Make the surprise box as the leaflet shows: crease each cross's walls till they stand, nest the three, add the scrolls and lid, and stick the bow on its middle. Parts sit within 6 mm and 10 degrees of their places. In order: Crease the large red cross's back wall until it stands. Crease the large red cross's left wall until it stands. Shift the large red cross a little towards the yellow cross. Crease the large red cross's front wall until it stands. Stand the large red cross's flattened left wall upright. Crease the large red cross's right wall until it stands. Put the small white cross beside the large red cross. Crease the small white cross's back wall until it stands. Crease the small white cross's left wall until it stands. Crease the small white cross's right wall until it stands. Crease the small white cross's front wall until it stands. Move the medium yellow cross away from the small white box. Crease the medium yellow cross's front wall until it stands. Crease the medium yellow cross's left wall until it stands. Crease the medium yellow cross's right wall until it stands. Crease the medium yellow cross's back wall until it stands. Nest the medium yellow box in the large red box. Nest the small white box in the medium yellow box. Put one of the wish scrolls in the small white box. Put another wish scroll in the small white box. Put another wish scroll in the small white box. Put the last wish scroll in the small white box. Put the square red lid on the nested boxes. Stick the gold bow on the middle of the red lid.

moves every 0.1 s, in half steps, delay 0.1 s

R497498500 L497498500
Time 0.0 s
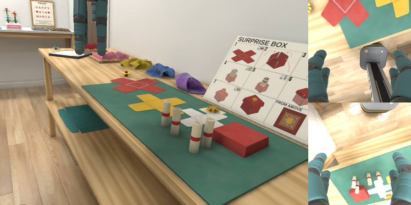C520 R466514371500600500478500598112t519434631i519566631m481566631r481434631e425470307 L444503484500600500522500402112t519566631i519434631m481434631r481566631e378460521

R499500502
R504502505499498494500
R511504511497496488500
R523508520497492478500 L498500499
R534510534496488466500
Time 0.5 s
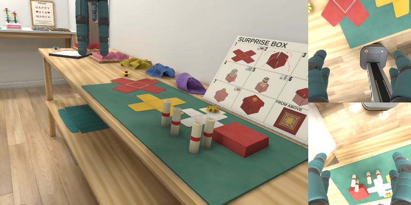C520 R468515372505600499476502597112t519434631i519566631m481566631r481434631e426470307 L444503484500600500522500402112t519566631i519434631m481434631r481566631e378460521

R545510550496482456500
R552504567496476446500e524504531
R556496588499468436500e528510536
R555484613503460427500
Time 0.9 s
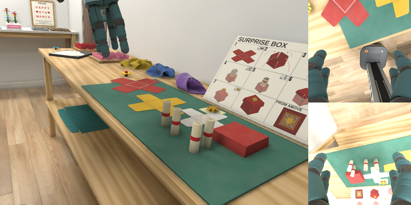C520 R476516382531595499467512594112t519434631i519566631m481566631r481434631e429470312 L444503484500600500522500402112t519566631i519434631m481434631r481566631e378460520

R545470641509448419500
R525454671514436413500
R494434698522424409500
R450416722529414406500
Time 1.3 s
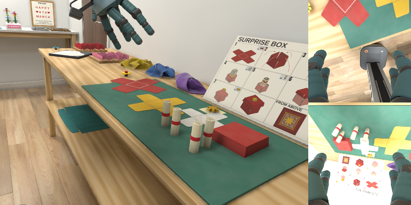C520 R483510407567572519448527581112t519434631i519566631m481566631r481434631e434471321 L444503484500600500522500402112t519566631i519434631m481434631r481566631e378460520

R398402737538402408500
R340396743547390413500
R283402732554378423500e525532572
R232422707558366438500e521530574
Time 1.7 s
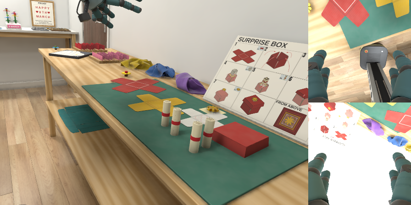C520 R464493446566527570426542553112t519434631i519566631m481566631r481434631e439474332 L444504484500600500522500402112t519566631i519434631m481434631r481566631e378460520

R194462668549352457500e515522575
R177514615524344468500e512520570
R188568555493344467500e508510562
R218614495466352449500e503502558
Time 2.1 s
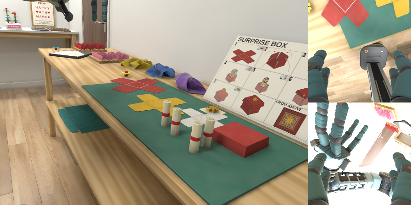C520 R414490470496502600416554496112t519434631i519566631m481566631r481434631e441476344 L444503484500600500522500402112t519566631i519434631m481434631r481566631e378460520

R269650449450366424500e500494556
R337670417446382400500e499488547
R415676407445402382500e496484548
R491666410449420370500e495480542
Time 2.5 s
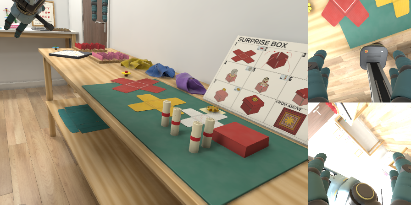C520 R381516460445542572473572437112t519434631i519566631m481566631r481434631e441473352 L444504484500600500522500402112t519566631i519434631m481434631r481566631e378460520

R557640426455440365500e493480542
R606608445463456365500e491478541
R636570464470472368500e489476540
R649532481477486376500e490474535
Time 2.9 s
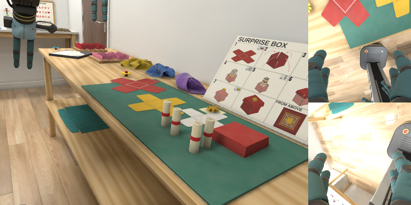C520 R393537449476586545541551424112t519434631i519566631m481566631r481434631e440471358 L444504484500600500522500402112t519566631i519434631m481434631r481566631e378460520

R646496494487496386500e489478534
R634470503494504400500e490480530
R616454506499506413500e490484525
R594450506502508428500e491484521
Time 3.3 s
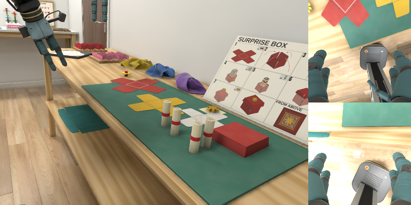C520 R417535449527588540562516423112t519434631i519566631m481566631r481434631e438467363 L444504484500600500522500402112t519566631i519434631m481434631r481566631e378460520

R571452507503508444500e494490518
R549462505503508460500e496496515
R529474502504506475500e497500510
Re498500506
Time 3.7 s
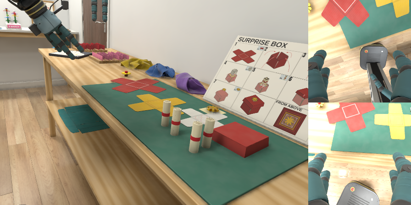C520 R427529450550577539561501421112t519434631i519566631m481566631r481434631e437466365 L444504484500600500522500402112t519566631i519434631m481434631r481566631e378460520

hold
hold
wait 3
R498498496
hold
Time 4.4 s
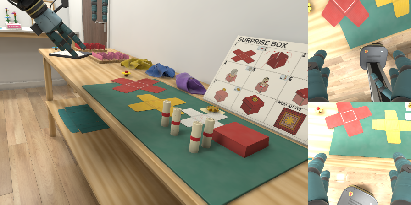C520 R428528450552576540561500420112t519434631i519566631m481566631r481434631e437466366 L444504484500600500522500402112t519566631i519434631m481434631r481566631e378460520

hold
hold
R497506498t500509500i500491500m500491500r500509500 L493510500498500499500t500490500i500510500m500510500r500490500
R497514498t500512500i500488500m500488500r500512500 L489524501497498498500t500488500i500512500m500512500r500488500
R497524498t500511500i500489500m500489500r500511500 L482540504492494494500t500489500i500511500m500511500r500488500
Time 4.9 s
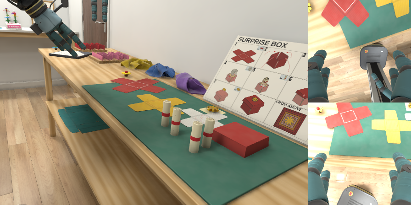C520 R428529450552576540561500420107t519439632i519562632m481562632r481438632e437466366 L444504484500600499522499403106t519561632i519438632m481438632r481562632e377461521

R497530498t500511499i500489499m500489499r500511499 L478552506487490490500t500489500i500511500m500511500r500489500
R498534499t500511500i500489500m500489500r500511500 L471564508478484486500t500489500i500511500m500511500r500489500
R498538499t500511500i500489500m500489500r500511500 L467574510473480482500t500489500i500511500m500511500r500489500
R498544496t500512500i500488500m500488500r500512500 L463584512464476478500t500489500i500511500m500511500r500489500
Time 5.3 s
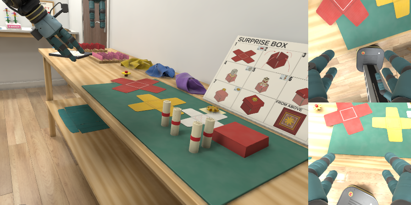C520 R428533450552576540561500420079t519453631i519548631m481548631r481452631e438469367 L441513485506599492528491404079t519547631i519452632m481452632r481548631e369468527

R498548496t500512500i500489500m500489500r500511500 L461588511460474477500t500489500i500511500m500511500r500489500
R498550496t500505500i500489500m500489500r500511500 L460592512454472477500t500495500i500511500m500511500r500489500
R498550496500498497500t500505500i500495500m500495500r500505500 L460592512451472478500t500494499i500510499m500510499r500490499
R498546499i500496500m500496500r500504500 L463590512453474479500t500497500i500503500m500503500r500497500
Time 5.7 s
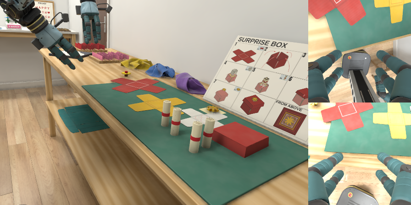C520 R428541450552576540561500420056t519464631i519536631m481536631r481464631e438473369 L435527487521594472538466414056t519536631i519464632m481464632r481536631e351479532

R498544496t500506499i500494499m500494499r500506499 L464584510456476481500t500491499i500511498m500511498r500489498
R500540497500500500500t500501500i500499500m500499500r500501500 L467578510463480486500t500499500i500501500m500501500r500501500
R498538496i500499500m500499500r500501500 L470572510467482487500i500499500m500499500r500501500
R498536496 L474566508473486492500
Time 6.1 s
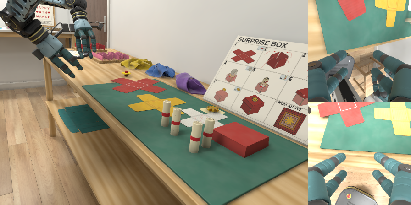C520 R428548450552575540561499421048t519468631i519532631m481532631r481468631e438477370 L430541489534582454544443431044t519531631i519470631m481470631r481530631e336486532

R497532498 L478558506478488493500
R498528499 L484550505i500499500m500499500
R498524499 L488542503
R500516497 L492528501
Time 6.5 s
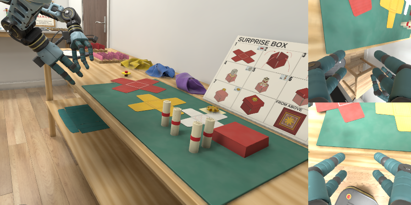C520 R427554450552575540561500421050t519467631i519533631m481533631r481467631e438480371 L427550490541575447545434441049t519533631i519467631m481467631r481533631e332487531

hold
hold
hold
hold
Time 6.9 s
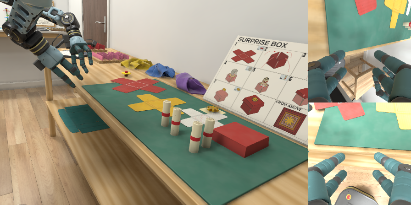C520 R427556450552575540561500421050t519467631i519533631m481533631r481467631e438480371 L426553490541575447545433441049t519533631i519467631m481467631r481533631e332487531

hold
hold
L498498496
hold
L498496496
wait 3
R498498499
R498488499e499486502 L500488497e500496500
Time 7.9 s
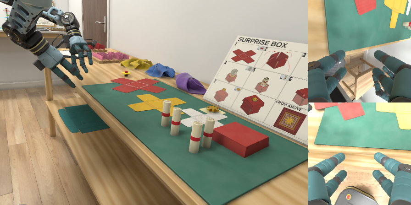C520 R427556450552575540561500421050t519467631i519533631m481533631r481467631e438480371 L426553490541575447545433441049t519533631i519467631m481467631r481533631e332487531

R498472499e499470502 L498472496e498482499
R498452499e500454500 L498452496e496468499
R500442497e501448498 L497442498e497456500
R498444496e501448498 L498444499e500450500
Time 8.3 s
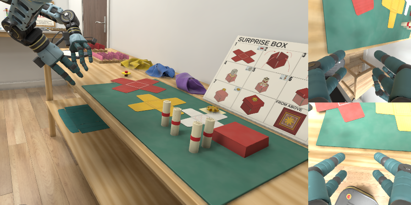C520 R427551450552575540561500421050t519467631i519533631m481533631r481467631e438475371 L426548490541575447545433441049t519533631i519467631m481467631r481533631e332483531

R498446496e500448500 L500446497e503448500
R498452499e500450503 L500452497e504446501
R498464499e499458504 L500462497e506450502
hold
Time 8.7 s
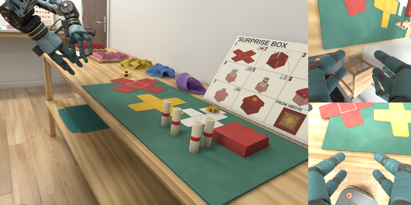C520 R427542450552575540561500421050t519467631i519533631m481533631r481467631e438466372 L426540490541575447545433441049t519533631i519467631m481467631r481533631e332475531

hold
hold
hold
hold
B505499504
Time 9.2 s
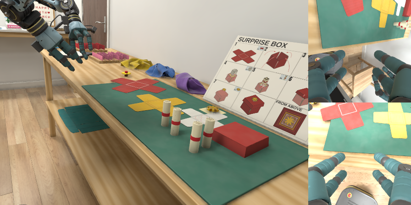C520 R427541450552575540561500421050t519467631i519533631m481533631r481467631e438465372 L426538490541575447545433441049t519533631i519467631m481467631r481533631e332473531

B514498511
B526496520
L506502499 B536495527
B545494534
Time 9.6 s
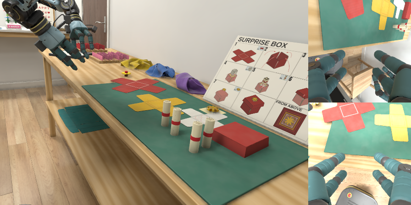C520 R432540454551575542564499423050t519467631i519533631m481533631r481467631e448465377 L429538493543574449547433443049t519533631i519467631m481467631r481533631e335473531

B551494539
B556493543
R498498499 B559493546
B560493547
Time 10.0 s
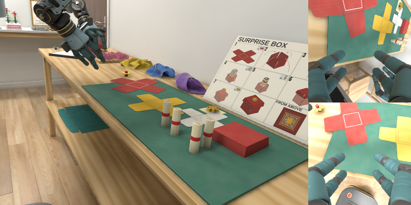C520 R448541466546575547572500431050t519467631i519533631m481533631r481467631e473465393 L441538505548575454554433448049t519533631i519467631m481467631r481533631e342473532

B558493545
B555493542
B550494538
B543495533
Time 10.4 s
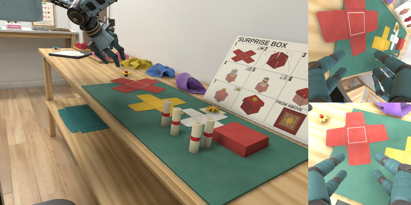C520 R462541482539575553580500441050t519467631i519533631m481533631r481467631e496465412 L451538520553575460560433456049t519533631i519467631m481467631r481533631e349473534

B534495526
B524496519
B513498510
hold
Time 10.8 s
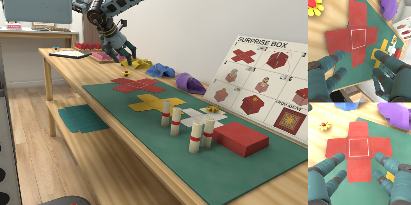C520 R470541491535576555584500446050t519467631i519533631m481533631r481467631e506465421 L455538528556575464563433460049t519533631i519467631m481467631r481533631e352473535

hold
hold
hold
hold
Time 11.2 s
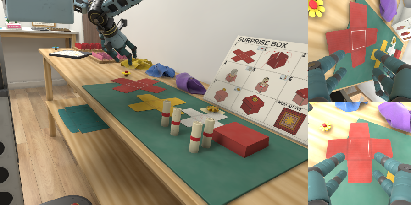C520 R469541491536575555584499446050t519467631i519533631m481533631r481467631e506465421 L454538528556574464563433460049t519533631i519467631m481467631r481533631e352473535

hold
hold
hold
R498522496 L498522496
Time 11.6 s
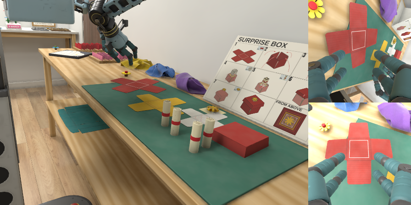C520 R470541491535575555584500446050t519467631i519533631m481533631r481467631e506465421 L455538528556575464563433460049t519533631i519467631m481467631r481533631e352473535

R500548497 L500550497
R500580497 L500582497
R498596499 L498598499
R497600498 L496600499
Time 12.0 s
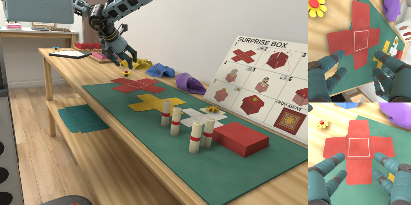C520 R470549491536575555584500446050t519467631i519533631m481533631r481467631e504471423 L455547528556574464563433460049t519533631i519467631m481467631r481533631e357473538

R495592496 L496592499501498498500
R496576495 L497576498
R496562495 L497558498
R498550496 L497536498
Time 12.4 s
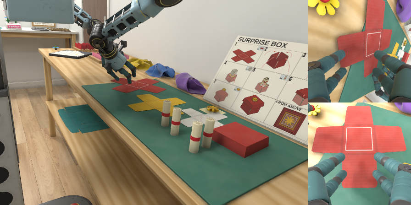C520 R469563491536575555584499446050t519467631i519533631m481533631r481467631e502480425 L455561528557574464563433460049t519533631i519467631m481467631r481533631e363474541

R498540496
R500526497 L500504497
Rr500499500
hold
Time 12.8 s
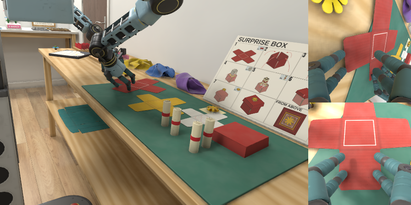C520 R469568491536575556584500446050t519467631i519533631m481533631r481468631e501483425 L454564528557574465563433460049t519533631i519467631m481467631r481533631e365475541

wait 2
Rr500498501
hold
Rr500498502
Rm500500501 L502498501
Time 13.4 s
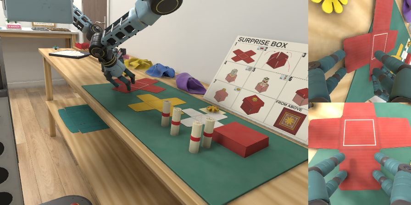C520 R469568491535575556584500446050t519467631i519533631m481533630r481468630e501483425 L454565528557574465563433460049t519533631i519467631m481467631r481533631e365475541

hold
R502514497500500500500
hold
hold
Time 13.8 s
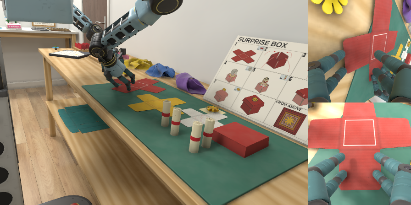C520 R469568491535575556585500447050t519467631i519533631m481533631r481468631e501483425 L455564528557574465563433460049t519533631i519467631m481467631r481533631e365475541

Rr500497502
hold
Rm500501502
hold
hold
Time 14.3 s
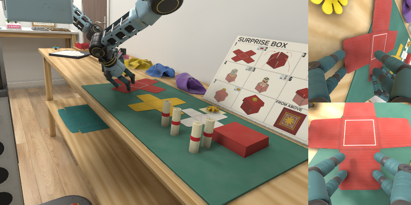C520 R469568491535575556585500447050t519467631i519533631m481532631r481467632e501483425 L455564528557574465563433460049t519533631i519467631m481467631r481533631e365475541

R503516500r500497501
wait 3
Rm500502500r500496500
hold
hold
L505510494
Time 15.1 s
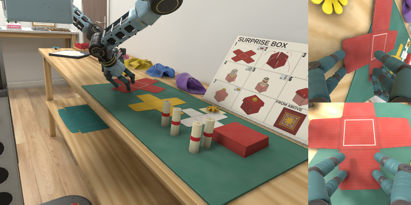C520 R469568491535575556585500447050t519467631i519533631m481532631r481467631e501483425 L455564528557574465563433460049t519533631i519467631m481467631r481533631e365475541

L509518489499500502500
Rm500503501 L511518486e518514503
L513510487e515510504
L513504490
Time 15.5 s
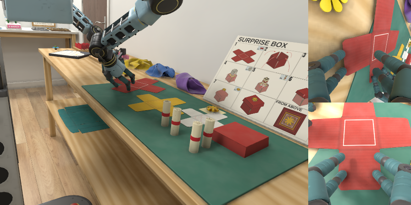C520 R469568491535575556585500447050t519467631i519533631m481532631r481467631e501483425 L456567527557574464563433461049t519533631i519467631m481467631r481533631e367476542

L513500490
L513494490
L513486490
Rr500495502 L516466489
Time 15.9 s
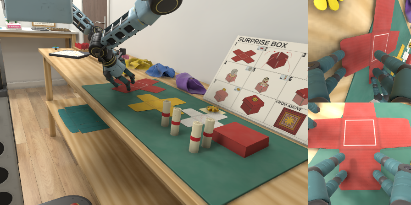C520 R468568491535575556584500446050t519467631i519533631m481533631r481468631e501483425 L457566526556575465563434461051t519533631i519466631m481465631r481533631e368476542

L518448486500500500500
Rm500502502 L525436481502500501500i500504500m500504500
Rr500494502 L532434474504500505500i500505500m500506500
L542442469506500512500i500506500m500507500
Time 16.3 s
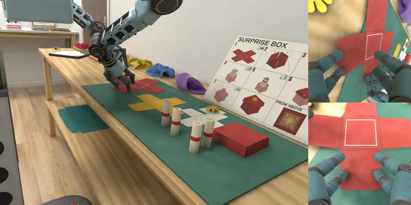C520 R468568491535575555584500446050t519467631i519533631m481534631r481469631e501483425 L459559525556576465564435460053t519533631i519463631m481463631r481533631e366474542

Rm500500501r500492501 L548450464509500517500m500508500e537488511
L555460462511500521500i500506500m500508500e558488517
Rr500491501 L559470460513500523500
Rm500499501 L563480458514498521500i500504500m500506501
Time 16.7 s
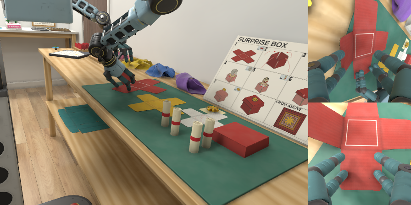C520 R469568491536575555584500446050t519467631i519533631m481535631r481469631e501483425 L466550521547583470570444456048t519533631i519468631m481467631r481533631e374471544

Rr500490501 L563490458513498520500m500504501
Rm500499501 L547498468i500499500m500501501
L528504484505498506500i500497500m500497501
Rm500499500 Li500496500m500493502
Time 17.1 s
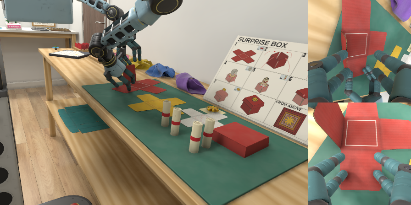C520 R469568491536575555584500446050t519467631i519533631m481533631r481468631e501483425 L475548515538589475575454453045t519533631i519471631m481476630r481533631e386469546

Rr500491501 Li500496500m500491502
Lm500489502
Lm500488501
hold
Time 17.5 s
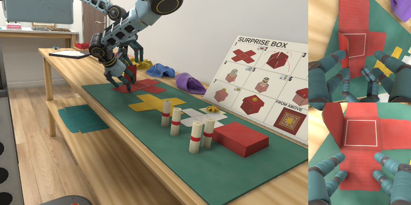C520 R469568491535575556584500446050t519467631i519533631m481533631r481467631e501483425 L475549515538589476576455453049t519533631i519468631m481469632r481533631e387469546

Rr500491501 Lm500497500
Lm500501499
L500502500m500503499
hold
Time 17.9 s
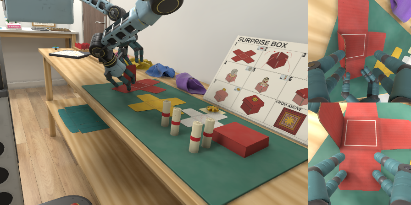C520 R469568491535575556585500447050t519467631i519533631m481532631r481467631e501483425 L475549515539589477576455453050t519533631i519467631m481465631r481533631e386469546

Rm500501501 Lm500502500
hold
hold
hold
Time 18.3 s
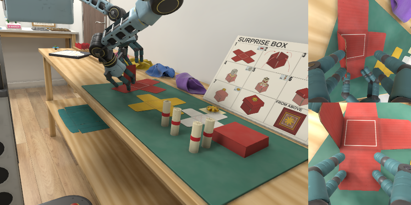C520 R469568491535575556585500447050t519467631i519533631m481532631r481466631e501483425 L475549515538589476576455453050t519533631i519467631m481467631r481533631e386469546

hold
Rm500502502r500493502 L518504486
Rm500503502 L537508475m500501500
L550516468
Rm500504501r500494501 L554522466
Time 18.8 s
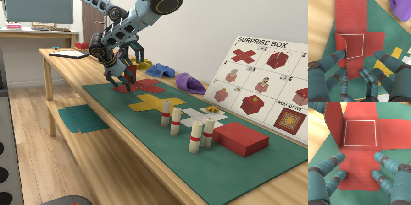C520 R469568491535575556585500447050t519467631i519533631m481531631r481466632e501483425 L478550513538589476576455453050t519533631i519467631m481467631r481533631e392470546

L550532468
L543540470
Rm500505501r500495501 L537548475
Rm500506501 L531554479
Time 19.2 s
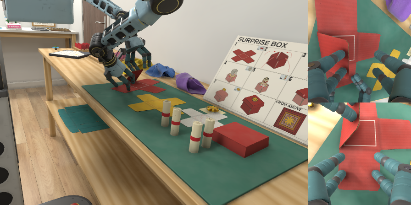C520 R469568491535575556585500447050t519467631i519533631m481531631r481465632e501483425 L486555508538589476576455453050t519533631i519467631m481467631r481533631e402472544

Rr500496501 L526556482500500500500
L521554486e544522486
Rm500507501 L516542489
Rr500496500 L509530495
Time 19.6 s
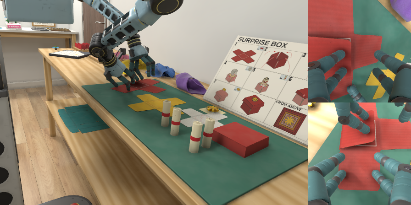C520 R469568491535575556585500447050t519467631i519533631m481531631r481466632e501483425 L491563505538589476576455453050t519533631i519467631m481467631r481533631e409476542

L504518495
Rm500507500r500497500
hold
L504508498498500499500i500498501m500497501
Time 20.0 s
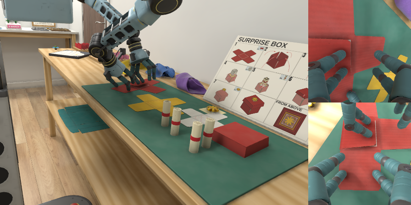C520 R468568491535575556584500446050t519467631i519533631m481533631r481467631e501483425 L491565505538590477576456452048t519533631i519469630m481470630r481533631e410476542

Rm500506501 L504508498i500497501
Lm500496502
Li500496501m500495502
Rr500495501 L500504500i500496502
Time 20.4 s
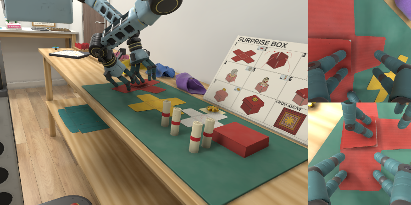C520 R469568491535575556584500446050t519467631i519533631m481533631r481467631e501483425 L491565505538590476576456452048t519533631i519469630m481470631r481533631e410476542

L494480505i500495502m500494502
L480452513
L463432525
Rm500506502 L444426533500500500500t500495500i500505499m500505499r500495500
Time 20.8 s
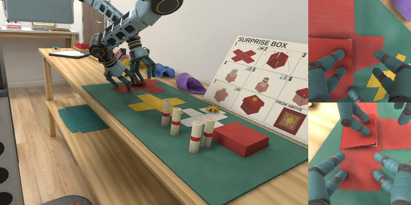C520 R469568491535575556585500447050t519467631i519533631m481533631r481467631e501483425 L489560506538589476576455453052t519533631i519465632m481465632r481533631e406474544

Rr500495502 L433444542504500505500i500505499m500505499
L430462542506500512500t500495500i500505499m500505499r500495500
L443484534514500524500t500495500i500506499m500506499r500495500
L460500525522502534500t500495500i500506500m500506500r500495500
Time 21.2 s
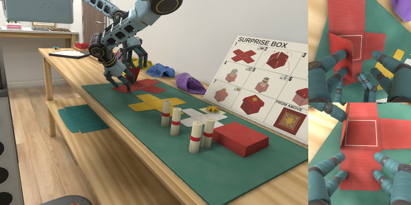C520 R468568491535575556585500447050t519467631i519533631m481534631r481468631e501483425 L478553513534592479578460452041t519527631i519470631m481470631r481528631e394470546

L474510518525502542500t500495500m500506500r500495500e560474491
R505514496 L480512513529500548500t500495500i500505500m500505500r500495500e575474487
R504502498m500505501 L480512513529500548500t500495500i500505500m500506500r500495500e582478482
R504488498502502501500m500505501r500494501 L481512511529500545500t500495500i500506500m500506500r500495500
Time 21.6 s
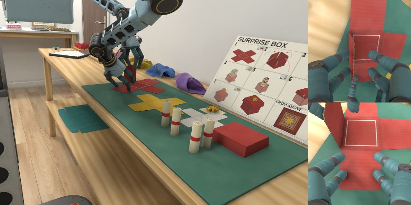C520 R469568491535575556585500447050t519467631i519533631m481533631r481467632e501483425 L473555516511599492584487447029t519521631i519476631m481476631r481522631e403466544

R501478496504514511500 L483508509519500527500t500495500i500505500m500506500r500495500
R496472492510528523500e515498484 L484504508507500508500t500495500i500505500m500506500r500495500
R491476488514548538500m500498499r500502499 L482500507496500492500t500495500i500505500m500506500r500495500
R490484487518562549500m500496499r500504499 L481500505491500483500t500495500i500505500m500506500r500495500
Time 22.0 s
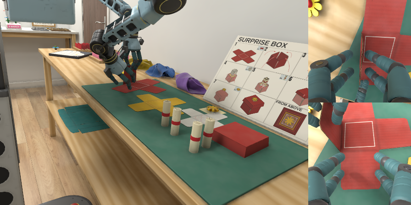C520 R469565490534577554577511437050t519467631i519533631m481538632r481462632e503483423 L471556518501600499585499447017t519515631i519482631m481483631r481517631e407465543

R493492490518572555500m500496499 L481500508487500477500t500495500i500505500m500506500r500495500
R495496491519578557500r500503499 L481504508486500476500t500495500i500505500m500506500r500495500
R497500490517580556500 L483504509484500475500t500495500i500505500m500506500r500495500
R496500492518582555500 L481506508484500475500t500495500i500505500m500506500r500495500
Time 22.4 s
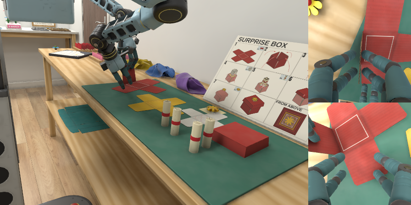C520 R467564489530582548537536415050t519467631i519533631m481534631r481467631e505491417 L468556519514599492584484448005t519509631i519488631m481490631r481511631e396467545

R496500492518582552500m500499500 L484504508486500476500t500495500i500505500m500506500r500495500
R495500491517582551500e494548472 L484504508487500480500i500505500r500495500
R495500491515584549500 Lt500499500i500503500m500501500r500499500
R494500488513580545500 Lt500494497i500509496m500510495r500491496
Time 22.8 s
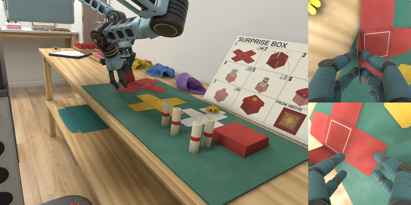C520 R467564488527587543484547413050t519467631i519533631m481533631r481467631e505499412 L466557521525596484581471449000t519506632i519491632m481493632r481508632e386469546

R492506484509562535500 Lt500489493i500518490m500519489r500482490
R489512481506538522500 Lt500484491i500524486m500525485r500476486
R489512484503518510500
Lt500486492i500522487m500523486r500478487
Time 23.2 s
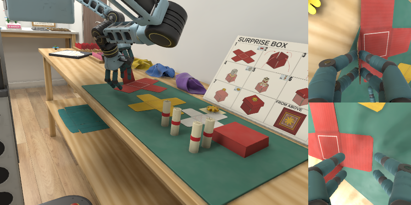C520 R465565486524589539454545424050t519467631i519533631m481533631r481467631e503504409 L466557521526595484581470449000t519504630i519493631m481495631r481507631e386469546

hold
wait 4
L498498496
L499498494
hold
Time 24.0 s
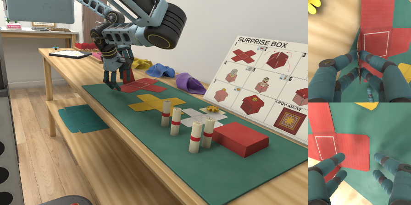C520 R465566485524589539453545424050t519467631i519533631m481533631r481467631e503505409 L466557521525595484581470449000t519504630i519493631m481495631r481507631e386469546

hold
hold
hold
R513502500500494500500 L502494501495500504500
R523504500502490501500 L504486505489500504500
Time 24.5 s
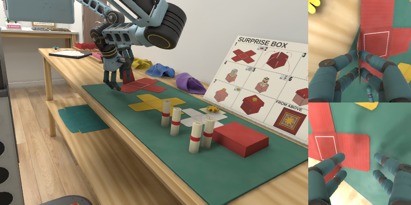C520 R465566485524589539453545424050t519467631i519533631m481533631r481467631e503505408 L466557521525595483581470449000t519504630i519493631m481495631r481507631e386469546

R525506504502490501500 L505480509484500508500
R520506507 L508478509484500508500
R517502518500496500500 L504484505
R518494529
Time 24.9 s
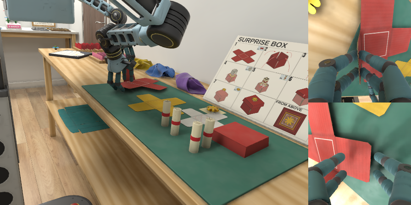C520 R469567487522589540457546422050t519467631i519533631m481533631r481467631e505504407 L467554522521595475582469452000t519504630i519493631m481495631r481507631e387469546

R516486528 L497500498501500498500
R513478520 L498506493505500496500
R509472515 L496512489509500495500
R511466516 L495514486512500494500t500487493
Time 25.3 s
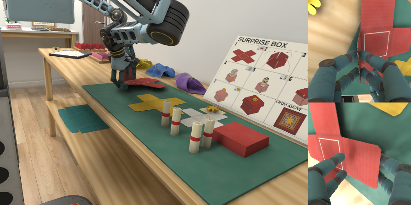C520 R471564491521589540457545422050t519467631i519533631m481533631r481467631e505502409 L467555522522595477582469452000t519504630i519493631m481495631r481507631e386469546

R513462520 L493514487512500494500
R514458524 L494512488512500494500
R522456530 L495508491
R529458535
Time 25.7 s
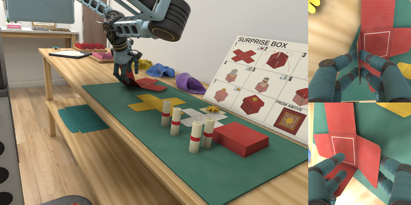C520 R474558495522589540457545422050t519467631i519533631m481534631r481467631e505499411 L466557521525595483581470450000t519504630i519493631m481495631r481507631e386469546

R542462537
R551468539
R558478540
R559486541
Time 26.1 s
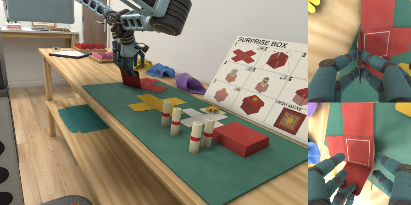C520 R481553502521589540457545422050t519467631i519533631m481534631r481467631e506496413 L466557520526595484581470450000t519504630i519493631m481495631r481507631e385470546

R557496547
R549504551
R540516553
R532526550
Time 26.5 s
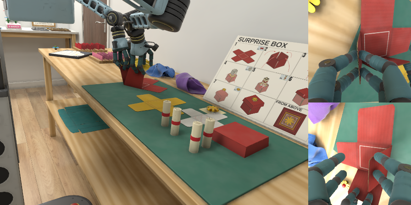C520 R489553510521589540457545422050t519467631i519533631m481534631r481467631e504494417 L466557520526595484581470450000t519504630i519493631m481495631r481507631e385470546

R525538542
R520548533
R516552525
R513552520
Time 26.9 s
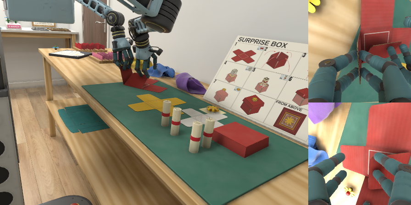C520 R493560517521589540457545422050t519467631i519533631m481533631r481467631e499496421 L466557520526595484581470450000t519504630i519493631m481495631r481507631e385470546

R507542513
R504530508
R502516501
R501510498 L500498497
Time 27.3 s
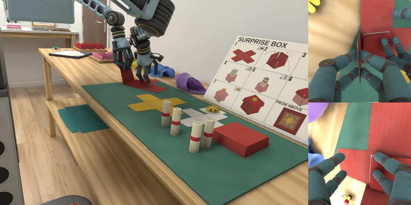C520 R494565519521589540457545422049t519467631i519532631m481533631r481467631e495498423 L466557520526595484581470450000t519504630i519493631m481495631r481507631e386470546

Ri500501500
hold
hold
R496480489i500502501m500502501 Lt500488494r500477486
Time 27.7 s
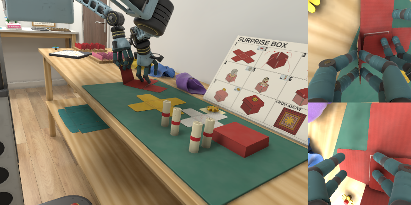C520 R494565519521590539457545421048t519467631i519532631m481532631r481467631e495498423 L466557520526595484581470450000t519504630i519493631m481495631r481507631e386470546

R488452476i500503501
R477430457
R466424439i500501500
R461440427496500502500i500499500m500499500e545476461
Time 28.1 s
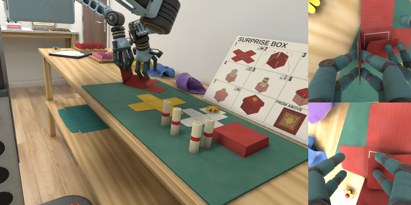C520 R492557514521589540457546422051t519467631i519534631m481534632r481467631e501496419 L466557521526595484581470449000t519505630i519493631m481495631r481506631e386470546

R459460423489500504500
R462484428483500509500
R468494437480500510500
R487484445484500508500
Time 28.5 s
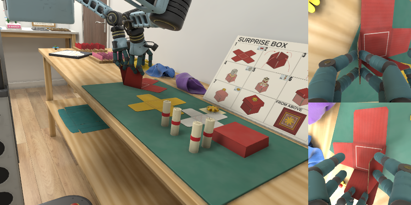C520 R486553503518592534456539419050t519467631i519533631m481533632r481467631e506493414 L466557520526595484581470449000t519505630i519493631m481495631r481506631e385470546

R505468451t500506500i500494500m500494500r500506500
R506460466492500504500t500512500i500488500m500488500r500512500
R495464484490500507500t500512500i500488500m500488500
R478474503476500514500t500503499i500494498m500494498r500505499
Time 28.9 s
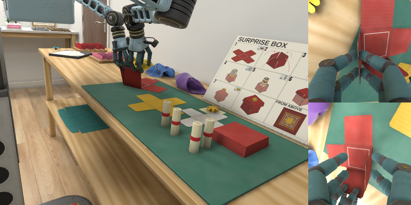C520 R486548497516594529455533417032t519477631i519524632m481524632r481476631e509491411 L466557520526595484581470449000t519505630i519493631m481495631r481506631e385470546

R466484514464500520500t500508498i500486496m500486496r500513497
R460492519457500523500t500503500i500496499m500496499r500503500
R458498518460500522500t500508498i500490497m500489497r500510497
R465506513472500516500t500498501i500503502m500503502r500497502
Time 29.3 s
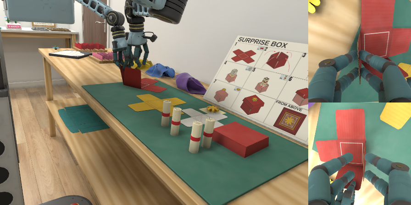C520 R480546499505599509452510413018t519482630i519516629m481516629r481483630e502489422 L466557521526595484581470449000t519505630i519493631m481495631r481506631e385470546

R472514506t500499500r500498501
R484526501t500501500i500499500m500499500r500502500
R493536500t500503501i500499501m500499501r500502501
R498538499t500503499i500494498m500494498r500505498
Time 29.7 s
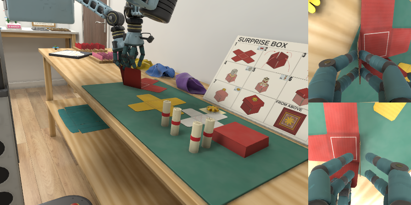C520 R476550500501600502452502412017t519483630i519516630m481516630r481484630e498490425 L466557520526595484581470449000t519505630i519493631m481495631r481506631e386470546

R498536499501500498500t500502501i500498501m500498501r500502501
R500528497t500501500i500498500m500498500r500502500
R496520495505500496500t500505499i500493498m500493498r500508498
R496510492508500496500t500504501i500497501m500497501r500503501
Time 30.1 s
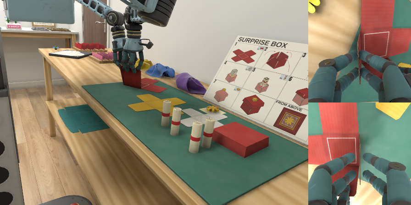C520 R476555500501600503452503412011t519486630i519513630m481512630r481487630e497492425 L466557520526595484581470449000t519505630i519493631m481495631r481506631e385470546

R495504491511500496500t500504501i500497501m500497501r500503501
R495502486515500491500t500503501i500499502m500499502r500501502
R493502482519500489500t500505500i500497501m500496501r500503501
R490504480523500487500t500506500i500495500m500495500r500505500
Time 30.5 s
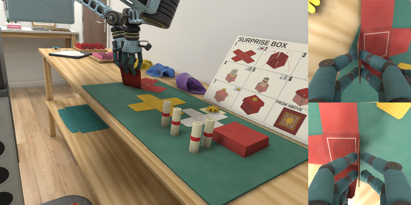C520 R476556499506599510452512413003t519491631i519509631m481509631r481491631e500493422 L466557520526595484581470449000t519505630i519493631m481495631r481506631e385470546

R490504480524500488500i500495500m500495500r500505500
R489504479525500487500t500506497i500491496m500491496r500509496
R489504479523498487500t500511494i500483491m500482490r500517491 L501498496502498501500
R488502470517492491500t500515491i500477486m500476485r500523486 L509496492507494513500
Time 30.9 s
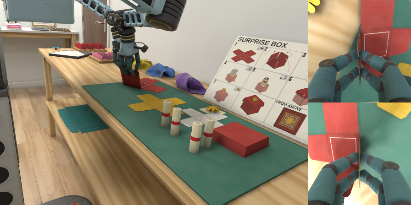C520 R474557496513596524454527415000t519494631i519507631m481506631r481494631e504494417 L466557520526595484581470450000t519505630i519493631m481495631r481506631e386470546

R486496462508482496500r500522487 L518494486516488525500
R485496451503470500500m500478486 L528492484522488537500
R482496441502460501500t500513493 L532494482527492541500
R480496434502452501500 L531496483524496538500
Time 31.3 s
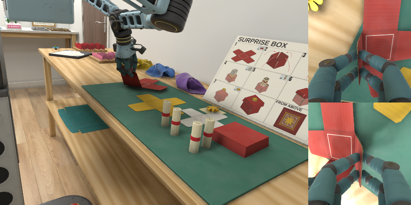C520 R472557490512595529466531411000t519496630i519507631m481506631r481493631e508494411 L469556519510599493587488452000t519505630i519493631m481495631r481506630e399467545

R478496427499448502500r500523486 L525500484521500531500t500491496i500517491m500519490r500483491
R476496426499446502500t500511494r500525485 L517502491515500519500t500497499i500506497m500507497r500495498
R475496428498444503500 Lt500501500i500499499m500500499r500503501
R477498429498446503500 L502504501504500501500t500504500i500498499m500499499r500506502
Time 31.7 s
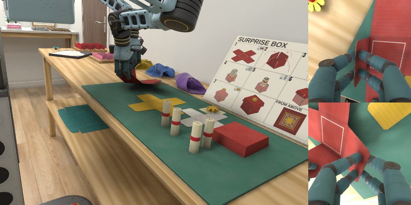C520 R469556480504594533491533406000t520496629i519510632m481505631r481490632e513493402 L472556517495600501588505452000t518505630i519490631m481492632r481505629e411466542

R477500435496448502500t499510496i500474485m500480488r500527485 L496502505499500494500t500506500i500497499m500497499r500507501
R483502449496454502500t499509496i500474484m500480487r500526484 L493500502498500493500t500513501i500491500m500488500r500513501
R485504461497464500500 L492496501496500492500r500510501
R490504474497476500500 L494490501m500492500
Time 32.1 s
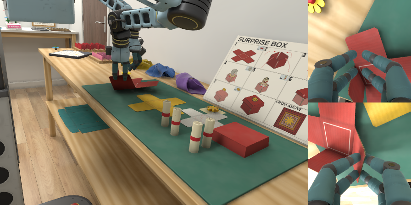C520 R466556471495595531516532406000t519496629i519507631m481505630r481492631e516491395 L471556517498600500588502452016t518516631i519484631m481484631r481516631e409466543

L497482500500500497500
R498502493 L500470497
L502462494500498500500t500506500i500494500m500495500r500506500
L515464484499492504500t500514500i500486500m500486500r500514500
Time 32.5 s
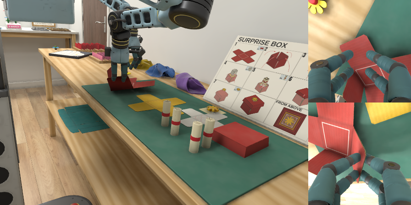C520 R466557469493595531521531407000t519496629i519507631m481505630r481492631e516490394 L471552517500600500588500452023t518520631i519481631m481480631r481520631e407465543

L535472471499482512500
L558484454499464524500i500490500r500510500
L575492442498446536500
L584496433501432544500
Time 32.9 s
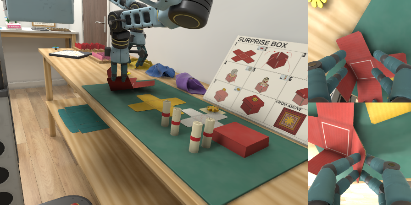C520 R465557469493595530521531407000t519496629i519507631m481505630r481492631e516490394 L478549512489599498594510467048t518532631i519468631m481468631r481532631e419465539

L585500429505426549500
Rm500480489r500524485 L583504428511428549500
L579510430513436545500
L564524443512452534500
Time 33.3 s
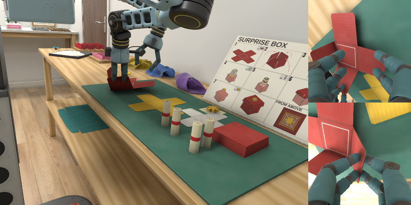C520 R466557469493595530521531407000t519496629i519507631m481505630r481492631e516490394 L492549501463593492593537506049t518533631i519467631m481467631r481533631e441472521

Rt500509496r500525485 L543538457509470522500
L512552471504484511500
L486558482
L471560488503498500500
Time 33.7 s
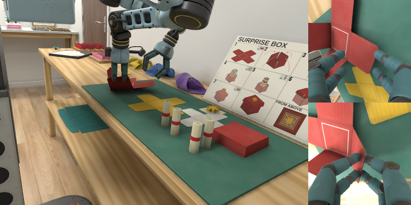C520 R466557469493595530521531407000t519496629i519507631m481505630r481492631e516490394 L496556495455589489586546519049t518533631i519467631m481467631r481533631e449480508

L467556490
L472546491
L478536493
L484522495r500497500
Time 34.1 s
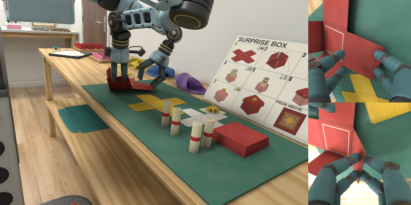C520 R465557469493595530521531407000t519496629i519507631m481505630r481493631e516490394 L492565494455589490587546520049t518533631i519467631m481467631r481537631e448483510

Lr500495500
Lt500501500r500493500
Lr500492500
Lr500491500
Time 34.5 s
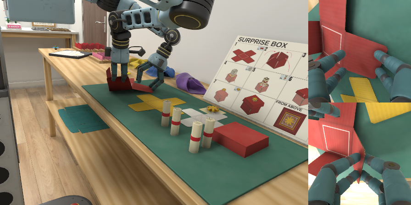C520 R465557469492595530521531407000t519496629i519507631m481505630r481493631e516491394 L491566493456589490587545520049t518533631i519467631m481467631r481538632e447484510

Ri500474483m500480489 Lr500489499
R499498504492512497500 Lr500488499
R499496517478536496500 Lt501501500r500488499
R499494527462546494500 L496486499r500487498
R500496536455538493500 L496462499r500486498
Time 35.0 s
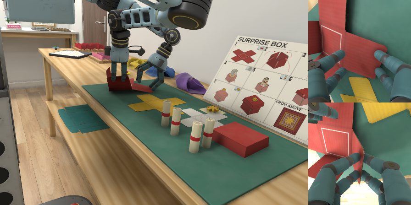C520 R466556471496597522509523403000t519495630i519507631m481507631r481495629e514491400 L492566493456589491587545520050t519533631i519467631m481467631r481538632e447484510

R499496534454520495500m500478488r500521488 L494434501r500485498e497456520
R498498532458508495500m500477487r500518490 L494412501r500485498e497444523
R497500523467502497500t500505498i500487493m500487494r500509496 L494402501t499500500r500485498
Rt500499500i500499500m500499500r500499500 L496404499r500490499
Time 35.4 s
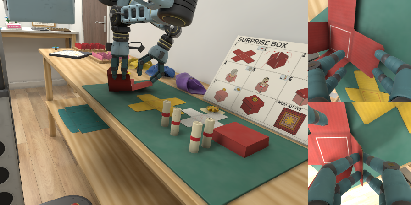C520 R466555475499600499501499400000t519495630i519507631m481508631r481497628e508490413 L491554493456589491587545520050t519534631i519467631m481467631r481526630e446476514

R498504506494502498500t500498500i500502500m500502500r500497501 L498414499r500504501
R497504498504500498500t500496500i500504500m500503500r500495501 L500428500r500508501
R498500493508500499500t500489500i500511499m500510499r500488501 L498446499r500509501
R497498490508500499500t500488501i500512499m500510499r500484502
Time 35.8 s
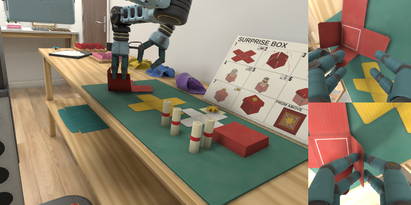C520 R465556476499600497500497400006t519490630i519512631m481513632r481492629e507490414 L491542494456589490587545520050t518534631i519467631m481467631r481530631e445469517

R498494493t500491501i500508500m500507499r500489502
R498488496504500498500i500503500
R500476497
R501464498
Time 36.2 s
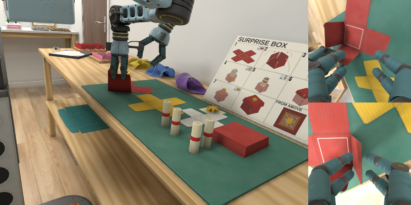C520 R465554475500600500500500400022t519481631i519519631m481519631r481481631e508489413 L491540494455589490587546520050t518534631i519467631m481467631r481533631e445468517

R500452497 L498498499
R498442499
R498446499
R498464499
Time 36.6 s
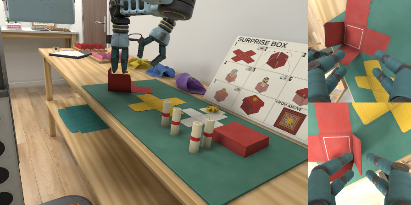C520 R466546475500600500500500400022t519481631i519519631m481520631r481481631e510486413 L491540494455589490587546520050t518534631i519467631m481467631r481533631e445468517

R498482499
hold
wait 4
R497500500 L497498500
hold
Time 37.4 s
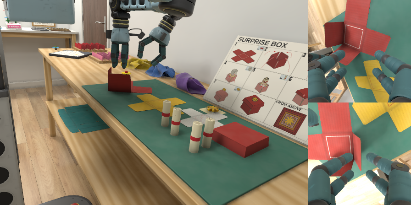C520 R466544475500600500500500400022t519481631i519519631m481520631r481481631e510485413 L491540494455589490587546520050t518534631i519467631m481467631r481533631e445468517

hold
hold
hold
R500508490517500501500t500499500i500501500r500499500 L494518505500498500500
R502518481534498501500 L489540514500496500500
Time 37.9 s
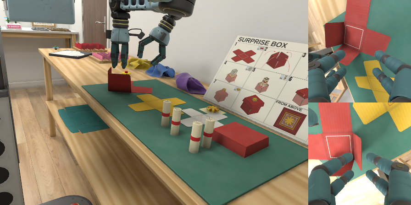C520 R465544475500600502500502400023t519481631i519519631m481520631r481481631e510485413 L491541494456589490587546520050t518534631i519467631m481467631r481533631e445468517

R503526477546498500500 L487562523500494500500
R500530480547498501500t500501500i500499500r500501500 L488572526500490500500
R499534492533498500500t500504499i500493498m500494498r500506498 L487572523
R497538500t500504500i500496500m500496500r500504500 L488566519
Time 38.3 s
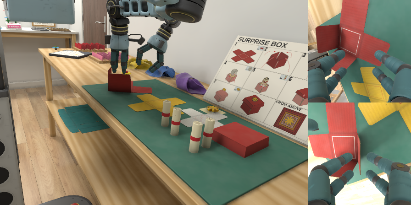C520 R466549473500597526501526403021t519481631i519519631m481519631r481482631e515489401 L490551498456589488586546524050t518534631i519467631m481467631r481533631e444474518

R497538508t500504499i500493498m500494498r500506498 L491544511
R498536509502500501500t500503501i500498501m500498501r500502501 L495524506
R498528506503500500500t500504501i500497501m500498501r500503501
R499520502504500501500i500498501m500498501
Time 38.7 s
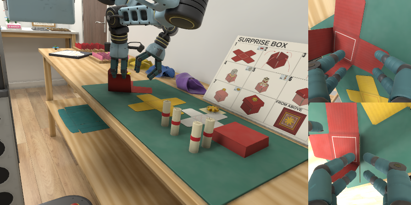C520 R466555474499596528502528404012t519486631i519514631m481514630r481486630e514492400 L489557500456589488585546524050t518534631i519467631m481467631r481533631e444477518

R498510496507500500500t500505500i500496501m500497501r500503501
R498506493510500500500t500506499i500495500m500496500r500504500
Rt500506499i500495500m500496500r500505500 L498498499500498500500
R498502496t500505500i500494500m500495500r500505500
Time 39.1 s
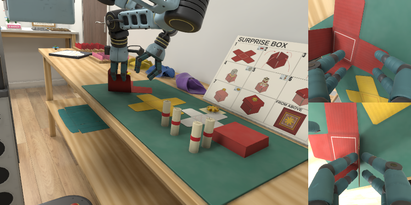C520 R466557474499595532502532405001t519492631i519509631m481511631r481490631e514493398 L489557499456589488586546524050t518534631i519467631m481467631r481533631e444477518

R500500500500500500500t500504500i500495500m500495500r500505500
Rt500499500i500500499m500495500r500504500
R499500502497500500500t500503498i500495497m500497498r500504498
Rt500509496i500485493m500488494r500512494
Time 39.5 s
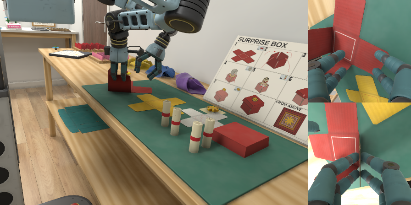C520 R466557474499595532502532405000t519493631i519508631m481508632r481493632e514493398 L489557499456589487585546525050t518534631i519467631m481467631r481533631e444477518

R497498500497494500500t500515492i500477488m500480488r500520488
R497494498498488499500t500516492i500476486m500478487r500522487
R495494496500482500500
R495496496500476500500 L497502498
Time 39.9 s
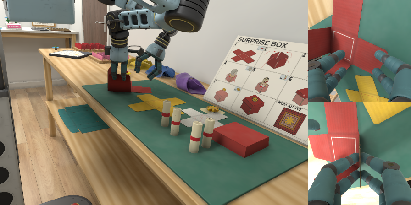C520 R466556474498595531506531405000t519495630i519506631m481506630r481495630e514492398 L489557499456589487585546525050t518534631i519467631m481467631r481533631e444477518

R495498496500474500500e507484498 L497520498
R495500496500472500500 L497540498
R494502498500474500500 L498550499
R494504498500478500500 L498546499
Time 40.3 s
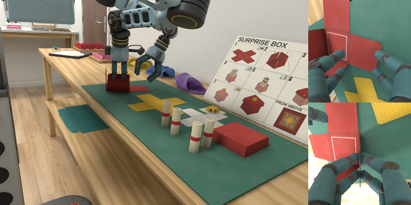C520 R465556474493595530520531407000t519495630i519506631m481506630r481495630e515490398 L489562499456589487585546525050t518534631i519467631m481467631r481533631e444480516

L497530500
hold
hold
hold
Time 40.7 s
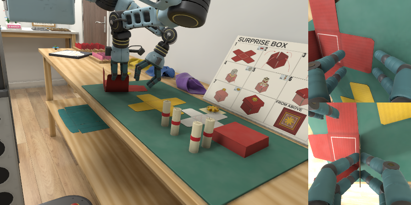C520 R464557473491595530526531408000t519495630i519506631m481506630r481495630e515490398 L489566499456589487585546525050t518534631i519467631m481467631r481533631e445483515

hold
R492496497503500492500 L497500498501502498500
R486492495505500484500 L495502496
R479488494507500475500 L494504495
R479488494508500473500 L486504495
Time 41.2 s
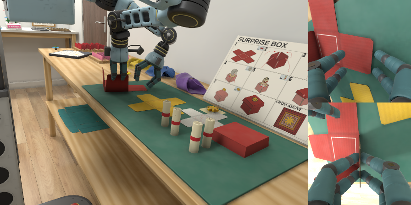C520 R464556473496595531527531409000t519495630i519506631m481506630r481495630e515490400 L489566499456589488586545524050t518534631i519467631m481467631r481533631e444482515

L473502492
R491496498503500490500 L461494488498500499500
R500500500499500502500 L463486489
R504502501497500508500 L473478492
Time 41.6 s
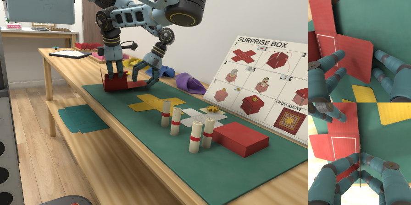C520 R462555473505594534530531410000t519495630i519506631m481506630r481495630e514489403 L485566498457589488586545524050t518534631i519467631m481467631r481533631e442481520

R512506501495500516500 L479472494500500500500
R514508501495500519500 L479466494
R514508501495500519500 L473462492
R512506501495500516500 L469458491
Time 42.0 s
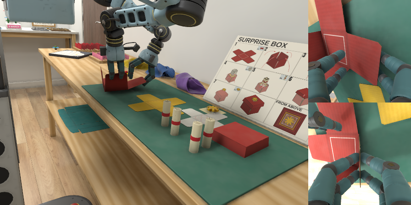C520 R463556473498595532528531409000t519495630i519506631m481507630r481495630e515490400 L481562497457590488586545524050t518534631i519467631m481467631r481534631e439477524

R507504500496500512500 L460456492r500499500e476462527
L451458495
R500500500 L439462501
L432470506t500502500i500497500m500497500r500502500
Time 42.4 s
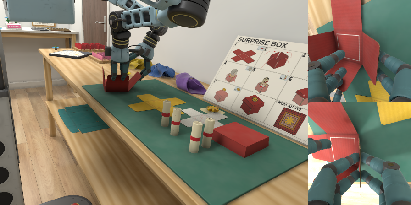C520 R465557473491595530526531409000t519495630i519506631m481507630r481495630e515490398 L475556496457590488586544524050t518534631i519467631m481467631r481534631e434470529

L426476511499500504500
L420484512498500506500t500505500i500494500m500494500r500505500
L421490505495500516500r500505500
L425496495493500525500r500505500
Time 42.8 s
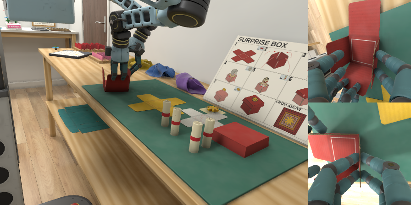C520 R464557474491595530526531409000t519495630i519506631m481507630r481495630e515490398 L463552498456589488586546524057t518537631i519463631m481463631r481537631e426467535

L433508489492500530500
L441520485494500528500r500500501
L448536485497500513500r500499500
L454550487501500496500r500498500
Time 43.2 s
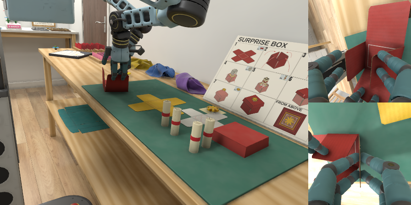C520 R464557474491595530526531409000t519495630i519506631m481507630r481495630e515490398 L452553496444581484578558522062t518539631i519461631m481461631r481541631e425470536

L460558489507500478500
L463560489509500469500r500498500
L475546490506500472500
L483532492
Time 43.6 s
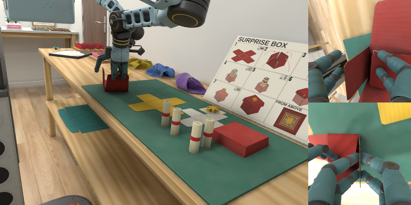C520 R464557474491595530526531409000t519495630i519506631m481507630r481495630e515490398 L446563495452587487584549524062t518539631i519461631m481461631r481539631e420472538

L494516495
hold
hold
Lt500502500r500502500
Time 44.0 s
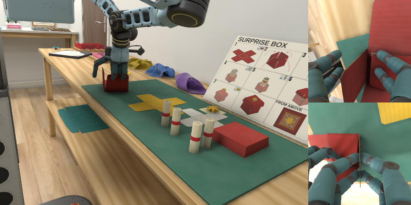C520 R464557474491595530526531409000t519495630i519506631m481507630r481495630e515490398 L446565494458590488587543525060t518537631i519461631m481461631r481537631e418472539

Lt501503500
L494508498r500503500
Lt501504501
L494508498r500504501
L503490502496500515500t500505501
L520458507490500535500r500505501
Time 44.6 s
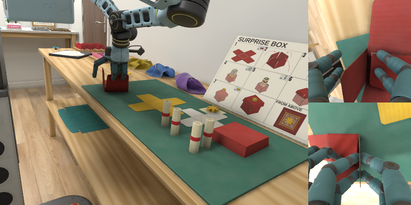C520 R464557473491595530526531409000t519495630i519506631m481507630r481495630e515490398 L445565494458590488586544524060t519538631i519461631m481461631r481538631e419472539

L541432512489500540500
L563418513492500527500t500501500r500501500
Re501500498 L570432514500500497500t500498500r500499500e528468484
L570456514509500469500r500498500
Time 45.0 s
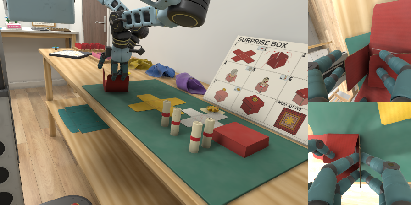C520 R465557474491595529526531409000t519495630i519506631m481507630r481495630e515490398 L453554497445582484579557522064t519541631i519461631m481461631r481541631e425470536

R498498503494500498500 L565478514513500454500
R493496515479502494500 L560496514511500456500
R492494527465502490500 L549494522509500469500
R490494533454502487500 L534476534
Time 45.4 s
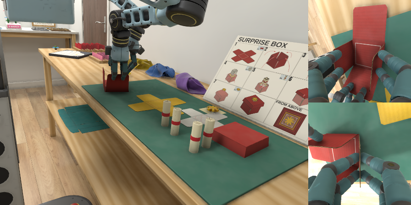C520 R464556475494597521526522406000t519495630i519506631m481507630r481495630e513489404 L464552499465593490589537525062t519540631i519461631m481461631r481539631e423465536

R490494533454500487500 L513462543503490490500t500496500i500505500m500505500r500495500
R491496528460500489500 L490460545503474492500
R493498520472500491500t500507497i500488495m500489495r500511495 L470470545503450490500t500495500i500505500m500505500
R494498511484500495500t500499500i500499500m500501500r500501500 L460482542503428490500t500499500i500502500m500502500r500498500
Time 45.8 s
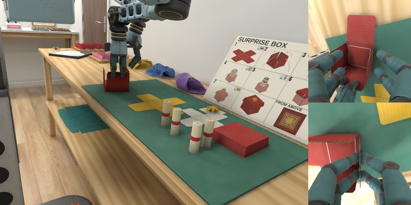C520 R463556480500600498527498404000t518495630i519506631m481507630r481495630e505487419 L464547507471595488588531536055t519536631i519465631m481465631r481535631e416462540

R497500500494500498500t500498500i500502500m500502500r500498500 L458490541500412490500t500494499i500509499m500509499r500491499
R499500494504500501500t500496500i500504500m500504500r500496500 L461496538498404493500t500499500i500501500m500501500r500499500
R502500491509500502500t500490500i500510500m500510500r500489500 L463500535494402495500t500494499i500508499m500508499r500492499e400506519
R502498491509500502500t500488500i500512499m500512500r500488500 L464508533491402498500t500501500i500497500m500498500r500502500e399512513
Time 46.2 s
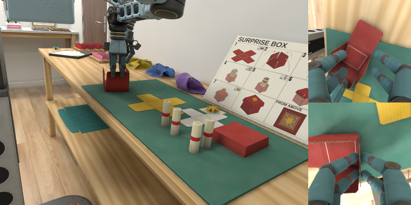C520 R463556480500600497527497404005t518490631i519511631m481511631r481490631e505487419 L458546513485596476561528574047t519533631i519469631m481469631r481531631e398463545

R500494493506500502500t500491500i500509499m500508500r500491500 L466514532487402500500e403530508
R499486494t500496500i500504500 L467524530482402504500t500502500
R500476497 L471534528480402507500
R500466497 L474548523475404509500
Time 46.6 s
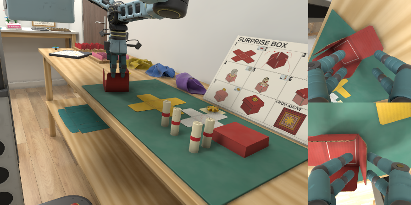C520 R463554479500600500527500404022t519481631i519519631m481519631r481481631e506486418 L453549518501593464513536593050t519533631i519467631m481468631r481532631e383467545

R503460502500508500500t500499500i500501500m500501500r500499500 L482560517478420509500
R508464509500526500500 L488572509482444507500
R514472518500548500500r500499500 L495576504492470504500e510532500
R516482522500570500500 L497568500496486502500
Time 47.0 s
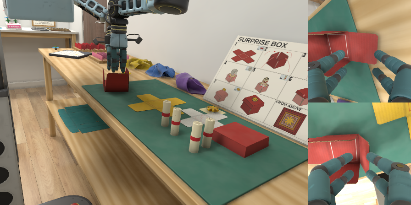C520 R464548481500600500516500401024t519480631i519520631m481520631r481481631e507483418 L451560520512589456478545586050t519533631i519467631m481468631r481533631e379472545

R514490524499584502500 L498550499500496500500
R514494521499592502500
R513498520499594502500
R514498518500596500500
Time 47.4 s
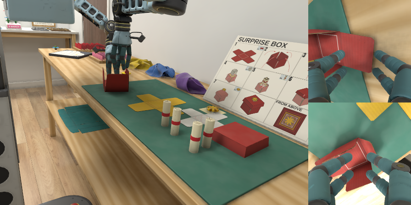C520 R466547485499600499468499405024t519480631i519520631m481520631r481480631e505485419 L451566521513589456476546586050t519533631i519467631m481468631r481533631e381474545

R513498520500596500500
R513498520500596500500
R514500521499596502500
R516500522499596502500
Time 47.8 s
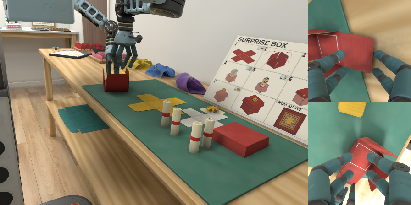C520 R468547489498600500424498435024t519480631i519520631m481520631r481480631e504486420 L451566521513589456476545586050t519533631i519467631m481468631r481533631e381474545

R516502525499584502500
R520504530499564502500
R516512528500540500500t500501499i500497499m500498499r500503499
R512524517t500506498i500490497m500491497r500510497
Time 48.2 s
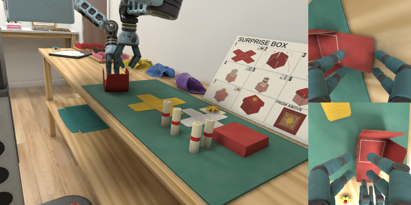C520 R471548493497600499405497470024t519480631i519520631m481520631r481481631e501487423 L451566521513589456476545586050t519533631i519467631m481468631r481533631e381474545

R504534505t500504500i500496500m500496500r500504500
R500536500
R500532497500500500500t500501502i500499502m500499502r500501502
R501524498500500503500t500503501i500498501m500498501r500502501
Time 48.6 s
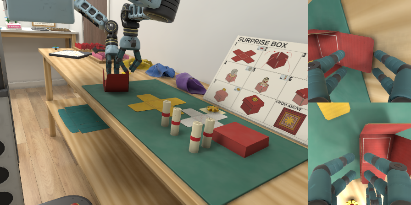C520 R472554495497600499404497473015t519484631i519515631m481516630r481485631e500490423 L451566521513589456476545586050t519533631i519467631m481468631r481533631e381474545

R504514498499500504500t500504500i500496500m500496500r500504500
R506506499498500509500t500505500i500495500m500495500r500505500
R508502499497500513500t500505500i500495500r500505500
R513502500495500519500t500505500i500495500m500496500r500505500
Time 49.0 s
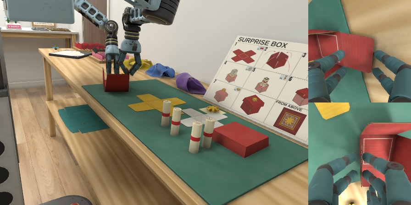C520 R473556495493600498404493473005t518489631i519510631m481511631r481490631e500491423 L451566521513589456476545586050t519533631i519467631m481468631r481533631e381474545

R517502501494500524500t500505500i500495500m500496500r500505500
R519504502493500525500t500505500i500495500m500496500r500505500
R519504502492500527500t500501500i500499500m500496500
R519504502492500527500t500504498i500494497m500495498r500505497
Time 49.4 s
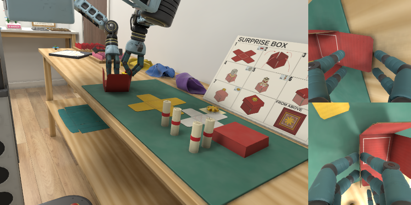C520 R475556495480598494406479474000t518493632i519508632m481509631r481494632e499492423 L451566521513589456476545586050t519533631i519467631m481468631r481533631e381474545

R514504501496500522500t500509495i500485492m500486493r500514493
R510502500497500513500t500515492i500477487m500478488r500521487
Rt500515492i500476486m500478487r500522486
R500500497
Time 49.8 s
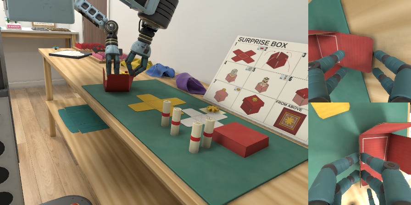C520 R477557496470595492408469474000t518494630i519506631m481507631r481495631e497493424 L451566521513589456476545586050t519533631i519467631m481468631r481533631e381474545

hold
Rr500521487
hold
hold
hold
R501498496 L501498496
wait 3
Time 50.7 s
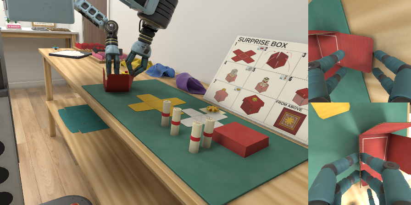C520 R477557496470595492408469474000t518494630i519506631m481507631r481495630e497493424 L452566520513589456476545586050t519533631i519467631m481468631r481533631e381474545

hold
R488496493504498485500
R477494490508498470500 L500496497
R469492488512498459500 L500474497
R464492488514498455500 L500448497
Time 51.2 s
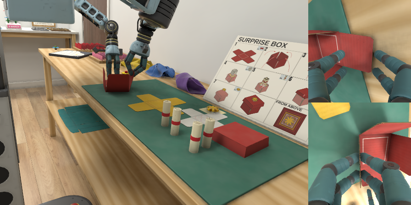C520 R476556495479598494406478473000t518494630i519506631m481507630r481495630e499492423 L452566520513589456476545586050t519533631i519467631m481468631r481533631e380474545

R467494487515500458500 L500422497
R473496489511500466500t500511495i500482491m500483491r500516491 L500408497
R483498492507500478500t500504498i500494497m500494497r500506497 L500406497
R491500495t500499500i500501500m500501500r500499500 L500410497
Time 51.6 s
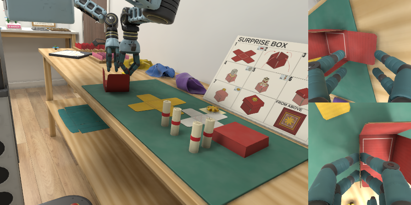C520 R471556494501600501404502472000t518494631i519506631m481507630r481495630e500490423 L452554520513589457476545586050t519533631i519467631m481468631r481533631e375471544

R498500499500500500500t500497500i500503500m500503500r500497500 L500424497
R504500498498500506500t500495500i500505500m500505500r500495500 L500436497
R506498499498500509500t500487500i500512500m500512500r500487500 L498458496
Rt500489500m500510500r500489500
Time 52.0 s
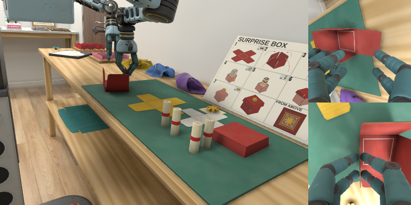C520 R471556494502600501404503472004t518490631i519510631m481511631r481491631e500490424 L452542521513589457476545586050t519533631i519467631m481468631r481533631e371469543

R503490500499500504500t500493500i500507500m500507500
R501482498
R501470498
R500458497
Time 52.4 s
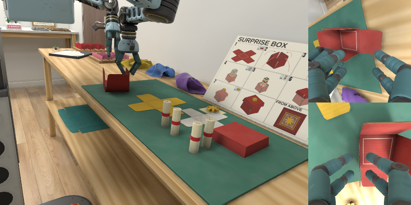C520 R471554494500600500404500472022t518481631i519519631m481519631r481481631e500489423 L452540520513589456476545586050t519533631i519467631m481468631r481533631e371469543

R501446496
R498440496
R500452497
hold
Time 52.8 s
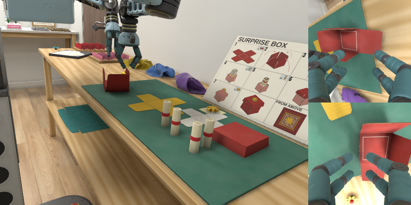C520 R472546494500600501404500472022t518481631i519519631m481519631r481481631e502485423 L452540520513589456476545586050t519533631i519467631m481468631r481533631e371469543

hold
hold
hold
R505500484502480501500t500493500i500507500m500506500r500494500
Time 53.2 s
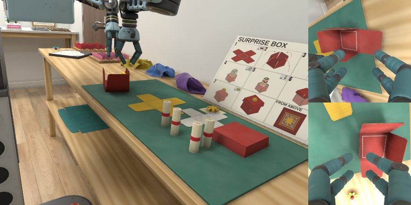C520 R471544494500600500404500472022t518481631i519519631m481519631r481481631e502485423 L452540520513589456476545586050t519533631i519467631m481468631r481533631e371469543

R512504471504460501500t500486500i500514500m500514500r500486500
R516504467507434500500
R516504467508416499500t500492500
R512502471508406499500
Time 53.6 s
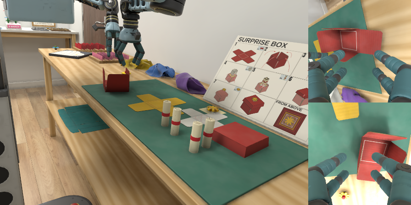C520 R473544491499600503413501451046t518469631i519530631m481531631r481470631e505485420 L452540520513589456476545586050t519533631i519467631m481468631r481533631e371469543

R511504473510402497500
R507504475510400497500
R507504475511400496500
R506502476512400494500
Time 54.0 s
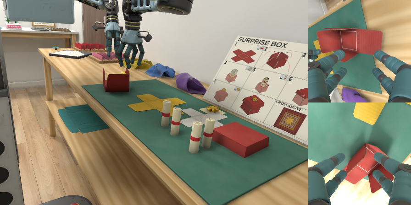C520 R475545487497600508458506410049t518467631i519533631m481533631r481467631e510484413 L451540520513589456476545586050t519533631i519467631m481468631r481533631e371469543

R507502478513400493500
R504502478515400491500
R504502478513398490500
R501502478514400488500
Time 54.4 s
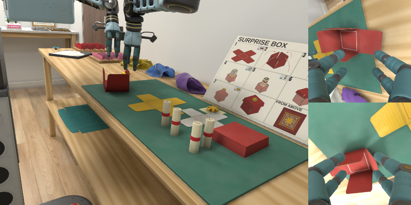C520 R476546484496599514512514402050t518467631i519533631m481533631r481467631e513482408 L452540520513589456476545586050t519533631i519467631m481468631r481533631e371469543

R501502478513400487500 L502500494501502498500t500494500i500506500m500506500r500494500
R501502478514400485500 L513502480506514495500t500488500i500512500m500512500r500488500
R501502478514400485500 L526506462514532488500t500488500r500488500
R500504477515400484500 L536506450523554483500t500498500i500503500m500503500r500496500
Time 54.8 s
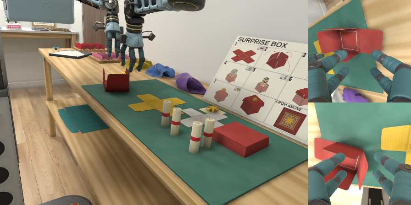C520 R476546481494598519563518425050t518467631i519533631m481533631r481467631e515481404 L453541518512590458483544588032t519523631i519475631m481476631r481524631e373469544

R499504479516402482500 L539508446531570479500t500493498i500511497m500511497r500488497e568484510
R497504480517402481500 L536506447536582477500t500498499i500503499m500503499r500496499
R495502481516402479500 L533506450536588477500t500491498i500512497m500512497r500488496
R493502480517402478500 L532504452535592481500t500500501i500499501m500498501r500502501
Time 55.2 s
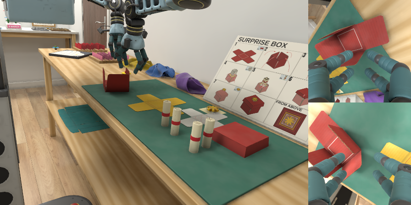C520 R476547478493597524595514471050t518467631i519533631m481533631r481467631e517480399 L459542511508595471526526593021t519519630i519482629m481483629r481517630e384467545

R492502481517404478500e507482480 L531506453532592484500t500498500i500505499m500504499r500495499
R490504480517404475500 L531506453533592487500t500503501i500496502m500495502r500506502
R490502480518404473500 L532508452532594492500t500502501
R489502481518404473500 L535510448531594496500
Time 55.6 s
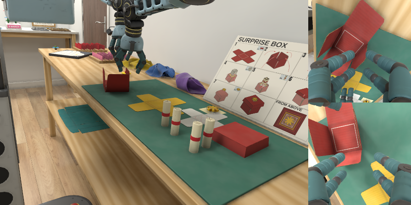C520 R475547475491595529597501525050t518467631i519533631m481533631r481467631e519477396 L464544504504599485571508570020t519519630i519482630m481482630r481518630e398464545

R488502483519404472500 L536512447528590499500
R485502483519404472500 L536518450523572500500
R485504483519406469500 L531524456516550499500i500501500m500501500r500500501
R482504484520406467500 L520532470508528499500t500496499i500506499m500506499r500494499
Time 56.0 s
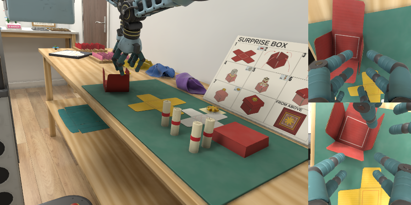C520 R473548473489593534570482569050t518467631i519533631m481533631r481467631e520474393 L470547496500600499594501534023t519520631i519481631m481481631r481520631e414464541

R482504484520406465500 L508538483503512500500t500496500i500504500m500504500r500496500e534512486
R479502484520406465500 L502538494t500497499i500504499m500504499r500495499
R479504484520408465500e503470500 L497536498t500493497i500510496m500510496r500489496
R481506483521408463500 L498528499499500502500t500499500i500501500m500501500r500499500
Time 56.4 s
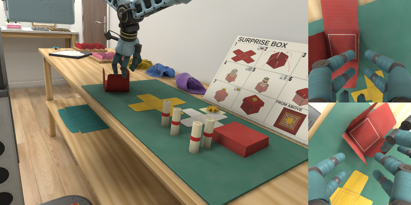C520 R470548471489592539528466590050t518467631i519533631m481533631r481467631e520472393 L472552495500600500596500529015t519516630i519485630m481485630r481515630e418465539

R479508481520414465500 L503520500499500504500t500496499i500506498m500506498r500494498
R477514480516434472500 L504512501498500506500t500500502i500499502m500499502r500500502
R478518483509458482500 L507506500498500509500t500498502i500500502m500500502
R483516487505480491500 L510502503495500516500i500500502m500500502r500499502
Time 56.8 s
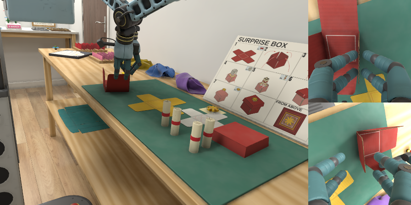C520 R467550468487589543478455587050t518467631i519533631m481533631r481467631e520468393 L472556495497600499596504529007t519513631i519489630m481489630r481511630e420467538

L516500505493500522500t500496500i500502501m500502501r500497501
L519502505492500527500t500494500i500504501m500504501r500496501
L520504503491500528500t500494500i500504500m500504500r500495500
R498500499500500500500 L520504503492500530500t500495500i500505500m500505500r500495500
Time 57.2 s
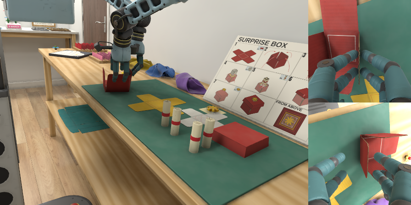C520 R466552467487589543474455585050t518467631i519533631m481533631r481467631e520469393 L475556496483598495594518528000t519507631i519491631m481491631r481508631e425469535

L520504503492500527500t500497499i500505498m500505498r500495498
R498500499 L513502503494500521500t500492495i500514493m500514493r500487493
Lt500487492i500522487m500521487r500479487
Lt500486491i500523486m500523486r500478486
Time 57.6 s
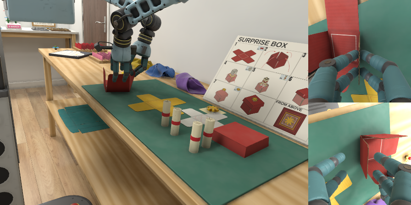C520 R466552467487589543474455585050t518467631i519533631m481533631r481467631e520469394 L477557496470595491591531527000t519506630i519493631m481493631r481505631e431472531

L498500499t500486492i500522487m500522487
Lt500487493r500479487
hold
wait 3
L497498500
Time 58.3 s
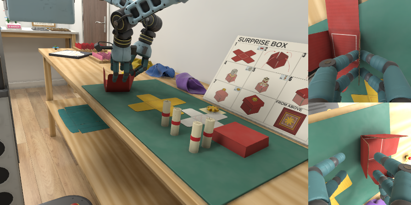C520 R466552467487589543474455585050t518467631i519533631m481533631r481467631e520469393 L477557496470595491591531527000t519505630i519494630m481494630r481505630e431473531

hold
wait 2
R494502521
R489506540500502500500
R486508555
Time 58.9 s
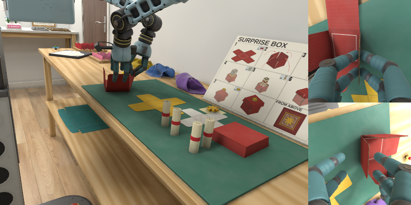C520 R465552469487589543474455585050t518467631i519533631m481533631r481467631e519470396 L477557496470595491591531527000t519505630i519494630m481494630r481505630e431472531

R482508557
R483504548
R482498539503500500500
R479492537
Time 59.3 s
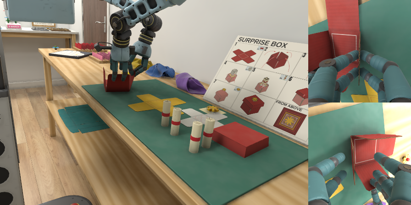C520 R463553478487589543475455586050t518467631i519533631m481533631r481467631e516471404 L477557497470595491591531527000t519505630i519494630m481494630r481505630e431472531

R473488542
R469490547
R468494551
R471502554
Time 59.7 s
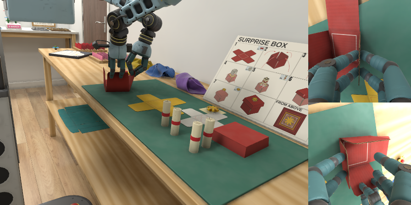C520 R459552485487589544475454585050t518467631i519533631m481533631r481467631e513472411 L477557496470595491591531527000t519505630i519494630m481494630r481505630e431472531

R476508554
R479516554
R481526554
R485538546
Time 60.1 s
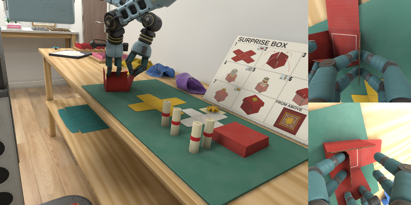C520 R455554494487589544475455585050t518467631i519533631m481533631r481467631e508475418 L477557497470595491591531527000t519505630i519494630m481494630r481505630e431472531

R488548539
R490552530
R493550522
R493542515
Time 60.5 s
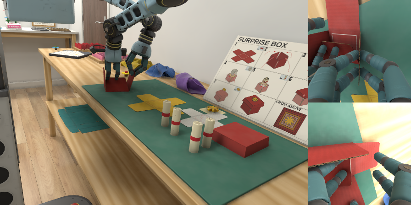C520 R453561500487589544475455585050t518467631i519533631m481533631r481467631e503480423 L477557497470595491591531527000t519505630i519494630m481494630r481505630e431472531

R497530508
R498516503
hold
Rr500499501
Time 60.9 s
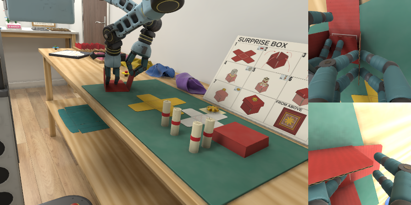C520 R453565502487589543475455586049t518468630i519533631m481533631r481468630e502482424 L477557497470595491591531527000t519506630i519494630m481493630r481505630e431472532

Rt500498501
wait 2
Rt500497501r500498501
R500504500r500497502
R502480491
R506452476t500496501
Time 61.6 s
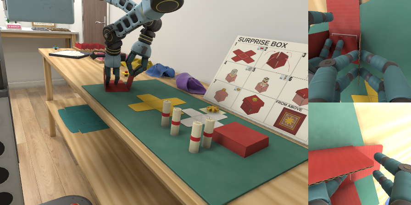C520 R453565502487589543475455586049t518468631i519533631m481533631r481468631e502482424 L477557497470595491591531527000t519506630i519494630m481493630r481505630e431473531

R513430454r500497501
R517426432500500500500t500501500r500500499
R519442419496500499500r500501499 Lt500488494
R521462417488500496500
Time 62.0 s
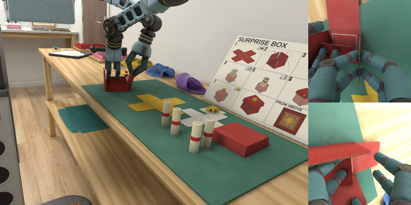C520 R455556495487589544475454585051t518466632i519533631m481533631r481466632e509474417 L477557497470595491591531527000t519506630i519494630m481494630r481505630e431472532

R520482425481500495500
R516494434479500494500 L498500499502500497500
R498486443484500495500 L488498496505500484500
R481466453490500497500 L478494493510502470500
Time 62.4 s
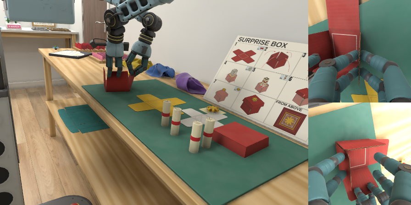C520 R458552483490593536474463589050t518467631i519533631m481533631r481467631e512470413 L477557497471595491591530527000t519506630i519494630m481494630r481505630e430472532

R476438466 L467492490512502459500
R477418477 L463494489513502454500
R467416474 L466496489512500459500
R456424466 L471498488508500466500t500491496i500517491m500517491r500483491
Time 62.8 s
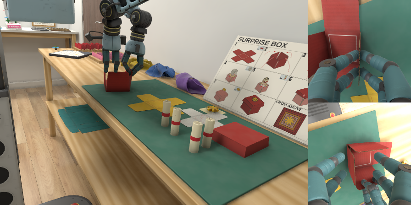C520 R455543478490594533474465590050t518467631i519533631m481533631r481467631e512463411 L473556496492600498596508528000t519506630i519494630m481494630r481505630e421468538

R480450464 L482498491504500478500t500497498i500506497m500506497r500494497
R517478468 Lt500501500i500499500m500499500r500501500
R540510481 L500498497500500500500t500503500i500497500m500497500r500503500
R540532488 L506498499500500507500t500505500i500495500m500495500r500505500
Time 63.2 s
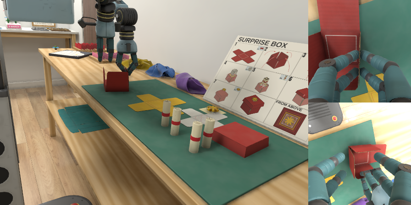C520 R453535473491594533474466590050t518467631i519533631m481533631r481467631e514459407 L470556495505600501596495528000t519507630i519492631m481492631r481507631e417467540

R525532494 L508498499498500509500t500512500i500488500m500489500r500513500
Li500490500r500511500
L501492498499500504500t500507500m500493500
L498482499t500502501i500497500r500503500
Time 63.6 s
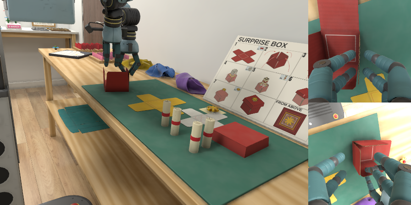C520 R457540472490594533474466590050t518467631i519533631m481533631r481467631e515462406 L472556495501600500596499528019t519518630i519483631m481483631r481517631e418467539

L498470499
L501460498e493476502
L512450501e498474499
L522444504e504470495
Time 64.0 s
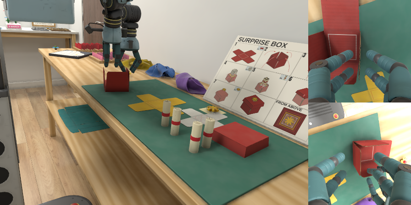C520 R457540472490594533474466590050t518467631i519533631m481533631r481467631e515462406 L472551495500600500596500528022t519519631i519481631m481481631r481519631e418464539

L530448508
L532458507
L525472507
hold
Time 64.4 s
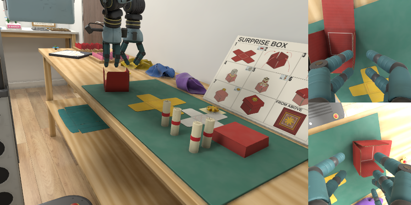C520 R457540472490594533474466590050t518467631i519533631m481533631r481467631e515462406 L476543496500600500596500528022t519519631i519481631m481481631r481519631e419461538

hold
hold
hold
L482512514496484499500t500512500i500488500m500488500r500512500
R502500501500502500500t500506500i500494500m500494500r500506500 L467526530488466499500t500514500i500486500m500486500r500514500
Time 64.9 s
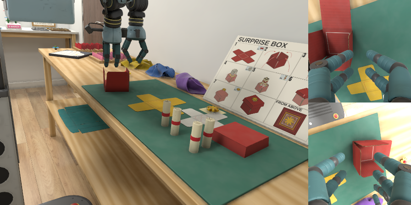C520 R457540472490594533474466590050t518467631i519533631m481533631r481467631e515462406 L477542497500600500596500528022t519519631i519481631m481481631r481519631e419461538

R511504516495516504500t500512500i500488500m500488500r500512500 L452538546481438498500
R518508532490536510500t500512500i500488500m500488500r500512500 L445542551476420499500
R524510544482558514500t500503499i500495499m500496499r500505499 L447542550470406502500i500497500
R526510545478576519500t500509497i500487496m500488497r500513496 L449540547467402507500
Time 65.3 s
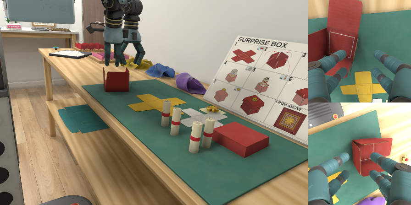C520 R459540475491595531484468594029t518478632i519523631m481523631r481477631e514463408 L471548503503599490582503558049t519533631i519468631m481468631r481532631e405466544

R524508541477588517500t500503499i500496499m500497499r500504499 L453538545466400512500
R525508537475592516500t500509498i500489497m500490497r500511497 L453536545466402514500e421522510
R522508534475594513500t500497501i500503501m500503501r500497501e477508540 L451538543465402519500
R520508533476594512500t500497501i500504502m500502502r500497502e474506540 L452538546464404523500
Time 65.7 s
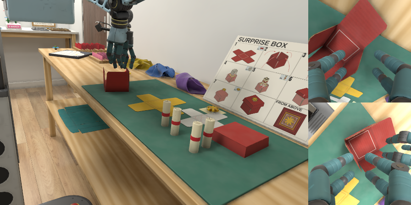C520 R463542482494598520532483593015t518484630i519515629m481516629r481485629e511466414 L463554511507596474539522590049t519533631i519467631m481467631r481533631e391470546

R522508534477596507500r500495502e471508544 L451544548465410526500e443522499
R523508536478596506500t500499501 L451546548465418526500
R524508538479596501500 L458544538474440520500
R524514538480592500500 L466540527485464513500
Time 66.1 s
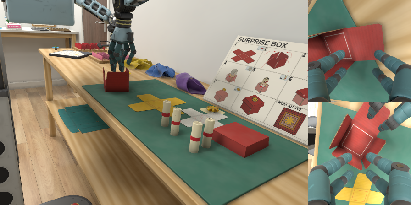C520 R467544488497600509576496565024t518480631i519520631m481520631r481481631e506468421 L455561518511590459488542590049t519533631i519467631m481467631r481533631e382474545

R524520538486576499500 L481528515
R522526534491554498500t500501500i500498500m500499500r500501500
R516534522497530498500t500504499i500493498m500493498r500506499
R510538510t500504500i500496500m500496500r500504500
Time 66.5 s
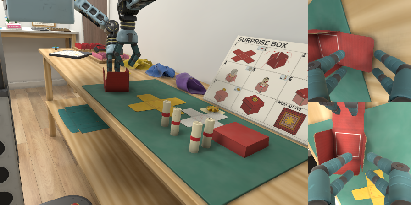C520 R471547494499600501596501529023t518480631i519519631m481519631r481481631e501471427 L452566521512589456477546586050t519533631i519467631m481467631r481533631e381475545

R503540502t500505498i500493498m500493498r500506498
R500536500t500504501i500497501m500497501r500503501
R501528498499500502500t500502499i500497499m500497499r500503499
R502520497499500504500t500506498i500491497m500491497r500509497
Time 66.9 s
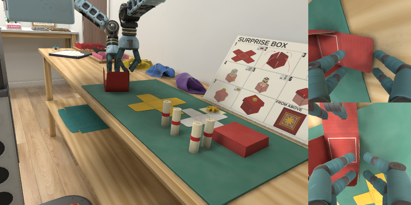C520 R471554495500600500597500526011t518486631i519513630m481513630r481486630e500475428 L452566521512589456477546586050t519533631i519467631m481467631r481533631e381475545

R504510498500500507500t500504501i500496501m500496501r500503501
R507504498499500512500t500502501i500498501m500498501
R512502501497500518500t500502501i500499502m500500502r500500502
R516502502494500524500t500505500i500497501m500497501r500503501
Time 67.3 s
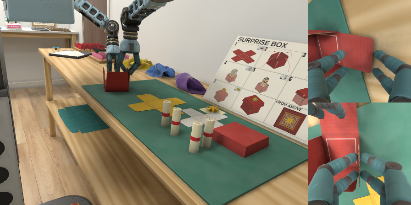C520 R472556495495600499596505526003t518489631i519509631m481509631r481490631e500477427 L452566521512589456477545586050t519533631i519467631m481467631r481533631e381475545

R520502503492500527500i500496500m500496500r500505500
R520504503492500530500t500504500i500496500m500496500r500505500
R522504501492500530500t500503498i500493497m500494497r500506497
R519504502494500528500t500508495i500484491m500486492r500514492
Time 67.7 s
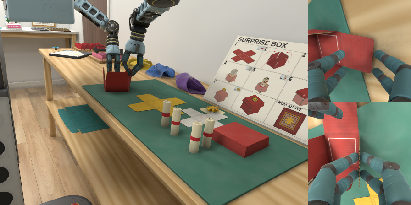C520 R475556496481598495595520525000t518493631i519507632m481507632r481492632e500481426 L452566521512589456477545586050t519533631i519467631m481467631r481533631e381475545

R514504501497500520500t500514492i500477486m500478487r500521487
Ri500477486m500478487r500522487
R502500497499500504500i500478487r500521488
hold
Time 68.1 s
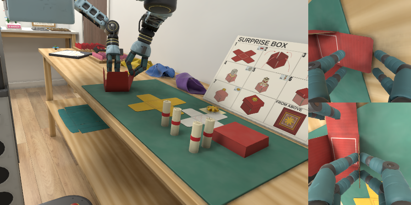C520 R477557497470595493592531525000t518493630i519505630m481506630r481494630e499484427 L452566521512589456477545586050t519533631i519467631m481467631r481533631e381475545

hold
hold
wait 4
R503494490509500502500 L500498493500498500500
R505492484518500503500 L500500490
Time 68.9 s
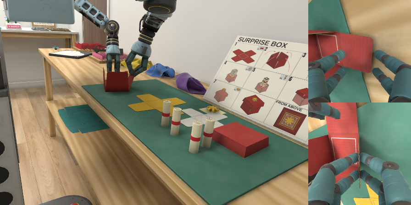C520 R477557497470595492592531525000t518493630i519505630m481506630r481494630e499484426 L452566521512589456477546586050t519533631i519467631m481467631r481533631e381475545

R504488478525500507500 L501502486
R506488476527500508500 L502504481
L505500471
L508494463
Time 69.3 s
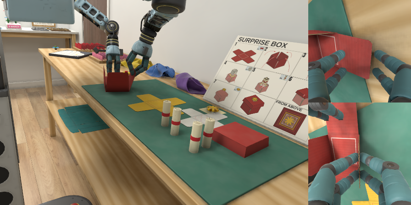C520 R478555494467594504591530529000t518493630i519505630m481506630r481494630e507483417 L452566519512589456476546586050t519533631i519467631m481467631r481533631e382475545

R498500499497500500500 L507486465
R496502505491500498500 L505478474
R495506509485500496500 L504472478
R494506511482500494500 L506466476
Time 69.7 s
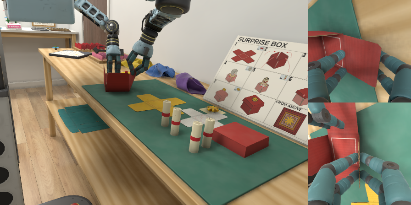C520 R478555494467594504591531528000t518493630i519505630m481506630r481494630e506484419 L453564514512589456476545586050t519533631i519467631m481467631r481533631e382474545

R494506511482500494500 L506460472
R494504511482500494500 L507458468
L508456460
L507458452
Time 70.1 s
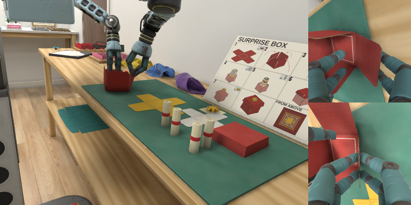C520 R477556496470595494592531525000t518493630i519505630m481506630r481494630e499484426 L455558510512589456476545586050t519533631i519467631m481467631r481533631e381473545

L504462442
R500500497 L501468433t500503499i500497500m500497500r500502500
L499476426498500499500t500503499r500503500
L499482423494500498500t500505500i500494500m500494500r500506500e522494501
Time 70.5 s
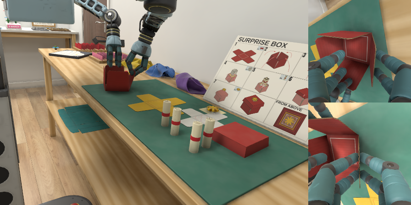C520 R477557497470595492592531525000t518493630i519505630m481506630r481494630e499484427 L456553502512589457476545586052t519534631i519466631m481466631r481534631e382472545

L503490424485500496500r500506500
L509496426475500493500r500503500
L512508431470500492500t500501500
L514520440475500493500
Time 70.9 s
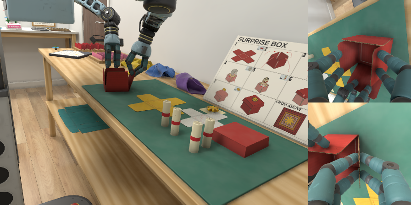C520 R477557497470595492592531525000t518493630i519505630m481506630r481494630e499484427 L456551489514585449477553582061t519539631i519462631m481461631r481540631e386472546

L512536449488500496500
L510548455504500501500
L509558459521500506500
L508558460531498509500
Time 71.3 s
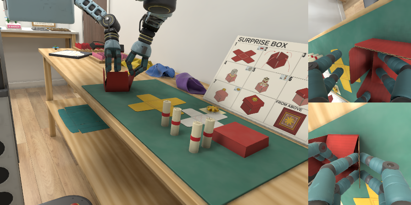C520 R477557497470595492592531525000t518493630i519505630m481506630r481494630e499484427 L458557481515582444478558579061t519539631i519461631m481461631r481539631e394476545

L506548472528498506500
L505532481e553498490
L502516491
hold
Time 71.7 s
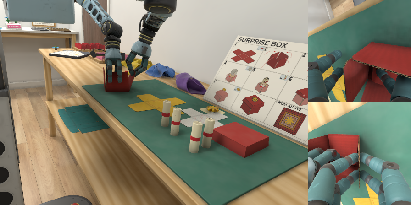C520 R477557496470595492592531525000t518493630i519505630m481506630r481494630e499484427 L460564478513589456476546586061t519538631i519461631m481461631r481539631e404475544

hold
hold
L493474512478502496500t500502501r500501501
L488442531462502491500
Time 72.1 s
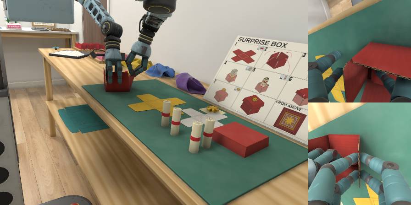C520 R477557496470595492592531525000t518493630i519505630m481506630r481494630e499484427 L460564478512590457475545586060t519538631i519461631m481461631r481538631e403475544

L484420553463500489500
L480420565485500493500
L479442567516500502500t500499499
R499498494500500497500 L480468565541500512500
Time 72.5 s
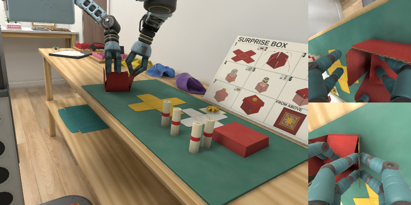C520 R477557497470595492592531525000t518493630i519505630m481506630r481494630e499484427 L457554486516582444478558578062t519540632i519461631m481461631r481539631e386473546

R490496493504498485500 L484490561547500514500
R480494490508498470500 L483498558540500511500
R469492488512498459500 L471486544525500507500
R464492488513500454500 L458468528
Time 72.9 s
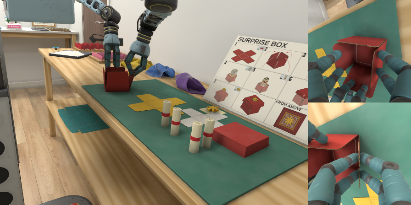C520 R476556496479598494594522526000t518493630i519505630m481506630r481494630e500480426 L454552496510593464475538589061t519539631i519461631m481461631r481539631e384469546

R466494489512500459500 L445460513
R471498488511500466500t500510495i500483491m500484491r500516492 L440464506
R482500491507500478500t500504498i500494497m500494497r500506497 L434472504
R492500494t500499500i500501500m500501500r500499500 L434476504
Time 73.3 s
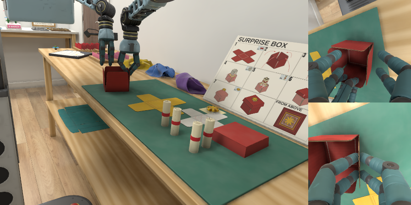C520 R471556495502600501596498527000t518493630i519505630m481506630r481494630e499475428 L446546499510594467474534590061t519539631i519461631m481461631r481539631e372469544

R500498497500500500500t500497500i500503500m500503500r500497500 L436478504
R504498498498500506500t500495500i500505500m500505500r500495500 L446482501
R506498499498500509500t500488500i500513500m500512500r500488500 L463488499
R506498499497500508500t500490500i500511500r500490500 L481494498
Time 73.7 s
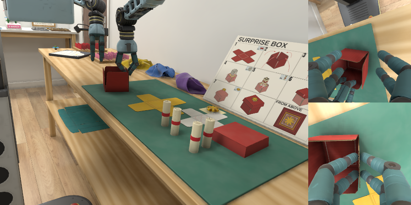C520 R471556495503600501596497527004t518489630i519509631m481510631r481490631e499475428 L436543500510594467474534590061t519539631i519461631m481461631r481539631e359472539

R504492498t500494500m500508500
R501482498i500503500m500503500r500497500
R501470498
R502460494500502500500t500493500i500507500m500507500r500493500
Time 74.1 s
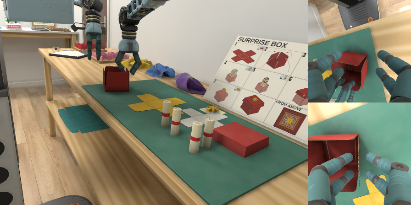C520 R472554495500600500596500527022t518481630i519519631m481519631r481481631e500474428 L434543500509594467474534590061t519539631i519461631m481461631r481539631e358472538

R515458474500522500500t500484500i500516500m500516500r500484500
R532462452500546500500 L504496495t500494500i500505500m500505500r500495499
R547472433502572501500t500491500e550466445 L525488481
R553484425502590501500m500505500 L551480463i500505500m500505500
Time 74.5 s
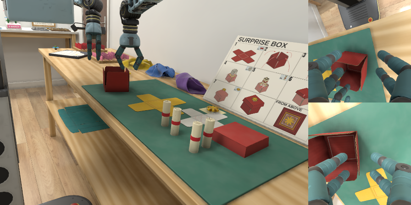C520 R474548491500600500599500513049t518467630i519532631m481532631r481468631e505470422 L435542500509594467474534590057t519536631i519463631m481463631r481538631e359471539

R555492426500600500500 L584480443i500503500m500503500r500497500
R551496428499604502500 L609486427t500494500i500510499m500510499r500490499
R548496434499604502500 L625492417t500498500i500504500m500504500r500496500
R544496436499606502500 L628494412501504496500t500501500i500499500m500499500r500500501
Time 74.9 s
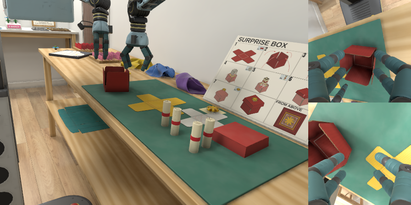C520 R483546480500600501591501460053t518466631i519534631m481535631r481466631e513466411 L448540492509594468474534591045t519531631i519469631m481469631r481531630e383466545

R543498437498606499500 L616494415513524480500r500503501e664474487
R539496439498606499500e523486444 L599494424526546462500
R538496441498604499500e520486445 L579494437539564449500m500499500
R537496442500604500500e518486443 L566496447546572447500
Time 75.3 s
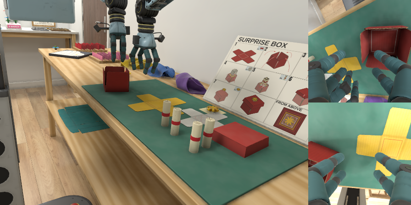C520 R490546470500600501554500416053t518466631i519534631m481535631r481465631e517464402 L467540480514595474491527596049t519533631i519467631m481467631r481532631e407462543

R537498445500604500500e517488442 L558496454552576449500
R539498446499606502500 L555498459557576453500
R539498446499606502500 L552498459560576455500
R539496446499606502500 L552498459563574460500
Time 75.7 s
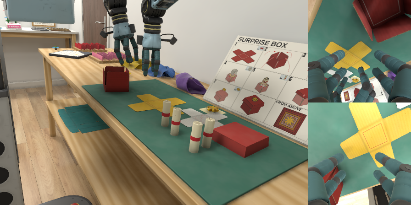C520 R497546461500600501498501400053t518466631i519534631m481535631r481465631e520462392 L477539473533594491535496594050t519533631i519467631m481467631r481532631e422458536

R536496447500604500500 L553496457568572464500e596474425
R536496447500604500500 L555498459571570467500e598470406
R536498447498604499500 L559498457576568470500
R537498445497606500500 L563498455575564475500
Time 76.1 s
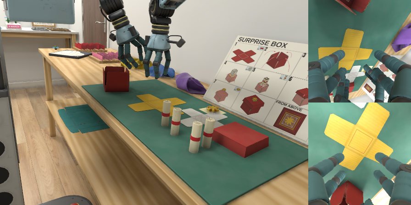C520 R503545453500600501443501418053t518466631i519534631m481535631r481465631e521462382 L486539467550586509563457564050t519533631i519467631m481467631r481533631e438453523

R537498445499606502500 L561498454562550482500
R539496446500606500500e498496443 L557496458545534487500
R539496446500604500500e496492444 L538498471526518492500
R537496445498604499500e494496442 L519498485
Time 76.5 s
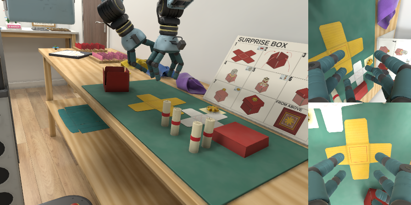C520 R510545444500600501407500463053t518466631i519534631m481535631r481465631e521461373 L497539461562576521571435527050t519533631i519467631m481467631r481533631e448452508

R538496444500604500500e491500443
R541498441500604500500
R543498437500604500500
R547496435499604502500
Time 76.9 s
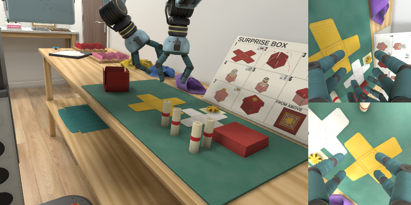C520 R516545435500600501402500520053t518466631i519534631m481535631r481465631e519461362 L498539459563574522570433524050t519533631i519467631m481467631r481533631e448452507

R551496431497604500500
R552496426497600500500
R551496428498582499500
R544496436500560500500
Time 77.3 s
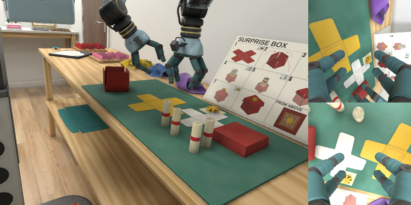C520 R525544424500600501429499570053t518466631i519534631m481535631r481465631e516463351 L498539459563574522570433524050t519533631i519467631m481467631r481533631e448452507

R530498455500534500500
hold
R503498492
hold
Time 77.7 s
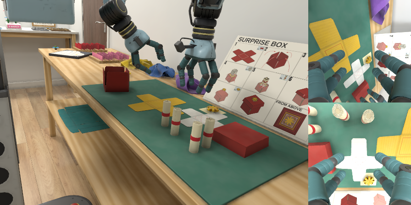C520 R530544417499600501444499583053t518466631i519534631m481535631r481465631e513464346 L498539459563574522570433524050t519533631i519467631m481467631r481533631e448452507

hold
hold
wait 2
R495498504 L496500505
hold
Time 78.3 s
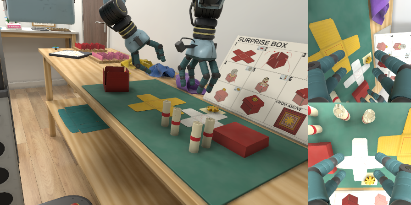C520 R530544417500600501444499583053t518466631i519534631m481535631r481465631e514464346 L498539459563574522570433524050t519533631i519467631m481467631r481533631e448452507

hold
hold
hold
R497522500e506498512 L487490507
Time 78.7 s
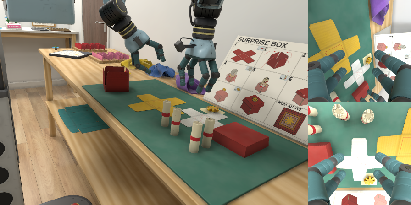C520 R530544417500600501444499583053t518466631i519534631m481535631r481465631e514464346 L498539460563574522570433524050t519533631i519467631m481467631r481533631e448452507

R497548500 L478482516
R497578500 L468482526
R497594500498502499500e516540525 L464488530
R497596500 L466496527
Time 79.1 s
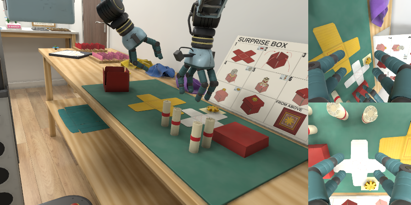C520 R530554417500600500444500583053t518466631i519534631m481535631r481465631e515466349 L494536463564574521570433524050t519533631i519467631m481467631r481533631e446450511

R497590500 L473502522
R497574500 L483504512
R497558500
R497540500
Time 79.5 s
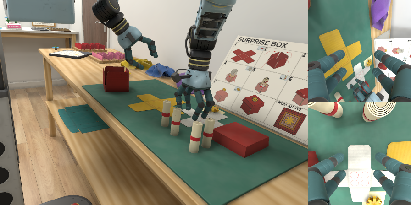C520 R530568417500600500445500584053t518466631i519534631m481535631r481465631e517472353 L491537466564574521570433524050t519533631i519467631m481467631r481533631e444449513

R497528500t500501500i500499500m500499500r500501500 L496500502
Rt500504500i500493499m500493499r500507499
Rt500500501i500499500m500499500r500501500
Rt500505500i500492499m500492499r500508499
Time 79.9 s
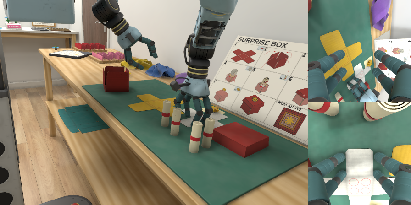C520 R530571417500600500445500584047t518468631i519531630m481531631r481469630e517474355 L491537466563574522570433524050t519533631i519467631m481467631r481533631e444449513

Rt500503501i500498501m500498501r500502501
R497500500t500505500i500494500m500494500r500506500
Rt500503500i500498501m500498501r500502501
Rt500505499i500494499m500494499r500505499
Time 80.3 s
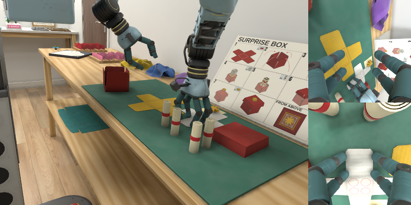C520 R530571417500600500445500584040t518471631i519527631m481527631r481473631e517474354 L491537466563574522570433524050t519533631i519467631m481467631r481533631e444449513

Rt500509498i500489498m500488498r500511498
Rt500513497i500482495m500481495r500519495
Rt500512497i500483495m500481494r500520494
Rt500511497
hold
R495498504500506500500i500483494
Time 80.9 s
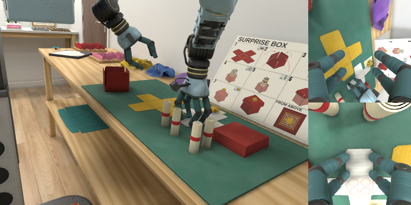C520 R530571417500600500445500584031t518476630i519523630m481525631r481474631e517474354 L491537466563574522570433524050t519533631i519467631m481467631r481533631e444449513

R490498507500512500500
R486498512500520500500
R483498515500526500500
R482498517500528500500
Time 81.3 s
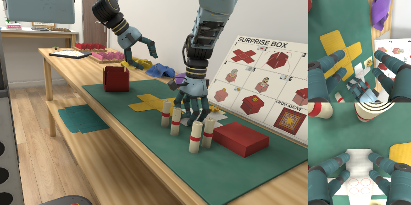C520 R529571418500600500453500588031t518476630i519523630m481525631r481474631e518474355 L491537466563574522570433524050t519533631i519467631m481467631r481533631e444449513

R482498517500530500500
R483498515500526500500
R485498513500524500500
R490496510
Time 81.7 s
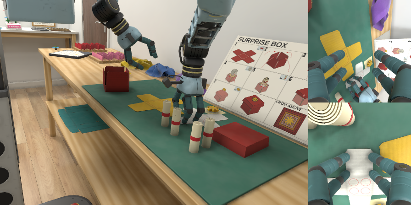C520 R526571421500600500467500594031t518476630i519523630m481525631r481474631e518475357 L491537466563574522570433524050t519533631i519467631m481467631r481533631e444449513

R494488505
R496466505500498500500
R497442508500486500500e499474492
R498428519500458500500e503466500
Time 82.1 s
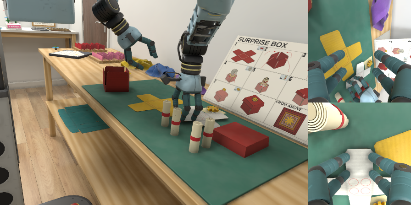C520 R526567422500600500468500595031t518476630i519523630m481525631r481474631e518473356 L491537466563574522570433524050t519533631i519467631m481467631r481533631e444449513

R498428529500430500500e504466511 Le500494497
R499438537498408499500
R498448542498400499500
R499456544500396500500
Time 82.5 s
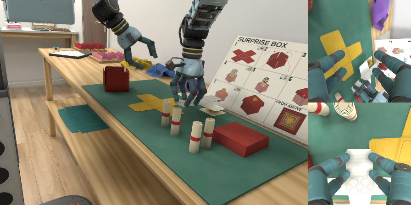C520 R526557427500600500431500572031t518476630i519523630m481525631r481474631e519469358 L491537466563574522570433524050t519533631i519467631m481467631r481533631e444449512

R497462546500396500500
R498466549500396500500
R499466550500398500500e509482547
R499466554500398500500
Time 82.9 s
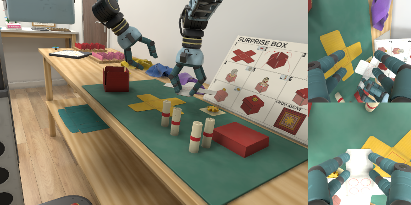C520 R526551434500600500403500523031t518476630i519523630m481525631r481474631e520467364 L491537466563574522570433524050t519533631i519467631m481467631r481533631e444449512

R499464557500400500500
R496462560500418500500 L497498500
R499464557500440500500
R498474542501466498500
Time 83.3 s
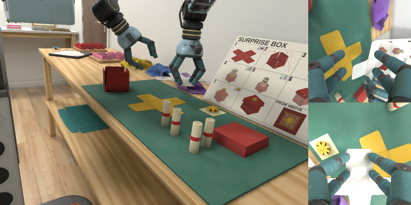C520 R526545444500600500403500475031t518476630i519523630m481525631r481474631e521464372 L491537466563574522570433524050t519533631i519467631m481467631r481533631e444449512

R497486523
hold
hold
hold
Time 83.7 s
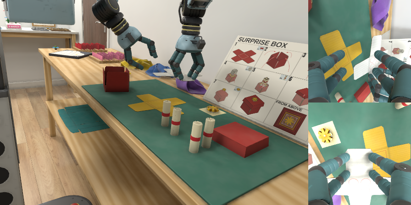C520 R526544447500600500405500468031t518476630i519523630m481525631r481474631e521464374 L491537466563574522570433524050t519533631i519467631m481467631r481533631e444449512

hold
B501506500
B504517500
B507530500
B510541500
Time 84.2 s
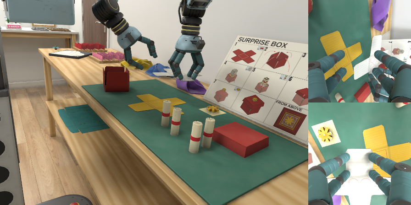C520 R525544449500600501405500469031t518476630i519523630m481525631r481474631e519464380 L490537468563574522570433523050t519533631i519467631m481467631r481533631e442449519

B512550500
B514558499
B515563499
B516566499
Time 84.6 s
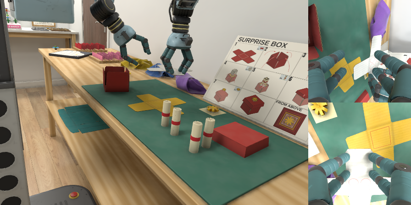C520 R517544471500600500405500469031t518476630i519523630m481525631r481474631e511464402 L482537490563574522570433524050t519533631i519467631m481467631r481533631e434449540

B516567500
B516565500
R497498500 B514561500
B513554499
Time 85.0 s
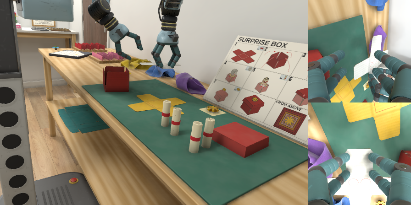C520 R508544497500600500405500469031t518476630i519523630m481525631r481474631e502464428 L473537517564574521570433524050t519533631i519467631m481467631r481533631e425449566

B511545499
B508534500
B505522500
B502510500
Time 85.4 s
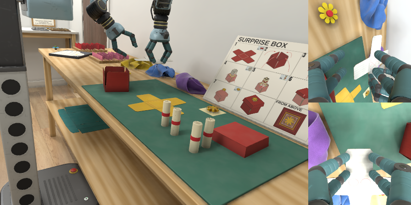C520 R502544515500600500405500469031t518476630i519523630m481525631r481474631e497464442 L467537534564574521570433524050t519533631i519467631m481467631r481533631e420449580

hold
hold
hold
hold
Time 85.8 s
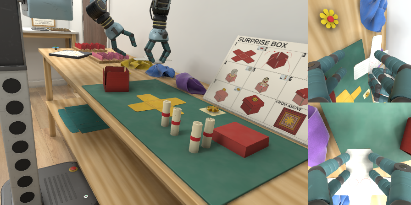C520 R502544514500600500405500469031t518476630i519523630m481525631r481474631e497464442 L467537534564574521570433523050t519533631i519467631m481467631r481533631e420449581

hold
hold
hold
hold
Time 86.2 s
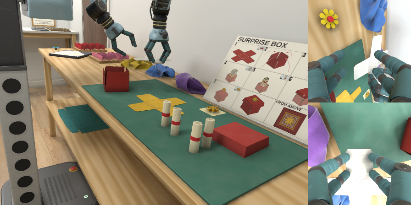C520 R502544515500600500405500469031t518476630i519523630m481525631r481474631e497464443 L467537534564574521570433524050t519533631i519467631m481467631r481533631e420449581

R496526499
R494554501t500513496i500480493m500477492r500524492
R493586502t500514495i500479492m500476491
R493602502500498500500r500525491
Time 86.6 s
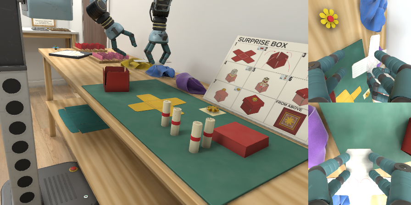C520 R502549515500600500405500469031t518476630i519523630m481525631r481474631e497467444 L467537534564574521570433524050t519533631i519467631m481467631r481533631e420449581

R493604502
R494594501i500478492
R494576501
R494558501t500514496i500479492
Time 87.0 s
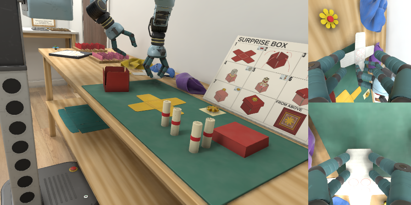C520 R501565516500600500405500468031t519476630i519523630m481525631r481474631e497475448 L467537534564574521570433524050t519533631i519467631m481467631r481533631e420449581

R494536501t500509498i500485495m500483495r500518495
R497518500t500499500i500498499m500496499r500505499 L498504499
Rt500493501i500508501m500505500r500496500 L506524489
Rt500492501i500510501m500507500r500494500 L516550477
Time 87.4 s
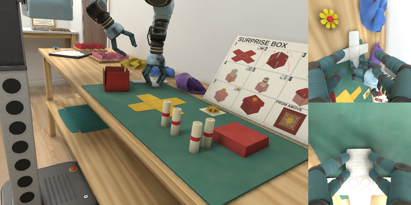C520 R501571515500600500405500468032t519475630i519523630m481525631r481474631e497477450 L467537534564574521570433524050t519533631i519467631m481467631r481533631e421449581

R498494499m500508500r500493500 L528582464
R498488499i500505500m500504500r500496500 L535602454e547584443
R498474499e501484498 L534606453e541588441
R497466500502500501500t500506500i500493500m500494500r500506500 L529598456e532580442
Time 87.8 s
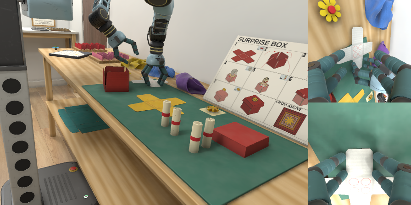C520 R501570515500600500405500468048t519468631i519532631m481532631r481468631e497476449 L472550529563574522570433524050t519533631i519467631m481467631r481533631e428461573

R498466496512500504500t500502500i500497500m500498500r500502500 L518580466
R498476493525500510500t500507498i500489498m500490498r500510498 L511562479e510562475
R499490492542500515500t500505500i500495500m500495500r500505500 L504538488e502540494
R499498492554500519500i500495500 L501520496
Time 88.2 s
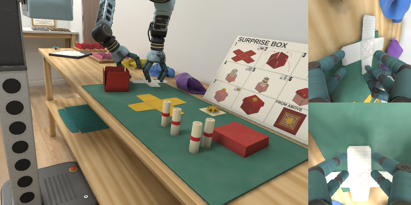C520 R501566515497600508405500468037t519473630i519526631m481526630r481474630e497474442 L476563523563574522570433524050t519533631i519467631m481467631r481533631e430472567

R500504493563500520500t500503501i500497501m500497501r500503501
R500504493565500520500t500505500i500497500m500497500r500503500
R502508494557500518500t500502500i500499500m500498500r500502500
R501514496543500513500t500507498i500490497m500490498r500510498
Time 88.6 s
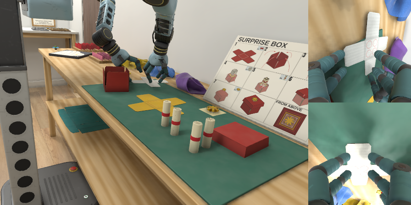C520 R501566515486591540405499468027t519478631i519522631m481523631r481477631e493480426 L476565523564574521570433523050t519533631i519467631m481467631r481533631e430473567

R501522498527502508500t500501500i500499500m500498500r500502500
R500528500t500505498i500493498m500493498r500507498
R498522499t500498501i500503501m500502501r500498501
hold
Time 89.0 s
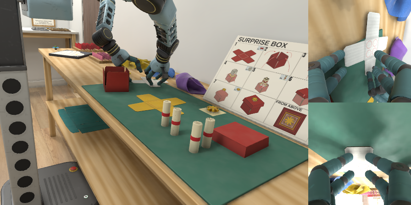C520 R501569515482583553405500468020t518482630i519518630m481517630r481483630e492483423 L476565523564574521570433524050t519533631i519467631m481467631r481533631e430473567

Ri500503502
Rt501497502i500504502
hold
Rt501496502i500505502
Ri500505503
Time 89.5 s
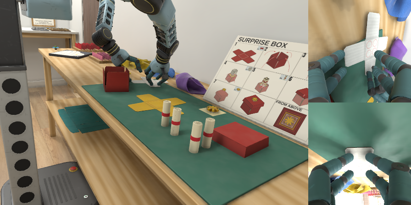C520 R501569514483583553405500469019t518482631i519517630m481519631r481480631e492484423 L476565523564574521570433524050t519533631i519467631m481467631r481533631e430473567

Rt501495502i500506503
L502500501
R497516500500498500500t501494502i500507503
Ri500508503
hold
Rt501493502i500509503
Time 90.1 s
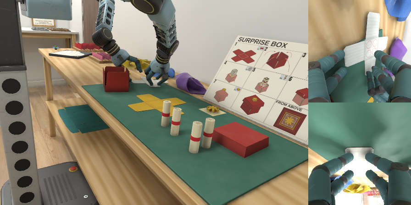C520 R501568514482583553405500468020t518482631i519518630m481519631r481480631e492484423 L476565523564574521570433524050t519533631i519467631m481467631r481533631e430473567

hold
Rt501492502i500510503
L502502501502500494500
Rt501491502i500511503 L503508502505498484500
L506512502507498480500e500536490
Rt501491502i500511503 L509510502e496538502
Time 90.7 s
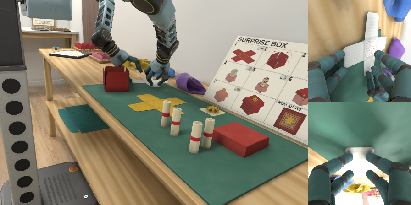C520 R501568514483583553405501468021t518481631i519518631m481519631r481480631e492484423 L476565523568570523566428522050t519533631i519467631m481467631r481533631e431475566

Ri500512503 L512504504e494530508
L515502507
Ri500512503 L514498505
L514494505
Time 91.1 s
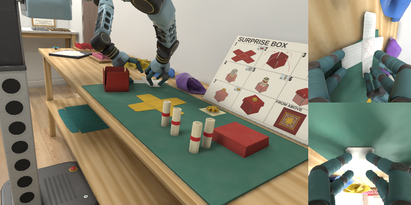C520 R502568514483583553405501468023t519479631i519518631m481519631r481480631e492484423 L478566524570568524564426522051t519533631i519466631m481466631r481533631e430479567

Ri500513503 L514488505i500501501m500501501
L514482505
Rt501494502i500514503 L515476507498500499500i500505500m500505500
L518472506498500503500i500507500m500507500
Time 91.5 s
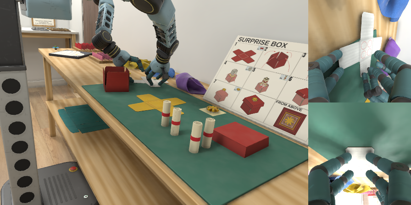C520 R502568515483583553405501468024t519479631i519518631m481519631r481480631e492483423 L479563524569568524565427522055t519533631i519462632m481462631r481533631e430477568

Rt501495502 L524468508497498508500i500508500m500508500
Ri500514503 L533468510495498514500i500509500m500509500
Ri500514503 L539470512493498520500i500510499m500510499
Rt500496501i500514503 L546472515490500525500i500510499m500511500
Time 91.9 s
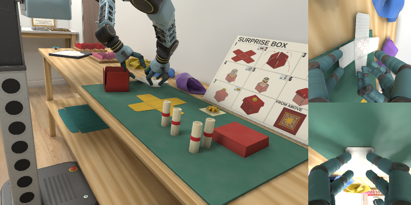C520 R502568514484583554405502468025t519478632i519519631m481519631r481480631e492483423 L481558525563574523570433524054t519533631i519463632m481462631r481533631e429472571

R494518501 L552476517489500527500i500510499m500512500
Rt500497501e501508506 L557482518489500527500i500509499m500510500e497476508
Rt500498501 L558488520489498524500
Rt500499501 L558496520490498523500i500502501
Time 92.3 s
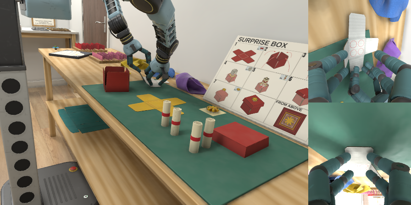C520 R501568514483583553405501468027t519477632i519520631m481519631r481480631e492483423 L488554527550585518580447527041t519533631i519475629m481474630r481533631e428468574

L549500515491500518500i500497501m500499500
Rt500500501 Li500492502m500496501
Rt500499500 Li500489502m500493501
Rt500499500 Li500487502m500492501
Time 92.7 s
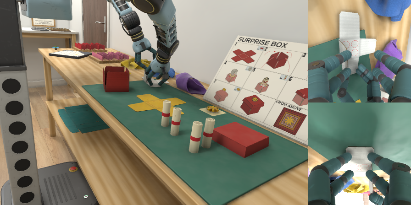C520 R502568515483583553405501468027t519479632i519522631m481519631r481480631e492483423 L494554529543589515584455529039t519533631i519478629m481475630r481533631e428468573

Ri500511503 L500504500500500500500i500485502m500491501
Li500484502m500491501
Rt500500501i500511503 Li500483503m500495501
Rt500501500i500511503 Li500482502m500499500
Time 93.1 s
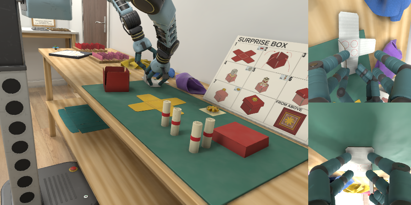C520 R502568514483583553405501468027t519478631i519521631m481519631r481480631e492483423 L494553529543589515584455529042t519533631i519475629m481466631r481533631e428468573

Li500481503
Ri500510503 Li500480502
Li500479502
Rt501502500 Li500478502
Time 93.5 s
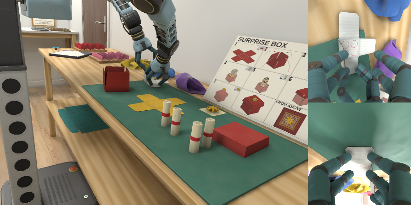C520 R502568514483583553405500468027t518478631i519521631m481519631r481480631e492483423 L494553529542589515585455529044t519533631i519472630m481466631r481533631e428468573

Li500478502
Ri500510503 Li500477502
Li500477501m500501500
Rt500503499 Li500477501
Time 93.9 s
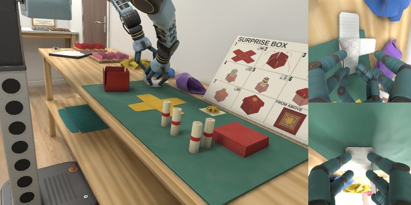C520 R502568514483583553405501468027t519478632i519521631m481519631r481480631e492483423 L494553529542590515585455529048t519533631i519469631m481466631r481533631e428468573

Ri500509502 Li500477501
Lm500502500
Ri500510503
hold
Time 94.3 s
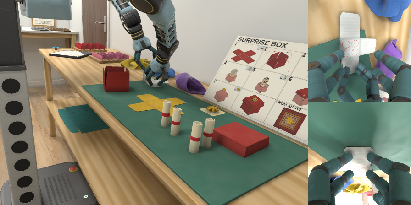C520 R501568514482583553405501468023t518481631i519520631m481519631r481480631e492484423 L493552529541590515585456529051t519533631i519466631m481464631r481533631e428467573

Li500481500m500505500
hold
Ri500511503 Li500482500m500506499
Rt501501500 L515518507i500483500m500507499
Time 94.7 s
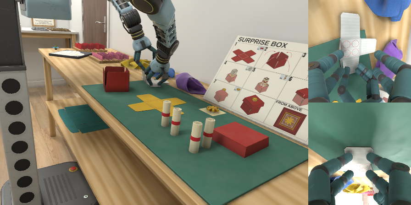C520 R501568514482583553405500468023t518481631i519519631m481519631r481480631e492484423 L493552529541590515585456529052t519533631i519465631m481463632r481533631e428467573

L529520512m500508499
L541526516i500484501m500509499
L545532517i500483501
Rt501500500 L541540516m500506500
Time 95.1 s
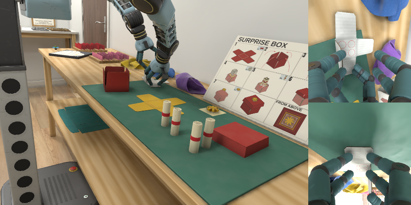C520 R501568514482583553405501468023t519481631i519520631m481519631r481480631e492484423 L498553531541590515585456529044t519533631i519473630m481470631r481533631e429469572

L530546513i500476501m500501500
Rt500499501 L524548511i500472501m500497501
Rt500498501 L520548510i500468501m500495501
L517544508i500475500
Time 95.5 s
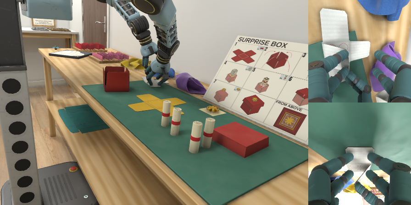C520 R502568515482583553405500468023t519482631i519521631m481519631r481480631e492483423 L503560533542590515585455529060t519533631i519456632m481470631r481533631e430475569

Rt500497501 L515536507i500506499m500496500
Rt500497501i500509503 L509530505i500516500
Rt500496501i500509504 L506524502i500517500
L503514502i500513499
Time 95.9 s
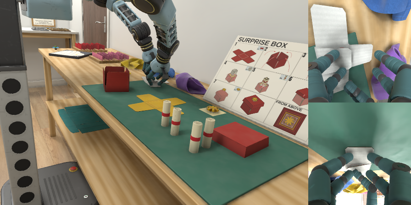C520 R502568514482583553405500468023t519481631i519520631m481519631r481480631e492483423 L505565533542589515584455529055t519533631i519462632m481466631r481533631e430479567

L502510501i500509499m500501500
Rt500497501 Li500507499m500501500
L503506502i500502500
Li500498500
Ri500511503
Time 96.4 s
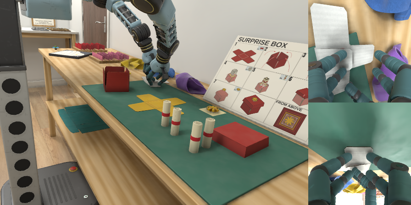C520 R501568514482583553405500468024t519479631i519519632m481519631r481480631e492483423 L505566533542589514585455529047t519533631i519469631m481467631r481533631e430480567

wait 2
L499492502m500500501
L496474499
Rt500499500i500511502 L484458495
Ri500511502 L466450489t500499501i500501501m500501500r500499500
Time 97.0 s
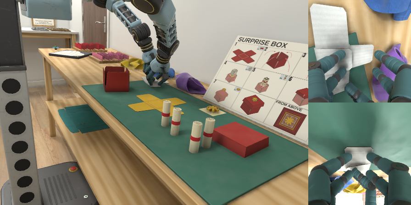C520 R502568514482583553405500468025t519480631i519520632m481519631r481480631e492483423 L505564533543589514584455529049t519533631i519468631m481467631r481533631e430477568

L451458485500500503500t500495501i500505501m500505500r500495500e496456522
Rt500498501 L445472483498500509500t500495500i500505500e498462516
L451488485494498521500t500495500i500505500m500505500r500495500e497484510
L461502488489498534500t500494500i500506500m500506500r500494500e498502503
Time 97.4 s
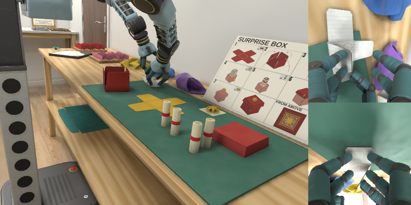C520 R502568515482583553405500468025t518480631i519521631m481519631r481480631e492484423 L498558531541590514585457529041t519529631i519472631m481470631r481529631e429471571

Ri500509503 L470510492485500546500m500506500r500494500e502524494
L476514494484500551500t500495500i500505500m500506500r500494500
R494508501 L478514493483500552500t500494500i500506500m500506500r500494500
R494494501t501497501i500510503m500502500r500498500 L480514493481500551500t500494500i500506500m500506500r500494500
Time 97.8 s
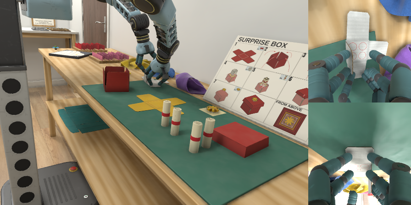C520 R502568514482583553405500468025t518480631i519521631m481519631r481480631e492483423 L493559529518598507593480532029t519523631i519477631m481477631r481523631e429475570

R498484496503492490500t501484500i500524501m500514500r500486500 L480512493485500539500t500494500i500506500m500506500r500494500
R502476491510478475500t501482500i500526500r500487500 L482508494492500517500t500494500i500506500m500506500r500494500
R503474487514462453500t500489499i500513498 L484502495501500496500t500494500i500506500m500506500r500494500
R503482487517446435500t499499499i500498498m500505500 L482498497506500482500t500494500i500506500m500506500r500494500
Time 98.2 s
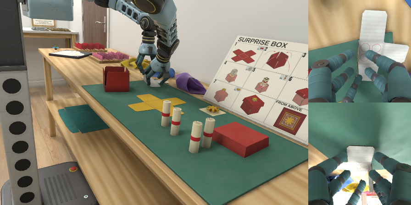C520 R502566514485583554408508462060t519465632i519541633m481530631r481470631e491482420 L490561528499600500594501533015t519515631i519484631m481483631r481516631e430479568

R503490487517436422500i500491499 L482500497508500476500t500494500i500506500m500506500r500494500
R504496488515432415500 L482502497508500473500t500494500i500506500m500506500r500494500
R504498488512432413500t500501500 L482504497509500472500t500494500i500506500m500506500r500494500
R504498488508434410500 L481504495509500472500t500495500i500506500m500506500r500494500
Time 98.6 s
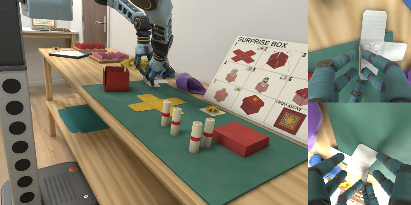C520 R504565511500581559437546437052t518466631i519535631m481533631r481467631e488481414 L488562527512599505594487533001t519508631i519491631m481490632r481509631e429475572

R507498485506444424500 L482504494508500473500t500497499i500505498m500505498r500495498
R513498477503462447500 L484504495507500478500t500491495i500514493m500513493r500487493
R514498478502480471500 L488502496505500484500t500486491i500522486m500521487r500479487
R511500486500492487500e500490497 L493502500t500485491i500523486m500522487r500478487
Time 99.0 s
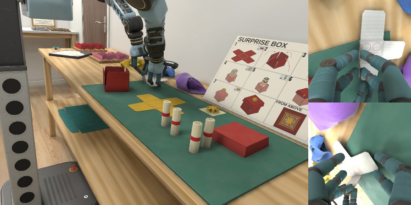C520 R506564509513576564480565427051t518467631i519534631m481533631r481467631e486481410 L486562526526596509591472532000t519506631i519493631m481493631r481506631e428472573

Re503492502
hold
R497500500500500500500
L497498500
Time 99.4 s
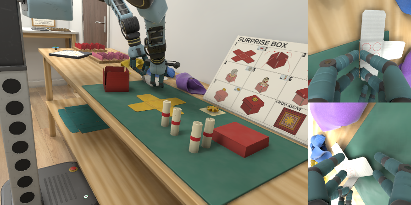C520 R507564507515575564484566426051t518467631i519534631m481533631r481467631e486480410 L485562526529595510590470531000t519505630i519494631m481494631r481506631e428472573

hold
hold
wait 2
L494500501
hold
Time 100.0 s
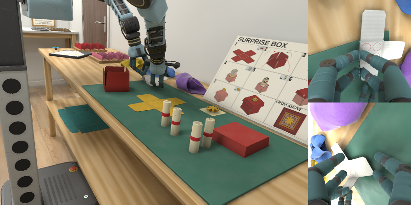C520 R507564507514575564483566427051t518467631i519534631m481533631r481467631e486480410 L485562526529595510590470531000t519505630i519494631m481494631r481506631e428472573

hold
L497498500
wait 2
R496500505 L496492505492500497500
R495504509500498500500 L493486510483500492500
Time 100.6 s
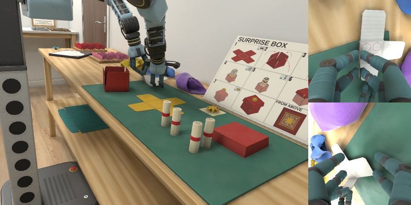C520 R507564507514575564483566427051t518467631i519534631m481533631r481467631e486480410 L485562526529595510590470532000t519505630i519494631m481494631r481506631e428471573

R495506514 L492480514476500492500
R492506517 L492478517475500490500
R489500527 L493484512480500493500
R485494536
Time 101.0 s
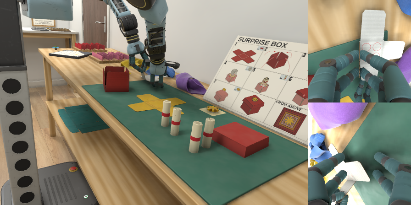C520 R506565510514575564484566426051t518467631i519534631m481533631r481467631e487481412 L484559528533594498588470536000t519505630i519494631m481494631r481506631e424470582

R486490532 L498500499500500500500
R489488521 L499506494509500505500
R492486514 L502512491515500507500
R493484515500498500500 L501514488520500507500
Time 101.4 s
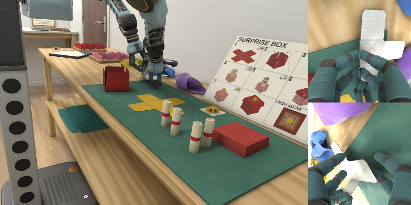C520 R505564514514575564484566426051t518467631i519534631m481533631r481467631e488482414 L485560528532595500589470535000t519505630i519494631m481494631r481506631e425471580

R494480521498490499500 L501516488520500507500
R496478528498478499500 L500514490518500506500
R504478538491460498500
R509478550483446499500m500499500e535464572 L500504497507500500500
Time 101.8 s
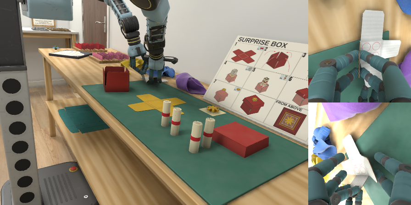C520 R504561518507576564492565424051t518467631i519534631m481534631r481467631e491479418 L485562526529595509590470532000t519505630i519494631m481494631r481506631e428472574

R509478560477434497500 L497500500
R503482568474430498500 Lt500487493
R493486568474442498500
R487490563472458496500
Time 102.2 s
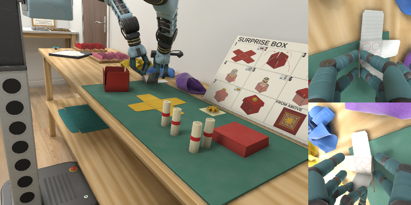C520 R506559528488585552521553418051t518467631i519534631m481534631r481467631e496477433 L485562526529595511590469532000t519505630i519494631m481494631r481506631e428472573

R482496557479478494500
R481498551488490496500
R482506547m500498500
R484512541
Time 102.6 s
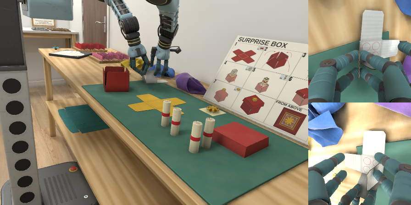C520 R503559536485589543530545416051t518467631i519534631m481533631r481467631e497477445 L485562526529595511590469532000t519505630i519494631m481494631r481506631e428472573

R485520536m500499500
R486526532
R489530524
R491532515
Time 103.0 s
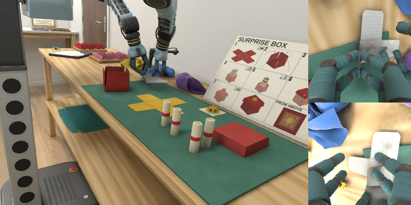C520 R501563541484589543530545416051t518467631i519534631m481533631r481467631e497479451 L485562526529595511590469532000t519505630i519494631m481494631r481506631e428472573

R494528508
R495520504
R496512502
Rm500501500
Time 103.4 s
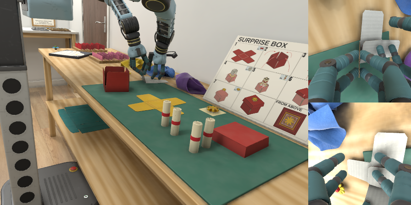C520 R501566542485589543530545416051t518467631i519534631m481531631r481467631e496481452 L485562526529595511590469532000t519505630i519494631m481494631r481506631e428472573

Rm500502501
Rm500503501
hold
Rm500504501
Rm500504502
Rm500505502
R497496500
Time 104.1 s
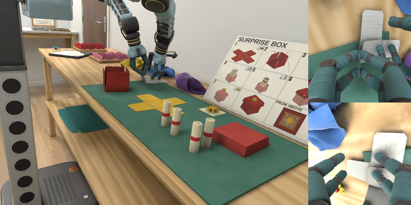C520 R501566542485589542530545416051t518467631i519534631m481531630r481467631e496481453 L485562526529595511590469532000t519505630i519494631m481494631r481506631e428472573

R498478496
R504460485m500506502
R509450469m500503501
R513454454498500499500m500499499
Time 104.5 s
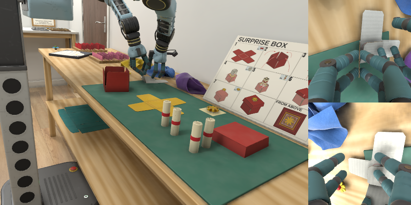C520 R502562541485589543530545416051t518467631i519534631m481536632r481467631e497479449 L485562526529595510590469532000t519505630i519494631m481494631r481506631e428472573

R516468447492500497500
R516484447485500496500m500498499e501474476
R515498454480500493500e502476494
R517496465482500494500m500499500 L500498503498500506500e502498497
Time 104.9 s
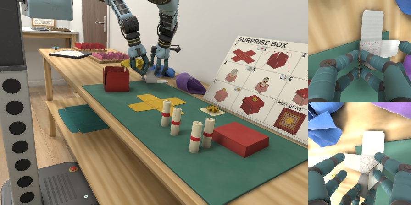C520 R505558532487592538531540414051t518467631i519534631m481534631r481467631e497474444 L485562526529595511590469531000t519505630i519494631m481494631r481506631e428472573

R528480476486500495500 L508496506493500520500
R543462487 L517494508489498534500
R554460496 L522494507484498543500
R559468502 L522496507484500543500
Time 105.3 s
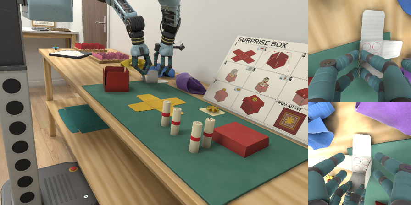C520 R511554529489594532532534411051t518467631i519534631m481533631r481467631e497472443 L487562527514599506593484533000t519505630i519494631m481494631r481506631e429474571

R564474506e500498526 L518498506485500539500
R562476508 L511498506488500529500t500493497i500513493m500512494r500488494
R557478508 L505498504492500517500t500499500i500501500m500501500r500499500
R537482501497508500500t500511500i500489500m500489500r500511500 L499500502498500506500t500502500i500498500m500498500r500502500
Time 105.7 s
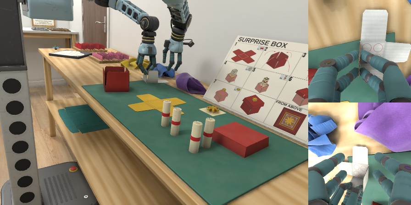C520 R521550530488594532531534411051t518467631i519534631m481533631r481467631e497472447 L490562528496600499594505534000t519506631i519493631m481493631r481506631e430479565

R506490489494522505500t500512500i500488500m500488500r500512500 L496498499502500497500t500504500i500496500m500496500r500504500
R479494479485544509500t500511500i500488500m500488500r500511500 L493498500503500492500t500509500i500491500m500491500r500510500
R462500474480564513500t500504499i500493498m500492498r500507498 L491498498502500491500t500512500i500489500m500489500r500512500
R460500474476580514500t500502500i500496500m500497500r500503500 L493494500500500493500t500509500i500491500m500491500r500509500
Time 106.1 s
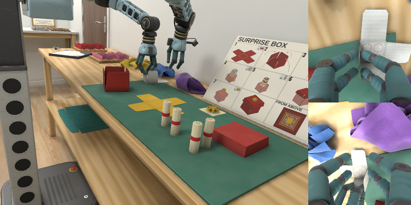C520 R521549527490595529513530405027t518479631i519522631m481521631r481479631e497470446 L489561528498600500594502534013t519514631i519486631m481486631r481514631e430478566

R461500478475588513500t500505499i500492498m500492498r500507498 L494488501501500496500i500495500m500495500
R465500480473592512500t500501501i500499501m500500501r500500501 L497478500
R465500483474594510500t500504499i500494498m500493498r500506499e499470522 L497466500
R465500483475594509500t500498501i500503501m500503501r500498501e498470526 L488460503502500494500t500511500i500489500m500489500r500511500
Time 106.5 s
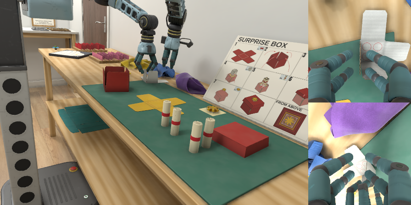C520 R515550524495598518464515408020t518481631i519518631m481517631r481482630e497465446 L489559528500600500594500534022t519519631i519481631m481481631r481519631e430476568

R463500486478594506500r500498501e496470528 L464460508505500486500t500514500i500486500m500486500r500514500
R461500488479594501500 L435468516513500467500
R456500491480596500500 L402480523524498443500t500506500e463420575
R445502496481588498500e496490528 L376492526529498424500e464422560
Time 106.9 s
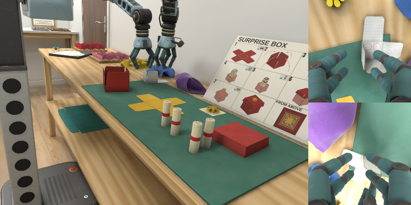C520 R510550521500600508422505438024t518480631i519520631m481519631r481481631e496460450 L482554530515599507593483533048t519532631i519468631m481468631r481532631e426467577

R426502504487570497500e498500529 L365500525530500415500e476452534
R411506514491546498500 L373506518524502423500e493490510
R406506526496524499500 L393512514516502439500e504516498
R415512535 L423514509509502462500
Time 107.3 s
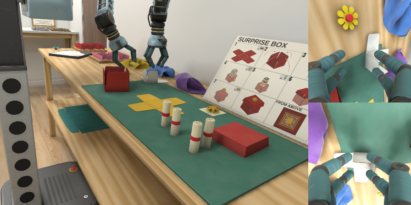C520 R498551523503600501406503465024t518480631i519520631m481520631r481480631e496459455 L463554534555581522576441527050t519533631i519467631m481467631r481533631e424462581

R430518532 L455510506505500481500
R450526525t500503499i500497499m500496499r500504499 L478506503
R470534512t500506498i500491497m500491497r500509497
R486538505t500502499i500497499m500497499r500503499 L496500499500500500500
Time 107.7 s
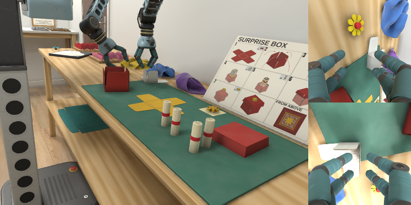C520 R488555527503600501406503466019t518482631i519517630m481517631r481483630e495461461 L458555535561576523571435526050t519533631i519467631m481467631r481533631e424464580

R496538499t500506498i500491497m500491497r500509497
R498532499501500498500t500503501i500498501m500498501r500502501
R497524500t500502501
R496516499502500494500t500502501i500500502m500500502r500500502
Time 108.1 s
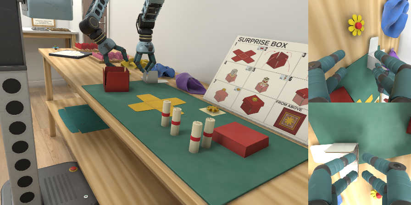C520 R488560527503600501406503466010t518486630i519512630m481512630r481488630e495464463 L458555535561576523571435526050t519533631i519467631m481467631r481533631e424464580

R494508498503500492500t500504500i500498501m500498501r500502501
R492504497505500486500i500497501m500497501r500503501
R488500496506500482500t500504500i500496500m500496500r500504500e500502500
R485502496507500478500t500504500i500495500m500495500r500505500e501508498
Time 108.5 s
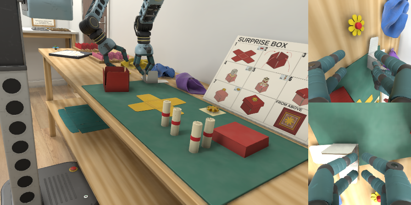C520 R487562527509600503406509466004t518490631i519510631m481510631r481490631e495463464 L458555535561576523571435526050t519533631i519467631m481467631r481533631e424464580

R484502495510500475500i500495500m500495500r500505500
R484502495510500475500t500504500i500495500m500496500r500504500
R484504495511500473500t500502499i500496498m500496498r500504498 L498500499
R488502493508496476500t500507496i500488493m500487493r500513493e501514498
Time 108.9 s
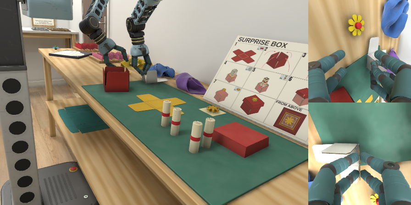C520 R485562527523597508409524467000t518493631i519507632m481507632r481493632e495464464 L458555535561576523571435526050t519533631i519467631m481467631r481533631e424464580

R493500487505486484500t500513493i500480488m500479487r500521487e505516484
R499496479503472492500t500514492i500478487m500477486r500523486e510518457
R505496471501460498500t500513493i500479488m500478487e513514437
R508498466500450500500e513512424
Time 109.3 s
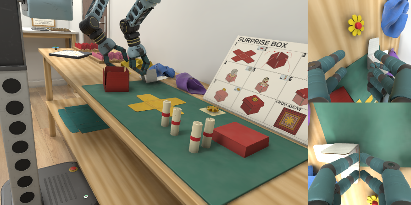C520 R485562524528595514415531457000t518494630i519506630m481506630r481494630e496466459 L458555535561576523571435526050t519533631i519467631m481467631r481533631e424464580

R512498464500444500500e509514419
R516498462500440500500e505516415
R518498463500438500500e501518410
R519498462500436500500e495520408
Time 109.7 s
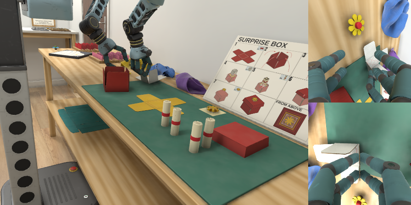C520 R488562518522595522433531433000t518494630i519506630m481506630r481494630e497469445 L458555535561576523571435526050t519533631i519467631m481467631r481533631e424464580

R521498463500436500500e492516415
R523498467500436500500e489516423 L511506496
R522500471500440500500e488512440 L534520488
R520502477501446498500e491500455 L557534481
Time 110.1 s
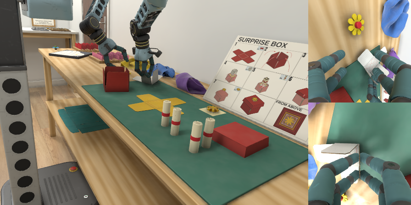C520 R491562513512595528460531414000t518494630i519506630m481506630r481494630e496471432 L459556534561576523571435526050t519533631i519467631m481467631r481533631e425465579

R517502481501454498500e492498468 L568540477
R514502485501464498500e493504480 L564538479
L553530483
L540522488
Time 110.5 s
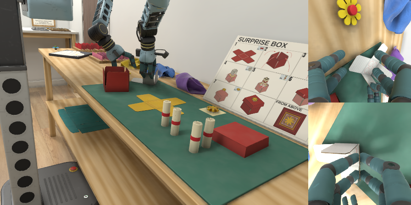C520 R494562510506595531480531407000t518494630i519506630m481506630r481494630e495471428 L470563531561576523571435526050t519533631i519467631m481467631r481533631e428470574

hold
hold
hold
hold
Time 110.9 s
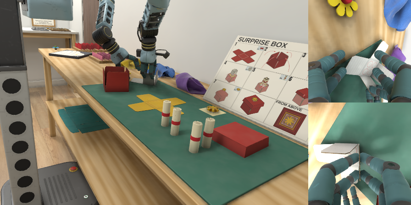C520 R494562510506595531481531407000t518494630i519506630m481506630r481494630e495472427 L473564530561576523571435526050t519533631i519467631m481467631r481533631e428472573

R504498498500500513500 L498502499
R512494497503500525500 L500502497
R518492496506500538500 L504504498
R520490497508500539500 L510504497
R514492498508500529500 L525500494
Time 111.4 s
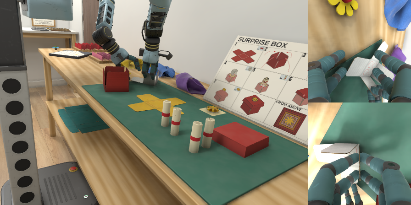C520 R496562510493594532477530407000t518494630i519506630m481506630r481494630e494472426 L474565530561576523571435526050t519533631i519467631m481467631r481533631e428472573

L535494491
R496498502501500498500 L533490493
R488500503497500485500 L521490496500500497500
R482502504494500475500 L512488497
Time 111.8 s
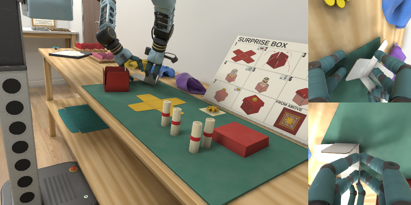C520 R497561510485593534475530408000t518494630i519506630m481506630r481494630e494472425 L479564528561576523571435526050t519533631i519467631m481467631r481533631e429472571

R479504504493500470500 L511484499
R479504504493500470500 L514480501500508500500
R482504504495500474500e503512510 L521478506499520502500e496468512
R488504503496500482500 L533476513498540509500
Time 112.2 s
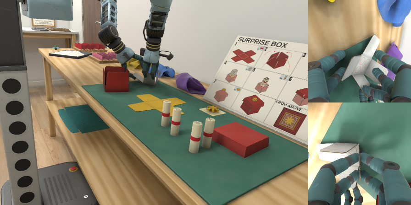C520 R495562510500595531479530407000t518494630i519506630m481506630r481494630e495471427 L481562528562575522571434525050t519533631i519467631m481467631r481533631e429470572

L547476518498558516500
L557480518499570524500m500501500e477458543
L562484518499570527500e482476534
R497498500 L563488510499556527500e494492511
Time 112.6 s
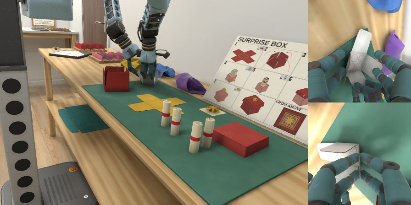C520 R494563510506595530481530407000t518494630i519506630m481506630r481494630e495472427 L489559530558582503582442502050t519533631i519467631m481466631r481533631e426463577

L560492504500538526500e506506489
L556494493499522517500e515516474
L549498489e516524472
L544504489
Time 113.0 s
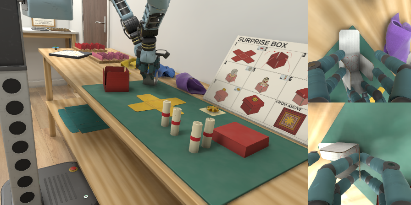C520 R494562510506595530481530407000t518494630i519506630m481506630r481494630e495472427 L498558531546589492587454484050t519533631i519467631m481466631r481533631e427464575

L539512492m500502500e511538479
Rt500512495 L533520493500500500500m500501500e509552482
L529526495e505552484
L521532496
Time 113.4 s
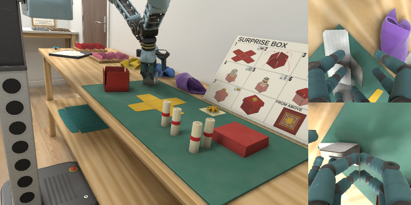C520 R494562510506595530481530407000t518494630i519506630m481506630r481494630e495472427 L505561529545589491587455483050t519533631i519467631m481467631r481533631e429471572

L512532497
L506528499
L503518500e498526496
L500510500
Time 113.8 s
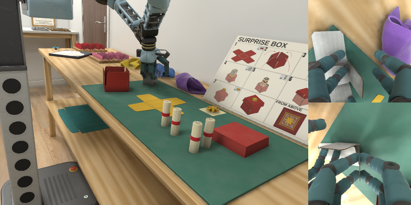C520 R494562510506595530481530407000t518494630i519506630m481506630r481494630e495472427 L508566529544589491587455483050t519533631i519467631m481467631r481533631e429476570

Lm500499500
hold
hold
L488494503502500507500m500498501
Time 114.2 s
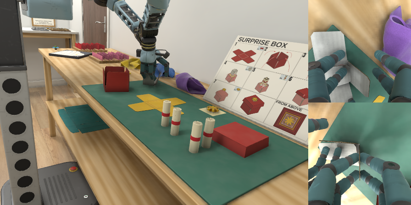C520 R494563510506595530481530407000t518494630i519506630m481506630r481494630e495472427 L508566529544589491588455483050t519533631i519467631m481468630r481533631e429477570

L479484504503500515500
L477480507506500525500m500497501
L478480506507500533500m500499500
R497498500501500498500 L475480506509500540500
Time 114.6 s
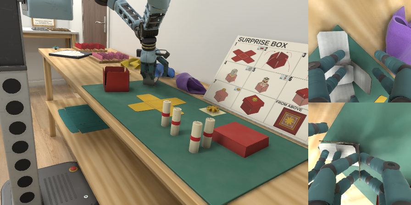C520 R494562510506595530481530407000t518494630i519506630m481506630r481494630e495472427 L505564529536593493591463482050t519533631i519467631m481466631r481533631e429476570

L469480504510500546500m500501500
L465482506511500549500
L466484504509500547500
L473480502506500535500
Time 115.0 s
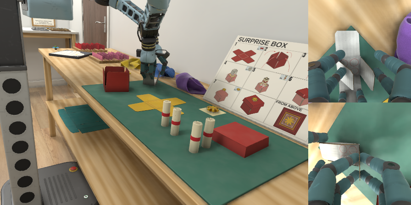C520 R494562510506595530481531407000t518494630i519506630m481506630r481494630e494472427 L501562530512599498597488481050t519533631i519467631m481467631r481533631e431478563

L482470504
L487458517
R498498503497500500500 L486452532499498502500
R498498509485500503500 L476460534493482502500
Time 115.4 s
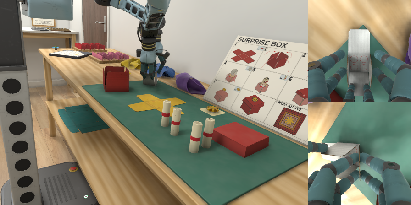C520 R494562510506595530481531407000t518494630i519506630m481506630r481494630e495472427 L498557532501600500598500481050t519533631i519467631m481467631r481533631e431475563

R502496517470500507500 L466474524485464506500
R503494522458500508500 L463488515476442512500
R503494525453500509500 L467494510467426517500
R502496524455500509500 L471498508464416523500
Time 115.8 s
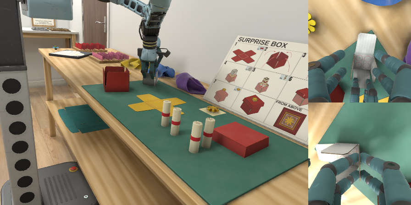C520 R495562512503599515480516403000t518494630i519506630m481506630r481494630e497471439 L493553535498600491600502501050t519533631i519467631m481467631r481533631e428473572

R500496520462500506500t500509496i500484492m500483491r500517491 L475498506464412528500
R499498514476498504500t500503498i500495497m500494497r500506497 L475500506464412533500
Rt500499500i500501500m500501500r500499500 L476500504465414539500
R497498500500500500500t500497500i500503500m500503500r500497500 L475500506466416544500
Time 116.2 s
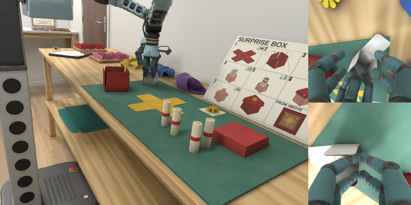C520 R495562515499600496481496402000t518493630i519507630m481507631r481493631e497471450 L489553536493595469587521545050t519533631i519467631m481467631r481533631e425477579

R496498495507500498500t500495500i500505500m500505500r500495500 L476500504468418548500
Rt500488500i500512500m500512500r500488500 L475502506470420552500
R496498495507500498500i500510500 L472504506471426554500
R497492498t500493500m500507500r500492500 L468510506475440549500
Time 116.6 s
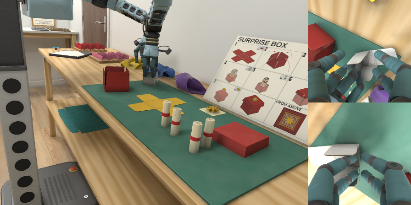C520 R495562515500600498481498402013t518485630i519514631m481514631r481486631e497471448 L486553536488585448549550571050t519533631i519467631m481467631r481533631e421482583

R498482499m500503500r500497500 L465518506482456539500
R498470499 L472514504489474524500
R498460499500502500500t500499500i500501500m500501500r500499500
R502460504500518500500m500501500
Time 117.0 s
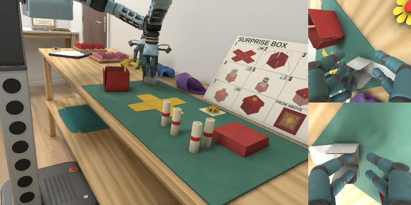C520 R495559514500600499481500402022t518481630i519519631m481519631r481481631e497469446 L481555537485576437519565574050t519533631i519467631m481467631r481533631e419485586

R507466508500536500500t500499501 L496500499
R511476509500560500500 L497500500500500500500
R511486509500578500500e500492507
R510494507500590500500
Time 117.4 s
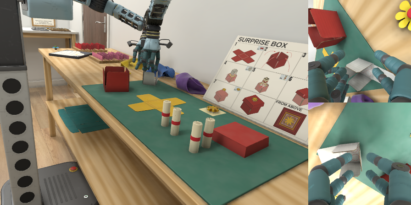C520 R496554515500600500461500408024t518480631i519519631m481520631r481480631e497467446 L481555537485576436517566573050t519533631i519467631m481467631r481533631e419486586

R510496507500594500500
R510498507500596500500
R508498506500596500500
R508498506500596500500
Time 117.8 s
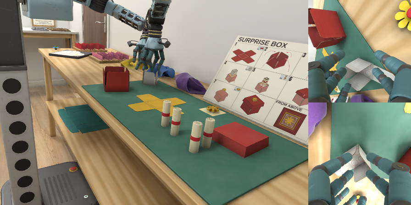C520 R498553517500600500420499440024t518480631i519519631m481520631r481480631e497467447 L481555537485576436517566573050t519533631i519467631m481467631r481533631e419486586

R510498507500596500500
R510498507500594500500
R511500509500592500500
R517502513501574498500
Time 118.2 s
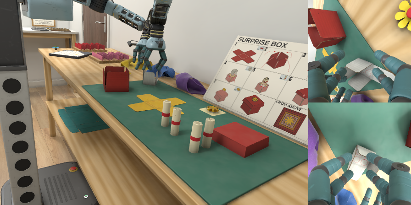C520 R500553518499600500401499489024t518480631i519519631m481520631r481480631e497468448 L481555537485576436517566573050t519533631i519467631m481467631r481533631e419486586

R521506516501554498500t500501500m500499500r500501500e500502520
R517518513t500505498i500495498m500494498r500506498
R510530507500514500500t500505500i500496500m500496500r500504500
R502538501t500505498i500494498m500494498r500506498
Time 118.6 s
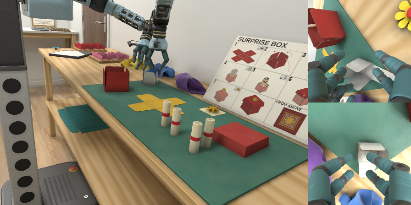C520 R503555520500600500402499518020t518482630i519518630m481517630r481483630e497469450 L481555537485576436517566573050t519533631i519467631m481467631r481533631e419485586

R500536500t500502501i500498501m500498501r500502501
R500526500500500500500t500503501i500498501m500497501r500503501
R500518500500500503500m500498501
R501510498502500507500t500505500i500497501m500496500r500504500
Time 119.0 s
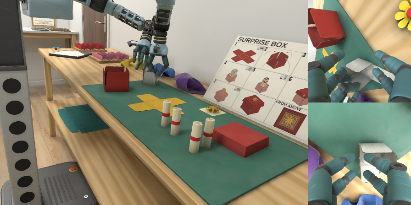C520 R504561520499600500402499520012t518486631i519514631m481514631r481486631e497472452 L481555537485576436517566573050t519533631i519467631m481467631r481533631e419485586

R503504500503500510500t500506499i500496500m500495500r500505500
R507502498505500516500t500506500i500495500r500505500
R510500497506500522500t500505500i500495500m500496500r500504500
R514502495506500528500t500504500i500495500m500495500r500505500
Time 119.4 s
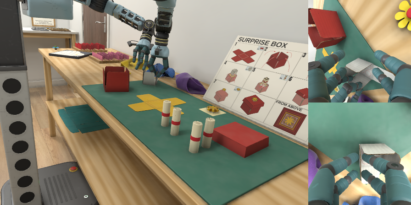C520 R504562520493600502402492520002t518492631i519510631m481509631r481491631e497474451 L481555537485576436517566573050t519533631i519467631m481467631r481533631e419485586

R514502495505498529500i500495500m500495500
R514504495505498529500t500504498i500494497m500495497r500505497
R512504497506498528500t500509495i500486493m500487493r500514493
R507500498504492521500t500515492i500478487m500479487r500522487
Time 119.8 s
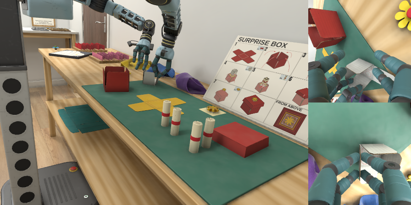C520 R507562520477597504405476519000t518494631i519508631m481507631r481493631e497478451 L481555537485576436517566574050t519533631i519467631m481467631r481533631e419485586

R500496497501484511500t500515492i500478487m500479487r500522487
R491494498500472503500
R487496497500464500500
R485498496500458500500
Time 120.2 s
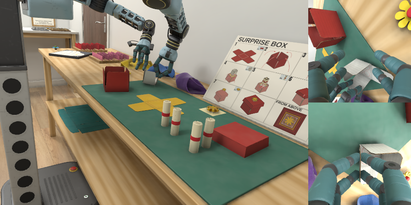C520 R507562519469595503405469509000t518495630i519507630m481506630r481494630e496479453 L481555537485576436517566573050t519533631i519467631m481467631r481533631e419485586

R484498495500456500500 L497502500
R482498497500456500500 L498522499
R482498497500458500500 L497542498
R482500497500462500500 L497550498
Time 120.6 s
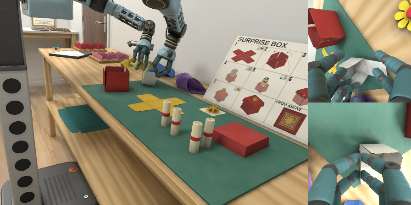C520 R505562518469595496406469486000t518495630i519507630m481506630r481494630e496479455 L481557537485575436517566573050t519533631i519467631m481467631r481533631e419487584

R485504496500468500500 L497546500
R490504497498478499500 L497530500
hold
hold
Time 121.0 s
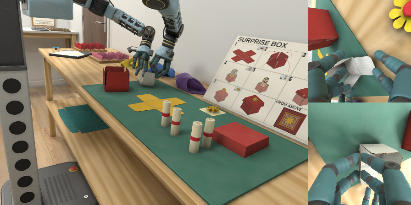C520 R503562518471595490410469470000t518495630i519507630m481506630r481494630e496479457 L481564537485575436517566573050t519533631i519467631m481467631r481533631e420491581

hold
hold
R498494493514500505500 L500500503500504500500
R501492486527500508500 L503502502500506500500
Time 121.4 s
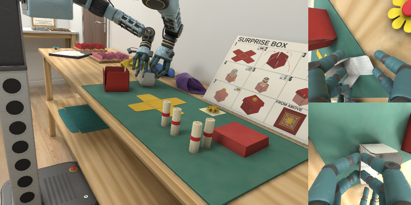C520 R503562518471595491410469469000t518495630i519507630m481506630r481494630e496479456 L481564537485575436518566573050t519533631i519467631m481467631r481533631e420491581

R503490480537500511500 L504504498500506500500
R504490475540500511500 L504504488
R503492482530500508500 L505498474
L508492460
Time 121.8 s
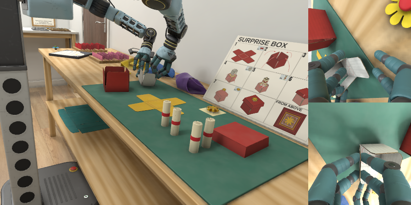C520 R503561515465593510412471463000t518495630i519507630m481506630r481494630e496480444 L482565535483575437520566573050t519533631i519467631m481467631r481533631e422492578

R498498503498500499500 L507490465
R495502509485500496500 L504490478
R493504515475500493500 L503488487500500500500
R492504517470500492500 L500484487
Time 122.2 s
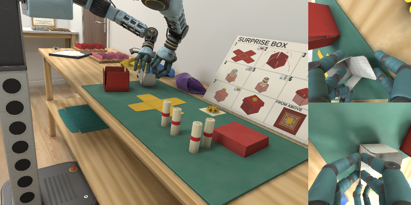C520 R503561516466594506411470464000t518495630i519507630m481506630r481494630e496480446 L484564531483576437520566573050t519533631i519467631m481467631r481533631e423491575

R492504517470500490500 L498480483500492500500
R493504515473500492500 L494478478503480500500
R494502511480500493500 L490476464508460499500
L483476449517442498500e480440565
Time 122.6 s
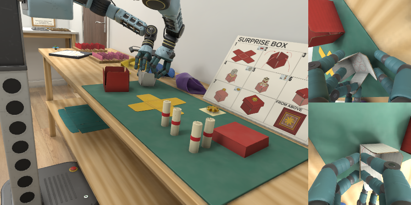C520 R503562518470595492410469469000t518495630i519507630m481506630r481494630e496480456 L484561528489577437513564576050t519533631i519467631m481467631r481534631e421488580

Re499496514 L483478437521432499500
L482482431526430500500
L490488434526444502500
L496494439526460505500
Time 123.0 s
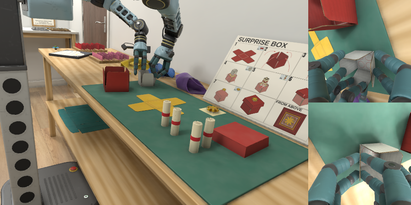C520 R502562518471595490410469469000t518495630i519507630m481506630r481494630e496479457 L483558518510585448484553583050t519533631i519467631m481467631r481534631e422474584

L504498445519478505500r500499500
L508502450
L510506455
L509512459
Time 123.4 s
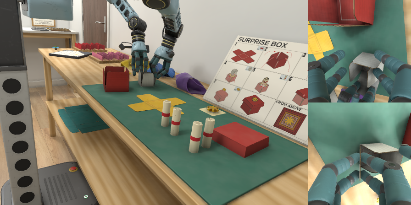C520 R503562518471595490410469469000t518495630i519507630m481506630r481494630e496479457 L484559509513589457475545586050t519533631i519467631m481467631r481534631e427468575

R497498500 L508520463r500498500
L507526468
L503532477
L501532486
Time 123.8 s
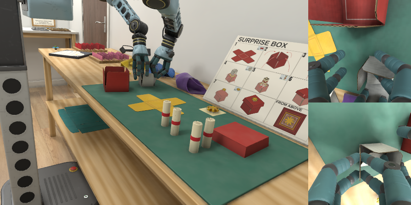C520 R503562518471595490410469469000t518495630i519507630m481506630r481494630e496479457 L486563504513589457475545586050t519533631i519467631m481467631r481533631e429472570

L499528492
L498520496
hold
Lr500501500
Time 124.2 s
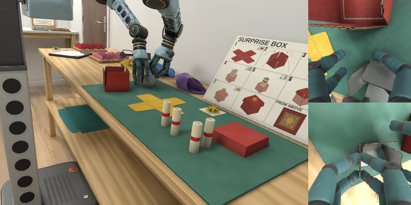C520 R502562518471595490410469469000t518495630i519507630m481506630r481494630e496479457 L486566503513589457475545586050t519533631i519467631m481467631r481531631e430475568

Lr500502501
hold
Lr500503501
hold
Lr500504501
hold
L495498504502500501500r500505502
L493488512509500505500
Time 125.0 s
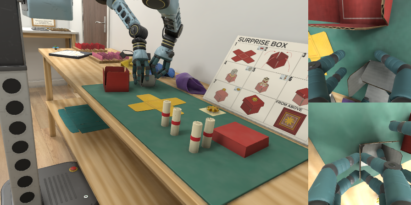C520 R503562518471595490410469469000t518495630i519507630m481506630r481494630e496479457 L486566503513590458474545586050t519533631i519467631m481467631r481531631e430474568

L491482518520502507500r500506502
L491480518530502510500e511472473
Rt500514493i500478487m500480489 L491480521537500511500r500500499e510478467
L490480525543500513500r500498499e509482462
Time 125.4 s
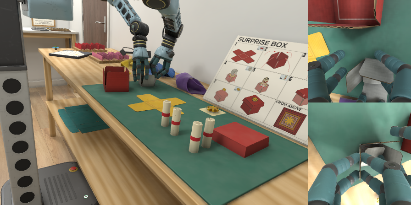C520 R503562518471595490410469469000t518495630i519507630m481506630r481494630e496479457 L485564506508595470473531591050t519533631i519467631m481467631r481536632e431470564

L490480530546500513500e511490460
L488484531549500512500e511496453
L490484525541500512500e508504460
L492476517528500506500e504500478
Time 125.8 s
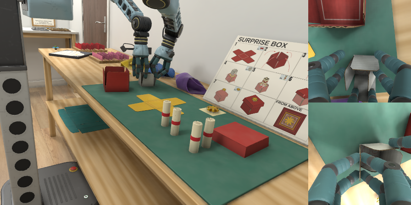C520 R503562518471595490410469469000t518495630i519507630m481506630r481494630e496479457 L484561511501600494472506596050t519533631i519467631m481467631r481534631e433468558

L485464509e500496507
L471454508
L467448523497510498500t500495500i500505500m500505500r500495500
L478446549491532495500
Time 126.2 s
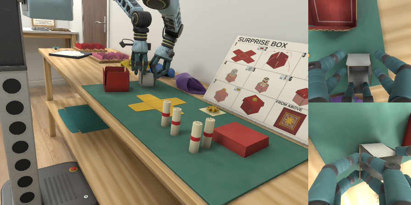C520 R503562518471595490410469469000t518495630i519507630m481506630r481494630e496479457 L481555513501600500473500596049t519532631i519467631m481468631r481533631e432465561

R493498500503502492500 L493452571485556491500t500495500i500505500m500505500r500495500
R487496497507508478500 L504462584479578484500t500498500i500502500m500502500r500498500
R479496494511508463500 L507472589477592477500t500496499i500507498m500508498r500492498
R473494492514508455500 L507478586478598473500t500498500i500503500m500503500r500497500
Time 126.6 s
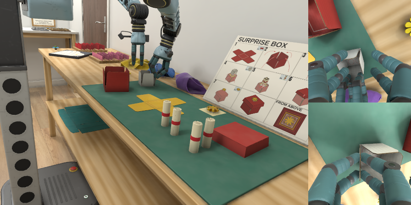C520 R502562518480598493407479471000t518495630i519507630m481506630r481494630e497477453 L481548525506599489509511599039t519527631i519472631m481473631r481528631e425461578

R472494491513504457500i500478486r500520488 L507480583479600469500t500495499i500509498m500509498r500491498
R473496492512502461500 L507482583481598465500t500501500i500500501m500499500r500500501
R481498495509500472500t500507497i500488494m500489495r500510495 L510482586483598459500t500500501
Rt500501500i500500501m500501500r500501500 L509482590484596455500r500503501
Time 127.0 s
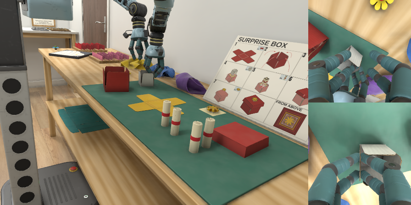C520 R498562517502600500404502472000t518495630i519507630m481506630r481494630e497472448 L482545538513595472562514578033t519526630i519476631m481476630r481524631e415466593

R494498501501498496500t500498500i500502500m500502500r500498500 L509482590487584457500m500498501
R499498502499500504500t500496500i500504500m500504500r500496500 L508482587491564465500i500499500
R502498501498500509500t500488500i500510500m500510500r500489500 L506486570496540476500
R503500500498500509500t500487500i500512500m500512500r500488500 L504490544498520486500
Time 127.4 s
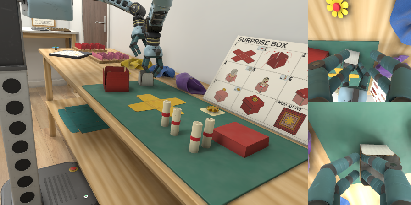C520 R498562517503600501404503472006t518490631i519512631m481511631r481490631e497472448 L484542552519590460588502547034t519525631i519475631m481474631r481525631e405472602

R501496498498500506500t500490500i500507500m500508500r500491500
R500488497t500496500r500496500
R498476499
R498464499
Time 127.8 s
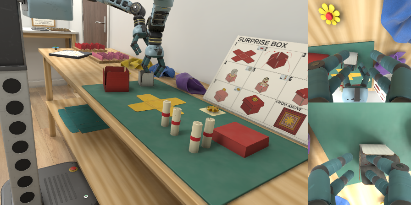C520 R499560517500600500404500472022t518481631i519519631m481519631r481481631e497472448 L484542554520589459590500544034t519525631i519475631m481474631r481525631e404473603

R504456485500508500500t500488500i500513500m500513500r500487500
R514452455500520500500t500476500i500524500m500524500r500476500
R528456421500544500500
R540462389500568500500m500515500r500485500e485476392
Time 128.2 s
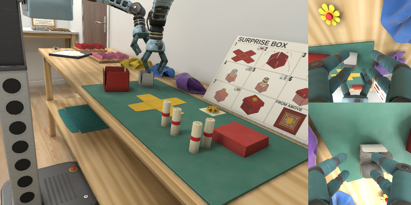C520 R501553512500600500402500481059t518462631i519536631m481536631r481464631e497468441 L484542554520589459590500544034t519525631i519475631m481474631r481525631e404473603

R548470373500588500500
R548476368500600500500
R546478369499606502500
R544478370499606502500
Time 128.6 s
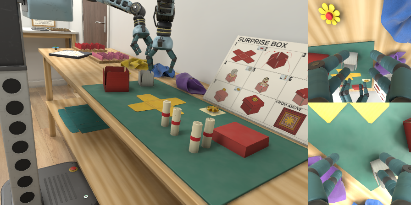C520 R509549491501600501405500531069t518457631i519542631m481543631r481458631e492466421 L484542554520589459590500544034t519525631i519475631m481474631r481525631e404473603

R546478371499602502500
R544480375497592500500e449508415
R541482388497574500500e452506431
R534484403497550500500e457504444
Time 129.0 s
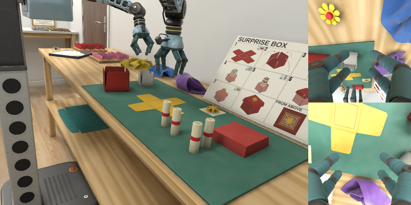C520 R516545472500600501433500575070t518457631i519543631m481543631r481458631e484468405 L484542554520589459590500544034t519525631i519475631m481474631r481525631e404473602

R525488428498530499500
R513492457
hold
hold
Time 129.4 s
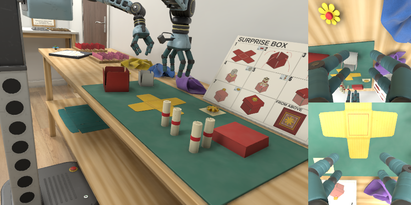C520 R520544462500600500444500583070t518457631i519543631m481543631r481458631e479469400 L484542554520589459590500544034t519525631i519475631m481474631r481525631e404473602

hold
hold
R497522500 L479490511
R497546500 L458482525
R496576502 L430482545
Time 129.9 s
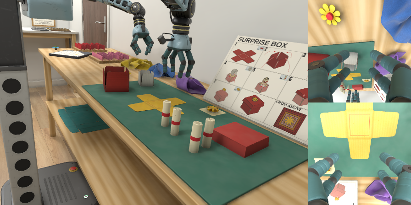C520 R520547462500600500444500583070t518457631i519543631m481543631r481458631e480469401 L482541555520589459590500544034t519525631i519475631m481474631r481525631e402472604

R496592502500500500500 L412486556
R496596502 L406494559
R497590500 L413498554499502502500
R497574500 L430502542
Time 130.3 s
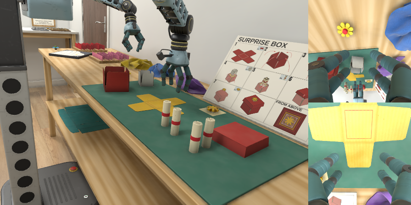C520 R520562463500600500444500583070t518457631i519543631m481543631r481458631e484472405 L469539564520589459590499544034t519525631i519475631m481474631r481525631e387471611

R497558500 L448504531
R497542500 L468504518
R498530499t500501500i500499500m500499500r500501500
Rt500505500i500493500m500493500r500507500
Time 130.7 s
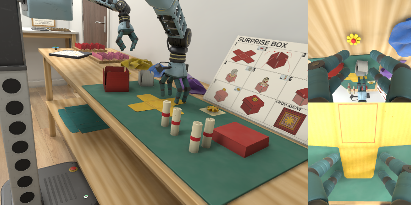C520 R519570463500600500444500583070t518457631i519543631m481543631r481458631e486474408 L462540568520589459590500543034t519525631i519475631m481474631r481525631e381471613

Rt500501500i500499500m500499500r500501500
Rt500506500i500491500m500492500r500508500
R497498500t500501500i500499500m500499500r500501500
Rt500505500i500493500m500493500r500507500
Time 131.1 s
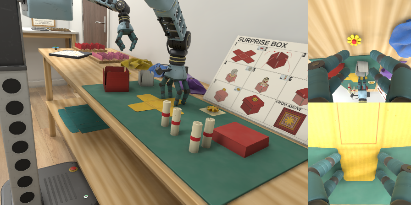C520 R520571462500600500444500583059t518462631i519537631m481537631r481463631e486474408 L462540568519589459590500543034t519525631i519475631m481474631r481525631e381471613

Rt500509499i500487498m500487498r500513498
Rt500514498i500480496m500480496r500520496
Rt500515497i500479495m500479495r500521495
Rt500514498m500482496
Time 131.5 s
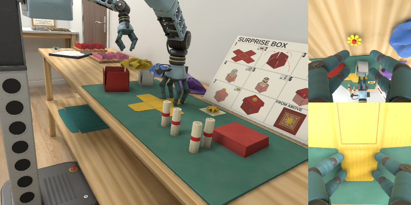C520 R520571463500600500444500583052t518465631i519533631m481531631r481468631e486474408 L462540568519589459590500543034t519525631i519475631m481474631r481525631e381471613

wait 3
R497496500
R497488500
R498464499
R499438502
R497408513500502500500
R494390531
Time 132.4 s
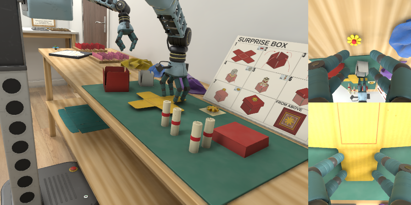C520 R520565463500600500444500583052t518465631i519533631m481531631r481468631e484472405 L462540568519589459590500543034t519525631i519475631m481474631r481525631e381471613

R489398570500504500500
R484420609500506500500 L497500500
R481448639499508502500
R477470654499510502500
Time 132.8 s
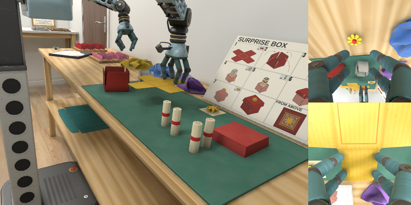C520 R518550474500600500446500584052t518465631i519533631m481531631r481468631e488469411 L462540568519589459590500543034t519525631i519475631m481474631r481525631e381471613

R475480660500510500500e557486632
R474484662501510498500e546486637
R474484662503510500500
R475486660503508500500
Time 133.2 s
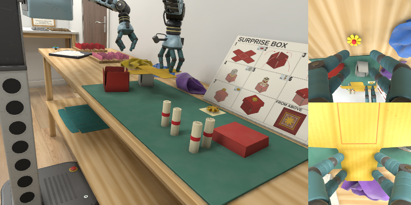C520 R515547499500600499451501587052t518465631i519533631m481531631r481468631e496467433 L462540568519589459590500543034t519525631i519475631m481474631r481525631e381471613

R476486656503508500500
R478488650503508500500
R479488635
R481490619501506498500
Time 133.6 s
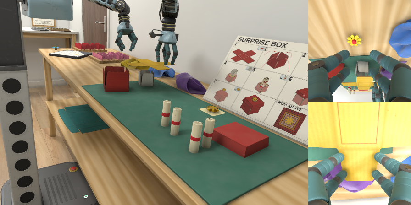C520 R511545524500600499455500589052t518465631i519533631m481531631r481468631e497468455 L462540568519589459590500543034t519525631i519475631m481474631r481525631e381471613

R484492596
R489492577
R493494548
hold
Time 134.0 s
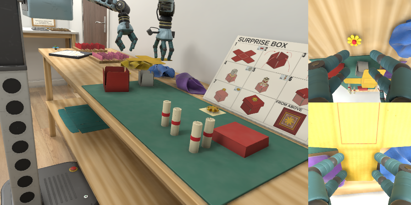C520 R509544541500600499457501590052t518465631i519533631m481531631r481468631e494470469 L462540568519589459590500543034t519525631i519475631m481474631r481525631e381471613

hold
hold
R500500497
hold
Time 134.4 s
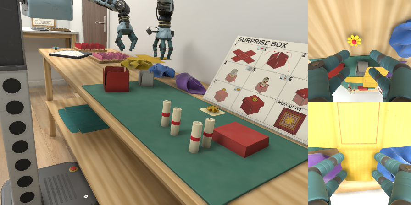C520 R508544542500600500457500590052t518465631i519533631m481531631r481468631e493470469 L462540568519589459590500543034t519525631i519475631m481474631r481525631e381471613

hold
hold
R501500496
L498498496
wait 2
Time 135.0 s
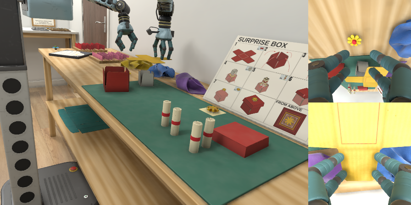C520 R509544542500600500457500590052t518465631i519533631m481531631r481468631e493470469 L462540568519589459590500543034t519525631i519475631m481474631r481525631e381471613

L500500497
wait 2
B498498497
L498498499 B493490490
B484480478
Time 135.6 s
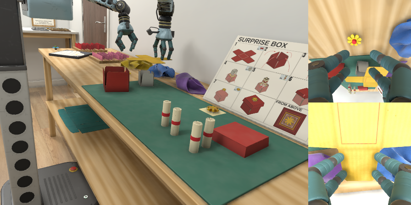C520 R509544540500600499458501591052t518465631i519533631m481531631r481468631e493470466 L463541566519589458591500542034t519525631i519475631m481474631r481525631e382471611

B475469467
B467461457
B462454450
R496498495502500501500 B458451444
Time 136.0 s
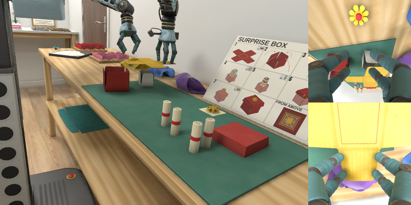C520 R512544505500600500468500595052t518465631i519533631m481531631r481468631e487469434 L469540536514589457595500531034t519525631i519475631m481474631r481525631e393471591

B457449442
B457450443
B460453447
B465458452
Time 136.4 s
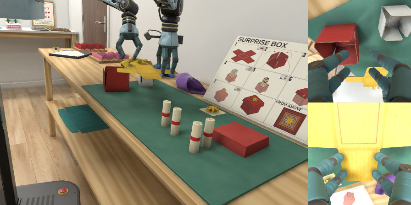C520 R509544458500600500484500599052t518465631i519533631m481531631r481468631e473470392 L471540495507589455599500516034t519525631i519475631m481474631r481525631e405471562

B471465461
B479474471
B487485483
hold
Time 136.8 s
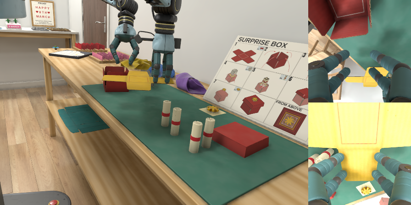C520 R503544431500600501493499600052t518465631i519533631m481531631r481468631e463470370 L469540472503589455600500507034t519525631i519475631m481474631r481525631e410471545

hold
hold
hold
hold
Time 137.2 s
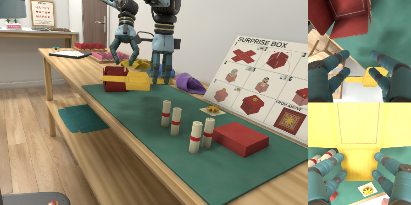C520 R504544433499600500493500600052t518465631i519533631m481531631r481468631e462470370 L470540474503589454600501507034t519525631i519475631m481474631r481525631e410471545

hold
hold
hold
hold
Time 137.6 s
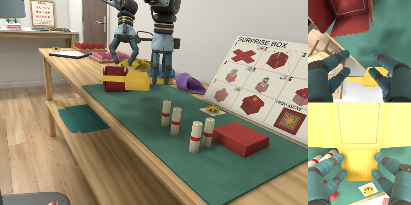C520 R503544432500600500493500600052t518465631i519533631m481531631r481468631e462470370 L469540473503589455600500507034t519525631i519475631m481474631r481525631e410471545

hold
hold
R497524498
R498554499t500516497i500475494m500478494r500524494
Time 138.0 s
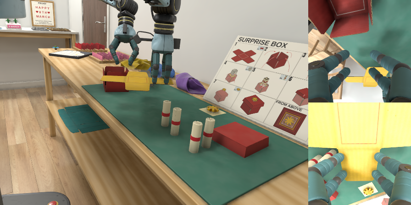C520 R503544432500600500493500600052t518465631i519533631m481531631r481468631e462470370 L469540473503589455600500507034t519525631i519475631m481474631r481525631e410471545

R497586500t500517497m500477494
R499604502r500525494
R497602500i500474494
R498594499i500474493
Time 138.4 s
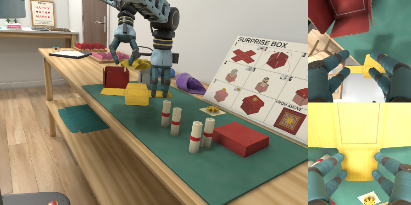C520 R504559432499600500493500600052t518466631i519534631m481531631r481468631e462478373 L469540473503589455600500507034t519525631i519475631m481474631r481525631e410471545

R497576498
R496558499
R497536500t500511498i500481496m500484496r500517496
R498520499t500502500i500495500m500497500r500503500 L500502497
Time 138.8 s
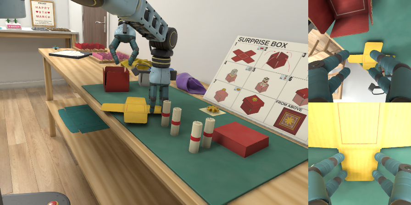C520 R503570432499600500493500600052t518466631i519534631m481532631r481468631e461484376 L469540473503589455600500507034t519525631i519475631m481474631r481525631e410471545

Rt500495500i500505500m500507500r500493500 L508516483
R497500498t500494500i500507500m500509500r500491500 L519534469
R497494498t500493500i500508500m500510500r500490500 L532556449
R500486497t500497500i500505500m500505500r500494500 L543574435
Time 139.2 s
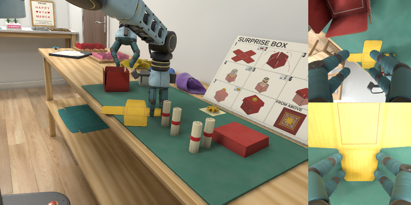C520 R503571432500600500493500600062t518461631i519539631m481538631r481461631e461485377 L472545470503589455600501507034t519525631i519475631m481474631r481525631e414473541

R500476497i500501500r500498500 L549584427
R497464498501498498500t500505500i500495500m500495500r500505500 L550586422
R484452498499490494500r500505500 L545580429
R467448497500478487500t500505500i500495500m500495500r500505500 L538572438
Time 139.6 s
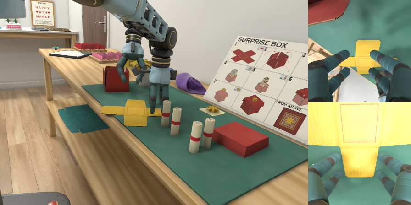C520 R503567432501600500491500600059t518463631i519537631m481537631r481462631e461482374 L480558458502589455600501507034t519525631i519475631m481474631r481525631e425481529

R441458495497454478500t500504500i500496500m500496500r500505500 L527560455
R422472493496434469500t500505500i500493500m500493500r500507500 L519552469
R412486493491418463500t500502500i500498500m500498500r500503500 L509544482
R411494494486412462500t500506500i500491499m500492499r500508499 L502538491
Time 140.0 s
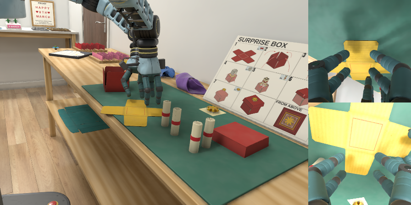C520 R494561431516599501462505592048t518468631i519532631m481532631r481468631e462474365 L484568452502589455600501507034t519525631i519475631m481474631r481525631e429487521

R414498494481412460500t500499500i500501500m500501500r500499500 L500526497
R418500495476414459500e499486494 Lt500501500
R422502496472416458500e501498508 Le499514494
R425504495466418459500e501518516 L497516500500500500500t500501500
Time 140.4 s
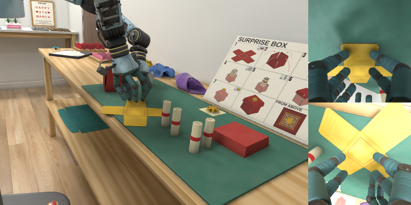C520 R480561430538592503427528563049t518467631i519532631m481532631r481468631e462471363 L485569452503589455600500507034t518525631i519475630m481474631r481525631e429488520

R422502496460420457500e503516532 Li500499501
R417504497457424457500e504512554
R415506495456430459500 Lt501502501
R420510496458440463500
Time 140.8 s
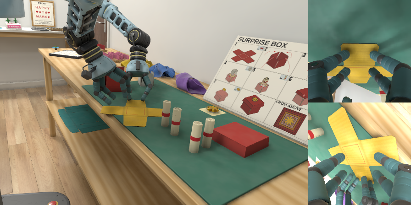C520 R468561429558581504420556519050t518467631i519533631m481533631r481467631e462473370 L485569452503589455600500507034t518525630i519475630m481474631r481525631e429488520

R434518497468458473500
R456524499482476484500 Li500498502
R477522500492490494500
R491514498
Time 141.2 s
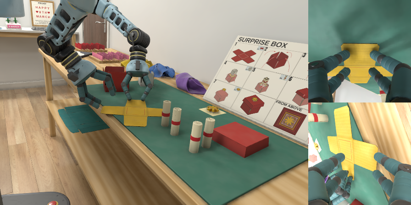C520 R459564429567574506426567495050t518467631i519533631m481533631r481467631e462477380 L485569452504589455600499507033t518525631i519476630m481474631r481525631e429488520

Li500497502
Lt501502501
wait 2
Li500496503
hold
R502500501
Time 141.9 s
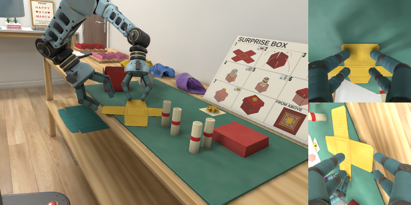C520 R459565429567574505426567495050t518467631i519533631m481533631r481467631e461477380 L485569452503589455600500507033t519526631i519476631m481474631r481525631e429488520

Lt500501501i500495502
R502500501 Li500494502
hold
Li500494502
Li500493502
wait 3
Li500493502
R504504501
R512512501 Li500492502
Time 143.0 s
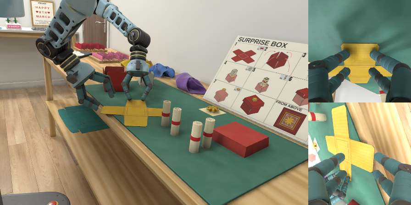C520 R459565429567574505426567495050t518467631i519533631m481533631r481467631e461477380 L485569452503589455600500507033t518525631i519475631m481474631r481525631e429488520

R517516501498502499500 Li500492501
R519514502 Lt501502500
R517508501 Lt501503500
R514504501
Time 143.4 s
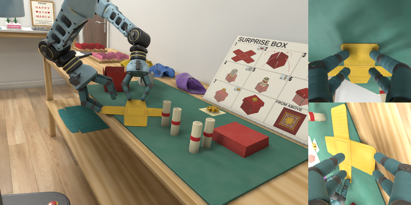C520 R462567429567574504426567495050t518467631i519533631m481533631r481467631e461478380 L485569452504589455600500507034t518525631i519474631m481474631r481525631e429488520

R514498501
R513494500e503484500
R514482501e504480495
R517464501e505466491 Lt500502501
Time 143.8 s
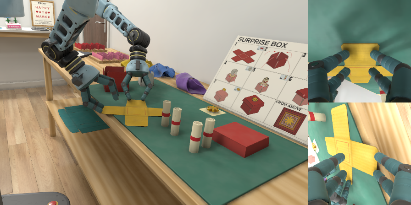C520 R463566429567574504426567495051t518467631i519534631m481534631r481467631e462476380 L485569452504589455600499507035t519526631i519475631m481474631r481525631e429488520

R522450501502500501500
R528444504501500506500i500498500m500497500
R535448504500500510500i500497499m500496500 Li500493503
R545454504499500514500m500495500
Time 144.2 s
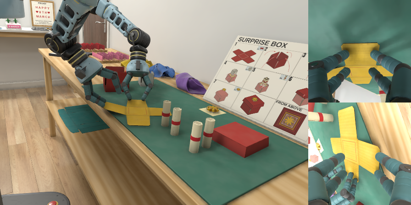C520 R466559429565576504424565494052t518467631i519535631m481536631r481467631e462469376 L485569452504589456600499507036t519526631i519474631m481474631r481525631e429488520

R552462505500500520500i500496499m500494500
R559468505499502524500 Lt500501501
R565476504499502527500i500497500m500494500e495464461 Lt500500501
R569486505500502526500e495474471 Li500492502
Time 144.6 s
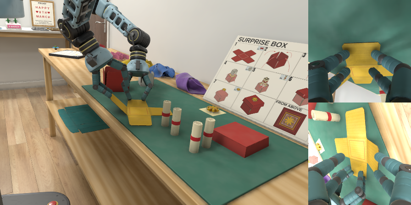C520 R473553430555583503417555494050t518467631i519532630m481534631r481467631e462462368 L485569452504589456600499507036t519527631i519475631m481474631r481525631e429488520

R562494505500502520500i500500501m500496501
R543500503i500501501 Lt500499501
R524504501499500504500i500502500m500504502 Lt500499500
Rm500508503
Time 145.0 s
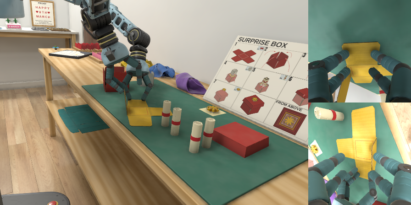C520 R481551431546589503411546494049t518467631i519532631m481523629r481467631e461460366 L485569452504589455600499507036t519526632i519473632m481474631r481525631e429488520

R501504498500500500500i500501500m500511503
Rm500513503
Rm500515502 Li500494501
Rm500516502 Li500495501
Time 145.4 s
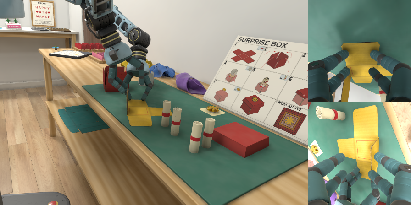C520 R481551431545589504411545494050t518467631i519533631m481524630r481467631e461460365 L485569452503589455600500507037t519526631i519473632m481474631r481525631e429488520

Rm500517502
Rm500518502
Rm500518501
R503508500m500519501 Li500496502
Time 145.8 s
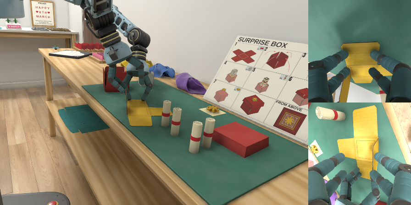C520 R481550431545589504411545494050t518467631i519533631m481528630r481467631e461460365 L485569452504589455600499507037t519526631i519473631m481474631r481525631e429488520

Rm500519501
Lt500499500i500497502
Rm500516501
Rm500515502
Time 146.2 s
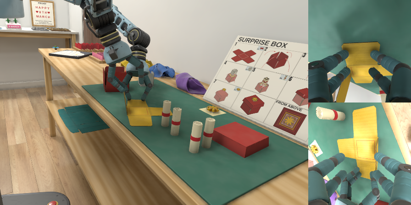C520 R481550431545589504411545494051t518467631i519533631m481534630r481467631e461460365 L485569452504589456600500507036t519526631i519473631m481474631r481525631e429488520

L498516499
hold
Ri500499500m500512502
Rm500510501 Lt500499499i500497501
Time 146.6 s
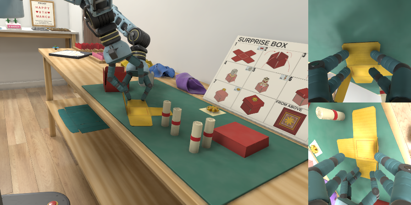C520 R481550431544590504411544494051t518467631i519534631m481537631r481467631e461459364 L484569452503589456600500507036t518526631i519474631m481474631r481525631e429488520

hold
Rm500508502
R514514501m500507502 Lt500499500
R532518502 Li500497502
R549524502m500507501
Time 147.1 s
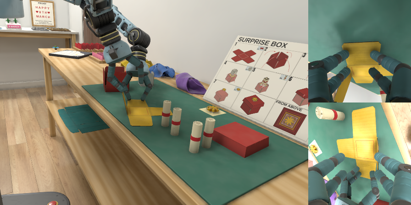C520 R481550431544590504410544494050t518467631i519533631m481535632r481467631e461460364 L484569452503589455600500507035t518526630i519474631m481474631r481525631e429488520

R556532503
R554540501
R544536501m500503500 Lt500499501
R536538502m500494499 Li500499502
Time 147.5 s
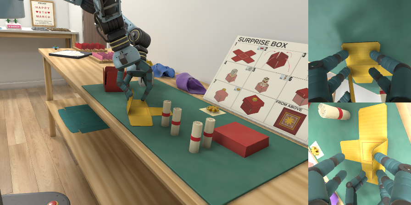C520 R490555431544590503411545494050t518467631i519533631m481541632r481467631e462463366 L485569452502589455600501507035t518524630i519473631m481474631r481525631e429488520

R534542501m500492499 Lt501501501
R533544503m500493499
R529544502m500494499e503540510 Lt501502501i500499502e497510498
R523540500e500542503 Le500504497
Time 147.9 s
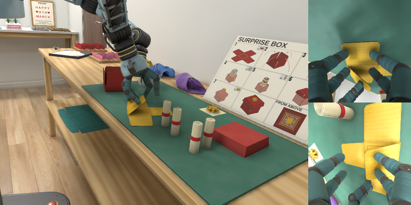C520 R496561432545589503411545494050t518467631i519533631m481535632r481467631e462469369 L485569452503589455600500507035t519524631i519473631m481474631r481525631e429488520

R516532499m500497499 Li500500501
R508522499m500498499
Rm500499500 Lt500502500
R502506501i500501500m500501500
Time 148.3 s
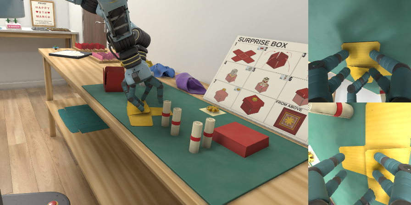C520 R498566432545589503411545494049t518467631i519532631m481531630r481467631e462473369 L485569452503589455600500507035t519525631i519474632m481474631r481525631e429487520

Lt500502500i500500501
Rm500502501
Rm500503501 Li500499501
Ri500503501
Rm500504501
R497494500i500504501m500505501
R486470499
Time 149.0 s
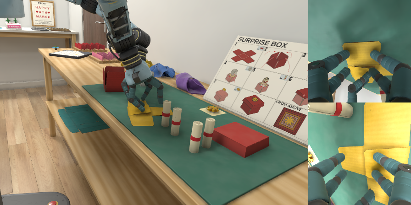C520 R498566432545589503411545494049t518467631i519532631m481531631r481467631e462473369 L485569452503589455600500507035t519526631i519475631m481474631r481525631e429487520

R471450498i500504500m500505501
R452438496i500501500m500502500
R438446495499500502500t500505500i500495500m500495500r500505500 Li500498501
R431462495498500509500i500495500m500495500
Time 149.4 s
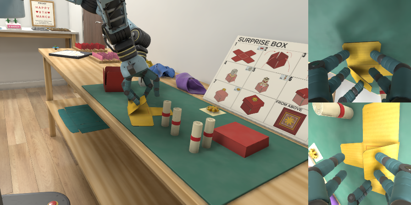C520 R492558431545589503411546494051t518468631i519534631m481534631r481468631e462468365 L485569452503589455600500507035t518526631i519475631m481474631r481525631e429487520

R435480496498500519500t500505500i500495500m500495500r500505500e498480493
R450496497497500533500t500505501i500494500m500495500r500505500e499490489
R463506499496500545500t500505500i500494500m500494500r500505500e499500494
R473512499497500553500t500505500i500494500m500494500r500505500e500510497
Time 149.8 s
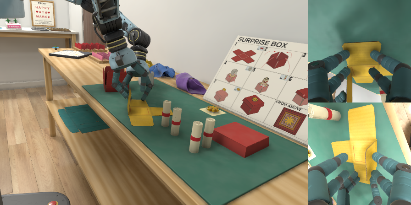C520 R482556431533595502406533493037t518474631i519528632m481528632r481474631e462466363 L485569452503589455600500507035t518526631i519475631m481474631r481525631e429487520

R477514500497500556500t500506500i500494500m500494500r500505500e501522498 L497508500
R477514500499500554500t500505500i500494500m500494500r500505500 L497496500i500497502
R480510500499500544500t500505500i500494500m500494500r500505500 L497486500t501500501
R480508500499500522500t500505500i500494500m500494500r500505500
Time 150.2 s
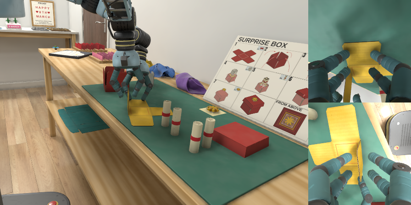C520 R478558430503600500400503493024t518481631i519521631m481521631r481479631e462469363 L485568452503589455600500507036t519527631i519474632m481474631r481525631e429486520

R481502498500500500500t500505500i500494500m500494500r500505500 Lt500499500
R481500498499500484500t500505500i500494500m500494500r500505500 Li500501499
R480500497501500478500t500505500i500494500m500494500r500505500 L496496499
R481502498502500474500t500505500i500494500m500494500r500505500 Li500502499
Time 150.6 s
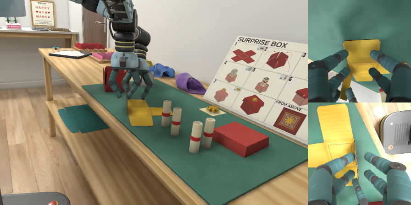C520 R476558430506600500400506493012t518487631i519514631m481515631r481485631e462469363 L485567452503589455600500507036t519525631i519473632m481474631r481525631e429486521

R480504500502500471500t500505500i500494500m500494500r500505500 Li500501499
R478506499502500468500t500505500i500494500m500494500r500505500e501486508
R478506499502500471500t500505500i500494500m500494500r500505500
R481504498502500474500t500505500i500495500m500494500r500505500
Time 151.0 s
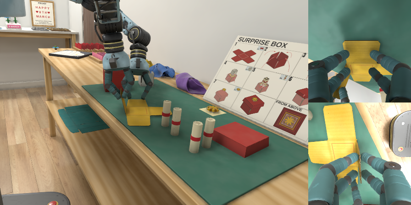C520 R473559430522597501403522493000t518492631i519508632m481508632r481490631e462467363 L485567452503589455600500507035t519525631i519474631m481474631r481525631e429486521

R484502498502496481500t500501500i500499500r500505500 L490492500502500497500t500508500i500493500m500493500r500508500
R487498490501486488500t500504498i500493497m500494497r500505498 L474480500509502489500
R489496484500474493500t500510495i500484491m500486492r500513493 L450468499521504476500
R490496477500462497500t500515492i500476486m500478487r500521488 L420464499539510456500
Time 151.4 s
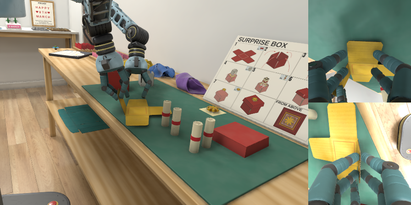C520 R471559429530595504406531488000t518494631i519507632m481506631r481492631e462466363 L482565452508591459600494506047t519533631i519469631m481469631r481532631e428482524

R489498471500454500500t500516491i500475485m500477486r500522486 L397464499551514443500i500498500m500498500
R490498467500448500500i500476486r500522487 L387468496558516438500
R493500467500444500500e482508431 L394468497551514443500
R494500468500442500500e477522425 L410470496539508456500
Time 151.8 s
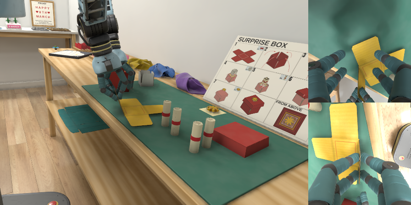C520 R470559425529595512413531463000t518494630i519506631m481505631r481493630e460464355 L466560452534593484593465492050t519533631i519467631m481467631r481533631e429470524

R498500470500444500500e476520426 L435486496524504473500
R501498473500446500500e476516436 L464518488513502487500
R501500476500450500500e477512447 L489542484
R503504480500456500500e480514457 L501550483
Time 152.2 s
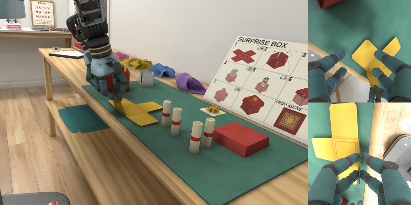C520 R470559420524595520428531438000t518494630i519506631m481505631r481493630e456467344 L459560451545589493588455486050t519533631i519467631m481467631r481533631e432471520

R502506484500468500500e486510472 L505540486
R500502493500480500500e492506484 L503524492
hold
hold
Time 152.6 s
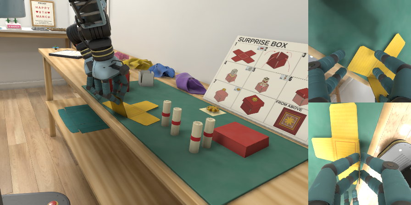C520 R471560418520595523438531428000t518494630i519506631m481505631r481493630e454468340 L460566449545589493588455486050t519533631i519467631m481467631r481533631e433475517

R497500500
hold
hold
hold
R497500500
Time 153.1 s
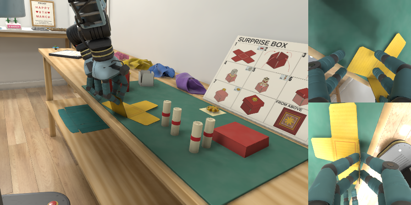C520 R470560418520595523438531428000t518494630i519506631m481505631r481493630e454469340 L460566449545589493588455486050t519533631i519467631m481467631r481533631e433475517

hold
R494500501
hold
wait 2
R502492497505500506500 L503500502498502499500
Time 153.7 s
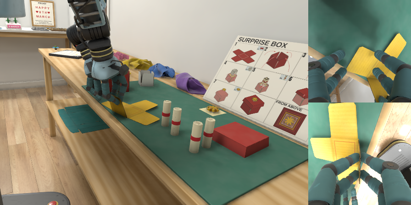C520 R470560418520595523438531428000t518494630i519506631m481505631r481493630e454469340 L460566449545589493588455486050t519533631i519467631m481467631r481533631e433475517

R505486494510500510500 L509502505498506499500
R509480492513500515500 L510504503
R509480492513500515500 L512504497
R508484493511500511500 L519500485
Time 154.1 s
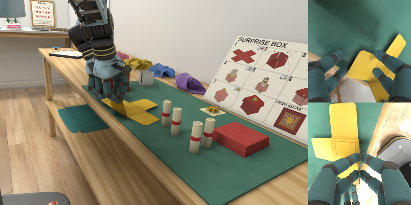C520 R471557417514595529436531430000t518495630i519506631m481505631r481493630e452468336 L461566450545589492588454484050t519533631i519467631m481467631r481533631e433475518

L525496474
R497500500500500500500t500514492i500476485 L523490477
R494506505495500494500 L515484484
R490512507490500490500 L511478489
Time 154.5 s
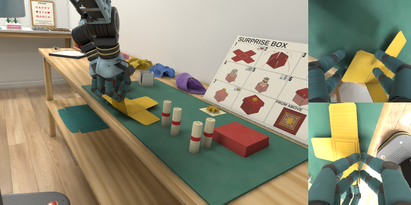C520 R472557417512594530435531430000t518494630i519506631m481505631r481493630e451467335 L465565446545589492588455484050t519533631i519467631m481467631r481533631e434475515

R488514509490500487500 L511472489
R488514509489500489500 L517470491
R491512508490500490500 L526468492500504500500
R494508505492500491500 L542468495500520500500
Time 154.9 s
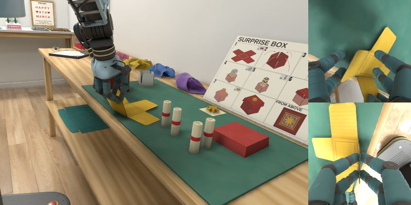C520 R470559418518595525437531429000t518494630i519506631m481505631r481493630e454468338 L468561445545589492588454484050t519533631i519467631m481467631r481533631e435472514

L558468494500544500500
L571470489500570500500m500501500e498452503
Re502496504 L573476483500584500500e502454491
L571482477500574497500e506466479
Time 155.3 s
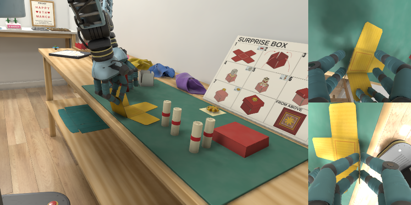C520 R470560418521595523438531428000t518494630i519506631m481505631r481493630e454469339 L478557443539590479579456457050t519533631i519467631m481466631r481533631e434466515

L562486469498554496500
R497500500 L552492465498530496500
L546500463
L541510463
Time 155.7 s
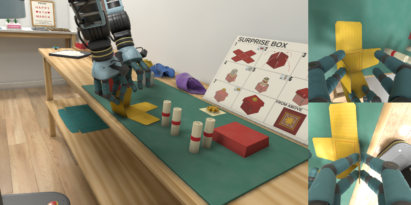C520 R470560418521595523438531428000t518494630i519506631m481505631r481493630e454468340 L487556437534589470566455440050t519533631i519467631m481467631r481533631e436465509

L535518464
L532528469
L526534472
L521540479
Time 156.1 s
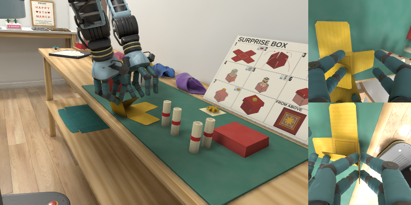C520 R470560418521595523438531428000t518494630i519506631m481505631r481493630e454468340 L493559432534589470566455440050t519533631i519467631m481467631r481533631e438470503

L515540484
L510534490
L505524494
L501514498500500500500
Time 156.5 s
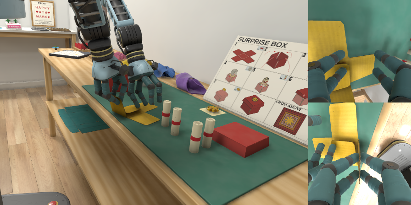C520 R470560418521595523438531428000t518494630i519506631m481505631r481493630e454468340 L496565429534589470566454440050t519533631i519467631m481467631r481533631e439475499

hold
Lm500499501
Lm500498501
hold
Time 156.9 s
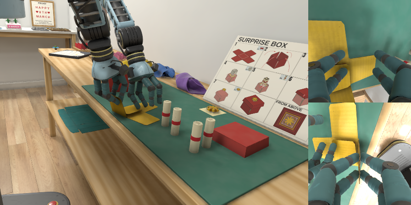C520 R470560418521595523438531428000t518494630i519506631m481505631r481493630e454468340 L496566430533589470566455440050t519533631i519467631m481469630r481533631e439476498

Lm500497501
hold
Rt500514493i500476486 Lm500496501
L495490504
L490468510m500495502
L476448522e497450533
L460436535m500499500
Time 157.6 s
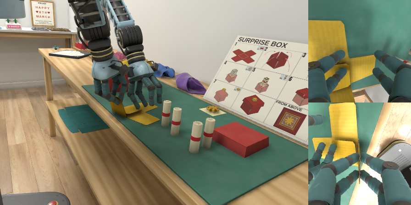C520 R470560418520595523438531428000t518494630i519506631m481505631r481493630e454468340 L495564430533589470566455440050t519533631i519467631m481466632r481533631e439473501

L449444544502500501500m500502499
L444460550505500506500
L447480550511500511500
L451496543513500515500
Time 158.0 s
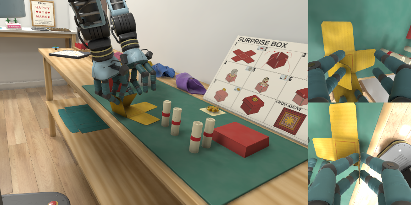C520 R470560418521595523438531428000t518494630i519506631m481505631r481493630e454468340 L488555437533590471566456440050t519533631i519467631m481467631r481533631e436464509

L465494542513500515500
L484476543
L497468550501492511500
L500476556494478518500
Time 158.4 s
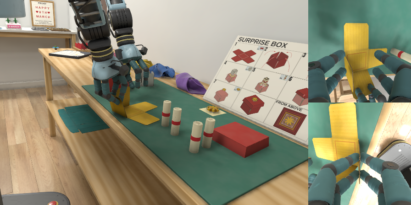C520 R470560418520595523438531428000t518494630i519506631m481505631r481493630e454468340 L483553444526594477569465437050t519533631i519467631m481467631r481533631e434461513

R498498503500502500500 L497492556488458531500
R498496506500504500500 L495502552484440543500
R498494506 L497504546484426551500
R497496508500504500500 L495506542484418556500
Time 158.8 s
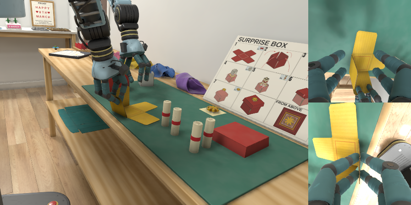C520 R470559419521595523437531429000t518494630i519506631m481505631r481493630e455468340 L483552452516596475587475458050t519533631i519467631m481467631r481533631e432463519

L496504538489416557500
R497498508 L495506536492416560500e505524494
R497498508 L498504536495416559500
R497498508 L496506538501416561500
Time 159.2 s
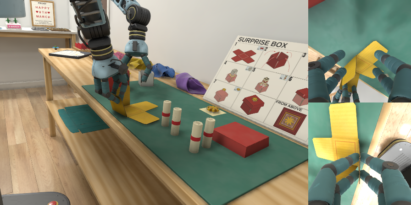C520 R470559420521595523436531430000t518494630i519506631m481505631r481493630e455468341 L482553459497596472600504504050t519533631i519467631m481467631r481533631e432467520

R497498508 L496506538506418560500
R497500508 L497506540511418561500
R497500508 L495512542513428555500
R495500509 L496518545510442546500
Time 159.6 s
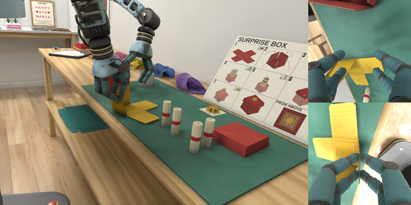C520 R470559421521595523436531430000t518494630i519506631m481505631r481493630e456469342 L482554465478592469581535548050t519533631i519467631m481467631r481533631e433471517

R495498509 L495520539508462532500
R494498511 L495514526505478516500
R495498509
R494500508
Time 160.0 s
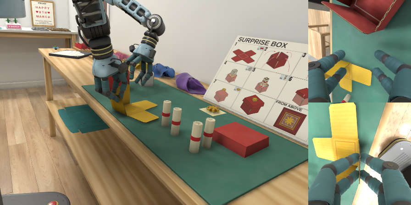C520 R469559422521595523436531430000t518494630i519506631m481505631r481493630e456469344 L481556470469589466561545565050t519533631i519467631m481467631r481533631e434474516

R502500504500486500500 L497500500
R512500497500460500500
R525498491500436500500e490494480
R533498490500422500500e491498483
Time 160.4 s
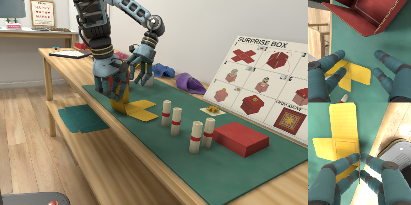C520 R470559423518595525444530423000t518494630i519506631m481505631r481493630e456468343 L481557471470589467560545566050t519533631i519467631m481467631r481533631e434474516

R536498492502418501500e495500491
R538498496503416500500
R540498503501416498500
R540498508501416498500
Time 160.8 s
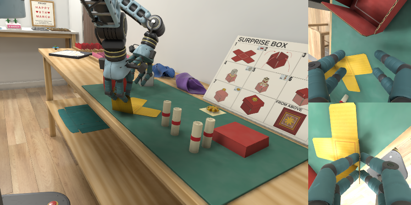C520 R476559422505595530483531406000t518494630i519506631m481505631r481493630e455468342 L481557470470589467561545566050t519533631i519467631m481467631r481533631e434474516

R540498513501416498500
R538498516501418498500t500513494m500477486r500522487
R536498522501420498500
R533498526501422498500
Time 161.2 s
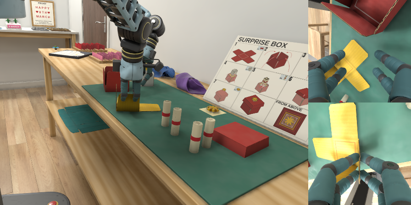C520 R482559424491595530526531409000t518494631i519506631m481505631r481493630e458472347 L481557471470589467561545566050t519533631i519467631m481467631r481533631e434474516

R530498530501424498500
R527498531501426498500
R523498533501428498500
R520498533501432498500
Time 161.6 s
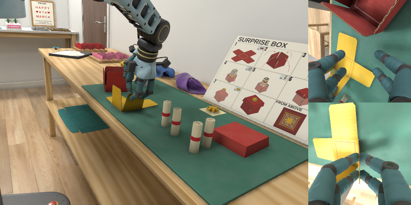C520 R487559428480595524561531427000t518494631i519505631m481505631r481493630e461476357 L481557471470589467561545566050t519533631i519467631m481467631r481533631e434474516

R517498533498436499500
R514498534498440499500
R510498533498444499500 L497510500
R507498530501450498500 L497532500
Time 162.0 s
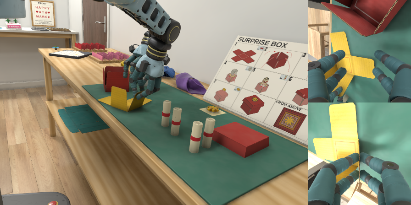C520 R490559433473595515583531454000t518494631i519505631m481505631r481493630e462479370 L481557471470589467561545566050t519533631i519467631m481467631r481533631e434474516

R505500529501454498500 L497548500
R503502525501460498500 L497550498
R501504518500468500500 L498538499
R499502512
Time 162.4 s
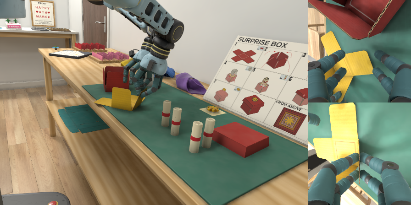C520 R491559438470595508592531476000t518494631i519505631m481505631r481493630e461481379 L481564471469589467561545565050t519533631i519467631m481467631r481533631e434479514

hold
hold
hold
hold
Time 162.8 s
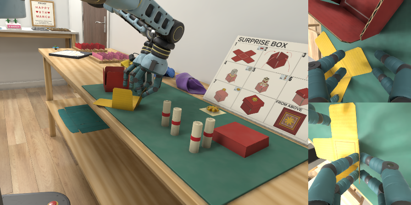C520 R491560439470595506593531482000t518494631i519505631m481505631r481493630e461481381 L481566471470589467561545565050t519533631i519467631m481467631r481533631e434480513

hold
hold
R498498499500498500500
R498498496
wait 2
R498498499
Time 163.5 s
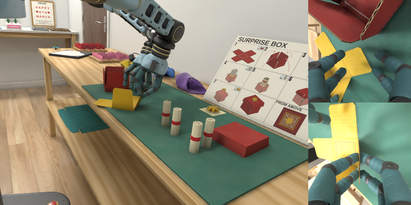C520 R492560439469595506593531482000t518494631i519505631m481505631r481493630e461481381 L481566471470589467561545565050t519533631i519467631m481467631r481533631e434480513

hold
hold
R496494492510500497500 L494502495500502500500
R494492485521500496500 L490506490
R494488478530500493500 L490508487
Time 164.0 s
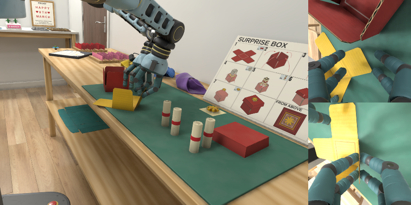C520 R492559438470595509594531484000t518494631i519505631m481505631r481493630e461481377 L481566470469589467561545565050t519533631i519467631m481467631r481533631e434480513

R493488477532500494500e501492420 L491506483
R493490482524500496500 L492500471
L489494461
R497500500499500502500 L491488465
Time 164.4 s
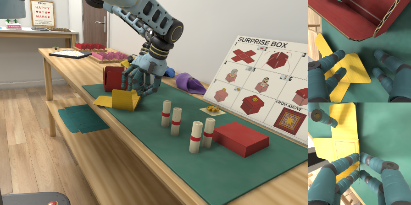C520 R491558436473594523595530488000t518494631i519505631m481505631r481493630e461480366 L480567466469589467561545565050t519533631i519467631m481467631r481533631e435480512

R498502509488500503500 L491484475
R499504514479500504500 L493478482
R501506516476500504500t500514493i500478487m500477485 L492474484
R501506516476500504500 L486470482
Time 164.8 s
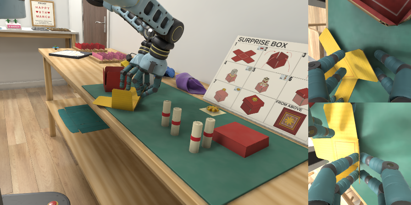C520 R491559437471595515594531486000t518494631i519505631m481505631r481493630e462480373 L479564462469589467561545565050t519533631i519467631m481467631r481534631e435478512

R500506513479502504500 L480468480500498500500r500499500
R498504509484502501500 L466466472500480500500e493460525
L453466459500458500500
L445470447499430502500r500499499
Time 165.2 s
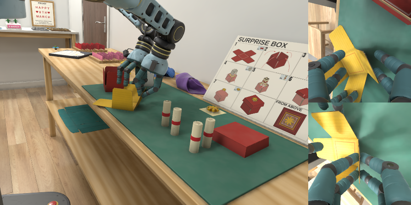C520 R492560439470595506593531482000t518494631i519505631m481505631r481493630e461480381 L475559458473590465556545570050t519533631i519467631m481467631r481534631e434472515

L444476439499416502500
L452482438499424502500
L464488439499446502500r500499500
L475496440499470502500
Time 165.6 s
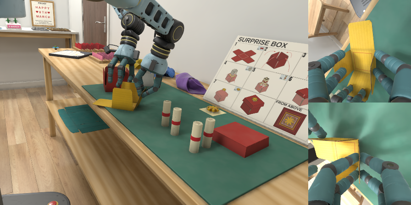C520 R491560439470595506593531482000t518494631i519505631m481505631r481493630e461480381 L468556448489590457523545587050t519533631i519467631m481467631r481533631e432463519

L482502441
L486512443
L487518447
L488528453
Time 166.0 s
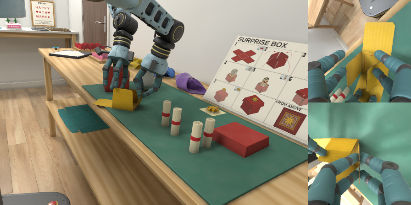C520 R492560439470595506593531482000t518494631i519505631m481505631r481493630e461480381 L465557439491589456518545588050t519533631i519467631m481467631r481533631e434462513

L489534459
L490540467
L492540474
L495534484
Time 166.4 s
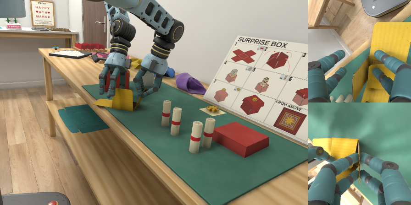C520 R492560439470595506593530482000t518494631i519505631m481505631r481493630e461480381 L464563433491589456518545588050t519533631i519467631m481467631r481533631e437466508

L496524489
L496514495
Lr500501501
hold
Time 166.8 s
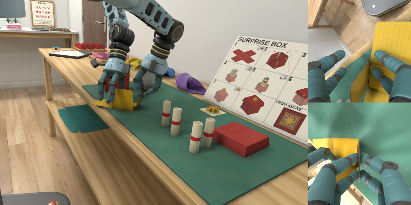C520 R491560439470595506594530482000t518494631i519505631m481505631r481494630e461480381 L464566432491590456518545588050t519533631i519467631m481467631r481532630e437468506

hold
L500482507r500502502
L501458518r500503502
L505440539
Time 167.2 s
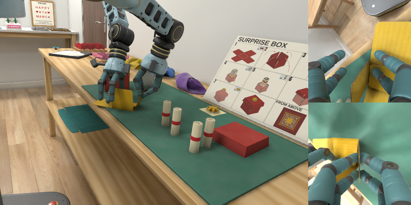C520 R492560439470595506593531482000t518494631i519505631m481505631r481493630e461480381 L464564433491590456518544588050t519533631i519467631m481467631r481533631e437466507

L507438556r500501500
L509452567503500500500r500499499
R497498500498500499500 L512470570511500499500
R489496501497500485500 L514488564518500496500
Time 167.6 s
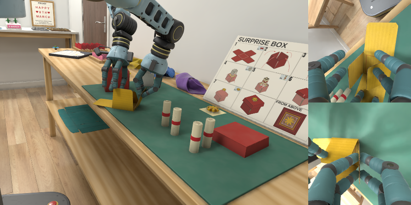C520 R492559439470595506593530482000t518494631i519505631m481505631r481493630e461480381 L466555443492590457518543588050t519533631i519467631m481467631r481533631e433460516

R480494503493500470500 L507498553521500496500e494480505
R470494502492500458500 L491486544517500498500e487484520
R466494504491500455500 L472470536511502496500e478480536
R466496504492500458500 L456474521511514489500e480482533
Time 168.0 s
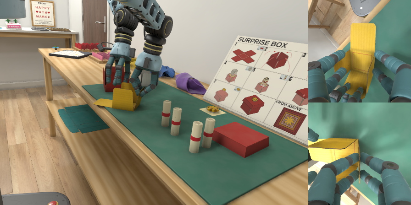C520 R489559439489599502597511481000t518494631i519505631m481505631r481493630e462474376 L466554451493594466519535592050t519533631i519467631m481467631r481533631e431457519

R472498504494500465500t500511495i500483491m500482490r500517490 L448492505517528475500e489484514
R480498503496500476500t500504498i500494497m500494497r500506497 L448510493526546462500e502494494
R490500500499500489500t500499500i500501500m500501500r500499500 L451516485535560451500e511506483
R498500499500500500500t500497500i500503500m500503500r500497500 L455518483542570449500e517524478
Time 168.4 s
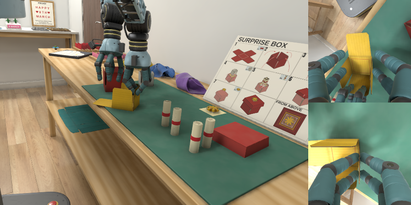C520 R486559440505600499598495481000t518493631i519507631m481506631r481492631e462469375 L458554452504598478542518589050t519533631i519467631m481467631r481533631e430454520

R502500497501500506500t500495500i500505500m500505500r500495500 L459518484547574448500e524536466
R504500498501500508500t500487500i500513500m500513500r500488500 L463520486555574452500e532536442
R504496498501500508500t500490500i500511500r500490500 L465524486557572456500e537522410
R501490498i500508500m500508500r500493500 L467532484561570461500
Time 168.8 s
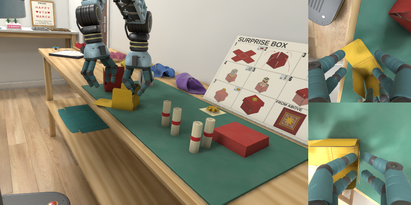C520 R486559440501600499598499481018t518482631i519516631m481516631r481483631e462470375 L452557450526597501574480564050t519533631i519467631m481467631r481533631e435459512

R501482498 L468540486558564467500
R498470499i500501500 L476544492543544477500e521540410
R496460499500504500500t500499500i500501500m500501500r500499500 L484542495524524488500e512550459
R490460497500518500500 L490530500e504546495
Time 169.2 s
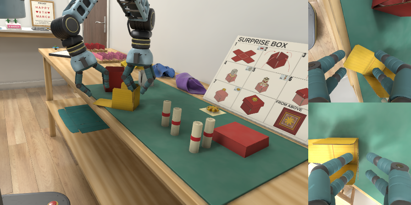C520 R487555439500600500598500480023t518481631i519519631m481519631r481481631e462468374 L449564449542589516583455533050t519533631i519467631m481467631r481533631e439464496

R483466492500536500500m500501500 Le501528506
R479478489501560498500
R477484484501578498500
R478492486503588500500
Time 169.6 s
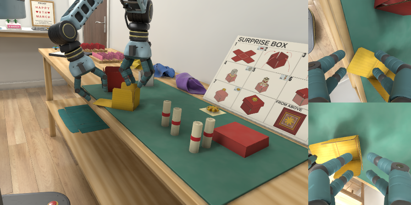C520 R484550438501600500589500455024t518480631i519520631m481520631r481480631e462465371 L448566449542589516584455531050t519533631i519467631m481467631r481533631e439468497

R480496487502594501500
R481498488502596501500
R481500488502596501500e499488492
R480500487502596501500e499488492
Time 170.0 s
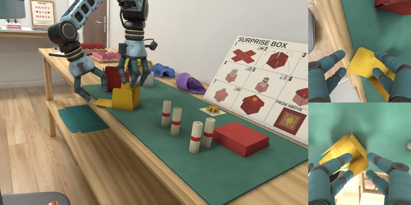C520 R481550436501600501554501416024t518480631i519520631m481520631r481480631e462463368 L448566449542589516584455531050t519533631i519467631m481467631r481533631e439468497

R480500487502596501500e497484490
R478500486502596501500
R478498486502592501500
R472500484502574501500
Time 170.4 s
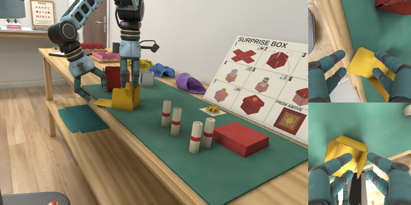C520 R478550434501600502505502400024t518480631i519520631m481520631r481480631e462460366 L448566449542589516584455531050t519533631i519467631m481467631r481533631e439468497

R467506480502554501500i500499500m500499500
R474518485502530501500t500503499i500493498m500494498r500505499
R485530491t500504500i500496500m500496500r500504500
R492538497t500503500i500495499m500495499r500504499
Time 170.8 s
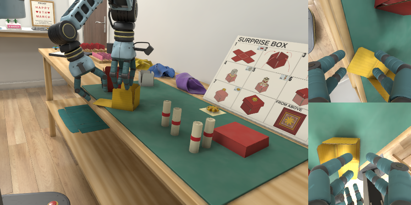C520 R474552431501600503481503402018t518482630i519516631m481516630r481483630e461460364 L448566449542589516584455531050t519533631i519467631m481467631r481533631e439468497

R497536500t500507498i500489496m500490496r500510496
R497528500t500504501i500497501m500497501r500503501
R498518499504500498500t500503501i500497501m500498501
R495510496507500498500t500502501i500500502m500500502r500500502
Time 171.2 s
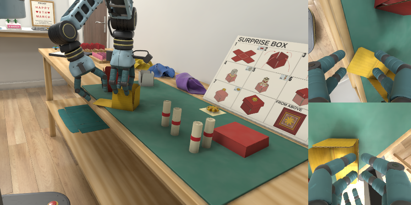C520 R474558431501600503481503402008t518487631i519511630m481512630r481487630e462463365 L448566449542589516584455531050t519533631i519467631m481467631r481533631e439468497

R495504494511500499500t500505500i500497501m500497501r500503501
R496502489515500497500i500495500m500496500r500505500
R495502486521500496500t500505500i500495500m500496500r500505500
R495504484525500494500t500505500i500495500m500495500r500505500
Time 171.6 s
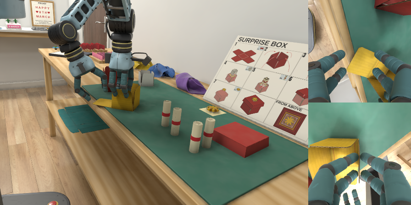C520 R474558430502599511481511403000t518492631i519508631m481508631r481491631e461464360 L448566449542589516584455531050t519533631i519467631m481467631r481533631e439468497

R493504482528500494500t501500500i500499500r500505500
R493504482528500494500t500504498i500493496m500494497r500506497
R494504485526500495500t500510495i500484491m500486492r500514492
R496504489520500497500t500515492i500476486m500479487r500522487
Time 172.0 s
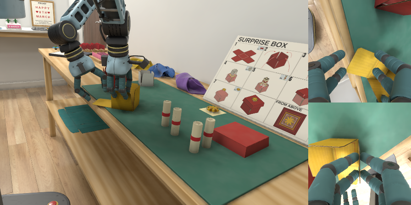C520 R473559427506597526481526405000t518493631i519506631m481506631r481493631e459465350 L448566449542589516584455531050t519533631i519467631m481467631r481533631e439468497

Rt500515492m500479487
Rm500480488
hold
hold
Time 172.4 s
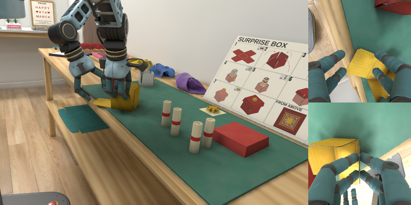C520 R473559427506595530481531407000t518494630i519505630m481506630r481494630e457466347 L448566449542589516584455531050t519533631i519467631m481467631r481533631e439468497

hold
hold
R498500503
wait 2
R499500502
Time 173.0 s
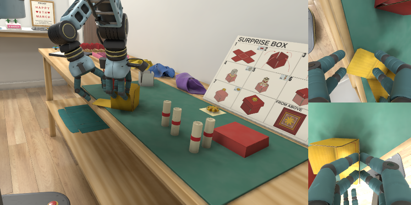C520 R473559427506595530481531407000t518494630i519505630m481506630r481494630e458466347 L448566449542589516584455531050t519533631i519467631m481467631r481533631e439468497

hold
hold
R506496499503500510500 L503502500
R511494499504500521500 L506502499
R518492496505500529500 L508504499500498497500
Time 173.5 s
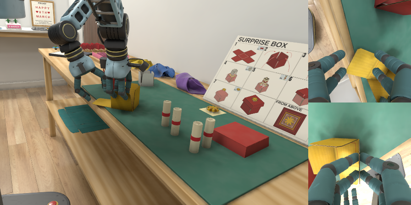C520 R474559427502595531480531407000t518494630i519505630m481506630r481494630e457466347 L449566449542589516584455531050t519533631i519467631m481467631r481533631e439468497

R520490497507500530500 L511504499
R514492498504500524500 L524502496
R506496499503500512500 L536496492500500500500
R496500502500500500500 L533488493
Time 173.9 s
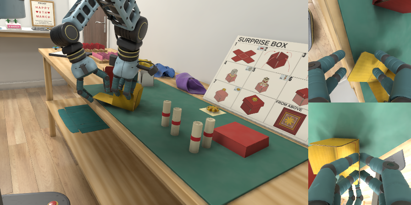C520 R477558426489594533476530408000t518494630i519505631m481506630r481494630e457469346 L452567448543589517583454532050t519533631i519467631m481467631r481533631e439468496

R489502504499500489500 L524482496
R485504503496500479500 L517478498
R482506504496500476500 L516474499
R482506504494500475500 L519470505
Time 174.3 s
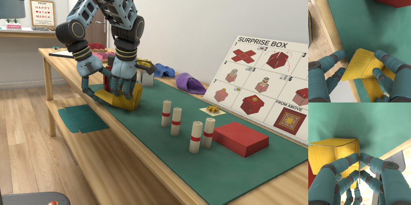C520 R475559427497595532478531407000t518494630i519506631m481506630r481494630e457467346 L456564447542589517583455532050t519533631i519467631m481466631r481533631e439466497

R484506505496500479500e502496504 L524468511498504499500e495470516
R486504505497498485500 L538466519500522500500
L553468526500544500500
L568472527500568500500m500501500
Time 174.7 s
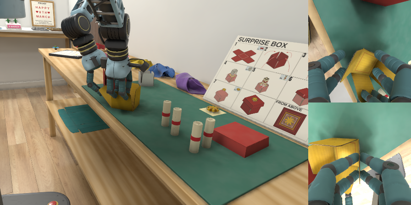C520 R474559427506595530481531407000t518494630i519506631m481506630r481494630e458467347 L462559449544589512586455524050t519533631i519467631m481466631r481533631e438460501

L572476525500584500500e472482589
L571482517498574499500e475510582
L565488507500554497500e482526562
L561496499500530497500m500502500e493534532
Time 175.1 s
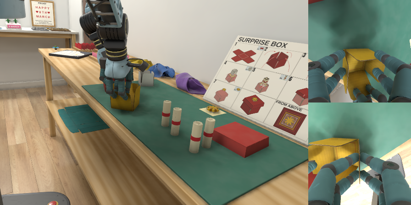C520 R473559427506595530482531407000t518494630i519506631m481506630r481494630e457467347 L473555452545589494589455489050t519533631i519467631m481466631r481533631e434459514

L558504494
L556512490
L550520491
L543528490m500502501
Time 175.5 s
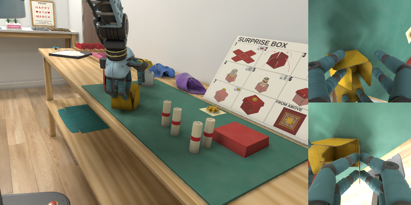C520 R473560427506595530482531407000t518494630i519506631m481506630r481494630e457467347 L483557451545589492587455483050t519533631i519467631m481467631r481533631e435464513

L536534492
L530538493
L524538496
L515534497
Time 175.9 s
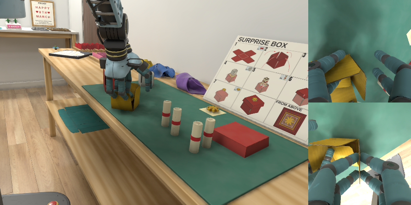C520 R473560427506595530482531407000t518494630i519506631m481506630r481494630e457467347 L489563450545589492588455483050t519533631i519467631m481468632r481533631e436469510

L508524499m500500499
L503514500m500499499
hold
Lm500497500
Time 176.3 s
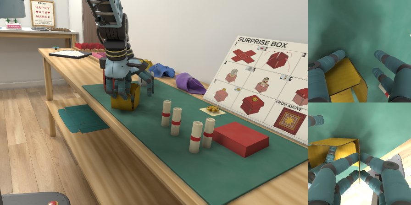C520 R473560427506595530482531407000t518494630i519506631m481506630r481494630e458467347 L490566449544589491588455483050t519533631i519467631m481470630r481533631e437471509

hold
Lm500496501
hold
Lm500495502
L497500500
L489480501m500494502
L476458504m500493502e494468518
L458440508e489452527
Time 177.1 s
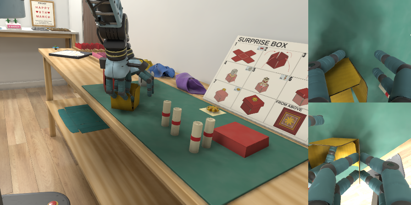C520 R473560427506595530482531407000t518494630i519505631m481506630r481494630e457467347 L489565449544589491588455483050t519533631i519467631m481467631r481533631e436469510

L442438513500500500500m500501500e486448532
L431454515501500506500
R499498502497500500500 L428470515503500512500m500503499
R501496508485500503500e511504529 L433488514504500518500
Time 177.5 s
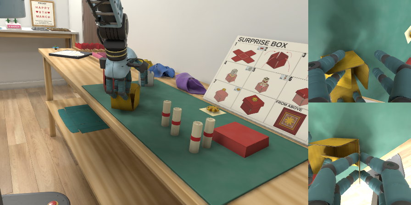C520 R473560427506595530482531407000t518494630i519506631m481506630r481494630e458467347 L481556451544589491588455483050t519533631i519467631m481465632r481533631e434462515

R504494518471500505500 L443496514504500521500
R504494528458500508500 L458486525504500518500
R506494532453500509500 L472470539501498511500t500494500i500506500m500506500r500494500
R504496531455500509500t500513493i501478487r501521487 L497458553494482511500t500488500i500512500m500512500r500488500
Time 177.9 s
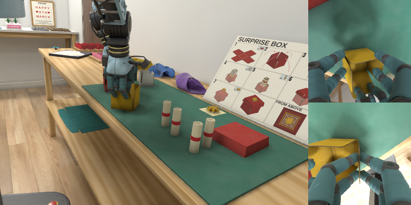C520 R474559429503599515481515403000t518494630i519505631m481506630r481494630e461466358 L472554454535593493592464482050t519533631i519467631m481467631r481533631e432459519

R502498527462500506500t500510495i500483491m500485492r500516491 L518458562487460513500t500487500i500512500m500512500r500488500
Rt500503498i500494497m500495497r500506497 L532466563483436519500t500498500i500503500m500503500r500497500e474492540
Rt500499500i500501500m500501500r500499500 L538476562480420523500t500493497i500511497m500511497r500489497e481498528
R498498499500500500500t500497500i500503500m500503500r500497500 L539482558480410525500t500496499i500504499m500504499r500497499
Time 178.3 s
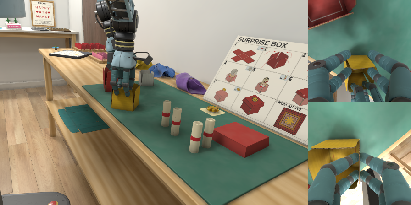C520 R475559433499600496481496402000t518493630i519506631m481507630r481493630e462466370 L474548464529596494596471506030t519523631i519477631m481477631r481523631e427457526

R496498495506500499500t500495500i500505500m500505500r500495500 L537486556482406524500t500490497i500513496m500513496r500488496
R498498493508500499500t500488500i500513500m500512500r500488500 L536490555484404523500t500500501i500499501m500500501r500501501
R498498493508500499500t500490500i500511500r500490500 L534492554487404523500t500498500i500506499m500506499r500494499
R498492496m500507500 L534492554489404524500t500504501i500495502m500496502r500504502
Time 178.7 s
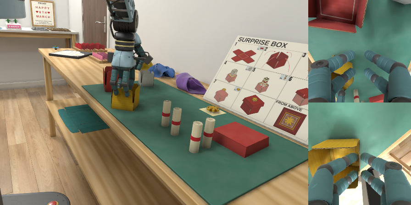C520 R474558432499600498481498402013t518485630i519514631m481514630r481486631e462466367 L480546473518598496582487556015t519516630i519485629m481485629r481516629e426458528

R497484498i500503500 L536490555492404524500t500502501r500503502
R498470499501500498500t500500501m500501501 L538488559494404521500
R494460498500504500500 L540490563497408520500i500498501m500497501
R474450498498516499500 L540488563501424516500
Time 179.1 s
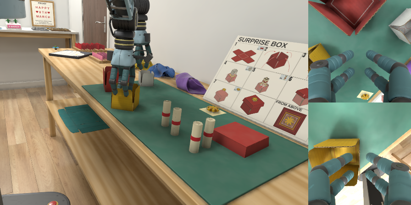C520 R474556432500600500481500402022t518481631i519519631m481519631r481481631e462464365 L486545483506600498543499591021t519519631i519481631m481482631r481518631e427461527

R448446498496530502500 L538490559501446511500
R422450496493548502500 L524492541501470506500
R411456494492560504500e495462504
R414466494493552502500
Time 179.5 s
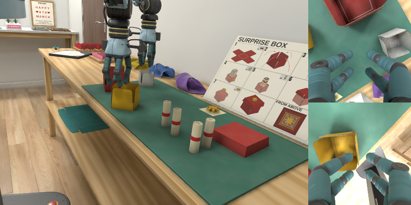C520 R467548432499600498464498407022t518481631i519519631m481519631r481481631e461458364 L492543491500600499514501599022t519519631i519481631m481481631r481519631e428462526

R424474494496538502500 L499498502
R448484495
hold
hold
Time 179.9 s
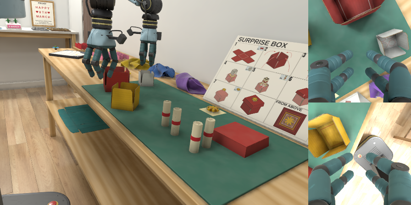C520 R455544431498600496446496416022t518481631i519519631m481519631r481481631e460455364 L492543492500600499513501599022t519519631i519481631m481481631r481519631e428462526

hold
hold
B502498504
B507493516
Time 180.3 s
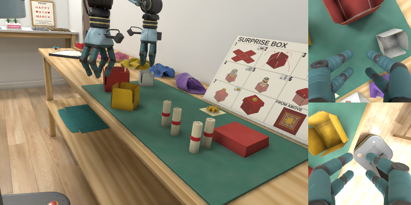C520 R455543431498600496446495416022t518481631i519519631m481519631r481481631e461455365 L492543492500600499513501599022t519519631i519481631m481481631r481519631e428462526

B515486533
B523480550
B529475562
B533472569
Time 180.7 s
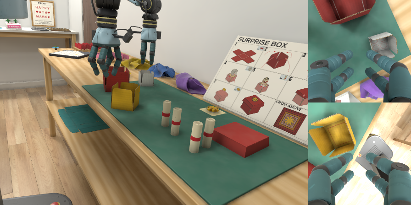C520 R463543437498600496457495410022t518481631i519519631m481519631r481481631e477455372 L492543502501600499500501600022t519519631i519481631m481481631r481519631e424462528

B534470572
B533472569
B528475561
B522481548
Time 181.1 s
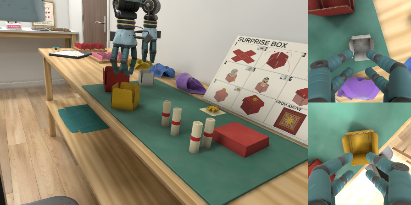C520 R476544447499600496475495403022t518481631i519519631m481519631r481481631e501455386 L491543517501600499481501598022t519519631i519481631m481481631r481519631e419462529

L494498501 B514487532
B507495514
hold
hold
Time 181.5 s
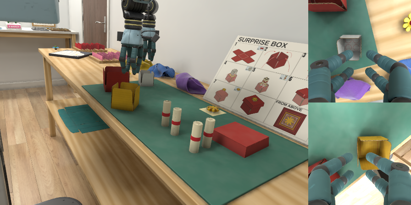C520 R478543451499600496481495402022t518481631i519519631m481519631r481481631e508455392 L490543522501600499475501597022t519519631i519481631m481481631r481519631e417462530

hold
hold
hold
hold
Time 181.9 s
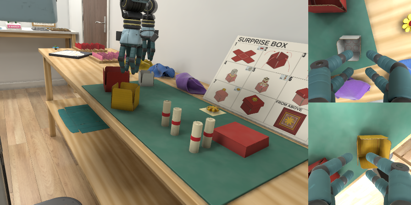C520 R478543451499600495481495402022t518481631i519519631m481519631r481481631e508455392 L490543522501600499475501597022t519519631i519481631m481481631r481519631e417462530

hold
hold
R497514500500498500500 L496520502
R496530502503496500500 L495542504
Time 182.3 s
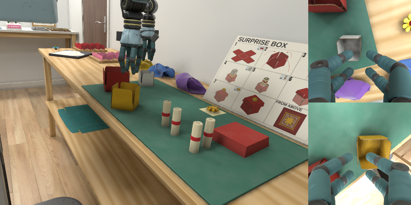C520 R478544451499600496481495402022t518481631i519519631m481519631r481481631e508455392 L490544522501600499475501597022t519519631i519481631m481481631r481519631e417462530

R496542502 L495558504502498501500
R496544502t500501499m500499499r500499500 L496560502i500501500m500501500r500499500
R496542499t500504499i500495499m500494498r500504499 L497552500t500496499i500506498m500506498r500493498
R497540498t500504500i500496500m500496500r500504500 L498544499t500496500i500504500m500504500r500496500
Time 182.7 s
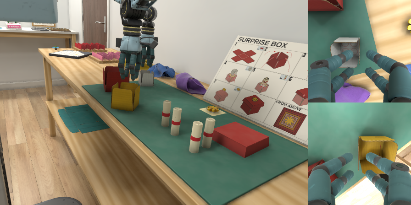C520 R478551452499600496482496402020t518482631i519518631m481518631r481481630e508459394 L489553523500600499474501597020t519518631i519482631m481482631r481517631e419467529

R498536496 L497536498t500496499i500507498m500506498r500493498
R500530497t500501500i500498500m500499500 L497528498t500497501i500502501m500502501r500497501
R498522496503500500500t500507498i500490497m500490497r500510497 L498522496t500499500i500502500m500502500r500498500
R498514496504500498500t500505500i500496500m500495500r500504500 L500514497503500500500t500494498i500508497m500508497r500492497
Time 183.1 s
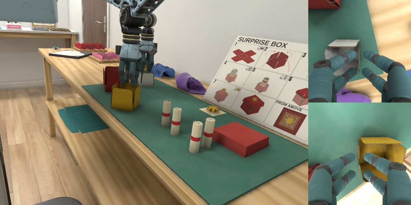C520 R478556452499600497482497402011t518486631i519513630m481514630r481486630e508462395 L489559523500600500474500597011t519514631i519487630m481486630r481512631e420470528

R498508493507500498500i500497501r500503501 L501506496504500501500t500495500i500504500m500503500r500496500
R497504490510500497500t500502501i500499502m500499502r500501502 Li500503501m500502501r500497501
R497500490511500499500t500504500i500497501m500497501r500502501 L499500494504500501500m500500502r500499502
Rt500505500i500496500m500496500r500504500 L498498496504500501500t500496500i500502501m500502501r500497501
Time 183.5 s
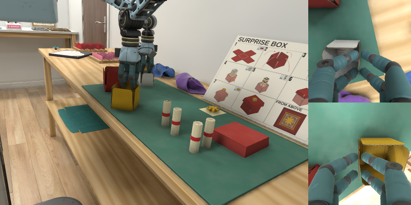C520 R477557451501600501482501402003t518491631i519510631m481509631r481490631e509462393 L489560522500600502474498597002t519509631i519491631m481490631r481508631e421470528

Rt500505500i500495500m500495500r500505500 Lt500495500i500504500m500504500r500496500
R499498502497500500500t500499500i500499500r500505500 L497496500498500499500i500504500m500504500
R500492507489500501500t500503499i500495498m500496499r500503499 L496490505491500498500t500498499i500504498m500504498r500495498
R502482514479500504500t500509496i500486493m500487494r500512494 L495480509484500495500t500493496i500513493m500513494r500486493
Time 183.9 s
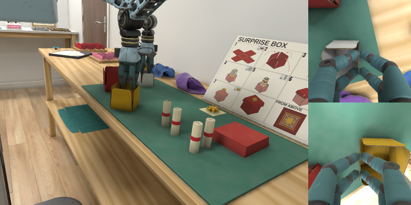C520 R478557451500600501482501402000t518493631i519508632m481507632r481492632e509462393 L489559522500600501475499597000t519507631i519492632m481492631r481506632e421470528

R503464520471500505500t500515492i500479488m500479487r500520488 L496464512479500494500t500487492i500522487m500520488r500478487
R503448522468500506500t500516491i500476486m500477485r500522486 L493448512478500493500t500486492i500522487m500522487r500477486
R501432516476500504500t500515492m500478486r500521487 L493430510484500495500
R497418510488502503500 L486416505490500497500m500521488
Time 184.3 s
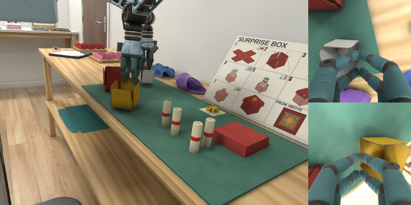C520 R478550454498599485482485403000t518495630i519507631m481505631r481494630e506460399 L489552524503599490475510596000t519505630i519494630m481493630r481505631e416468531

R496402512497518500500t500514493 L460406499
R494392524501536498500e490448497 L430406496
R491406551501560498500e482456517 L391422497
R487430576503576500500 L364444499499498502500
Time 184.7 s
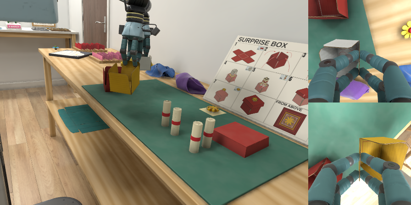C520 R478534458495599485467484407000t518495630i519507631m481505631r481494630e505453399 L480538524504599489475512596000t519505630i519494630m481493630r481505631e404461537

R485462595503586500500 L346464500
R485482602503590500500 L342474499e350496524
R485494605502592501500 L346476497e347504511
R483498603500590503500 L352478495
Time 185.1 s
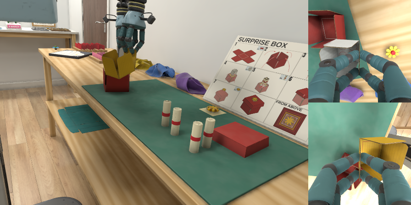C520 R475529474489599489427485433000t518495630i519507631m481505631r481494630e500452408 L456533525504599489474512596000t519505630i519494630m481493630r481505630e380459541

R484500599500582503500 L368480494500498503500
R486504593500568503500 L385484495
R489508580502548501500 L405488495
R491512561502530501500 L427490497
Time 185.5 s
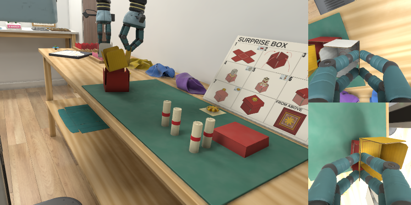C520 R472529490484598494407483467000t518495630i519507631m481505631r481494630e493456419 L436530524505599489473512596000t519505630i519494630m481493630r481505630e359465539

R495510536 L452494496
L475496496
hold
hold
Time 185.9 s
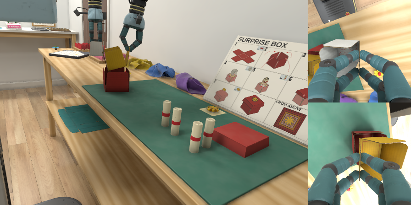C520 R472531495483598495405482473000t518495630i519507631m481505631r481494630e490458423 L430529524504599489473512596000t519505630i519494630m481493630r481505630e352468537

hold
hold
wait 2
R499498494
hold
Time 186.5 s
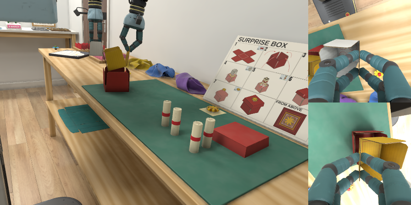C520 R472531495483598495405483473000t518495630i519507631m481505631r481494630e490458423 L430529524503599489473512595000t519505630i519494630m481493630r481505630e353468537

hold
hold
R507500500496500512500
R515504504493500522500
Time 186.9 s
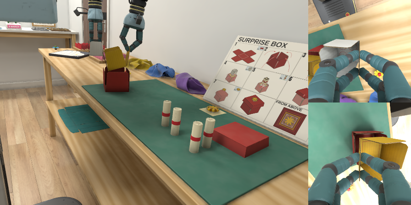C520 R472531494482598495405482473000t518495630i519507631m481505631r481494630e490459423 L430529524503599489473512596000t519505630i519494630m481493630r481505630e353468537

R515520504493500522500
R509538502
R501556498500500503500
R495564496502500497500
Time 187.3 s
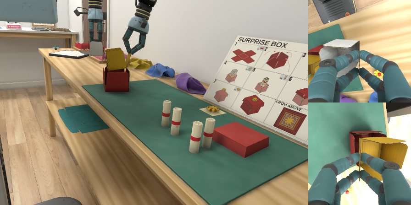C520 R474536495473596492408472474000t518495630i519507631m481505631r481494630e489465425 L430529524503599489473512595000t519505630i519494630m481493630r481505630e353468537

R489562494504500488500
R483556492506500482500
R477546490507500475500
R476534489509500472500
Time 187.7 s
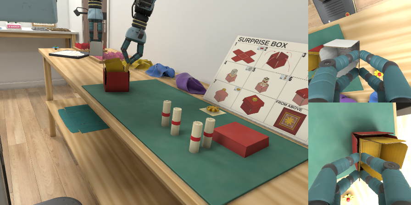C520 R472545495481598494406480473000t518495630i519507631m481505631r481494630e489467425 L430529524503599489473512595000t519505630i519494630m481493630r481505630e353468537

R476524489508500473500
R477518490508500473500
R473522489511500463500
R469528488513500450500e467476523
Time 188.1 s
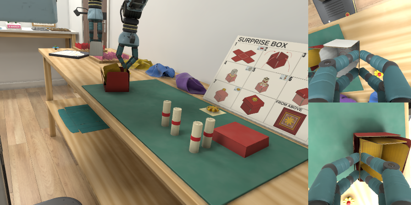C520 R468550494497600499404497473000t518495630i519507631m481505631r481494630e487463426 L430529524503599489473512595000t519505630i519494630m481493630r481505630e353468537

R475532490514500453500e473498522
R482532494510500467500e482518517
R495530496505500486500e493526510
R502526497501500498500e503530500
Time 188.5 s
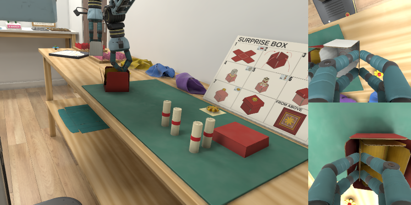C520 R466555493518598505405518473000t518495630i519507631m481505631r481494630e484463429 L430529524503599489473512595000t519505630i519494630m481493630r481505630e353467537

R506516499498500506500e510532493
R506508499498500509500t500510495i500482491m500483491r500516492e513532493
R504502498t500504498i500494497m500494497r500506497e512520491
R501500498499500504500t500499500i500501500m500501500r500499500
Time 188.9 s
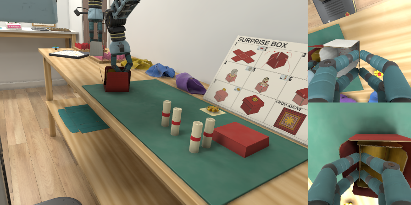C520 R466557493514599504405515473000t518494630i519507631m481506631r481493630e485468428 L430529524503599489473512596000t519505630i519494630m481493630r481505630e353468537

Rt500497500i500503500m500503500r500497500
Rt500495500i500505500m500505500r500495500
R500498497t500490500i500509500m500509500r500491500
Rt500492500i500507500r500493500
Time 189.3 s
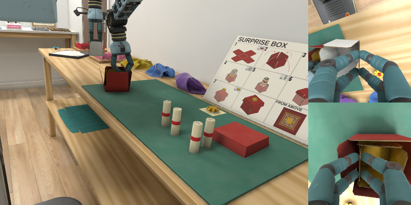C520 R467557493514599504405514473007t518489631i519512631m481511631r481488631e486468428 L430529524503599489473512595000t519505630i519494630m481493630r481505630e353467537

Ri500504500m500505500 Lt500488494
hold
R500496497
R500494497
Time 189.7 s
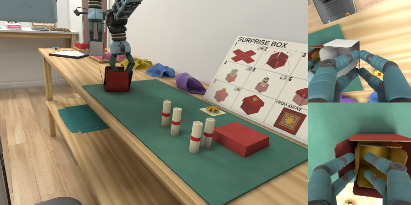C520 R467557493514599504405514473016t518484631i519516631m481516631r481484631e486468428 L430529524503599489473512596000t519505630i519494630m481493630r481505630e353467537

R502488497
R504484498
R506476499
R506470499 L502498494
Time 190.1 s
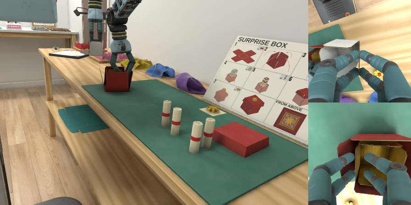C520 R467555493514599504405514473016t518484631i519516631m481516631r481484631e486467427 L430529524503599489473512595000t519505630i519494630m481493630r481505630e353467537

R507456500 L516500482
R511448496t500493500i500507500m500507500r500494500 L534500466
R521450473498498499500t500490500i500510500m500510500r500490500 L556502444503500500500
R531462443496498499500 L573504428504500501500
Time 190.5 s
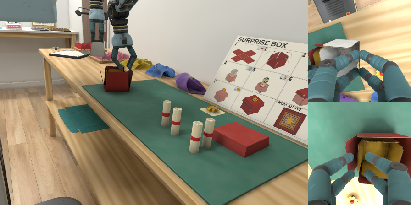C520 R469548493514599504405514473026t518478631i519521631m481520631r481480631e488463425 L435529520503599489473511596000t519505630i519494630m481493630r481505630e358465539

R545476409490494497500 L586506415506500502500e628446518
R556488382484492495500 L591506411506500502500e641448507
R565494360479490494500 L585506416e635456495
R568498350476488492500 L573508425503500500500
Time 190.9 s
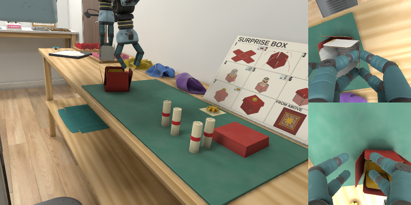C520 R477545477516599498406515468036t518474631i519526631m481525631r481474631e497457415 L449530508501600493473507596000t519505630i519494630m481493630r481505630e380456541

R569498348473486492500 L556514440
R569500348470486492500 L543518455501500498500
R570500347468486493500 L525516474501500498500
R570500347466486492500 L514508485
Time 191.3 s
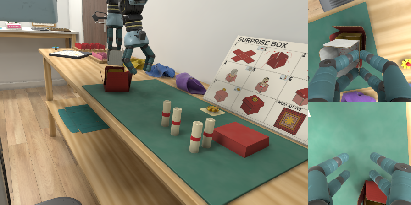C520 R489545453521597486410513459036t518474631i519526631m481526631r481474631e504452401 L457533500501600493473507596000t519505630i519494630m481493630r481505630e393455539

R571500345465486493500
R570500347466486494500e525500406
R570502347466486494500e529530386
R569502348468486496500e529558364
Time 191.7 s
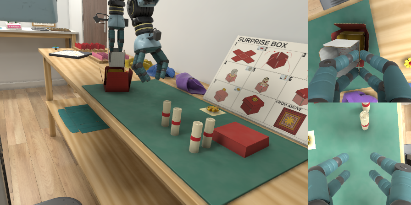C520 R501544429526592471414509450036t518474631i519526631m481526631r481474631e508451385 L458533499502600494473507596000t519505630i519494630m481493630r481505630e393455539

R568502350471488495500e517564359
R565502356474490495500e503558361
R557502370478492496500e490548379
R549504387480494497500e484542397
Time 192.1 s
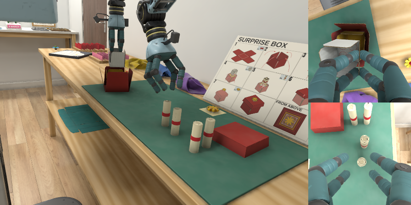C520 R512545406530587461417503444036t518474631i519526631m481526631r481474631e510460362 L458533499502600494473507596000t519505630i519494630m481493630r481505630e393455539

R538512411e483534421
R528516434e484530442 L497500500
R517516458494498498500e490522467
hold
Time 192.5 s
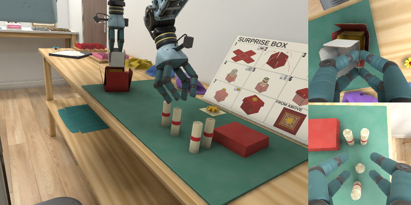C520 R517547394531584456418500443036t518474631i519526631m481526631r481474631e507465350 L458533499502600494473507596000t519505630i519494630m481493630r481505630e393455539

hold
hold
hold
hold
hold
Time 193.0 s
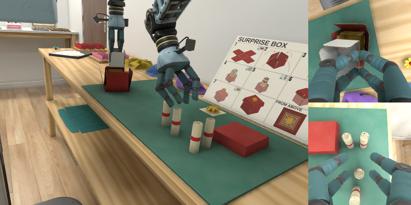C520 R518547393532584455419500442036t518474631i519526631m481526631r481474631e507466350 L458534499502600494473507596000t519505630i519494630m481493630r481505630e393455539

R499498502
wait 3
R497512500i500499500m500499500 L496498502t500489494i500520488r500479487
R497524500t500503500i500494499m500494499r500505500 L496502505498500499500t500490495i500519489m500519489r500481488
R497532500t500504500i500496500m500496500r500504500 L496522505t500491496i500517491m500518491r500482490
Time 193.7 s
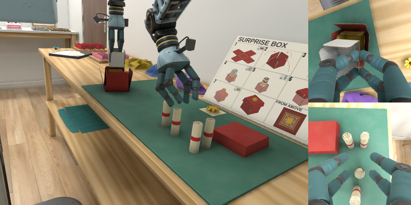C520 R518548393532584455418500442036t518474631i519526631m481525631r481474631e508466351 L457533499502600494473507596000t519506630i519494630m481493630r481505630e393455539

R497532500t500502500i500495499m500496499e505520506 L499546502t500491496m500517491r500483490
R497524500t500506499i500491498m500491498r500509498 L498566499504500501500t500492497i500516492m500516492r500483491
R498516499t500504500i500495500m500496500r500504500 L499574494509500502500t500492496i500515492r500484491
Rm500497501r500504501 L501572488515500504500m500515492
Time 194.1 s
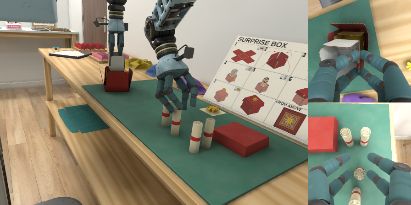C520 R518553393532584455418500442024t518479630i519518630m481519630r481480630e508469352 L457541500502600494473506596000t519506630i519494630m481493630r481505630e396458539

R498504499t500503501m500503501r500498501 L501566486519500505500t500492496
Rt500501500i500498499m500497499r500503499 L502554481522500504500i500514493
R498500499t500504498i500492497m500491497r500509497 L502542481522500504500r500485492
R498488499t500510496i500484494m500482494r500517494 L502528484519500505500
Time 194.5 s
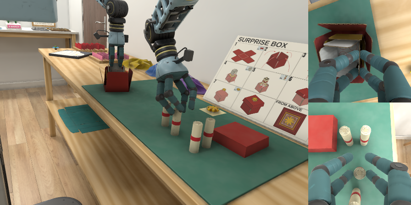C520 R518554393532584455419500442018t518482631i519516630m481519631r481481631e508469352 L458551498499600504473496596000t519506630i519494630m481493630r481505630e406460536

R497478498m500483494r500517494 L501520488515500504500
R496478499 L500516493513500503500
Rt500493504i500512505m500501501r500501501 L499516494513500503500
R497494500t500493504 L498518496513500503500e524520488
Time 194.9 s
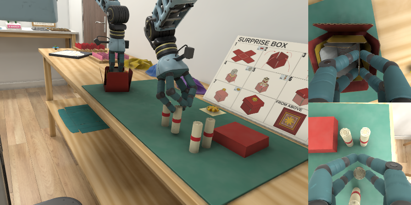C520 R518551393532584456419500442000t518490628i519504626m481516630r481482630e508468351 L458555496496599513473487595000t519506630i519494630m481493630r481505630e412461533

L497520498e515524494
L497520500e506526499
Rt500499500r500503500 L498516503498500499500
Ri500501500m500498500r500503499 L496512505494500498500
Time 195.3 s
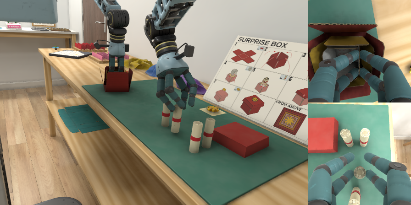C520 R518551393532584456419500442017t518484631i519516631m481519632r481481632e508468351 L458558496495598518473482595000t519506630i519494630m481493630r481505630e414465532

L496506505492500497500t500494498i500510495m500511495r500488494
Rr500503499 L496502505494500498500t500498499i500504498m500504498r500496498
Rm500497499r500503499 Lt500501500i500499500m500499500r500501500
Rm500496499 Lt500503500i500497500m500497500r500503500
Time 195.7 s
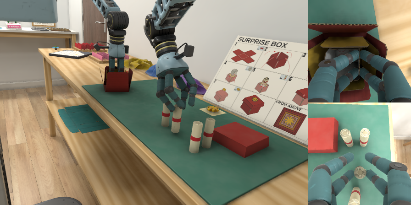C520 R518551393532584455419500442018t518483631i519517631m481519632r481482632e508468351 L458559497496599514473485595000t519507631i519493630m481492630r481506631e412466533

Lt500505500i500495500m500495500r500505500
Rm500496499 Lt500508500i500492500m500492500r500510500
Rm500496498r500504499 Lm500494500
Lr500506500
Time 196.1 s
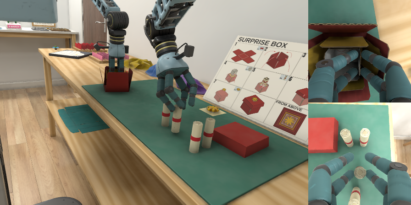C520 R518551393532584455419500442018t518483631i519517631m481518632r481482632e508468351 L458559497496599514473486595010t519513631i519487630m481486631r481512631e412466533

Rm500495498r500504498
L498496499
R498494499 L497494500
R498468499 L497488500
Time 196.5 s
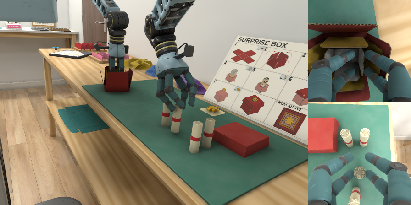C520 R518551393532584455419500442018t518483631i519517631m481518631r481482631e508468351 L458559497496599514473486595016t519516631i519484631m481484631r481516631e412465533

R498436503502500501500 L496484505
R491404515504490505500r500505499 L496478505
R479388534504476511500m500494498 L495470506
R462404569507460518500e503458520 L495456509
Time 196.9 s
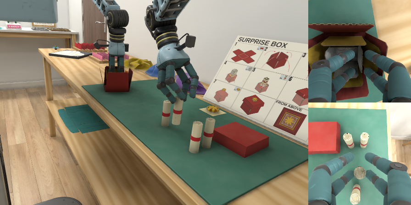C520 R517541394532585457420500440018t518483631i519517631m481518631r481482631e506464347 L458557497496599514473486595016t519516631i519484631m481484631r481516631e410464534

R445432601507446523500e516460555 L493446512500504500500t500507500i500493500m500493500r500507500
R434464626509436525500e524468584 L485448519498522503500t500510500i500490500m500490500r500510500
R427484638512426524500e524480594 L476456524495546506500
R424494641513420523500r500506498e520486596 L470470530495570509500
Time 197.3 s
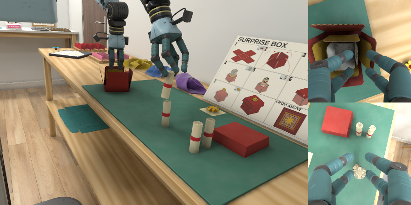C520 R509530410532590470441494420018t518483631i519517631m481518631r481482631e509459357 L457549499497599514479486597029t519523631i519478631m481478631r481522631e405460536

R423498643514414518500e516488593 L468480528494588511500
R423498640515410514500m500494499 L468488526494598511500
R424500638514408511500r500506498 L470490525494602511500
R425500637516408505500 L472492524494604511500e460494509
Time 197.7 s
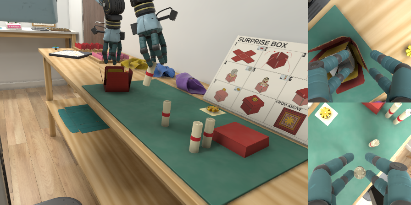C520 R497530433532594491484496401018t518483631i519517631m481518631r481482631e511457373 L452545504497599512526489596035t519526631i519474631m481474631r481526631e397458539

R427500638517408501500r500507498 L473494522494604511500e460498509
R427500638516408495500 L474494520494604511500e456510511
R425500639517408491500m500493498 L474494520494604511500e457516510
R424500641517412485500 L474494520495604509500
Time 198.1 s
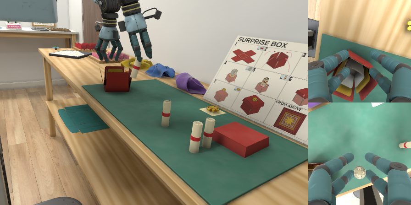C520 R486530456530594514534503406018t518483631i519517631m481518632r481482631e509457388 L448545508498600510575495566036t519526631i519474631m481474631r481526631e389459540

R423500640517416481500 L475494519495604509500
R425500637517424478500r500507498 L478494519497604508500e457514507
R430500628516434479500 L478496519497604508500e458518505
R437500615513446480500 L478496519497604508500e462516504
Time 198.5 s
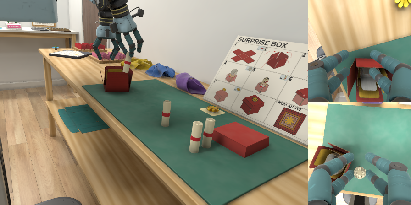C520 R474530478529589535572504430018t518483631i519517631m481518632r481482631e504458404 L444544511498600508599501515036t519526631i519474631m481474631r481526631e382461541

R445500601511458483500m500493497 L477494517495604506500e462508501
R455502581510470487500r500508498 L477494517495604506500
R466504564506480492500 L478494516495604506500
R478502539 L478494516496604505500
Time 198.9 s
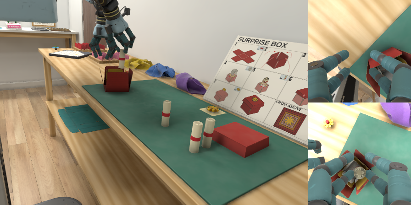C520 R466530495527585546586500448018t518483631i519517631m481517631r481482631e497460415 L441543514499600506591504458036t519526631i519474631m481474631r481526631e376463542

R487502520 L479494517496604505500e461518498
Rm500492498 L478494519496604505500
L477494517496604505500
R500498497 L475494519496606505500
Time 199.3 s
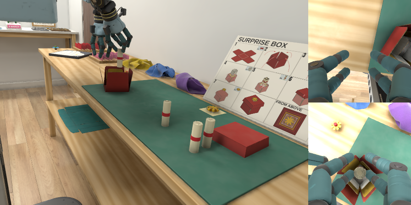C520 R464531499527584547587500451018t518483631i519517631m481518631r481483631e496460417 L437542518499600504553504415036t519526631i519474631m481474631r481526631e369465541

L475494519498606503500
L474494520498604503500
Rr500508497 L476494522496604502500
L474494520496604502500
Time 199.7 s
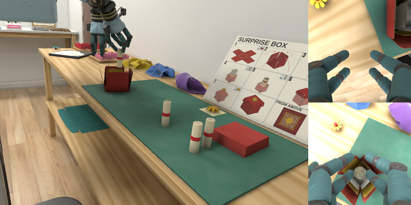C520 R464531499527584547587500451018t518483631i519517631m481517631r481482631e496460417 L433542521500600503498503400036t519526631i519474631m481474631r481526631e362467540

L473494522496604502500
Rr500508497 L470494525497604500500
L468492526497602500500
Rm500491497 L464492530500584500500
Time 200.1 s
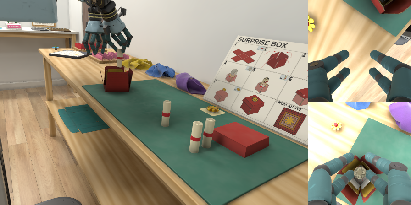C520 R464531499527584547587500451018t518483631i519517631m481518631r481483631e496460417 L429541525500600501443501418036t519526631i519474631m481474631r481526631e355469537

L464492530500562500500
L473494522500536500500
L484496511
Rr500509497
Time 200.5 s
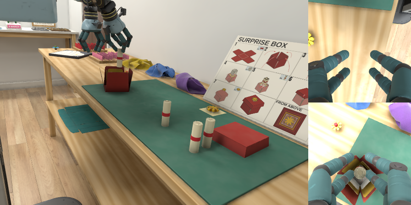C520 R464531499527584547587500451018t518483631i519517631m481518631r481483631e496460417 L424540530501600500419500441036t519526631i519474631m481474631r481526631e348471535

L498498499
hold
hold
hold
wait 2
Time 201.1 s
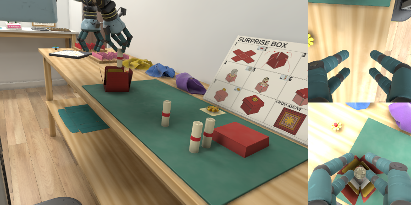C520 R464531499527584547587500451018t518483631i519517631m481518631r481483631e496460417 L423540530500600500418500442036t519526631i519474631m481474631r481526631e348471535

R501498496m500490497
hold
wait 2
R499500494502502501500
R498506493
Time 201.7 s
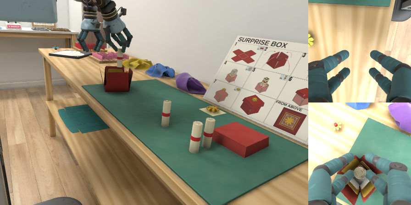C520 R464531499527584547587500451018t518483631i519517631m481517631r481483631e496460417 L423540530500600500418500442036t519526631i519474631m481474631r481526631e348471535

R498522493
R496540495
R498562496
R500576497m500490496e489534517
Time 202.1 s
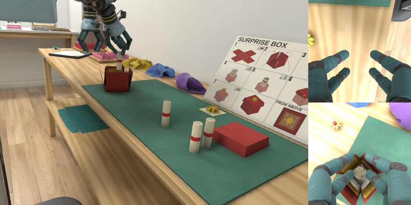C520 R464536498527584547587500450018t518483631i519517631m481517631r481483631e496463418 L423540530500600500418500442036t519526631i519474631m481474631r481526631e348471535

R500580497r500510497e492540514
R500574497e491538515
R498558496
R498542496
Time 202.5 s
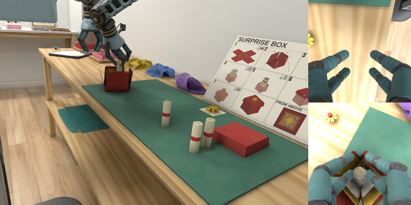C520 R464548498527584547587500450018t518483631i519517631m481517631r481482631e494469420 L423540530500600500418500442036t519526631i519474631m481474631r481526631e348471535

R500526497
R500518497t500494500i500506500m500496498r500504498
R500510497t500492500i500508500m500500498r500501498
R500506497m500501498r500499498
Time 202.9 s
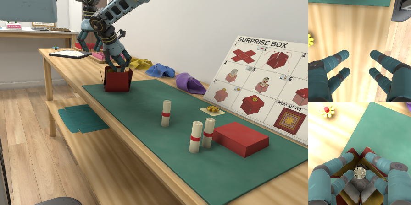C520 R464552498527584548587501450026t518478631i519521631m481518630r481482631e494472420 L423540530500600500418500442036t519526631i519474631m481474631r481526631e348471535

Rm500502499r500498498
Rm500503499r500498499
Rm500504500r500497500
Rm500505501r500495501
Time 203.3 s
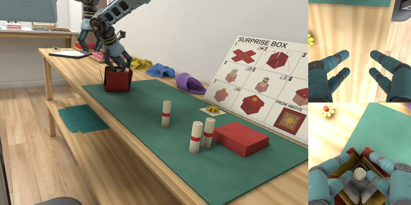C520 R464553498527584548587501450034t518475631i519525631m481521629r481480629e494472420 L423540530500600500418500442036t519526631i519474631m481474631r481526631e348471535

Rm500504502
hold
Rr500498501
hold
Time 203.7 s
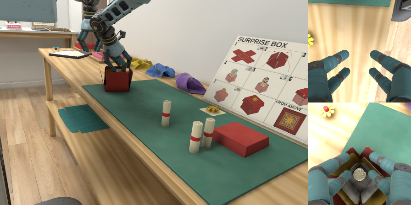C520 R464553498527584548587501450034t518475631i519525631m481525631r481476630e494472420 L423540530500600500418500442036t519526631i519474631m481474631r481526631e348471535

hold
hold
hold
R500492497
R500482497
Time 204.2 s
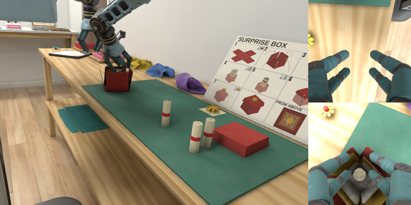C520 R464553498527584548587501450034t518475631i519525631m481525631r481475631e494472420 L423540530500600500418500442036t519526631i519474631m481474631r481526631e348471535

R500464497
R500452493t500499500i500501500m500501500r500499500 L502498494
R515458471499508504500 L514500475
R532472442498516509500 L531500453498500499500
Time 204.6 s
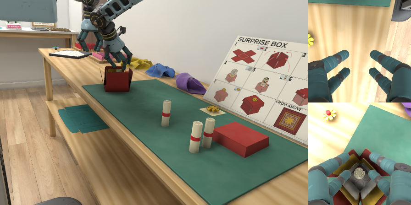C520 R464546497527584547587501450035t518474631i519525631m481525631r481474631e495468419 L424540529500600500419500442036t519526631i519474631m481474631r481526631e349471535

R556486407494532518500 L553502422495500496500
R572494381492546524500 L571502398492500494500e594468529
R582498364488562531500 L581504378490500493500e615462531
R585500356486574532500e552492383 L588504369487500490500e634458523
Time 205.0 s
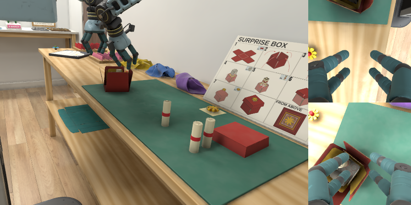C520 R474545481526588539573508432036t518474631i519526631m481526631r481474631e504466405 L434541516503600497419500442036t519526631i519474631m481474631r481526631e362467540

R585500353483584532500e540492382 L591504363486500489500e644470513
R584500355482590529500e531494385 L592504361483500489500e646480501
R583500357480594525500e523496389 L593504360481502488500e644492490
R583500359479596521500 L594504358480500487500e639498481
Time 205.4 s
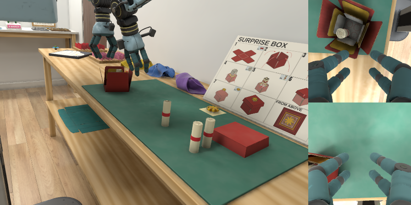C520 R488545458524595519533511406036t518474631i519526631m481526631r481474631e511465385 L449542494507599490418500442036t519526631i519474631m481474631r481526631e386462541

R582500361478598516500 L594504358481500485500
R581500363477598510500 L594504358479500484500
R579502364476600504500 L594504358479500484500
R579502364476600499500 L594504358479500484500
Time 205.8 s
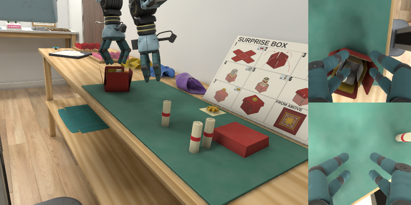C520 R502545436520598496479500402036t518474631i519526631m481526631r481474631e511465369 L465542472514597480418500442036t519526631i519474631m481474631r481526631e407464536

R581502363473600492500 L595504361479500484500e608530435
R583502359473598486500e487498435 L595504361479500484500e605528427
R584500358472594481500 L595504361481500485500
R585500356473590476500 L595504361481500485500
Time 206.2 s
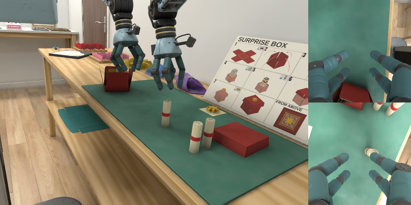C520 R515545414516595473432491427036t518474631i519526631m481526631r481474631e509466357 L481543450521593470418500442036t519526631i519474631m481474631r481526631e425468524

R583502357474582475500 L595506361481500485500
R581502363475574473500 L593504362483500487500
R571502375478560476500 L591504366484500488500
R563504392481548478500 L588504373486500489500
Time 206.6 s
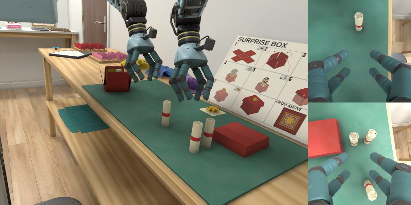C520 R528546391513588455407495463036t518474631i519526631m481526631r481474631e506467348 L496545427526589462418499443036t519526631i519474631m481474631r481526631e438475508

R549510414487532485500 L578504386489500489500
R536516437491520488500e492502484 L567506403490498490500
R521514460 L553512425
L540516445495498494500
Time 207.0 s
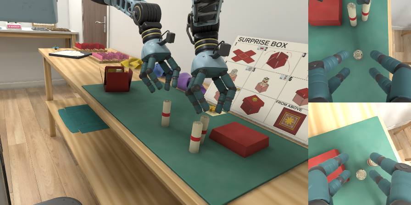C520 R536548379512585448403500477036t518474631i519526631m481526631r481474631e505468344 L508546410529585457418499443036t519526631i519474631m481474631r481526631e444480491

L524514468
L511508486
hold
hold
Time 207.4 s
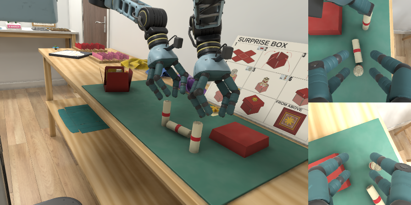C520 R536548378512584448403500478036t518474631i519526631m481526631r481474631e504468343 L511548406531584456418500442036t519526631i519474631m481474631r481526631e445483486

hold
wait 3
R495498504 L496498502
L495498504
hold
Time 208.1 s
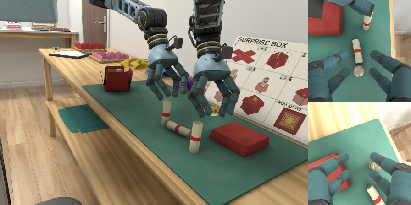C520 R536548379512584448403500478036t518474631i519526631m481526631r481474631e505468343 L511548406531584456418500442036t519526631i519474631m481474631r481526631e445483486

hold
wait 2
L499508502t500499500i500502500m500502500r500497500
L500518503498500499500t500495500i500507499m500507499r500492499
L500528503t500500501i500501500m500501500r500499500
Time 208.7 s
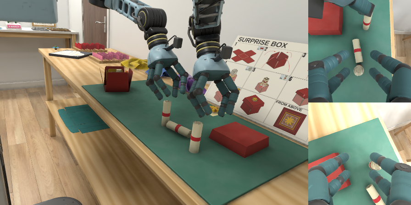C520 R536548379512584448403500478036t518474631i519526631m481526631r481474631e505468344 L511548406531584456418500442035t519525631i519475631m481475631r481525631e445483486

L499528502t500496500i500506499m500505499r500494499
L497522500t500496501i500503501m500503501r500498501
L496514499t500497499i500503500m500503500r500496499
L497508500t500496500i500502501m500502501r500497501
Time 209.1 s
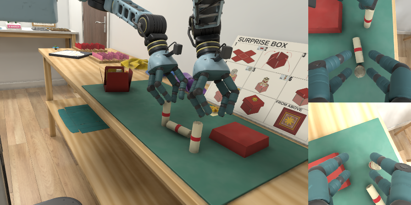C520 R536548379512584448403500478036t518474631i519526631m481526631r481474631e505468343 L512553406532584456418500442025t519521631i519480630m481479630r481520631e445486486

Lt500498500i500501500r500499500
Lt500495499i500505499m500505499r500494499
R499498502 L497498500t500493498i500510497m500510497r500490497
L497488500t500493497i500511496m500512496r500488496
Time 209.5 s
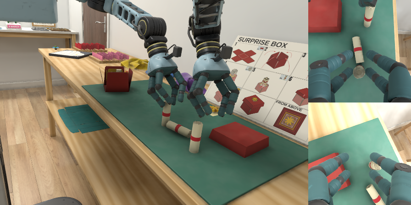C520 R536548379512584448403500478036t518474631i519526631m481526631r481474631e505468344 L512554406532584456418500442018t519517631i519482630m481481631r481518631e445486485

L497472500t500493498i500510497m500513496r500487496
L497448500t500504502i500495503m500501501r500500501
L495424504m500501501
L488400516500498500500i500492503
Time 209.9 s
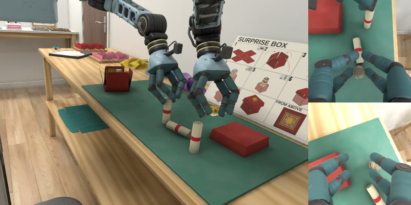C520 R536548379512584448403500478036t518474631i519526631m481526631r481474631e505468344 L512549406532584456418500442008t519513630i519489629m481481631r481518631e445482487

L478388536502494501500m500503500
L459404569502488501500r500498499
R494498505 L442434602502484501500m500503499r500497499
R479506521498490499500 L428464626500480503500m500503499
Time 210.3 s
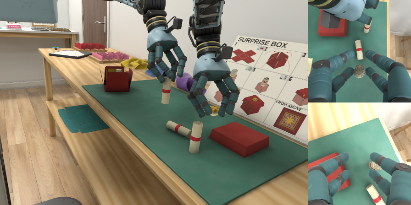C520 R536548379512584448403500478036t518474631i519526631m481526631r481474631e505468344 L508533413533584457421501439017t519517631i519483631m481482632r481519632e443472499

R459514544495478496500 L422486637500478503500r500496499
R437524565490454493500 L420496640500478503500m500504499e418474623
R423530580486434489500 L419500642502476501500r500496498e408476613
R417534585481426488500 L419500642502476501500m500504498e394478608
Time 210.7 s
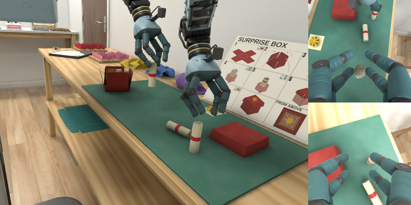C520 R530551386522582447407501464036t518474631i519526631m481526631r481474631e508468350 L497530434538584462429500430017t519517631i519483631m481482632r481519632e430468519

R418538583479428489500e528524615 L419502642500476500500r500495498e382488601
R431538570482446491500e523524608 L419500642499476502500e373490589
R447536555486464495500 L420500640499476502500e363496579
R467528533 L422502634499478502500m500505499r500495499e359498565
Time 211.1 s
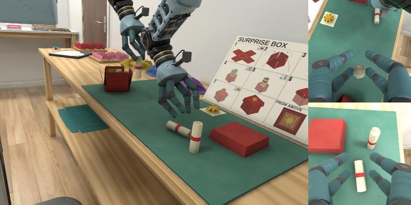C520 R519557399546574451427501432036t518474631i519526631m481526631r481474631e511472367 L484530457543584467439500421017t519517631i519483631m481482631r481518631e410466534

L425502627500480500500r500494499
L433502613500484500500
L443502600502488501500
R498500499 L453504580502492501500r500494498
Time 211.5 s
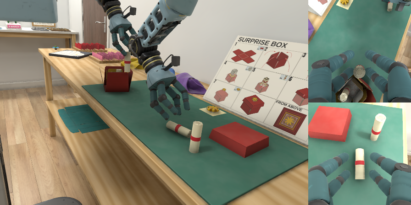C520 R516559402549573452430500429036t518474631i519526631m481526631r481474631e511474371 L473530477547583471447500415017t519517631i519483631m481482631r481518631e388466541

R498500499 L464506563m500506498
L477506540
Lr500494498
L495502506
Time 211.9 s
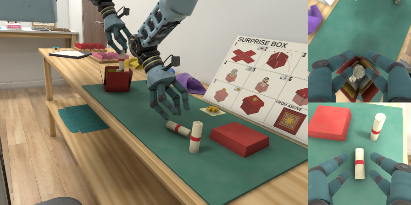C520 R516560402548573452430500429036t518474631i519526631m481526631r481474631e511474371 L468531487548584472450500414017t519517631i519483631m481482631r481518631e378467542

Lm500507498
Lr500493498
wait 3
R500500497 L500498497
Lm500508497
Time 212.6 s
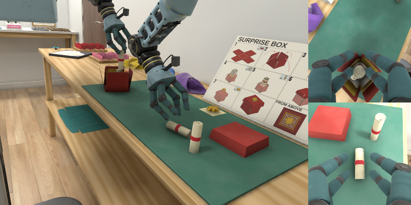C520 R516560402548573452430500429036t518474631i519526631m481526631r481474631e512474371 L467531488547584473450500414017t519517631i519483631m481482631r481518631e378467542

hold
Lr500492497
hold
L497500498
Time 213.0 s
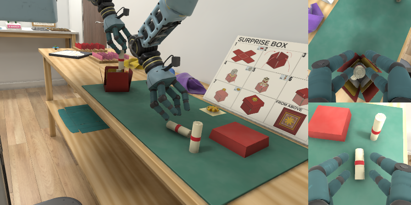C520 R516560401548573452430500429036t518474631i519526631m481526631r481474631e511474370 L468531487547584473450500414017t519517631i519483631m481482631r481518631e378467542

hold
R500508497t500503499i500496499m500496499r500504499
R500526497501502498500t500506498i500491498m500491498r500509498 L495500496499498502500m500508498
R500540497t500502500i500498500m500498500r500502500 L495510494
R498542499t500504500i500494499m500494499r500505499 L496528495
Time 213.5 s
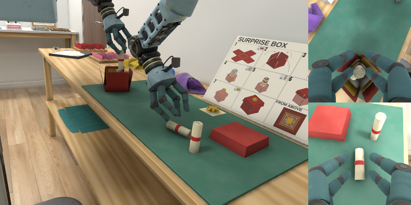C520 R516562401548573452429500429027t518478630i519521630m481521630r481479630e511476371 L467531487547584473450500413017t519517631i519483631m481482631r481518631e378468542

R498534499t500499501i500500501m500501501r500499501 L498550496500500500500r500491497
R500522500t500503499i500495499m500495499r500505499 L498570499m500509497
R498512499t500504501i500497501m500498501r500502501 L497578498
R498506499m500497501r500503501 L496578499e518526499
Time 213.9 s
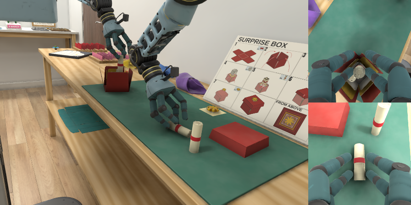C520 R516567401548573452429500429023t518479630i519518630m481519630r481481630e511478373 L467539487547584473450499413017t519517631i519483631m481482631r481518631e380471542

R498504499t500503501m500502501r500498501 L497566498e518520499
Rt500500499i500497499m500496499r500503499 L498552499
Rt500501500i500499500m500497500r500503500 L498536499m500510497
Ri500501500 L498522499
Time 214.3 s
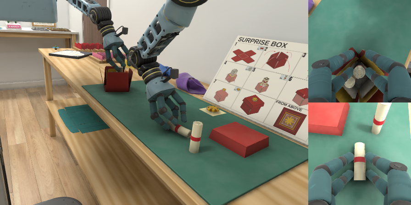C520 R516568401548573452429500429017t518483631i519516631m481519631r481481631e511479373 L467550487547584473450499413017t519517631i519483631m481482631r481518631e383475542

Rt500501500i500501500r500503500 L498512499t500508500i500492500m500501498r500500498
Ri500501500m500497499r500504500 L498508499m500499498r500501498
Rm500496499 Lm500498498r500502498
Lm500497499r500502499
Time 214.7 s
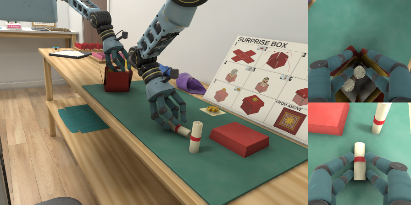C520 R516568401548573452429500429017t518484631i519517631m481518632r481481632e511479373 L467552487547584473450500413030t519523631i519477631m481481630r481519630e383475542

Rm500496499r500505499 Lm500497500r500503500
Lm500495501r500504501
Rm500495498 Lr500504502
Rr500506498 Lm500497501
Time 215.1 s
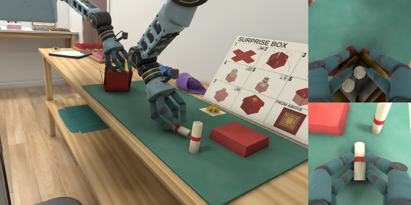C520 R516568401548573452429500429017t518484631i519517631m481518632r481482632e511479373 L467553487547584473450500413033t519525631i519475631m481478630r481522630e383475542

R498498499 L498498499m500498501r500502501
R498490499m500495498 L498492499
R498478499m500494498r500506498 L498482499
R498460499 L498466499
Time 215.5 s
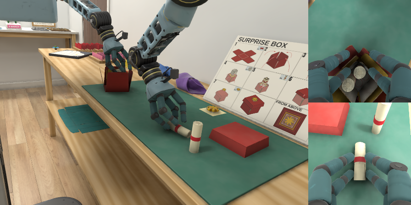C520 R516567401548573452429500429017t518484631i519517631m481518631r481482632e511478373 L467552487547584473450500413033t519525631i519475631m481475631r481525631e383475542

R498448499502500501500r500507497 L497452498
R498450506512504504500m500493498 L497444498
R496460515528506509500 L498444499
R497474518545510514500 L498460499
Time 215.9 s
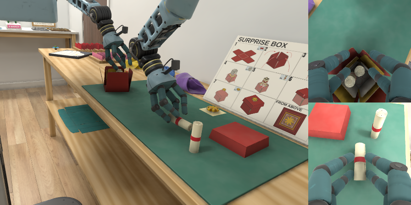C520 R516560402547575454429502430017t518484631i519517631m481518631r481482631e511474368 L467545487547584473450500413033t519525631i519475631m481475631r481525631e381472542

R496484515558512520500m500492498r500507498
R497490513566514523500r500508498 L498492496
R499492512568514527500
R499492512568516527500m500492498
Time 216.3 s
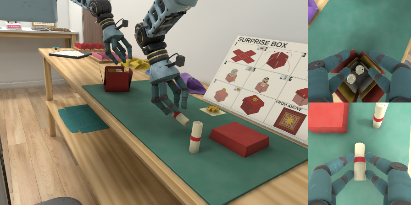C520 R515558405535591477423514437017t518484631i519517631m481518631r481482631e507471349 L467541487547584473450500413033t519525631i519475631m481475631r481525631e380471542

R499494512566516528500m500491498
R497496510567518531500r500509497
R498498509564518534500
R498498509563516536500
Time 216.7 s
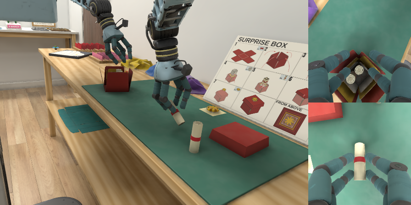C520 R514557408519598509415521451017t518484631i519517631m481518632r481482631e497472331 L467541487547584473450500413033t519525631i519475631m481475631r481525631e380471542

R500498510563516536500m500491497
R499498512564516539500r500510497
R499500512562516540500m500490497
R499500512561516542500
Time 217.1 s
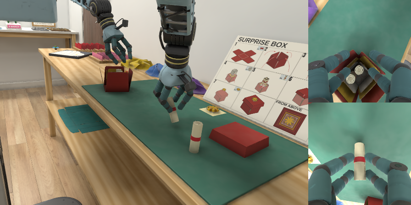C520 R514557410500591541407516466017t518484631i519517631m481518632r481482631e489473323 L467541487547584473450500413033t519525631i519475631m481475631r481525631e380471542

R501500516558516542500
R500500523549514535500m500490496r500511496
R500498530535510527500
R498498526
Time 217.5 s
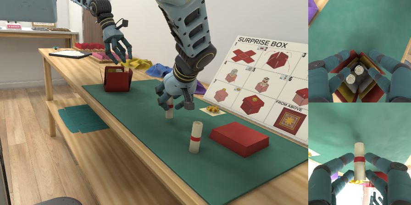C520 R513557414486573567403503476017t518484631i519517631m481517632r481482631e488474323 L467541486547584473450500413033t519525631i519475631m481475631r481525631e380471542

R497498518510502507500
Rm500489496r500512496
L497498500
hold
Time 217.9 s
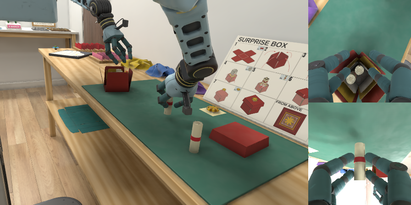C520 R513557417484568571402500478017t518484631i519517631m481517631r481482631e490475324 L467541487547584473450500413033t519525631i519475631m481475631r481525631e380471542

hold
R497508500495500496500
R497516500494500495500
R496520502494500495500r500513496
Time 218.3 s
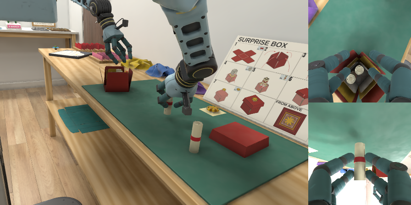C520 R513557417484569571402500478017t518484631i519517631m481517631r481482631e490475324 L467541487547584473450500413033t519525631i519475631m481475631r481525631e380471542

R499520502m500488496
R497516500
R498510499t500493500i500506500m500495496r500507496
R498506499t500490500i500509500m500499497r500502497
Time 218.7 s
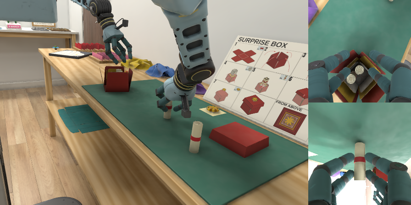C520 R513561417485571569403502478017t518483631i519517631m481517631r481482631e491475325 L467541487547584473450500413033t519525631i519475631m481475631r481525631e380471542

R498504499m500501497r500500497
Rm500501498r500499498
Rt500499500m500502499r500498499
Rm500503500r500497500
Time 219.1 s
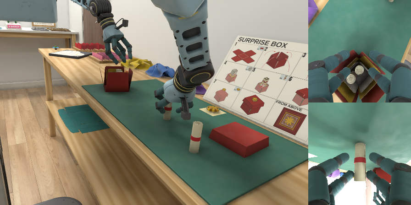C520 R513561417485571569403502478035t518474631i519525631m481520629r481481629e492476326 L467541487547584473450500413033t519525631i519475631m481475631r481525631e380471542

Ri500501500m500504501r500495501
Rm500505502r500494502
Rm500504502
R497490500 L507500488t500501500i500499500m500499500r500501500
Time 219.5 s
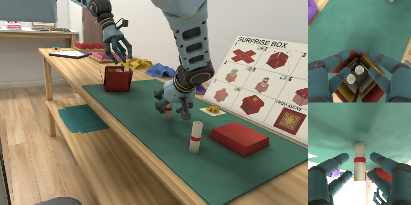C520 R513561417485571569403502478036t518474631i519526631m481524630r481476630e492476326 L467541487547584473450500413033t519525631i519475631m481475631r481525631e380471542

R497472500 L520500467500502500500
R496452502491498498500 L539502439500508500500e582500492
R496434502474498495500 L557504413502512501500r500501500e619500480
R498428503458498493500 L571504391502518501500e640506466
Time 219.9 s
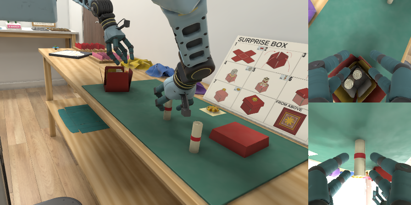C520 R513557417485572568403501477036t518474631i519526631m481526631r481475631e490474324 L471541481546584472448499414035t519526631i519474631m481474631r481525631e391471541

R500428503449498491500 L584506375502522501500e653508449
R507442488448508498500e516482515 L588506366500526500500e652510433
R512460459455522513500 L590506360500530497500
R518476433457542533500 L590504360500530497500
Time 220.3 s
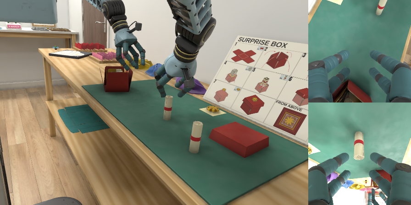C520 R513547416488588547402498478036t518474631i519526631m481526631r481475631e491472324 L484543462541585467438500421035t519526631i519474631m481474631r481526631e415473532

R518488421456560547500 L589504359500532497500
R518494421451574553500 L589504362500530497500
R516498427446580554500 L585504366498528496500
R515498431440582552500 L578504379498524496500
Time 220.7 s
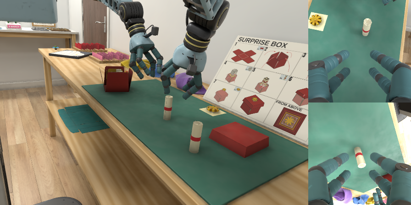C520 R516545403479593530404474514036t518474631i519526631m481526631r481475631e491471325 L499544439535585461426500433035t519526631i519474631m481474631r481526631e434476514

R514498433435582548500 L570504392497518498500
R514498433431582543500 L557510410497514498500
R514498433428582538500 L544514430
R515500428424582533500e534488541 L528518454e513518450
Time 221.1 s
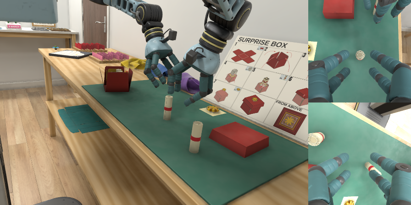C520 R519545392463592510431465564036t518474631i519526631m481526631r481475631e495470329 L511545422531585456419499441035t519526631i519474631m481474631r481526631e442481498

R516502424422580529500 Le510510467
R516506424430568522500 L506506492500500497500
R515512431446548514500
R509516449465528509500
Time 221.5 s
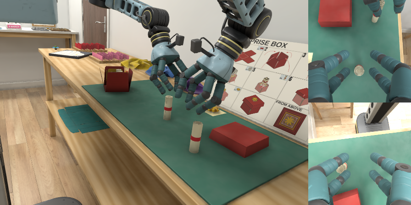C520 R522545380450586493469490595036t518474631i519526631m481526631r481475631e499468334 L514547418531584456418500442035t519526631i519474631m481474631r481526631e443482494

R504512468482514504500
hold
hold
L496498502
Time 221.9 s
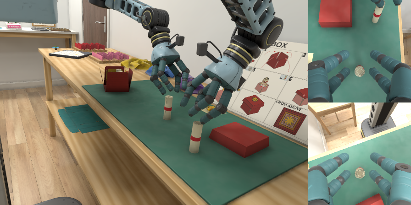C520 R523547374447584488478500598036t518474631i519526631m481526631r481475631e500469335 L514547418532584456418500442035t519526631i519474631m481474631r481526631e443482494

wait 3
R496498502 L496498502
R495498504
hold
hold
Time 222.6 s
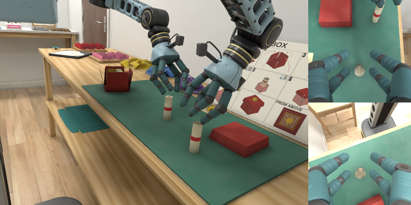C520 R523547374447584488478500598036t518474631i519526631m481526631r481475631e500469335 L514547418532584456418500442035t519526631i519474631m481474631r481526631e443482495

hold
hold
R497510500t500502500i500497500m500497500r500503500 L496512502t500497499i500504499m500504499r500496499
R499522502t500505499i500491498m500492498r500508498 L496524502t500494499i500509498m500509498r500491498
R499530502t500501500i500498500m500498500r500502500 L496532502t500499500i500502500m500502500r500498500
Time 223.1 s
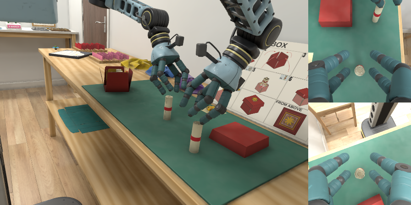C520 R523549375447584488478500598032t518476631i519524631m481523631r481477631e500469336 L514549418532584456418500442030t519523631i519477630m481477630r481523630e443483494

R499528502t500504499i500494499m500494499r500506499 L497530500t500496499i500506499m500506499r500494499
R497520500t500500501i500501501m500501501r500499501 L497522500t500500501i500500501m500499501r500500501
R497514500t500503499i500495499m500496499r500504499 L497512500t500496499i500505499m500505499r500495499
Rt500503501i500497501m500498501r500503501e502510501 L497506500t500497501i500502501m500503501r500497501e499504494
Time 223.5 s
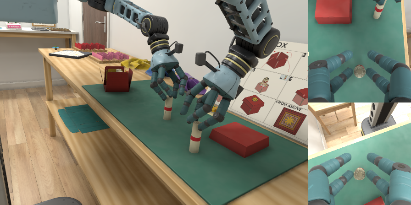C520 R523553375447584488478500598026t518478631i519520630m481520630r481480630e501470337 L514553418532584456418500442024t519521631i519481630m481480630r481520630e443485494

R497504500t500504501m500497501 L496504499t500499500i500501500m500501500r500499500e499508494
Rt500503501m500502501r500498501 Lt500497500i500504499m500505499r500495499e502502494
R497498500t500500499i500498499m500498499r500502499 L497500500t500495498i500509497m500510497r500490497
R497488500t500503498i500493497m500492497r500508497 L496488502t500494497i500510496m500511496r500489496
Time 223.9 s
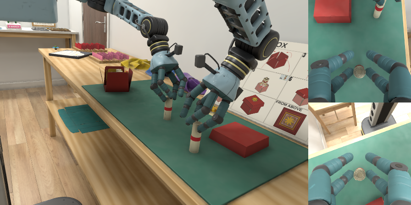C520 R523554375447584488478500598019t518482631i519517631m481520631r481481631e501471337 L514554418532584456418500442015t519517630i519485630m481482630r481518631e443485493

R495474504t500501500i500499500m500497500r500502500 L494476505t500493498i500510497m500513496r500487496
R481462521501498498500i500501501 L479460521t500496499
R465454546501496498500m500498501r500501501 L460452542i500503499
R440454578501490498500m500497500r500502500 L435450571t500506503i500489505m500501501r500500501
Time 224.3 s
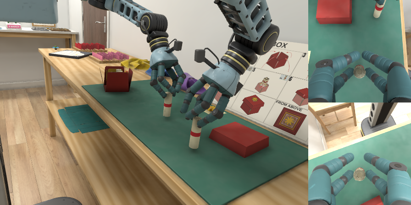C520 R521549377447584488477500597017t518483631i519516631m481519631r481481631e500470335 L511549420532584456419500442000t519511628i519494627m481482631r481517631e442482498

R422456604500486500500r500503500 L414450595i500489505
R409458622500482500500i500501500e526482545 L398450613499498502500
R403458630500480500500m500497499r500504499e535480562 L389452621
R400458633500478500500m500496499e541476582 L385452623499498502500i500498500r500497499
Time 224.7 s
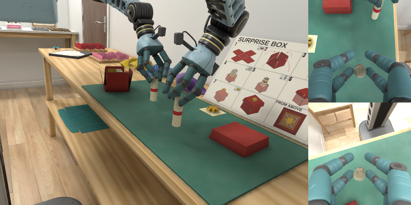C520 R509542395450585483468500595018t518483631i519517631m481518632r481481632e503468341 L497541437533584456419501441016t519517631i519484631m481481632r481519632e431475517

R400460633500476500500r500504499 L385452623502498501500m500503499
R399460634502476501500r500504499 L386452622502498501500
R399460634502474501500r500505499 L386452622r500497499
R398460636502476501500 L388454619500498503500m500503499
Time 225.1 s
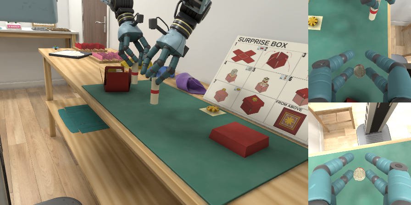C520 R493536416453585476456501590018t518483631i519517631m481518632r481482632e509465357 L479533456534584457420501440018t519517631i519483631m481482632r481519632e410469535

R398460636502476501500m500495498r500505498 L394456615r500496499
R399462632500478503500 L403460602m500504499
R404464625500480503500r500505498 L416464589
R415468611500484503500 L431470573
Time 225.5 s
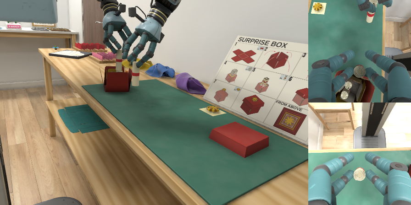C520 R478530437456584469444501583018t518483631i519517631m481518631r481482631e511463380 L463527474534584457421501439018t519517631i519483631m481482632r481518632e384468542

R426472597502488501500m500494498 L446476557500500500500r500495498
R439476579503492502500r500506498 L466486534m500504498
R452480562 Lm500505498
R469488540
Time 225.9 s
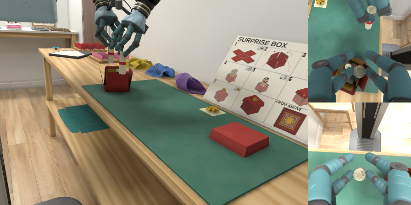C520 R467526451457584467439501579018t518483631i519517631m481518631r481482631e508462397 L456524481534583457421501439018t519517631i519483631m481482631r481518631e372468542

R485494519502500501500 L498498499
Rm500493498 Lr500495499
hold
Lm500506498r500494498
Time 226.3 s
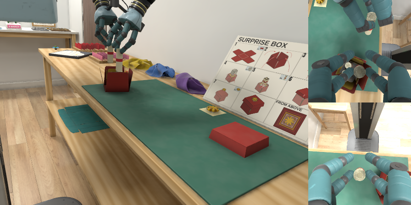C520 R465525454457584467439500579018t518483631i519517631m481518631r481482631e507462399 L456524481534584457421500439018t519517631i519483631m481482631r481518631e371468542

Rr500507498 Lr500494498
hold
Rm500492498 L500500497
R502500494 L501500496r500494498
hold
L501500496m500507498r500493498
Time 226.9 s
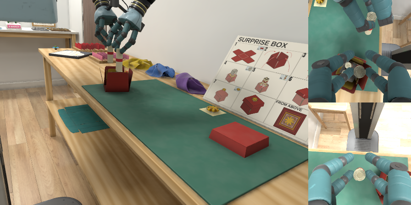C520 R465525454457584467439500579018t518483631i519517631m481518631r481482631e507462399 L456524481534584457421500439018t519517631i519483631m481482631r481518631e372468542

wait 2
Rr500508498
Rm500491497
hold
Rr500508497 Lm500508498 B500500502
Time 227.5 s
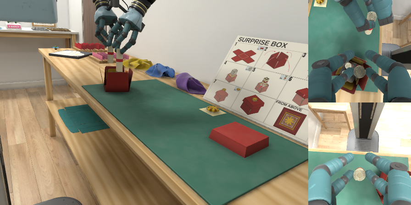C520 R465525453457584467439500579018t518483631i519517631m481518631r481482631e507462399 L457524481534584457421500439018t519517631i519483631m481482631r481518631e372468542

Lr500492498 B501500505
B502500508
B503499510
Rr500509497 Lm500508498 B503499512
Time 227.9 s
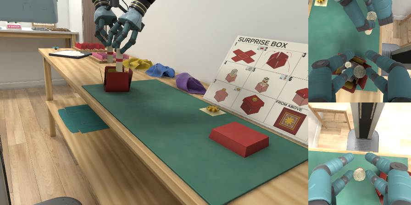C520 R465525455457584466438500578018t518483631i519517631m481518631r481482631e508462401 L456524482534584457422500438018t519517631i519483631m481482631r481518631e370468541

B503499514
B503500516
B504500517
Rm500490497 B504499517
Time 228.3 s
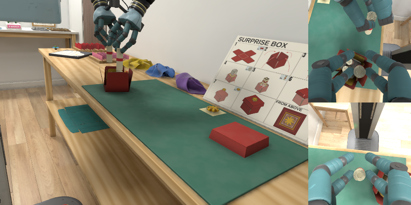C520 R465525458459584465435500576018t518483631i519517631m481518631r481482631e509462407 L454524485536584459424500435018t519517631i519483631m481482631r481518631e366468541

Lr500491497 B504499518
Lm500509497 B504499518
Rr500510497 B504499517
B504499516
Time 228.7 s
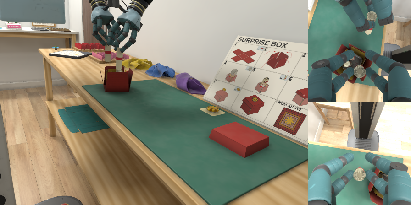C520 R464525462461584463431500572018t518483631i519517631m481518631r481482631e511462413 L452524489538584461428500431018t519517631i519483631m481482631r481518631e361468540

Rm500490496 B503500515
B503500513
B502500511
B502499509
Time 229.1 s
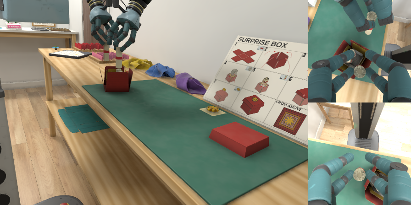C520 R463525465462584461428500570018t518483631i519517631m481517631r481482631e512462418 L450524492540584462430500428018t519517631i519483631m481482631r481518631e357468539

B501499506
Lr500490497
Rr500511497 B500500501
Rm500490497 B501500503
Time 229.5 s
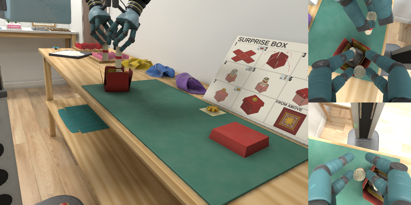C520 R463525466463584460427500568018t518483631i519517631m481517631r481482631e513462419 L450524492540584463431500427018t519517631i519483631m481482631r481518631e356468538

Lm500510497 B501500505
Lm500510496r500490496 B502500508
Rr500511496 B502500510
Rm500489496 B503500513
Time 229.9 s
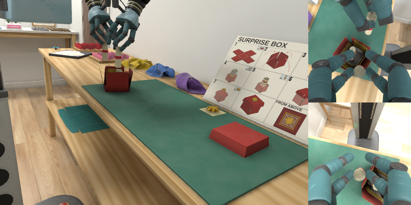C520 R462525468463584460426500567018t518483631i519517631m481518631r481483631e513462422 L449524493541584463433500426018t519517631i519483631m481483631r481517631e354468538

B503499514
B504499516
B504499517
B504499518
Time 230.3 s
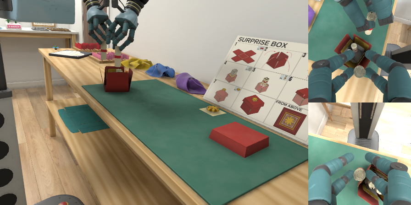C520 R461525471465584458423500564018t518483631i519517631m481518631r481483631e514462428 L447524496542584465436500423018t519517631i519483631m481483631r481517631e350468536

Rm500488496 B504499518
B504499518
B504500517
Lm500511497 B504500516
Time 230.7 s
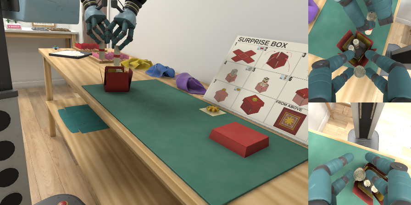C520 R460525475467584457420500560018t518483631i519517631m481518631r481483631e515462434 L444524499544584467440500420018t519517631i519483631m481483631r481517631e346468534

Lr500489497 B503500514
B503499512
B502499510
Rm500487496r500511495 Lm500511496 B502499508
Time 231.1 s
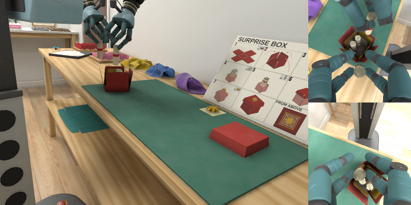C520 R459525478469584455418500557018t518483631i519517631m481518631r481483631e515462439 L442524502545584469443500418018t519517631i519483631m481483631r481518631e343468533

Lr500489496 B501500505
hold
B500500502
B501500506
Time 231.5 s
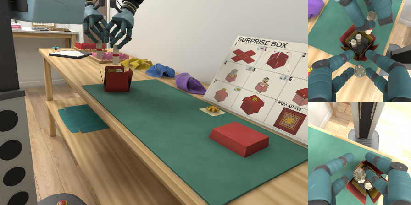C520 R458525479470584455417500556018t518483631i519517631m481517631r481482631e515462440 L441524502546584470444500417018t519517631i519483631m481483631r481517631e342468532

Rr500512496 B502499511
B503499514
B504499515
B504500515
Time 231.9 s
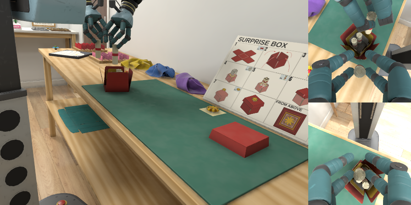C520 R457525481471584454415500553018t518483631i519517631m481517631r481482631e515462445 L440524504547584471447500415018t519517631i519483631m481483631r481517631e339468531

Rm500487495 B503500514
B502500511
Rr500512497 Lm500511495r500488495 B501499507
Rr500513497
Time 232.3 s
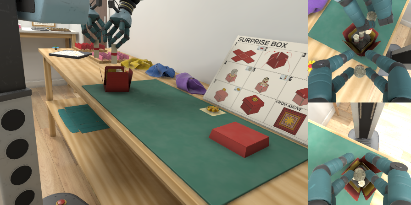C520 R456525484473584453414500550018t518483631i519517631m481517631r481482631e515462449 L437524506548584473450500414018t519517631i519483631m481483631r481517631e336468529

hold
hold
Lm500512496
Rr500513495
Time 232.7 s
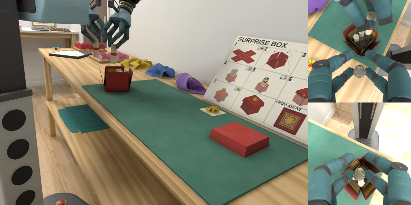C520 R456525483473584453413500550018t518483631i519517631m481517631r481482632e515462449 L437524506548584473450500413018t519517631i519483631m481482631r481517631e336468529

Lr500489496
hold
Rr500514495
Lm500513496
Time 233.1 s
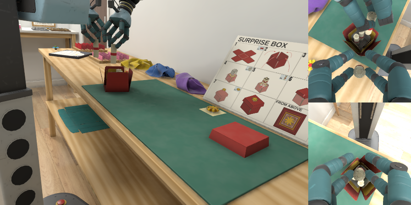C520 R456525483473584453413500550018t518483631i519517631m481517631r481482632e515462449 L437524506548584473450500413018t519517631i519483631m481482631r481517631e336468529

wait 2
R500522500r500514494 Lm500513496
R499544502
R500560500
R500564500 Lm500513496
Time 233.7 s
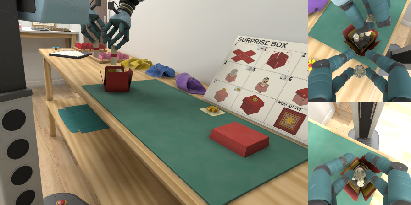C520 R456529484473584453413500550018t518483631i519517631m481517631r481483631e514465450 L437524506548584473450500413018t519517631i519483631m481483631r481517631e336468529

R500572497
R500580497
R500580497
R501574498
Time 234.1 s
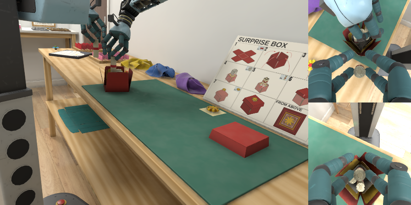C520 R456541484473584453413500550018t518483631i519517631m481517631r481483631e513471451 L437524506548584473450500413018t519517631i519483631m481483631r481517631e336468529

R500558497 Lr500488497
R501544496
R500528497 Lm500513496
R501518498t500494500i500506500m500493496r500508496
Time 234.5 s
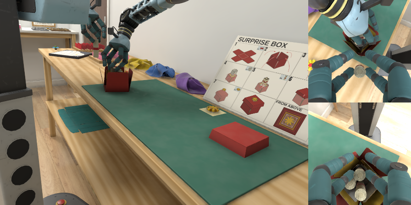C520 R456551484473584453413500550018t518483631i519517631m481517631r481483631e512475452 L437524506548584473450500413018t519517631i519483631m481483631r481518632e336468529

R501510498t500492500i500508500m500496496r500504496 Lr500487496
Rm500497496r500503496 Lr500487495
R500502497m500498497r500501497
Rm500499499r500500499 Lm500513495
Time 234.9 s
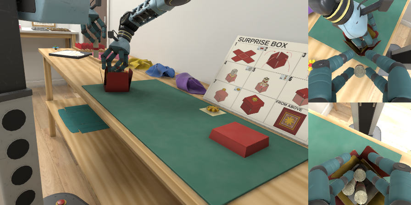C520 R456552484473584453413500550032t519476631i519524631m481519629r481482629e511476452 L437524506548584473450500413018t519517631i519483631m481483632r481518632e336468529

Rm500500499r500499500
Rm500501500r500498501
Rm500502501r500498501 Lr500487495
Rm500503501r500497501
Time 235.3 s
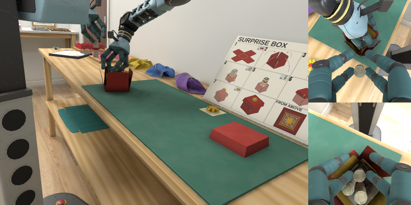C520 R456552484473584453413500550034t519475631i519525631m481519628r481480629e511476453 L437524506548584473450500413018t519517631i519483631m481483631r481518632e336468529

Rm500505502r500496502
Rr500496502
R500496497
R500490497m500502501r500498501 Lr500487494
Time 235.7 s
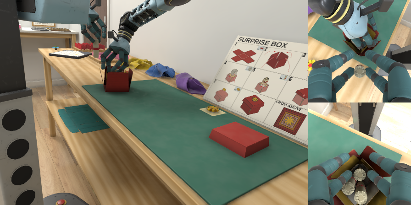C520 R456552484473584453413500550034t519475631i519525631m481524630r481477631e511476453 L437524506548584473450500413018t519517631i519483631m481483631r481517632e336468529

R501476496r500498500 L510500490m500513494
R501458496r500499500 L527504478
R514456485 L551510463
R537470465501502498500 L572514449r500486495
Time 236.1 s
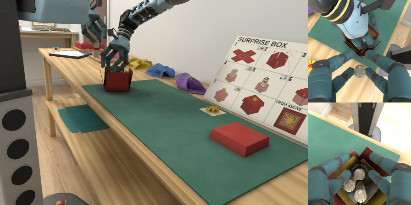C520 R456548484473584453413500550034t519475631i519525631m481525631r481475631e513473452 L439525504548584473450500413018t519517631i519483631m481483631r481518631e340468531

R568488438504504495500 L582516442
R594502414506508492500 L584518441
R611506396509508489500 L573520448500500500500e601498520
R618506386511510486500 L556524457m500513495e579504513
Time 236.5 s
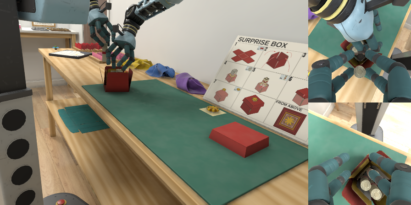C520 R466546475474586456415501552034t519475631i519525631m481525631r481475631e524469439 L452527496547584473450500414018t519517631i519483631m481483631r481517631e357469537

R622506382512512484500 L536522470
R623508380513512483500 Lm500513496
R623508380513514483500 L506506492
R621508379515514484500
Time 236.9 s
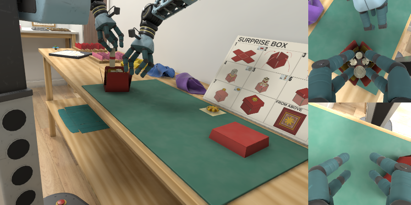C520 R487548457478591465419503558034t519475631i519525631m481525631r481475631e533466412 L458531492547584473450500414018t519517631i519483631m481483631r481517631e364469537

R622508382516514482500e492528294
R622508382516516482500 Lr500486496
R623510380515516481500
R624508378515516481500e419538317
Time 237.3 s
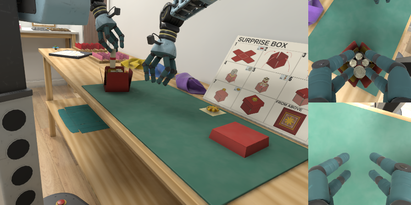C520 R507549439484596476424504565034t519475631i519525631m481525631r481475631e530471378 L458531492547584473450500414018t519517631i519483631m481483631r481517631e364470537

R624510378516516482500e405530341
R626508380516516482500 Lr500486495
R627510378515516484500
R627508378515516484500e409516415
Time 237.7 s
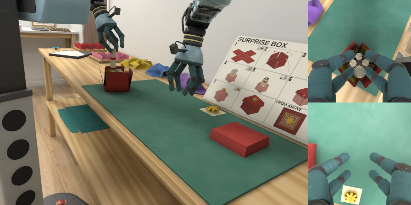C520 R527551420490599487431502573034t519475631i519525631m481525631r481475631e515475354 L458531492547584473450500414018t519517631i519483631m481483631r481517631e364469537

R623510380514514485500e423512436
R620510383513514487500e442514458
R610516393510510487500e461508472 Lm500514495
R596526408509510489500e480506487
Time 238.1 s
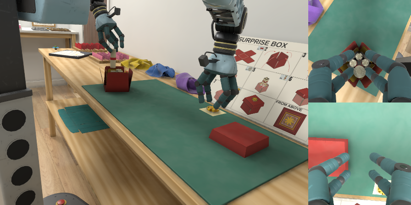C520 R547552402496600496437500578034t519475631i519525631m481525631r481475631e504477345 L458531492547584473450500414018t519517631i519483631m481483631r481517631e364469537

R572540429506506492500e495504496
R547550453e506504505
R524546473501502496500
R510530487
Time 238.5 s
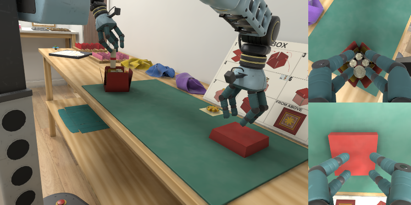C520 R559559392499600500440499580034t519475631i519525631m481525631r481475631e504478345 L459531492547584473450500414018t519517631i519483631m481483631r481517631e364469537

L497500500
hold
hold
Lr500486494
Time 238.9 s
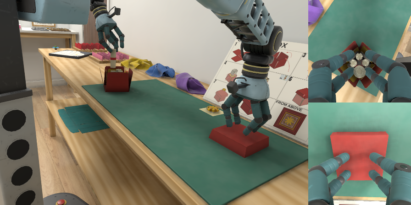C520 R560562391500600500440500580034t519475631i519525631m481525631r481475631e505478346 L459531492547584473450500414018t519517631i519483631m481483631r481517631e364469537

hold
Lm500515495
R496498502
R495496504 L494498501
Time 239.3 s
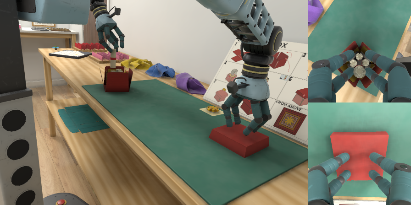C520 R560562391500600500440500580034t519475631i519525631m481525631r481475631e505478346 L459531492547584473450500414018t519517631i519483631m481482631r481517631e364469537

Lm500515494
hold
hold
hold
Rt500496501i500504501m500504501r500496501 Lr500486495
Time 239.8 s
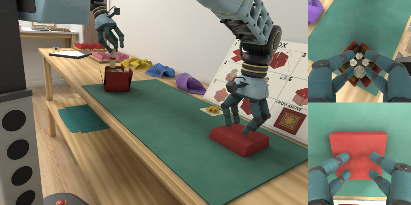C520 R559562391500600500440500580034t519475631i519525631m481525631r481475631e505478346 L458531492547584473450500414018t519517631i519483631m481483631r481517631e364469537

Rt500478502i500522502m500522502r500478502
Rt500457497i500547496m500547496r500456497
Rt500443486i500560484m500560484r500441485
Rt500452480i500548482m500548482r500448479
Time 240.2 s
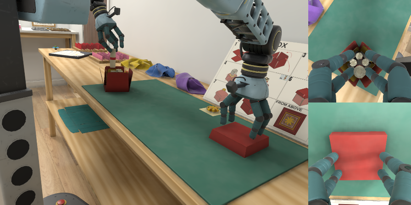C520 R559562391500600500440500580112t518435630i519563631m481563631r481439631e505478346 L458531492547584473450500414018t519517631i519483631m481483631r481517631e364469537

Ri500532482m500531482
Rt500488490i500515489m500515489
hold
hold
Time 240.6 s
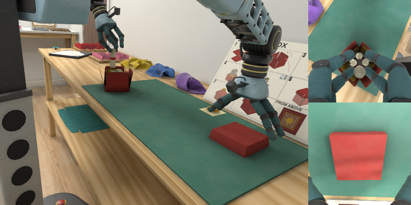C520 R559562391500600500440500580112t518409616i519593614m481593614r481407614e505478346 L458531492547584473450500414018t519517631i519483631m481483631r481517631e364469537

Rt500513508i500487508m500487509r500513509 L497520500
Ri500487509m500487509 L497540500
Rt500513508i500487508m500487508r500513508 L497566500
R498498499t500510506i500488507m500490506r500510506 L497578500
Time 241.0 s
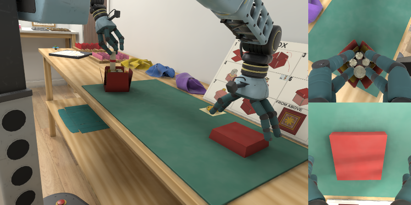C520 R559562391500600500440500580112t518421623i519582621m481582621r481418622e505478346 L458536492547584473450500414018t519517631i519483631m481483631r481517631e364472537

Rt500505503i500490506m500490505r500509505 L496580499r500485495
Rt500504503i500494504m500494504 L496574499
R497498498i500496502m500495503r500505503 L496558499
Rt500502501i500497501m500497502r500504502 L497542500
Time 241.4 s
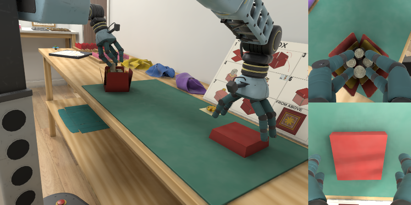C520 R559562391500600500440500580112t518427627i519573627m481574626r481426626e504478346 L458548492547584472450500414018t519517631i519483631m481483631r481517631e366478537

Ri500499501r500502501 L497528500
Rt500504502i500496502m500496502r500504502 L497518500t500506500i500494500m500509495r500491495
Rt500507503i500491504m500491504r500508504 L497510500t500508500i500492500m500505496r500494496
R498500499t500501501i500499501m500499501r500501501 L497506500m500504496r500496496
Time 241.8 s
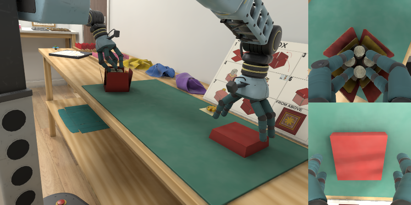C520 R559562391500600500440500580112t518431629i519569629m481570628r481430628e504478345 L458552492547584473450500414026t519521631i519479631m481482630r481518630e366480537

R498512499t500501500i500497501m500497501r500503501 Lm500503497r500497497
R498524499t500499500i500502500m500501500r500499500 Lm500502498r500498498
R497534500 Lm500501499r500499499
R496534499t500502502i500498502m500498502r500502502 L498498499m500499500r500501500
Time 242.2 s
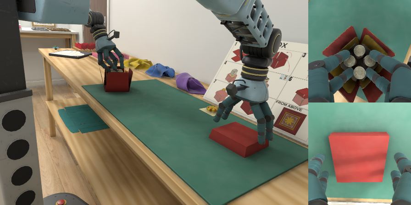C520 R559565391500600500440500580112t518432630i519568630m481568629r481432629e506478346 L458553492547584473450500414033t519525631i519475631m481482629r481518629e366480537

R496528499t500501500i500493503m500493503r500507503 Lm500498501r500502500
R498520499t500504501i500495501m500497501r500504501 Lm500497501r500503501
R498512499t500505500i500495500m500495500r500505500 Lm500496502r500504502
R498506499t500507501i500496500m500496500r500504500 Lm500495502r500504502
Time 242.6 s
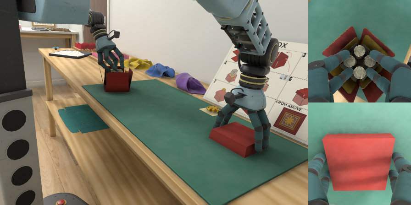C520 R559569391500600500440500580111t518436631i519563631m481564631r481437631e507478348 L458552492547584473450500414033t519525631i519475631m481479630r481521630e367480537

R497502500t500503501i500499500m500499500r500501500 Lr500504502
Rt500505502i500494502m500494502r500507502
R497500500t500508502i500488503m500488503r500512503 Lr500502500
Rt500510502i500484503m500485503r500516503
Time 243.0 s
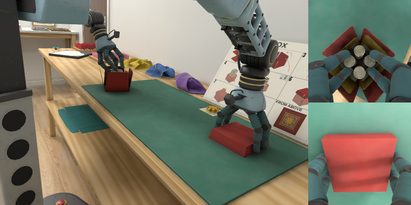C520 R559569391500600500440500580105t518439632i519560632m481561632r481439632e507478348 L458552492547584473450500414033t519525631i519475631m481475631r481525631e367480537

hold
Rr500514503
R497494500 L497496500
R498486499i500487503 L497488500
R498482499 L498474499e500480503
R497484498e494504495 L497458498
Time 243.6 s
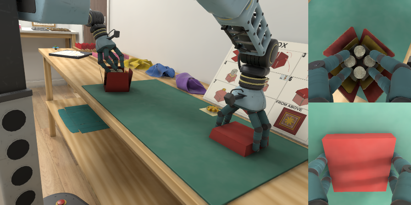C520 R559568391500600500440500580103t518440632i519560632m481560632r481440632e507478347 L458551492547584473450500413033t519525631i519475631m481475631r481525631e366479537

Re495504496 L495452504494490505500t500511500i500489500m500489500r500511500
L495460514483474515500
L494472521470452525500i500490500m500490500
L494484524460434535500
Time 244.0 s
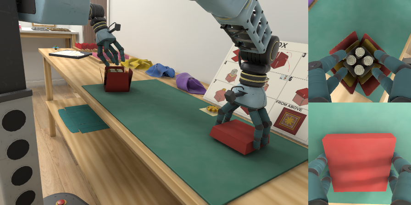C520 R559567391500600500440500580103t518440632i519560632m481560632r481440632e506478347 L458545494545585472460491409052t519535631i519466631m481466631r481534631e365476537

L497492520455422541500
L497496518452418546500e512494501
L496498515453416547500e517492501
L496498515457414550500e520494500
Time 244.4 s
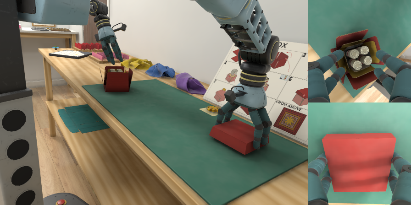C520 R559567391500600500440500580103t518440632i519560632m481560632r481440632e506478347 L457544497537587468508462408055t519536631i519464631m481464631r481536631e366475537

L496500515459412549500e517494501
L496500515461412551500
L496498515463412552500
L495498514464412553500
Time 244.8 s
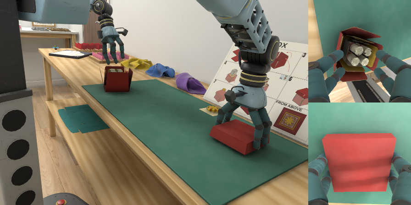C520 R559567391500600500440500580103t518440632i519560632m481560632r481440632e506478347 L457544499529589464560454435055t519536631i519464631m481464631r481536631e369474537

L495498514469412554500
L496500515470412555500
L497500518472412556500
L497500518473412558500
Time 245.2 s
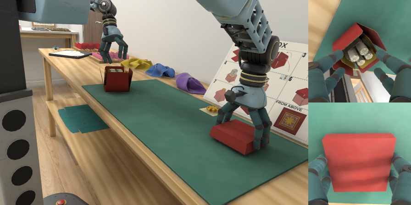C520 R559567391500600500440500580103t518440632i519560632m481560632r481440632e506478347 L456544501521589460593470481055t519536631i519464631m481464631r481536631e372474537

L494504521479418554500
L493512525483432545500
L494528524490452533500
L494548518494472518500
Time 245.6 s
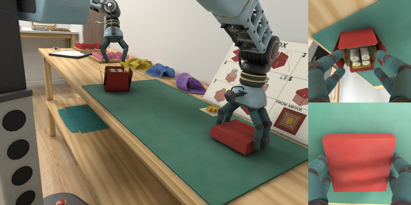C520 R559567391500600500440500580103t518440632i519560632m481560632r481440632e506478347 L456545505513589457597496522055t519536631i519464631m481464631r481536631e375473537

L497550500e518518496
Re500504500 L502536481e518510496
L507518465
L509506459
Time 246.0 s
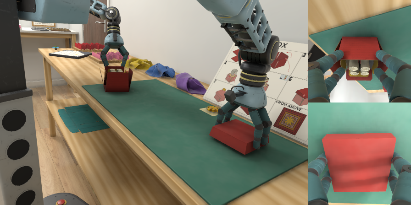C520 R559567391500600500440500580103t518440632i519560632m481560632r481440632e506478347 L456552504513589456596500528055t519536631i519464631m481464631r481536631e378475537

L507500465
hold
L497494498
L493486515
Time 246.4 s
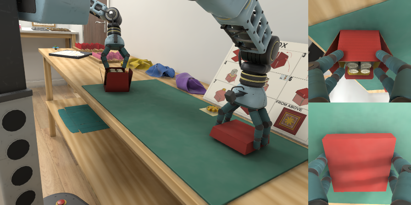C520 R559567391500600500440500580103t518440632i519560632m481560632r481440632e506478347 L457552500513589457596500528055t519536631i519464631m481464631r481536631e380475536

L491474521
L493462515
L487462490517498498500
L473474456545496491500
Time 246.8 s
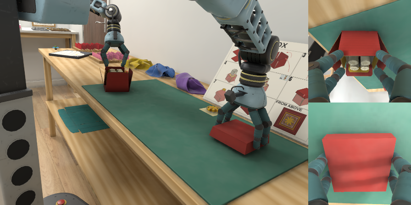C520 R559567391500600500440500580103t518440632i519560632m481560632r481440632e506478347 L456547502513590458596499528055t519536631i519464631m481464631r481536631e378473537

L456486426571492484500
L445494407585492477500
L451506417573492478500
L469530446546494483500
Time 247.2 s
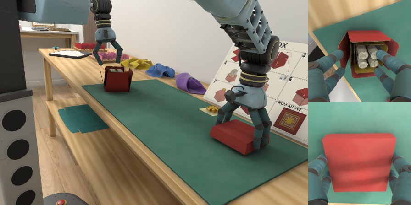C520 R559567390500600500440500580103t518440632i519560632m481560632r481440632e506478347 L449546491522598498594479527055t519536631i519464631m481464631r481536631e384460535

R499498502 L494540478
L519534502
L537518511501500498500
L543506513
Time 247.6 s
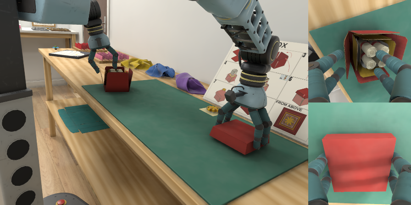C520 R559567391500600500440500580103t518440632i519560632m481560632r481440632e506478347 L451552489526596507593473527055t519536631i519464631m481464631r481536631e390462534

L537500508
L522496504
L502492501
L482486497
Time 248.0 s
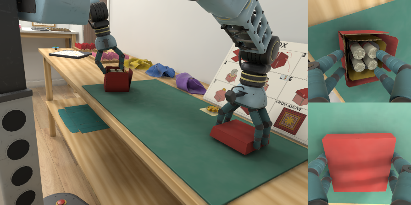C520 R559567391500600500440500580103t518440632i519560632m481560632r481440632e506478347 L456552490526596507593473526055t519536631i519464631m481464631r481536631e393463533

L476476494
L481464495
L504464485511498511500e539468479
L531476466533494533500e625470432
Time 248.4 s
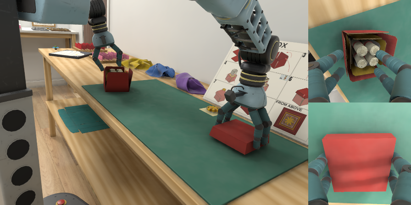C520 R559567391500600500440500580103t518440632i519560632m481560632r481440632e506478347 L453547489526596508593473526055t519536631i519464631m481464631r481536631e391460533

L553492445553490553500
L566500427564490564500
L555512429556492556500e664550343
L530530448536494535500e597570393
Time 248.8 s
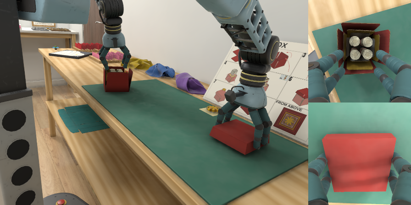C520 R560567391500600500440500580103t518440632i519560632m481560632r481440632e506478347 L463547481494592538596495527055t519536631i519464631m481464631r481536631e421460512

L506538479e537574458
R493494502500500500500 L491534511e503554502
L489520527e485530519
L490508530
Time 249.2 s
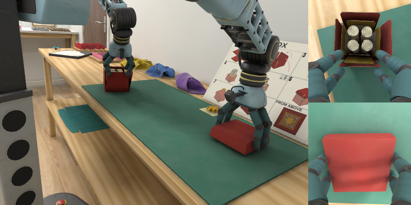C520 R559567391500600500440500580103t518440632i519560632m481560632r481440632e506478347 L463552480487589544596500528055t519536631i519464631m481464631r481536631e425470508

L493502522
L493498512
L496494499
L501486486
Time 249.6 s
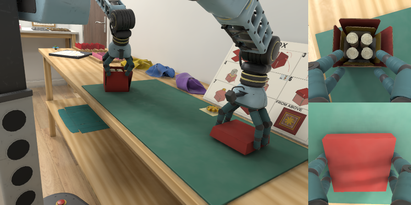C520 R559567391500600500440500580103t518440632i519560632m481560632r481440632e506478347 L462552483487589544596500528055t519536631i519464631m481464631r481536631e423470510

L503476480
R497498500 L502462484
R497480500 L508462506485498503500
R496450502 L521472541456496511500
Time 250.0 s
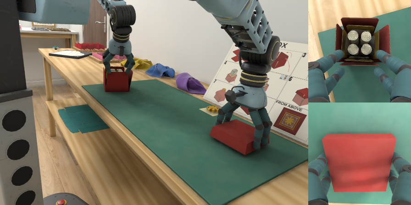C520 R559567391500600500440500580103t518440632i519560632m481560632r481440632e506478347 L463547480487589543596500528055t519536631i519464631m481464631r481536631e424468510

R483418515500490500500e473500482 L532484573430492519500
R461398538500472500500 L540494592413490521500
R434406566500450500500 L536508581424490517500
R409434589500432500500e494494495 L524532551450494509500
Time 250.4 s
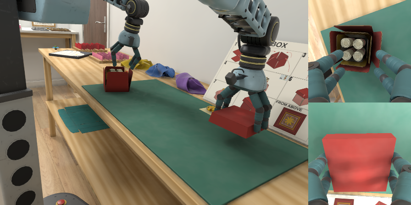C520 R555553396500600500431500573103t518440632i519560632m481560632r481440632e502477344 L469546492475597503593523528055t519536631i519464631m481464631r481536631e414473520

R410464584500434500500 L511542521
R436484557 L502534504
R466494527502478501500
hold
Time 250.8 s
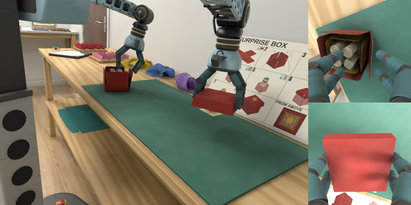C520 R544549406501600500414500551103t518440632i519560632m481560632r481440632e502477344 L470552494474596493593527526055t519536631i519464631m481464631r481536631e414478520

hold
hold
R459496539500468500500 L482500497
R423494577500438500500 L469500491
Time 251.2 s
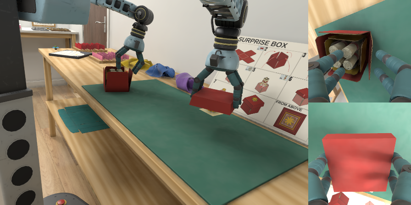C520 R544549407500600500413500550103t518440632i519560632m481560632r481440632e502477344 L470552494474596493593527526055t519536631i519464631m481464631r481536631e414478520

R391492608500410500500e555494540 L457502490
R382492617500400500500 L457500490
R381492615500396500500 L469500494
R383492612502396501500 L486496495
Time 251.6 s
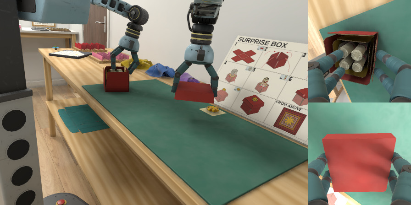C520 R526548425501600500400501498103t518440632i519560632m481560632r481440632e513475352 L464552493474596493593527526056t519536631i519464631m481464631r481536631e410477523

R385492611502394501500 L506490499
R387492610502394501500 L518480503
R386492612502394501500 L516468505
R383494612502394501500e575480679 L504458505
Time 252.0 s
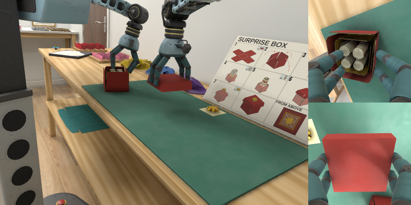C520 R508547443500600500418500443103t518440632i519560632m481560632r481440632e528472372 L466550493474596493593527526056t519536631i519464631m481464631r481536631e411476523

R381492615502394501500e553476697 L477456513
R380492617502394501500 L452460526
R378492618502398501500 L420470545
R377492620502400501500 L394480559
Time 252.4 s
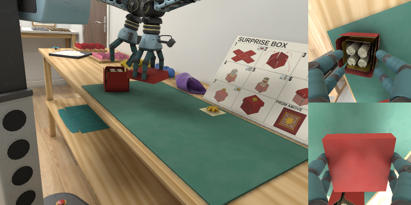C520 R490546461500600500462500407103t518440632i519560632m481560632r481440632e534468404 L461543496475596493593526526056t519536631i519464631m481464631r481536631e405472527

R377492620502408501500 L376486569
R381492615502416501500e443498673 L367490574
R392492604503430500500e439494645 L368490573
R405492591503444500500 L374492569
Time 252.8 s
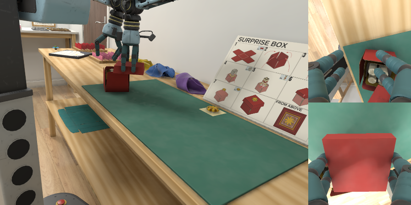C520 R471545480500600499510499400103t518440632i519560632m481560632r481440632e527468433 L441541508475597493593526526056t519536631i519464631m481464631r481536631e384470536

R423492574503462502500 L388492560
R439496556503476502500 L403494551
R462496536 L420494542
L438496535
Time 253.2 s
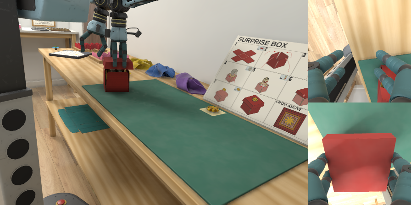C520 R460544490500600500527500404103t518440632i519560632m481560632r481440632e519468445 L424540517475597493593526526056t519536631i519464631m481464631r481536631e366467537

L460496522
L480498510
hold
hold
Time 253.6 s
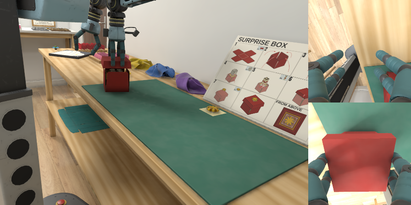C520 R459544491500600500528501404103t518440632i519560632m481560632r481440632e518468446 L419540520474596493593527526056t519536631i519464631m481464631r481536631e361467537

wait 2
R500500497
R501500496 L501500496
hold
R502500497
hold
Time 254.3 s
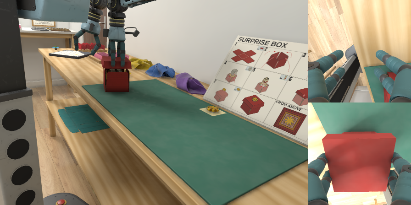C520 R459544491499600501528501404103t518440632i519560632m481560632r481440632e518468446 L419540520474596493593527526056t519536631i519464631m481464631r481536631e361467537

hold
L500498497
hold
R500500497498500499500
R500500500
R502506501
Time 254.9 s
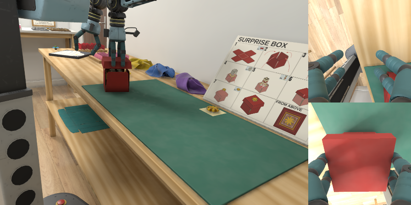C520 R460544491500600500528500404103t518440632i519560632m481560632r481440632e518468446 L419540520474596493593527526056t519536631i519464631m481464631r481536631e361467537

R502514501
R500524500
R500530497
R500532497
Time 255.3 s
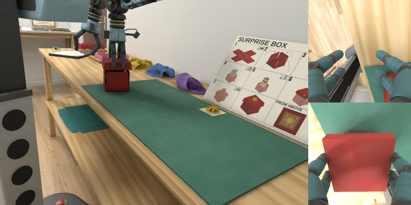C520 R460547491500600499528500404103t518440632i519560632m481560632r481440632e517470447 L419540520474596493593527526056t519536631i519464631m481464631r481536631e361467537

R500532497
R501530496
R500526497
R500518497
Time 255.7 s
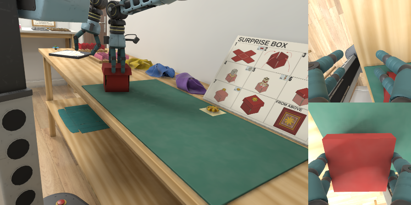C520 R460552491500600499528499404103t518440632i519560632m481560632r481440632e517473447 L419540520474596493593527526056t519536631i519464631m481464631r481536631e361467537

R500512497
R500508497t500504501i500494502m500493502r500507502
Rt500501500i500499500m500499500r500501500
R501504498t500498500i500502500m500502500r500498500
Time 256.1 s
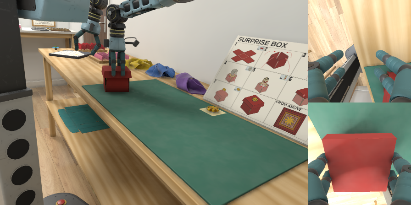C520 R460554491500600500528500404105t518440631i519561632m481561632r481440632e517474447 L419540520474596493593527526056t519536631i519464631m481464631r481536631e361467537

Rt500496500i500503500m500504500r500496500
Rt500492498i500507498m500507498r500493498
Ri500507497m500507498r500493498
R500498497i500505498m500504498r500495498
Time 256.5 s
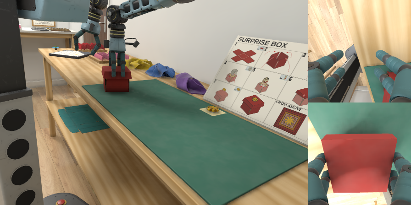C520 R460555491500600500528500404112t518434630i519565631m481566631r481435631e517474447 L419540520474596493593527526056t519536631i519464631m481464631r481536631e361467537

hold
hold
R500490497
R500480497
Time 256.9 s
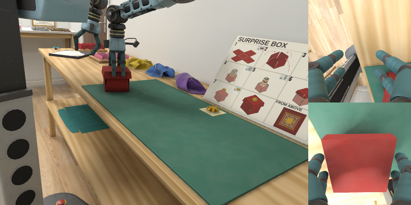C520 R460554491500600500528500404112t518431629i519569629m481568629r481431629e517474447 L419540520474596493593527526056t519536631i519464631m481464631r481536631e361467537

R500462497
R504452495t500504502i500494502m500496502r500506502
R523458487500504500500t500510502i500488502m500490502r500512502
R547474475500508500500t500510502
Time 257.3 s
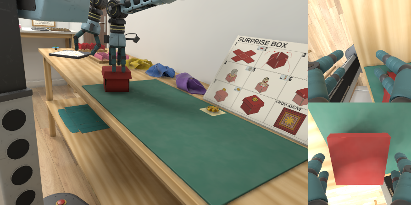C520 R461548491500600500527500404112t518435631i519565631m481565630r481435631e518470446 L419540520474596493593527526056t519536631i519464631m481464631r481536631e361467537

R575490462500518500500t500513500i500487500m500487500r500513500
R595498449500526500500t500512500i500489500m500488500r500511500
R611500441500536500500t500511500i500489500m500489500r500511500
R619502438498544499500t500512500i500488500m500488500r500512500e553490389
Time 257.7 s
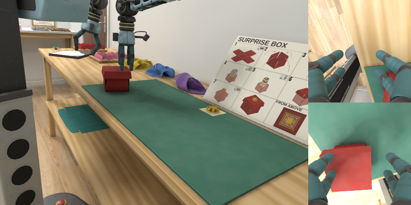C520 R474547484500600500515500401085t518450631i519551631m481551631r481449631e527469433 L419540520474596493593527526056t519536631i519464631m481464631r481536631e361467537

R623502436498550499500t500512500i500488500m500488500r500512500e545492383
R623502436498552499500t500511500i500489500m500488500r500511500e534492380
R624502437498556499500t500502500i500496500m500496500r500504500e527498377
R624500437500558497500t500506499i500490499m500490499r500510499e517500379
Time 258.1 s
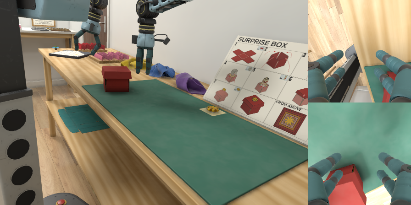C520 R494547475500600500487500401061t519462631i519539631m481539631r481461631e533468413 L419540520474596493593527526056t519536631i519464631m481464631r481536631e361467537

R626500435500560497500t500502500i500498500m500498500r500502500e508504382
R626500435500560497500t500506499i500493499m500493499r500507499e500504389
R626502435500560500500t500499500i500501500m500501500r500499500e494506397
R624502437500560500500t500499500e490504409
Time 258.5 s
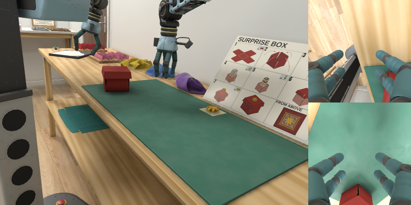C520 R515548464500600500455500411052t519466631i519534631m481534631r481466631e534468394 L419540520474596493593527526056t519536631i519464631m481464631r481536631e361467537

R624500437498558499500m500502500e484504422
R624500437498556499500e483506434
R624500437500552497500e484506445
R620504439500548497500e486504456
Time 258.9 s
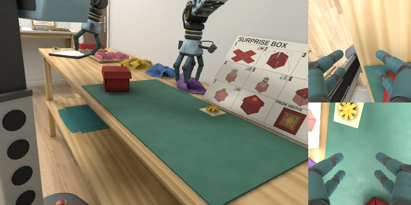C520 R535548455499600500429500429056t519464631i519536631m481536631r481464631e531469382 L420540520474596493593527526056t519536631i519464631m481464631r481536631e361467537

R611518444500542497500
R595534452498536499500
R568552464498526499500
R545562477500518497500
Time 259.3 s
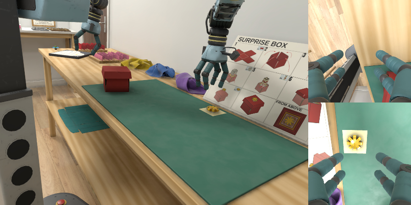C520 R552552447499600500416499446056t519464631i519536631m481536631r481464631e530470378 L420540520474596493593527526056t519536631i519464631m481464631r481536631e361467537

R521562489
R509554495
R501536498
hold
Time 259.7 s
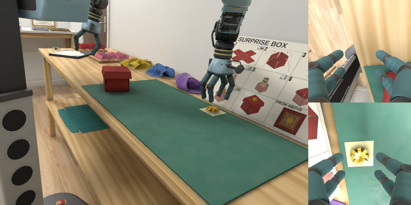C520 R555562445500600500414500449056t519464631i519536631m481536631r481464631e531472381 L420540520474596493593527526056t519536631i519464631m481464631r481536631e361467537

hold
R496500499500500500500
hold
hold
R496498499
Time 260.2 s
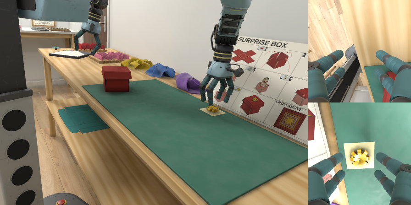C520 R555563445500600500414500449056t519464631i519536631m481536631r481464631e531472381 L420540520474596493593527526056t519536631i519464631m481464631r481536631e361467537

R493502500t500501500i500498500m500498500r500502500
R493514500502500501500i500499500m500499500r500501500
R496526499
R497534500t500504500i500494500m500494500r500506500
R497536500t500505500i500496500m500495500r500504500
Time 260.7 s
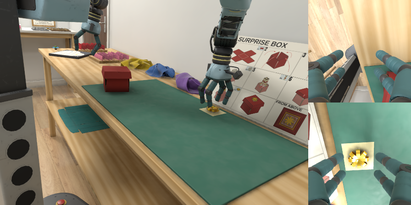C520 R554566445500600500414500449053t519466631i519534631m481535631r481466631e531473382 L420540520474596493593527526056t519536631i519464631m481464631r481536631e361467537

R498530499t500503500i500495500m500495500r500505500
R498522499t500504500i500496500m500496500r500504500
R498512499i500496500m500496500r500504500
R497506500t500505499i500493499m500493499r500507499
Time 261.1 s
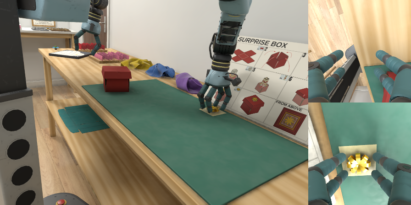C520 R554571445500600500414500449043t519470631i519529631m481529631r481471631e532474384 L420540520474596493593527526056t519536631i519464631m481464631r481536631e361467537

R497504500t500509500i500490500m500491500r500510500
Rt500502500i500497500m500497500r500503500
Rt500505499i500493498m500493498r500507498
R497500498i500495498r500506498
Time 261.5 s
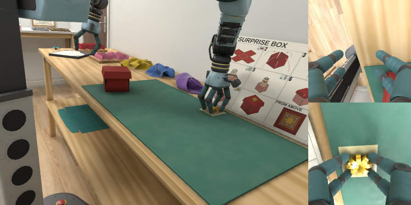C520 R554571445500600500414500449031t519475631i519522631m481523630r481477631e532474385 L420540520474596493593527526056t519536631i519464631m481464631r481536631e361467537

Rt500506499i500493498m500493498r500508498
R498496499m500494499
R498488499t500503500i500496500m500497500r500503500
R497476500
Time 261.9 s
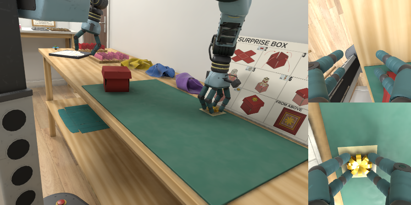C520 R554571445500600500414500449029t519477631i519522630m481521630r481479630e532474385 L420540520474596493593527526056t519536631i519464631m481464631r481536631e361467537

R493452502500498500500i500495499
R481430508500494500500
R449420524500482500500
R414424540500470500500m500496499r500504499e502480497
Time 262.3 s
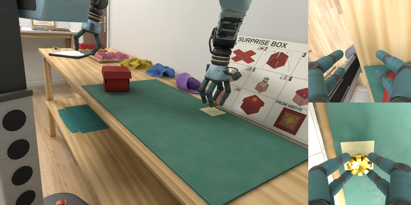C520 R552562446500600501415500447029t519476631i519522631m481521630r481478631e531472381 L420540520474596493593527526056t519536631i519464631m481464631r481536631e361467537

R380442557498456499500t500504499i500494498m500495499r500505498
R363460566498446499500t500505499i500493498r500506498
R352472571499438502500m500495499
R348476572499434502500r500505499
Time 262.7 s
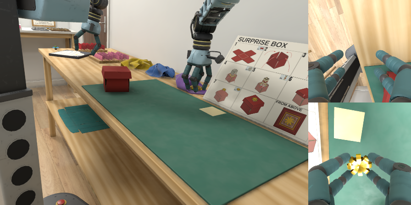C520 R532554456501600500432501426029t519477631i519522631m481521630r481479630e532470385 L420540520474596493593527526056t519536631i519464631m481464631r481536631e361467537

R347478571500430503500e516492593
R347478571500428503500e511490610
R347478571500428503500e504488622
R347478571499428502500e496492636
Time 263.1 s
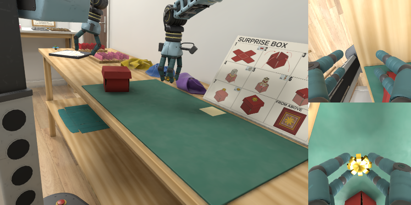C520 R508551468500600500465500406029t519477631i519522631m481521630r481479630e534469401 L420540520474596493593527526056t519536631i519464631m481464631r481536631e361467537

R348478572500430500500e482490645
R347478571502432501500
R351480569502438501500 L498500499
R358480567500444503500
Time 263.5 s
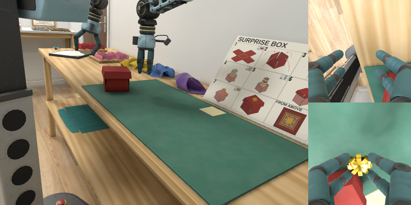C520 R485547479501600500502500400029t519477631i519522631m481521630r481479630e531467424 L419540520474596493593527526056t519536631i519464631m481464631r481536631e361467537

R371482560500454503500
R387484552500462503500
R407488542502474501500
R427490532502484501500
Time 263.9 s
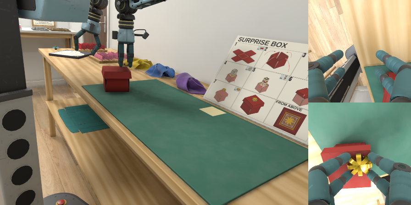C520 R466545488501600499525499403029t519477631i519522631m481521630r481479630e521468442 L419540520474596493593527526056t519536631i519464631m481464631r481536631e361467537

R454494520
R475496509t500503499i500496499m500497499r500502499
hold
hold
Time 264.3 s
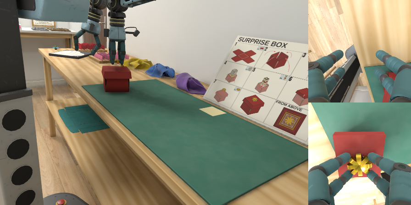C520 R460544491500600500528500404029t519477631i519522631m481521630r481479630e518468446 L419540520474596493593527526056t519536631i519464631m481464631r481536631e361467537

hold
R502500497502508501500
R502504497502514501500
R502514497502514501500e501502498
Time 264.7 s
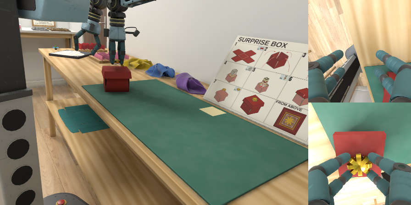C520 R460544491500600500525500403029t519477631i519522631m481521630r481478630e518468446 L419540520474596493593527526056t519536631i519464631m481464631r481536631e361467537

R502526497
R500528497
R500524497
R498516499
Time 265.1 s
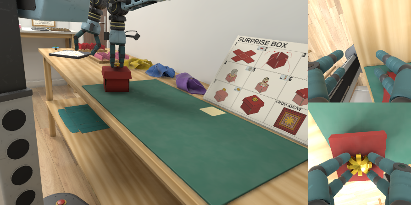C520 R460548491500600500522500402029t519477631i519522631m481521630r481478630e518470446 L419540520474596493593527526056t519536631i519464631m481464631r481536631e361467537

R500510497t500502500i500497500m500498500r500502500
Rt500501500i500499500m500499500r500501500
R500502497t500499500i500501500m500501500r500499500
Rt500497500i500503500m500503500r500497500
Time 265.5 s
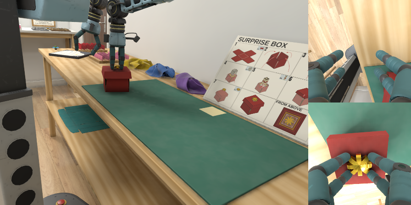C520 R460549491500600500522501402030t519476631i519522631m481522631r481478631e518470447 L419540520474596493593527526056t519536631i519464631m481464631r481536631e361467537

Rt500495500i500506500m500505500r500495500
Rt500494500i500508500m500508500r500493500
Ri500509500m500507500
Rt500496500i500508500m500506500
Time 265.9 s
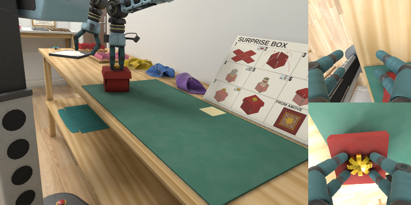C520 R460550491500600500522500402042t519470631i519528631m481528631r481472631e518470447 L419540520474596493593527526056t519536631i519464631m481464631r481536631e361467537

Rt500499500i500506500m500505500
Ri500505501m500503501
Ri500503501
Rt500503500i500494500m500494500r500505500
Rt500505500i500490499m500490499r500509499
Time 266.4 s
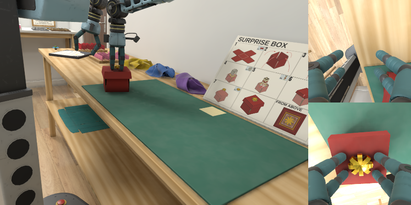C520 R460549491500600500522500402048t519469631i519534631m481532631r481470631e518470447 L419540520474596493593527526056t519536631i519464631m481464631r481536631e361467537

Ri500489499
Rt500499500i500500501m500502500r500496500
Rt500497500i500504501r500493501
Rt500496501i500506501r500492501
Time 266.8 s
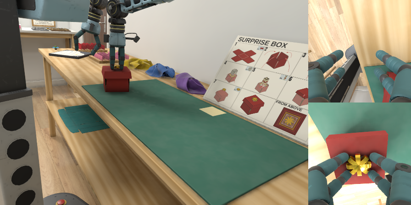C520 R460549491500600500522501402037t519473631i519525631m481525630r481475630e518470447 L419540520474596493593527526056t519536631i519464631m481464631r481536631e361467537

Ri500506501r500497501
Rt500499500i500506500
hold
hold
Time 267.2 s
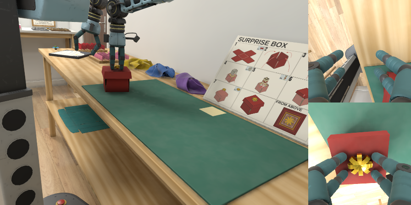C520 R460549491500600501522501402044t519470631i519530631m481529631r481470631e518470447 L419540520474596493593527526056t519536631i519464631m481464631r481536631e361467537

R501496498
R501486498i500502501
R501476498i500500501
R500468497t500501500m500499500r500502499
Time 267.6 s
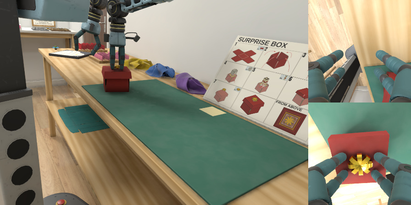C520 R460548491499600501522501402048t519470631i519533631m481530631r481470631e518470446 L419540520474596493593527526056t519536631i519464631m481464631r481536631e361467537

R502468497t500512500i500488500m500489500r500513500
R508470499i500488499
R514478501t500512500i500487499m500488500r500512500
R519488502t500505500i500488499m500495500r500506500
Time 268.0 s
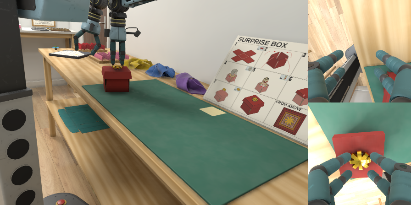C520 R461543491499600501522501402026t519481631i519522631m481520631r481481631e519467445 L419540520474596493593527526056t519536631i519464631m481464631r481536631e361467537

R522498501t500505500i500495500m500496500r500505500
R520504500i500495500m500496500
R516510499t500503499i500497499m500496499r500504498
R508512499t500507497i500489496m500489496r500511495
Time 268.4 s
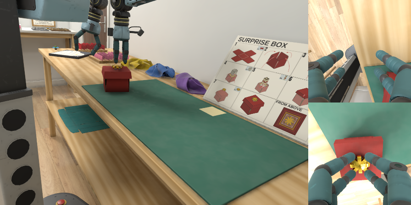C520 R464543492499600500522501402014t519486631i519516631m481515631r481486631e520467443 L419540520474596493593527526056t519536631i519464631m481464631r481536631e361467537

R504514498t500502499i500497499m500497499r500504499
R501514498t500504499i500493498m500494498r500507498
R500514497t500505498i500492497m500492497r500508497
R500514497t500497502i500504502m500504502r500494502
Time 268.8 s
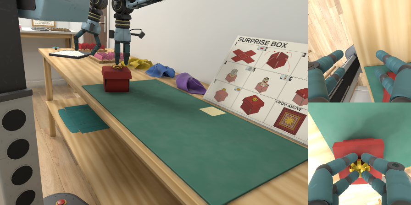C520 R465546492499600500522501402001t519491629i519508628m481508628r481494628e520468443 L419540520474596493593527526056t519536631i519464631m481464631r481536631e361467537

R500510497r500492503
hold
Rm500507503r500492503
Rt500499500m500508503r500492503
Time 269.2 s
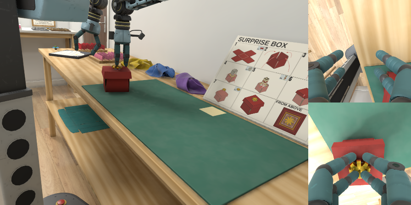C520 R465546492499600501522501402011t519486631i519513631m481510629r481490629e520469443 L419540520474596493593527526056t519536631i519464631m481464631r481536631e361467537

Rm500508503r500492503
Rm500508504r500492503
Rm500508504r500492503
Rm500508504r500492503
Rm500508503r500493503
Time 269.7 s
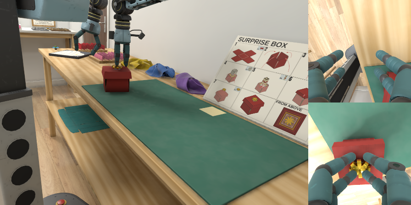C520 R465546492499600501522501402012t519486631i519514631m481513631r481486631e520469443 L419540520474596493593527526056t519536631i519464631m481464631r481536631e361467537

R501510498m500508503
Rm500508503
R501508498r500495502
R501498498
R502480497t500493500i500507500m500516502r500487502
R505450491t500486500i500514500m500525501r500480501
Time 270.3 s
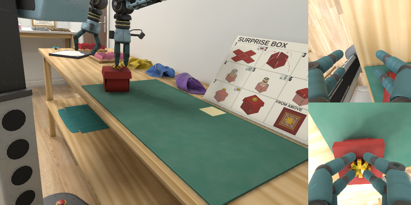C520 R465545492499600500522500402014t519485631i519515631m481518632r481481633e520468443 L419540520474596493593527526056t519536631i519464631m481464631r481536631e361467537

R511424479m500520499r500489499
R527414448m500505498r500496498
R548420418m500496499r500502499
R560440400m500493499r500502499
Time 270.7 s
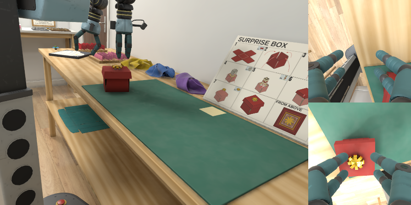C520 R468533486499600501522501402039t519472631i519527631m481533631r481471632e525462436 L419540520474596493593527526056t519536631i519464631m481464631r481536631e361467537

R563456399e546476384
R555472409
R542480426
R524488453
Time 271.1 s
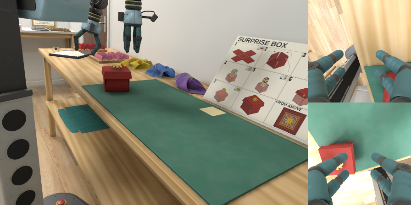C520 R478527472499600502522502402040t519472631i519528631m481528631r481472631e532460418 L420540520474596493593527526056t519536631i519464631m481464631r481536631e361467537

R511494476
hold
hold
hold
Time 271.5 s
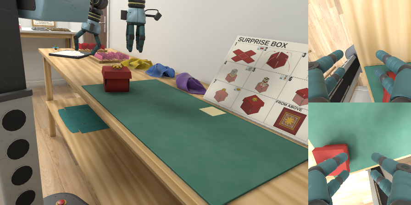C520 R479526469499600501522501402040t519472631i519528631m481528631r481472631e533460414 L419540520474596493593527526056t519536631i519464631m481464631r481536631e361467537

hold
hold
hold
hold
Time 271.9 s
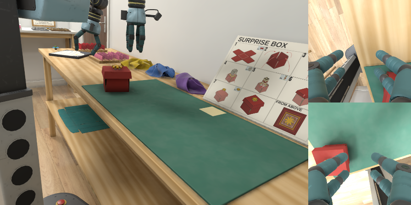C520 R479526469500600501522501402040t519472631i519528631m481528631r481472631e533460415 L419540520474596493593527526056t519536631i519464631m481464631r481536631e361467537

hold
hold
hold
hold
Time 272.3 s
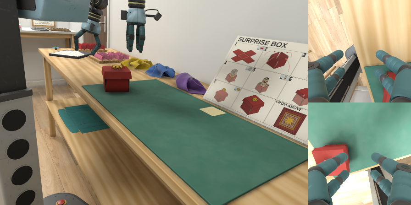C520 R480527469500600501522501402040t519472631i519528631m481528631r481472631e533460415 L419540520474596493593527526056t519536631i519464631m481464631r481536631e361467537

done
